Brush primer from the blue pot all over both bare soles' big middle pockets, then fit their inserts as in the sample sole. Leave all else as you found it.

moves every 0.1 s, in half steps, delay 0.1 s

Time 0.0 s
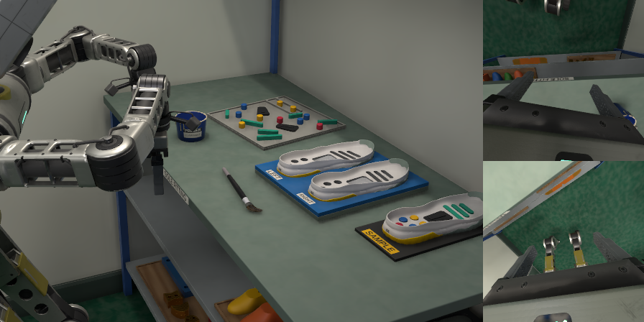C525 R457680600500600500515500401110e447634529 L440686676500600500484500599110e390638728

hold
R503500490
R505500474
R513500448
R519500425
R519500425
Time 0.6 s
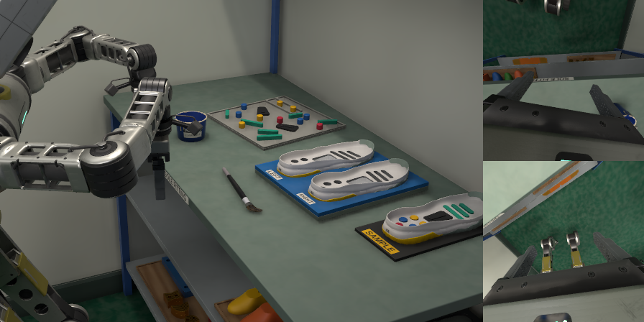C525 R458680595500600500515500401110e446635524 L440686676500600500484500599110e390638728

R512500442
R507500467
hold
hold
L502500499
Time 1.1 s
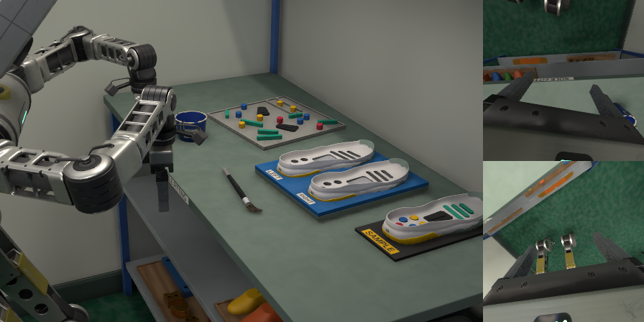C525 R461680582500600500515500401110e441637513 L440686676500600500484500599110e390638728

L509498496499492503500
L518496496498484507500
L529496491497476510500
L536494488496468512500
L542494486497464514500
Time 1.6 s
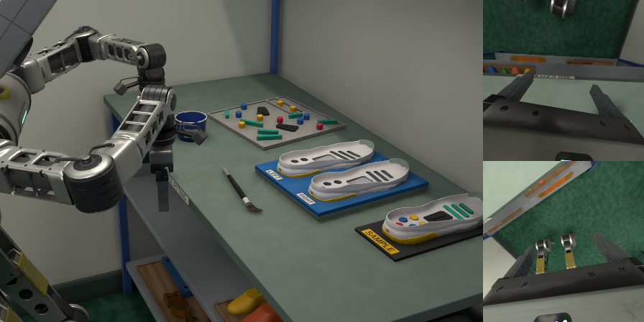C525 R461680582500600500515500401110e441637514 L445685675495600498471500596110e395638726

L542492486494464513500
L542494486494464513500
L542492486493464511500
L542494486492466512500
L541494489491466510500
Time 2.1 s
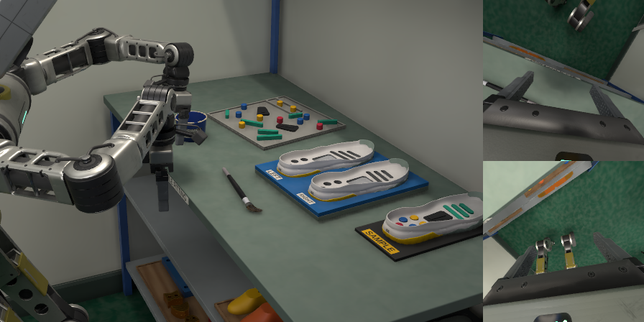C525 R461680582500600500515500401110e441637514 L456683671485598489441500581110e405637719

L541494489491464510500
L542494486491464510500
L542494486488464509500
L542496486488466507500
L543498488488466507500
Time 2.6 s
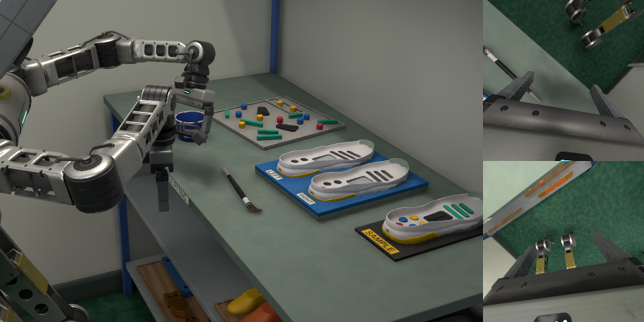C525 R461680582500600500515500401110e441637514 L468682668481595474418500557110e412638713

L542500486488464507500
L542500486487464505500e510502488
L541500489486464503500
L540500487486464503500
L542500486486464503500
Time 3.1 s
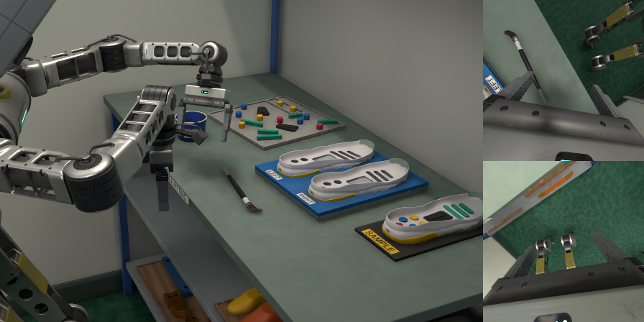C525 R461680582500600500515500401110e441636514 L479682665488589457404500527110e416639709

L542500486486466503500
L542500486485466501500
L542500486487464499500
L541500489487464499500
L541500489487464499500
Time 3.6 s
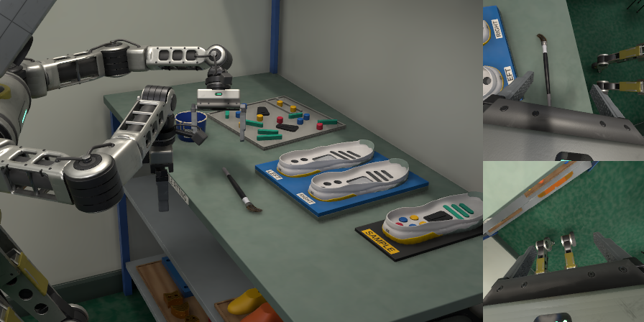C525 R461680582500600500515500401110e441636513 L490682661503583444400500494110e418642706

L541500489486466497500
L533500490488472496500
L523500493490480497500
L513498495496488500500
hold
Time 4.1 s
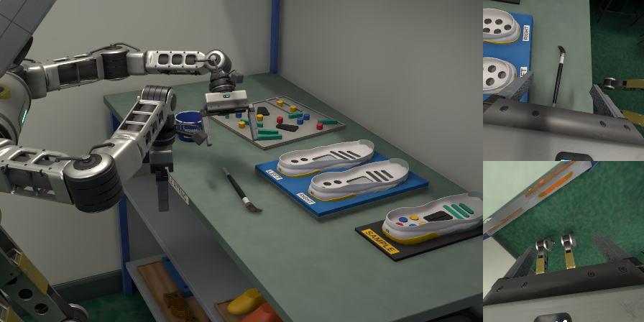C525 R461680582500600500515500401110e441636513 L499682659519576439405500469110e417645707

hold
hold
L502512499499502498460
L505526496501502497460
L504550494500500500460
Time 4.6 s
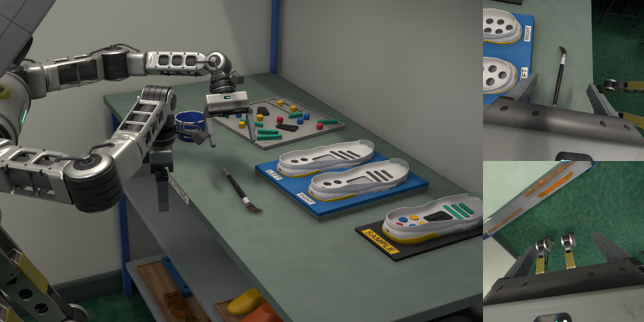C525 R461680582500600500515500401110e441636513 L499683658520576439405500469080e418645707

L505568496500500500466
L504578499
L501576497
L501558497
L502536499
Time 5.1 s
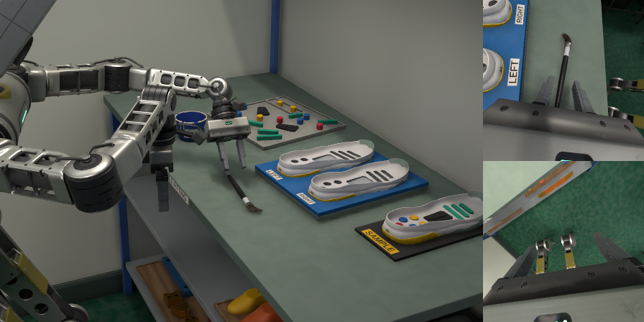C525 R461680582500600500515500401110e441636513 L500701657520576439405500469036e418653705

L500516500
hold
hold
hold
L505504490
L507510478
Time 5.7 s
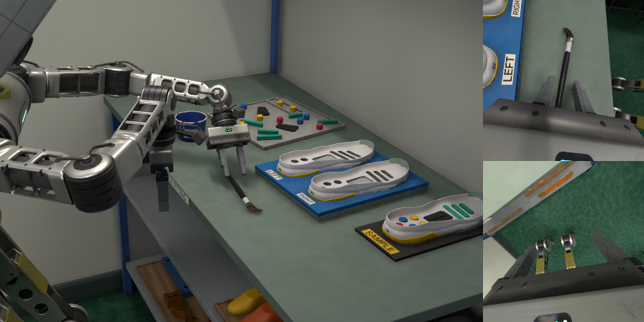C525 R461680582500600500515500401110e441636513 L500704657520576439405500469036e418656705

L509520473
L508524476
L505524485
L502522493
L499514498
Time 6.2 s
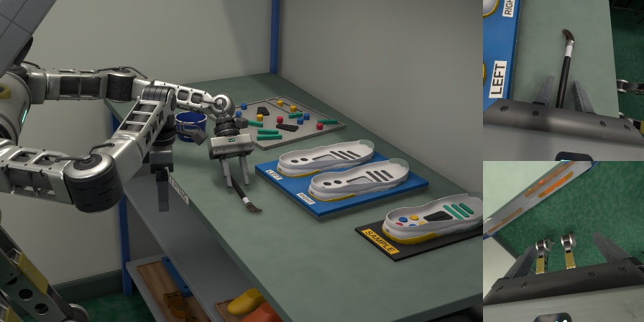C525 R461680582500600500515500401110e441636513 L502710652520576439405500469036e421658700

hold
hold
L501500502500500500464
hold
hold
hold
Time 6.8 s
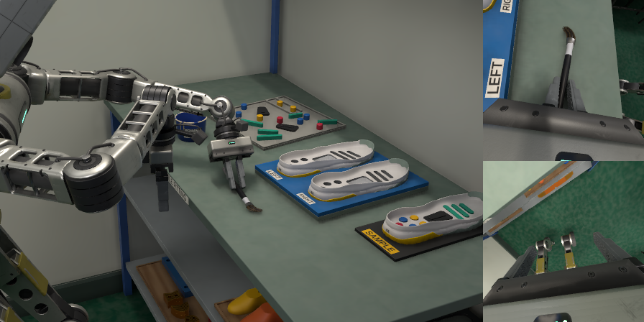C525 R461680582500600500515500401110e441636513 L502711652520576439405500469013e421659700

hold
hold
L497486503503500501500
L492470512e494476517
L478452534507500502500e484460536
L465442556512500504500
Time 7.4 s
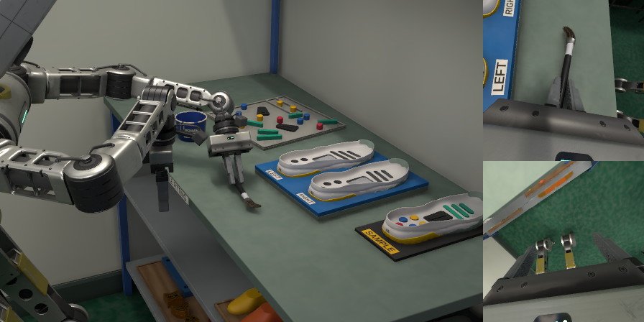C525 R461680582500600500515500401110e441636513 L501707653520578440405500469013e420657702

L459434567515500505500
L455432568515500505500
L456432570515500507500
L456432570515500507500
L454436571515500507500
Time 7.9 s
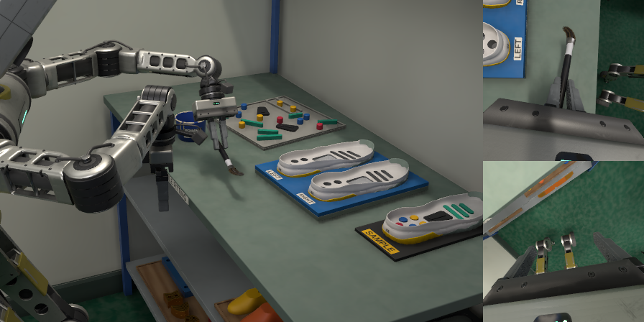C525 R461680582500600500515500401110e441637514 L489689671516586451405500469013e411644714

L452438571515500505500
L453442575517502504500
L452450578517502506500
L447468582518500508500
L445486587520500507500
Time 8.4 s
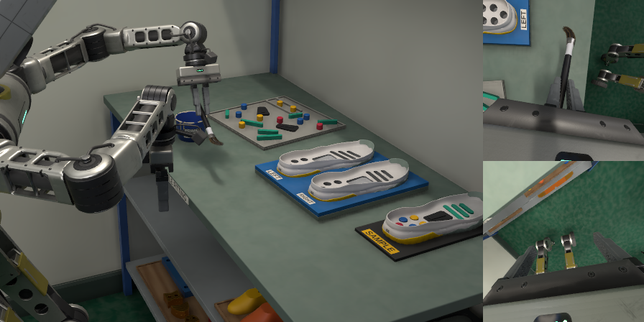C525 R461680582500600500515500401110e441637514 L476674691512593465405500469013e401636722

L444496589520500507500
L444500589520500507500
L444500589520500507500e452492520
L444500589520500507500
L445500587519500506500
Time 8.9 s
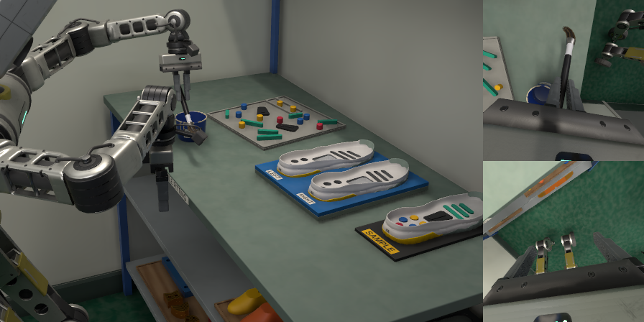C525 R461680582500600500515500401110e441637514 L461673715506598482405500469013e389634728

L447500582519500506500
L461500562515500505500
L475500537510500503500
L489500517
L496500506
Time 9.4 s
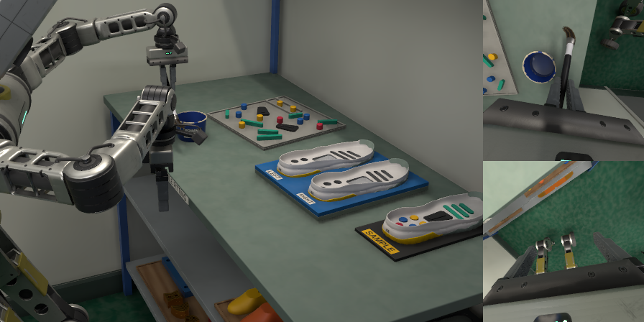C525 R461680582500600500515500401110e441637514 L451673731502600495405500469013e380635731

hold
hold
L505494509503500503500
L510486522508500504500
L518476542517500504500
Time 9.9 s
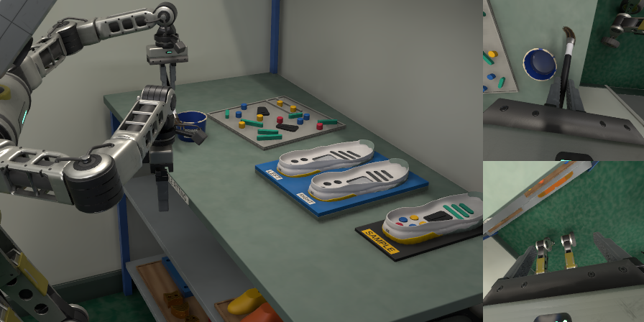C525 R461680582500600500515500401110e441637514 L451673733501600496405500469013e380635731

L525470561524500508500
L532476573530500510500
L535488577531500510500
L524508559524500506500
L514526537514500503500
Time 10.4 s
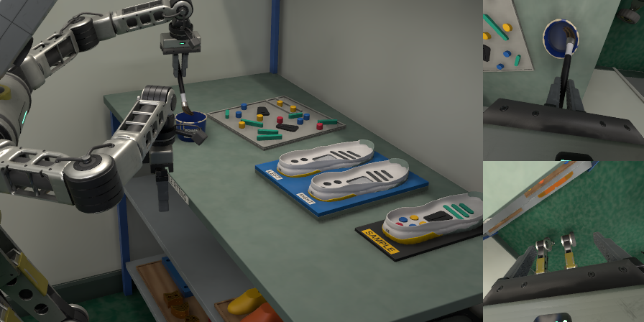C525 R461680582500600500515500401110e441637514 L457667749494598517405499469013e392630726

L506540517507500502500
L504546505
L500550500
L500548500
L500542500
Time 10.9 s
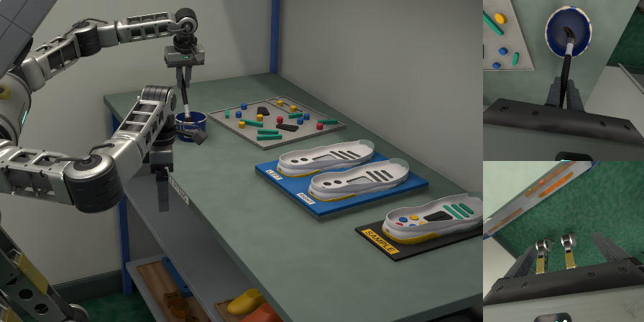C525 R461680582500600500515500401110e441637514 L459678753492597524405500469013e394633725

L500534500
L500518500
hold
hold
L500488500
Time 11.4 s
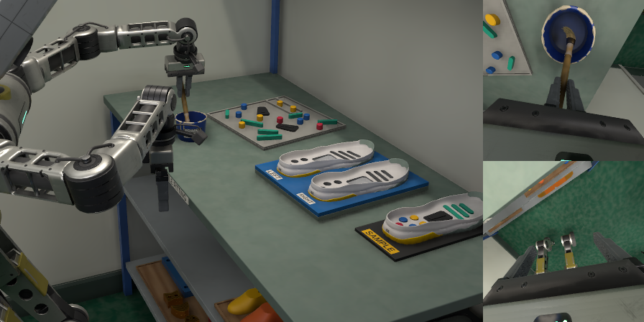C525 R461680582500600500515500401110e441637514 L459684754492597523405500469013e393636726

L500474500
L500456500
L500442500e505470492
L499434498
L500434500
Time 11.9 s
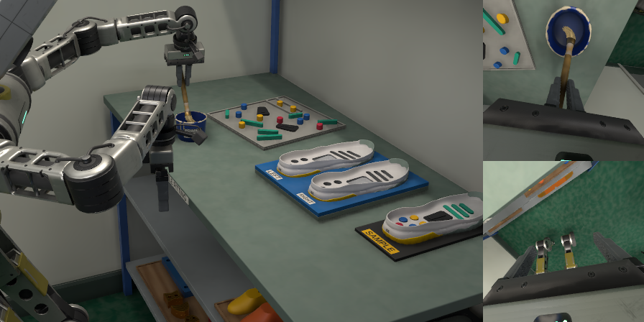C525 R461680582500600500515500401110e441637514 L459674754492597523405500469013e394632725

L500450500
L500468500
L500484500
hold
hold
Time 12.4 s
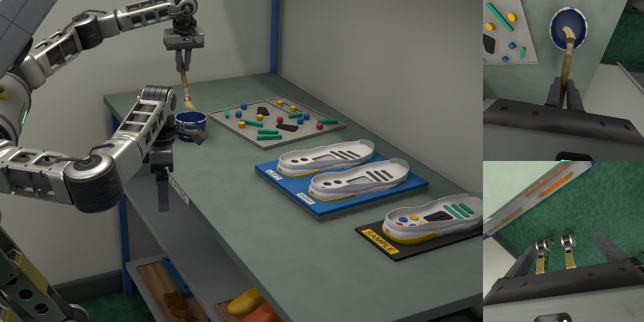C525 R461680582500600500515500401110e441637514 L459664753492597523405500469013e396627723

hold
L500500500 B501500504
B503500515
B506500532
L499502503 B508500547
L497502503 B511501559
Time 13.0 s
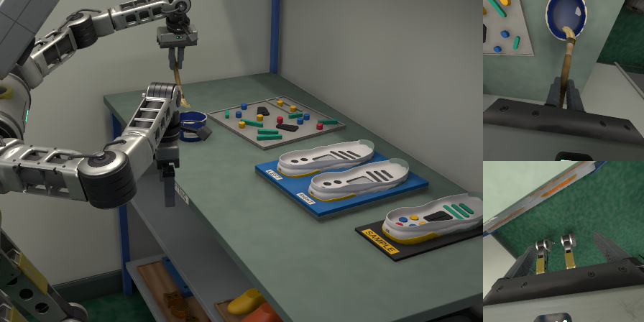C525 R464680589500600500522500402110e446637518 L451664760491597523407500463013e391627725

R501500502 B512501567
L499500503 B513501570
B512501567
B511501560
B509500550
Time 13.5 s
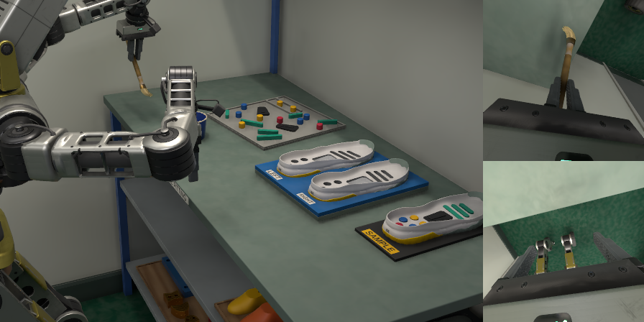C525 R470680615500600500543500410110e470637544 L419664779486597520418500443013e367627732

L501500497 B507500537
R499500498 B503500520
L504498499
R500500496 L504498499
R501500497
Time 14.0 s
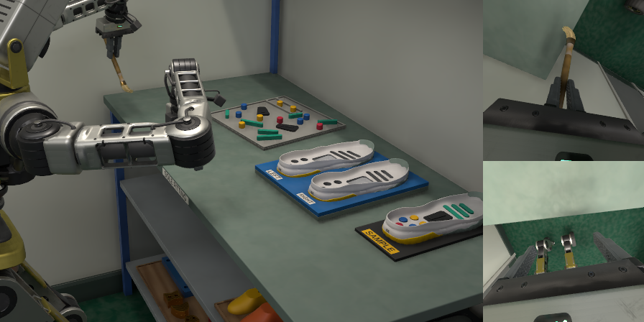C525 R471680628500600500553500415110e479637558 L402664786484597518425500434013e355627733

hold
hold
hold
hold
B504500500
B515500500
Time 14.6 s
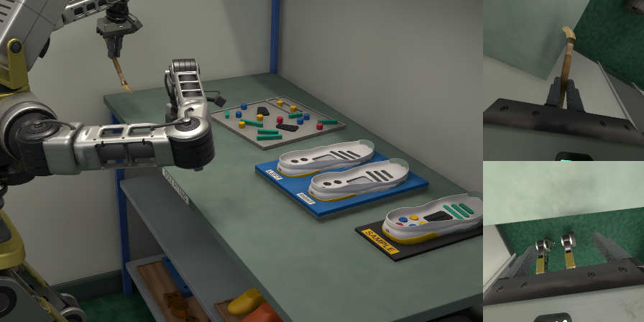C525 R471680628500600500553500415110e479637557 L402664786484597518425500434013e356627733

B530500500
B544500500
B554500500
B557500500
B555500500
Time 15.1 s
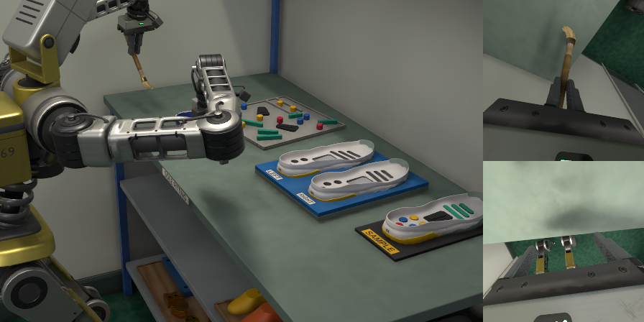C525 R488680639500600500553500415110e494637566 L420664796484597518425500434013e370627742

B547500500
B534500500
B518500500
hold
hold
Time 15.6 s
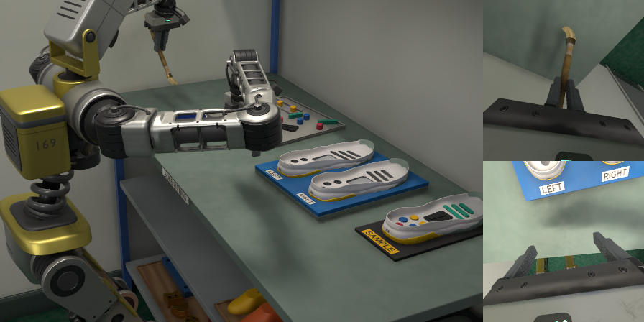C525 R505680649500600500553500415110e512637578 L436664807483597518425499434013e389627753

hold
hold
hold
hold
hold
B500500496
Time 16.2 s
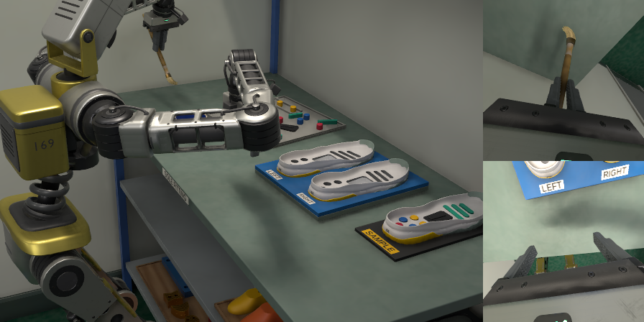C525 R504680649500600500553500415110e512637578 L435664806484597518425500434013e389627753

B500500488
B500500479
L502500499 B500500471
L502500499 B500500463
R499500498 L502500499 B500500455
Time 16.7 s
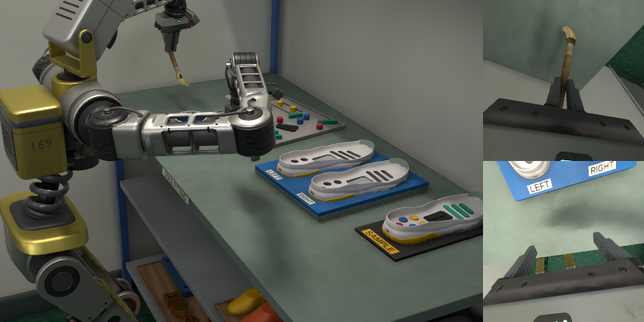C525 R505680641500600500547500412110e509637572 L448664803485597519420500440013e396627754

B500500448
L502500499 B500500442
B501500436
L502498499 B501500430
R501500497 B500500426
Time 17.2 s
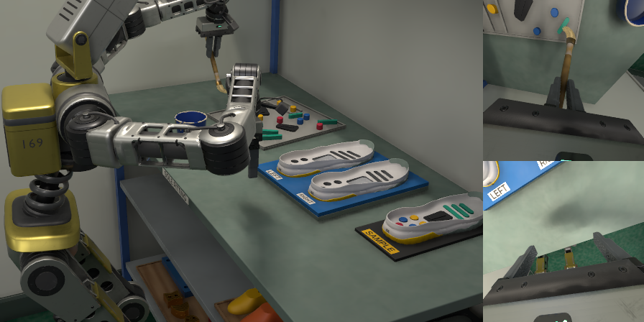C525 R506680618500600500527500404110e496637551 L484664789489597522409500458013e421627751

L501498497 B500500423
B500500420
B501500418
B501500416
L500500500 B500500416
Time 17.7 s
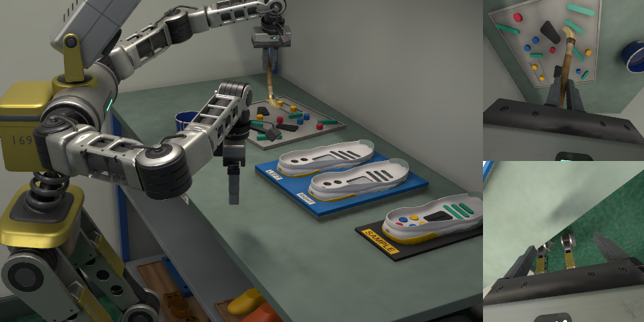C525 R498680587500600500497500400110e469637526 L528664756496597524401500486013e457627739

B500500417
B500500420
B501500422
B501500425
B500500429
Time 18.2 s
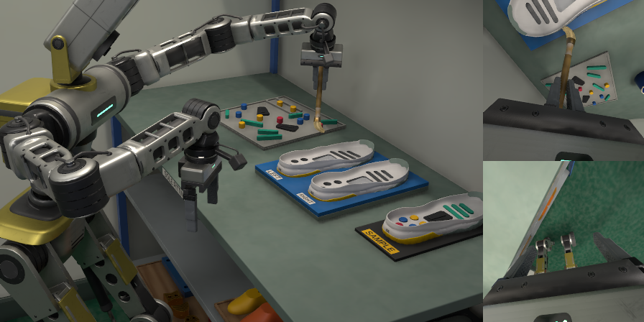C525 R482680559500600500468500405110e436637509 L561664711504597524401500516013e488627717

B500500435
B500500441
R501500502 B500500447
L499500503 B500500453
B501500461
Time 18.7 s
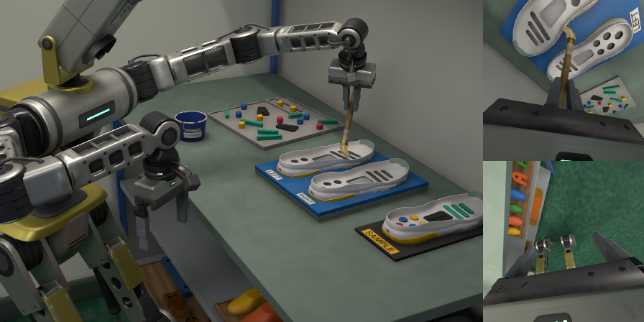C525 R464680542500600500447500415110e407637504 L576664673509597523408500538013e507627693

B501500469
B500500478
R503500501 L501500502 B500500486
L500500504
hold
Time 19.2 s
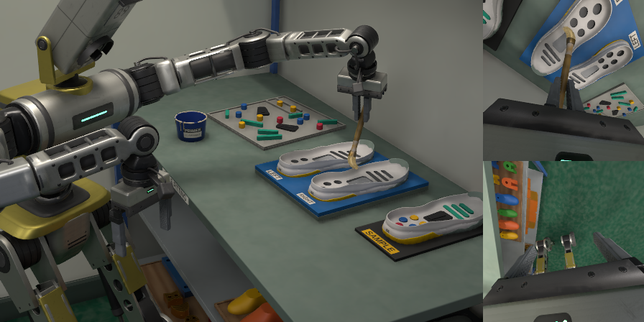C525 R457680537500600500440500420110e394637504 L579664657511597522412500547013e513627682

hold
hold
hold
hold
L509500514498500501500
L524502529496502501500
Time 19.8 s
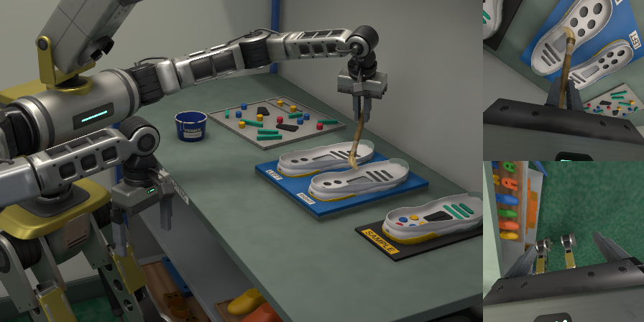C525 R457680537500600500440500420110e394637504 L579664657511597522411500546013e513627682

L539516547494504502500
L546534555494504502500
L537546546
L523552528498502501500
L511550511
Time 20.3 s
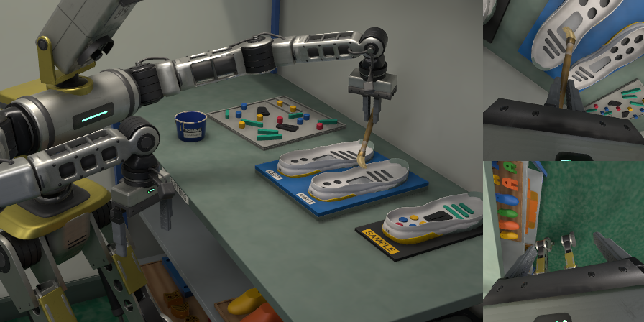C525 R457680537500600500440500420110e394637504 L587669668510598518412500548013e515630678

L503546503
L497534499
L493520498
L484508491
L478506487
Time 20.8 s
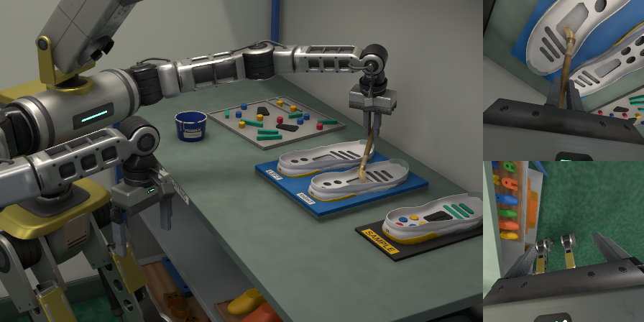C525 R457680537500600500440500420110e394637504 L589680670510598517413500549013e515635681

L473506485
L471504485
L476504488
L484504491
L500504500
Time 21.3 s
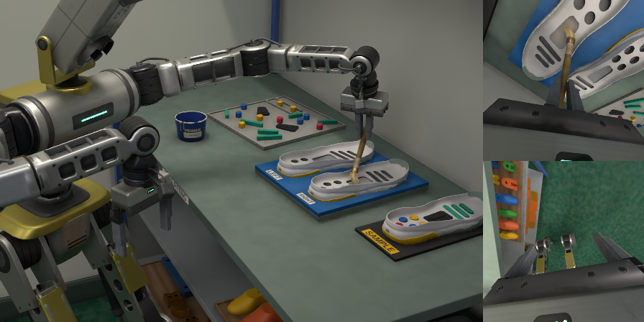C525 R457680537500600500440500420110e394637504 L583680667511598516413501549013e513635688

L515504507
L525502514
L529500515
L528500513
L523502511
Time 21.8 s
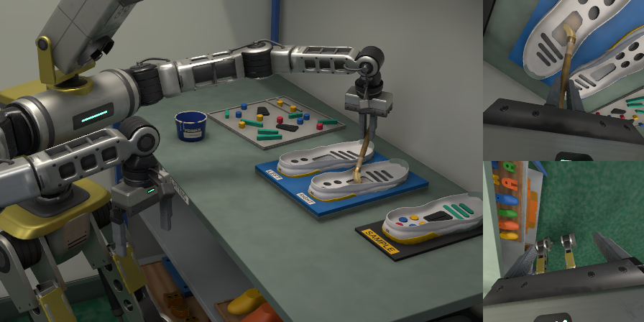C525 R457680537500600500440500420110e394637504 L587681668509598517413500549013e514635683

L505502502
L487504494
L474504488
L470504488
L470504488
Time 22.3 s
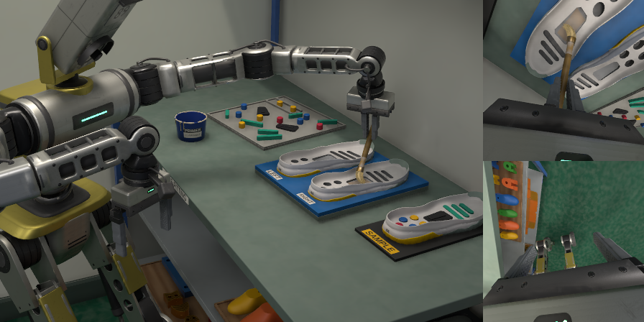C525 R457680537500600500440500420110e394637504 L587681668511598517413501549013e514635684

L472504489
L489502498
L505502509
L518502514
L523500517
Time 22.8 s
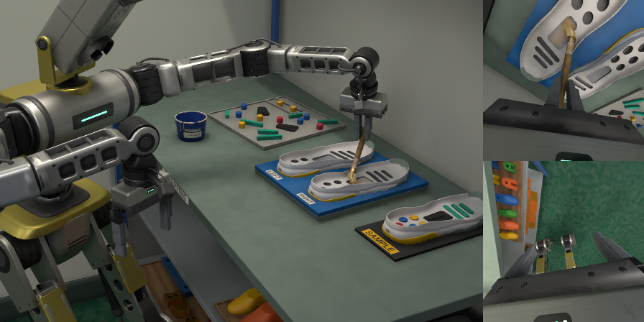C525 R457680537500600500440500420110e394637504 L583681667509598516413500549013e513635688

L526500518
L523500515
L511502507
L499504498
L486504490
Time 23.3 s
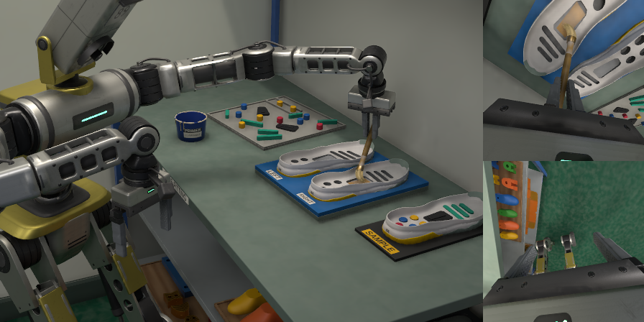C525 R457680537500600500440500420110e394637504 L588681671509598517413500549013e515635682

L477504485
L475504484
L475504484
hold
L497502497
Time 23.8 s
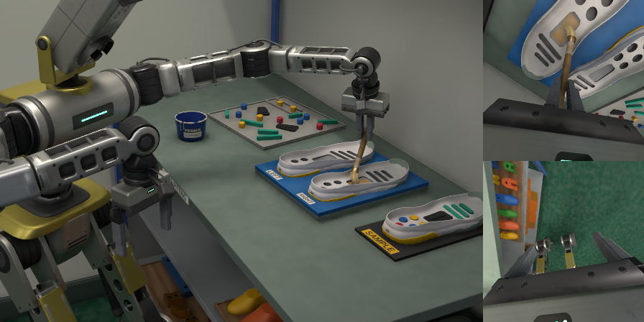C525 R457680537500600500440500420110e394637504 L584681668510598517413501549013e513636688

L510502505
L519502512
L525502516
L526502514
L519502510
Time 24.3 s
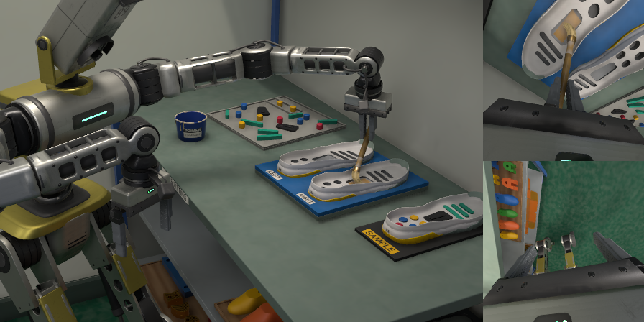C525 R457680537500600500440500420110e394637504 L586682669509598517413500549013e514635684

L511504507
L496504500
L482502492
L474502486
L471502485
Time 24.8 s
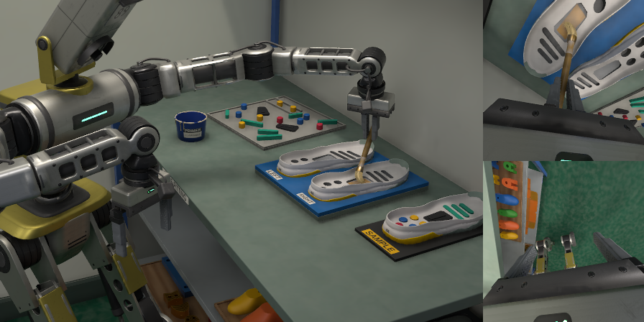C525 R457680537500600500440500420110e394637504 L587682670510598517413501549013e514636684

L474498486
L479490491
L490470495
L497452497
L500452500
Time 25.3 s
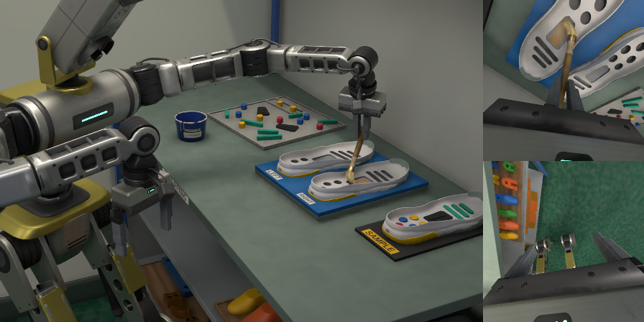C525 R457680537500600500440500420110e394637504 L582681667510598517413500549013e512635689

L502462499
L502478499
hold
hold
hold
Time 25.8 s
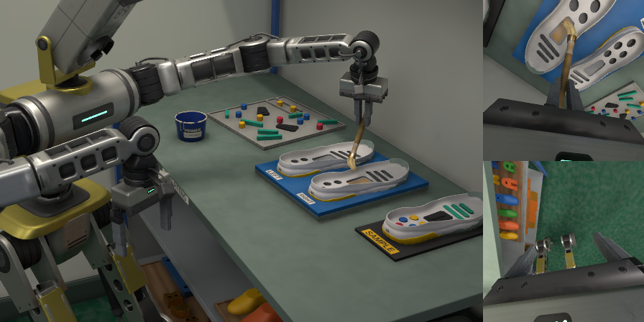C525 R457680537500600500440500420110e394637504 L582671667510598517413500549013e513632687

L499500513502506499500
L498500529502514499500
L496500551502524499500
L495500566503534497500
L494500575503538497500
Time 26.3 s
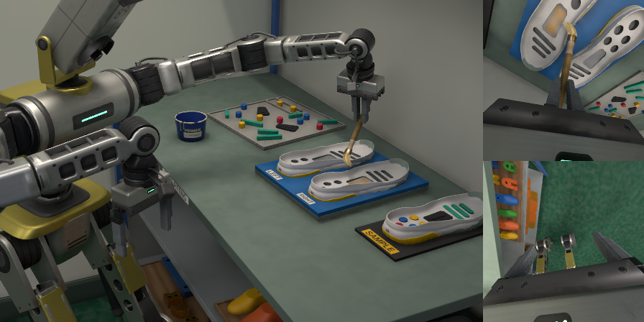C525 R457680537500600500440500420110e394637504 L581671675513598517420500560013e511633692

L494500575503538497500
L494500575505538496500
L494502570503536497500
L496514557503530497500
L498530539501520497500
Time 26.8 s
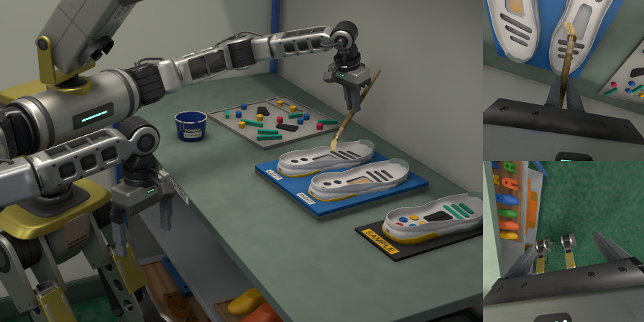C525 R457680537500600500440500420110e394637504 L580671692521597514443500582013e503637708

L499540520502510499500
L498540507
L496530500
L492518496
L486508490
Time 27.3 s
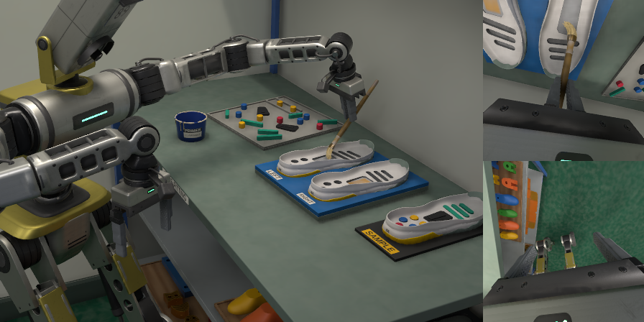C525 R457680537500600500440500420110e394637504 L579680698523596514451500587013e499640713

L478504487
L473502485
L473502485
L479502489
L489502493
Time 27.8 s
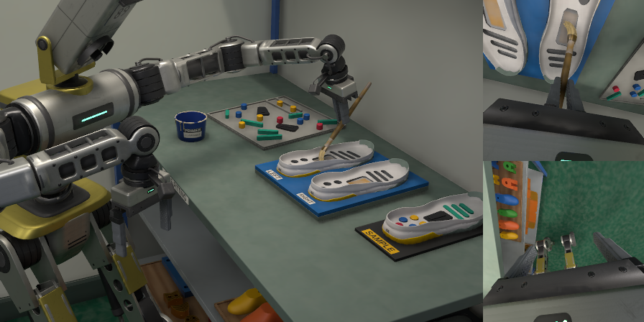C525 R457680537500600500440500420110e394637504 L573681694524596513451500587013e496642716

L505502502
L518502508
L528502513
L528502513
L526502514
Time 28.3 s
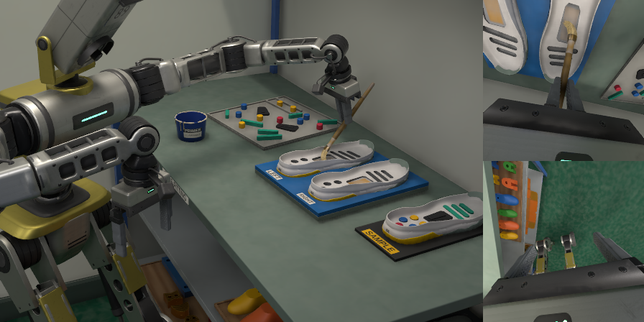C525 R457680537500600500440500420110e394637504 L576681695523597513451500587013e497641715

L523502511
L505502502
L486504492
L474504488
L472504487
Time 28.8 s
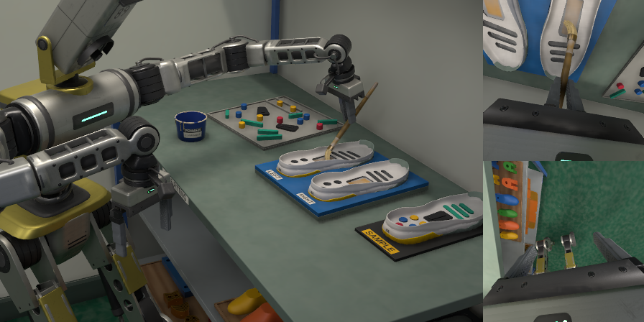C525 R457680537500600500440500420110e394637504 L578681696524596513451500587013e499641713

L470504488
L472504489
L491504499
L510502509
L521502516
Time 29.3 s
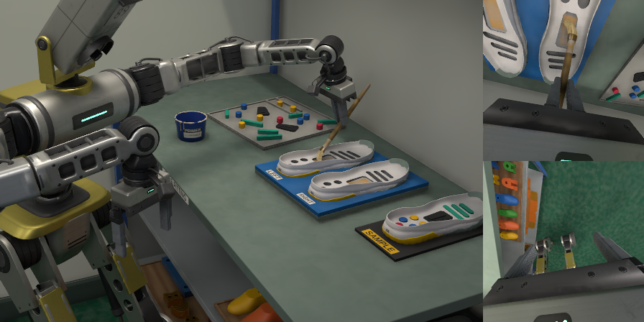C525 R457680537500600500440500420110e394637504 L573681694523596513451500587013e496642717

L525500516
L525500516
L523500515e508490488
L511502507e502492495
L497504499
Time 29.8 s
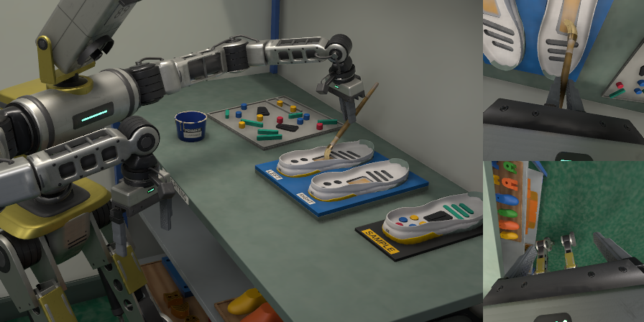C525 R457680537500600500440500420110e394637504 L579681699523596513451500587013e499640713

L483504489
L477504485
L475504484500500500500
L475504484
hold
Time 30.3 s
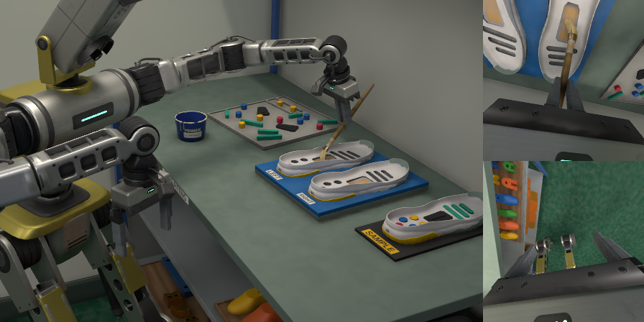C525 R457680537500600500440500420110e394637504 L575681696524596513451500587013e497641716

L497502499
L513502506
L521502511
L526502514
L526502514
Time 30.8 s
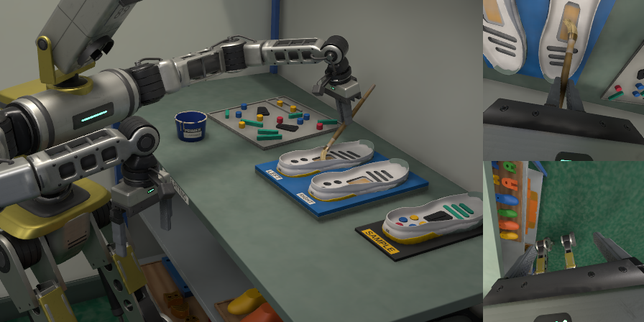C525 R457680537500600500440500420110e394637504 L577682696523597513451500587013e497641715

L521502509
L510504505
L495504498
L482502492
L474502486
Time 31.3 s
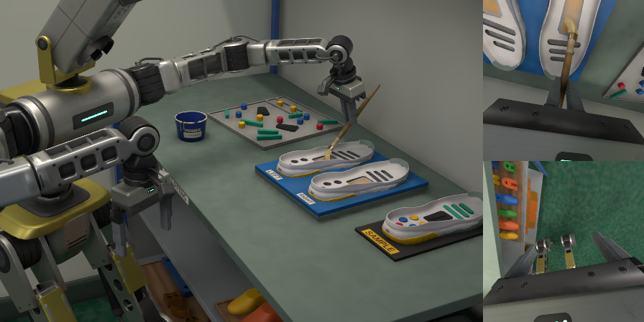C525 R457680537500600500440500420110e394637504 L579682697523596513451500587013e499640713

L472502487
L474498488
L479490491
L487470494
L495454498
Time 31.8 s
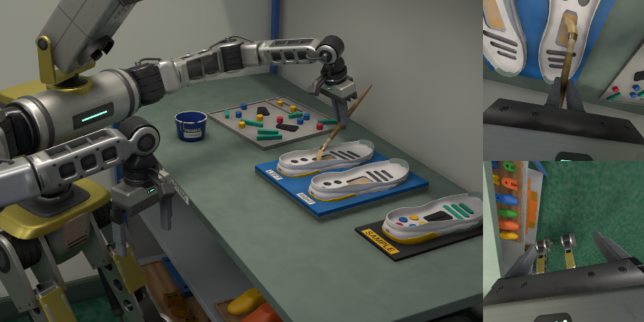C525 R457680537500600500440500420110e394637504 L573681694524596513451500587013e496642717

L499454498
L502462499
L500478500
L500492500
hold
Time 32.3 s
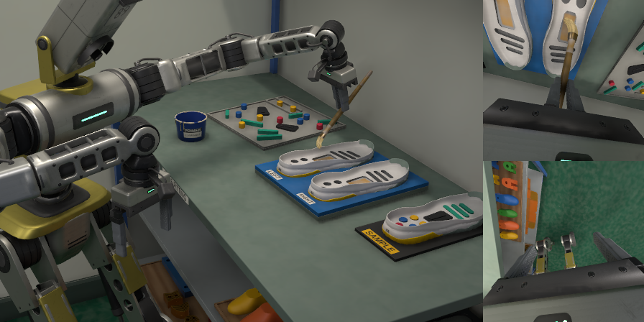C525 R457680537500600500440500420110e394637504 L573671694523596513451500587013e497640715

hold
L497500516
L494500534499502503500
L489500562
L487500584497500503500
L482500599497498503500
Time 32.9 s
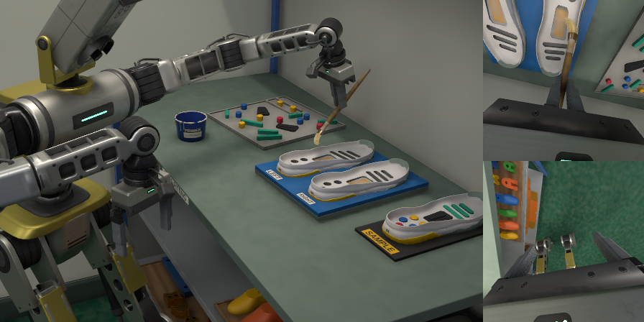C525 R457680537500600500440500420110e394637504 L571671701522597513452500588013e495641718

L478500600498500505500
L468500596498500507500
L457500578498500507500
Re502500499 L448500520496500508500e472524521
L444500455496500508500e476526515
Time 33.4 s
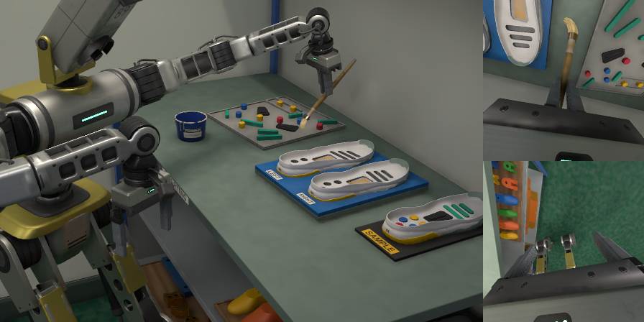C525 R457680537500600500440500420110e394637504 L564671726517598510451500587013e487645724

L449500415498500507500
L453502404498500507500
L458504405496500506500
L462504410496500506500
L471504428
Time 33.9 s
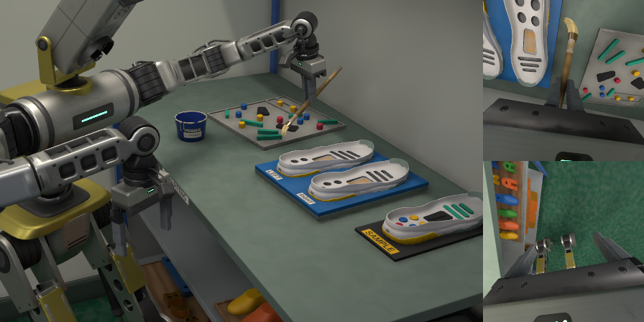C525 R457680537500600500440500420110e394637504 L551671708513599507452500588013e483649727

L482502451
L491502476
L497500493498500501500
L499500498
hold
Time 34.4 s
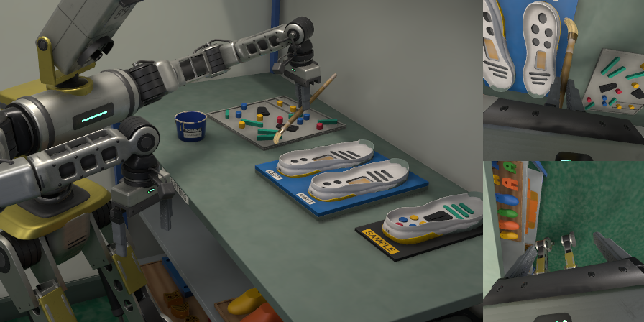C525 R457680537500600500440500420110e394637504 L546672697511599506452500587013e484648726

L499500498500498500500
L493500492499494503500
L485500484496488508500
L473500474493480511500
L463500463490472514500
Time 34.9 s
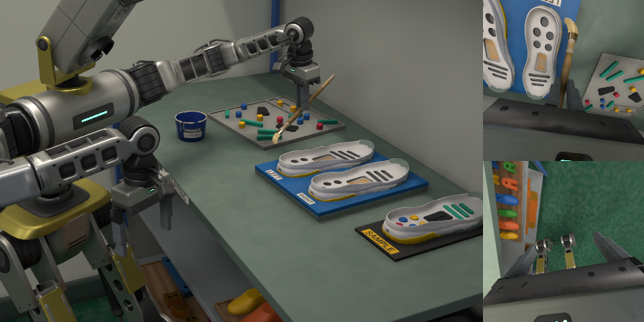C525 R457680537500600500440500420110e394637504 L545672696509599505449500586013e484648726

L459500458489468515500
L459500458488468513500
L459500458488468513500
L459500458485468512500
L459500458485468512500
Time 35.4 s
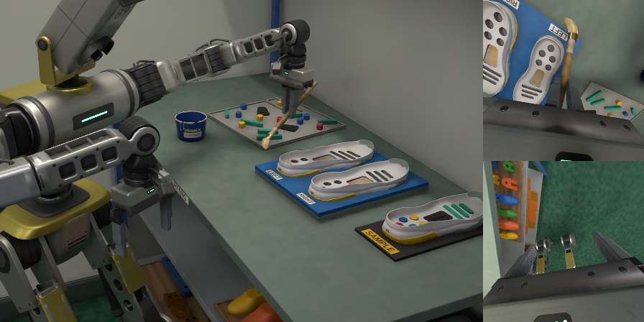C525 R457680537500600500440500420110e394637504 L534672684496600496426500567013e484647726

L459500460483468511500
L459500460483468511500
L459504458485468510500
L459518458484468508500
L459534458483468506500e462528519
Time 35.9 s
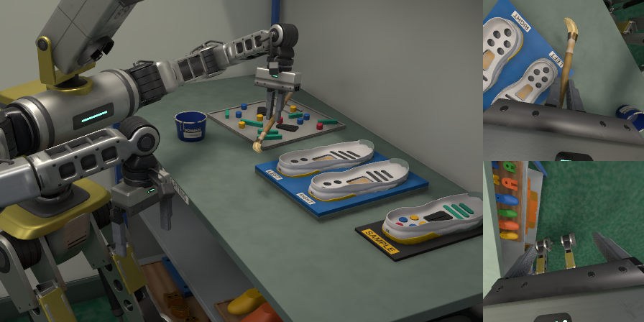C525 R457680537500600500440500420110e394637504 L524672674490598481411500545013e480650728

L459548460481468505500e454532519
L460558457481468505500e449532519
L459566458482468504500
L459568460482468503500
L459572460481468501500
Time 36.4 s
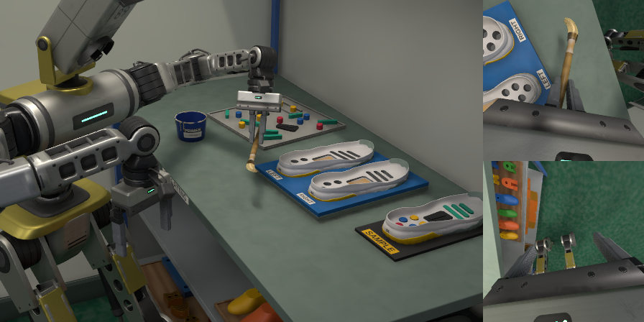C525 R457680537500600500440500420110e394637504 L512686662494592461401500514013e468657733

L462572461483468500500e433526515
L466566466485474499500e445526506
L473558474487480499500
L484550487
L495540498
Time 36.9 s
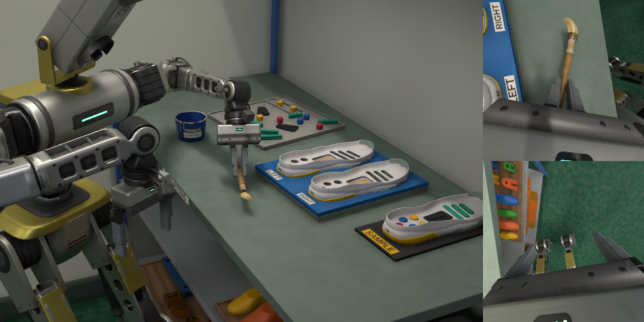C525 R457680537500600500440500420110e394637504 L503704652506585448401500488013e453663736

L502530499500498500500
L500520500
hold
L501502502500502500519
hold
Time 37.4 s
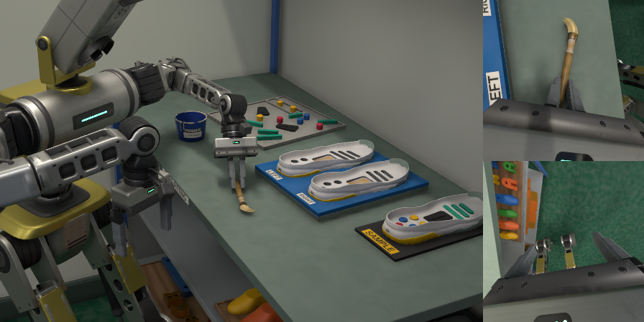C525 R457680537500600500440500420110e394637504 L502711651507584447401500486013e452662736

hold
hold
hold
hold
hold
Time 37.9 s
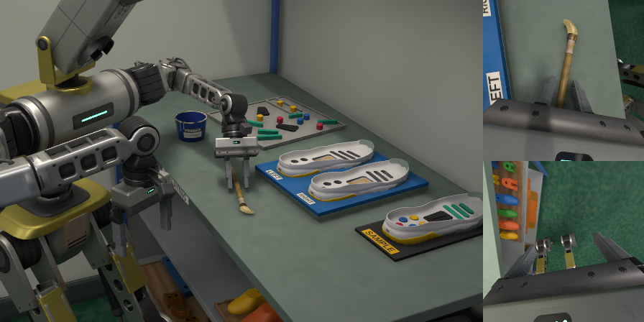C525 R457680537500600500440500420110e394637504 L502711652507584447401500487032e452662736

hold
L501484502
L502470510502500499491e491506499
L505470541507500502500e474506504
L511476575513500501500e463498505
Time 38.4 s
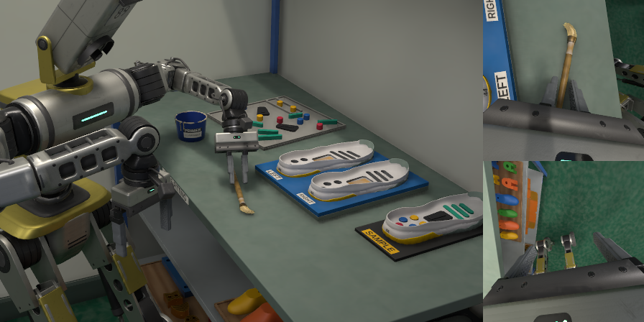C525 R457680537500600500440500420110e394637504 L502707653507585448401500487023e451662736

L512482596516502503500e461496504
L515486601516502503500e465496503
L516488605516502503500e471492502
L516490605518502502500e477490502
L516490605518502502500e484488502
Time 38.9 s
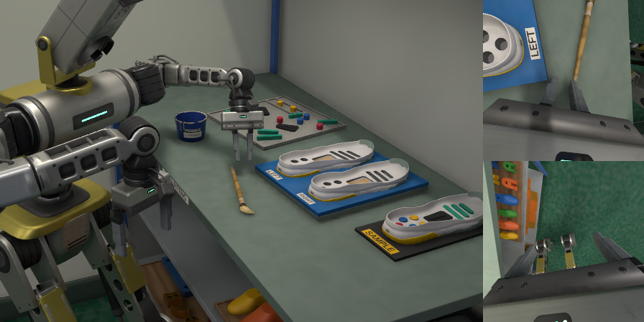C525 R457680537500600500440500420110e394637504 L506702679505592460401500488023e442662737

L516492605518502502500e486486503
L514496606518502502500e493484503
L516498605518500502500e497484503
L516498605518500502500e503484503
L516498605518502502500e508482504
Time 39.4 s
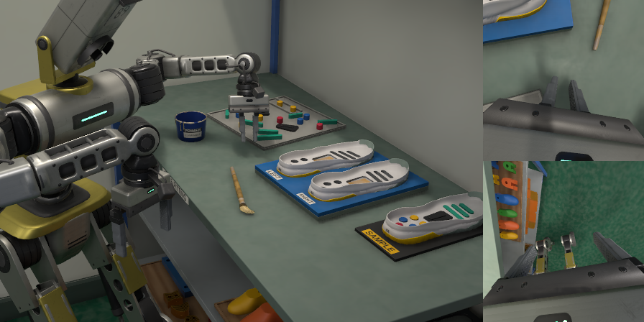C525 R457680537500600500440500420110e394637504 L509701705503596473401500489023e439658737

L515500603518502502500e508482504
L515500603518502502500e510482503
L516500605518502502500e511484502
L516500605518502502500e518484502
L516502605518502502500e520486501
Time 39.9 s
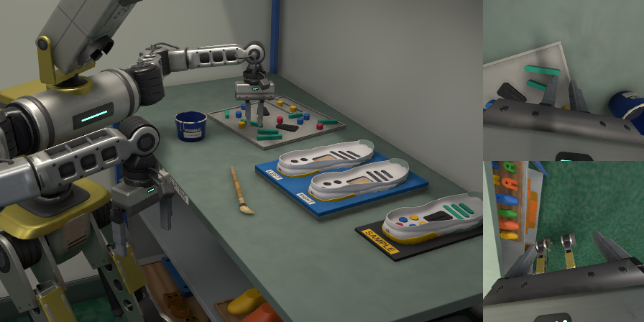C525 R457680537500600500440500420110e394637504 L514700736500599490400500491023e441654738

L516502605519502499500e524484502
L516500605519502499500e528488500
L516500605517500500500
L518500604517500500500
L518502604520502501500
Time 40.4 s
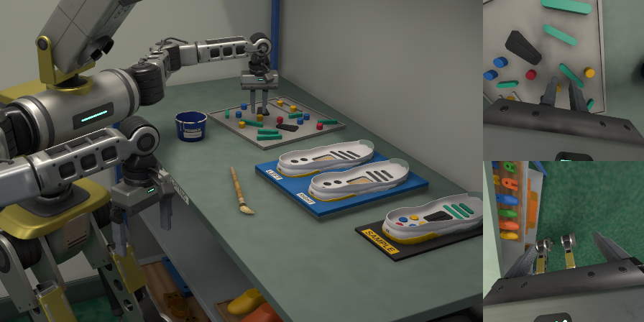C525 R457680537500600500440500420110e394637504 L518701764499600505400500492023e449650738

L517500603520502501500
L514500595517502500500e550496490
L512500572513502500500
L509500546508500499500
L507500523506500500500
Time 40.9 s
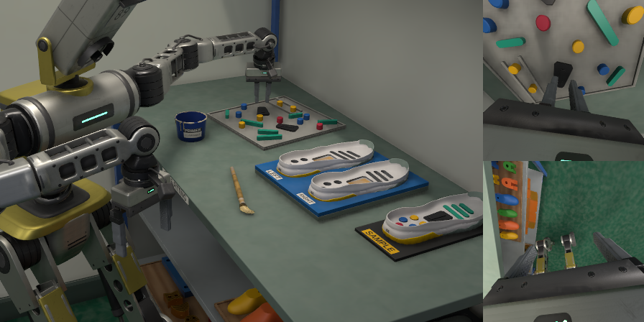C525 R457680537500600500440500420110e394637504 L521700787498598518400500494023e462647736

hold
hold
hold
L500508504
L501520508
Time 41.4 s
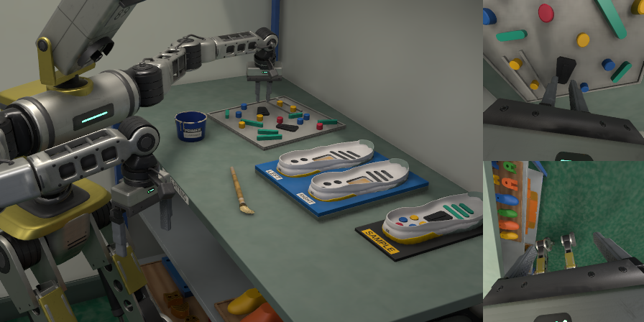C525 R457680537500600500440500420110e394637504 L521701789498598520400500494023e464647736

L501530508500502500500
L500532506
L501528504
L501522502
L500512500
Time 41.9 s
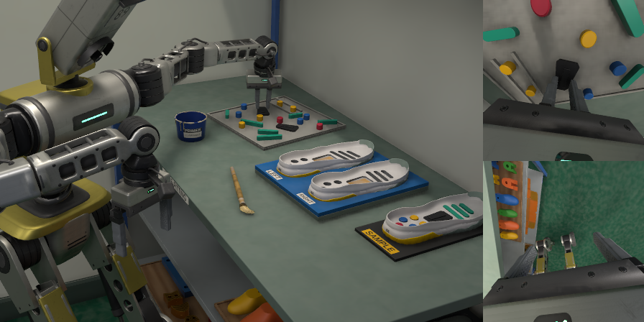C525 R457680537500600500440500420110e394637504 L521708791499598520400500494023e466649735

hold
hold
L500500500500500500477
hold
hold
hold
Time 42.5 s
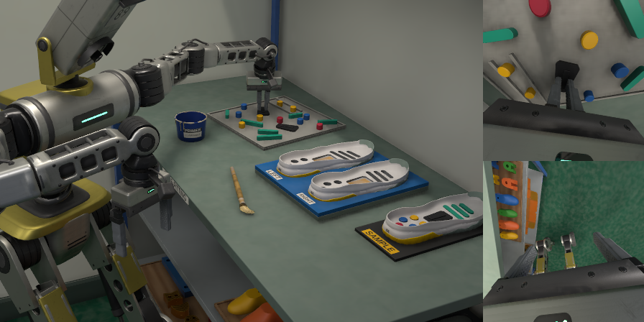C525 R457680537500600500440500420110e394637504 L521709791499598520400500494011e466649735

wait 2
L501486497
L504468492500496500500
L508452471500484500500
L515448449500472500500e491488504
L522458434500466500500
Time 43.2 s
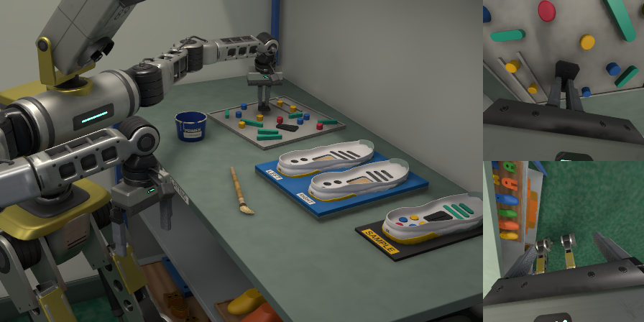C525 R457680537500600500440500420110e394637504 L522704789498598520400500492011e465647735

L523476430500464500500
L524488427500462500500
L524492427500462500500
L524496427498462501500
L524498427498462501500e522504492
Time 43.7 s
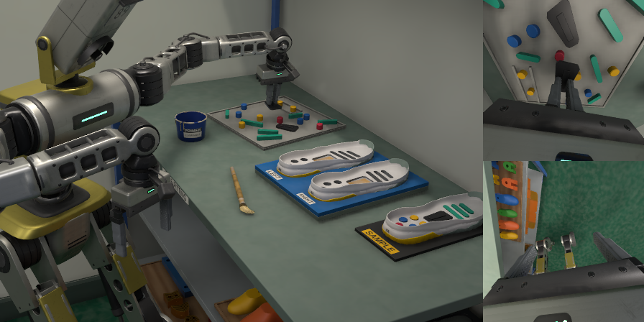C525 R457680537500600500440500420110e394637504 L528696770492598519409500458011e465645735

L525498429500460500500e520508490
L525500429500460500500e522506490
L524500427500462500500
L524500427500462500500
L523500430500462500500
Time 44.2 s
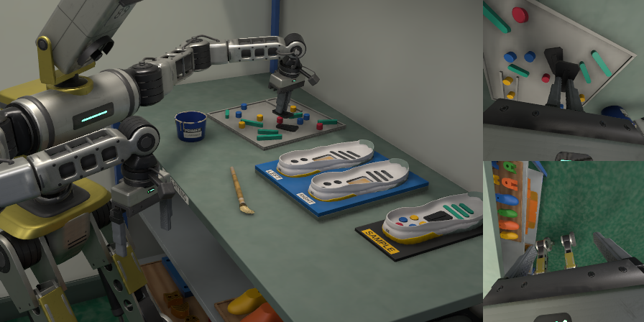C525 R457680537500600500440500420110e394637504 L535696750486598514430500429011e471646733

L525500429499462498500
L524500427499462498500
L524500427498462501500
L522500428498462501500
L523500430500462500500
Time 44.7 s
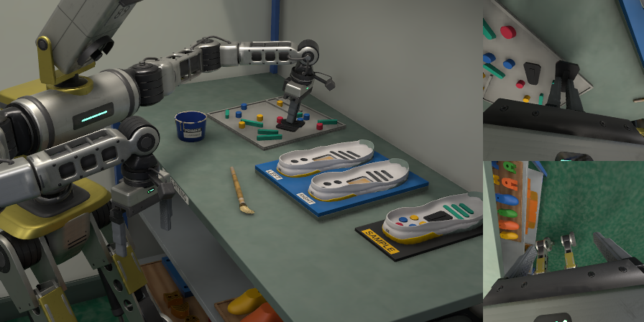C525 R457680537500600500440500420110e394637504 L541696731482598508459500409011e479645729

L525500429500462500500
L524500427500462500500
L524500427500462500500
L525500429500462500500
L525500429500460500500
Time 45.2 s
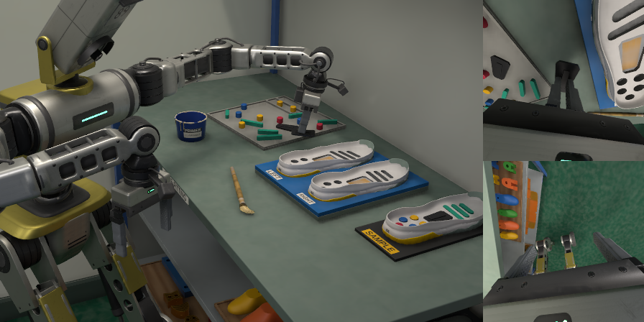C525 R457680537500600500440500420110e394637504 L548696711480598502493500400011e488645724

L525500429499460498500
L525500429499462498500
L522500428500462500500
L522500428500462500500
L522500434500466500500
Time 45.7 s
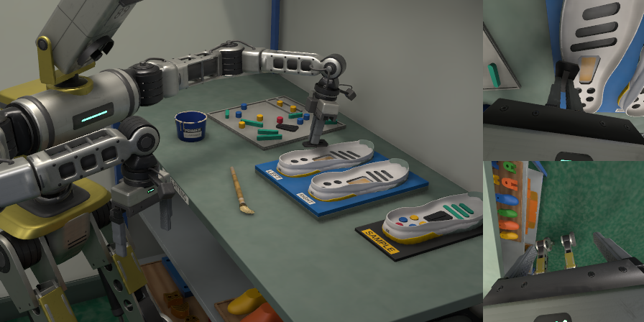C525 R457680537500600500440500420110e394637504 L554696692481598495529500404011e496644717

L517500449498474501500
Re498500501 L513500465498482501500e511492485
L506500483499490498500
hold
hold
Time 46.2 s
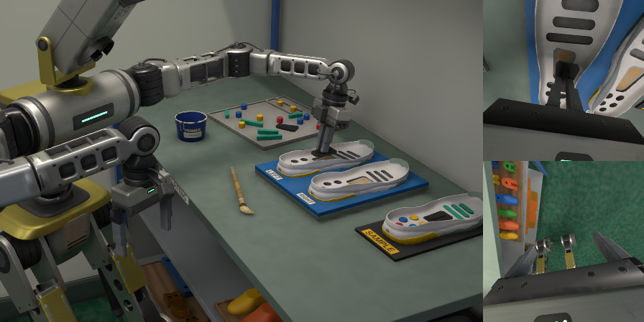C525 R457680537500600500440500420110e394637504 L558696680482598490548500412011e501643711

hold
L502506510501500502500
L503514518
L502522516
L501526508
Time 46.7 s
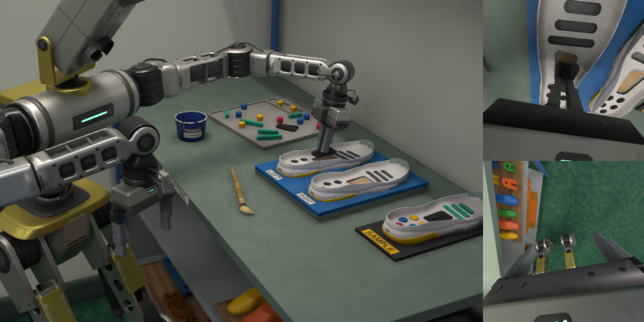C525 R457680537500600500440500420110e394637504 L558697681482598490549500413011e500644711

L501522504
L501518502
L500520500
L500528500
L498534501
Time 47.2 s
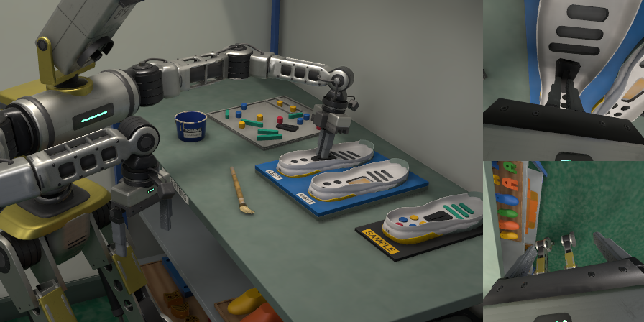C525 R457680537500600500440500420110e394637504 L559702683482598490549500413011e501645711

L498542501
L498544501
L498540501
L498532501
L498524501
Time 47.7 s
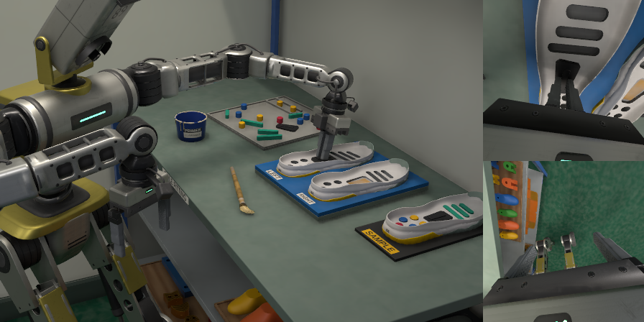C525 R456680537500600500440500420110e394637504 L559703683483598490549499413011e501645711

L498516501
L498510501
L498508501
hold
hold
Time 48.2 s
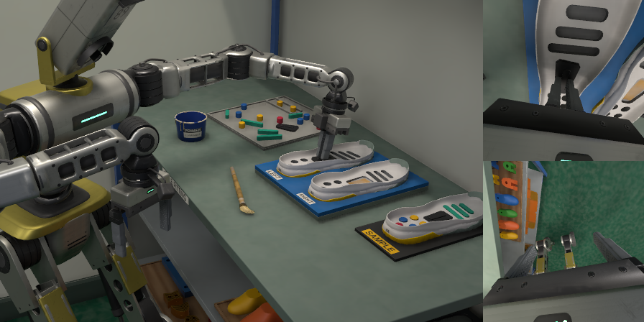C525 R457680537500600500440500420110e394637504 L559702683483598490549500413011e500645712

L498506501
L498502501501500502510
L498500501501500502509
L498500501
L497490499500500500500
L500482500
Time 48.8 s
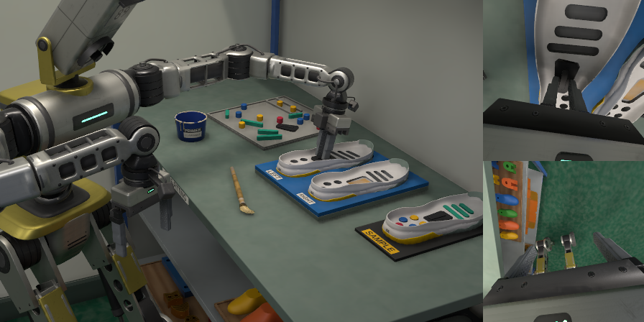C525 R457680537500600500440500420110e394637504 L559702683482598490549500413020e500645712

L515484507
L529494515
L532500516
L524500512
L514500508
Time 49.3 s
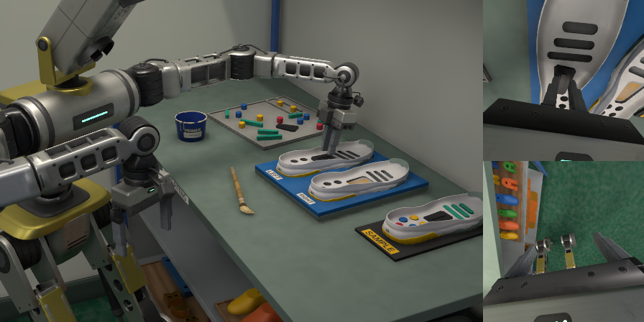C525 R457680537500600500440500420110e394637504 L563700685482598490549500413020e503644708

hold
hold
L500500500500500500480
L500500500
hold
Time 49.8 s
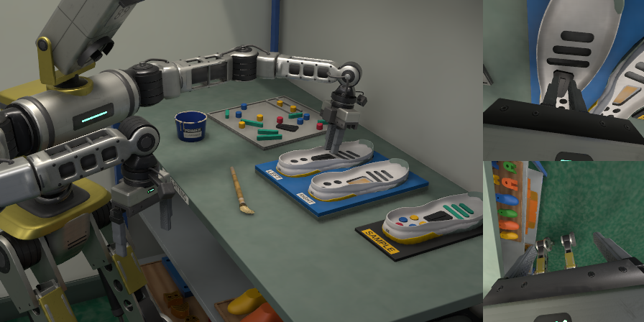C525 R457680537500600500440500420110e394637504 L565700686482598490549500413012e504644706

hold
L500502500
L500508500
L500518500
L500526500
L500528500
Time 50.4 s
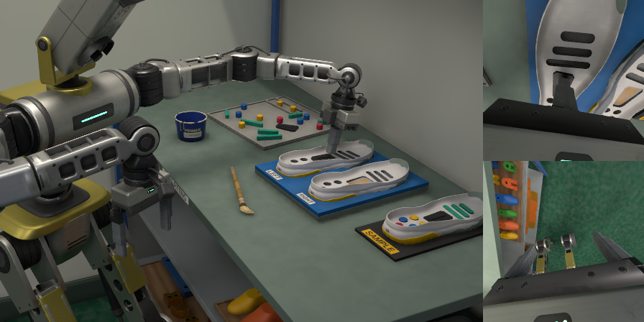C525 R457680537500600500440500420110e394637504 L565701686482598490549500413000e504645706

L500528500
L500532500
L498524501
L498510501
L498492501
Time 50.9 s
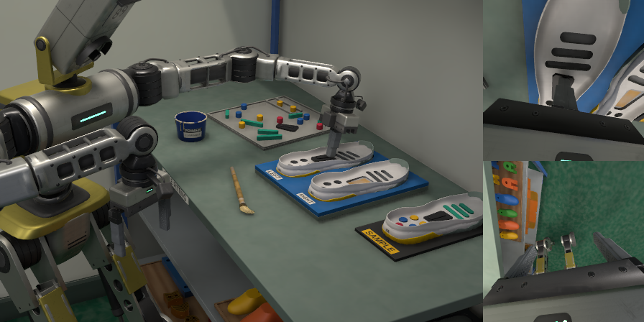C525 R457680537500600500440500420110e394637504 L565703686483598490549499413000e504645706

L495476498
L481474488
L468488482
L469508486
L479520489
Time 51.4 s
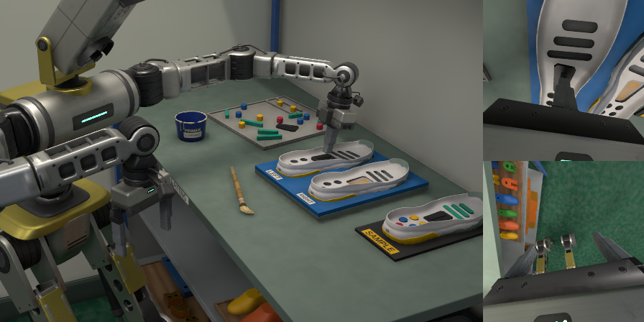C525 R457680537500600500440500420110e394637504 L561699684482598490549500413000e502645710

L489528493500500500500
L497532499
L498542501
L498550501
L498552501
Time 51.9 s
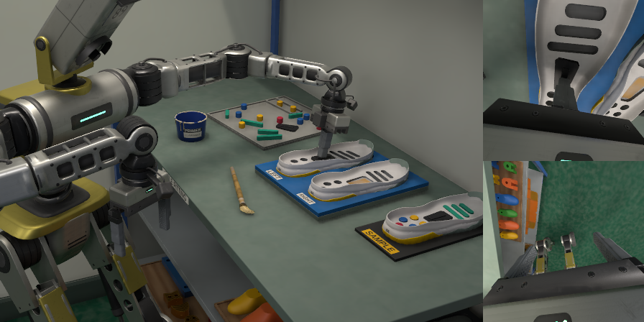C525 R456680537501600500440500420110e394637504 L559702683485598490549499413000e500645712

L498550501
L507508502501500502510
L507508502499500503505
L504510500498500501500
L499508498
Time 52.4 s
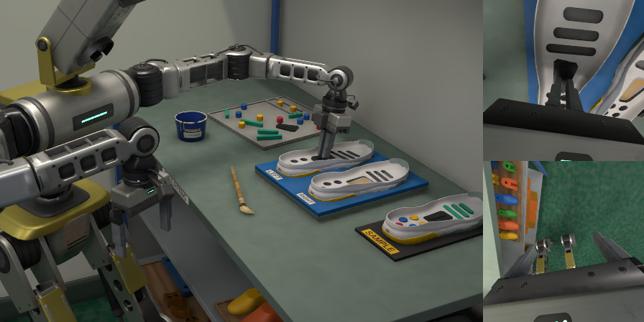C525 R457680537500600500440500420110e394637504 L560702683484598490549499413007e500645712

hold
L497506499
L492498496503500501500
L490492495505502496500
L492492496511502483500
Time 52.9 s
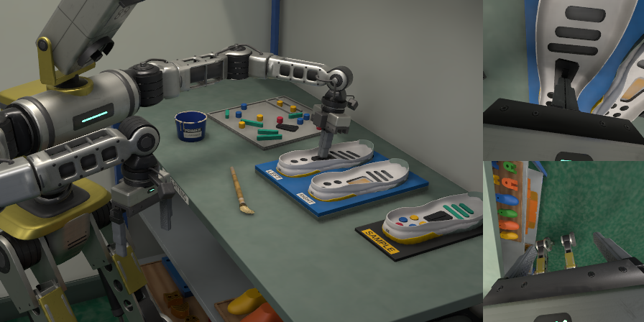C525 R457680537500600500440500420110e394637504 L559702683484598491549500413000e500645712

L495494498515500473500
L495498498517500470500
L497498497517500470500
L497498499517500470500
L496500500517500470500
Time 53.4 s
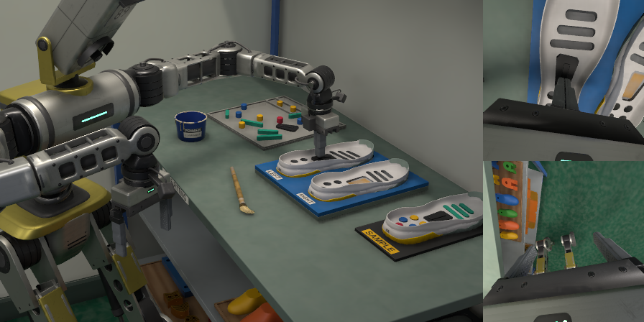C525 R457680537500600500440500420110e394637504 L557700682509599506548501413000e493645719

L495500498516500468500
L497500497516500468500
L497500499517500470500
L495500498515500473500
L497498497513500478500
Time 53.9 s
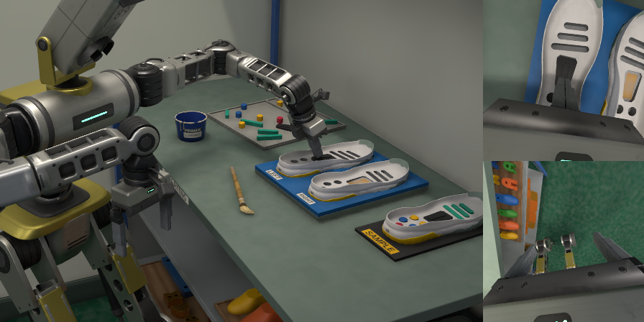C525 R457680537500600500440500420110e394637504 L556700681537591521549500413000e488645723

L497502499509500484500
L500512500
L500520500
L500528500
L500538500
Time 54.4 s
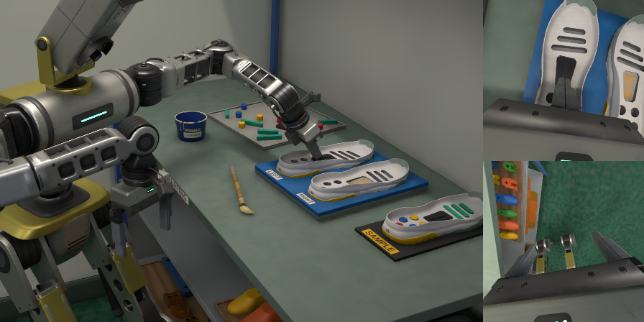C525 R457680537500600500440500420110e394637504 L556701681546585525549500413000e487645724

L500546500
L501546502
L501534502
L501520502
L503500503
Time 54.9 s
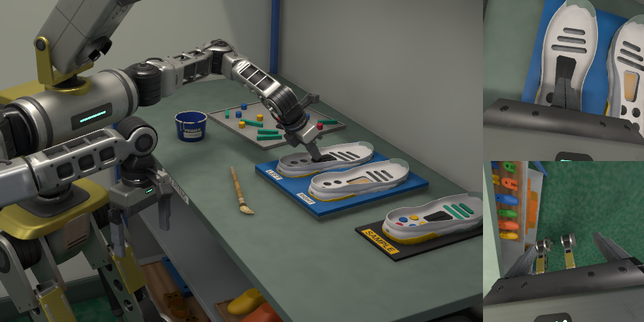C525 R457680537500600500440500420110e394637504 L556701681547584526549499413000e487645724

L509488507
L525488514
L532496518
L529510515
L519522510
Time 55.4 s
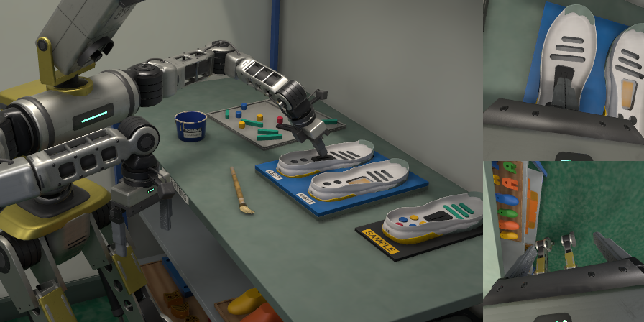C525 R457680537500600500440500420110e394637504 L560700683545586525549500413000e488645723

L508530504
L503542503
L503554503
L501560504
hold
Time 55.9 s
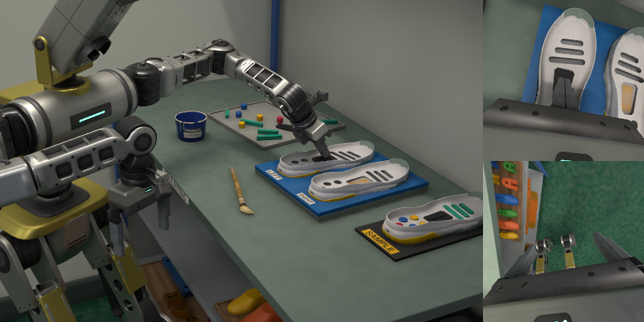C525 R456680537501600500440501420110e394637504 L562701684548584525549499413000e489645723

L502554506
L502544506
L501534504
L503524503
L503518503
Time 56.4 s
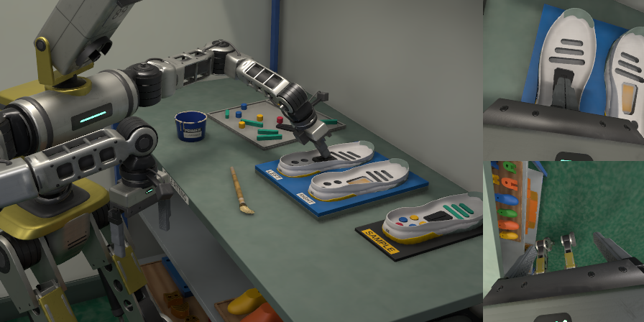C525 R456680537500600500440500420110e394637504 L562701684547584526549499413000e489645723

L503516503
hold
hold
L503508503
L501498504
L501484504
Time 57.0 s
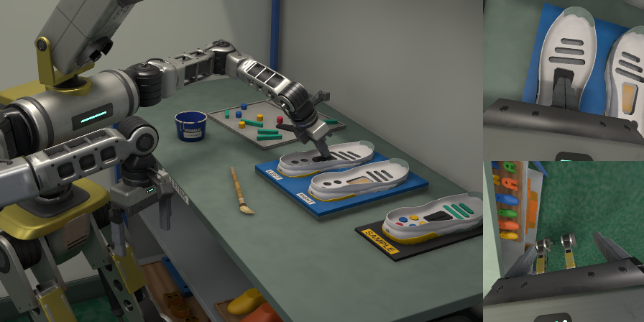C525 R457680537500600500440500420110e394637504 L562701684545585525548500413000e489645723

L501470502
L500468500
L500478500
L500488500
hold
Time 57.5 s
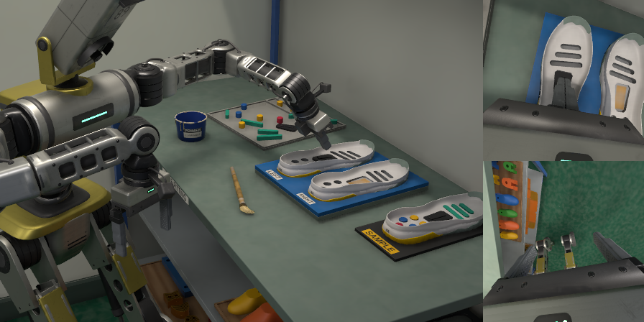C525 R457680537500600500440500420110e394637504 L562695685545586525548500413000e488645723

R500502500
hold
L499502498
L489508493
L478516487501500497500
L471524485
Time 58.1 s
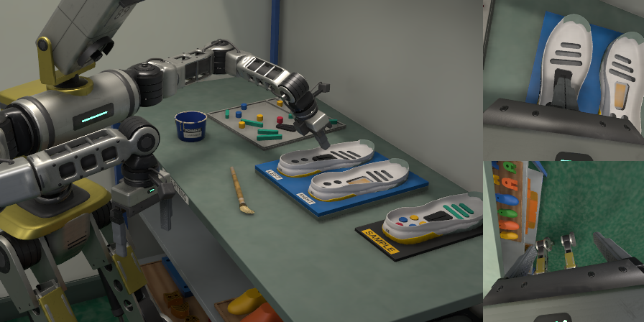C525 R457680537500600500440500420110e394637504 L561695684545585525549500413000e488645723

L468528484
L479530491
L494530496
L502526499
L503530501499500503500
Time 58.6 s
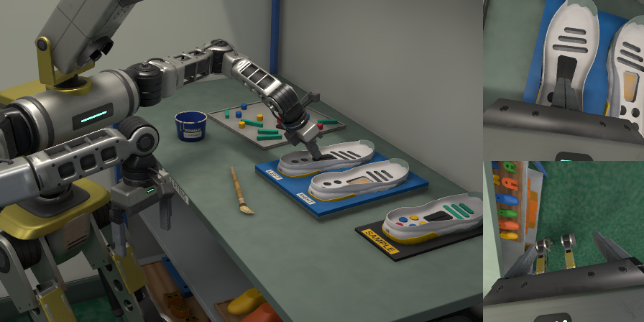C525 R457680537500600500440500420110e394637504 L556701681547584526549500413000e487645724

L505532502
L506536504
L508540505
L508544505
hold
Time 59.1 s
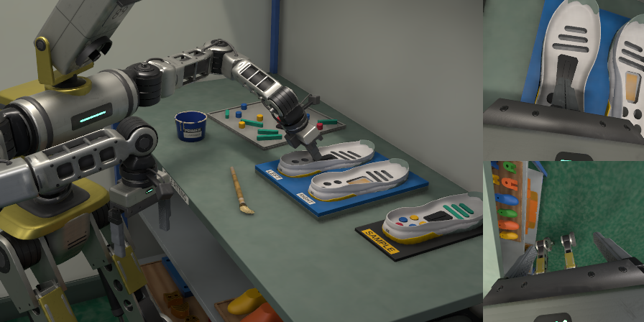C525 R457680537500600500440500420110e394637504 L556703681547584526549499413000e487645724

hold
hold
L506516504
L503504503
L508490505
L516478509
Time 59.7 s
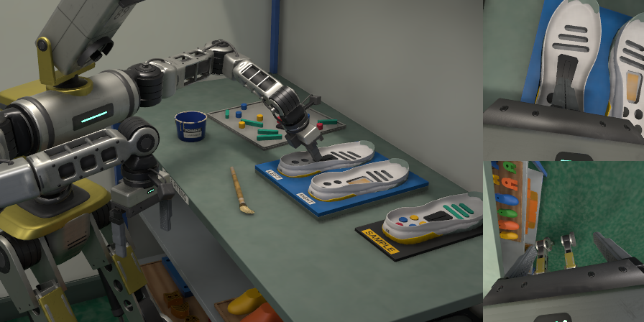C525 R457680537500600500440500420110e394637504 L556702681546585525549500413000e488645724

L527482515
L532496518
L524516512
L510530505
L501532502
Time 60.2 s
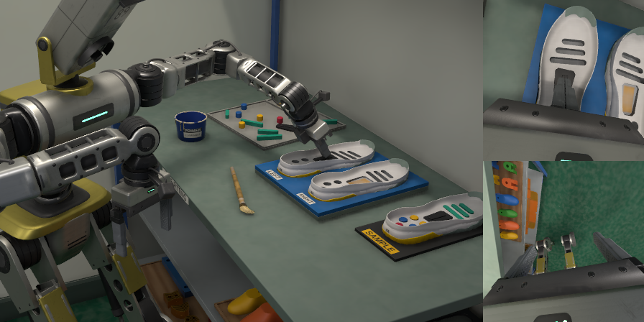C525 R457680537500600500440500420110e394637504 L562702685546585525549500413000e488645723

L500538500
L501540502
L501536502
L501528502
L501520502
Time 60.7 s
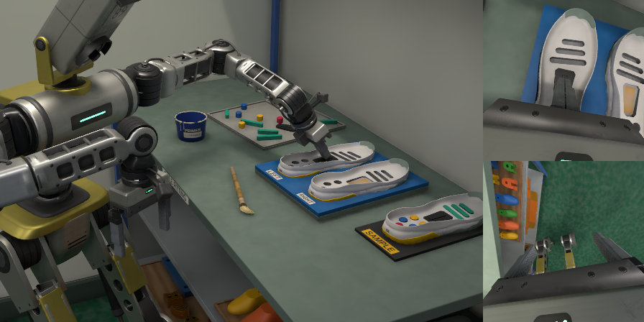C525 R457680537500600500440500420110e394637504 L562702685548584526549499413000e489645723

L501510502
L501504502
L501502502
hold
hold
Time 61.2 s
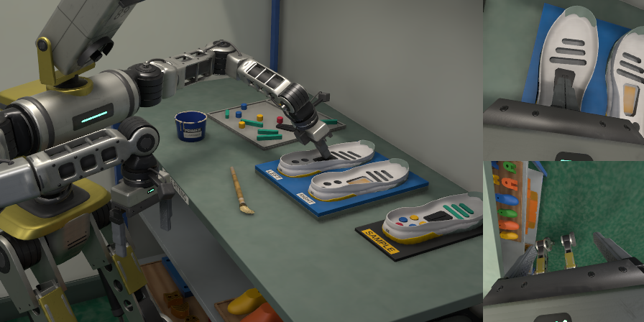C525 R457680537500600500440500420110e394637504 L562702685546585526549500413000e489645723

L501488502
L498474507501502502523
L490468530499512503500
L479472557498522505500
L473484581496530508500e416492551
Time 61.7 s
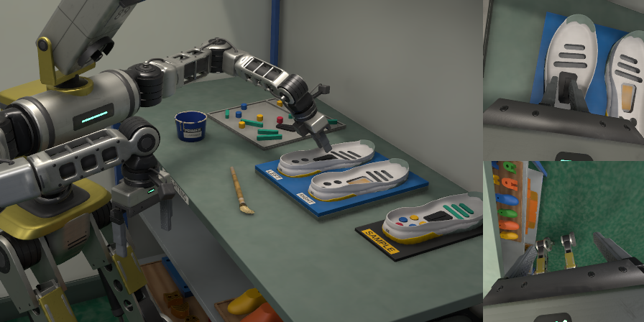C525 R457680537500600500440500420110e394637504 L561697689546586523544500410023e486644725

L470494590496534508500e412494544
L469500595497536510500e413496537
L468502596497536510500e423498527
L469504593499536509500e432498519
L469506593499538509500e449504513
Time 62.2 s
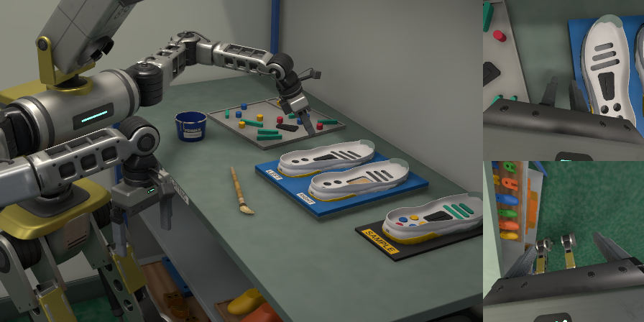C525 R457680537500600500440500420110e394637504 L553695714543590506514499401023e463643736

L469506595502538510500
L468510596502538510500
L467512594502538510500
L469512593504536509500e494512502
L470516590504534509500e504514500
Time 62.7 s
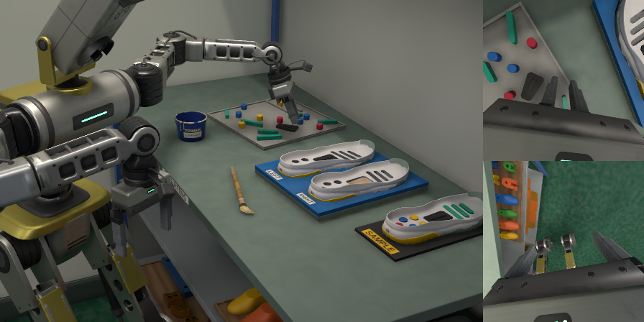C525 R457680537500600500440500420110e394637504 L544698739535593492480499402023e453644738

L473516583503532507500e512510498
L480512561504526505500e512508498
L488508537503516503500
L494504517503508503500
hold
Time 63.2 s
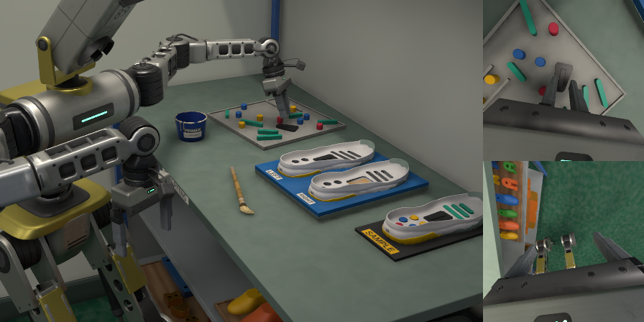C525 R457680537500600500440500420110e394637504 L538701755528595487459500409023e455646738

L501500502500500500500
hold
hold
L505508496
L511516494
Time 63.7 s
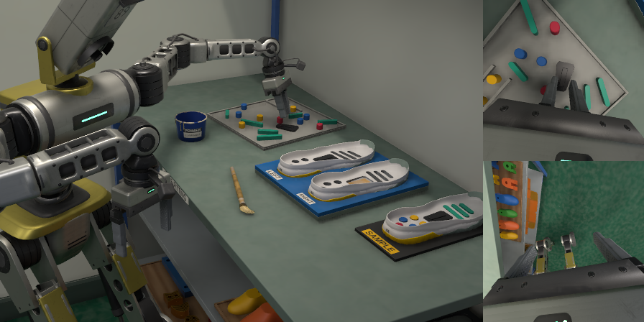C525 R457680537500600500440500420110e394637504 L538701756527595487458500409023e456646738

L513526495
L511532496500502500500
L506530498
L502522499
L500512500
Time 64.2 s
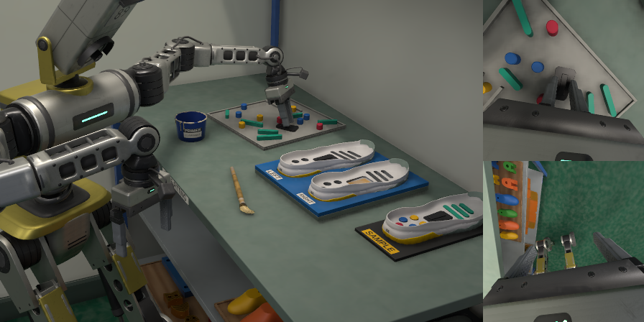C525 R457680537500600500440500420110e394637504 L541708754527595487457500409023e459648737

hold
hold
L500500500501500502477
hold
hold
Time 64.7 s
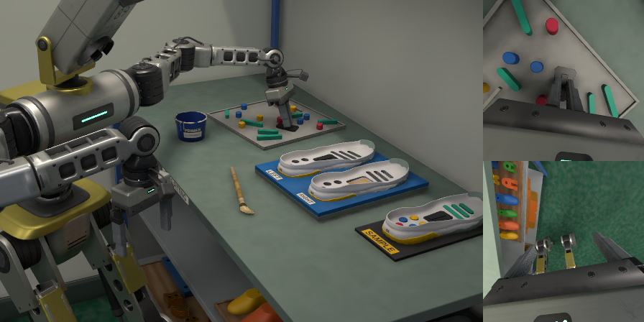C525 R457680537500600500440500420110e394637504 L541709754526596487457500409011e459648737

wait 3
L501486497
L504468492500498500500
L511458468500492500500
L522458438500484500500e498488501
L533466417500478500500e506492500
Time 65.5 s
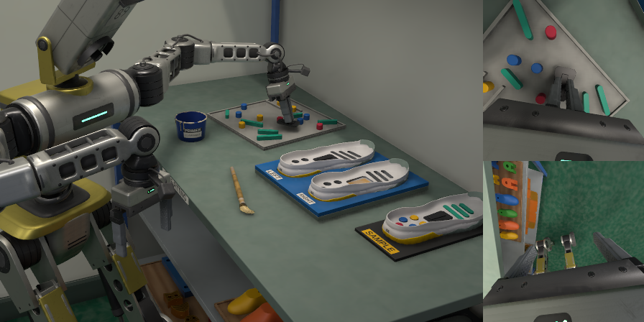C525 R457680537500600500440500420110e394637504 L542703752527596488460500408011e458646737

L538474407500476500500
L540478402500476500500
L539478400500476500500
L537478400499474498500
L537478400499474498500e551504483
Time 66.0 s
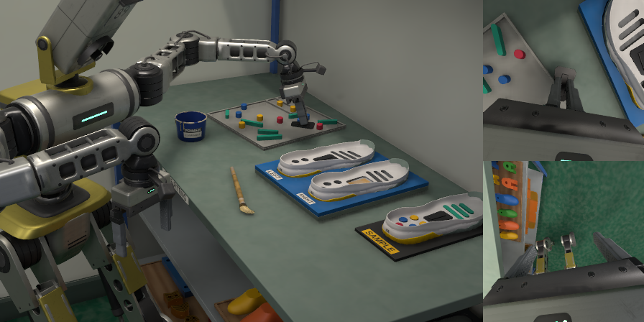C525 R457680537500600500440500420110e394637504 L552696727529596495480500402011e464643736

L537480400498474501500
L539484400498474501500
L539490400500474500500
L539496400500474500500
L539502400500474500500
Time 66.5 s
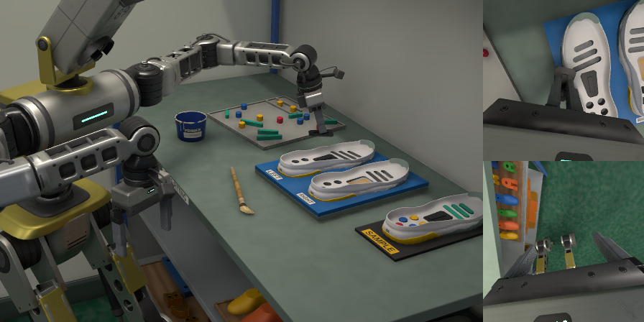C525 R457680537500600500440500420110e394637504 L562691700529596501504500400011e480643729

L537506400500474500500
L537510400500474500500
L539510400499474498500
L539510400499474498500
L538510402500476500500
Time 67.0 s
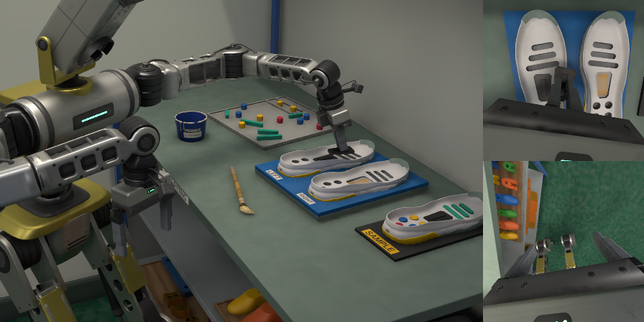C525 R457680537500600500440500420110e394637504 L573693673528596508528500404011e500646712

L537510405500476500500e557502406
L535510410499478498500
L527508430499484498500
L516506458500490500500
L508502482500494500500
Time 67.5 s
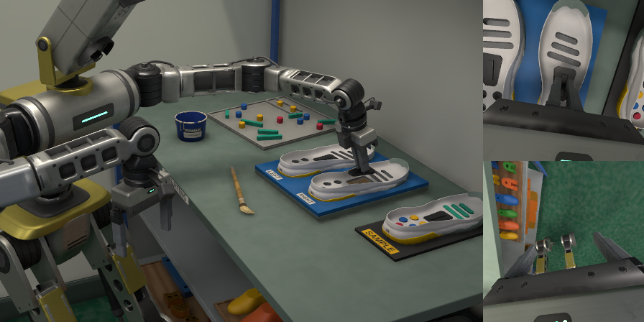C525 R457680537500600500440500420110e394637504 L581695651526596513546500411011e513647689

hold
hold
L492502512
L485506523
L487518522
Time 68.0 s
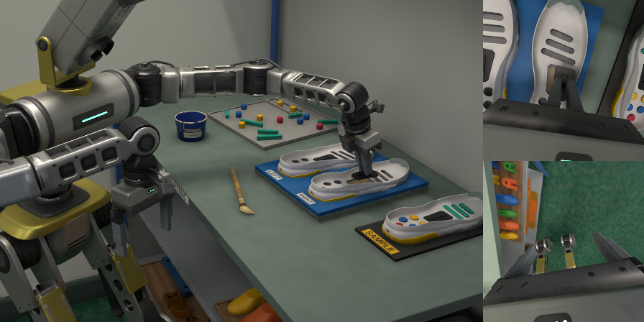C525 R457680537500600500440500420110e394637504 L582696648526596515549500413011e514648687

L493530511
L497530503
L500522500
L500522500
L500530500
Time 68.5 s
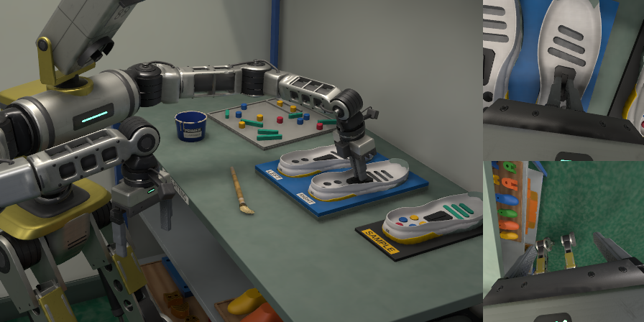C525 R457680537500600500440500420110e394637504 L581701651526596514549500413011e512650691

L500540500
L498546501
L498544501
L500540500
L500532500
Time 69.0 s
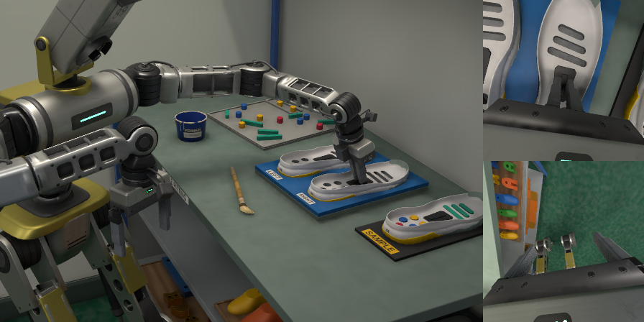C525 R456680537500600500440500420110e394637504 L581703651528595514549499413011e512650691

L500522500
L500514500
L500504500
hold
L500504500
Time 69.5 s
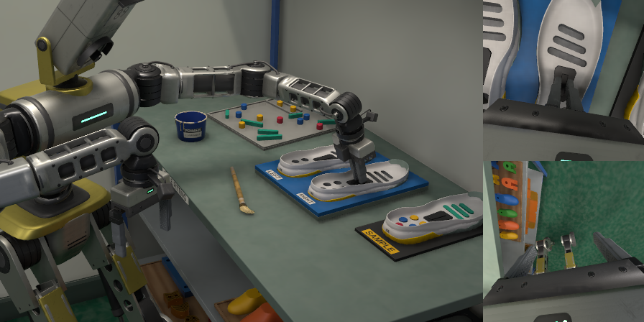C525 R457680537500600500440500420110e394637504 L581703651526595514549500413011e512650691

hold
hold
L500502500501500502510
L500502500501500502509
L500502500
hold
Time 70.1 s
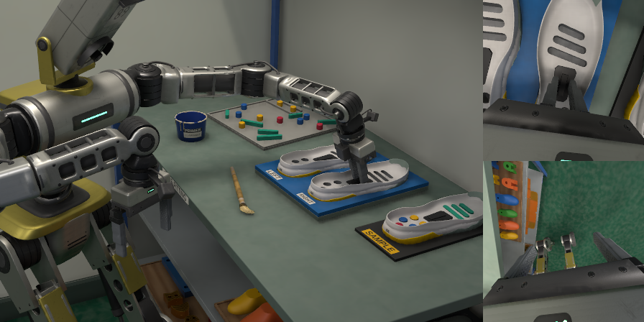C525 R457680537500600500440500420110e394637504 L581703651526596515549500413021e512650690

hold
L501484502
L498468507
L492458535499500498500
L482462566501500497500
L474474591501500497500
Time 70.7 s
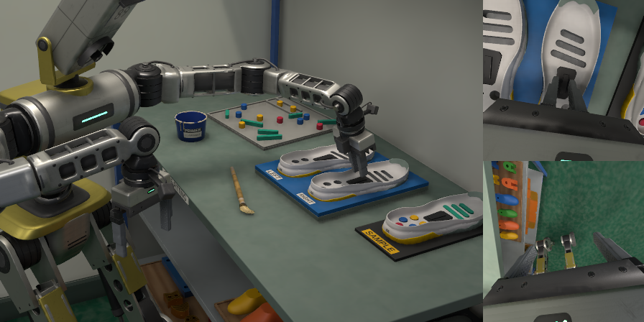C525 R457680537500600500440500420110e394637504 L580697653526596515549500413020e511648693

L473486600501500497500
L471494605501500497500
L471496605503500497500
L471496605503500497500
L473498604501500497500
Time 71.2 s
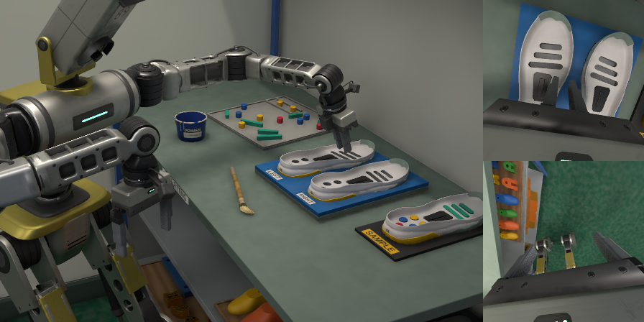C525 R457680537500600500440500420110e394637504 L572693680529594516549500413020e499646714

L472500607501500497500
L472500607501500497500
L471502605501500497500
L471504605503500497500e438494538
L471506605503500497500e440502533
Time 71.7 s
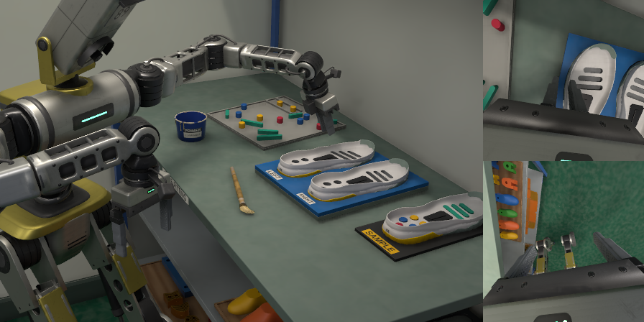C525 R457680537500600500440500420110e394637504 L566693706531593517549500413020e481643728

L471506605e442498526
L471508605501500497500e446492522
L472508607503500497500e451494518
L474510606503500497500e456500514
L473512604501500497500
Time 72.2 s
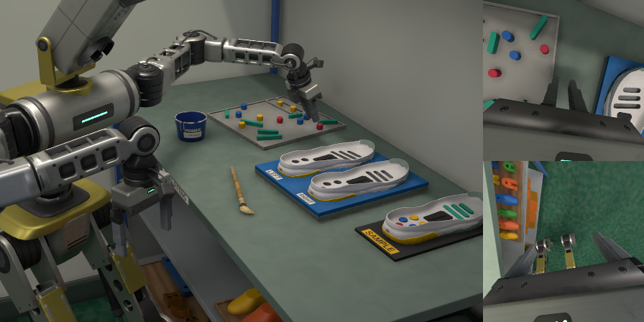C525 R457680537500600500440500420110e394637504 L557695737534592519549500413020e466642735

L473514604501500497500
L471514605502500495500
L472514602
L474512595503500497500e491514504
L481510574e496516501
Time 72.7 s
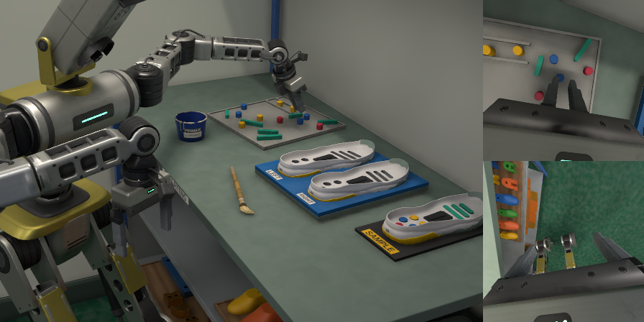C525 R457680537500600500440500420110e394637504 L549699765537591520548500413020e459642737

L486508548
L493504522
L498500507
hold
hold
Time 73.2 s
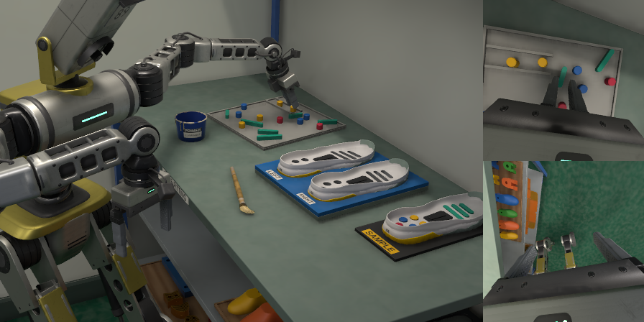C525 R457680537500600500440500420110e394637504 L546700776538590521548500412020e459645737

L507506502500504500500
L513514506499508498500
L515524511499512498500
L515528511500512500500
L511528507500508500500
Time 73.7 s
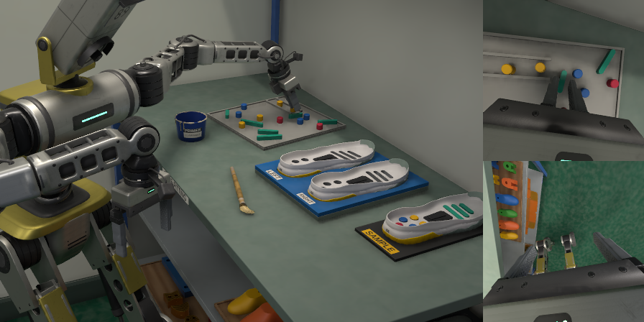C525 R457680537500600500440500420110e394637504 L548704778540590518543500409020e461646736

L505524502
L498514501
L498504501
hold
hold
L500500500501500502480
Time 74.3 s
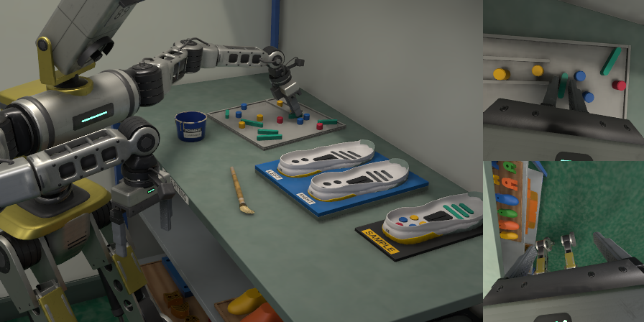C525 R457680537500600500440500420110e394637504 L549708779540590517540499409020e464648736

hold
hold
hold
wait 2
L502486499
L502470495499502498500
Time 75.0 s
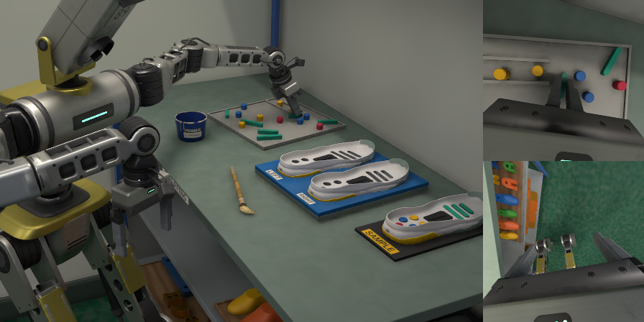C525 R457680537500600500440500420110e394637504 L549708779539590518540500409011e465648735

L505452479499510498500
L510442460500518500500
L519454437500526500500e493492505
L524474422500534500500e496502501
L526488415500536500500e502506499
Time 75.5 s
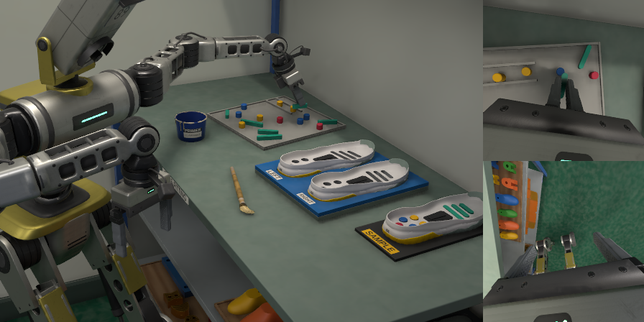C525 R457680537500600500440500420110e394637504 L552696768542590511526500403011e462645736

L527494413500536500500
L527498413500536500500
L525500414500538500500
L525500414500538500500
L526500415498536501500
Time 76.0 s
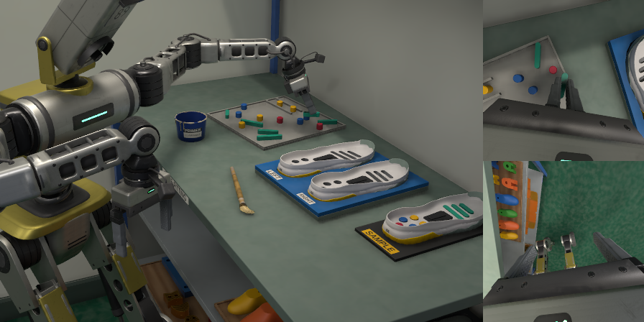C525 R457680537500600500440500420110e394637504 L559695748544590498495501400011e464645736

L526500415498536501500
L525500414500536500500e529508487
L525500414500536500500
L528500415499536498500
L526500415500536500500
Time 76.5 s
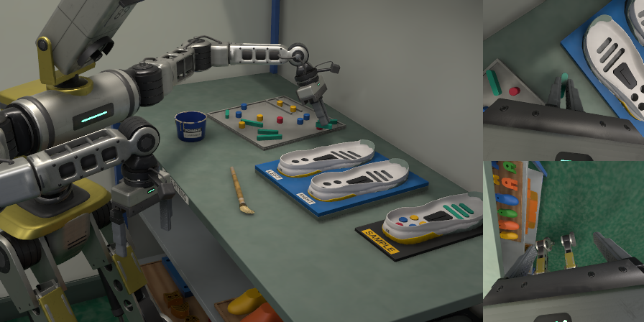C525 R457680537500600500440500420110e394637504 L567695722540590482459500409011e472646733

L526500415500536500500
L526500415498536501500
L526500415500536500500
L525500418500536500500
L522500423500532500500
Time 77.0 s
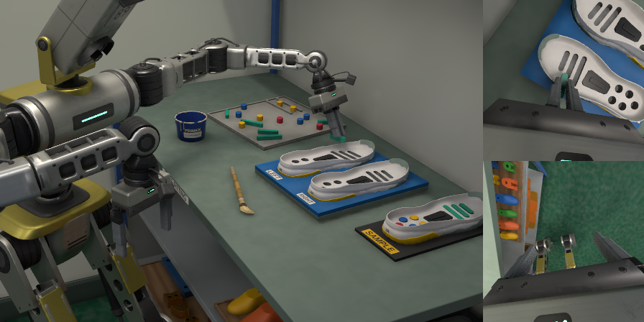C525 R457680537500600500440500420110e394637504 L574695699532590470431500428011e484645727

L518500444500524500500
L510500464499514498500
L504500483499506498500
L502498495500502500500
hold
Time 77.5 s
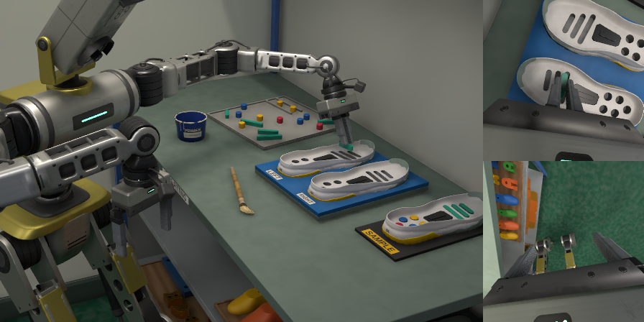C525 R457680537500600500440500420110e394637504 L577695688527590465420500439011e491645721

L500500500
hold
hold
hold
L499500503
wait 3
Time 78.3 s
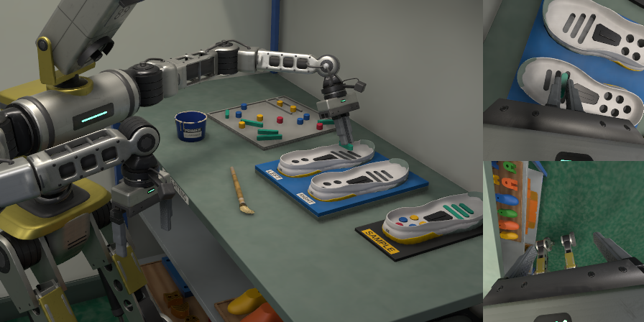C525 R457680537500600500440500420110e394637504 L577695689526590465420500439011e491645721

L514502508
L526502518
L532508522
L531516520
L520528514
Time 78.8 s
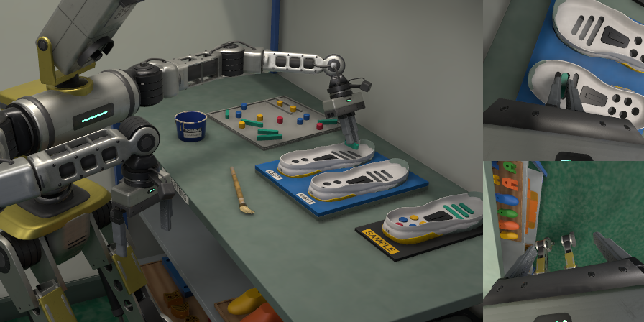C525 R457680537500600500440500420110e394637504 L582696692526590465420500440011e495645718

L508532505
L501528502
L500518500
L500510500
hold
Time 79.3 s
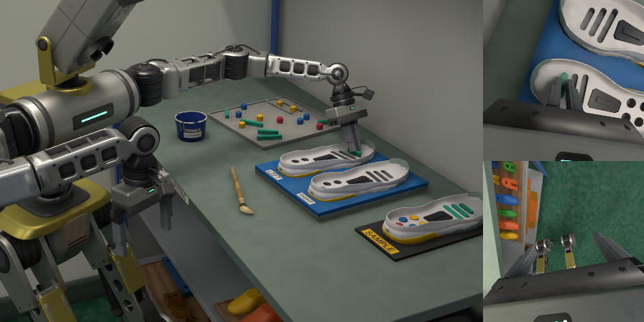C525 R457680537500600500440500420110e394637504 L584702693527590465420500439011e497646715

hold
L500506500500500500510
L500506500500500500507
hold
hold
hold
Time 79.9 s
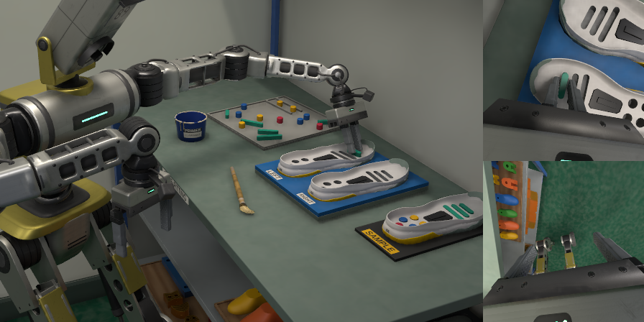C525 R457680537500600500440500420110e394637504 L584703693526590465420500439018e498646715

L500494500
L501488497
L503486497
L503488497
hold
L500498500
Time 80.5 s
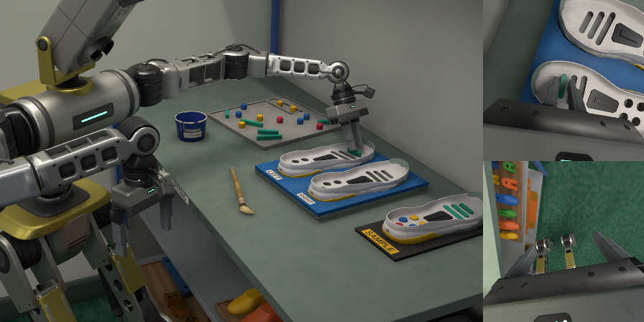C525 R457680537500600500440500420110e394637504 L584701693527590465420500439018e498646715

hold
L500500500500500500482
hold
hold
hold
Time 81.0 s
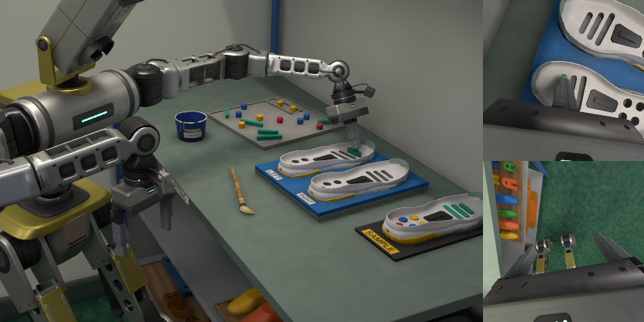C525 R457680537500600500440500420110e394637504 L584700693527590465420500439000e498646715

L500504500
L500512500
L501522502
L501530502
L501540502
L501548502
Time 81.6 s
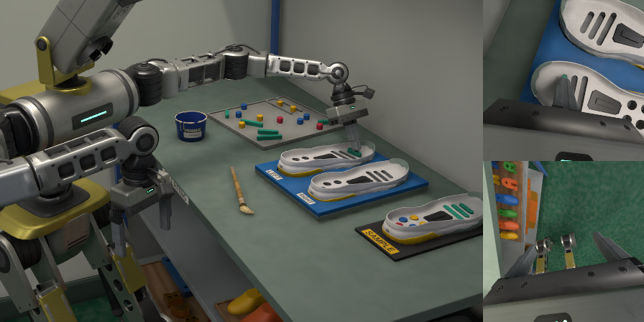C525 R457680537500600500440500420110e394637504 L585701693528589465421501439000e498646714

L501552502
hold
hold
hold
L501546504
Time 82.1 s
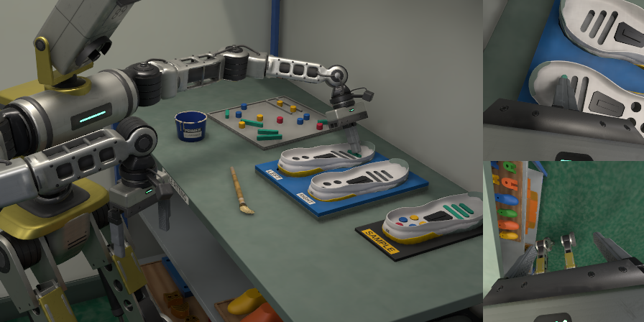C525 R456680537500600500440500420110e394637504 L585703693528589464421500439000e498647714

L501552504
hold
hold
L501538504
L501526504
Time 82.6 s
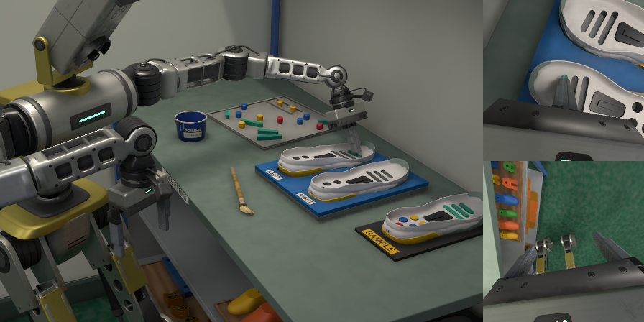C525 R456680536501600500440501420110e394637504 L585703693529588463421501439000e498647714

L501508504
L498490505
L489488515
L479496525
L486516518
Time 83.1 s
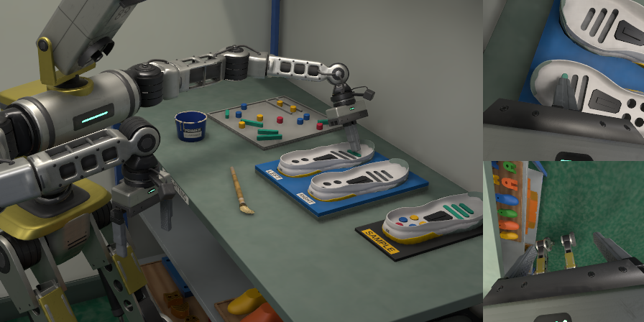C525 R457680537500600500440500420110e394637504 L584702694526590465421500439000e497646715

L496528508
L503532501
L500540500
L500542500
hold
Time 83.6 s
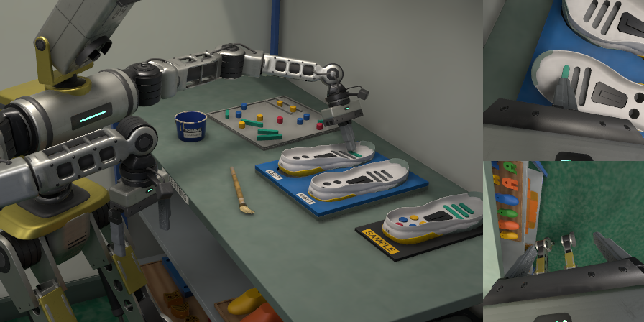C525 R457680537500600500440500420110e394637504 L582703697528589464421501439000e495646717

hold
hold
L500528500
L502512499
L507500491
L514488480
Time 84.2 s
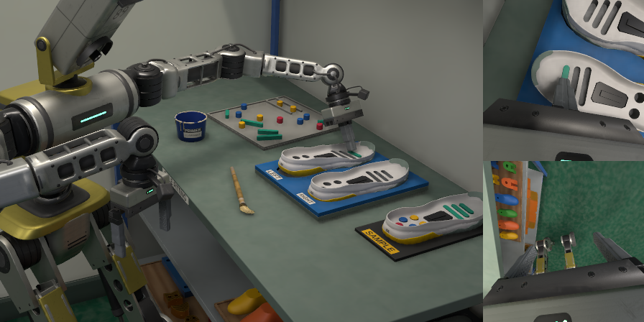C525 R457680537500600500440500420110e394637504 L582703697527590465421500439000e495646717

L523488466
L526496460
L519514471e521498477
L510528488e514500486
L506532498e510500492
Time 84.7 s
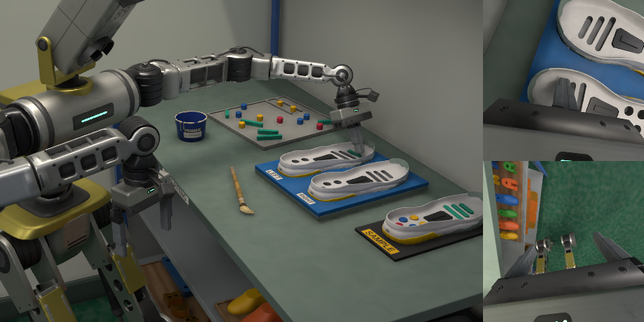C525 R457680537500600500440500420110e394636504 L587703690526590465420500439000e500647711

L504540500e509508490
L504542500
hold
hold
L506542500
L507542502
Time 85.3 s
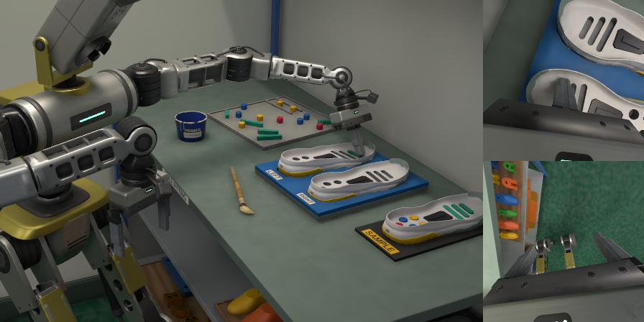C525 R456680537501600500440500420110e394637504 L587703690528589464421500439000e501646711

L509542501
L511542502
hold
hold
L511526502
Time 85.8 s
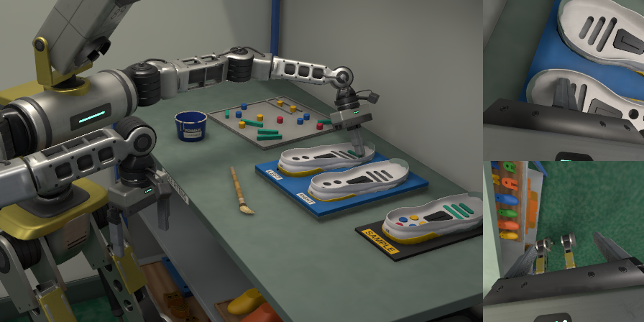C525 R456680537501600500440501420110e394637504 L587703690527589464421499439000e502647710

L510506503
L509476507502498499500
L504448516501494497524
L489442545499484496500
L479462574497472497500
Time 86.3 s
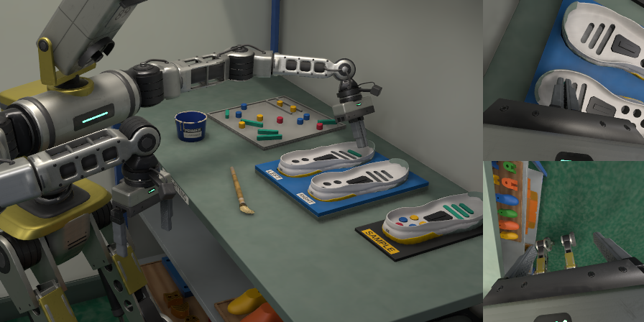C525 R457680537500600500440500420110e394637504 L588696692528590466422500437018e501645711

L475484593497464497500
L475494593497464497500
L475498593496464495500
L476502595498462494500
L475506597499462496500
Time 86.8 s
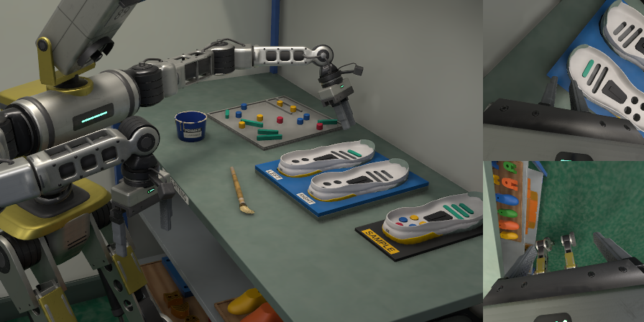C525 R457680537500600500440500420110e394637504 L581693717541588474447500415024e488645723

L474508595499464496500
L476512595499464496500
L476514595499462496500e468508516
L475518597499462496500
L474520595500462494500
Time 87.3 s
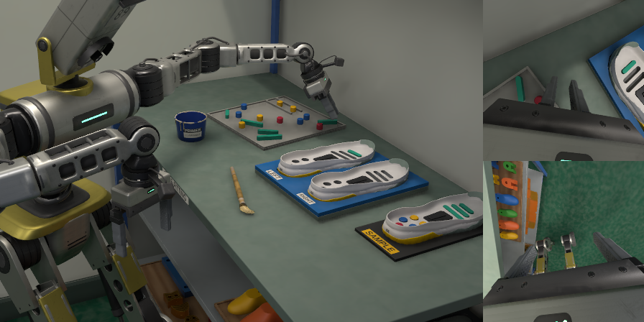C525 R457680537500600500440500420110e394637504 L574695742550586489479500402024e477646730

L475520593500464496500
L478520583500468496500
L485516561500476496500
L490510540499484498500
L494504519
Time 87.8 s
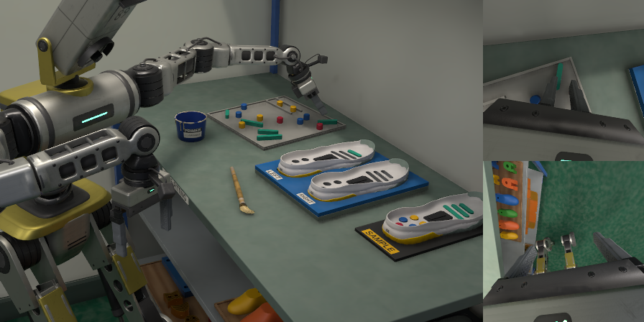C525 R457680537500600500440500420110e394637504 L568700763555583504507500400024e472647733

hold
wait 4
L501500497
hold
hold
hold
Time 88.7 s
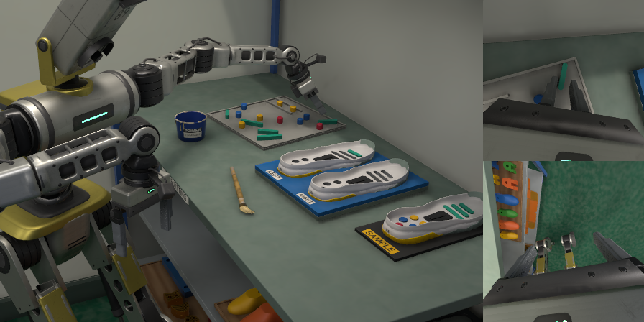C525 R457680537500600500440500420110e394637504 L568700764555584504509499400024e472647733

L509508501
L520514501
L527522503502498499500
L527526503
L516526503
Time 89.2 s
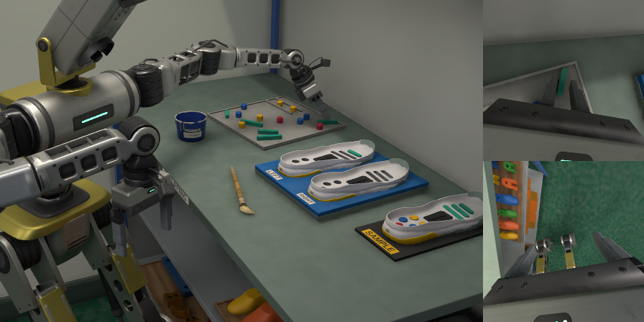C525 R457680537500600500440500420110e394637504 L571703765555584505509500400024e477648730

L507522502
L501514502
hold
hold
hold
L499500498500500500476
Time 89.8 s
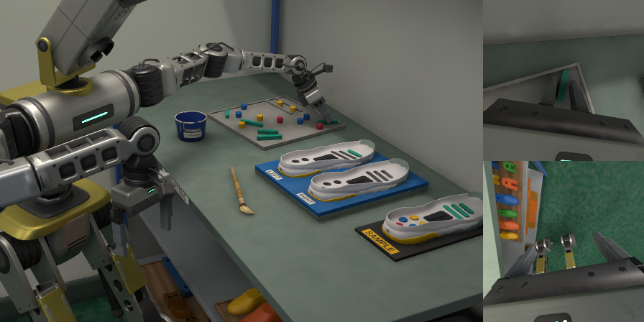C525 R457680537500600500440500420110e394637504 L574708765555583505510500400024e481648728

hold
hold
hold
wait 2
L499484498
L500466489500504500500
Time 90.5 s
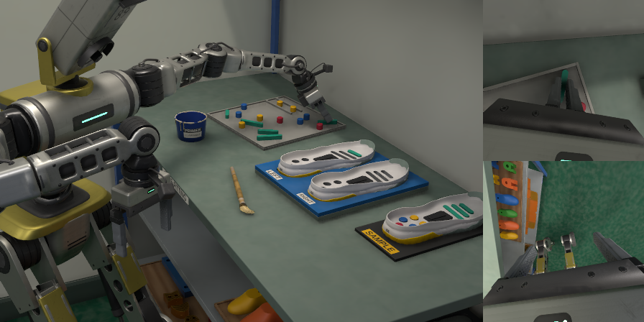C525 R457680537500600500440500420110e394637504 L574708765555583505509500400011e481648728

L499452462498514501500
L499444434500524500500e468502516
L498446415500532500500e470502516
L500458404500536500500e480500510
L498478398501538502500
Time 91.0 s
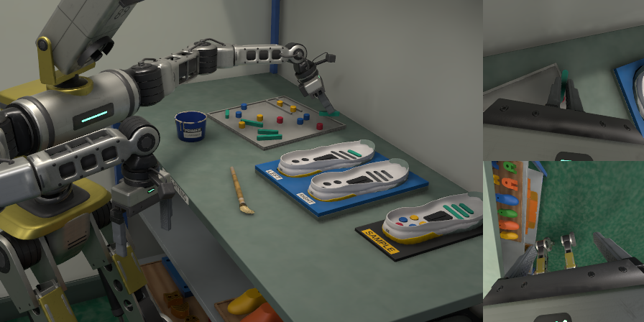C525 R457680537500600500440500420110e394637504 L573695752555583497494500400011e475648731

L498488394500540500500
L497496394498540501500
L497502396498540501500
L498504394498538501500
L498506394500538500500
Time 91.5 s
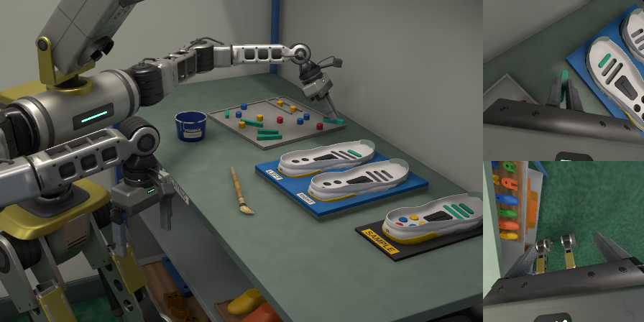C525 R457680537500600500440500420110e394637504 L573692725550584478459500409011e474647732

L499506396500540500500
L498506398498540501500
L497506401498538501500
L497506407500534500500
L499506430500526500500
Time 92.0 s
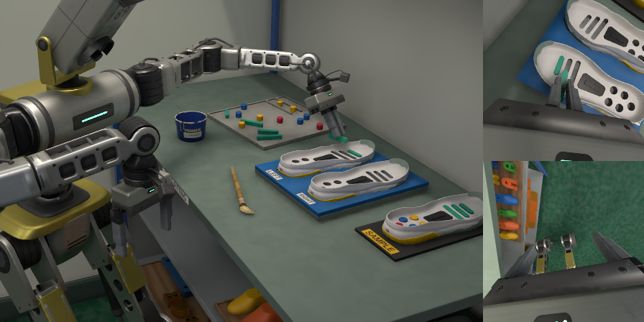C525 R457680537500600500440500420110e394637504 L573694700540584463432500427011e480646729

L498504456500516500500
L499502481
hold
hold
hold
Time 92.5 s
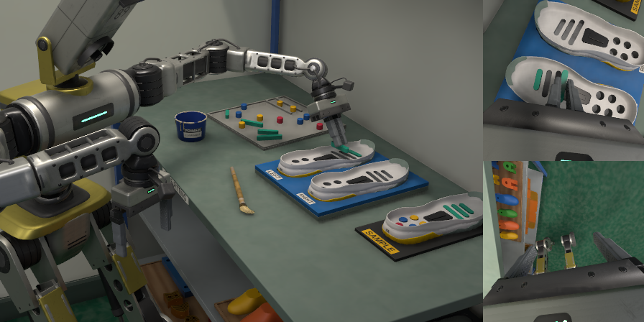C525 R457680537500600500440500420110e394637504 L572695686533584457421500439011e484646726

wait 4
L512500510
L525500521
L530508523
L530516523
L518526514
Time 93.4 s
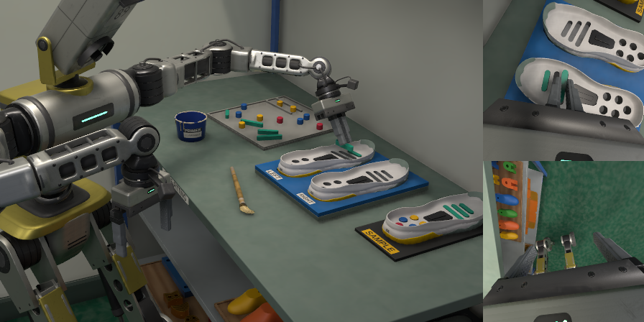C525 R457680537500600500440500420110e394637504 L577695690533584456421500439011e487646724

L507532506
L501528502
L500518500
hold
L500504500
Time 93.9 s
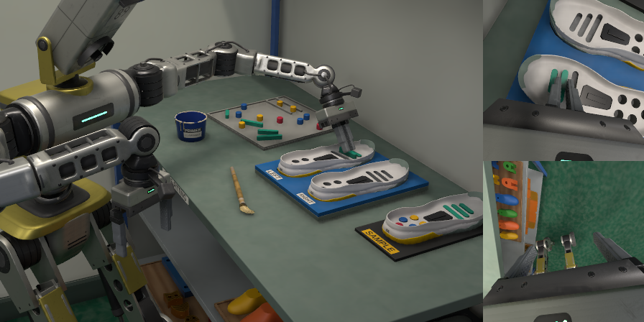C525 R457680537500600500440500420110e394637504 L579702691533584456421500439011e490646722

hold
hold
L498504501500502500510
L498504501500502500507
hold
hold
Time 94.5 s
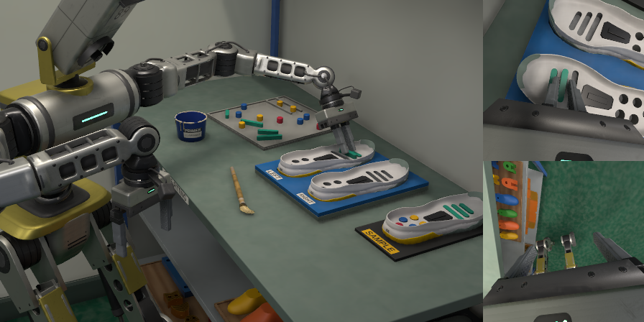C525 R457680537500600500440500420110e394637504 L579702691533583456420500440018e490646722

L502494499503500501500
L502484499503500503500
L501484497510500509500
L501492497521500516500
L502500499529500521482
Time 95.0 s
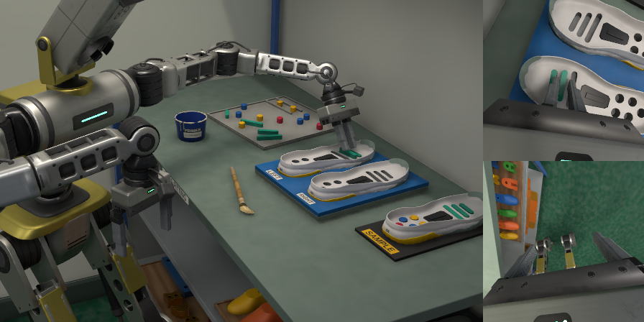C525 R457680537500600500440500420110e394637504 L579700691529587461420500440018e491646721

L501504502530500523500
L498504505530498523500
Re498500501 L496504506532500522500e537486456
L496504506529500521500
L498502505529500521500
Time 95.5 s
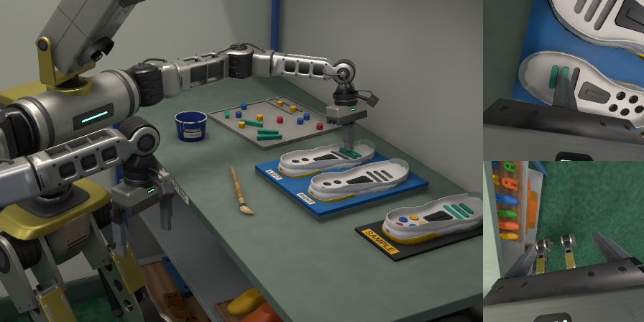C525 R457680537500600500440500420110e394637504 L579701692510599487420500440000e501644711

L496512506523500517500
L499526503512500508500
L501534502
L501544502
L501548502
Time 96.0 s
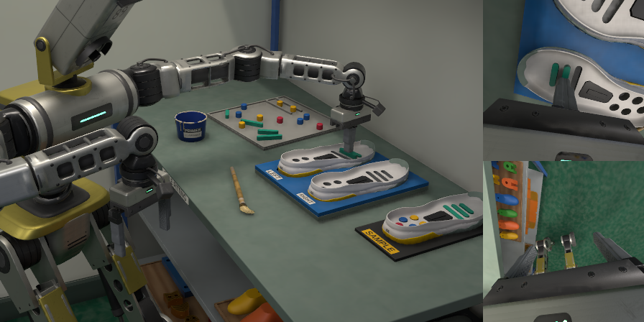C525 R457680537500600500440500420110e394637504 L578702693501600500421501439000e507643702

L501548502
hold
hold
L501552502
L501558502
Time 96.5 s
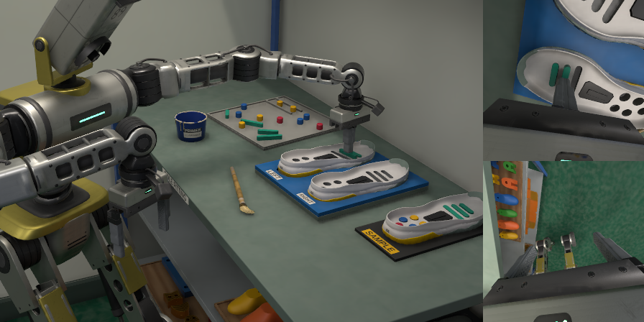C525 R456680537501600500440501420110e394637504 L578702693502600499421501439000e507643703

L501558502
L501554504
hold
hold
L501538504
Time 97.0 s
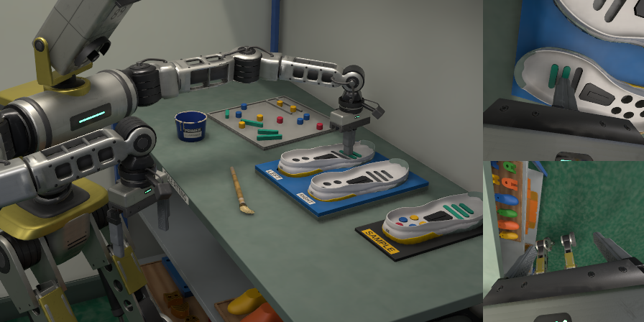C525 R456680536501600500440501420110e394637504 L578704693502600500421501439000e507644702

L501518504
L501484502
L496454508498500501524
L476442526497496497500
L451458551494492496500
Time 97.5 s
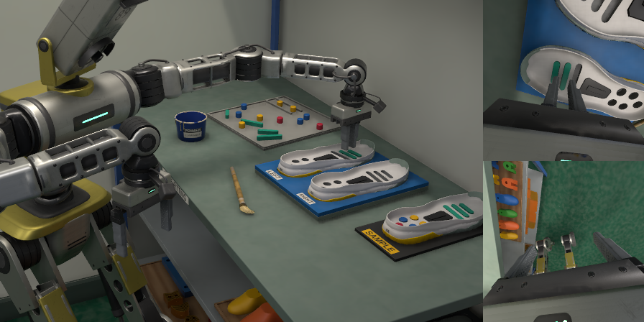C525 R457680537500600500440500420110e394637504 L578698694500600500421500439024e507642703

L434482570493488494500
L426494577491486493500
L423498578491484493500
L421500579493484494500
L423502578493486494500e411534553
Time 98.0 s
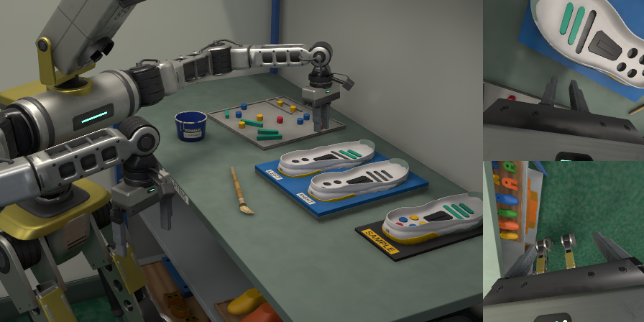C525 R457680537500600500440500420110e394637504 L559694713507600494429500430024e487647724

L423504578493486494500e411540542
L423508580493484494500e412536533
L423508580493484494500e411534525
L423508578493486494500
L424510578493486492500
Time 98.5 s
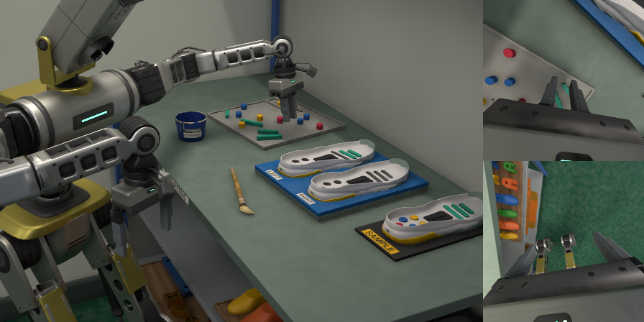C525 R457680537500600500440500420110e394636504 L538695734515598489440500420024e462656735

L425514579495486491500e419524507
L425514579495486493500e425524500
L426514577495486493500e433518497
L431516571495486493500e440516495
L446514555498488494500e457514495
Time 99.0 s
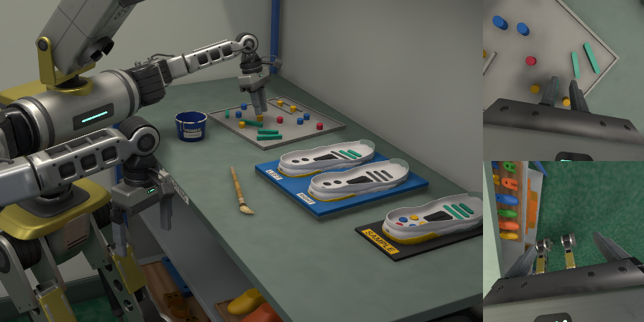C525 R457680537500600500440500420110e394637504 L520698753523596487449500414024e441662737

L466508534499492496500
L483504517
hold
hold
hold
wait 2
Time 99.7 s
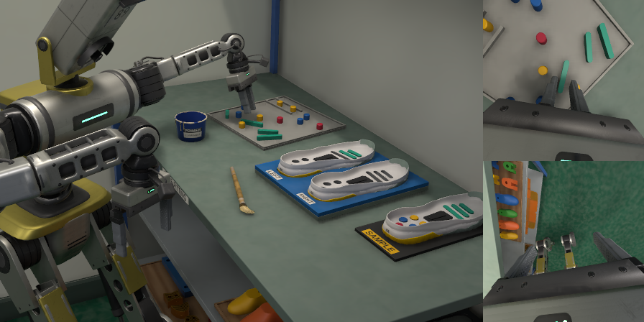C525 R457680537500600500440500420110e394637504 L511700761526596487455500411024e434664736

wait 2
L505510496
L511520494
L512528493500502500500
L511532496
L506530498
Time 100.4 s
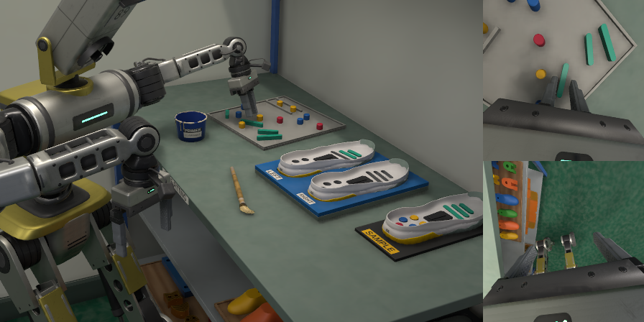C525 R457680537500600500440500420110e394637504 L513703760526596487454500411024e435665736

L502522499
L500512500
hold
hold
hold
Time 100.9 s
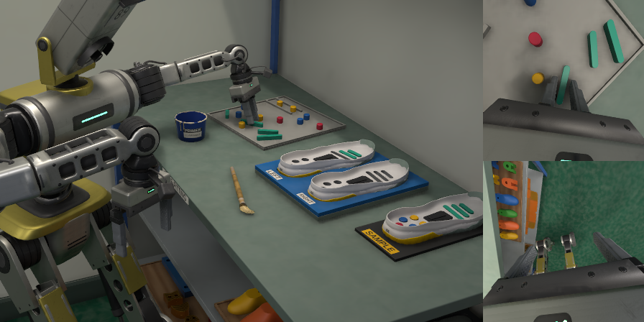C525 R457680537500600500440500420110e394637504 L514708760526596487454500411024e435666735

L500500500500500500476
hold
hold
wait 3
L499484498
L504468494e505494502
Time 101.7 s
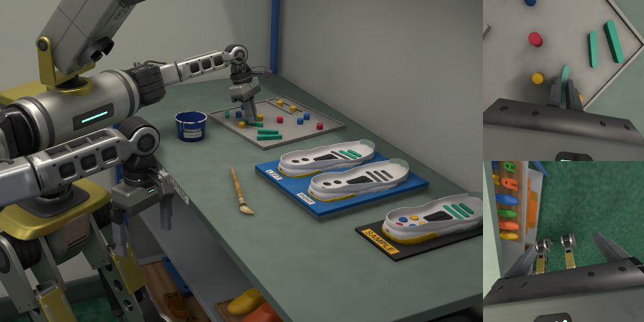C525 R457680537500600500440500420110e394637504 L514708760526596487454500411011e435666735

L521460471500504500500e516494503
L541464444500510500500e525492503
L555472424500514500500e536492504
L558480416500514500500e544494503
L561484413500514500500e548494501
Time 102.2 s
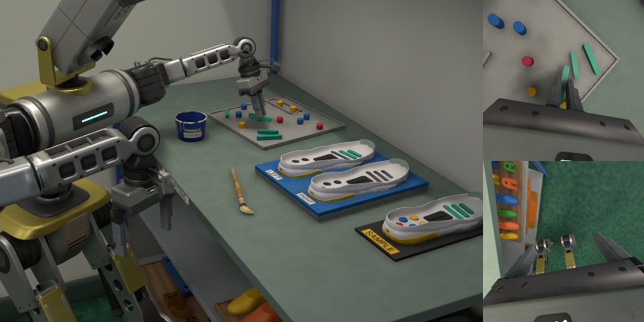C525 R457680537500600500440500420110e394637504 L521700750525596485449500414011e440664736

L561486413498514501500e553492499
L563486412498516501500e559488497
L563488412499516498500e558484495
L561492411499514498500e561484492
L561494411500514500500e566482488
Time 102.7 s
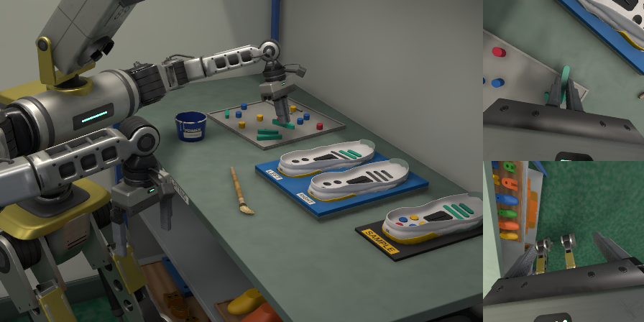C525 R457680537500600500440500420110e394636504 L538696726523596482437500422011e455661736

L561498413500514500500
L561500413500514500500
L561500413500516500500
L561500413499516498500
L560500415499514498500
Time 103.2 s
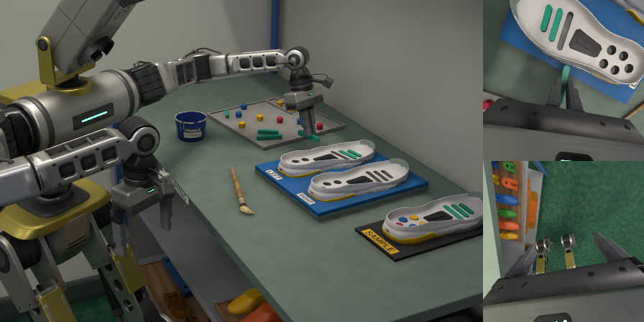C525 R457680537500600500440500420110e394637504 L554695703520596479427500431011e474654731

L558498421500512500500
L543498439500510500500
L528500460499508498500
L513500482
hold
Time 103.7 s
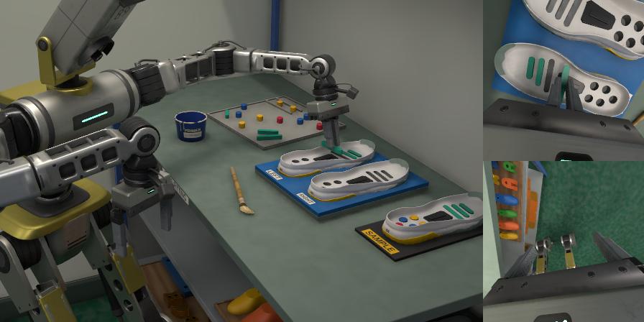C525 R457680537500600500440500420110e394637504 L567695684518596477420500439011e490646722

hold
hold
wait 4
L511500511
L522502519
L529508521
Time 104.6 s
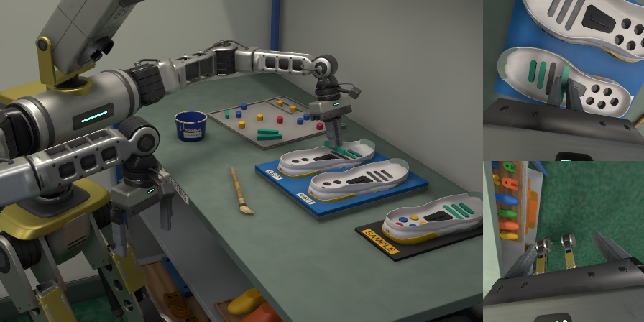C525 R457680537500600500440500420110e394637504 L569695685518595476420500440011e491645721

L529516521
L518524514
L507530506500498500500
L501526502
L500518500500500500500
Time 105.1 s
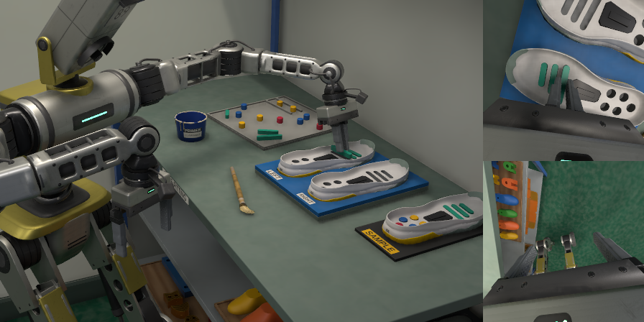C525 R457680537500600500440500420110e394637504 L574701689518596477421500439011e494644718

hold
L500504500
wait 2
L498504501500500500510
L498504501500500500507
hold
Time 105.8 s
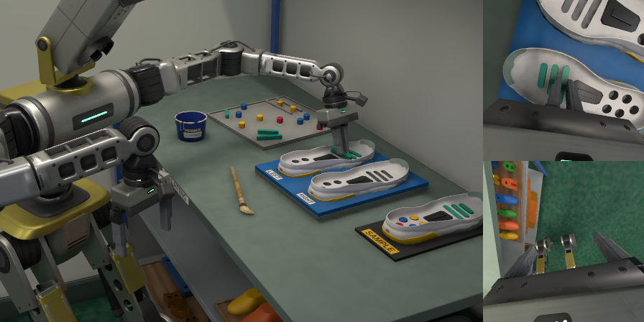C525 R457680537500600500440500420110e394637504 L574702689518595476421500439011e494644718

hold
L500498500503500503500
L499496503512500508500
L499494503518500514500
L497492503524500519500e534478459
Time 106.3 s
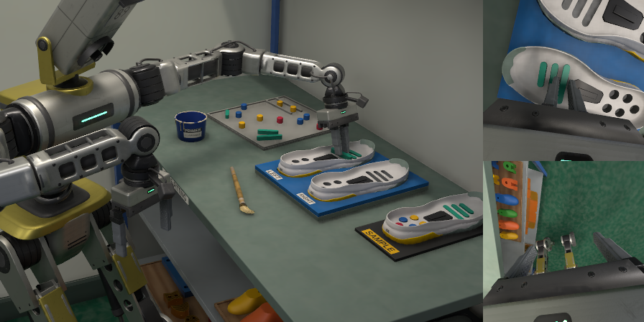C525 R457680537500600500440500420110e394637504 L574702689515597480421500439018e495644717

L497492503527500520500
L498492505523500517500
L497498503515500511500
hold
L500500500503500501500
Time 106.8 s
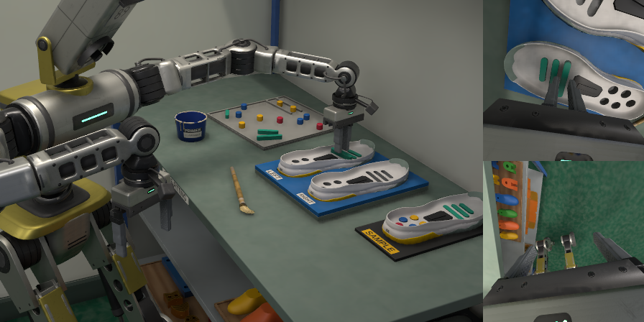C525 R457680537500600500440500420110e394636504 L573701690501600498421500439018e503640708

hold
L500500500500500500482
hold
hold
hold
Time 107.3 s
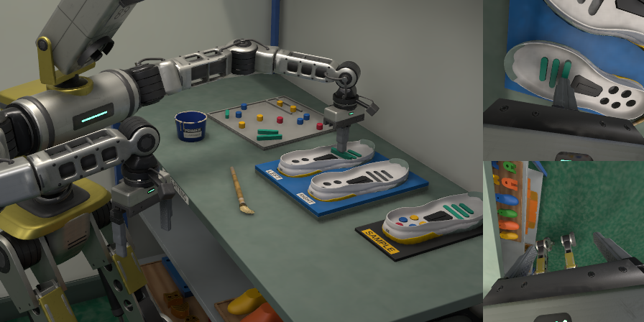C525 R457680537500600500440500420110e394636504 L573701690500600500421500439000e503640707

L500504500
L500512500
L500520500
L500528500
L500538500
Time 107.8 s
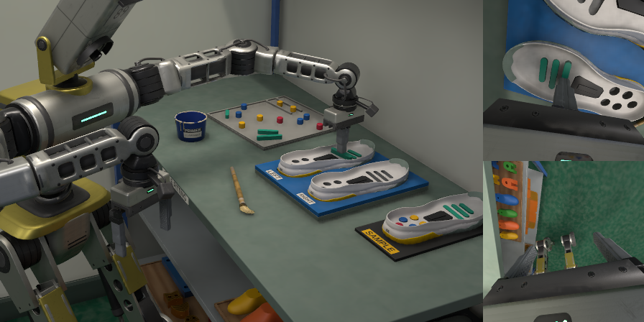C525 R457680537500600500440500420110e394636504 L573702690501600500421500439000e503640707

L500546500
L501550502
hold
hold
hold
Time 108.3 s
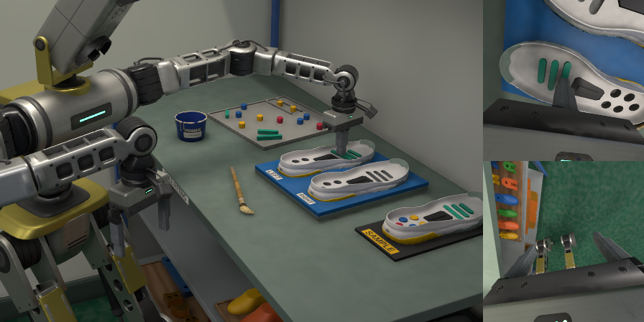C525 R456680537501600500440500420110e394637504 L573703690501600500421501439000e504640707

L501546502
L501554502
L501552502
hold
hold
L501532502
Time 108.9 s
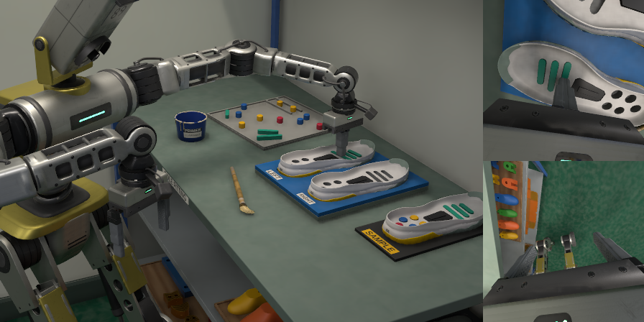C525 R456680537501600500440501420110e394637504 L573704690502600500421501439000e504641707

L501512502
L501480502
L496448506500502500532
L471442526497510497500
L446462555494518496500
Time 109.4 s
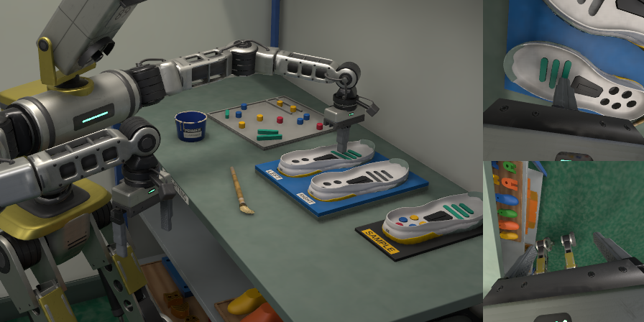C525 R457680537500600500440500420110e394637504 L573699690500600500420500440000e503640708

R501500502 L429486574492524496500
L424496576490526497500
L421498575490528497500e419558558
L422500576492528496500e417564546
L422504576490526497500
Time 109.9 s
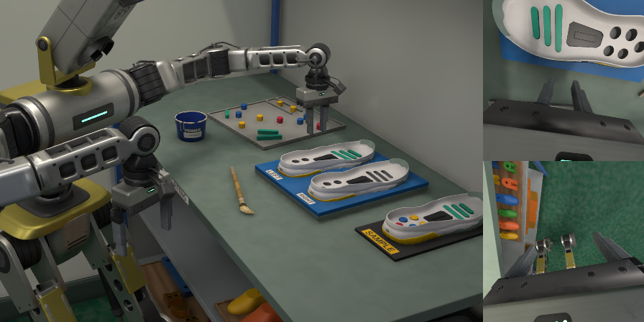C525 R457680537500600500440500420110e394637504 L555693708503600493409500458032e483650727

L421506575490526497500e420532532
L420506577491528499500e418506531
L420506577491528499500e419488528
L422508576489526500500e426474524
L424508576491526499500e432466519
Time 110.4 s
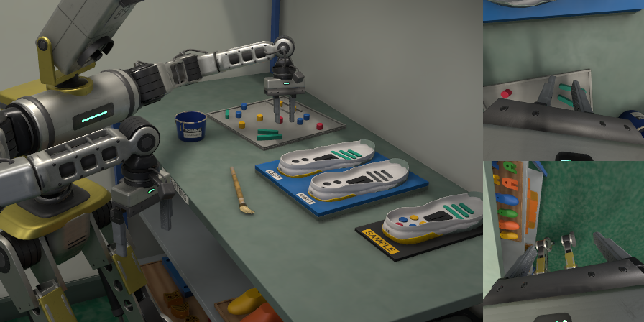C525 R457680537500600500440500420110e394637504 L533695728503598483402500482032e461657735

L422510576491528499500e437468513
L422512576492528501500e450474508
L425512573490526502500e463474505
L431514567490524502500e471474502
L447512552494518500500e484488502
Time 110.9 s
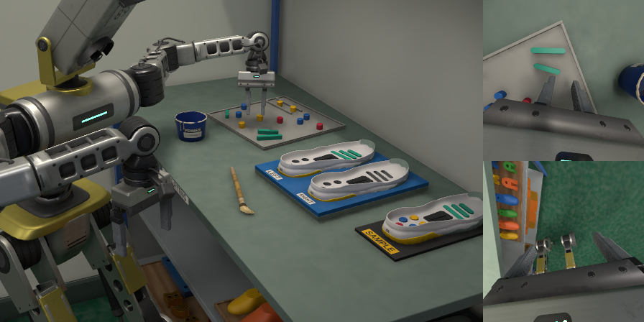C525 R457680537500600500440500420110e394637504 L513697749498597474400500506032e446649739

L466506534496512501500
L484504515
L495502504
hold
hold
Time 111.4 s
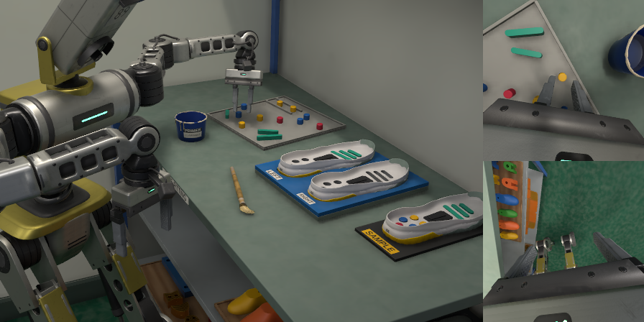C525 R457680537500600500440500420110e394636504 L504699757495595471401500516032e443648739

L500510496
L500520489
L500528487
L498532490
L500528494
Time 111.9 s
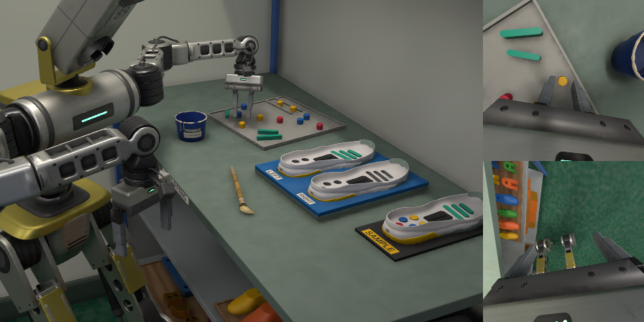C525 R457680537500600500440500420110e394636504 L504703755495595471401499516032e443649739

L499522498
L500512500
hold
hold
L500500500502500499468
hold
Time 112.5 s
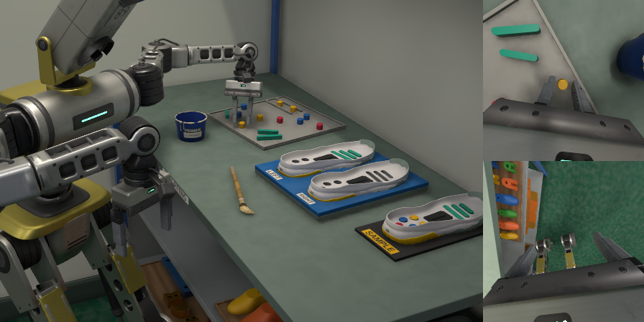C525 R457680537500600500440500420110e394636504 L504707754495595471401499516032e442650739

hold
hold
hold
hold
L503486497
L507472489498498501500
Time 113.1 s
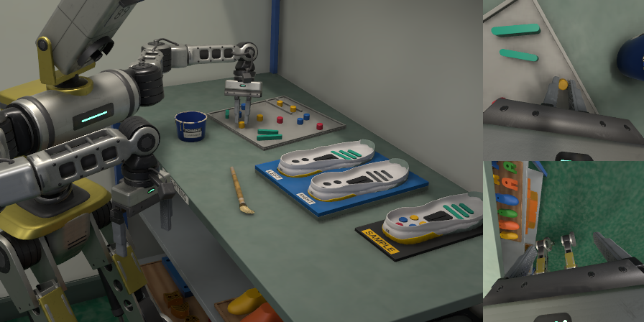C525 R457680537500600500440500420110e394636504 L504707754495596471401500516018e442650739

L522468462500490500500
L537470435500482500500e497500499
L546470418500478500500e506502500
L551470415497476499500e513500500
L552472412497476499500e523500500
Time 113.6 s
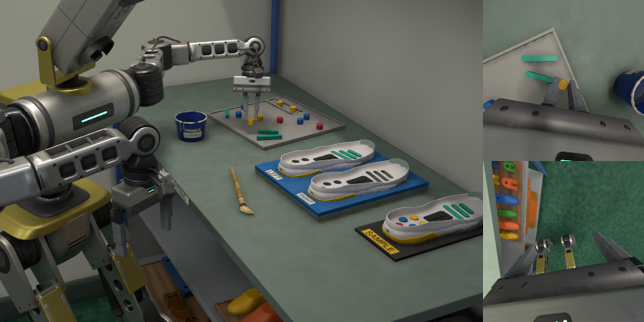C525 R457680537500600500440500420110e394637504 L512699740499596471400500502018e443649739

L552476412500476500500
L552480410500474500500
L552484410500474500500
L552492410498474501500e543500495
L554496409497474499500e548502492
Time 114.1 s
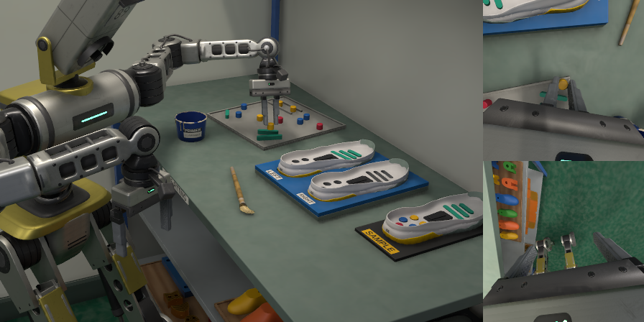C525 R457680537500600500440500420110e394637504 L527693716506596472402500479018e451647738

L554498411499474498500e556494490
L552500410500474500500e559492486
L550500413500476500500e562494483
L547498420499478498500e559494480
L535500440500482500500e546498481
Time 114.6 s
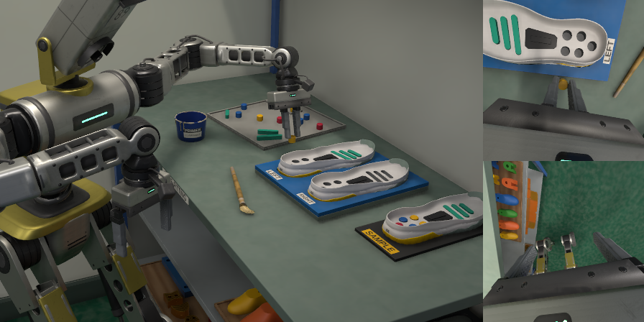C525 R457680537500600500440500420110e394637504 L541693692512596474409500458018e466646735

L522500462500488500500
L511500483
hold
hold
L507500489
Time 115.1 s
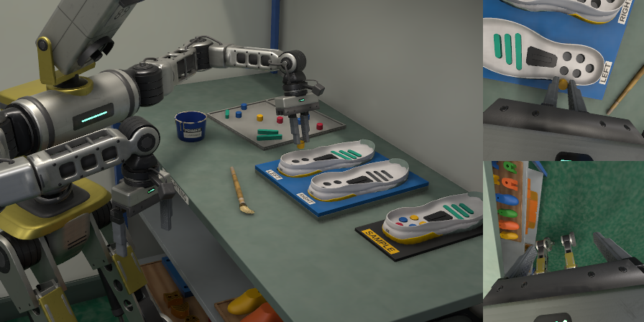C525 R457680537500600500440500420110e394636504 L545693685514596474413500451018e473646732

L511502479
L514512475
L512522481500498500500
L508528488
L503528497
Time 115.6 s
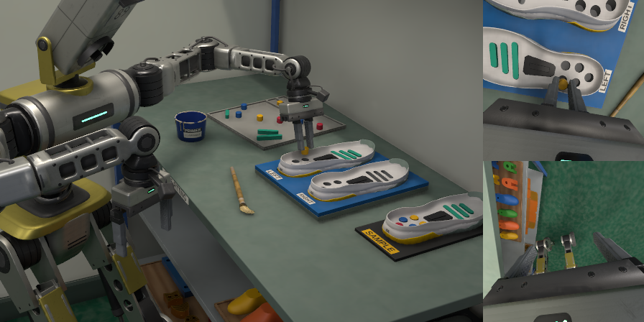C525 R457680537500600500440500420110e394637504 L548696680514596475413500451018e477645730

L500524500
L500518500
L500510500
hold
R500500500
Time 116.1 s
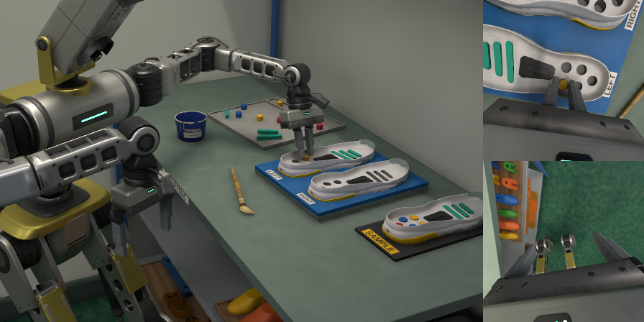C525 R457680537500600500440500420110e394636504 L548700680515595474413500451018e478645730

hold
L499504503500500500510
L499504503500500500507
hold
hold
L500498500503500501500
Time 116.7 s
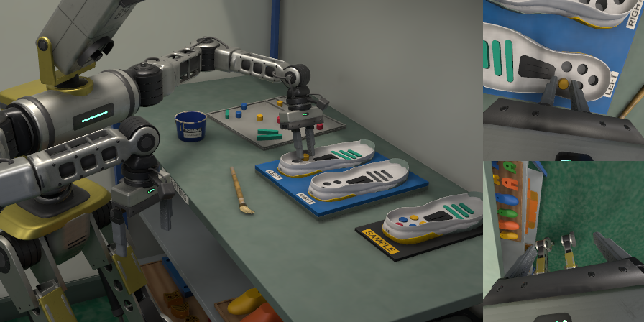C525 R457680537500600500440500420110e394637504 L548701680515595474413500451025e477645730

L500496500508500505500
L500494500516500509500
L499492503524500512500
L497492503529500515500
L499492503527500515500
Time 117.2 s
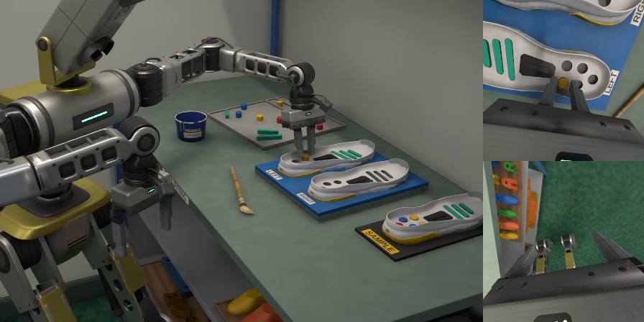C525 R457680537500600500440500420110e394637504 L548700680509598485413500451025e482645728

L499494503521500511500
L501496502511500507500
hold
hold
L498500501500500500475
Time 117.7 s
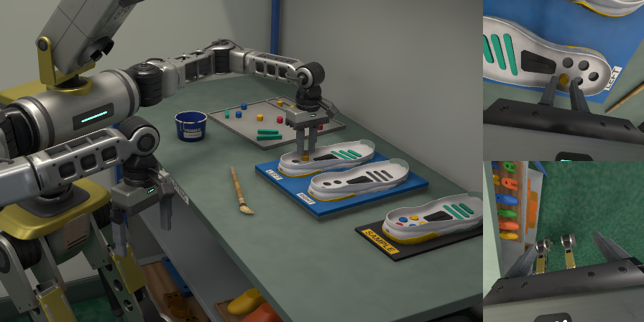C525 R457680537500600500440500420110e394637504 L548698681500600500413500451025e489645723

hold
L500500500
hold
L500502500
L500512500
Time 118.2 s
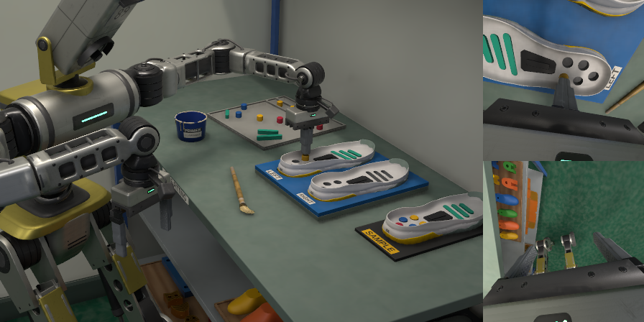C525 R457680537500600500440500420110e394637504 L547698681500600500413500451000e489645723

L500522500
L500526500
L500528500
L500520500
hold
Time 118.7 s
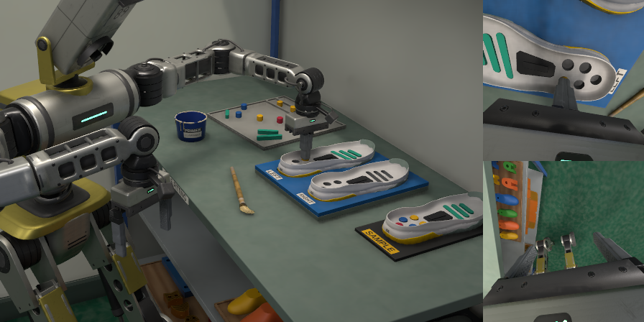C525 R457680537500600500440500420110e394636504 L547702681501600500413500451000e489645723

hold
L500500500
L500482504500500500532
L496454517
L487436535497498499500
L478450562495496498500
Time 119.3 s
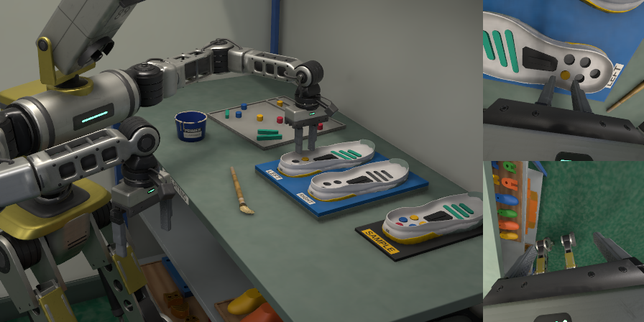C525 R457680537500600500440500420110e394637504 L547696683501600500413500451032e488645724

L475474586492496496500e434506542
Re500502500 L471490599492496495500e426510541
L469494599492494495500e425508534
L468498597492494496500e430504529
L468502597492496496500e438506521
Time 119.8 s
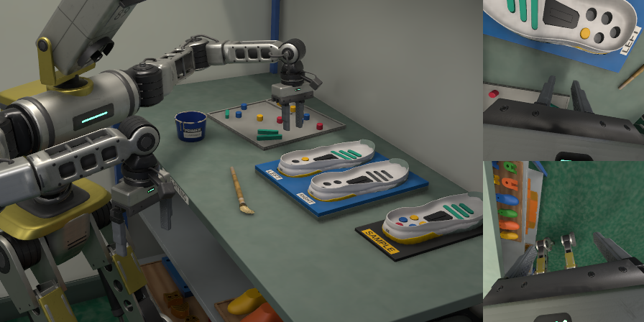C525 R457680537500600500440500420110e394637504 L539690707505600493415500447032e471646733

L469504599492496496500e436512518
L469504599493494494500e441514514
L468508597493494494500
L470510597494496496500
L471512599492496496500
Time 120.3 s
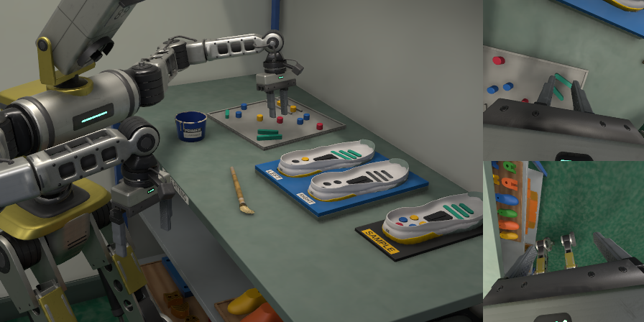C525 R457680537500600500440500420110e394637504 L530691733510598486418500443032e455648738

L469514599493494494500
L468518597493494494500e481514501
L469520595493494494500e494514500
L472522592494496496500e508508499
L473520587494496496500e516502498
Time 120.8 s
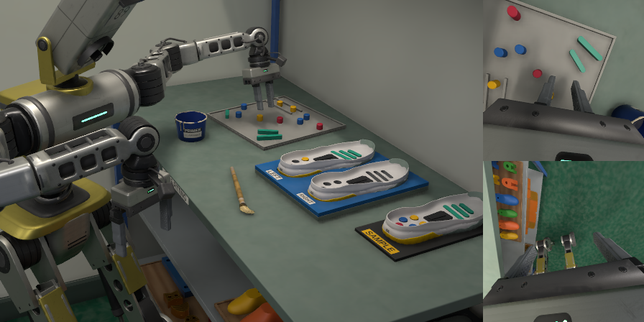C525 R457680537500600500440500420110e394637504 L523695757515597480421500439032e449650738

L480514565496496495500e519504499
L486510542e515502501
L496504518
hold
L500500500500500500500
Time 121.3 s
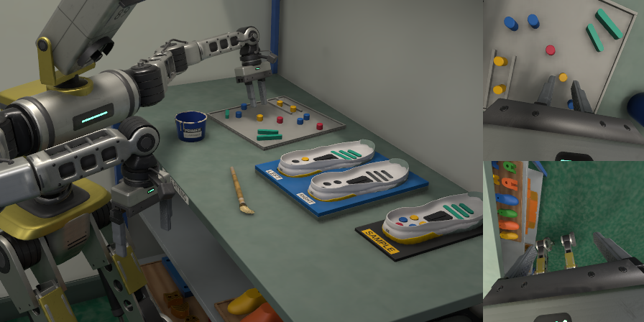C525 R457680537500600500440500420110e394637504 L518699772519596477422500437032e453651738

hold
hold
L503508497
L506518493
L507528491
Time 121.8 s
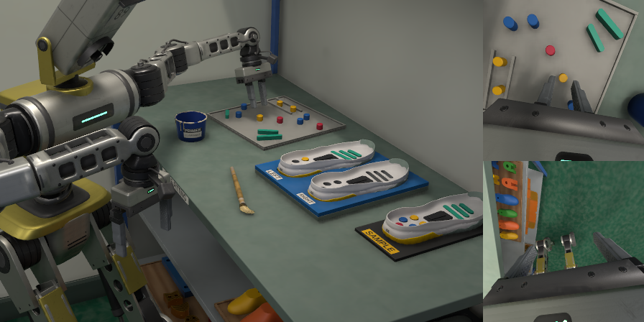C525 R457680537500600500440500420110e394637504 L518700771519596477422500437032e453651738

L507532491
L504528494
L501522497
L500512500
hold
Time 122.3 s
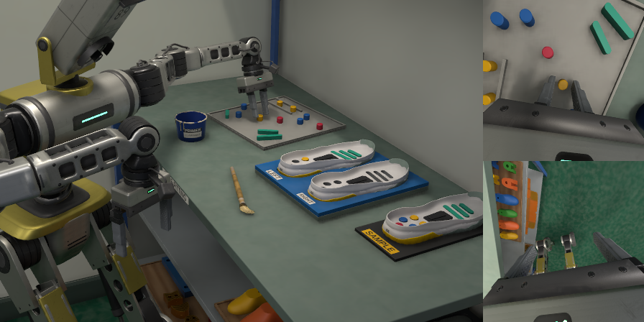C525 R457680537500600500440500420110e394637504 L519707770518596477422500437032e453654737

hold
L500500500500500500468
hold
hold
hold
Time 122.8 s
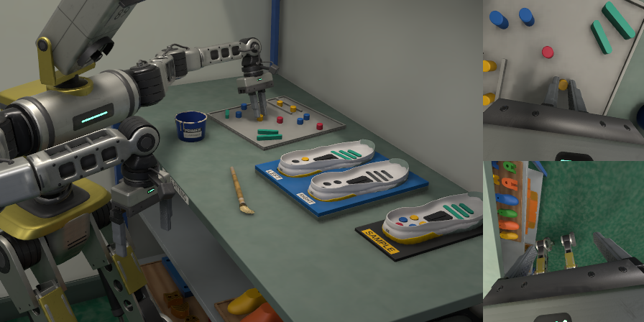C525 R457680537500600500440500420110e394637504 L520707770519596477422500437018e453654737

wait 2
L502486495
L505470485
L515466454500502500500
L524472421500504500500e477502502
L530474403500506500500e488504502
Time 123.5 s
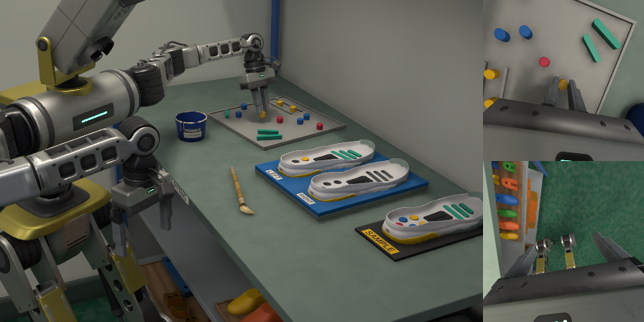C525 R457680537500600500440500420110e394637504 L522702763518596477421500438018e451653738

L531474401498506501500e498500501
L530474399498504501500e504498500
L532476398500504500500e508498499
L532478398500506500500e521494499
L532482398498506501500e531494497
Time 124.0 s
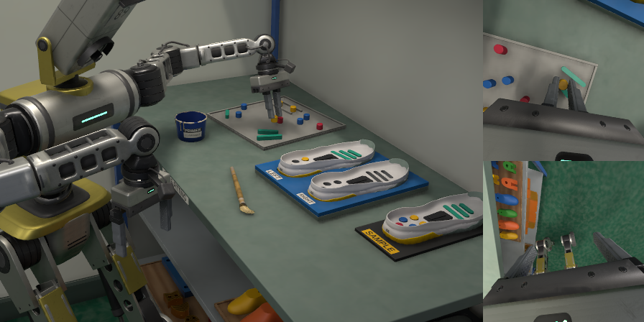C525 R457680537500600500440500420110e394637504 L530695736517596477419500442018e450653738

L532488398498506501500e535494496
L533494396499506498500e540496493
L533498396499506498500e546494491
L532498396e547496489
L532500398498504501500
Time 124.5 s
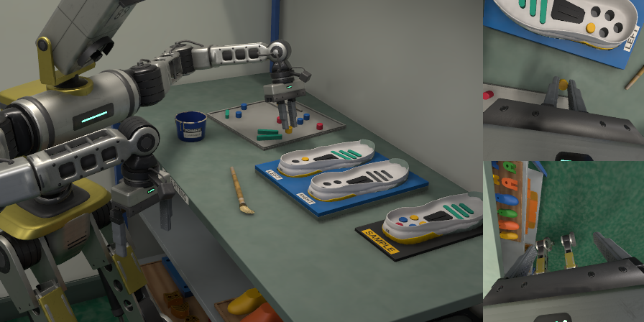C525 R457680537500600500440500420110e394637504 L539693708516596476416500446018e459651737

L534500397500506500500
L532502398500506500500
L529500406500506500500
L522500428
L515498454
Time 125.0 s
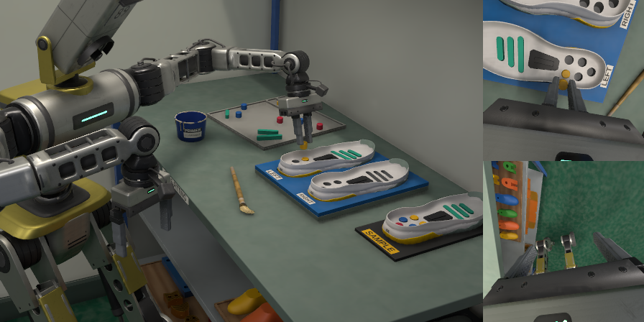C525 R457680537500600500440500420110e394636504 L548693682514596475413500450018e475648731

L507500478
hold
L500500500
hold
L502500499500502500500
L504504494
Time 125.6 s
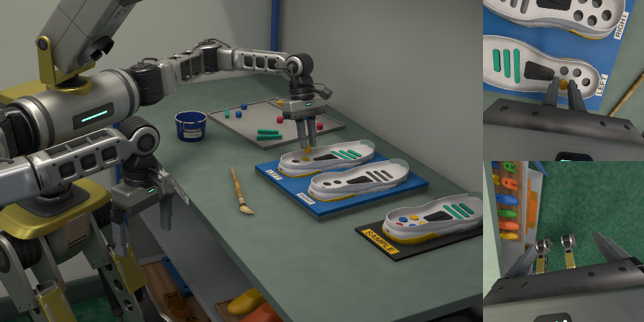C525 R457680537500600500440500420110e394636504 L549693678514596475413500450018e480647729

L509510484
L512518476
L514522475499500498500
L511524483
L504524494
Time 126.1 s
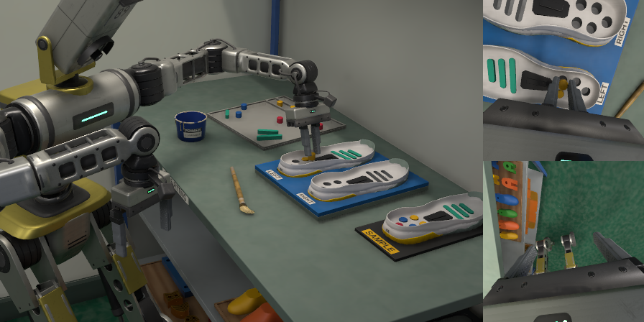C525 R457680537500600500440500420110e394636504 L552697673515596474413500451018e483646727

L500520500
L500514500
hold
hold
L500506500501500502500
hold
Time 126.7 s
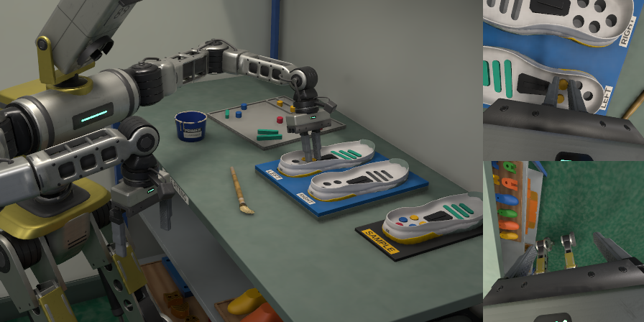C525 R457680537500600500440500420110e394636504 L552700672515595474413500451018e484646726

L498504501501500502510
L499504503500500500508
hold
L500500500
L499498498503500501500
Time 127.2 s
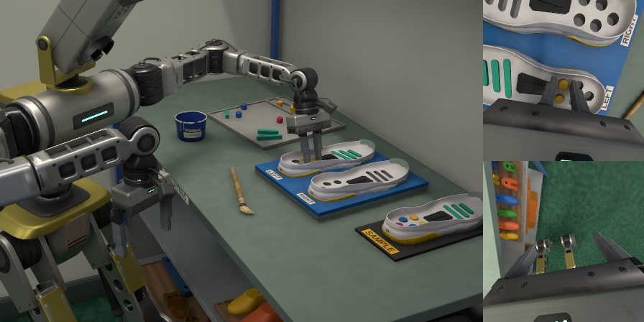C525 R457680537500600500440500420110e394636504 L552701673515595474413500451026e484646727

L500496500508500505500
L499494503516500509500
L499492503524500512500
L500490504529500515500
L497492503527500515500
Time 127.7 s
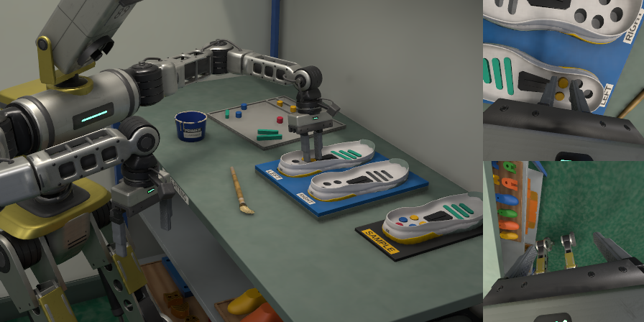C525 R457680537500600500440500420110e394636504 L552700673509598485413500451026e488645723

L499494503519500512500
L501496502511500507500
hold
hold
L500500500500500500474
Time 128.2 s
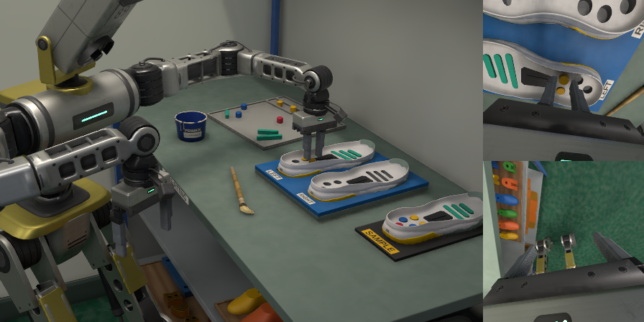C525 R457680537500600500440500420110e394636504 L552698674500600500413500451026e495644718

hold
hold
hold
L500502500
L500512500
L500524500
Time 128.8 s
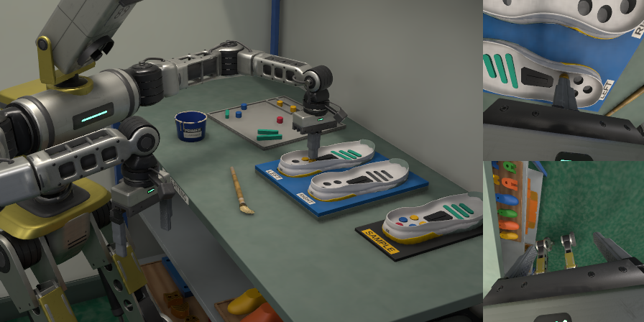C525 R457680537500600500440500420110e394636504 L552698674500600500413500451000e495644718

L498530501
L498530501
L500522500
hold
hold
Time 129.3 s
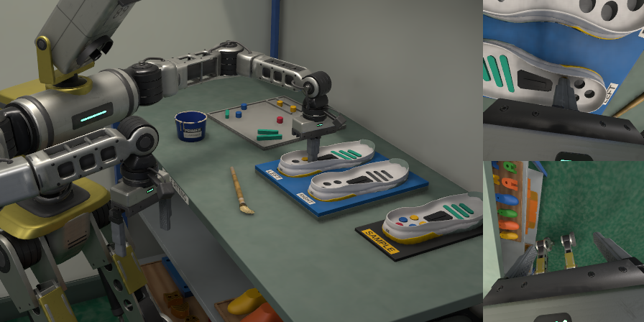C525 R457680537500600500440500420110e394636504 L552702673501600500413501451000e495645718

L498502501
L498482505501500502532
L491454521498500501500
L479436540497498497500
L466450568494496496500
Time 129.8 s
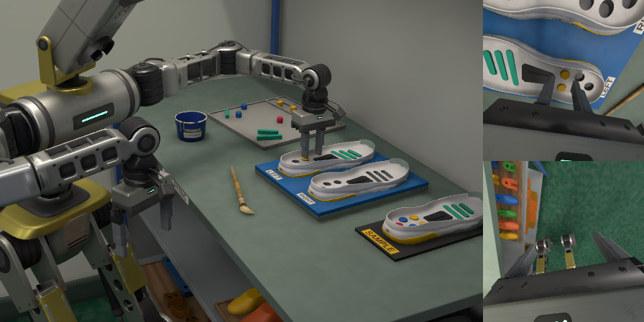C525 R457680537500600500440500420110e394636504 L550696676500600499413500451032e493645719

Re500498500 L459474590494496496500e426520553
L454490600492496496500
L452496599492496496500
L450498600495496498500
L452500599495496498500e419522528
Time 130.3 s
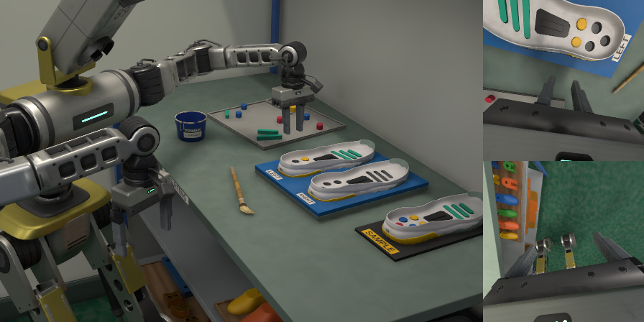C525 R457680537500600500440500420110e394636504 L538690701505600493415500447032e473649732

L453500601492494496500e420526521
L453502601492494496500e423522516
L453504601494496496500e431516511
L452508599494496496500e433504508
L454510599494496496500e438490506
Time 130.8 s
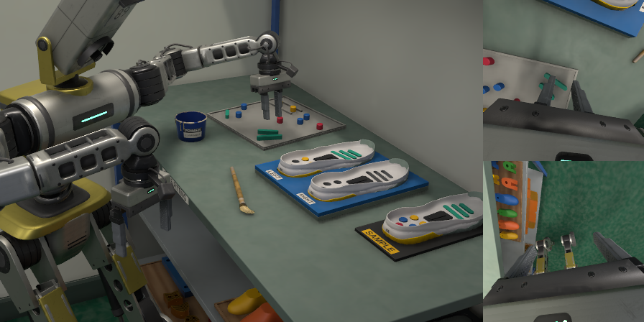C525 R457680537500600500440500420110e394636504 L525691728509599487417500444032e453654737

L454510600494496496500
L454512600494496496500
L452514599494494496500
L452516599494494496500e480506499
L454518599494496496500e493508498
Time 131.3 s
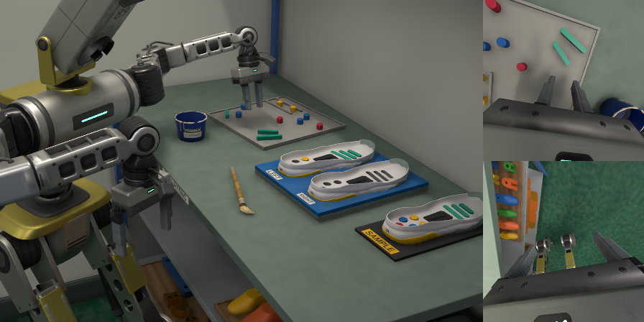C525 R457680537500600500440500420110e394636504 L514694752513597482419500441032e440653738

L455520596496496495500e500502500
L457520591496496495500e511498500
L467514570497498497500e520496501
L480510544497498499500
L493504522
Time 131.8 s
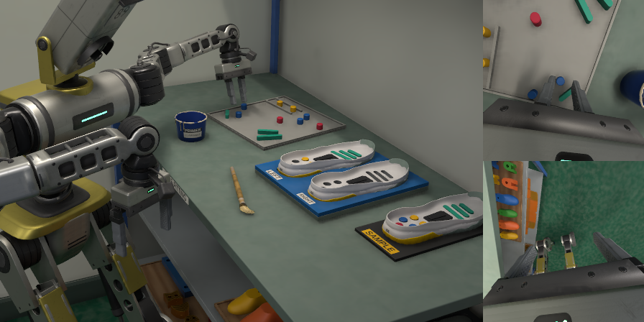C525 R457680537500600500440500420110e394636504 L502698777518595476422500438032e441654738

hold
L500500500502500499500
hold
L500500500
L502502499
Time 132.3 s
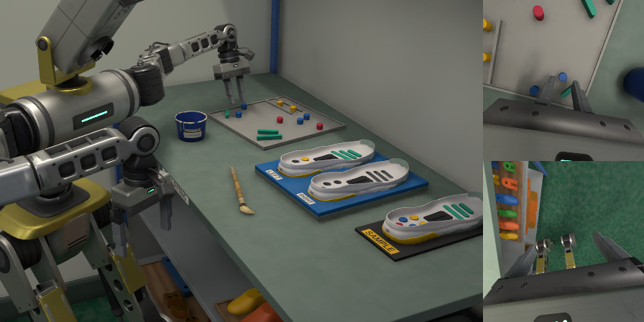C525 R457680537500600500440500420110e394636504 L501699778519595477422500437032e442653738

L505508496
L508518493
L507526491
L505532492
L502530495
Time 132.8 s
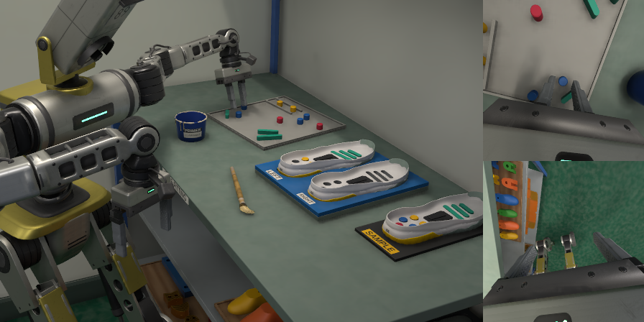C525 R457680537500600500440500420110e394636504 L502702777519595477422500437032e442655738

L501522497
L502512499
hold
hold
L500500500500500500468
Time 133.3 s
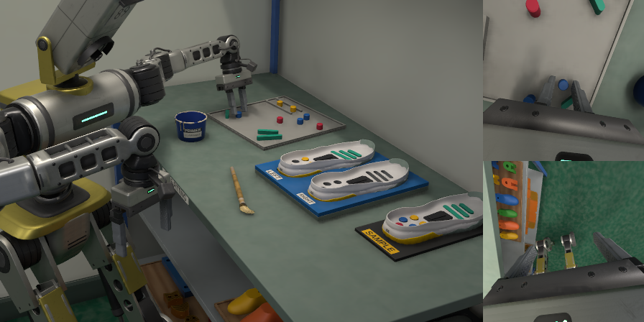C525 R457680537500600500440500420110e394636504 L503707776519595477422500437032e442657738

hold
hold
hold
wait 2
L499486498
L503470490
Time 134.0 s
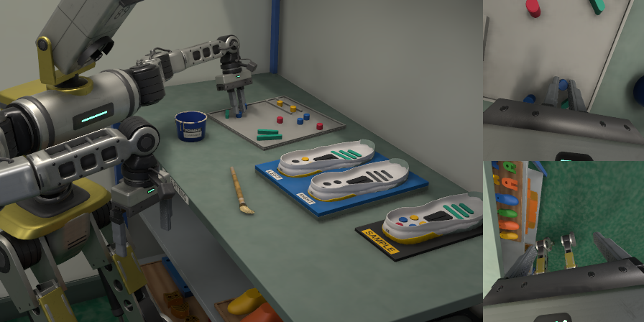C525 R457680537500600500440500420110e394636504 L503707776519595477422500437018e442657738

L514466463500502500500
L526470433500504500500e478508498
L532472413500504500500
L533476406498504501500
L534480404498506501500
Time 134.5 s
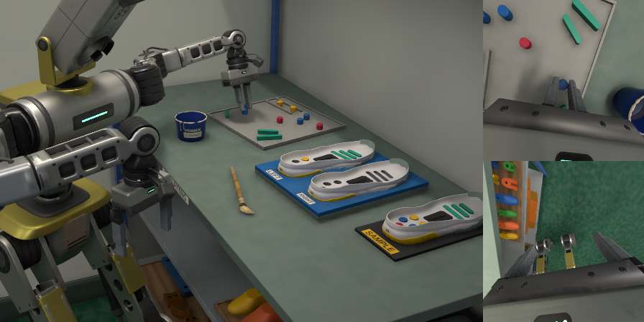C525 R457680537500600500440500420110e394636504 L507699764518596477421501439018e437657738

L536482403
L536480403500504500500e511504500
L536482403500506500500e519510499
L537486405497506499500
L536490403497506499500
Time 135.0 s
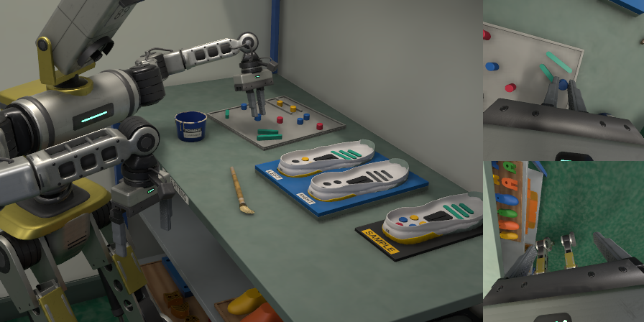C525 R457680537500600500440500420110e394636504 L517694738517596477418500443018e439658737

L534494404
L536498403500504500500e542498499
L536500403500506500500e552496497
L536500403500506500500e556492496
L534500404500504500500e557490493
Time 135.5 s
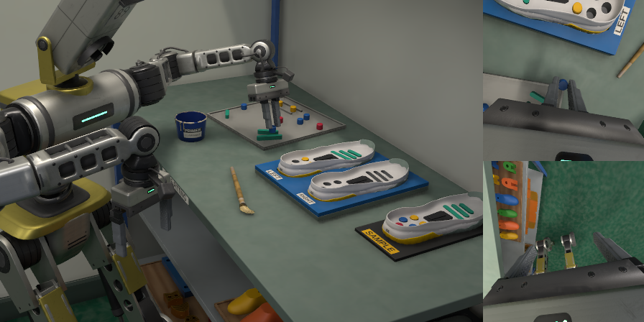C525 R457680537500600500440500420110e394636504 L528693709516596475415500447018e449657738

L536498403498504501500e563486491
L535500406497506499500e567486485
L533500413
L526498433499504498500
L516500458
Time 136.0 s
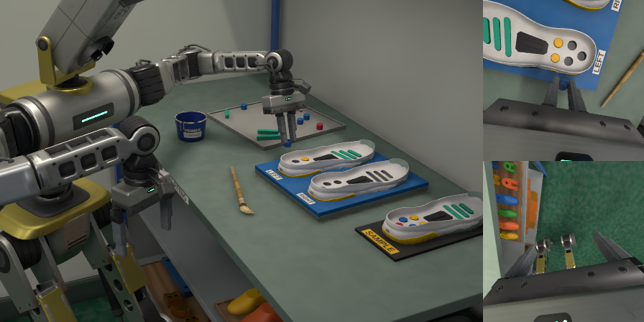C525 R457680537500600500440500420110e394636504 L537693685515595474413500450018e466653735

L507500480
hold
hold
hold
L505500490
L511502479
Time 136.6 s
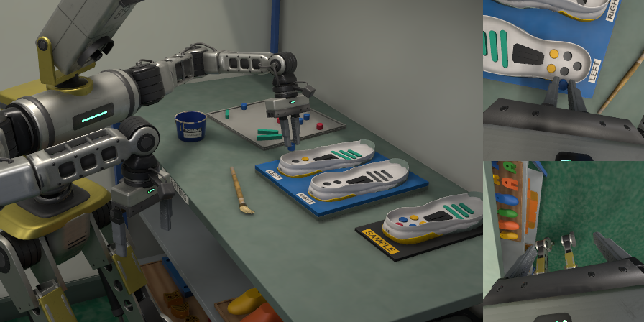C525 R457680537500600500440500420110e394636504 L538693681515595474413500451018e470651733

L514512475
L511520479
L506526487
L502528495
L500522500
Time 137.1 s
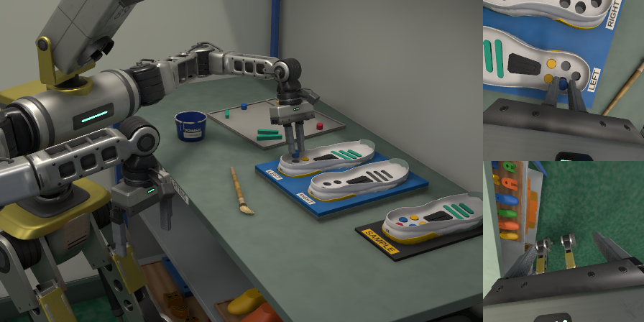C525 R457680537500600500440500420110e394636504 L541696676515595474413500451018e474650732

L500516500
L500510500
hold
hold
hold
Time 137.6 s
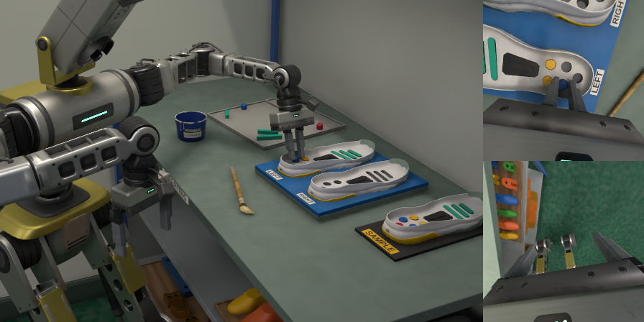C525 R457680537500600500440500420110e394636504 L541700676515595474413500451018e474650732

L499502503501500502510
L501502502501500502508
L500502500
hold
L498498501505500502500
L499496503513500506500
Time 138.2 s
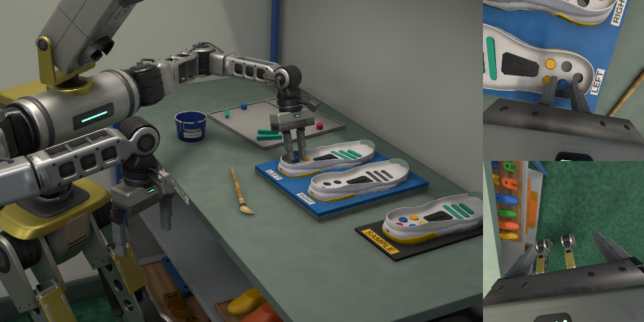C525 R457680537500600500440500420110e394636504 L541700676514596474413500451026e474650732

L501494502521500509500
L500492504527500515500
L498492505528500517500
L499492503524500512500
L498494501516500509500
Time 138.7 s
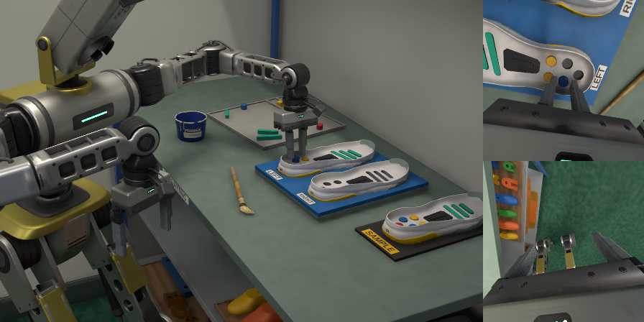C525 R457680537500600500440500420110e394636504 L541699676505599490413500451026e483647727

hold
hold
hold
L500500500500500500474
hold
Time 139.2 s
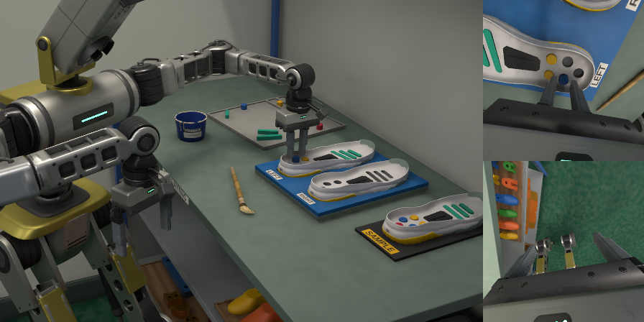C525 R457680537500600500440500420110e394636504 L541698677500600500413500451026e487646724

hold
hold
L500506500
L500516500
L501524502
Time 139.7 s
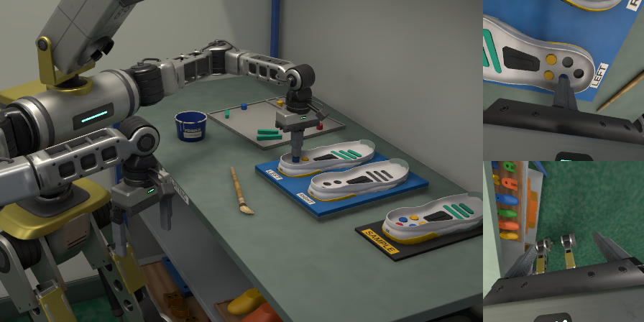C525 R457680537500600500440500420110e394636504 L541699677500600500413500451000e487646724

L499526503
L499524503
L501516502
hold
hold
L501498502
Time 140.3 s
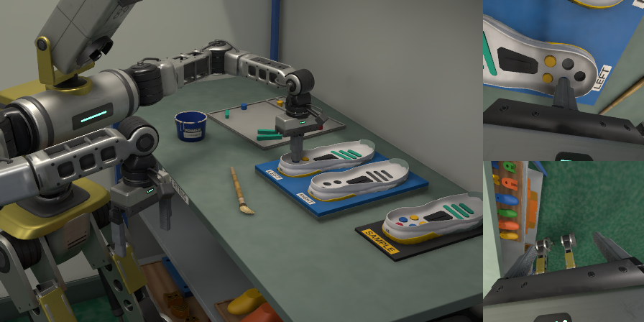C525 R457680537500600500440500420110e394636504 L541702677500600500413500451000e487646725

L500480504500498500532
L494458517499494498500
L486448537497488499500
L480466567497476497500e447520530
L475486593494468496500e426528541
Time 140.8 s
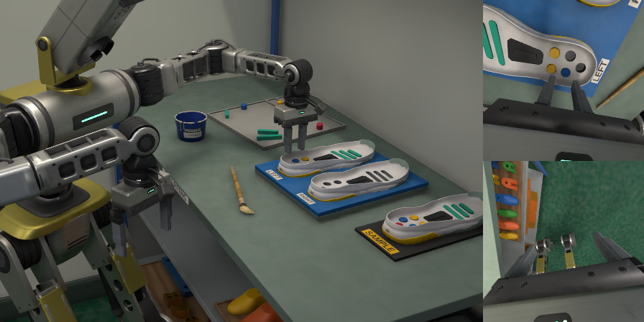C525 R457680537500600500440500420110e394636504 L539695681501600499415500447032e483646727

L468498604494466496500e420532537
L467500606494464496500
L470500603496464495500
L468500604496464495500
L468500604496464495500e434518512
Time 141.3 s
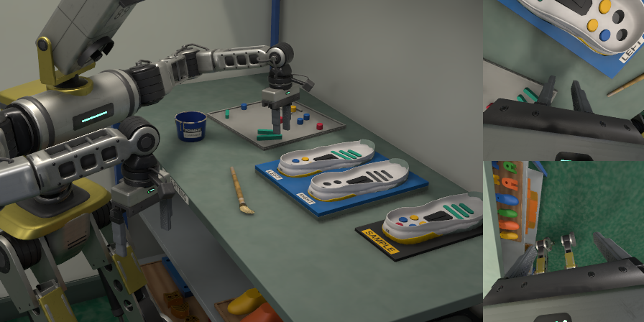C525 R457680537500600500440500420110e394636504 L532693705505600495434500425032e463654736

L471502605497464493500e434522508
L470502603497464493500e444516504
L468502604498464494500e449512502
L468504604498464494500e458508501
L470506603499464492500e461508500
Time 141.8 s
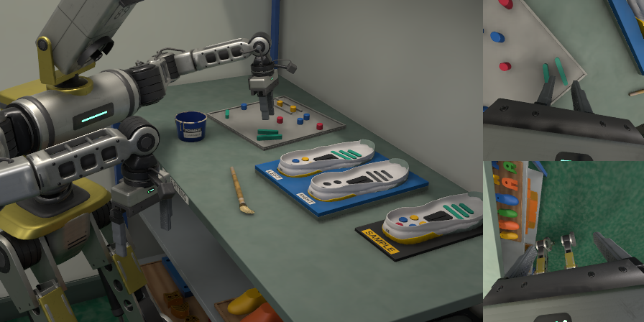C525 R457680537500600500440500420110e394636504 L523693735514599494465500406032e446658737

L470506603499464492500e470506499
L468508604500466494500e476504498
L470510603502466493500e482504498
L470510603502464493500e487500499
L470510603501464491500e496502500
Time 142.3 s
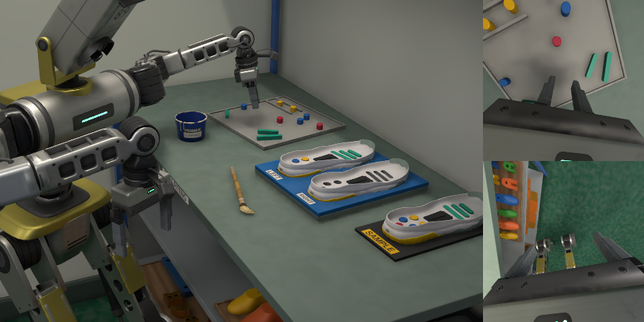C525 R457680537500600500440500420110e394636504 L515695763521598499497500400032e438660737

L468512604502464493500
L471514599502466493500
L474512591504468494500
L482508566504476494500
L490504542503486497500
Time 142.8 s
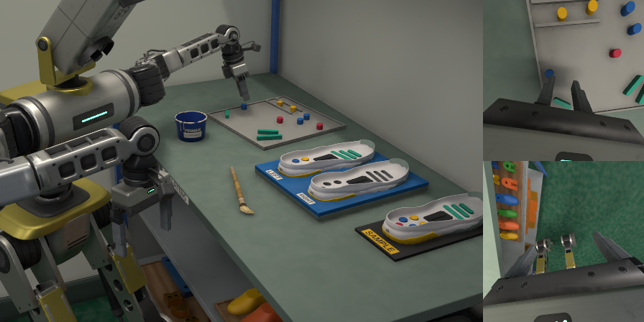C525 R457680537500600500440500420110e394636504 L507698787527596506526499404032e439658737

L497502520502494499500
L500500506
hold
hold
hold
hold
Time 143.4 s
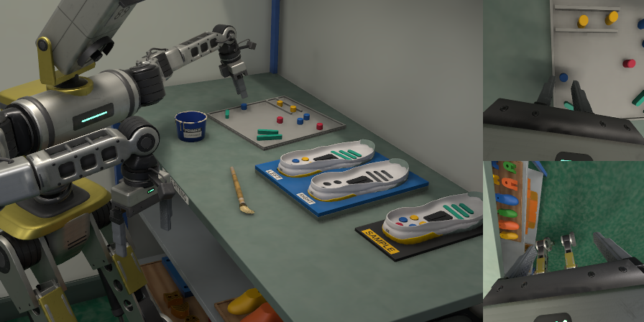C525 R457680537500600500440500420110e394636504 L505699795527596511535500406032e441658738

hold
L501500497
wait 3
L505510502
L510520503
L512528504
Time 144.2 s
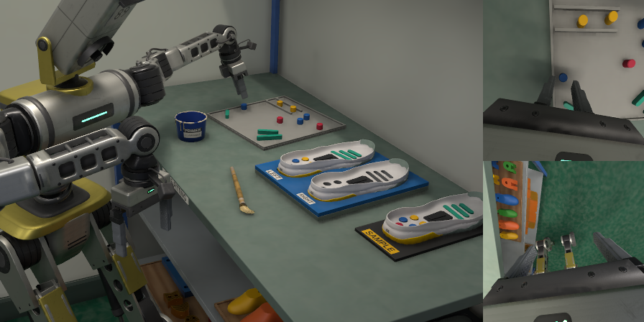C525 R457680537500600500440500420110e394636504 L505700795527596511535500406032e441658738

L510530505
L505528502
L503522501
L500512500
hold
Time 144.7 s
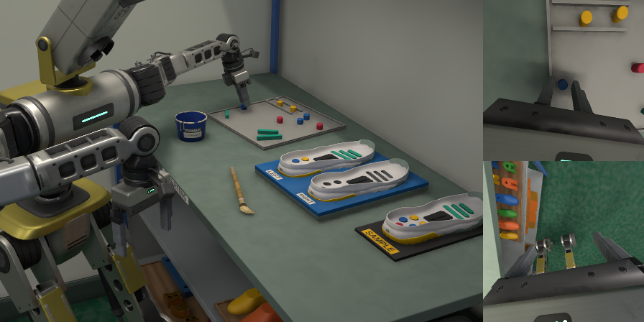C525 R457680537500600500440500420110e394636504 L507706796527596511535500406032e444660737

hold
L500500500500500500468
hold
hold
hold
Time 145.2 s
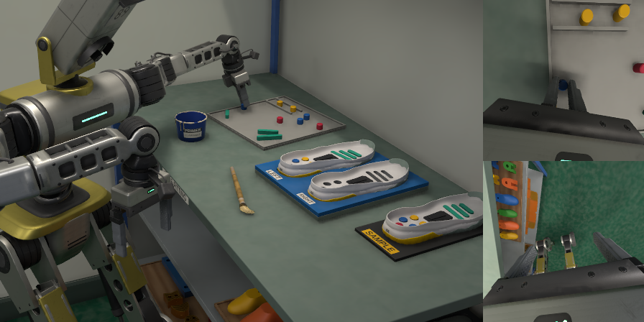C525 R457680537500600500440500420110e394636504 L507707796528596511535500406018e444660737

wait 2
L500486496e500502500
L503472486500504500500
L512472457500514500500
L519478426500524500500
L527480407500530500500
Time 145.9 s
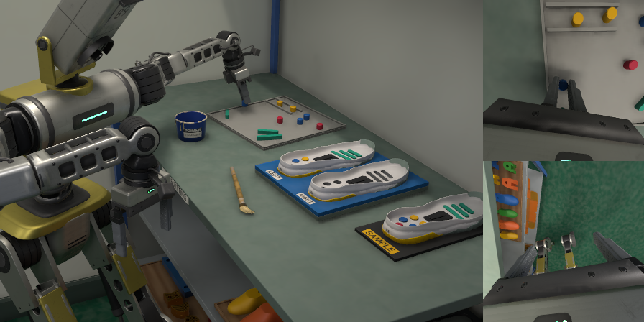C525 R457680537500600500440500420110e394636504 L509703792528596510531500405018e442660737

L528480400498534501500e479514495
L528482398498534501500e488514496
L530482397497534499500e495508498
L530482397498534501500e502504499
L530484397498536501500e508506499
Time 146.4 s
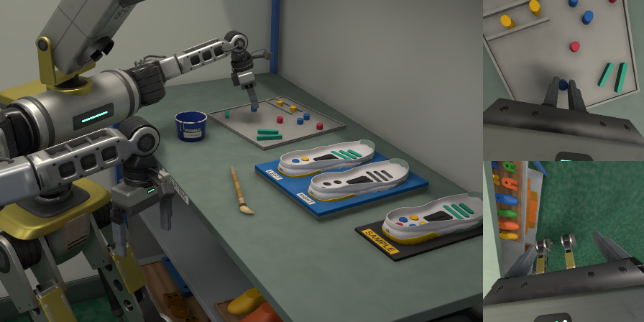C525 R457680537500600500440500420110e394636504 L515698768529596502505501400018e436663736

L530486397498536501500
L528486400498534501500
L528488398500534500500
L530492397499534498500e528502500
L530494397497534499500e536504499
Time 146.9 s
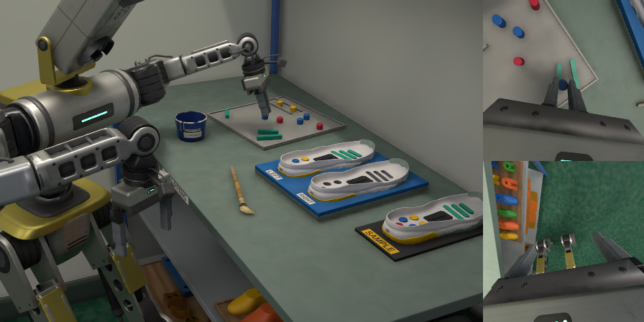C525 R457680537500600500440500420110e394636504 L523694741528596492473500404018e440663737

L530496397498534501500e542500499
L530498397500534500500
L530498397500534500500
L528500398500534500500
L528500400500534500500e563486491
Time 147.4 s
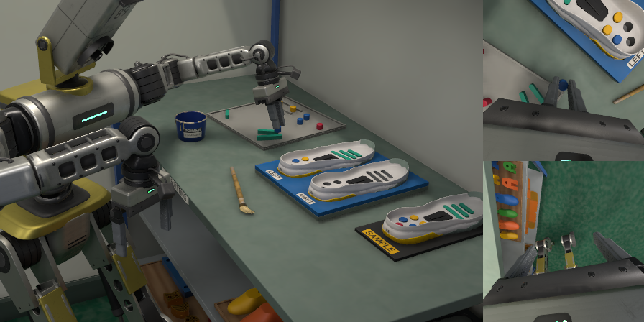C525 R457680537500600500440500420110e394636504 L532693710524596483442500419018e452661736

L528500398498534501500e568486487
L530498399498534501500e571480484
L529500401499532498500
L526500411499530498500
L518500434498522501500
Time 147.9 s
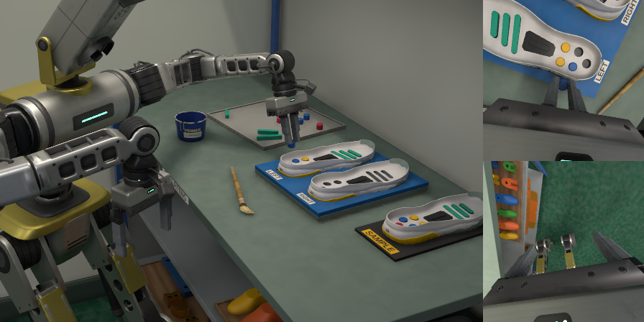C525 R457680537500600500440500420110e394636504 L539693686518596477421500438018e470655733

L512498459498514501500
L504500482
hold
L500500500
hold
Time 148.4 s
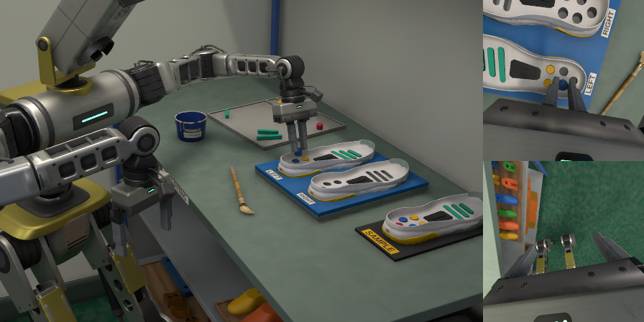C525 R457680537500600500440500420110e394636504 L543693673514595474413500451018e477652730

L501500497
L507508489
L513516478502502499500
L514524475
L511528479
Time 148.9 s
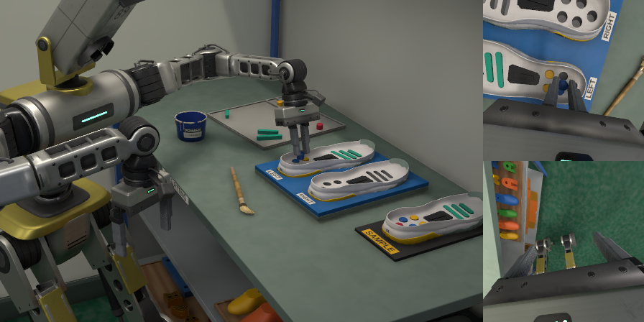C525 R457680537500600500440500420110e394636504 L544695671514596474413500451018e480651729

L507526489
L503520497
L500512500
hold
hold
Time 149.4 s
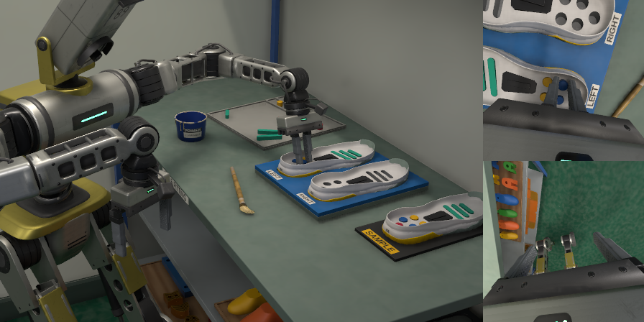C525 R457680537500600500440500420110e394636504 L546700668515596474413501451018e482649728

hold
L498506501500500500510
L498506501500500500508
hold
hold
L501498502503500503500
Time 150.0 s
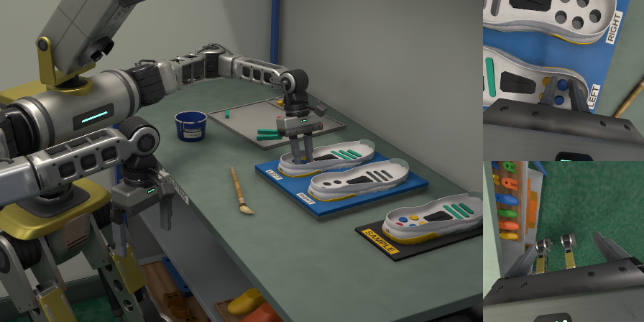C525 R457680537500600500440500420110e394636504 L545701668515596475413501451026e482650728

L501496502511498507500
L499492503519500512500
L497490503527500515500
L498490505530500517500
L500492504525500514500
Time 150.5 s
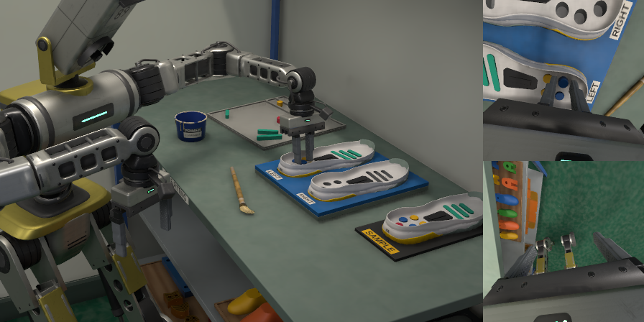C525 R457680537500600500440500420110e394636504 L545699669506599490413500451026e488647724

L499494503516500509500
L498498501508500504500
hold
L500500500
L500500500500500500474
hold
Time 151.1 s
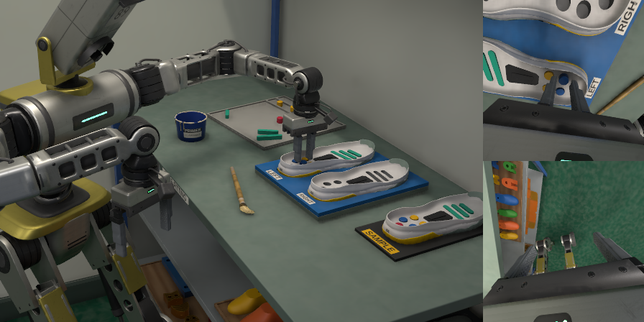C525 R457680537500600500440500420110e394636504 L545698669500600500413500451026e493644719

hold
hold
L500506500
L500518500
L500528500
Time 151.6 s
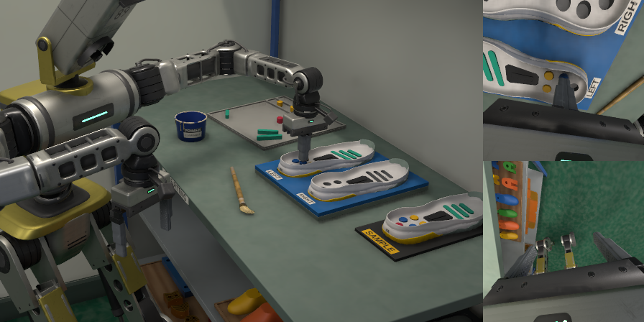C525 R457680537500600500440500420110e394636504 L545698669500600500413500451000e493644719

L500532500
L500530500
L500520500
hold
hold
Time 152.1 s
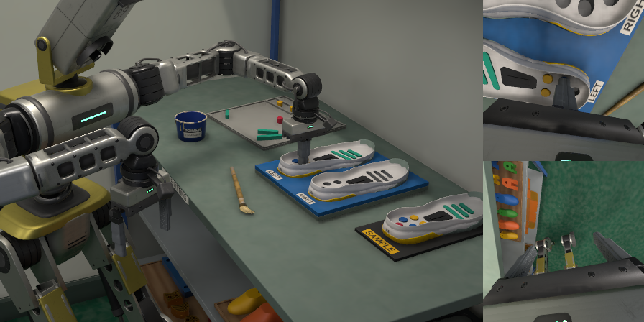C525 R457680537500600500440500420110e394636504 L545702669501600500413501451000e493645719

L500504500
L500486504500500500532
L497458520497498499500
L494438541495494498500
L492450569495488498500
L490474593494484496500e442530539
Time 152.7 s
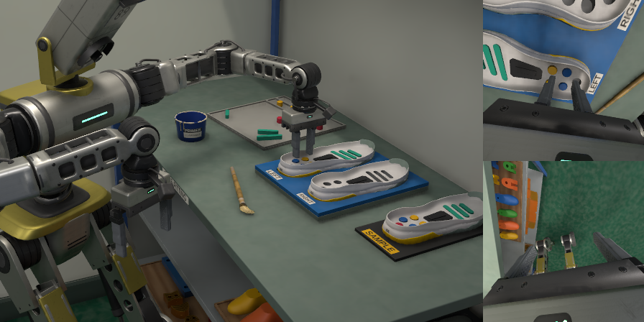C525 R457680537500600500440500420110e394636504 L544694673501600499414500449032e490645722

L488490605494482496500e438540538
L488496605492482496500
L488500605493482494500
L489500607493480494500
L489502607493482494500
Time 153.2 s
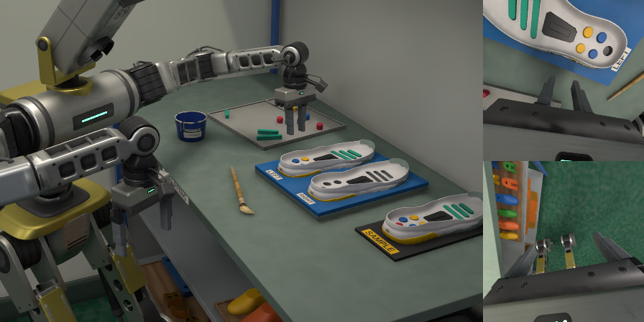C525 R457680537500600500440500420110e394636504 L541690700506600492423500436032e474654731

L488504605493482494500e457524512
L488508605495482493500e459514511
L488512605495482493500e459502511
L488514605495482493500
L488514605495482493500
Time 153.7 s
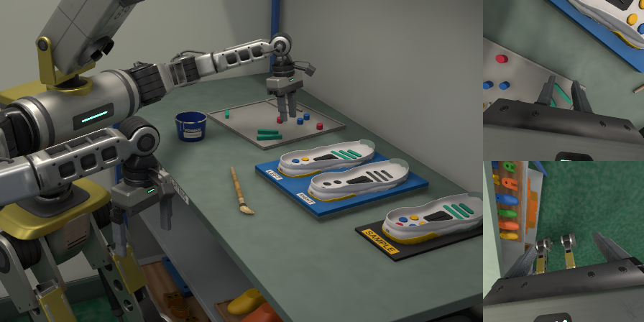C525 R457680537500600500440500420110e394636504 L538692729514598488435500424032e461658735

L490516604495482493500
L489518602497482493500e492506501
L490520600496482491500e500506500
L490520592497484493500e506502498
L492516569498488494500
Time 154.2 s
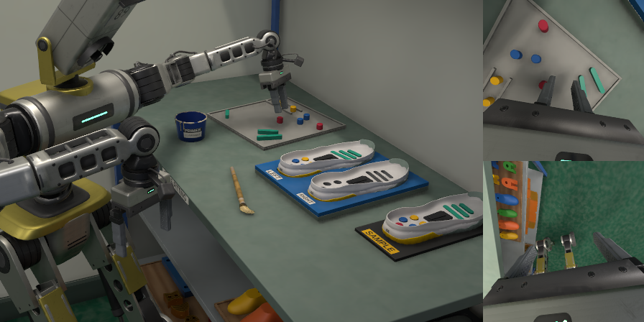C525 R457680537500600500440500420110e394636504 L535696756523596486449500414032e458659736

L497510544499492496500
L501504521
L500500506
hold
hold
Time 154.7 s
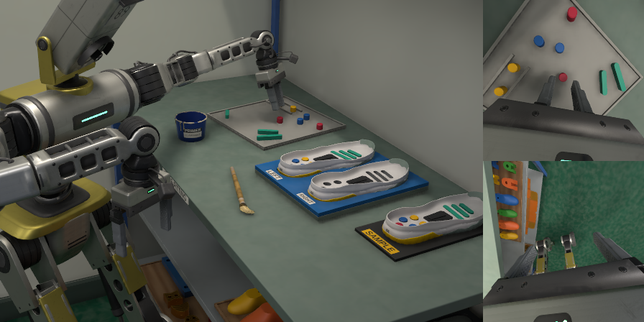C525 R457680537500600500440500420110e394636504 L533699767526596486454500411032e460658735

L505510496
L511518494
L513526495
L511532496
L505530496
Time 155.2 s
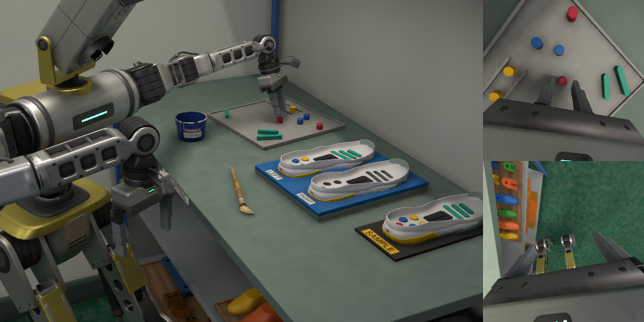C525 R457680537500600500440500420110e394636504 L535703766526596486454500411032e461659735

L502522499
L500512500
hold
hold
L500500500500500500468
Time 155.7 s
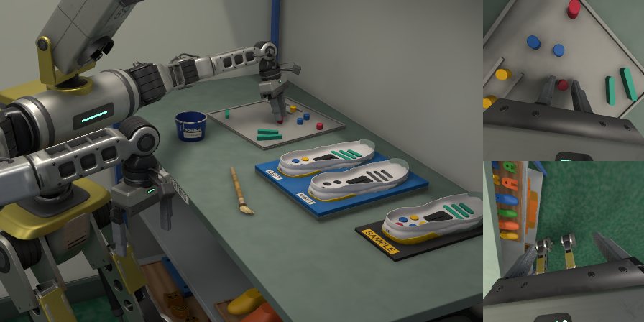C525 R457680537500600500440500420110e394636504 L536707766526596486454500411032e461660735

hold
hold
hold
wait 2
L499486498500498500500
L500474489500496500500
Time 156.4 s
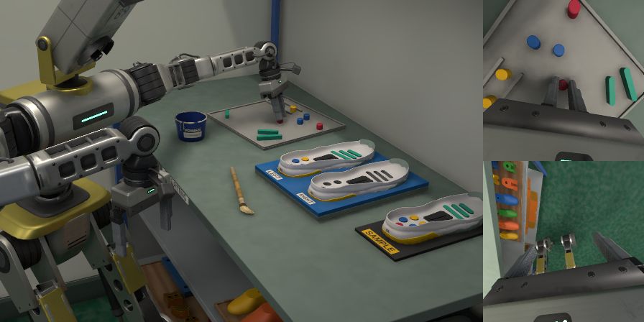C525 R457680537500600500440500420110e394636504 L536707766526596486454500411018e461660735

L498470460500488500500e474512504
L497474429500480500500
L496476410500476500500
L496476403500474500500
L497478401498472501500e478514500
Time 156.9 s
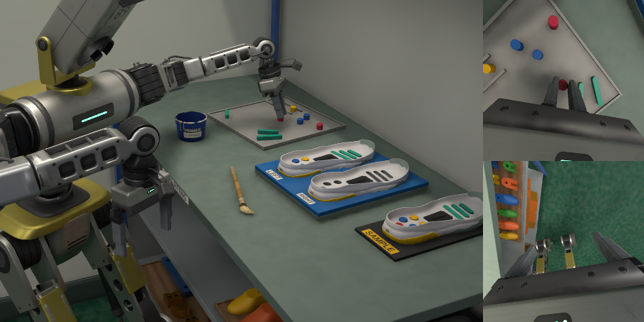C525 R457680537500600500440500420110e394636504 L535700750528596492469501405018e453663736

L497478401498470501500e490514497
L497478401498470501500e499506498
L496480399498472501500e506498500
L496486399498472501500e519494499
L498490398500470500500e527494498
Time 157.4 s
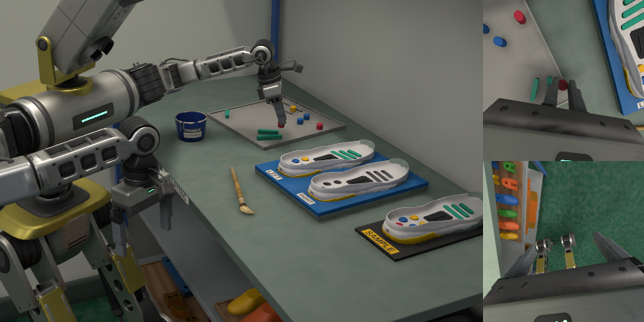C525 R457680537500600500440500420110e394636504 L534694723530596499495500400018e450665736

L498494398500470500500e537490497
L496498399498470501500e544484496
L496500399498470501500e555480492
L496500399498470501500e567476485
L498500398498470501500e573468483
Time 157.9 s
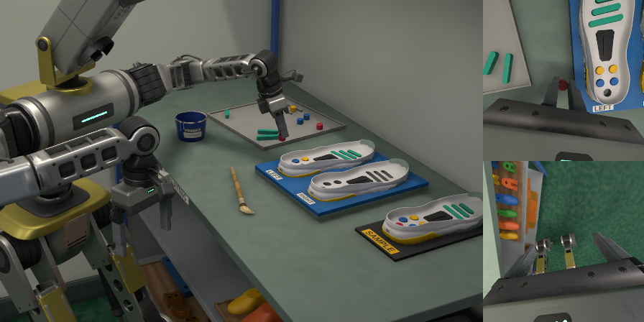C525 R457680537500600500440500420110e394636504 L534693696529596507522501402018e461661735

L496500399498470501500e582462473
L496500403500472500500
L497500412500474500500
L499500434498480501500
L500500460498488501500
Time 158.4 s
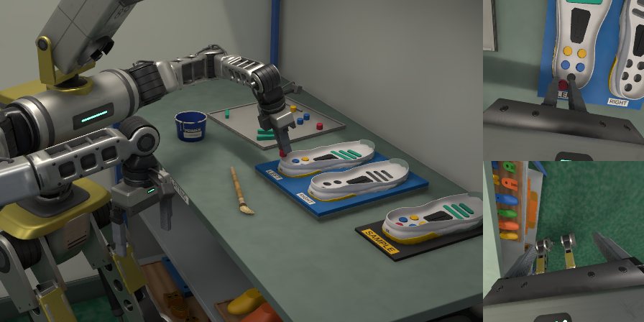C525 R457680537500600500440500420110e394636504 L533693671526595514546501411018e483650727

L500500483
L500500494499498498500
L500500500
L500500500500500500500
L501500502
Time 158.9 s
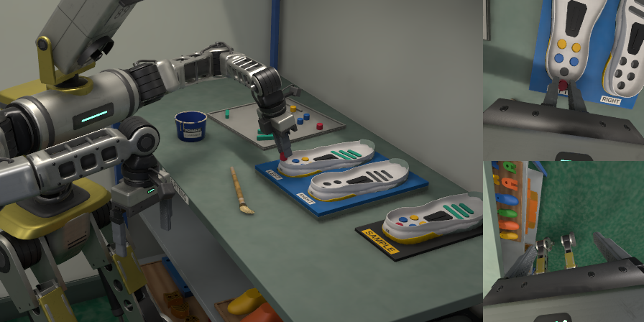C525 R457680537500600500440500420110e394636504 L533693667526595515549500413018e487647724

L511500507
L519502512
L524510512
L524518512
L515524507
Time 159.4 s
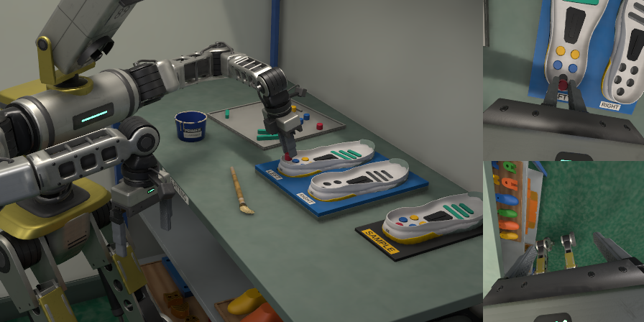C525 R457680537500600500440500420110e394636504 L537694670525596515549500413018e487647724

L505526502
L500522500
L500516500
L500510500
hold
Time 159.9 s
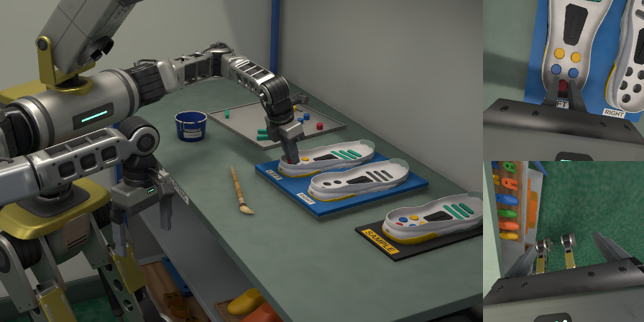C525 R457680537500600500440500420110e394636504 L538699670526595515549500413018e487647724

hold
hold
L500502500500500500510
L500502500500500500507
hold
hold
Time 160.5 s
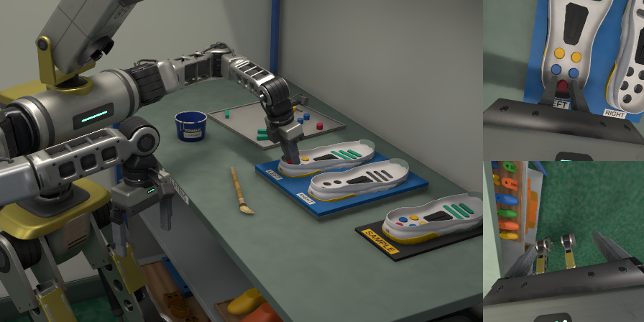C525 R457680537500600500440500420110e394636504 L538700670526595515549500413025e487647724

L498500501498500505500
L497498499492500514500
L497494499488500519500
L497490497485500527500
L494490496485500529500
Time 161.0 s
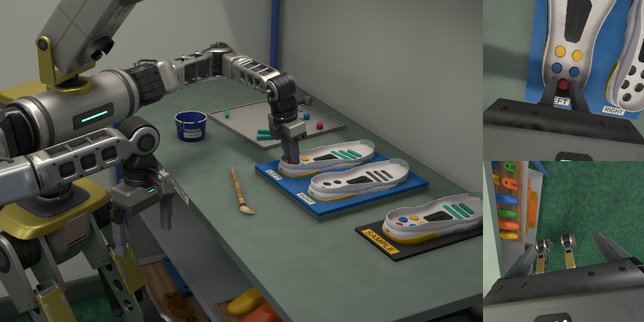C525 R457680537500600500440500420110e394636504 L538699670515598509549500413025e487647724

L497492497488500524500
L497494499490500514500
hold
L500500500499500503500
hold
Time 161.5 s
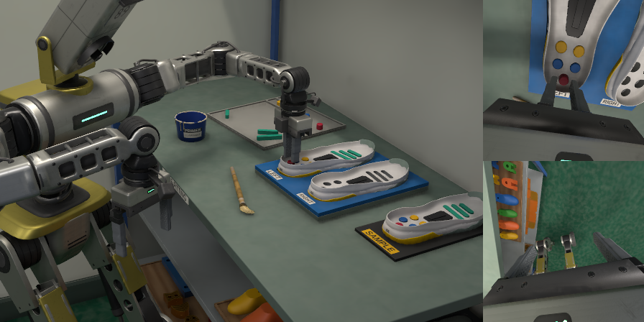C525 R457680537500600500440500420110e394636504 L537698670500600500549500413025e489646723

L500502500500500500475
hold
hold
hold
L500504500
L500514500
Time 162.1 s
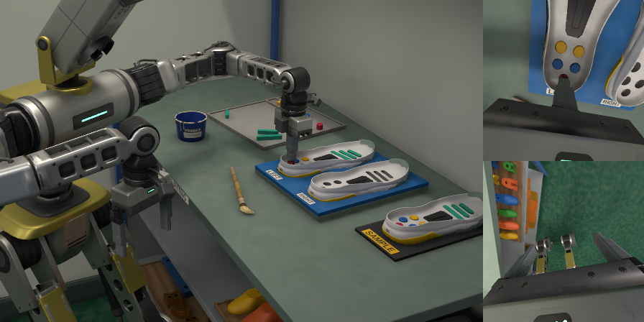C525 R457680537500600500440500420110e394636504 L537698669500600500549500413000e489646723

L500524500
L500526500
L500524500
hold
hold
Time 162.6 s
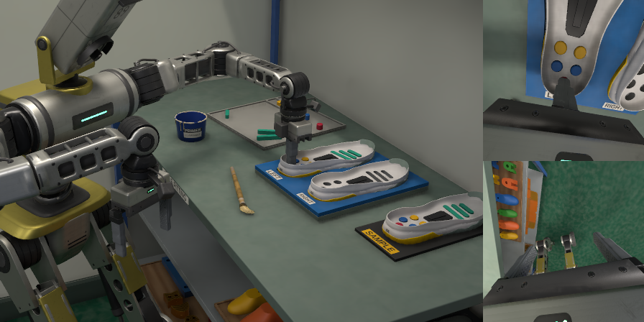C525 R457680537500600500440500420110e394636504 L537701669500600500549500413000e489646723

hold
L501498502
L498482507501500502540
L497466533501504497540
L495460562502508495540e462524525
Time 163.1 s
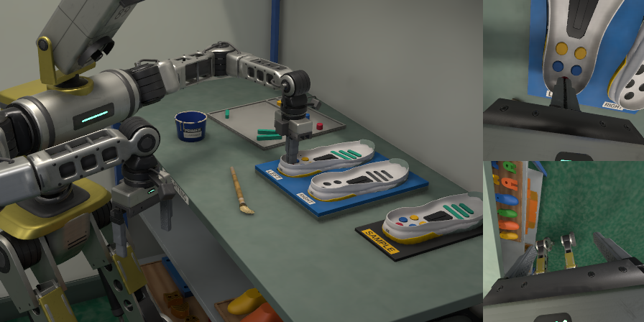C525 R457680537500600500440500420110e394636504 L537700670500600500549500413003e488647723

L494472588502510495529e446538533
L493486601502512495500e441544531
L493492605504512494500
L493496605504512494500
L493498605504514494500e437502526
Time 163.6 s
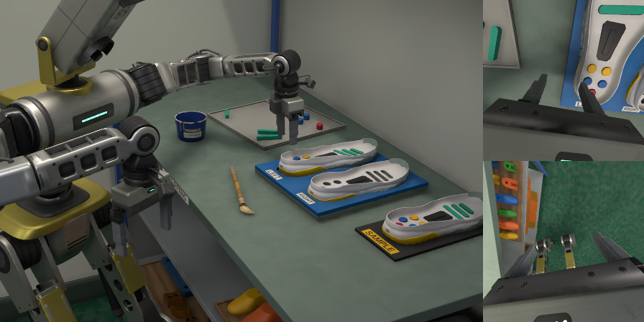C525 R457680537500600500440500420110e394636504 L535693695506600502540500408062e475656731

L493498607504514492500e438492523
L491498608504512492500
L491500606504512492500
L486500604504514492500
L476500601504514492500e447514507
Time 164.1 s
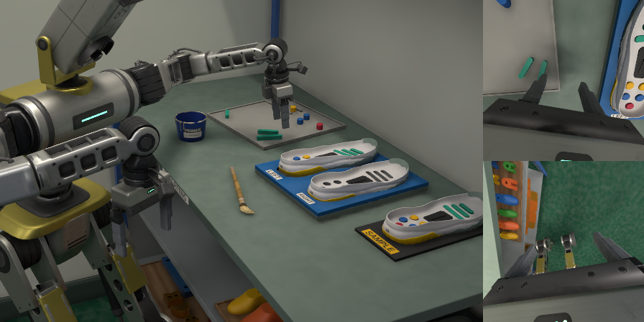C525 R457680537500600500440500420110e394636504 L533693721512599503530500404062e459657736

L456504593502512493500e440518505
L442506586502512493500e430518503
L435508582502512493500e427516500
L432510581502512493500e428514495
L431514579502514493500e431514492
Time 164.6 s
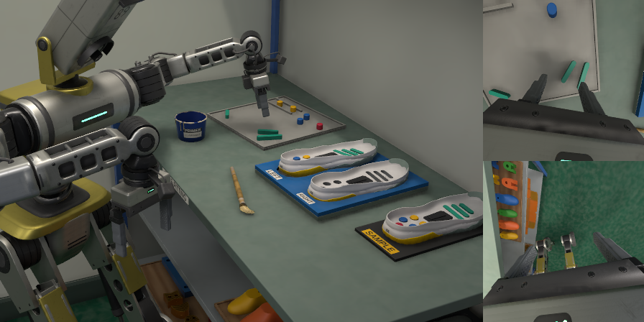C525 R457680537500600500440500420110e394636504 L519694748519598503517499401062e442661737

L433514578502514493500e441512490
L431514579502512493500e449510489
L431512579502512493500e457512488
L433512578502512493500e485546482
L439514572502512493500e510564481
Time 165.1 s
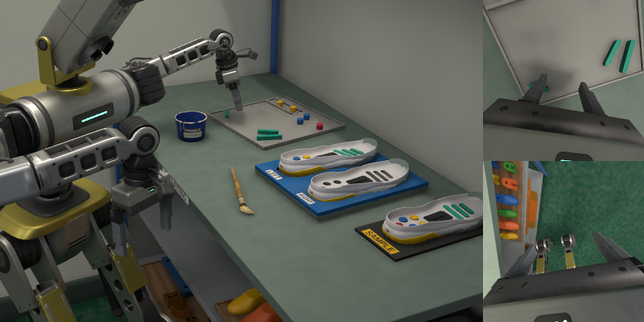C525 R457680537500600500440500420110e394636504 L502697767526597501506500400062e427664734

L453514552500508496500e514546486
L470508533501506497500e509520495
L485502516e502504499
Le503500501
hold
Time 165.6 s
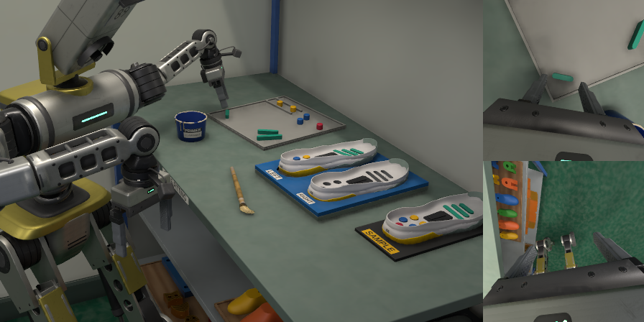C525 R457680537500600500440500420110e394636504 L491700780530595500499500400062e428674731

hold
L506508500
L513518500
L513528501
L511532502
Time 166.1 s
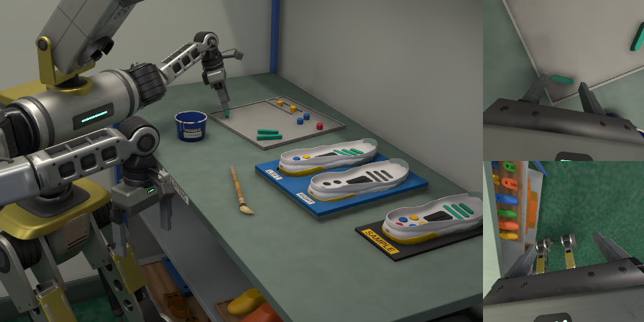C525 R457680537500600500440500420110e394636504 L493702780530595500499500400062e429674731

L506528500
L504522499
L502512499
Le506508498
hold
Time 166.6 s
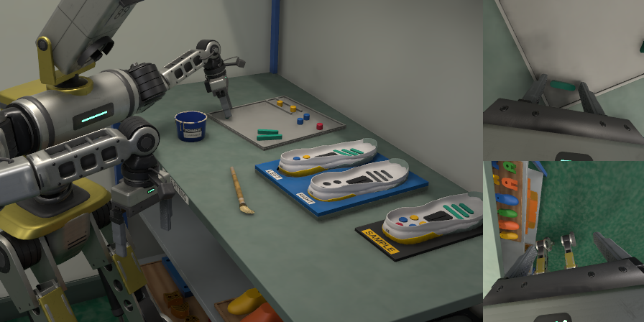C525 R457680537500600500440500420110e394636504 L494708780530595500499500400062e429677730

L500500500
L500500500500500500460
L500500500500500500460
L500500500498500501460
L500500500498500501490
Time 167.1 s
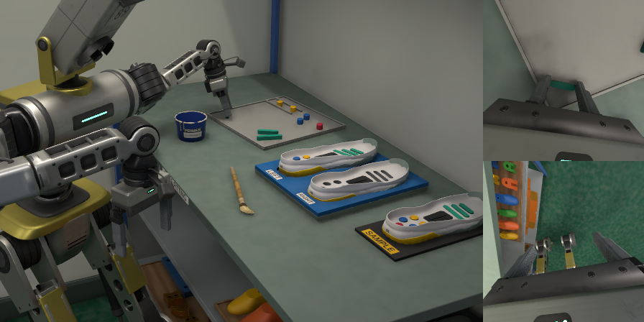C525 R457680537500600500440500420110e394636504 L494708780530595500499500400048e430677730

L500500500500500500490
L500500500501500502490
hold
L500500500500500500500
hold
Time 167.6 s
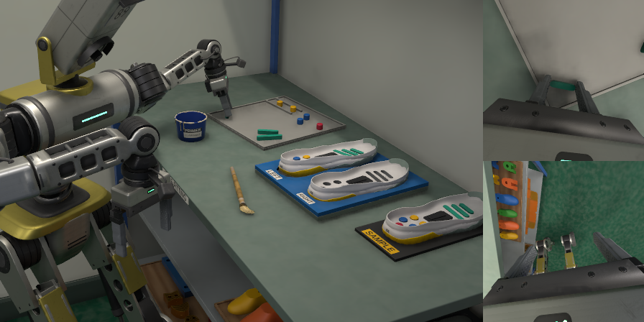C525 R457680537500600500440500420110e394636504 L494708780529596500499500400048e430677730

hold
hold
L505486496
L513472489500498500500
L539468466500496500500
L564474444500494500500e528508500
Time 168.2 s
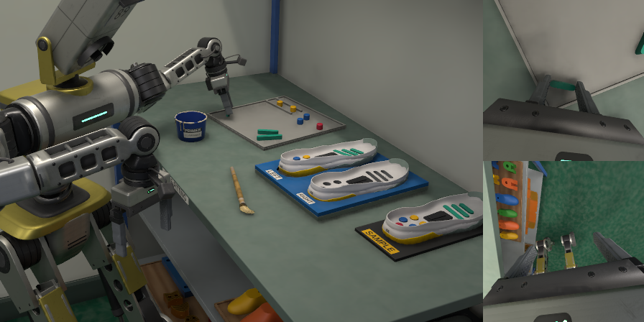C525 R457680537500600500440500420110e394636504 L495706779529596500500500400048e431676731

L579478432500494500500e539510500
L582478429500494500500e544504503
L580476429500492500500e540488509
L580478429500492500500e538476511
L582480429500494500500e548476510
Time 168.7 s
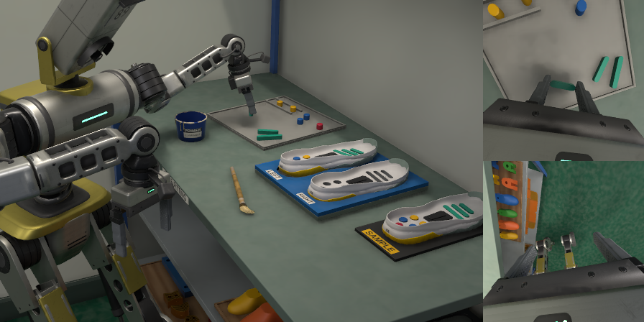C525 R457680537500600500440500420110e394636504 L513699763529596502505500400048e440676732

L581480427499494498500e557484504
L581480425497492499500e565482501
L579480425498492501500e568480498
L578482424500492500500e569476495
L576486422500492500500e566472492
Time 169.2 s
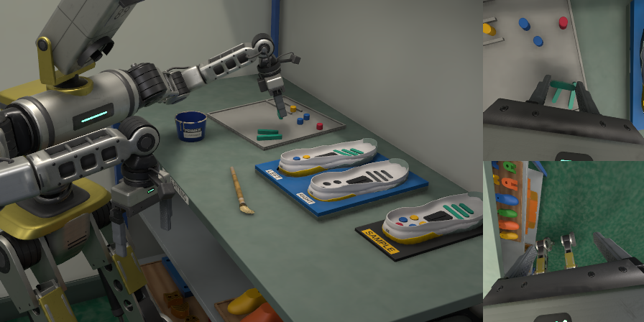C525 R457680537500600500440500420110e394636504 L535694744529596504512500401048e456670733

L574488419499492498500e567468490
L574490419499494498500e567464485
L571492416500494500500e568454483
L568494414500492500500e567448479
L566498413499492498500e569448472
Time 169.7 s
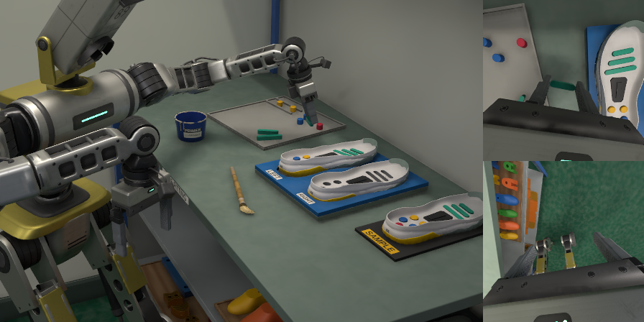C525 R457680537500600500440500420110e394636504 L555691723528596506519500402048e474660730

L567498411499492498500
L565500411499492498500
L565502411500494500500
L565504411500494500500
L564506410499492498500
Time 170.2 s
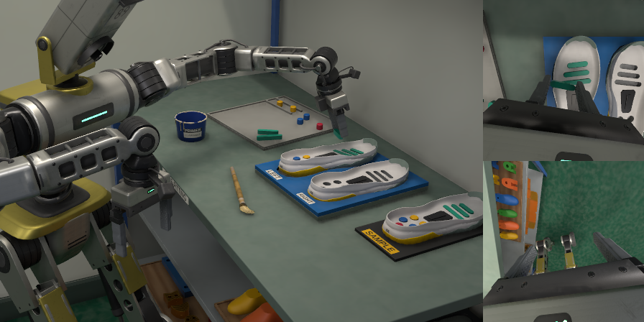C525 R457680537500600500440500420110e394636504 L573690699528596508527501404048e493643719

L564510410497492499500
L562512410498494501500
L562514410500494500500
L558514416499494498500
L544512434499496498500
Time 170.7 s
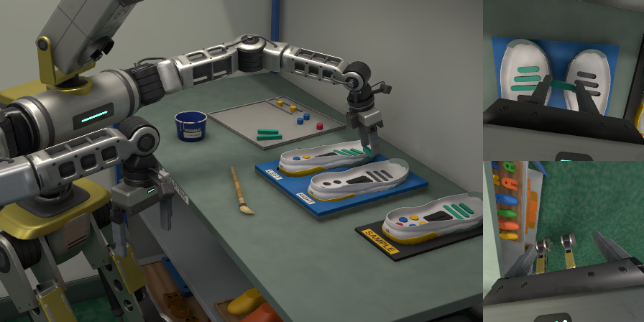C525 R457680537500600500440500420110e394636504 L592693673527596510534500406048e510634694

L527508458
L514504482500498500500
hold
L500500500
hold
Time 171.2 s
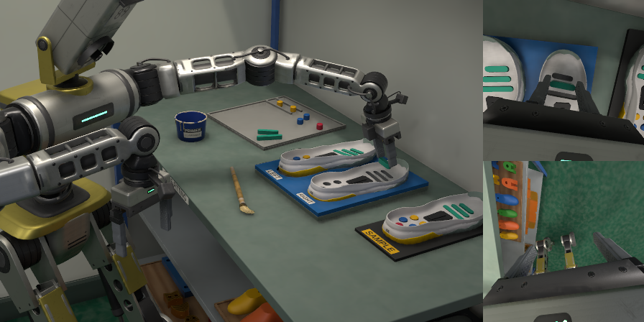C525 R457680537500600500440500420110e394636504 L599695663527596510536500407048e516636678

L501500502
L508502505
L515508505500502500500
L512518504
L508526504501502497500
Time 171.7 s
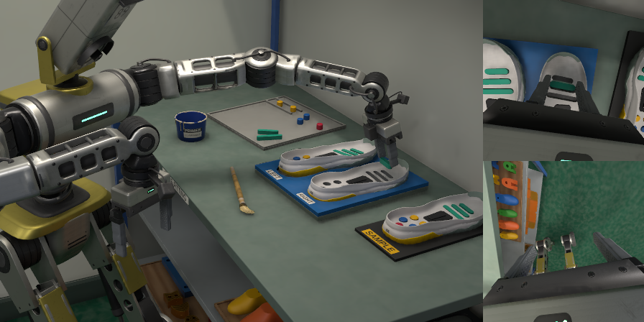C525 R457680537500600500440500420110e394636504 L600696663527596510536500407048e516638676

L504526500
L501524502500500500500
L500518500
L500514500
hold
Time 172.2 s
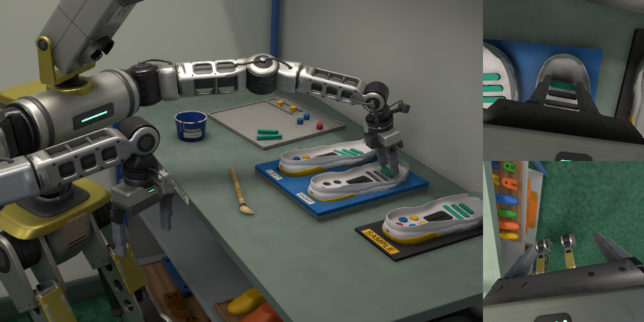C525 R457680537500600500440500420110e394636504 L601702664528596510535500406048e517641675

hold
hold
L500506500500500500510
L500506500500500500506
hold
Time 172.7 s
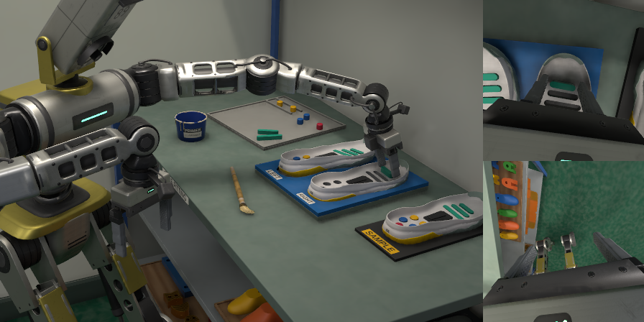C525 R457680537500600500440500420110e394636504 L601703664528596510535500406058e517641675

L500498500
L500492500500502500500
L502482499500506500500
L502482499500516500500
L504490499500528500500
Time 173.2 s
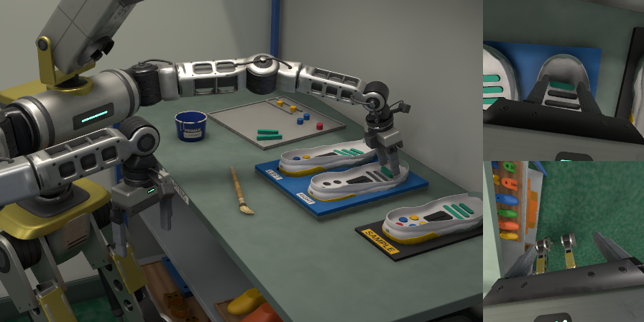C525 R457680537500600500440500420110e394636504 L602701664528595509532500405054e516641675

L504498499500536500460
L502500499500538500460
L501500497500540500460
L500500496500540500486
L499502498500538500500
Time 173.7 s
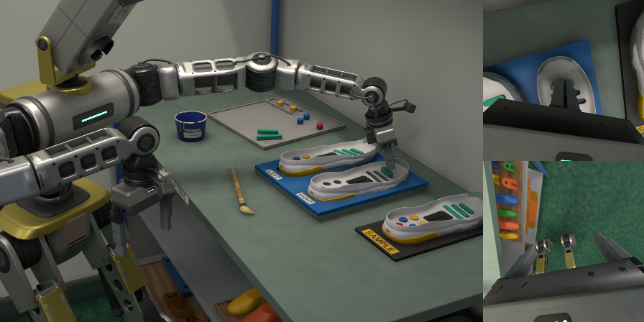C525 R457680537500600500440500420110e394636504 L602700663530596500498500400000e516641678

L499504498500536500500
L501512497500526500500
L502528499500512500500
L500538500
L497546499
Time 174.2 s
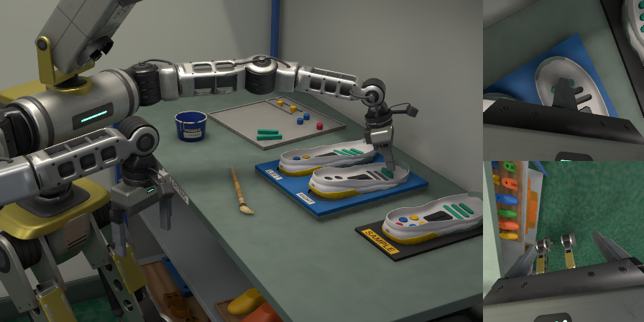C525 R457680537500600500440500420110e394636504 L603702663530595493476500403000e516643679

L497552499
hold
hold
hold
L494548500
L494552500
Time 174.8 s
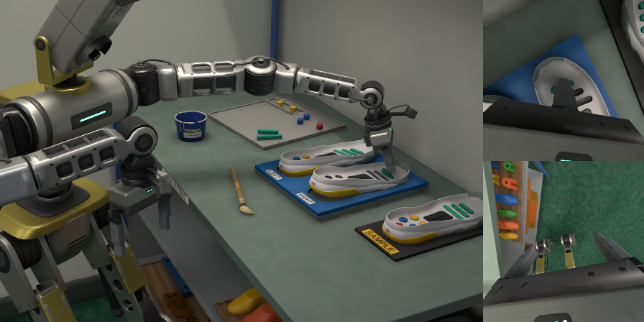C525 R456680537500600500440500420110e394636504 L603703663532595492476500403000e516644679

L494554500
hold
hold
L494540500
L494524500
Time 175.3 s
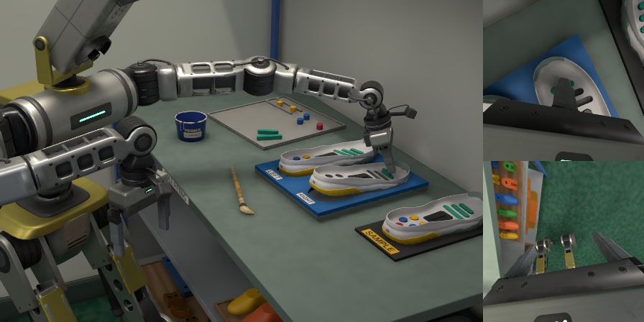C525 R456680537501600500440500420110e394636504 L603703663532594492476500403000e516644679

L494504502
L493486505
L490488519
L487500528
L491522522
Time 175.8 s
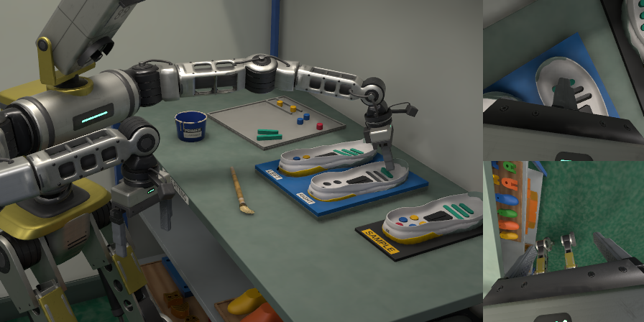C525 R457680537500600500440500420110e394636504 L602701664529595493476500403000e515642682

L497534510
L497542503
L497550503
L501544502
hold
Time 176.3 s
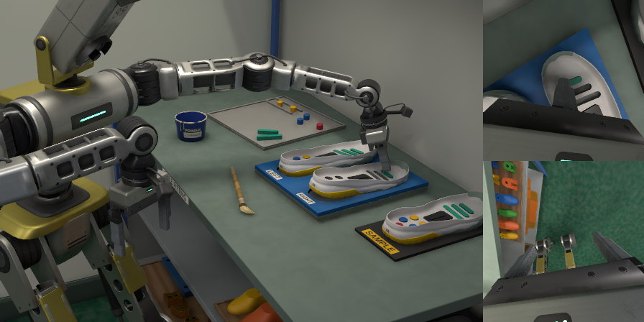C525 R456680537500600500440500420110e394636504 L601704667531595492476499403000e514643685

hold
hold
L499530503
L501516502
L500496500
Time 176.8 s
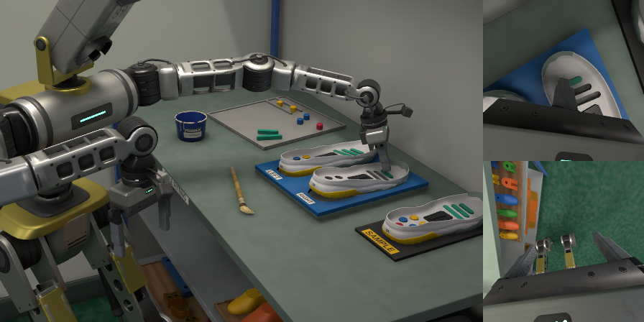C525 R456680537500600500440500420110e394636504 L601704667530595492476499403000e514643685

L502480495
L509478479
L513490461
L514506456
L513514467
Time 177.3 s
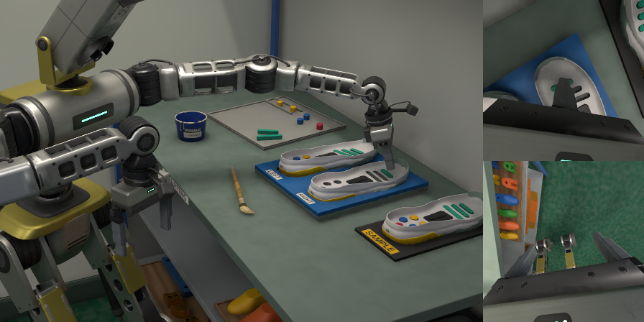C525 R457680537500600500440500420110e394636504 L603701662529596493476500403000e516642680

L509524484
L502532495
L500536500
L497542499
L498544501
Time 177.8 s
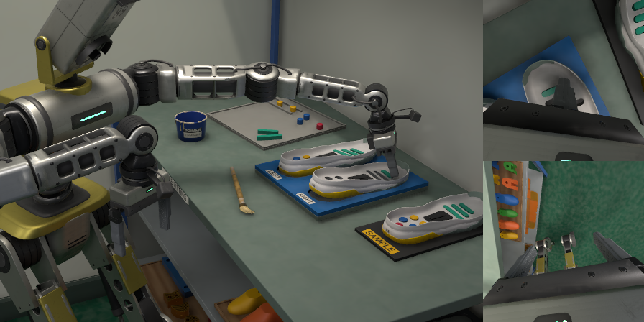C525 R456680537500600500440500420110e394636504 L604704659531595492477500403000e517646672

hold
hold
L500544500
hold
L503544501
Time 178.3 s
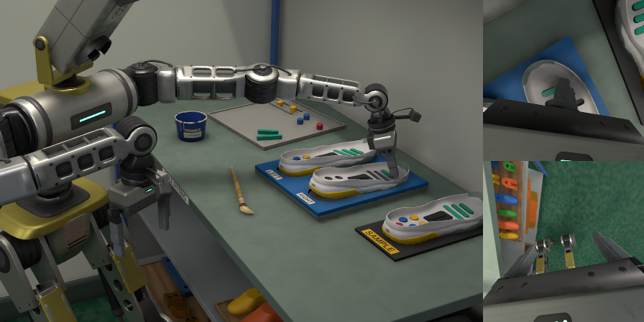C525 R456680537501600500440500420110e394636504 L604704659531595492477500403000e517646671

hold
hold
L503544501
hold
hold
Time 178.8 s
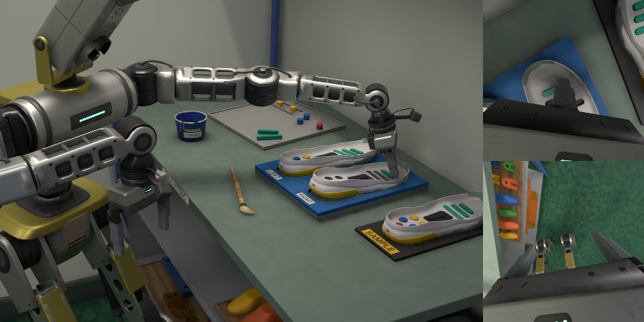C525 R456680537501600500440500420110e394636504 L604704659530595492477499403000e517647668

L503528503
L503508503
L503478501
L501446504502500499540
L490444514499494498540
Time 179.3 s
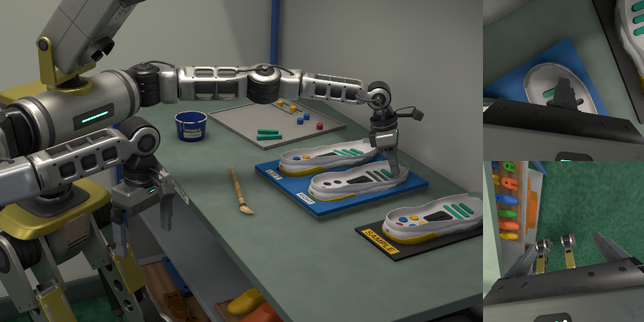C525 R457680537500600500440500420110e394636504 L605701659528596493476500403000e517645670

L478466526499486498540
L471484532499482498537
L461488538499476498500e474472585
L449494551499468498500
L438500562499464498500
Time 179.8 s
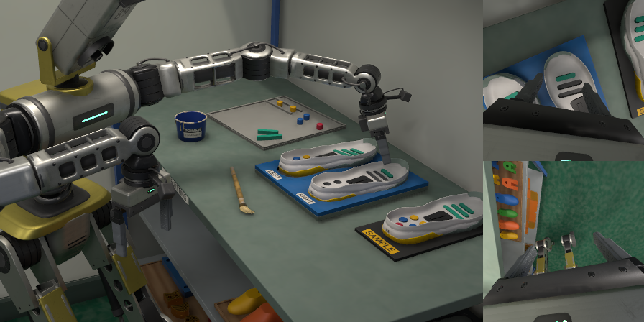C525 R457680537500600500440500420110e394636504 L597693667531595498493500400076e513636688

L437502564499464498500
L438502562501462497500
L437502560501462497500
L438500562501462497500
L438500564501462497500
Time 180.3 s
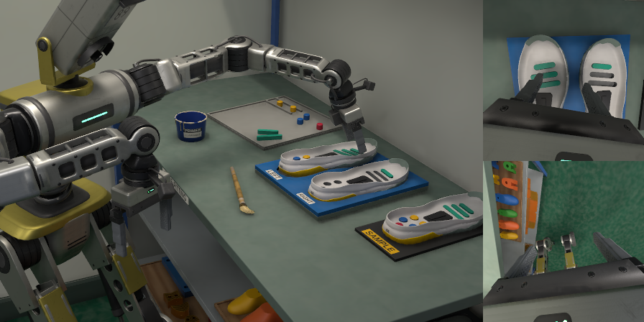C525 R457680537500600500440500420110e394636504 L580693684533594510527500404076e500639711

L438502564501462497500
L438504564501462497500
L440502563501462497500
L438504564502462499500
L438506562502462499500e454542526
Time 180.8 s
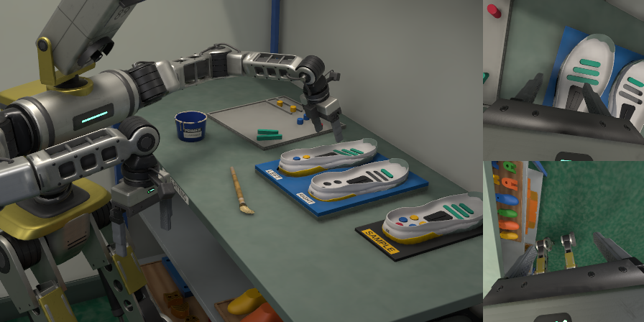C525 R457680537500600500440500420110e394636504 L564693701530593522559500419076e487649724

L438508562502462499500
L438508562502462499500
L438510564504462499500
L438512564504464499500
L438514564504464500500
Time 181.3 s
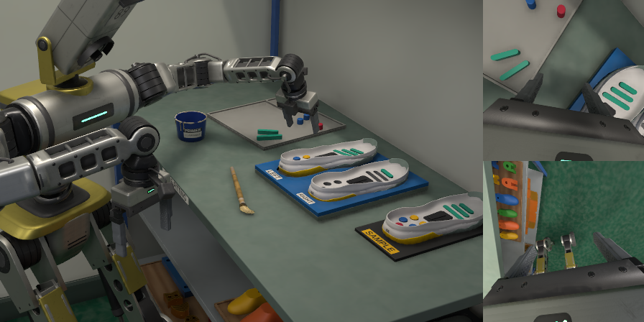C525 R457680537500600500440500420110e394636504 L547695718522592533583499445076e473659731

L438514564504462500500e451504516
L438514564502462499500e448486520
L440514563502462499500e447482518
L442512560504464499500e454474515
L452510548504470499500e459480511
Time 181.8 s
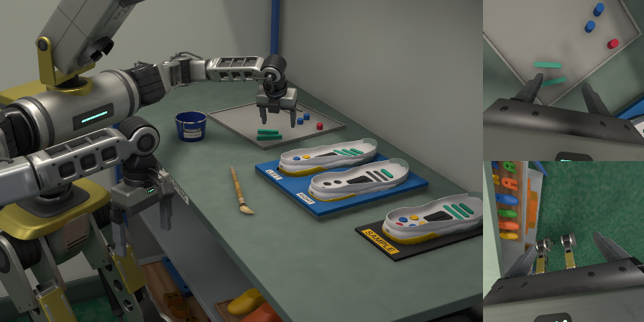C525 R457680537500600500440500420110e394636504 L530699735510591541597500477076e459659736

L466508534503480501500e477484507
L484504519501488502500e491484504
Le496494501
L500500500
hold
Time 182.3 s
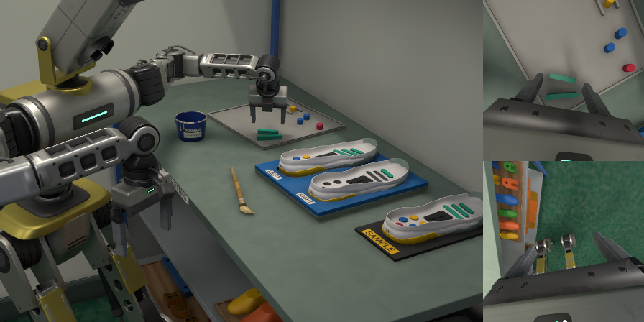C525 R457680537500600500440500420110e394636504 L524700741504590543600500490076e453655737

hold
L501504504
L502512510
L502522516500502500500
L500528517
L500530513
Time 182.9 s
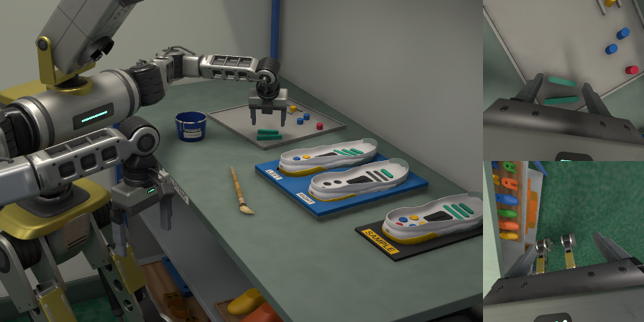C525 R457680537500600500440500420110e394636504 L524702743504590543599500489076e452655737

L500526506
L501516502
L500506500
hold
hold
L500500500500500500460
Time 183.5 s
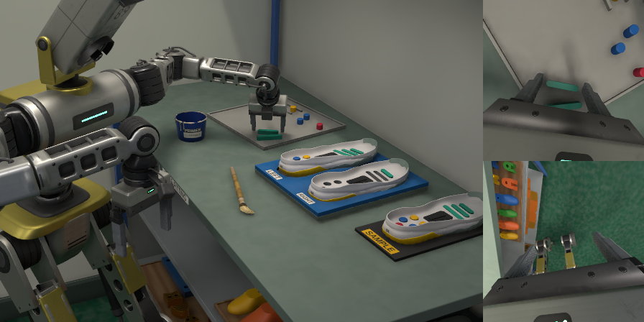C525 R457680537500600500440500420110e394636504 L524708745504590543599500489076e452655737

L500500500500500500460
L500500500500500500460
L500500500500500500490
L500500500500500500490
L500500500500500500490
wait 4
L501486497
L505470492500502500500
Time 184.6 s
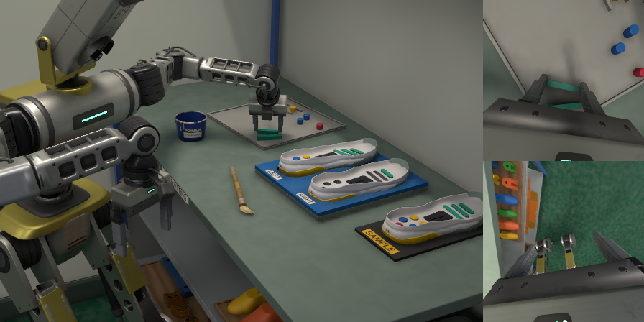C525 R457680537500600500440500420110e394636504 L524708745504590543599500489062e452655737

L522456473500510500500e516500498
L540448453500518500500
L551446436500524500500
L554452428500526500500
L559464424500528500500
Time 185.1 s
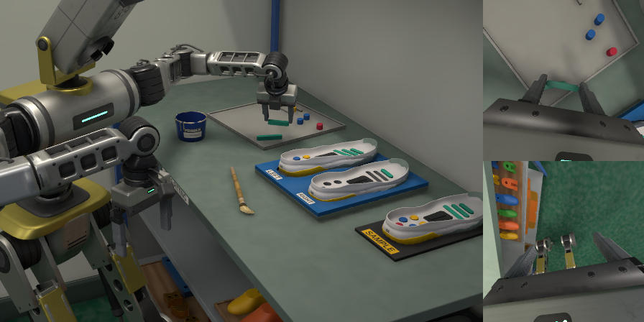C525 R457680537500600500440500420110e394636504 L533695734511590542597500475062e459653736

L563476423500528500500e563488481
L564484420500528500500e564492476
L563490418500530500500
L563494418499530498500
L563500418499530498500
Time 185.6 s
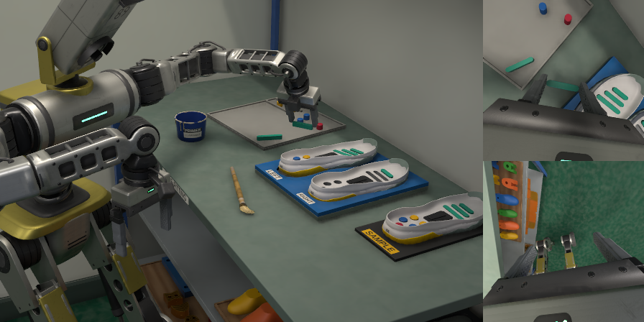C525 R457680537500600500440500420110e394636504 L550690712521590538587501450062e476649731

L564500420500530500500
L565502418500530500500
L565502418499530498500
L563504418499530498500
L564506420500530500500
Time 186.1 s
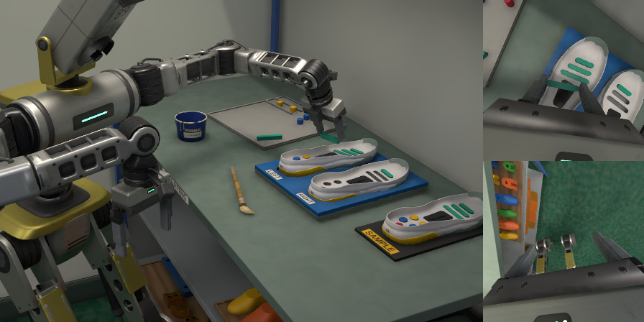C525 R457680537500600500440500420110e394636504 L568690691531590531570500428062e493644720

L563508418500530500500
L563510418499530498500e546488440
L564510420499530498500e543488437
L561512424499528498500e541490433
L555512430500526500500
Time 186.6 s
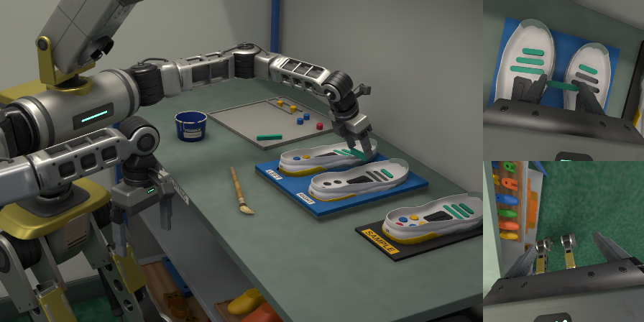C525 R457680537500600500440500420110e394636504 L585693669538590521548500412062e506641704

L540510448500520500500
L526506467497512499500
L511502485499506498500
L503500497500502500500
hold
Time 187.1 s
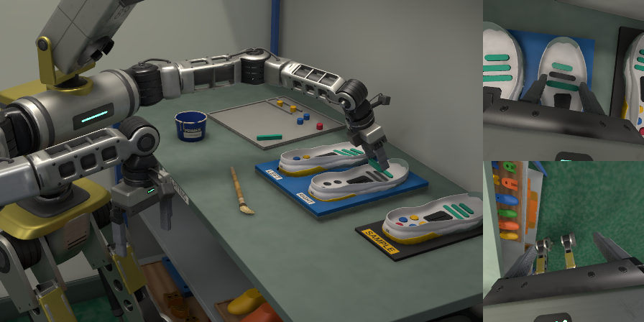C525 R457680537500600500440500420110e394636504 L593695659541590516536500407062e512641692

hold
L510500505
L521502509
L522514509
L515524507
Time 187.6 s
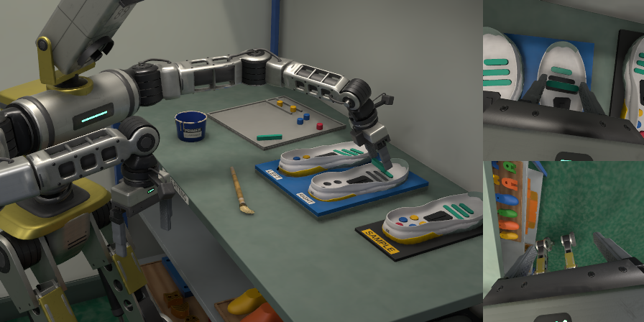C525 R457680537500600500440500420110e394636504 L595695660540590516536500407062e512641691

L508528504
L503526503
L501522502500498500500
L500516500
L499508498
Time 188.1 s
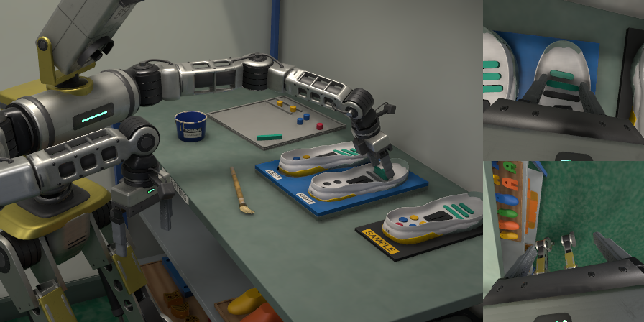C525 R457680537500600500440500420110e394636504 L597702661540590516537500407062e513644689

hold
hold
L498506501500500500510
L498506501500500500507
L500502500
hold
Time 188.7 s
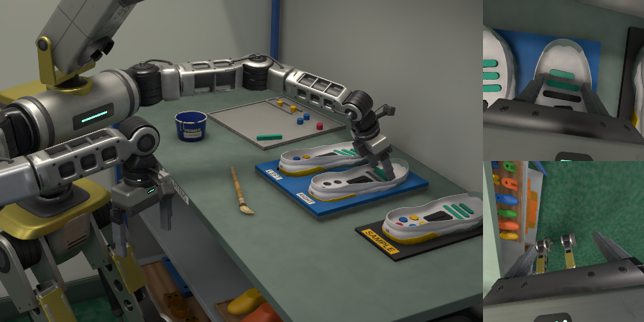C525 R457680537500600500440500420110e394636504 L597703661540590516537500407069e513644689

L500492500500502500500
L502484499500506500500
L502482499500516500500
L504490499500528500500
L504496499500536500460
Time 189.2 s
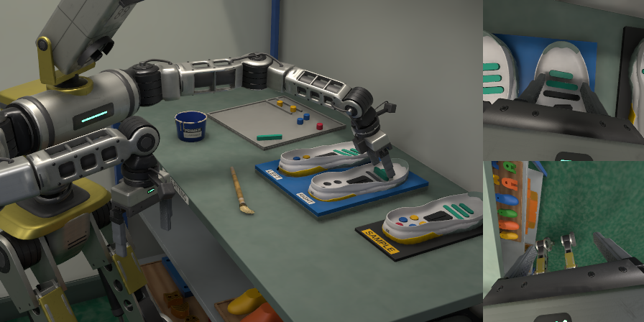C525 R457680537500600500440500420110e394636504 L597700661541590514531500405069e513644690

L501500497500538500460
L501500497500538500460
L501500497500538500461
L501500497500538500500
L499502498500538500500
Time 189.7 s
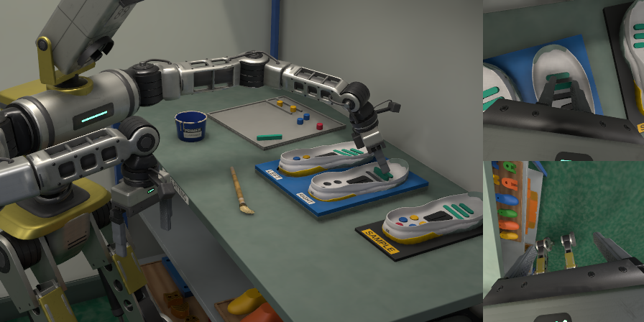C525 R457680537500600500440500420110e394636504 L598700660543590501501500400029e511644695

L499512498500528500500
L500526500
L499536498
L499548498501502502500
L499552498
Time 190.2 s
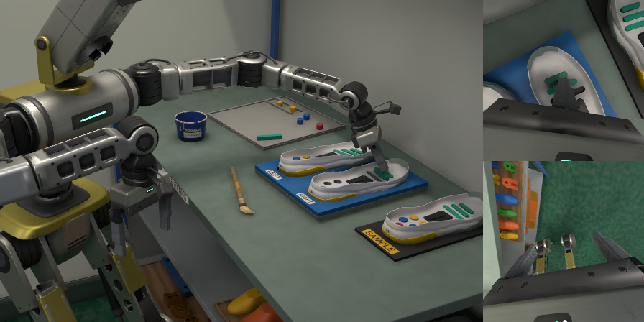C525 R457680537500600500440500420110e394636504 L598701660544589490478500402000e510646697

hold
L500548500
L500546500
hold
L500548500
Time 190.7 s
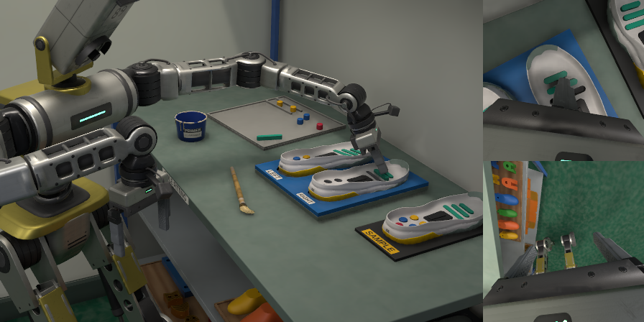C525 R456680537500600500440500420110e394636504 L598702660545589489478500403000e510646697

L500554500
L500556500
hold
hold
L502540499503500507500
L500524500
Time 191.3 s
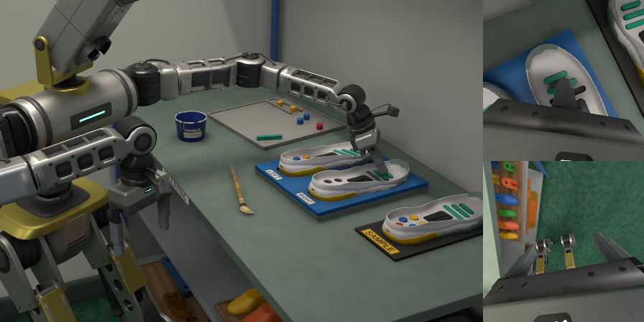C525 R456680537501600500440500420110e394636504 L597702660545589489478499403000e509646698

L499506503
L498490507
L494488524
L488494537
L489516528
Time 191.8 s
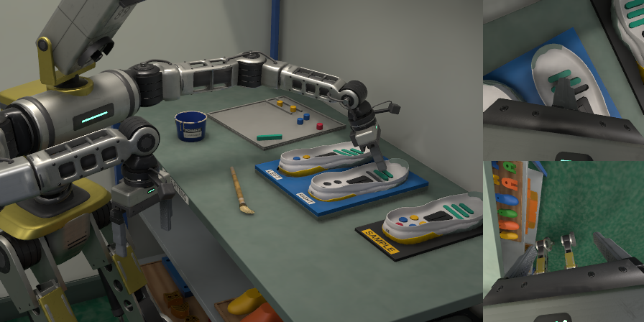C525 R457680537500600500440500420110e394636504 L596701663542590490478500403000e509646699

L496532508
L499536498
L499540496
L499542496
hold
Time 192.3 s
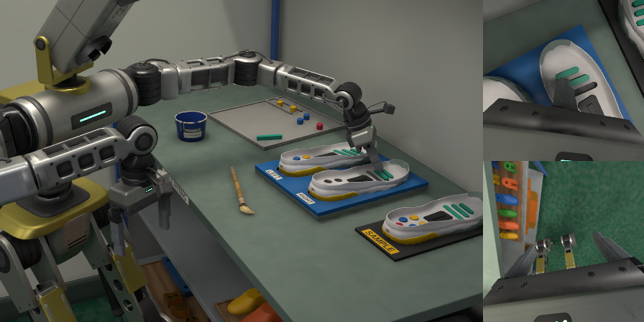C525 R456680537500600500440500420110e394636504 L596703666544589490478500402000e507646702

hold
hold
L499530496
L499516496
L501500491e505490492
Re500502500 L504486483
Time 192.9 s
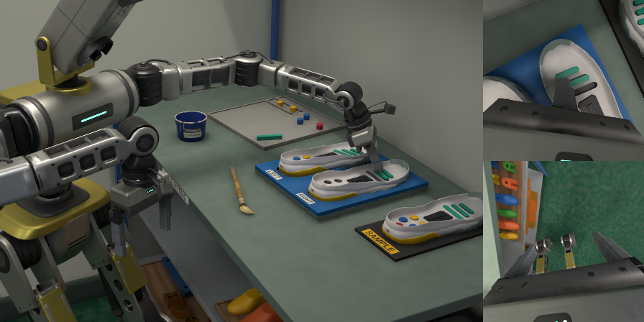C525 R457680537500600500440500420110e394636504 L595703666543590490478500403000e507646702

L511484468
L516490458
L517498455
L515508460e516496464
L509520478e509500478
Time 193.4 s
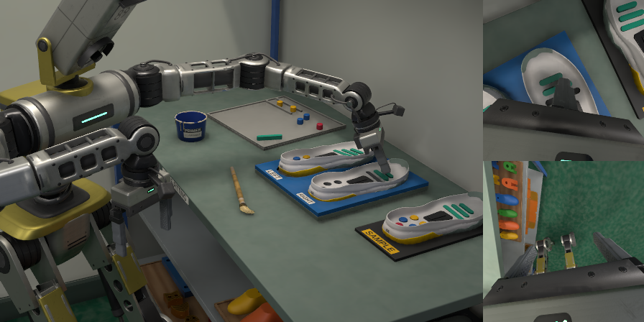C525 R457680537500600500440500420110e394636504 L599701656542590490478500403000e511646695

L504530492e503506490
L500538500
L500548500
L498548501
hold
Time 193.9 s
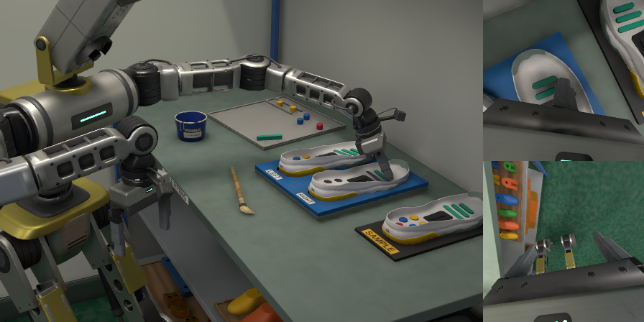C525 R456680537500600500440500420110e394636504 L600703654545589490478500402000e512646692

hold
L499542503
L501542502
L501542504
L503542503
hold
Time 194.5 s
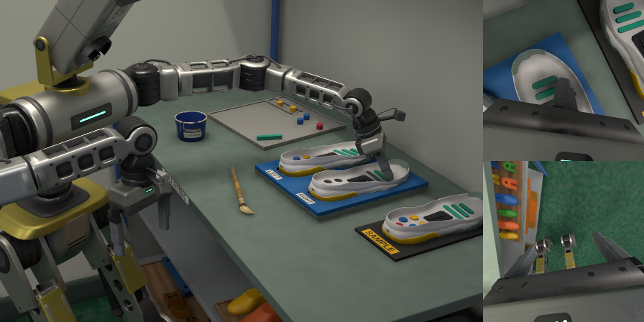C525 R456680537500600500440500420110e394636504 L600703654544589490478500402000e512646691

hold
L503526503
L501506504
L497476510
L488446519500498500524
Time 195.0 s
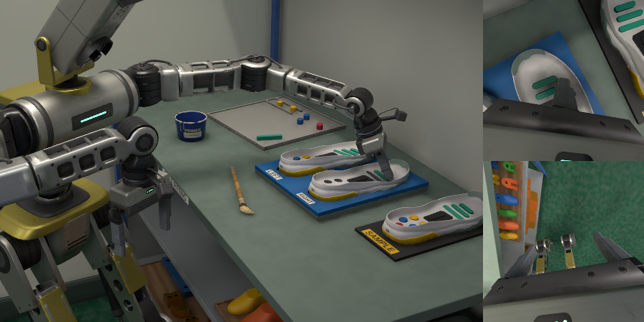C525 R457680537500600500440500420110e394636504 L600703654542590490478500403000e512646691

L462444540499494498500
L438464562500492500500
L428486576500490500500
L424494578500488500500
L423498578501488502500
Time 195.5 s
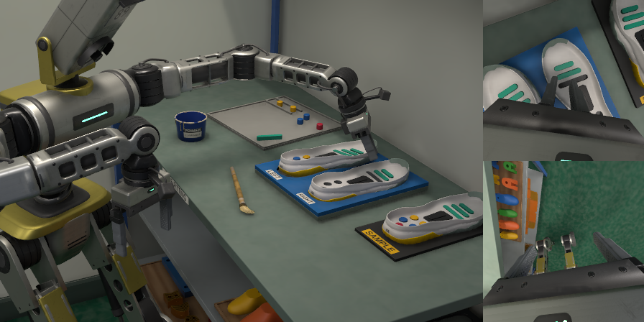C525 R457680537500600500440500420110e394636504 L591693664543590492482500402024e503643708

L423500578499488503500
L423502578500490500500
L423504578500490500500
L423504578501488502500e415518551
L424506578501488502500e412522546
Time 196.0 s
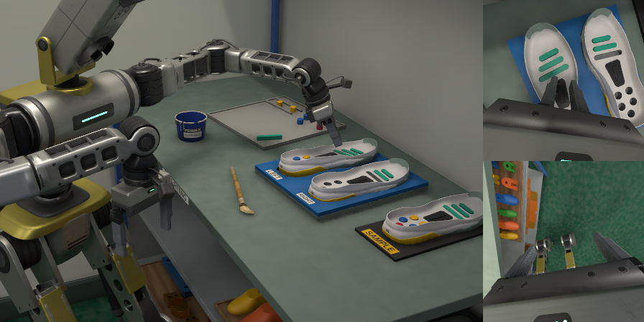C525 R457680537500600500440500420110e394636504 L568693687544590497494500400024e483646727

L424508576498490501500e412520538
L424512578501490502500e406514533
L424512578500488500500e407514524
L424514576500488500500e404516517
L424514576500490500500e404512511
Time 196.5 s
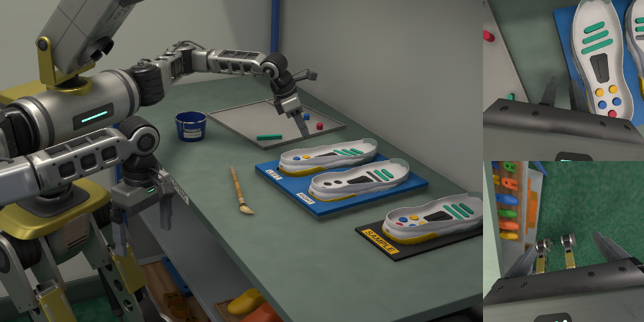C525 R457680537500600500440500420110e394636504 L549694706544590501503500400024e458651737

L426516575501490502500e408510505
L428518574501488502500e414510498
L432516570500488500500e416506493
L448514554500492500500e437504492
L466510534e461504493
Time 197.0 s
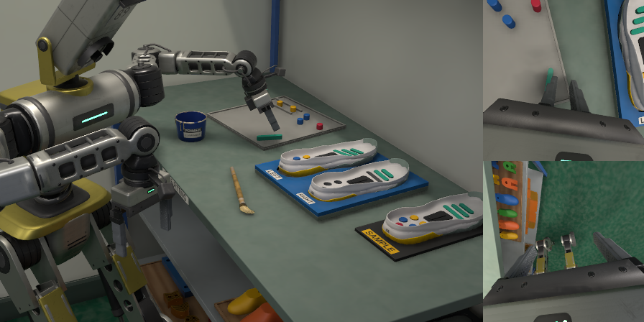C525 R457680537500600500440500420110e394636504 L528699728543590506515500401024e433654738

L485504516500498500500
hold
hold
hold
L507508502
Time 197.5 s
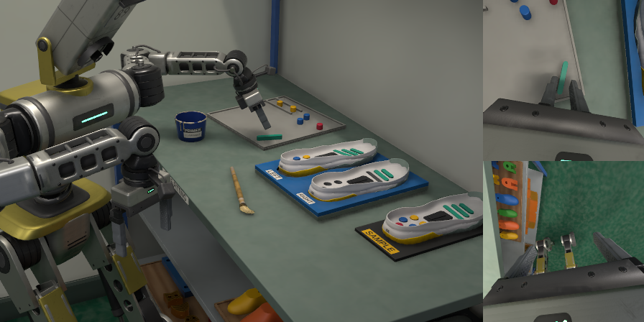C525 R457680537500600500440500420110e394636504 L523700732543590507517500401024e427654737

L514518503
L518526504
L516530503
L510528503
L504522500
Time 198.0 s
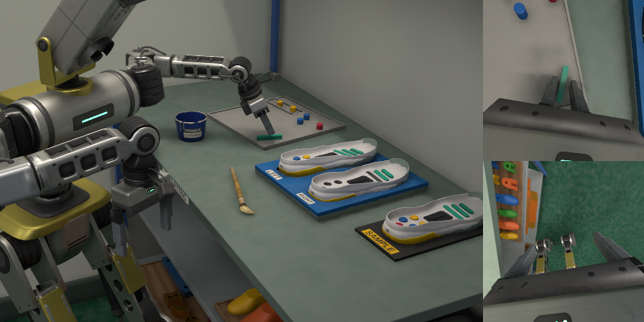C525 R457680537500600500440500420110e394636504 L526705733543590507517500401024e431655737

L502512499
hold
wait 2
L500500500501500502476
hold
hold
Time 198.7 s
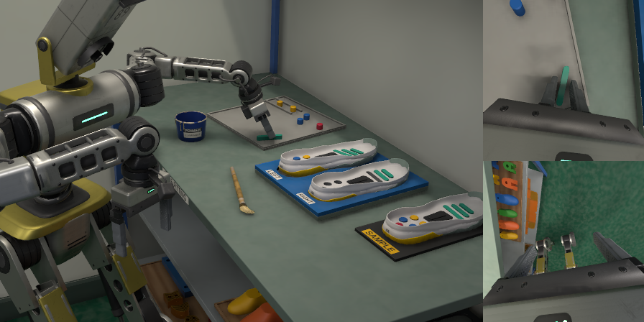C525 R457680537500600500440500420110e394636504 L527708733543590508517500401019e432656737

hold
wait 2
L501488497
L505474492500504500500e504500500
L520468469498516501500e520500503
L538468447498526501500e543496505
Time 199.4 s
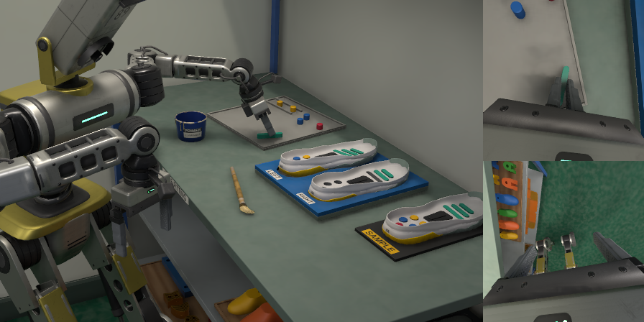C525 R457680537500600500440500420110e394636504 L527705732543590507516501401011e432655737

L547470433500532500500e555492505
L552470427500534500500e559494503
L554472426499536498500
L554472426499536498500
L552474427500536500500
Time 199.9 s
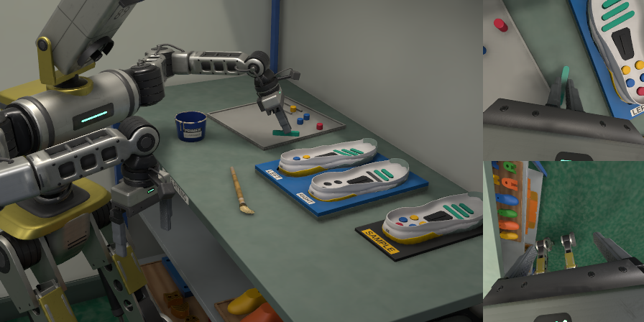C525 R457680537500600500440500420110e394636504 L539697715543590494487500401011e447654738

L551476425500536500500
L551480425500536500500e575496483
L552484427499536498500
L554486426499536498500
L552492427500536500500
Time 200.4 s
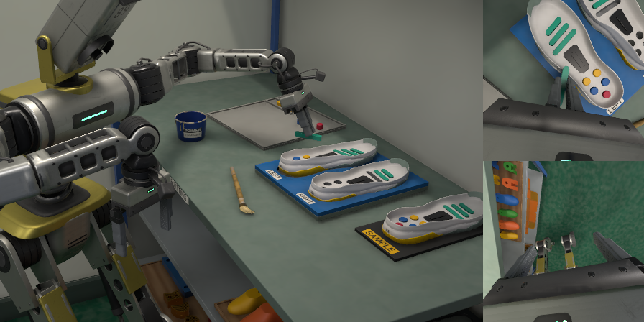C525 R457680537500600500440500420110e394636504 L553691696539590480455500411011e466651735

L553494425500536500500
L552498427500536500500
L552502427500536500500
L552504427499536498500
L552508427499536498500
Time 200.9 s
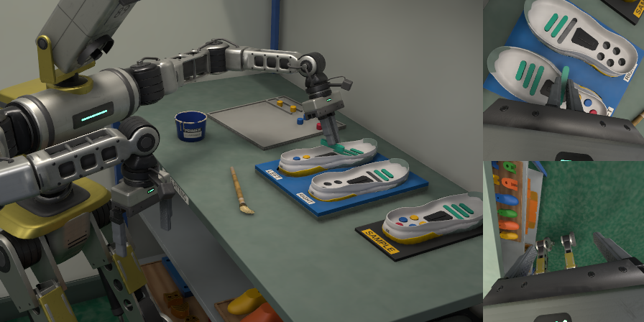C525 R457680537500600500440500420110e394636504 L568690676529590468427499431011e487645724

L552512427499534498500
L550514430500534500500
L544516436500530500500
L533514451499522498500
L521510471501514497500
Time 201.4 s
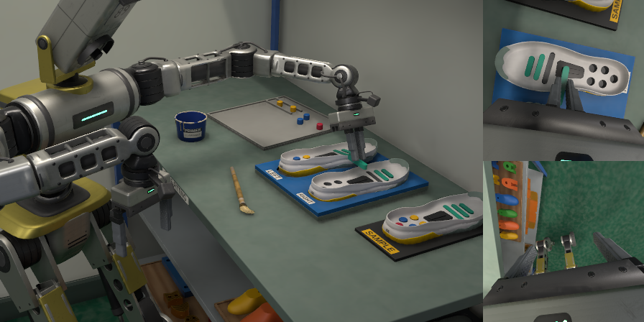C525 R457680537500600500440500420110e394636504 L581693657518590460410499457011e504642706

L510504488
L503500497500502500500
hold
hold
L513502506
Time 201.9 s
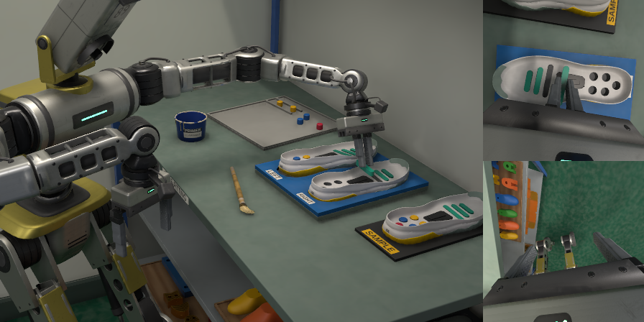C525 R457680537500600500440500420110e394636504 L584695653516590459407500464011e508643701

L528504511
L537510512
L537514512
L522522509
L508530504
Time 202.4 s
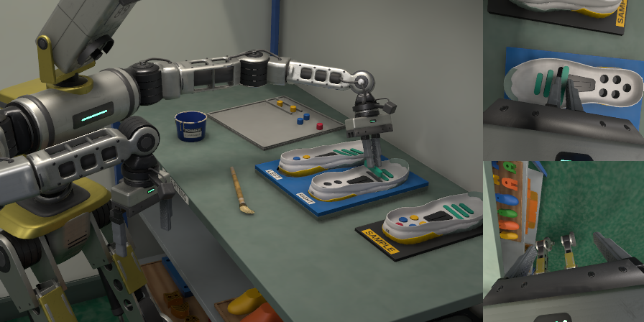C525 R457680537500600500440500420110e394636504 L591697655516590459407500464011e512644693

L501528502
L500518500
L500508500
hold
hold
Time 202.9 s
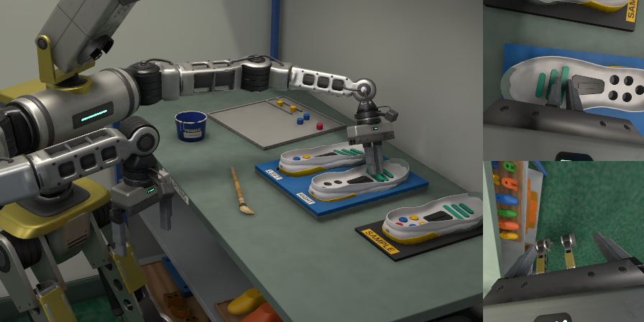C525 R457680537500600500440500420110e394636504 L592702656516590459407500463011e512646691

L500504500500500500510
L500504500500500500507
hold
hold
L500496500
L501492497
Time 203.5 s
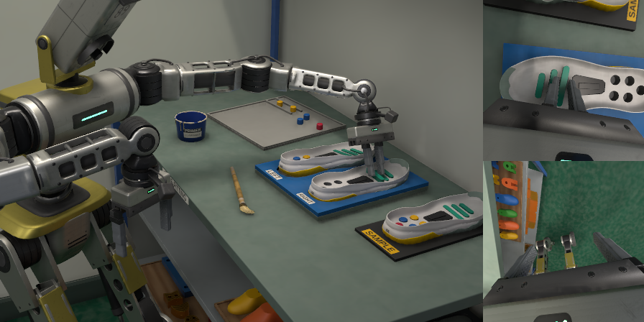C525 R457680537500600500440500420110e394636504 L592702656516590460407500463018e512646691

L501488497
L499488498
L500490500
hold
hold
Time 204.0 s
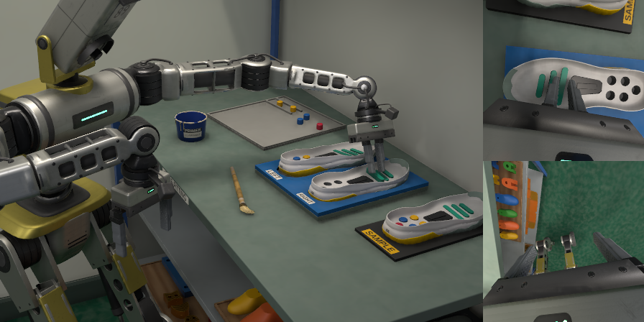C525 R457680537500600500440500420110e394636504 L592700655516590459407500464018e512645691

hold
L499500498500500500482
hold
hold
L501500502
L501506502
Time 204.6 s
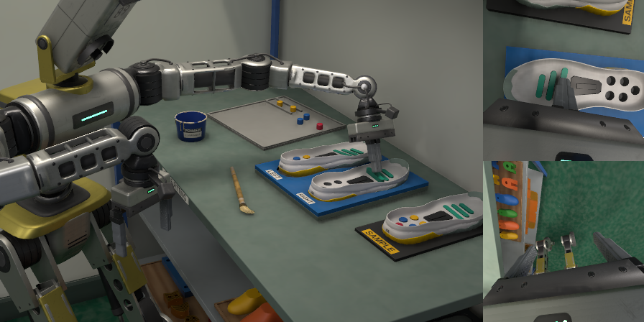C525 R457680537500600500440500420110e394636504 L592699655516590460407500464000e512645691

L500514500
L500522500
L500530500
L500542500
L500550500
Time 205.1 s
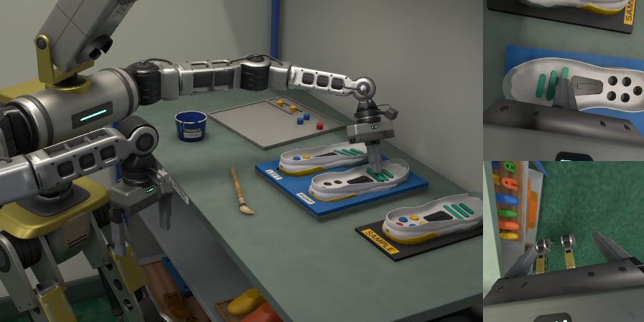C525 R457680537500600500440500420110e394636504 L592700655517589458407501463000e512646691

L500554500
hold
hold
hold
L500550500
L500554500
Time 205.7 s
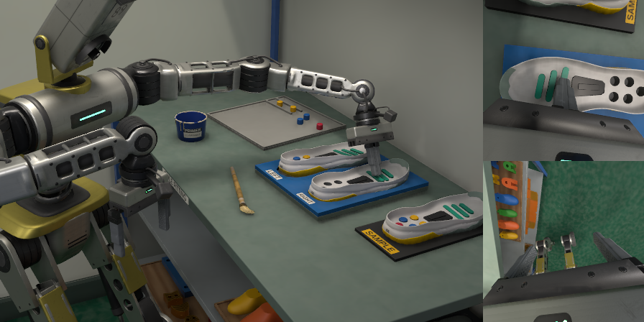C525 R456680537500600500440500420110e394636504 L592702655518589458407501463000e512647691

L500556500
hold
hold
L500544500
L500532500
L500512500
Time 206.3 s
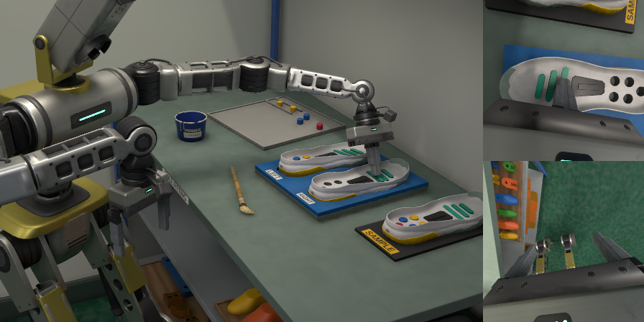C525 R456680537501600500440500420110e394636504 L592702655518589457407501463000e512647691

L501496502
L495488515
L489488528
L487498533
L490512525
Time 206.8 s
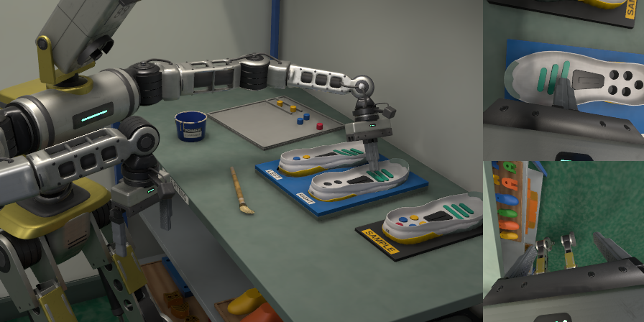C525 R457680537500600500440500420110e394636504 L590700659516590460407500463000e511646694

L495524515
L498530505
L500532500
L500540500
L500542500
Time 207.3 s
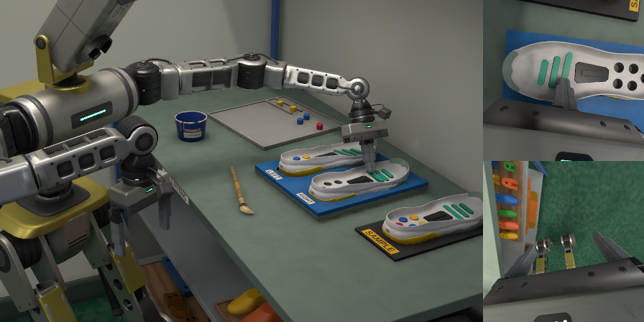C525 R456680537500600500440500420110e394636504 L589703662518589458407501463000e510647697

hold
hold
L500530500
L500516500
L499498498
L502482493
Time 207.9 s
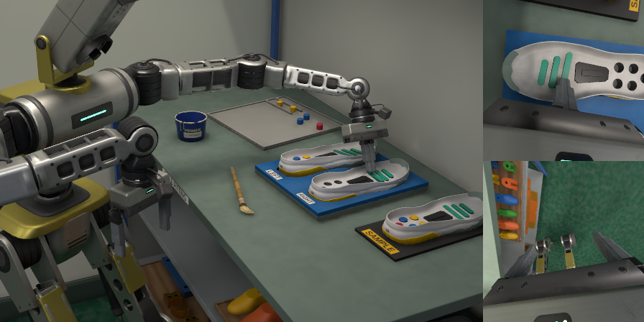C525 R457680537500600500440500420110e394636504 L589703662517589458407501463000e510647697

L509480478
L514488463
L517498455
L517502455
L515506460
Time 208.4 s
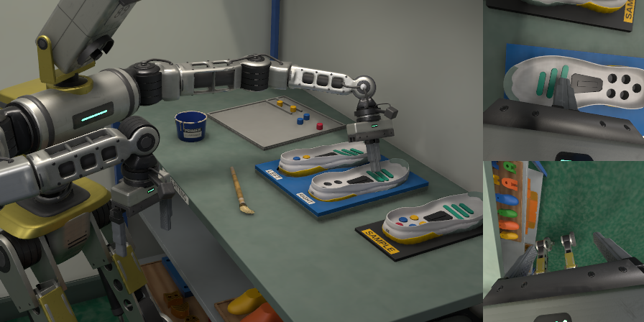C525 R457680537500600500440500420110e394636504 L592700655516590459407500464000e512646691

L512512470
L506522483
L502532495
L501542497
L500550500
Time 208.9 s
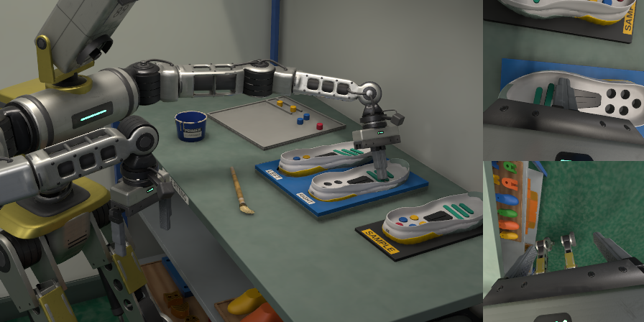C525 R457680537500600500440500420110e394636504 L594701649517589459407500463000e515647684

L500542500
hold
hold
L500526500
L500506500
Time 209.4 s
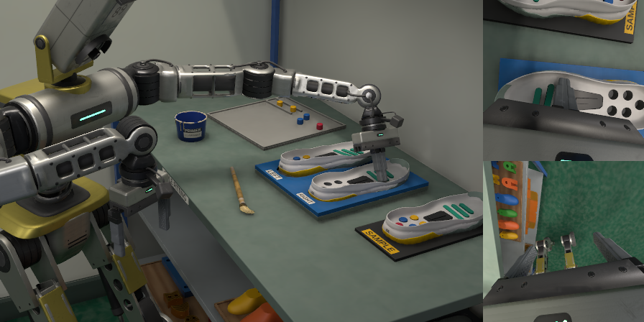C525 R456680537500600500440500420110e394636504 L594703649517589458407501463000e515648683

L500474500
L498444505503498501532
Re501498502 L486442537500488500500e481464558
L474468574497474499500
L466492598496466500500
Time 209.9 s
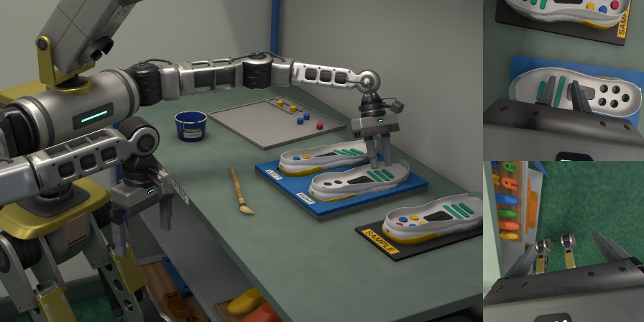C525 R457680537500600500440500420110e394636504 L593694654519590461409500458032e513643688

L465496601497464499500
L465498599497464499500
L465500599497464499500
L465502601497464499500
L465502601499464498500
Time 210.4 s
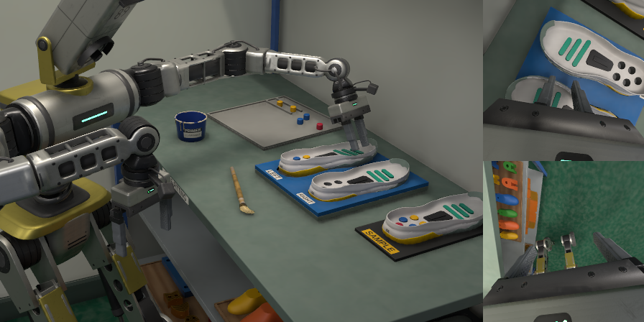C525 R457680537500600500440500420110e394636504 L584693678531589466426500433032e497644715

L465500601499464498500
L465500601497464499500
L465502601497464499500e438516538
L463502601499464498500e438520534
L465502599499464498500e442518528
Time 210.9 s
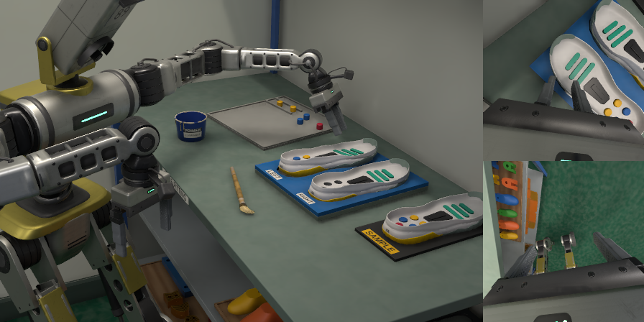C525 R457680537500600500440500420110e394636504 L573693708543587478456500410032e480647729

Re502508499 L465502599499464498500
L465504601499464498500
L465504601501464497500
L465506601501464497500
L465506601499464498500
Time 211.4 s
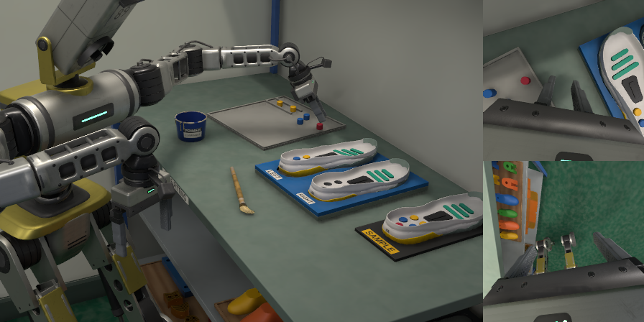C525 R457680537500600500440500420110e394637504 L564694734550586494488500401032e465651735

L465508601499464498500e469510508
L465510601501464497500
L465512599501464497500
L465512599501464497500
L465510601501464497500
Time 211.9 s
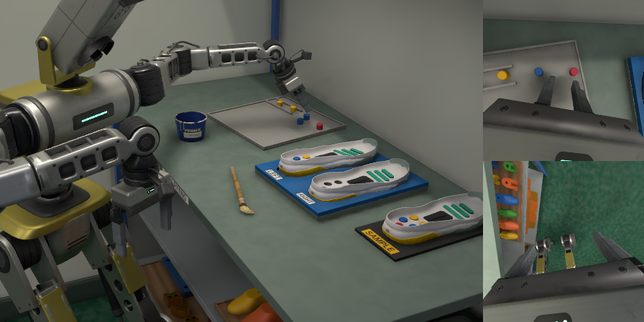C525 R457680537500600500440500420110e394637504 L554696761551585511522500402032e457652737

L467512600501464497500e494504500
L467512594501466497500e500506500
L470510586501470497500e504502499
L477506564502476499500e508498499
L485504540502484499500e504500499
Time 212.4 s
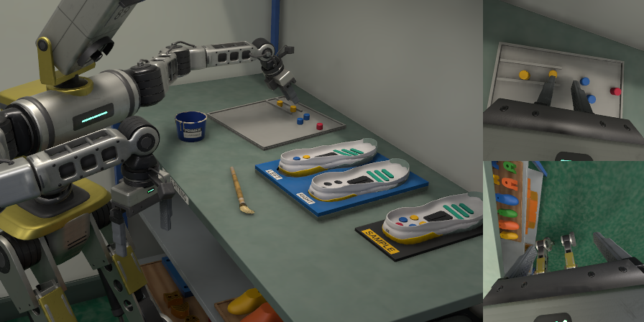C525 R457680537500600500440500420110e394637504 L545699786547584527550499413032e456652737

L494502517e504504500
hold
L500500500
hold
L503500501
L508506505
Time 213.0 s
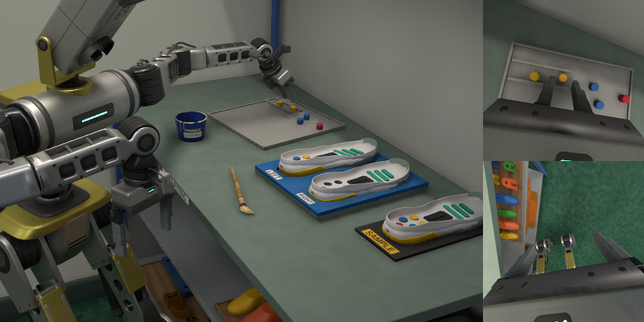C525 R457680537500600500440500420110e394637504 L544699790546584529554500416032e456653737

L515514507
L519522510
L517528511
L511526507
L505522502
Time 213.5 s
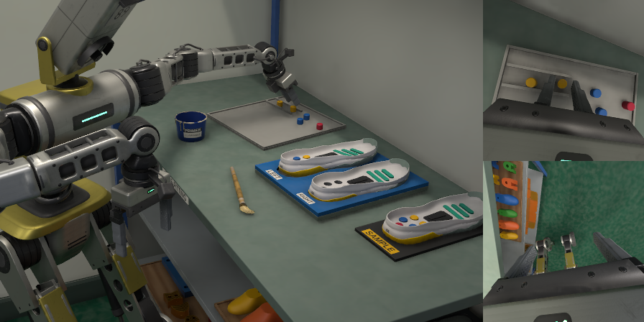C525 R457680537500600500440500420110e394637504 L547703792546584529554500416032e462654736

hold
L500504500
hold
L500500500501500502468
hold
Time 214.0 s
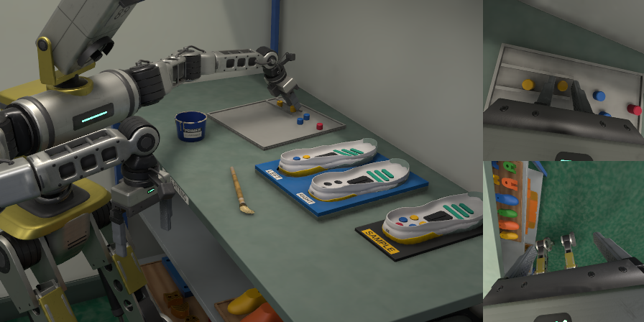C525 R457680537500600500440500420110e394637504 L548707792546584529554500416032e463655735

L500500500
hold
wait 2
L500486496
L501472487500504500500
L505470457500514500500
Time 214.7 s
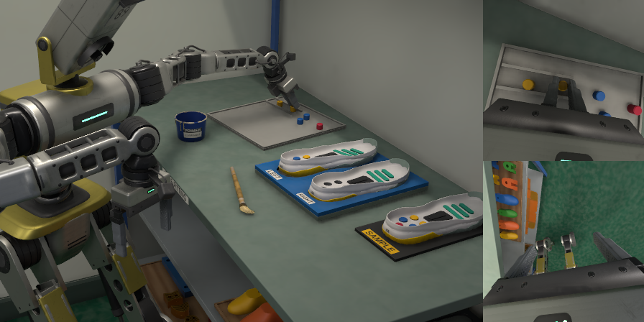C525 R457680537500600500440500420110e394637504 L548706792546584530554500416018e463654735

L509476426500524500500
L512480406500530500500e460502508
L511480400498532501500e465506504
L513480399497532499500
L513480397498534501500
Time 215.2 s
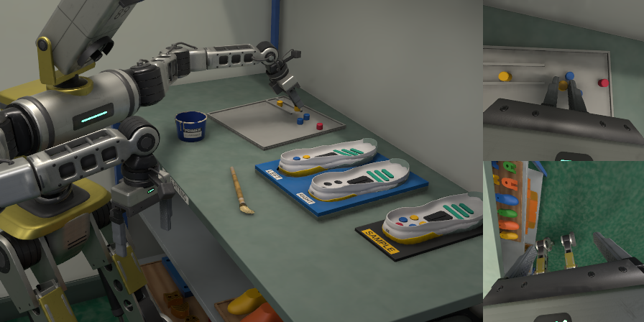C525 R457680537500600500440500420110e394637504 L551699773551584520535501406018e455653737

L513480397500534500500
L513482397500534500500
L513482397498534501500e502504499
L513482397498534501500e510504498
L513484397500532500500e512504498
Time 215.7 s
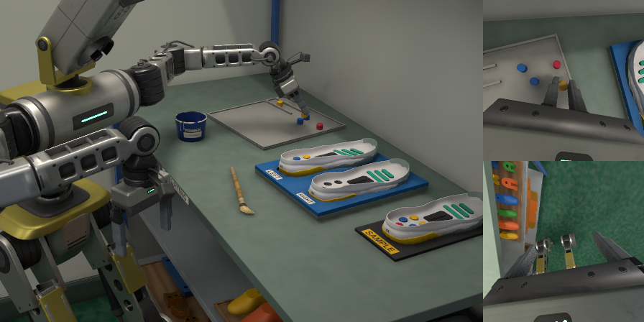C525 R457680537500600500440500420110e394637504 L554694745554584503505500400018e452652738

L513486397500532500500
L513490397500534500500
L514492396498534501500
L514494394498534501500
L512496395500534500500e535502491
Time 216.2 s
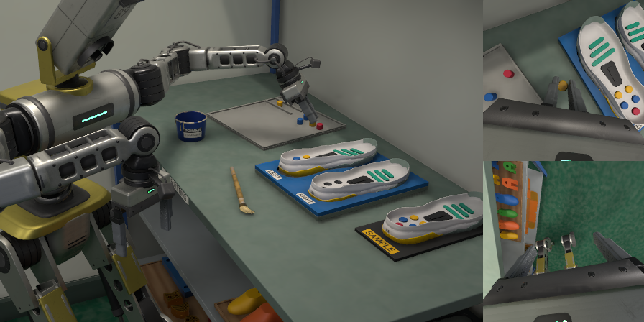C525 R457680537500600500440500420110e394637504 L558690717553584486474500403018e458651737

L513500397500534500500
L514500396500534500500
L512502395500534500500
L512502395500532500500
L513504397498532501500
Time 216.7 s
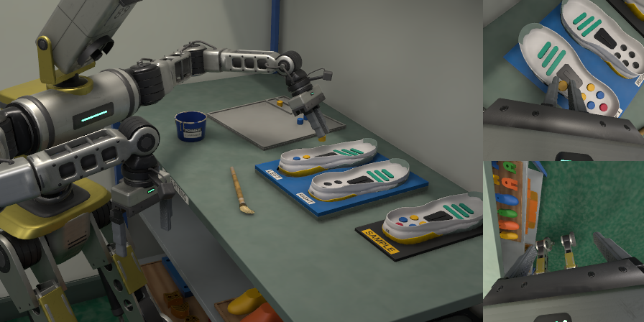C525 R457680537500600500440500420110e394637504 L561690689546584471445500416018e470650733

L513506397497534499500
L513506397499534498500
L513504397500532500500
L512506401500532500500
L511506410500528500500
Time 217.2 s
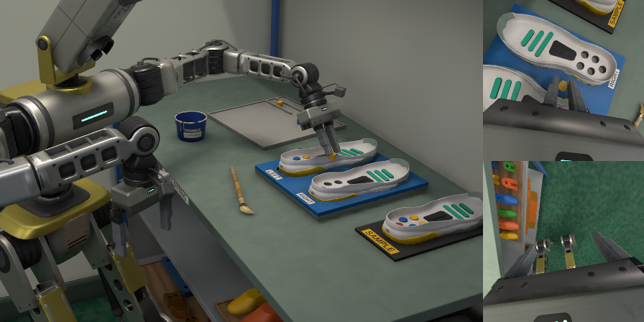C525 R457680537500600500440500420110e394637504 L565691661534584458422500437018e486646725

L507504433500520500500
L505500457500514500500
L504500482
L500500496
hold
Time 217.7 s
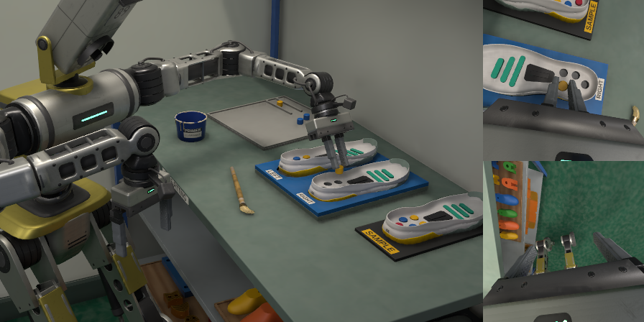C525 R457680537500600500440500420110e394637504 L567692646527584453413500451018e496644717

hold
hold
hold
L505504492
L512510481
L516516468
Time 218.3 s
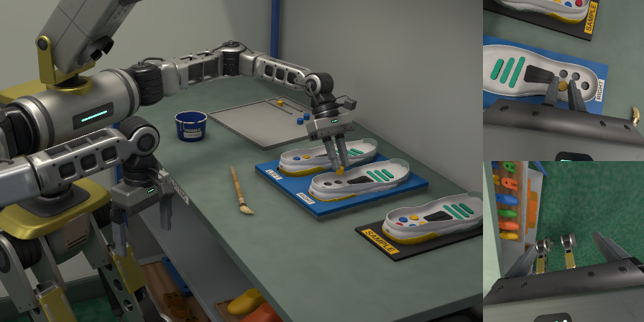C525 R457680537500600500440500420110e394637504 L567692645527584453413500451018e496644716

L517520466
L514522475
L507524489
L501522497
L499516498
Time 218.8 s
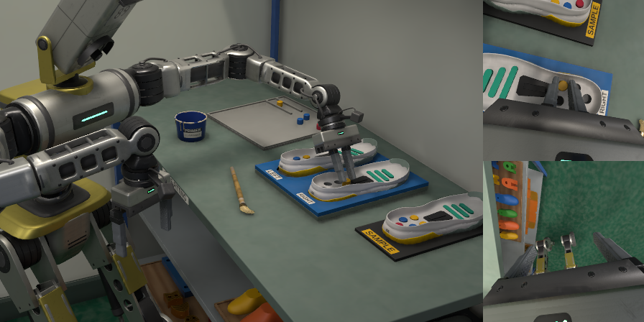C525 R457680537500600500440500420110e394637504 L570698639527584453413500451018e501644711

L499510498
hold
hold
L501506502500502500510
L501506502500502500507
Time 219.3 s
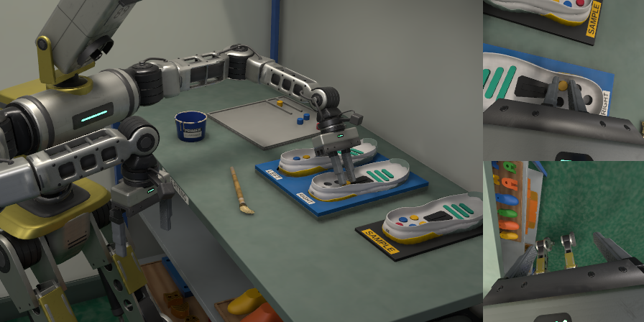C525 R457680537500600500440500420110e394637504 L571699638527584452413500451018e501644711

hold
hold
L499498498503498503500
L498498501511498507500
L499496503521500511500
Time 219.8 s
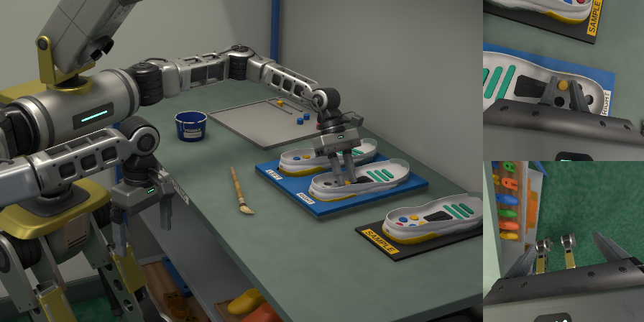C525 R457680537500600500440500420110e394637504 L570700639526585454413500451025e501645710

Re500502500 L499496503527500515500e528482460
L498496501532500518500
L499494503532500518500
L499496503532500518500
L499496503532500518500
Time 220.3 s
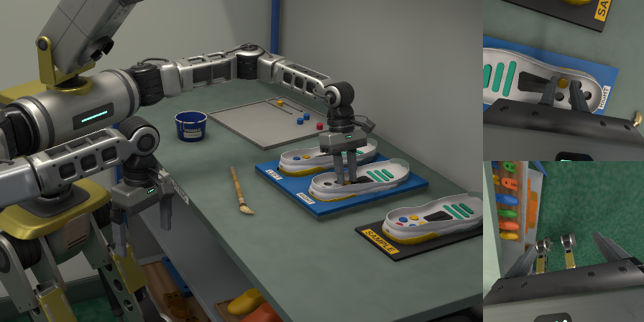C525 R457680537500600500440500420110e394637504 L570699639512597478413500451025e508641700

L499496503532500516500
L499496503526500514500
L499498503516500509500
hold
hold
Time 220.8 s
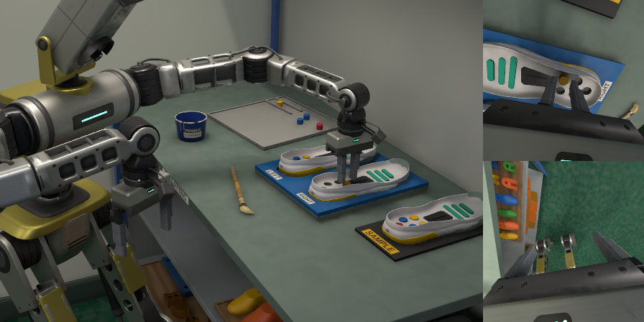C525 R457680537500600500440500420110e394637504 L570698640500600499413500451025e514638686

hold
L500500500500500500475
hold
hold
hold
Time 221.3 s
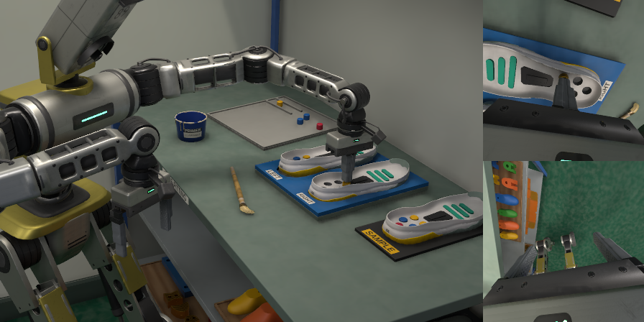C525 R457680537500600500440500420110e394637504 L570698640500600500413500451000e514638686

L500508500
L500520500
L500528500
L500534500
L500532500
L500522500
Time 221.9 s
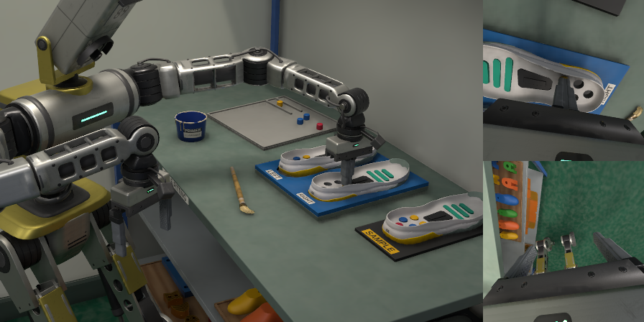C525 R457680537500600500440500420110e394637504 L570702640500600500413500451000e514639685

hold
hold
L500506500
L499488503501500502532
L498462511500498500500
L495442526497492497500
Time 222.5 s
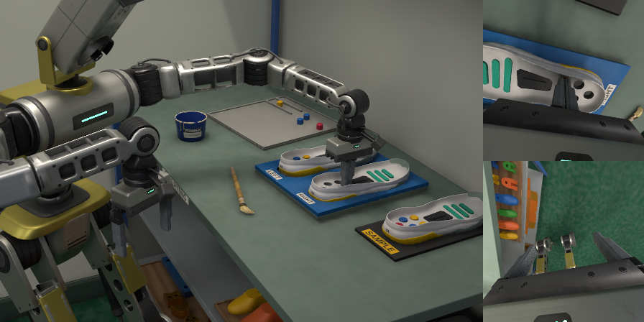C525 R457680537500600500440500420110e394637504 L570702640500600500413500451015e514639685

L487456556494480496500
L482482588492470496500
L477498605492466495500
L477500605491466493500
L477500603493466492500
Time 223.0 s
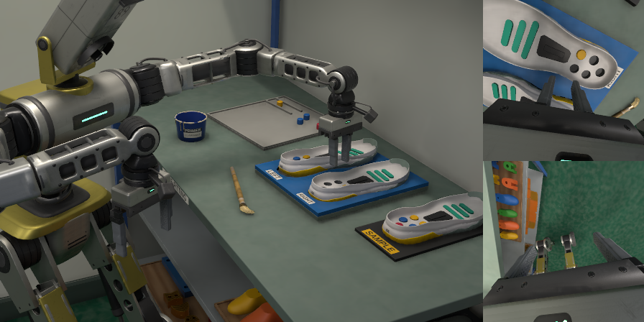C525 R457680537500600500440500420110e394637504 L566693657504600495424500435032e506639703

L477500603493466494500
L477500605493466494500
L477500605495466491500
L477500605495466491500e429536550
L479500604496466491500e436540541
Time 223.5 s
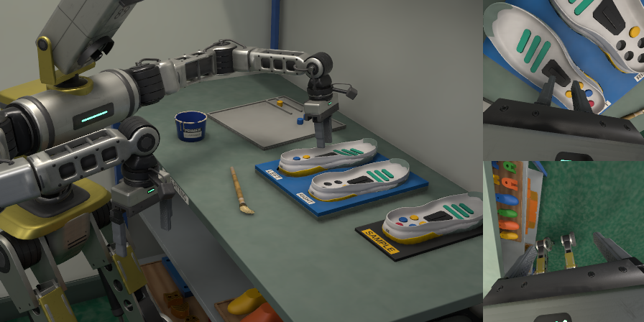C525 R457680537500600500440500420110e394637504 L560693682513599491446500416032e488646723

L479502602496466491500
L477502603496466491500
L477502603498466490500
L477500605498466490500
L479500604498466490500e450522515
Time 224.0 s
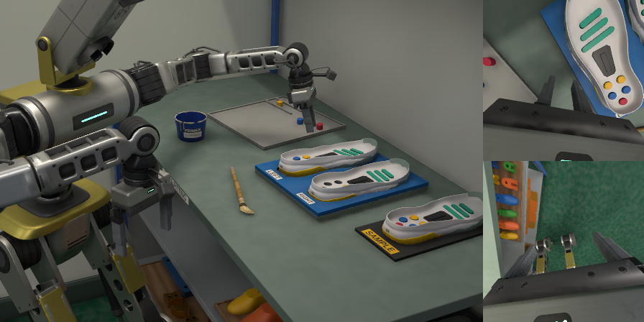C525 R457680537500600500440500420110e394637504 L553693713526596494478500402032e471655733

L477502605500466489500e453522511
L479504604500466489500e456520508
L477506605500466489500e460516507
L479506602502466489500e465514504
L477508603503466490500e469512503
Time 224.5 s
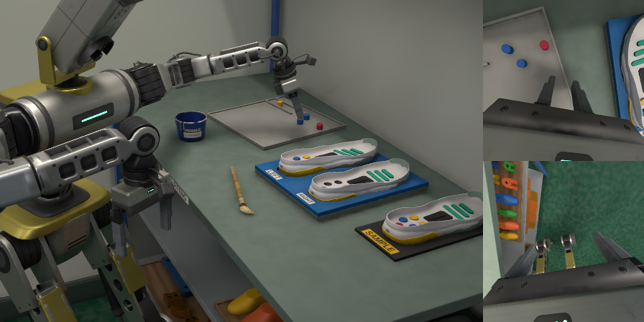C525 R457680537500600500440500420110e394637504 L548694738535594502506499400032e458660736

L479508602503466490500e477508502
L477510603505466490500e479508501
L477510603505466490500e485506501
L477510605505466490500e494504500
L479510604507466491500e500500500
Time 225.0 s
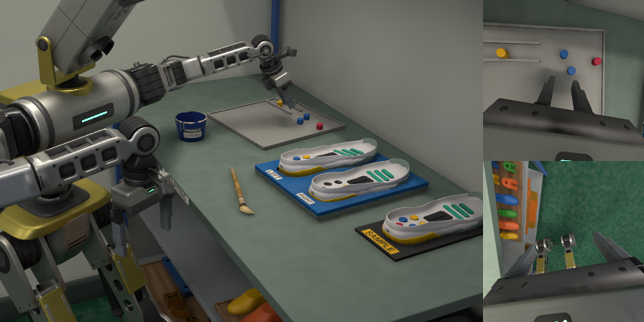C525 R457680537500600500440500420110e394637504 L542696766541590516537500407032e452663736

L479510602507466491500e506500500
L479508598507468491500e513498500
L482508588506470493500e518496497
L488506564505478496500
L492504541505486496500
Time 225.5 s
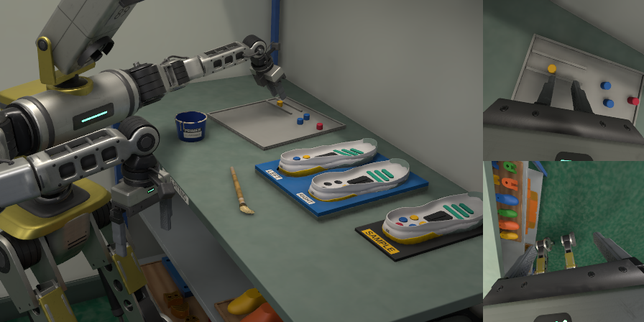C525 R457680537500600500440500420110e394637504 L535699795540585534566500425032e454662736

L499500520
hold
L502498499500500500500
hold
L500500500
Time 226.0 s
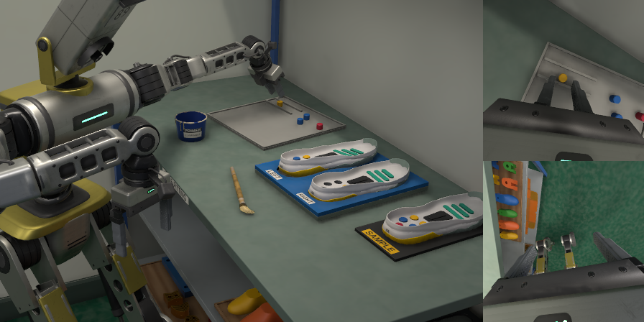C525 R457680537500600500440500420110e394637504 L534699801539584538570500429032e456662736

L507508506
L513514512
L518520514
L516526513
L510526509
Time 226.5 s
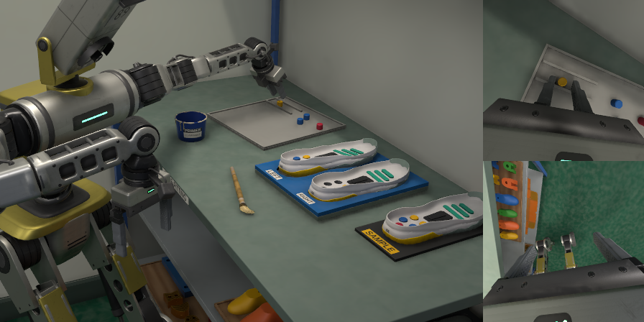C525 R457680537500600500440500420110e394637504 L536702803539584538570500429032e460661735

L504522505
L501514502
hold
hold
L499500498500498500468
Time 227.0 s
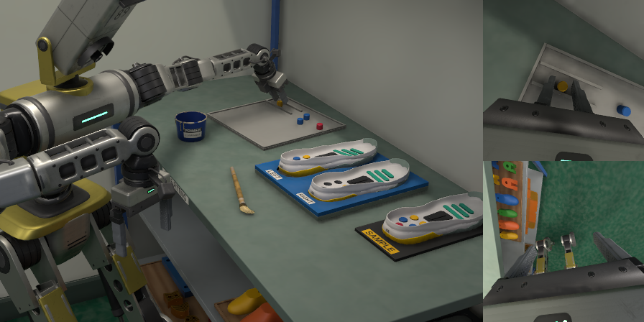C525 R457680537500600500440500420110e394637504 L538707804539584538570500429032e463662734

hold
L498500501500500500500
hold
hold
hold
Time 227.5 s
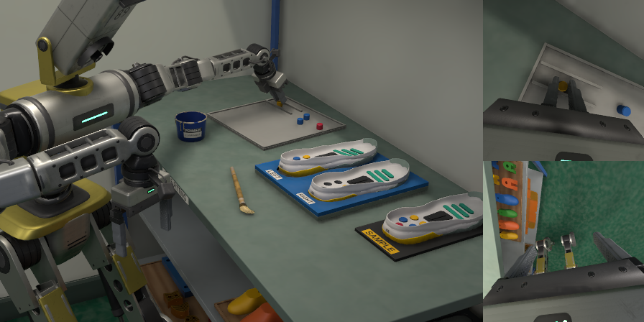C525 R457680537500600500440500420110e394637504 L537706804539584539571500429018e463662734

L500486496500502500500
L503472484500506500500
L508470454500516500500
L514476422500526500500e453518505
L515480403500534500500e452524503
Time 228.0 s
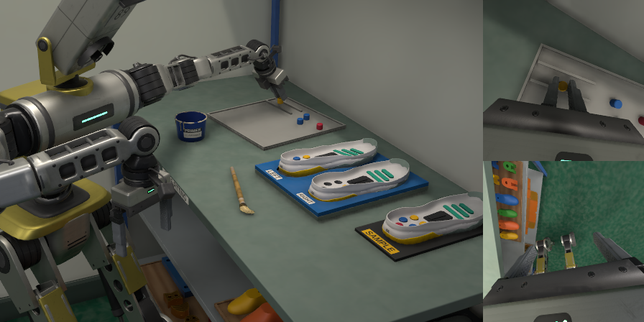C525 R457680537500600500440500420110e394637504 L538702800541584537566500425018e459661735

L516480396500536500500e460518502
L517480393498538501500e468512501
L519480392498538501500e478510500
L519480392498538501500e485506499
L519480390498538501500e491504499
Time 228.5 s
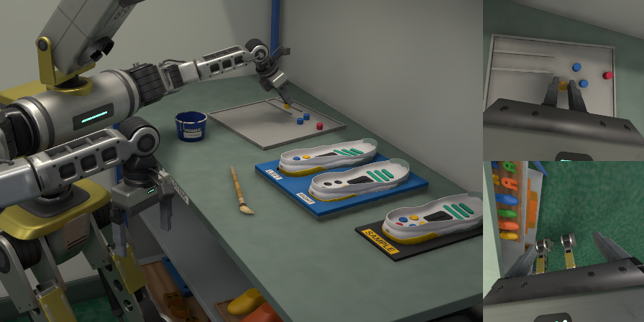C525 R457680537500600500440500420110e394637504 L543697773550584522539501408018e449666736

L519482390500540500500e497504499
L517484393500540500500e502502499
L517486393498538501500e508500499
L517486393498538501500e515500499
L519488392499538498500e519498499
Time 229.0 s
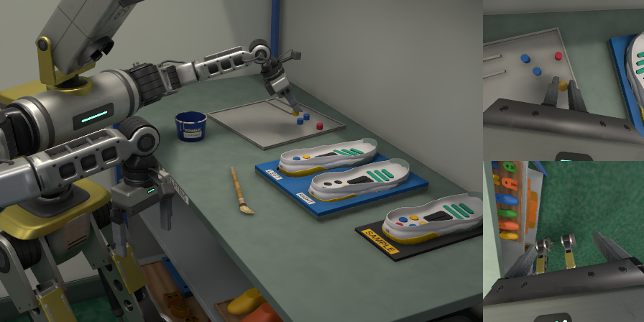C525 R457680537500600500440500420110e394637504 L547692744554584503505501400018e448666735

L519492390500538500500e525494499
L517494391498538501500e529494498
L517496393498538501500e533494496
L517498393500538500500e539488496
L517498393500538500500e543486495
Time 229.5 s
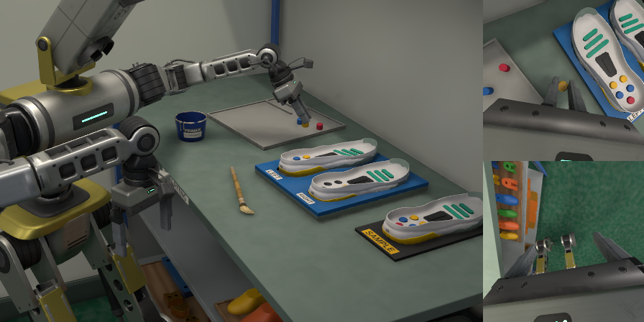C525 R457680537500600500440500420110e394637504 L552690715552584484470500405018e455665735

L517500393500538500500e547482493
L517500393498536501500e551480489
L517500393498536501500e556478485
L517500393499538498500
L517502393499538498500
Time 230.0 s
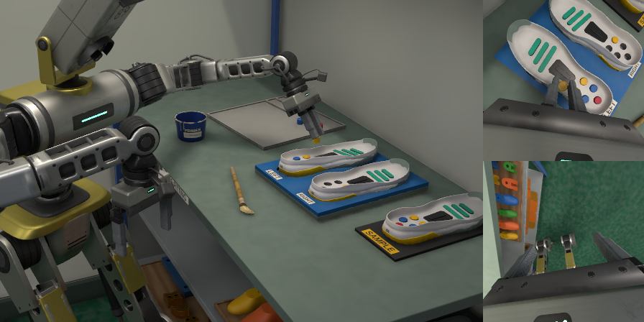C525 R457680537500600500440500420110e394637504 L557690689544584469442500418018e469660732

L517504393500538500500
L517506397500536500500
L514508407500532500500
L511508432500524500500
L505508457498514501500
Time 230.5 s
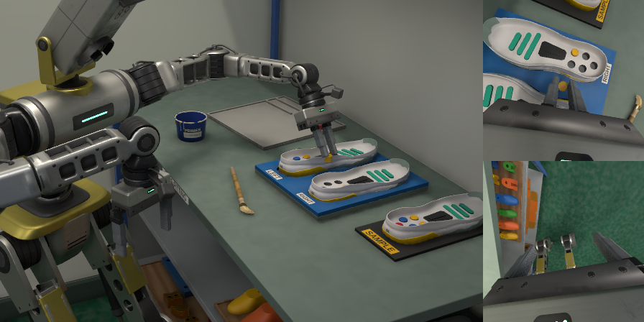C525 R457680537500600500440500420110e394637504 L562691658530584455416500445018e486649725

L504504482498506501500
hold
L500500500
hold
L499500498
L507500489
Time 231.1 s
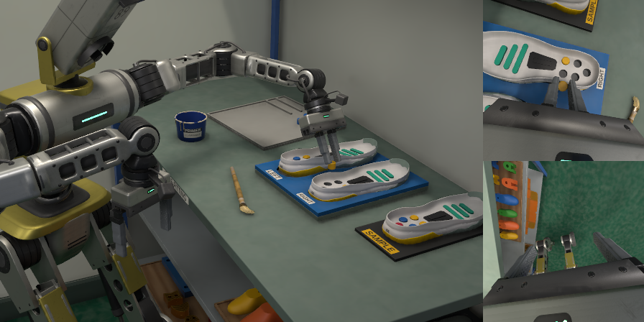C525 R457680537500600500440500420110e394637504 L563692653527584452413500451018e490646722

L514502475
L518508468
L518516468499502498500
L512526481
L504532492
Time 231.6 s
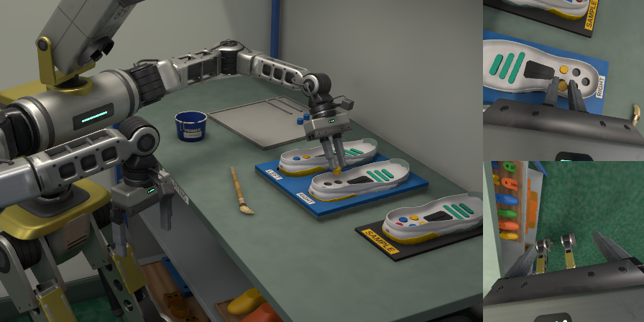C525 R457680537500600500440500420110e394637504 L566694646527584452413500451018e495643718

L500528500
L498520501
L500510500
hold
hold
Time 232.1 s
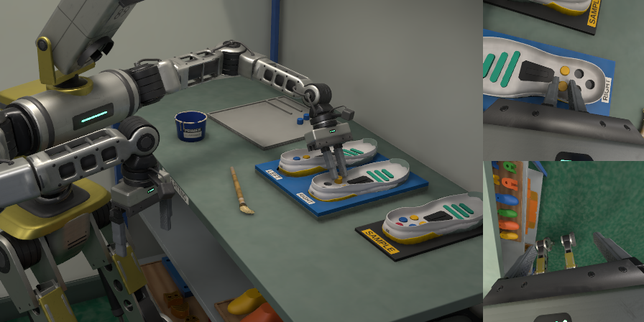C525 R457680537500600500440500420110e394637504 L567699646527583452413500451018e496643717

L500504500503500501510
L500504500501500502507
L500504500
L498500501500500500500
L498498501504500500500
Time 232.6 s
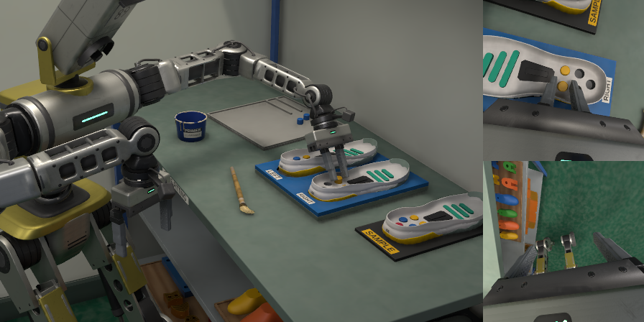C525 R457680537500600500440500420110e394637504 L567700646526584452413500451025e496643716

L501498502513500506500
L501496502521500511500
L499496503527500515500
L499496503530500518500
L499496503532500518500
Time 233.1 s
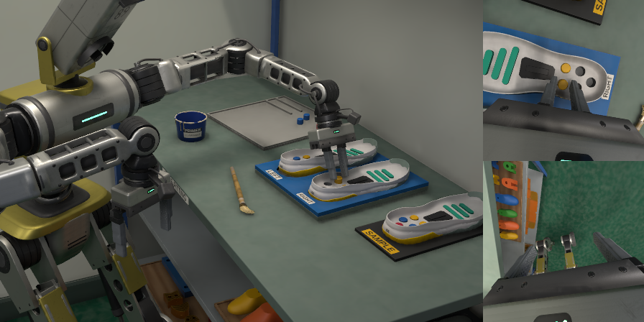C525 R457680537500600500440500420110e394637504 L566700646520591464413500452025e500641712

L497496503534500517500
L497496503534500517500
L499496503530500517500
L499496503525500514500
L499498503516500509500
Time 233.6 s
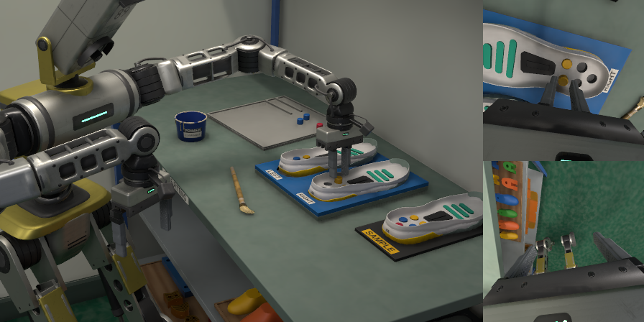C525 R457680537500600500440500420110e394637504 L566698647503600495413500451025e509634697

hold
hold
L500500500
L500500500500500500475
hold
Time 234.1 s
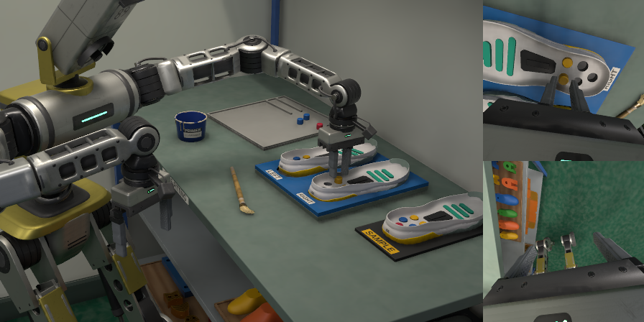C525 R457680537500600500440500420110e394637504 L566698647500600500413500452025e511633693

hold
hold
L500506500
L500520500
L500530500
L500532500
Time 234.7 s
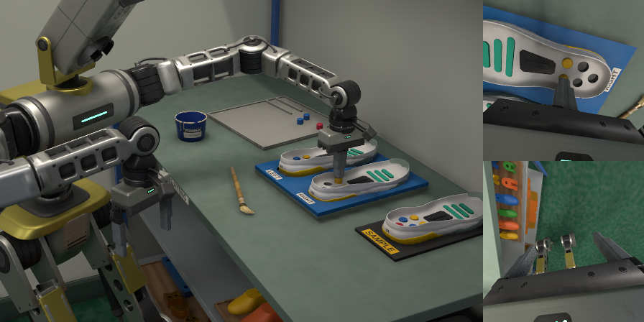C525 R457680537500600500440500420110e394637504 L566700647500600500413500452000e511634693

L500528500
L500522500
hold
hold
L500512500
L500502500
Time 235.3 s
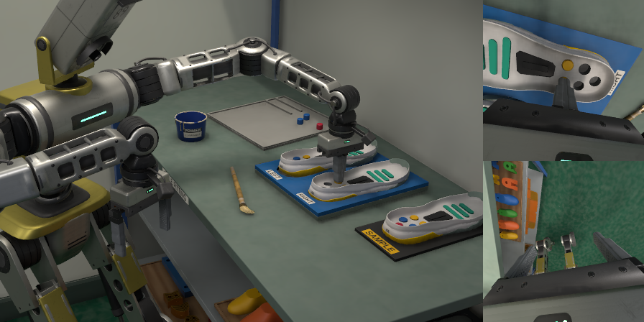C525 R457680537500600500440500420110e394637504 L566702647501600500413501451000e511635693

L500484500e498488501
L500468500e496482501
L500464500
L500474500
L500486500
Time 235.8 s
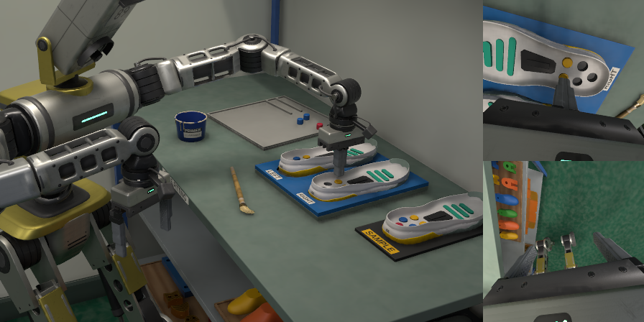C525 R457680537500600500440500420110e394637504 L566697647500600500413500452000e511632693

hold
hold
hold
hold
Le501516504
Le502526506
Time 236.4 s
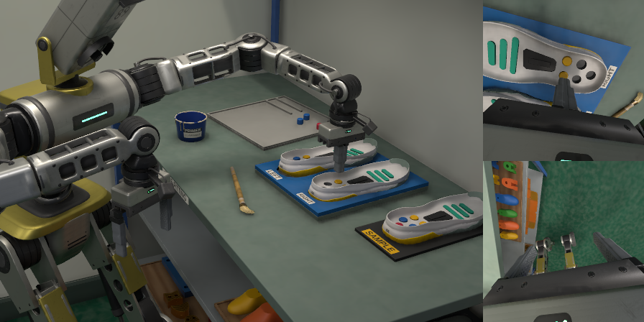C525 R457680537500600500440500420110e394637504 L566695647500600500413500452000e510632693

Le502528506
Le501522504
Le503522501
Le503524501
Le503524501
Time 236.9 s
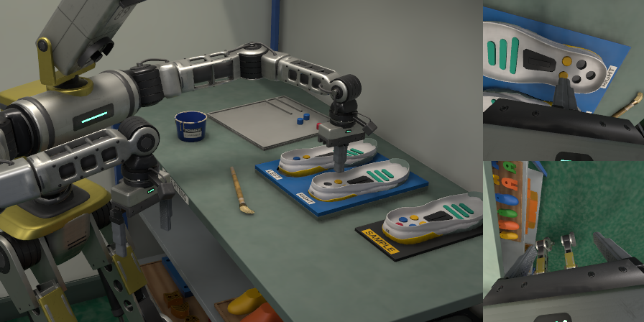C525 R457680537500600500440500420110e394637504 L566695647500600500413500452000e511638694

hold
hold
hold
hold
L500500511499496498532
L498498529497490499500
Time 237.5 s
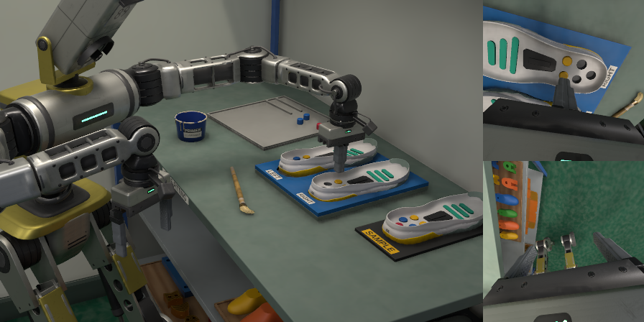C525 R457680537500600500440500420110e394637504 L566695647500600500413500451000e511641694

L496496557494482496500
L492496580492474495500
L491496595489468493500
L490496600488466492500
L489496602490466491500
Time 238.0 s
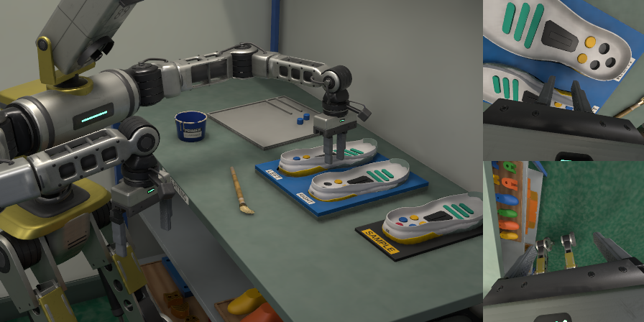C525 R457680537500600500440500420110e394637504 L564695664505600494423500436032e503643708

L490496604492466490500
L490496604492468490500
L492496603491468488500
L489496602493466488500
L490498604494466489500
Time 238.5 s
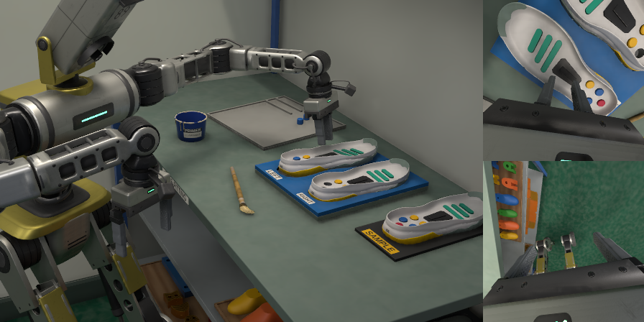C525 R457680537500600500440500420110e394637504 L561693691517598489447500415032e486645725

L492498603496466489500e445514529
L492500603495466487500e448516526
L489502602497466486500e445518523
L490506604497466486500
L491510602497468486500
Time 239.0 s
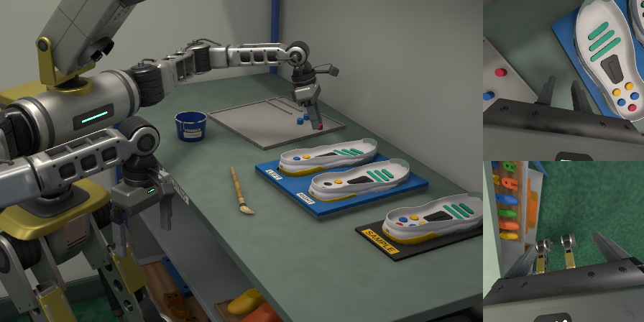C525 R457680537500600500440500420110e394637504 L559693716530595491473500404032e470649733

L490512604500468487500
L489512602501466487500
L489512602501466487500
L491512602501466487500e478514504
L491512602501466487500e484518502
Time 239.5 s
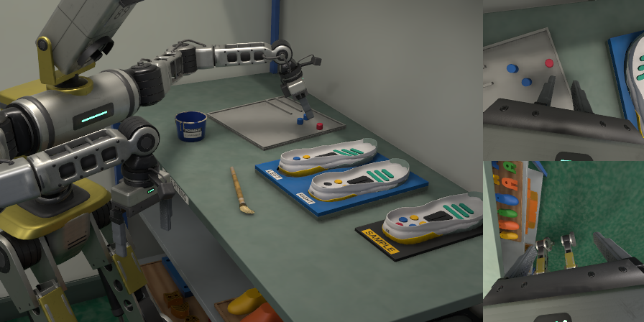C525 R457680537500600500440500420110e394637504 L556696744543590502504500400032e460651736

L492512597503468486500
L493512588504472488500
L494508564504480492500
L496504540502486495500
L498502518
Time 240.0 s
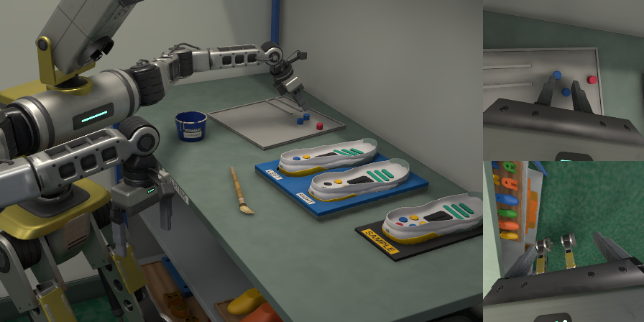C525 R457680537500600500440500420110e394637504 L554699770551584517533500406032e458653737

hold
L500500500
hold
L502500499
L510506503
L517512504
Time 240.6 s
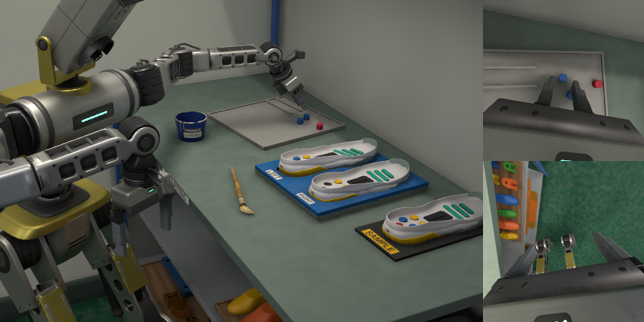C525 R457680537500600500440500420110e394637504 L553699773551584520536500407032e458653737

L520520507
L520526507
L512528504
L504522500
L500512500
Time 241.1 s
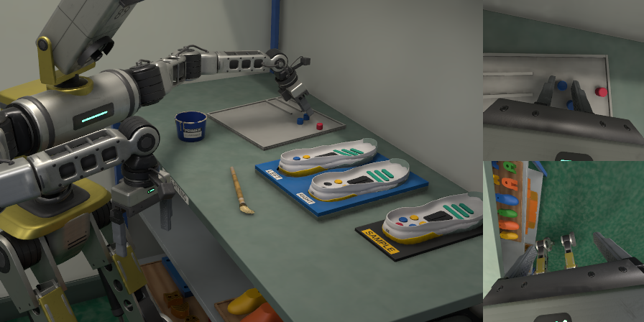C525 R457680537500600500440500420110e394637504 L558705774551584519536500407032e463654735

L500504500
hold
L500500500500500500468
hold
hold
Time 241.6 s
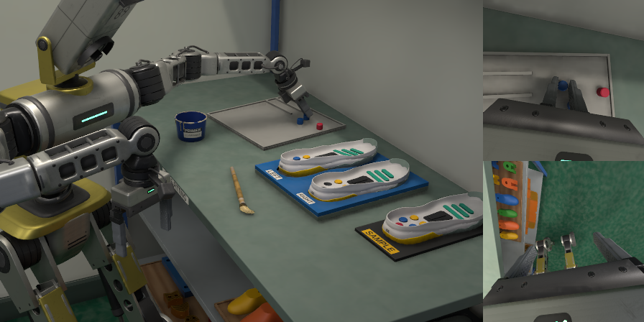C525 R457680537500600500440500420110e394637504 L558706774551584520536500407019e464654735

hold
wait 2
L501486497
L500470489500504500500
L499456464500512500500e481496505
L500450438500520500500e477500507
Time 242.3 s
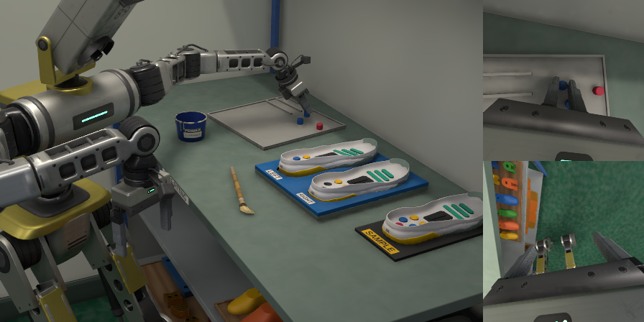C525 R457680537500600500440500420110e394637504 L558703773551584519535500406018e463653735

L501448418500524500500e477496507
L500450410500528500500e481496505
L501460406500530500500
L501470401498530501500
L502480397498532501500
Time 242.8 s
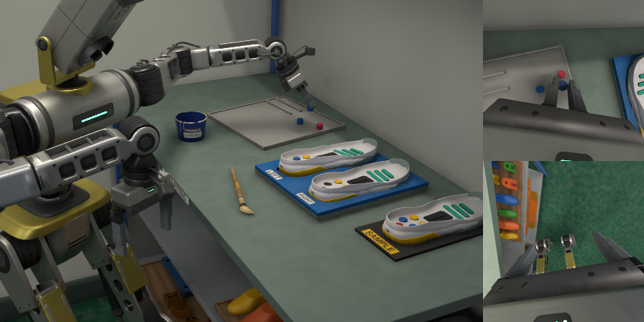C525 R457680537500600500440500420110e394637504 L558691752555583507513501401018e457653737

L501486395500532500500e502504499
L502492397500532500500
L502496397498532501500
L501500395498534501500
L501500395500534500500e519504495
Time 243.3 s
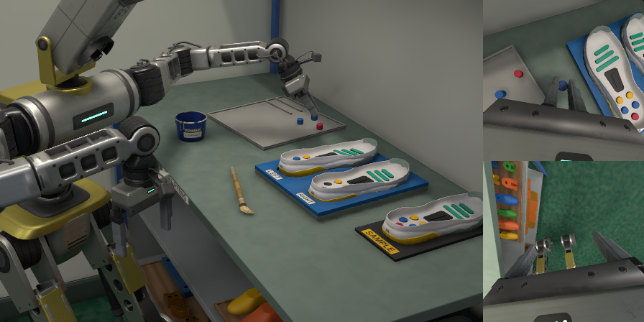C525 R457680537500600500440500420110e394637504 L559687722554584489480500402018e458652737

L501502395500532500500
L502502397500532500500
L502504397498532501500
L501504395498532501500
L501506395500532500500
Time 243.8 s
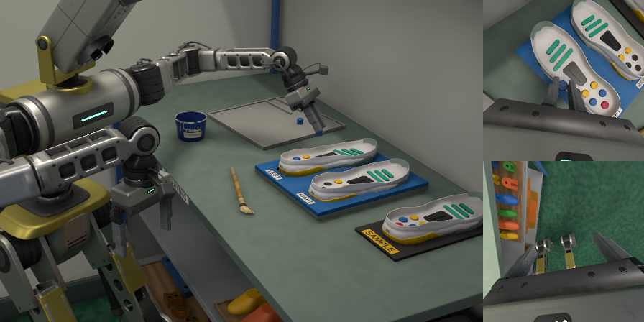C525 R457680537500600500440500420110e394637504 L559688694548584474452500412018e465651735

L502508397500532500500e545494483
L502508397500532500500e553496476
L502508397500532500500
L501508395500532500500
L500510397500532500500
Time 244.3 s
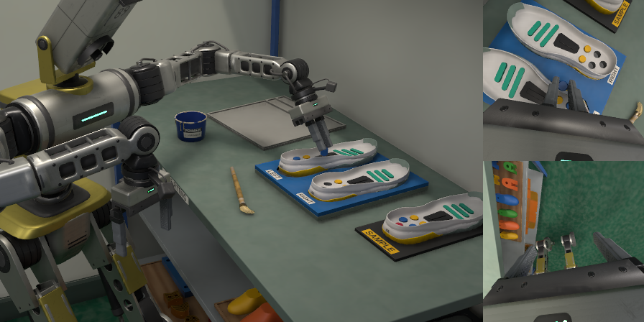C525 R457680537500600500440500420110e394637504 L560690666538584461428500430018e478648730

L501508401498530501500
L500508410498528501500
L501506434499522498500
L500504460499514498500
L500502483
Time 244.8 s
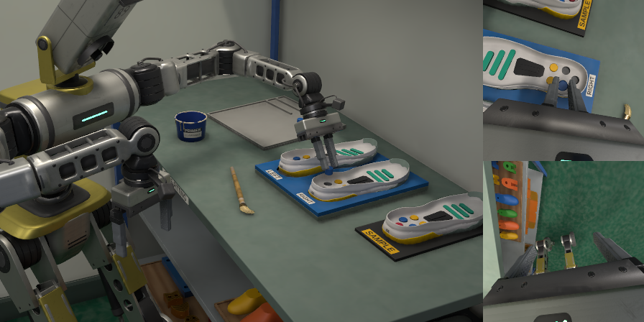C525 R457680537500600500440500420110e394637504 L560692643528584453413500450018e492645720

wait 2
L500498500
L501500497
L505504490
L510510481
L515514473
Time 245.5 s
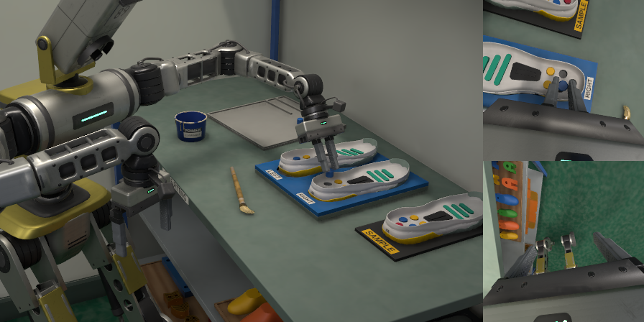C525 R457680537500600500440500420110e394637504 L560692641527583452413500451018e494644718

L518518470
L513522478
L507524489
L503520497
L502516499
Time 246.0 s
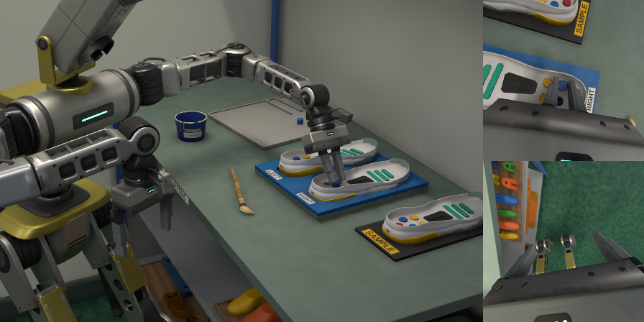C525 R457680537500600500440500420110e394637504 L564697635527584452413500451018e499644713

L500508500
hold
hold
L500504500501500502510
L500504500501500502508
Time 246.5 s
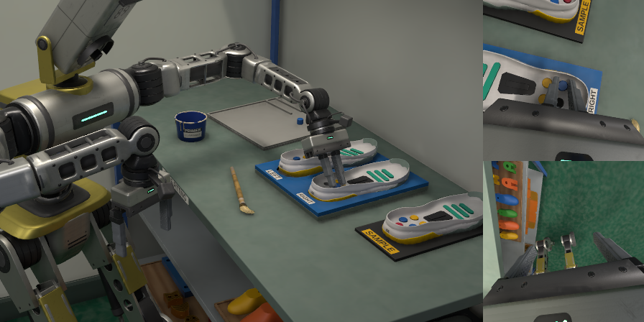C525 R457680537500600500440500420110e394637504 L564699635527583452413500451018e499644713

hold
hold
L498498501504500500500
L498498501513500506500
L498496501519500512500
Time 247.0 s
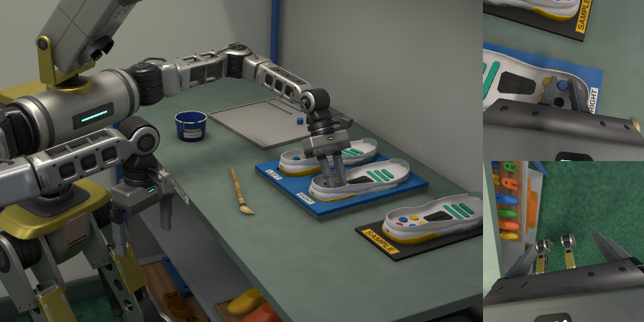C525 R457680537500600500440500420110e394637504 L564700635526584453413500451026e500644712

L501496502527500515500
L500496504532500518500
L499496503534500517500
L499496503532500518500
L499496503532500518500
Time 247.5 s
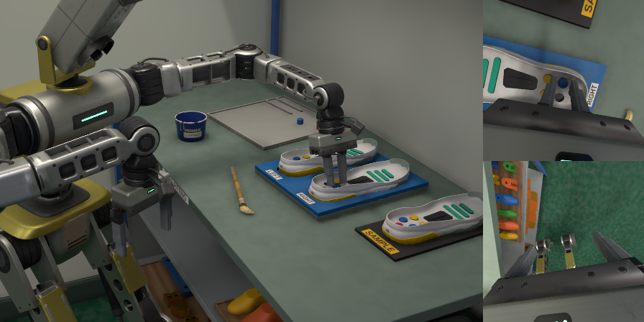C525 R457680537500600500440500420110e394637504 L563699636512597479413500451026e507641702

L499496503530500517500e526480439
L498496501525500514500
L498498501516500509500
L499500503
hold
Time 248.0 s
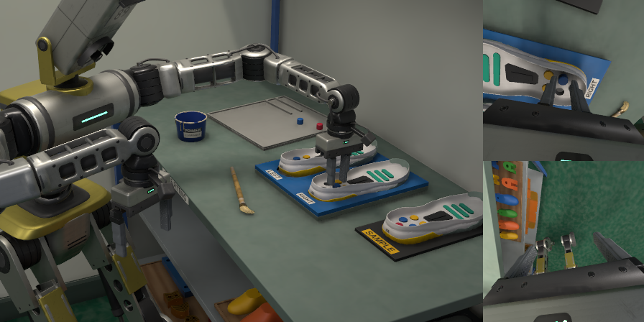C525 R457680537500600500440500420110e394637504 L563698636500600500413500451026e513637688

hold
L500500500500500500474
hold
hold
hold
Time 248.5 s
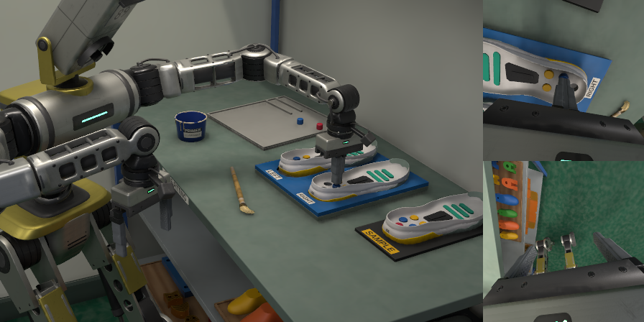C525 R457680537500600500440500420110e394637504 L563698636500600500413500451000e513637688

L499506498
L500518500
L500526500
L500528500
L501526502
hold
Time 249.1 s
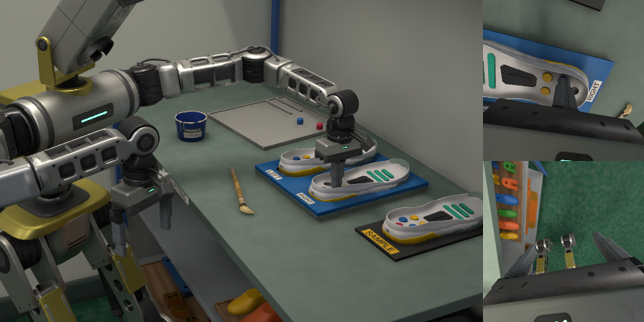C525 R457680537500600500440500420110e394637504 L563702636500600500413500451000e513639688

L501516502
hold
hold
L501500502
L501484504501500502532
L499462515500496500500
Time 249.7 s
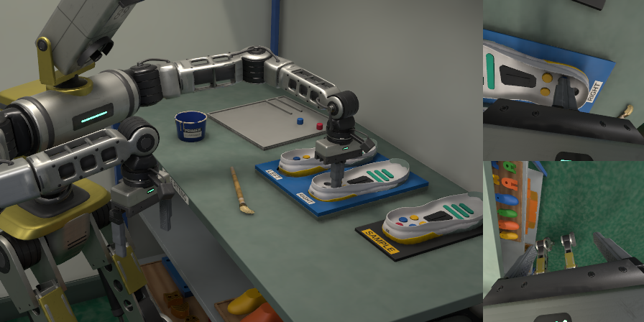C525 R457680537500600500440500420110e394637504 L563702636500600500413500451000e513639688

L496448534497490499500
L494462562497482497500
L491484589494476496500
L489498602494474496500
L490500604494472496500
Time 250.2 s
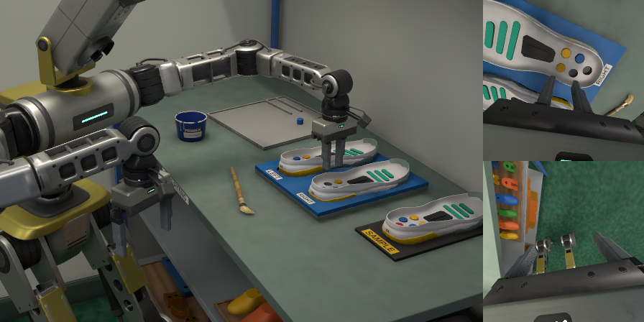C525 R457680537500600500440500420110e394637504 L561693652503600497421500439032e508638700

L489500602496472495500
L490500604496472495500
L490500604496472495500
L489500602496472495500
L489500602496472495500
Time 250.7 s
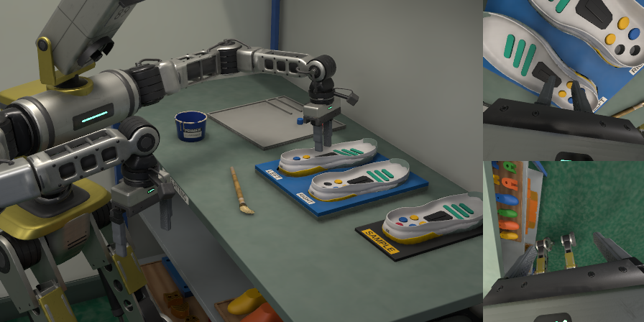C525 R457680537500600500440500420110e394637504 L558693680509599494439500420032e494644719

L490502604496472495500
L490504604498472494500e450528532
L489504602498472494500
L489504602498472494500
L490504604498472494500
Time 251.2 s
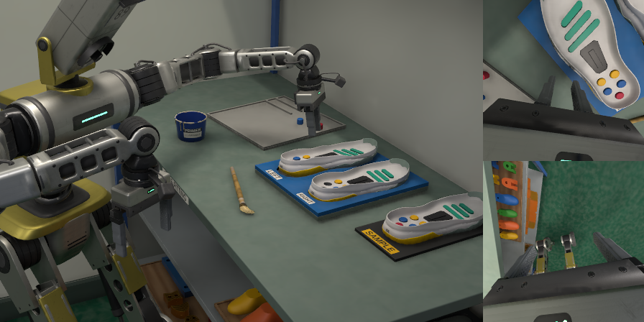C525 R457680537500600500440500420110e394637504 L555694707516599493462500407032e479651729

L489506602500472494500
L489508602500472494500e468518512
L491510602500472494500e473520508
L491512602500472494500
L490510604499472492500
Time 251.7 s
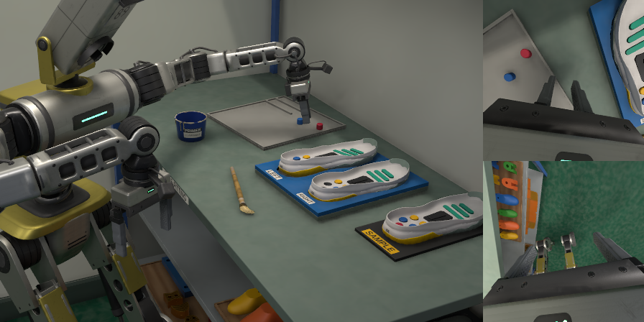C525 R457680537500600500440500420110e394637504 L553696735522597497487500401032e470655733

L489510602499472492500
L490510598502472493500
L493510588502476495500
L495508566502482495500
L497504542501488497500e503504497
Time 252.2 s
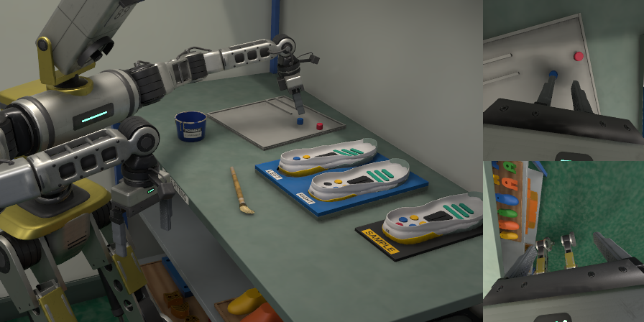C525 R457680537500600500440500420110e394637504 L550698760528596503512500401032e467655734

L499502520
hold
L500500500
hold
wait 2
L504510500
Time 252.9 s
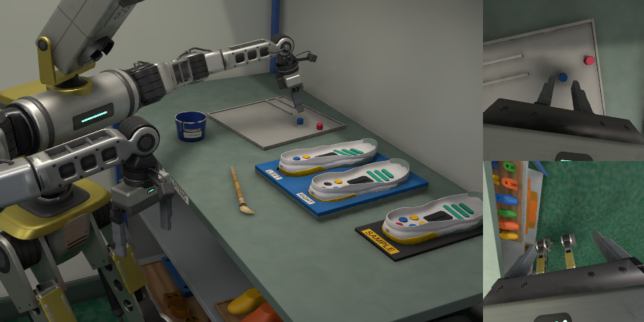C525 R457680537500600500440500420110e394637504 L549699764529596504515500401032e468656733

L509518501
L513526500499500498500
L511532500
L507530502
L504522500
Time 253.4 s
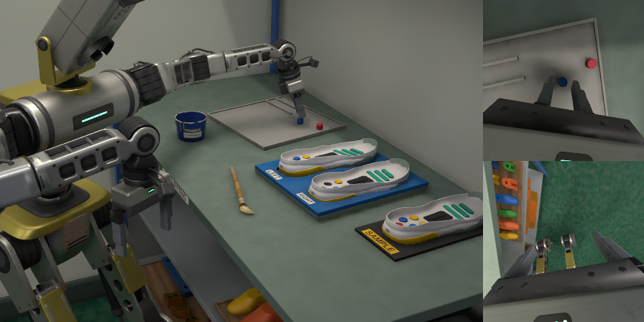C525 R457680537500600500440500420110e394637504 L551704764529596504515500401032e470656733

L500512500
hold
hold
hold
L500500500500500500468
hold
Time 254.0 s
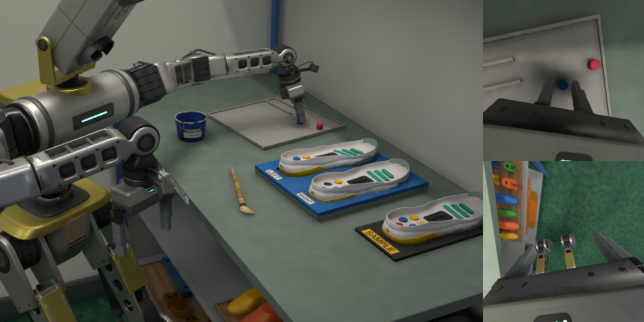C525 R457680537500600500440500420110e394637504 L552707765529596504515500401032e470657733

hold
hold
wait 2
L500486496
L501472485500504500500
L502468454500514500500e489504504
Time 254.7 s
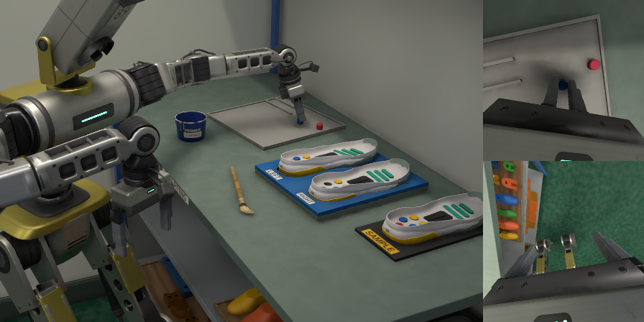C525 R457680537500600500440500420110e394637504 L552707764529596504515500401018e470656733

L503472422500522500500e481510505
L503474405500528500500e482510504
L502474399500532500500
L503474394500532500500
L503476394498532501500
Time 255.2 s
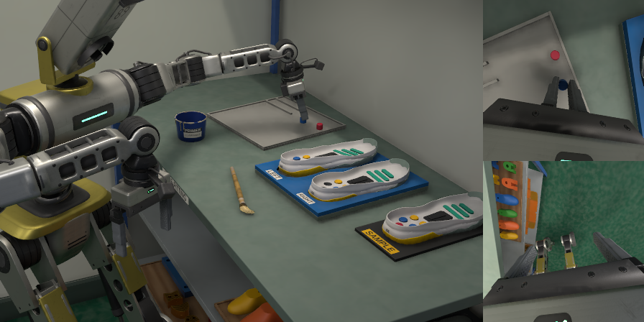C525 R457680537500600500440500420110e394637504 L553698745530595499495500400018e466658734

L505478393498532501500e511500496
L505480393498532501500
L505482393500532500500
L503484394500532500500
L502488392500532500500
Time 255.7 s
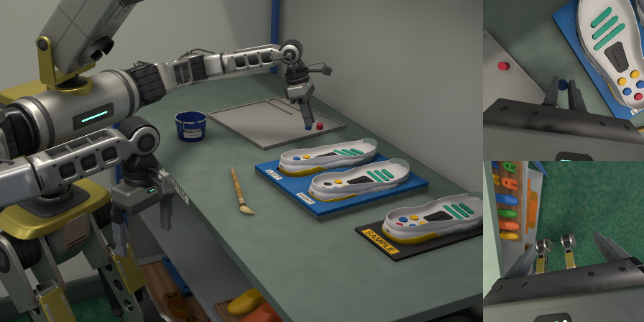C525 R457680537500600500440500420110e394637504 L554693719528595491469500405018e469656733

L504492392498532501500e536486487
L504494392498532501500e540484483
L505496393500532500500e544480479
L505498393500532500500e545476477
L503500394500532500500e549476471
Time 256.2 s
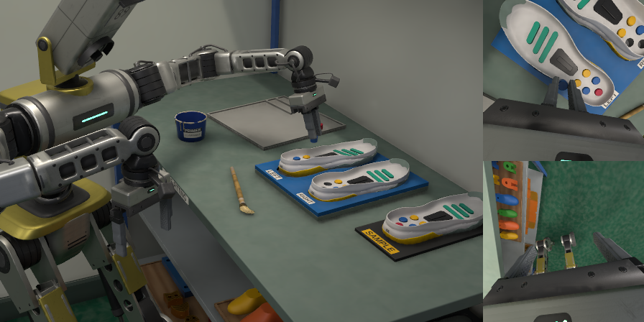C525 R457680537500600500440500420110e394637504 L555690687524596482440500420018e479651729

L502502392498532501500
L504502392498532501500
L504506398500532500500
L503508407500528500500
L502510431499520498500
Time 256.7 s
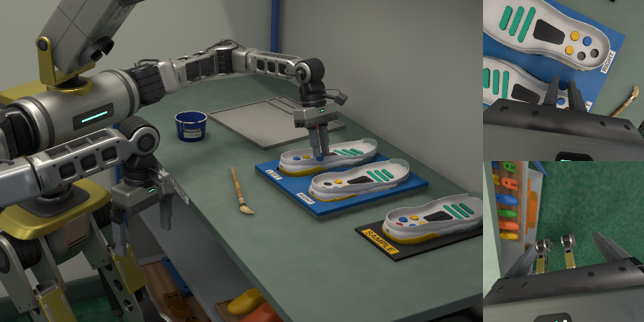C525 R457680537500600500440500420110e394637504 L556691661518596477420500439018e493644719

L501508457499512498500
L501504480498506501500
hold
L500500500
hold
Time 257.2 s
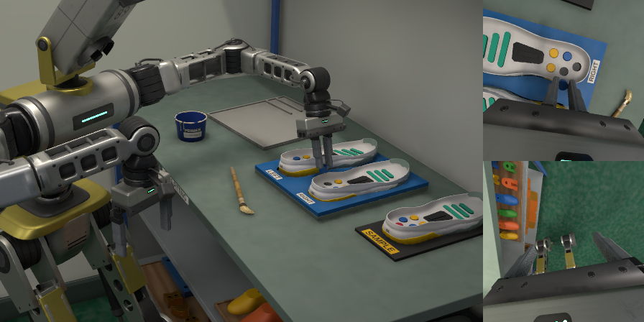C525 R457680537500600500440500420110e394637504 L556693648514595474413500451018e498642714

hold
hold
L507500489
L511502479
L514512475
L513522478
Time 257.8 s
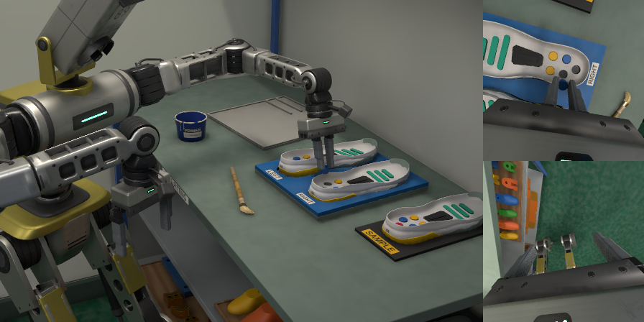C525 R457680537500600500440500420110e394637504 L557693646514595474413500451018e500641712

L508526486
L503526497
L500524500
L500518500
hold
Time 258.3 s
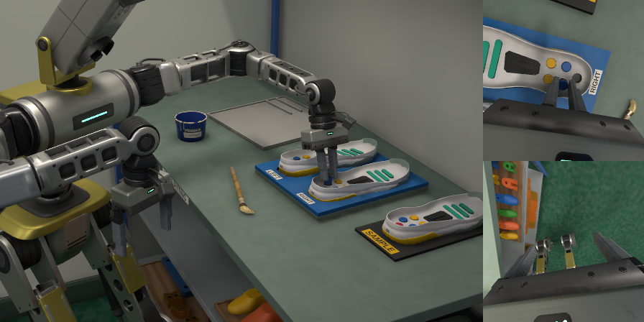C525 R457680537500600500440500420110e394637504 L559699643514595474413500451018e502641709

L498508501502502499500
hold
hold
L500506500501500502510
L500506500501500502507
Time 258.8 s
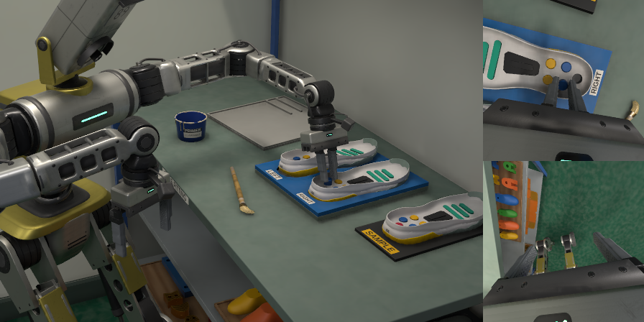C525 R457680537500600500440500420110e394637504 L559700642515595474413501451018e502641709

L500502500501500502500e499490498
L499496503506500504500
L499492503515500507500
L497492503525500514500
L497490503530500517500
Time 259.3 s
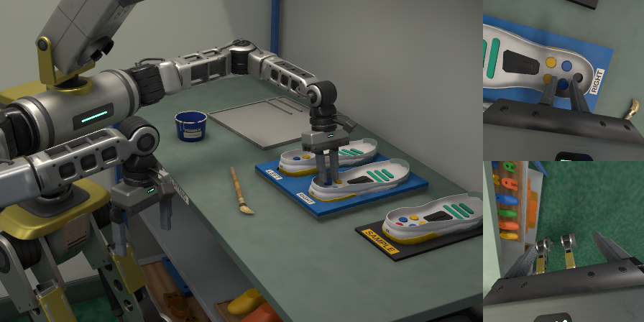C525 R457680537500600500440500420110e394637504 L559700643512597480413500451025e504639707

L497490503527500515500
L499492503521500511500
hold
L501498502505500502500
L499500503
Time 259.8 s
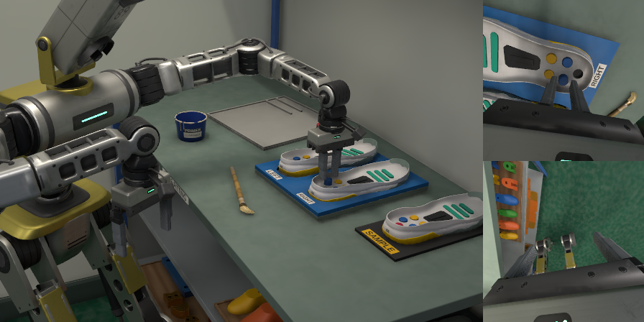C525 R457680537500600500440500420110e394637504 L559698644501600499413500451025e509636696

L500500500500500500475
hold
L500500500
hold
L500508500
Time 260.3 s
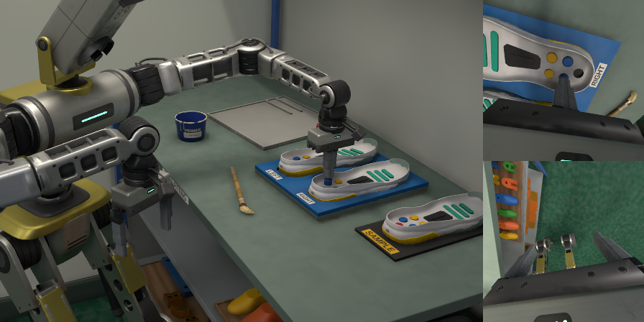C525 R457680537500600500440500420110e394637504 L559698644500600500413500451000e510636696

L500520500
L500528500
L500534500
L500534500
hold
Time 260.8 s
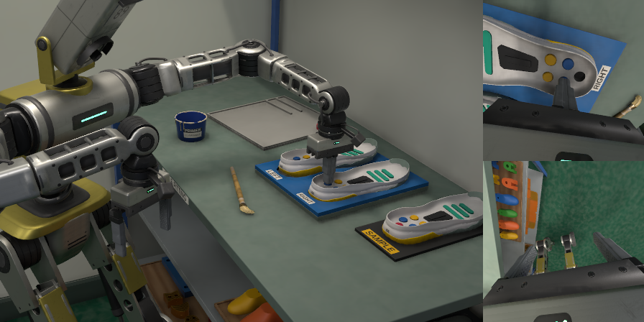C525 R457680537500600500440500420110e394637504 L559702644500600500413500451000e510637696

hold
hold
L500504500
L500486504500500500532
L501462515497496499500
L502446533495490498500
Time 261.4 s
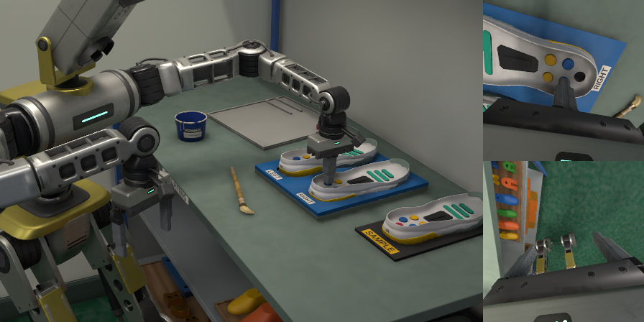C525 R457680537500600500440500420110e394637504 L559701644500600500413500451006e510637696

L503462565494482496500
L504484595492476495500
L504496607489474493500
L504500607491472493500
L506502607493472492500
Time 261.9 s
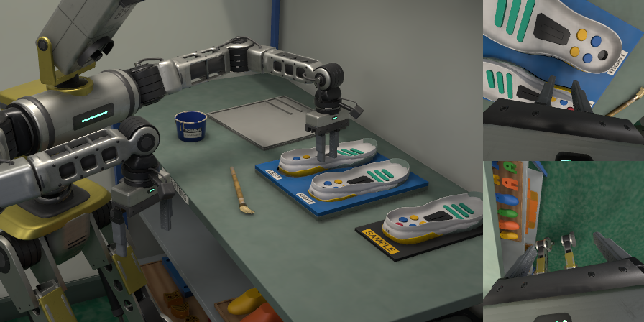C525 R457680537500600500440500420110e394637504 L559693663505600494422500437032e500640711

L506500607492472490500
L504500607492472490500
L504502607492472490500
L506504607492472490500e452534531
L506504607494472489500e456536525
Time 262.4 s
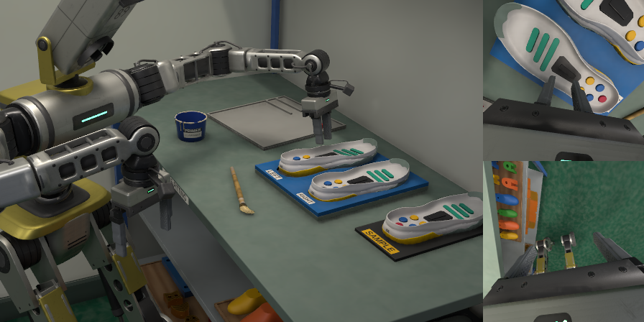C525 R457680537500600500440500420110e394637504 L560693689515598489439500421032e486648725

L506506607496472489500
L504508607496472489500
L504510607496472489500
L506510607496472489500
L506512607498472488500e483518506
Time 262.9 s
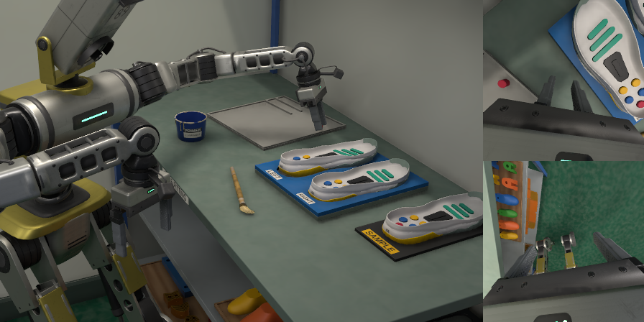C525 R457680537500600500440500420110e394637504 L562695718528595489462500408032e475655731

L505512605498472488500
L504514601498472488500
L505512594500474487500
L503510571501482491500
L502506544500488496500
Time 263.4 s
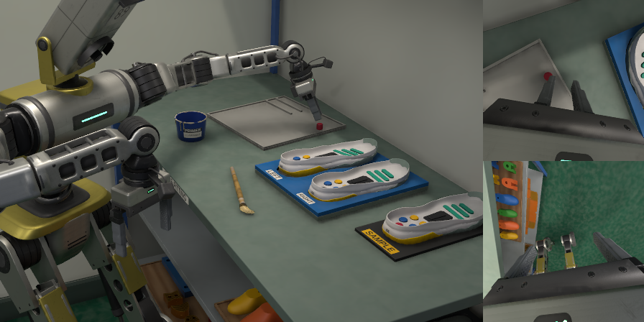C525 R457680537500600500440500420110e394637504 L563698746540592494487500401032e471658732

L503502520
hold
hold
hold
L506508498
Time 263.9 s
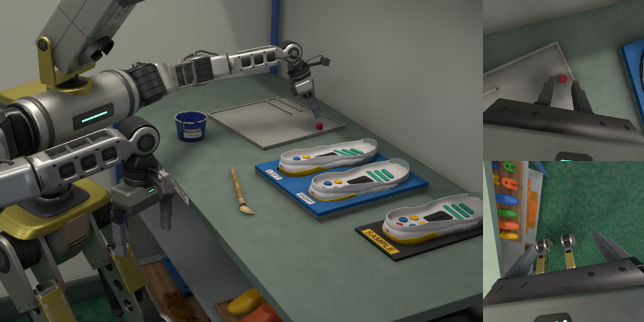C525 R457680537500600500440500420110e394637504 L563699754543590498494500400032e472657732

L512516498
L515524499499500498500
L513528500e511508494
L509528501
L504522500
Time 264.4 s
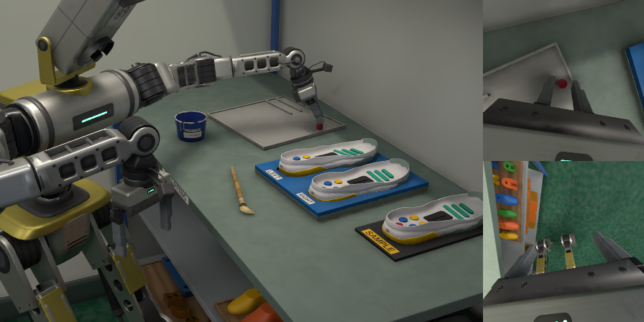C525 R457680537500600500440500420110e394637504 L566705754544590497494500400032e474657731

L500512500
hold
hold
L500500500500500500468
hold
hold
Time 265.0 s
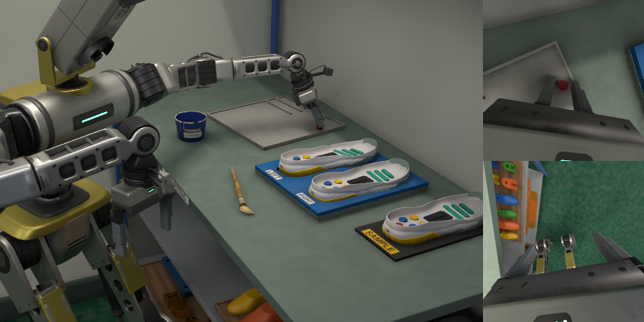C525 R457680537500600500440500420110e394637504 L566707754544590497494500400024e475658730

hold
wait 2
L498486494
L498470484500498500500
L492464452500492500500
L488468417500488500500e468510512
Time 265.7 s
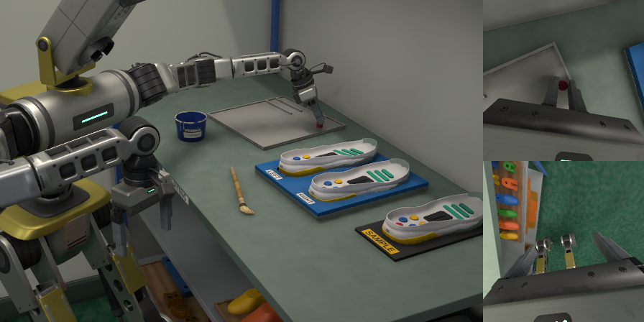C525 R457680537500600500440500420110e394637504 L566704752544590498495500400018e474658731

L484470399500486500500e471514509
L484470395500486500500e485504506
L486470394498486501500e494498502
L485470392499486503500e510490498
L485470392498486501500e518488496
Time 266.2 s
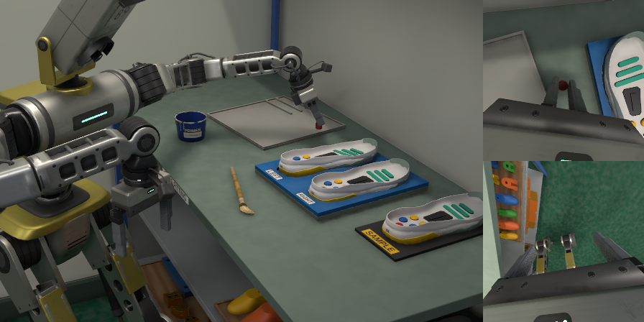C525 R457680537500600500440500420110e394637504 L562695727544590504507501400018e468659733

L483474393500486500500e525486493
L484476395500486500500e536486487
L485480392498486501500
L485486392498486501500
L483496391499486503500
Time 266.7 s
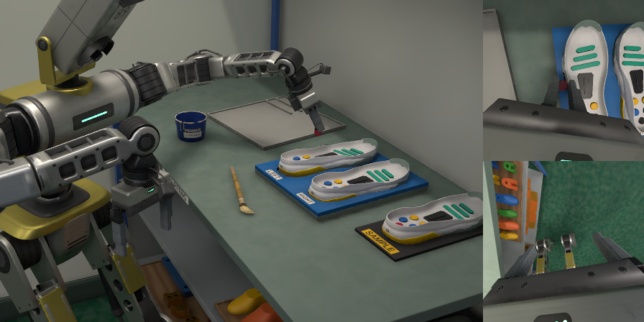C525 R457680537500600500440500420110e394637504 L559688698543590509520500402018e475655731

L484502390500484500500
L484508390500484500500
L484510390498484501500
L484510390498486501500
L484510390498486501500
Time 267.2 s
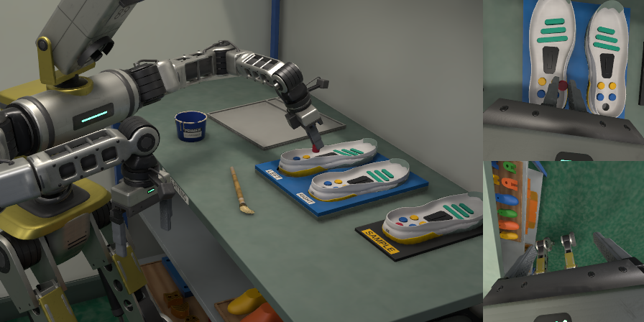C525 R457680537500600500440500420110e394637504 L554689669541590515534501406018e492645720

L483510391498484501500e565456416
L484510395500484500500
L486508401499486498500
L488508423498490501500
L492506450498494501500
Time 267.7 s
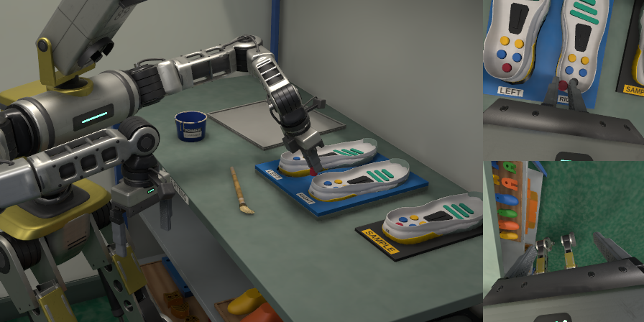C525 R457680537500600500440500420110e394637504 L550692640539590521546501411018e508634698

L497502475
hold
L500500500
hold
L503500501
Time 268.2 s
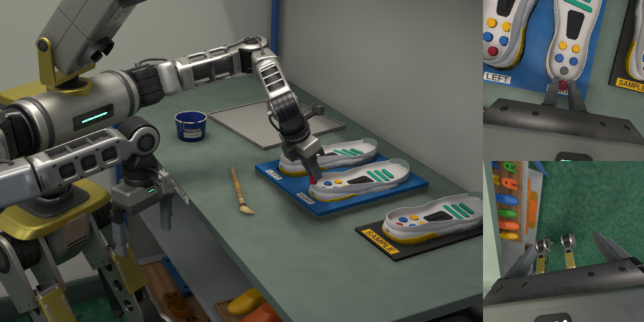C525 R457680537500600500440500420110e394637504 L549692634538590521549500413018e511633691

L512500508
L522502513
L532508518
L535516519
L522524513
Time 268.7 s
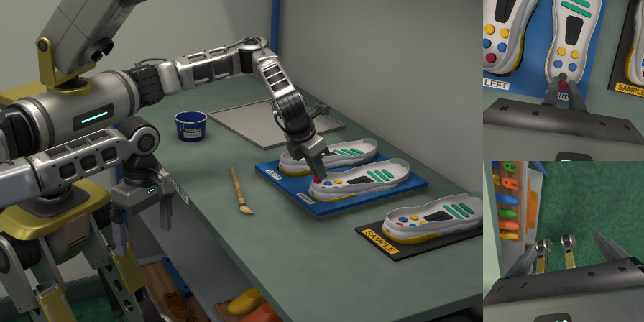C525 R457680537500600500440500420110e394637504 L553693636538590521549500413018e511634692

L506528504
L500524500
L500518500
L500510500
hold
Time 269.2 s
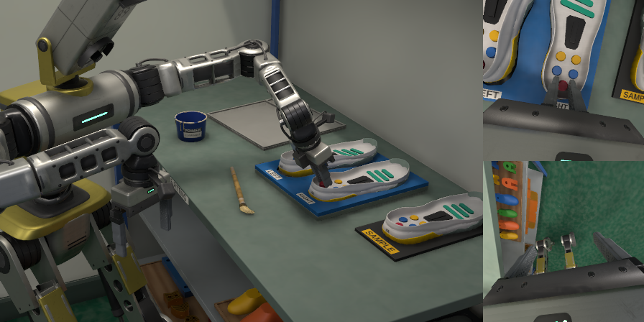C525 R457680537500600500440500420110e394637504 L556699638538590521549500413018e511636693

hold
hold
L500504500500500500510
L500504500500500500507
hold
hold
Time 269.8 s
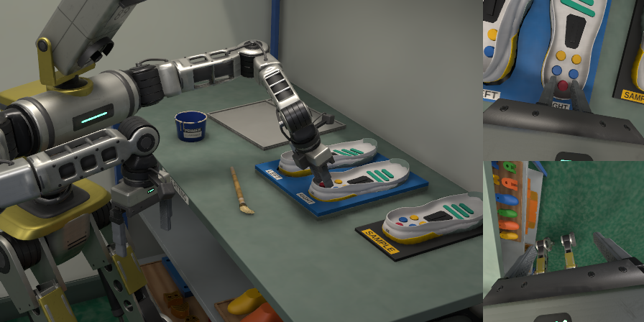C525 R457680537500600500440500420110e394637504 L556700638538590521549500413025e511636693

L498498501498500505500
L497498499494500513500
L497496499489500521500
L497494497485500527500
L497494497482500532500
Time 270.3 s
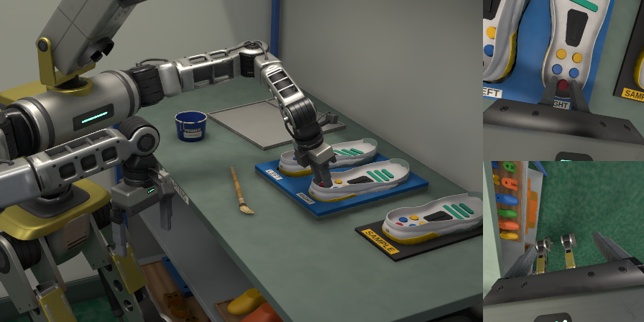C525 R457680537500600500440500420110e394637504 L556699637530594517549500413025e511637693

L497494497481500535500
L497494499483500530500
L497496499486500525500
L497498499491500516500
hold
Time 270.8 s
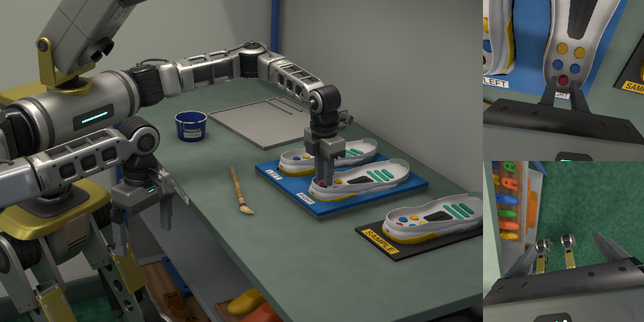C525 R457680537500600500440500420110e394637504 L555698637503600502549500413025e511638694

hold
L500500500500500500475
hold
hold
hold
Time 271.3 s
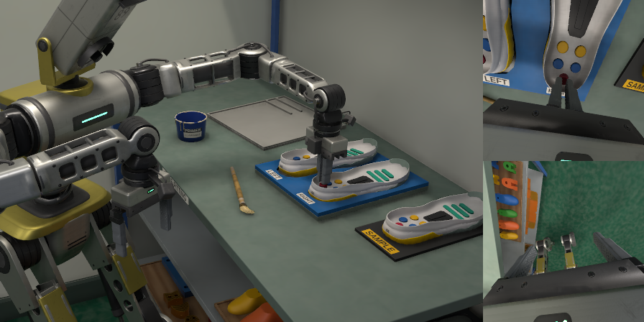C525 R457680537500600500440500420110e394637504 L555698637500600500549500413000e511638694

hold
L500510500e500498500
L500522500e500500500
L500528500e501502497
L498528501
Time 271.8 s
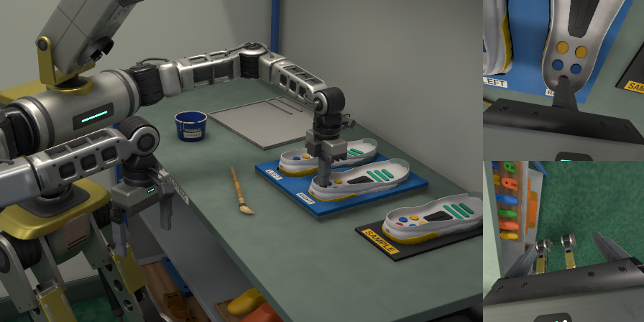C525 R457680537500600500440500420110e394637504 L555700637500600500549500413000e511638694

L500520500
hold
hold
L499500503
L499482503500500500540
L500450500503500497540
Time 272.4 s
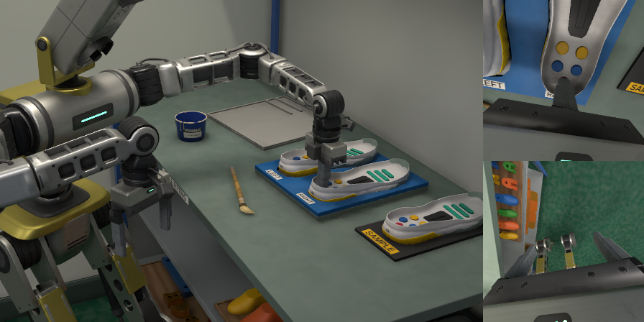C525 R457680537500600500440500420110e394637504 L555701637500600500549500413000e511638693

L499420498505500492540
L499406498508500486540
L500400500510500481540
L500398500511500479540
L500400500511500479500
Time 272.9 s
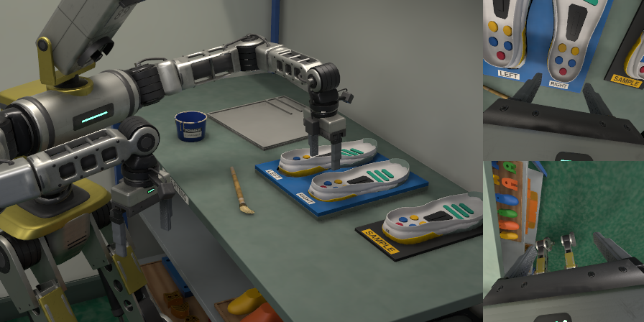C525 R457680537500600500440500420110e394637504 L555681637510599506549500413080e510632694

L500422500515500477500e495464491
L500448500515500473500
L500474500517500470500
L500492500517500470500
L502500499514500475500
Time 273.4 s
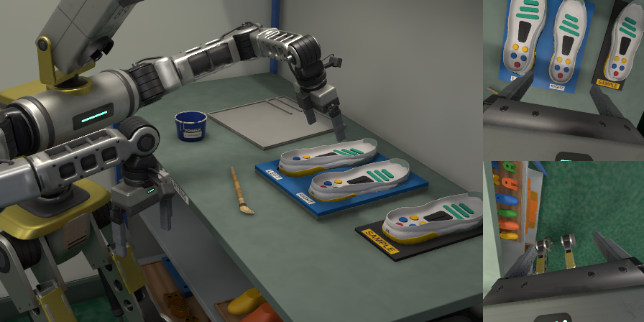C525 R457680537500600500440500420110e394637504 L555663637533593518549500413109e509625692

L500502500510500481500
L500502500507500489500
hold
hold
hold
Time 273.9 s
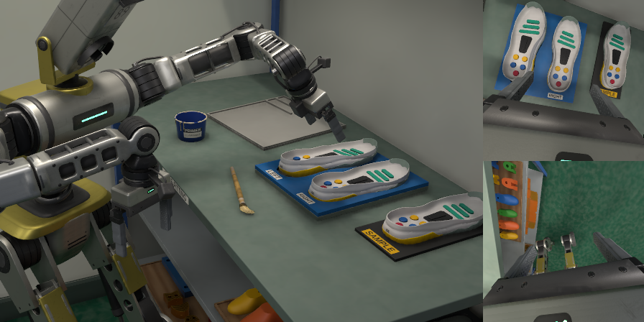C525 R457680537500600500440500420110e394637504 L555663637546585526549500413109e509624691

L501500515499500503460
L504500535498500505460
L509500563495502508460
L513500585493502511460
L514500599492502514474
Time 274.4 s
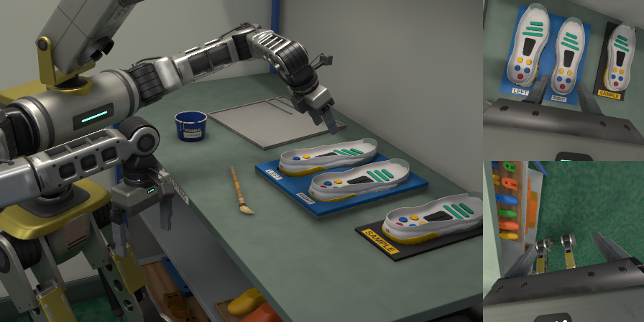C525 R457680537500600500440500420110e394637504 L556663644543587524548500412049e507627697

L515506601492502514500
L513532591494502513500
L512560577495502510500
L510578567497500510500
L510584560496500508500
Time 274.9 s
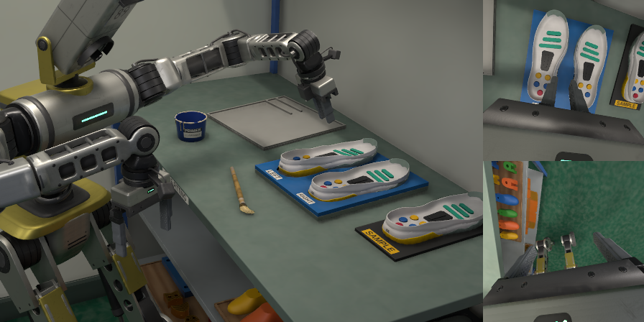C525 R457680537500600500440500420110e394637504 L559668666534592518546500411023e498637714

L508584557496502508500
L507580553496502506500
L505560541498500505500
L503538525
L502518510
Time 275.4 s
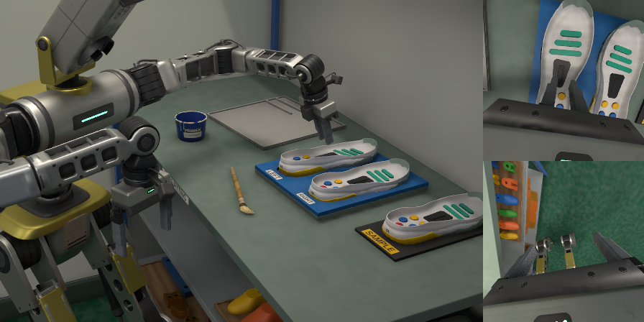C525 R457680537500600500440500420110e394637504 L561691683527595514546500411023e491645721

L501506504498500501500
hold
L500498500500500500500
L500500500
L505510502
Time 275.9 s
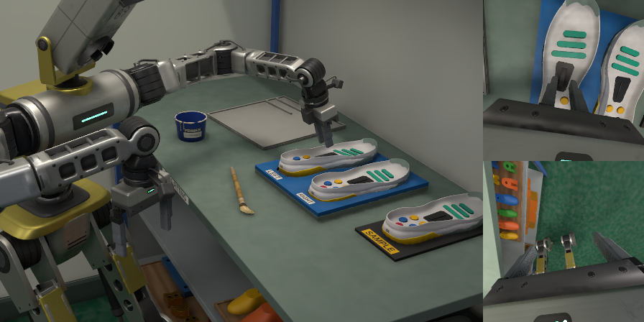C525 R457680537500600500440500420110e394637504 L561693684526596514546500411023e491645721

L510522505
L510528505
L508528504
L505526502
L502522499
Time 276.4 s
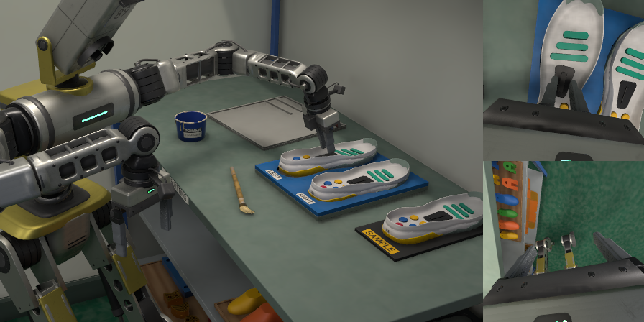C525 R457680537500600500440500420110e394637504 L563697685526596514546500411023e491645721

L500512500
hold
hold
L500500500500500500477
hold
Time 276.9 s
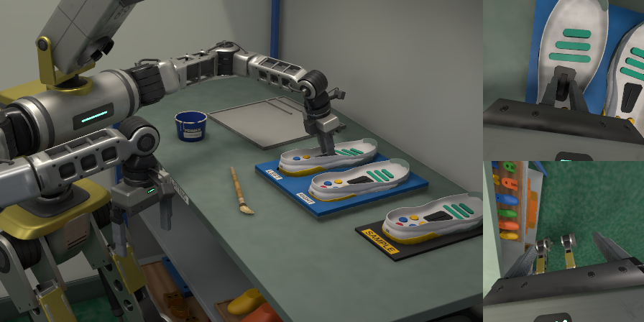C525 R457680537500600500440500420110e394637504 L564701685526596514546500411023e491645721

hold
hold
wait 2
L500500500500500500523
hold
hold
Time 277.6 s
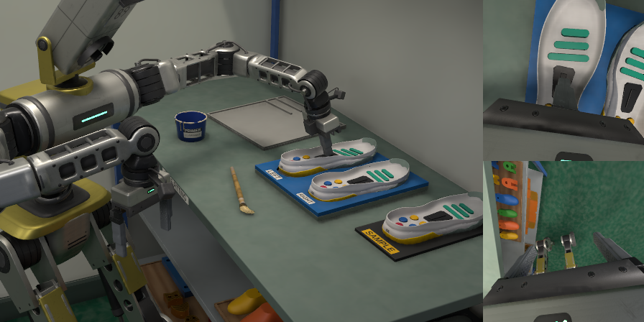C525 R457680537500600500440500420110e394637504 L564701685526596514546500411009e491645721

hold
L500502500
L501506502
L501508502
hold
hold
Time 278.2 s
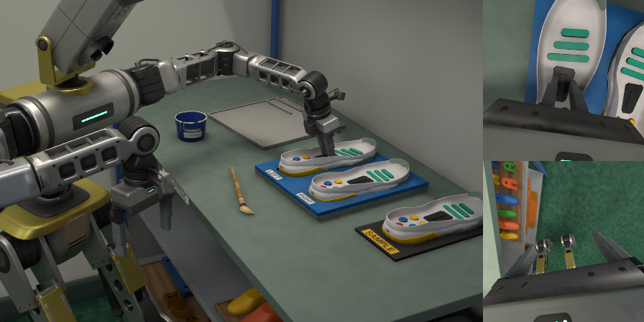C525 R457680537500600500440500420110e394637504 L564702685526596514546500411023e491645721

L501504502500500500477
hold
hold
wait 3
L497502499500498500500
L494502496500496500500
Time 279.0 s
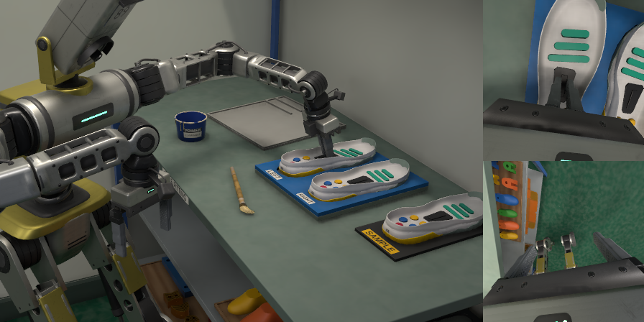C525 R457680537500600500440500420110e394637504 L564702686526596513546500411011e491645721

L492502495500494500500
L492500495
L494504496500498500500
L499506498
L499506498
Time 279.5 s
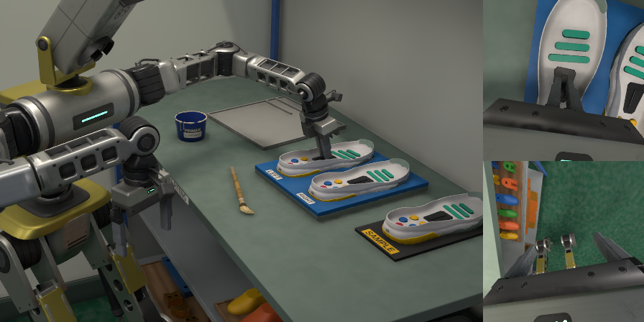C525 R457680537500600500440500420110e394637504 L562702685526595515548501412011e491645721

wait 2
L500510500
L500514500
L500520500
L500524500
L500520500
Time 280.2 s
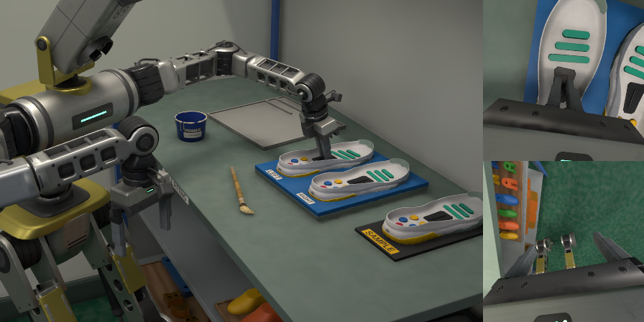C525 R457680537500600500440500420110e394637504 L562703685526595515548500413011e491645721

L500516500
L500510500
L500506500
L500504500
hold
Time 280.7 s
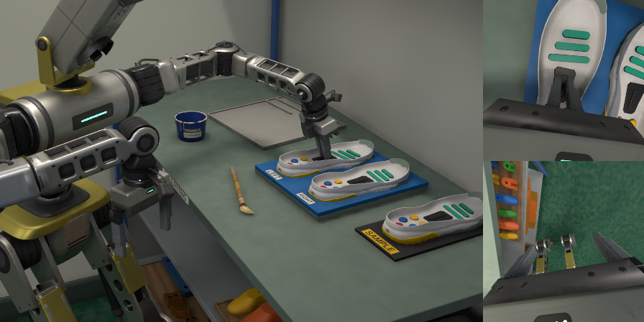C525 R457680537500600500440500420110e394637504 L562703685526595515549500413011e491646721

hold
L502502499498500501511
L502500499
hold
L500498500
hold
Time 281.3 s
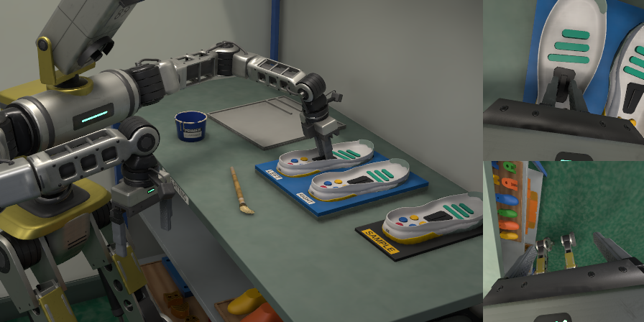C525 R457680537500600500440500420110e394637504 L562703685526596514549500413022e491646721

hold
hold
L500486500
L497470499500500500540
L487448499500500500540
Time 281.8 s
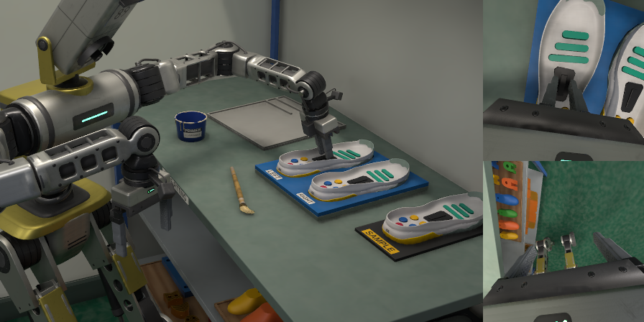C525 R457680537500600500440500420110e394637504 L562700685526596514549500413022e491645721

L475432497500500500540
L461422493500498500540
L450420491500498500540
L439426491
L432440489501500502500
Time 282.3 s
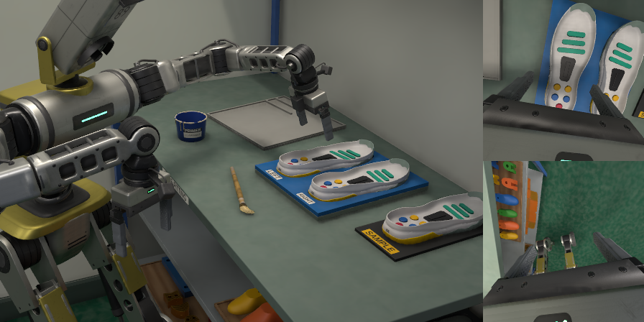C525 R457680537500600500440500420110e394637504 L554683683526595514549499413110e488646723

L422466486
L418488486
L434500490e479518512
L457502493e491516504
L479502495e496508501
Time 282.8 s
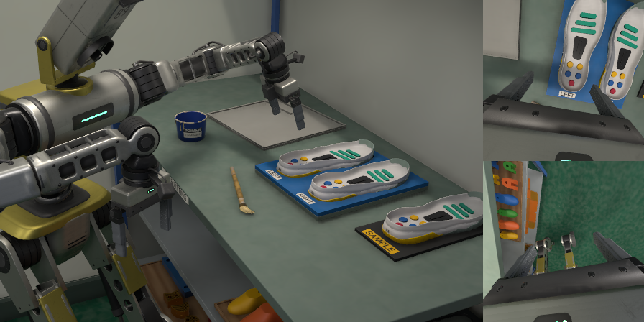C525 R457680537500600500440500420110e394637504 L534675680526595515549500413110e483649727

hold
hold
hold
hold
hold
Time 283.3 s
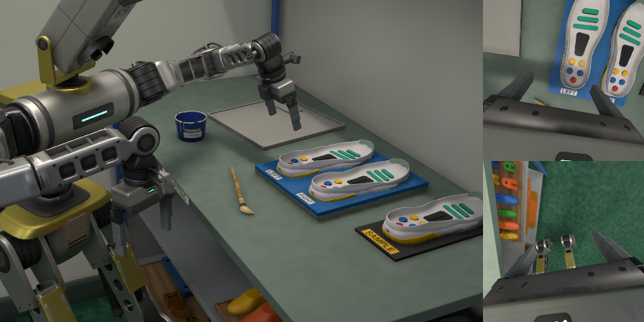C525 R457680537500600500440500420110e394637504 L533675680526596515549500413110e482650727

hold
hold
hold
hold
hold
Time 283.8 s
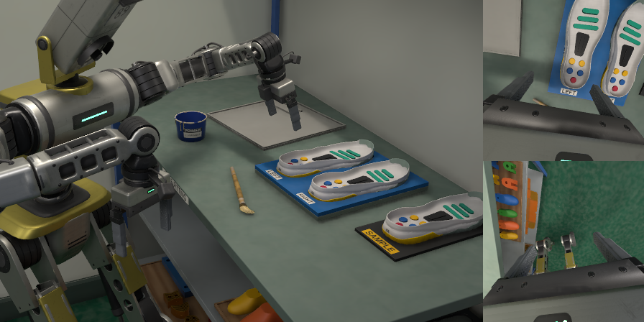C525 R457680537500600500440500420110e394637504 L533675680525596514549500413110e482650727

done
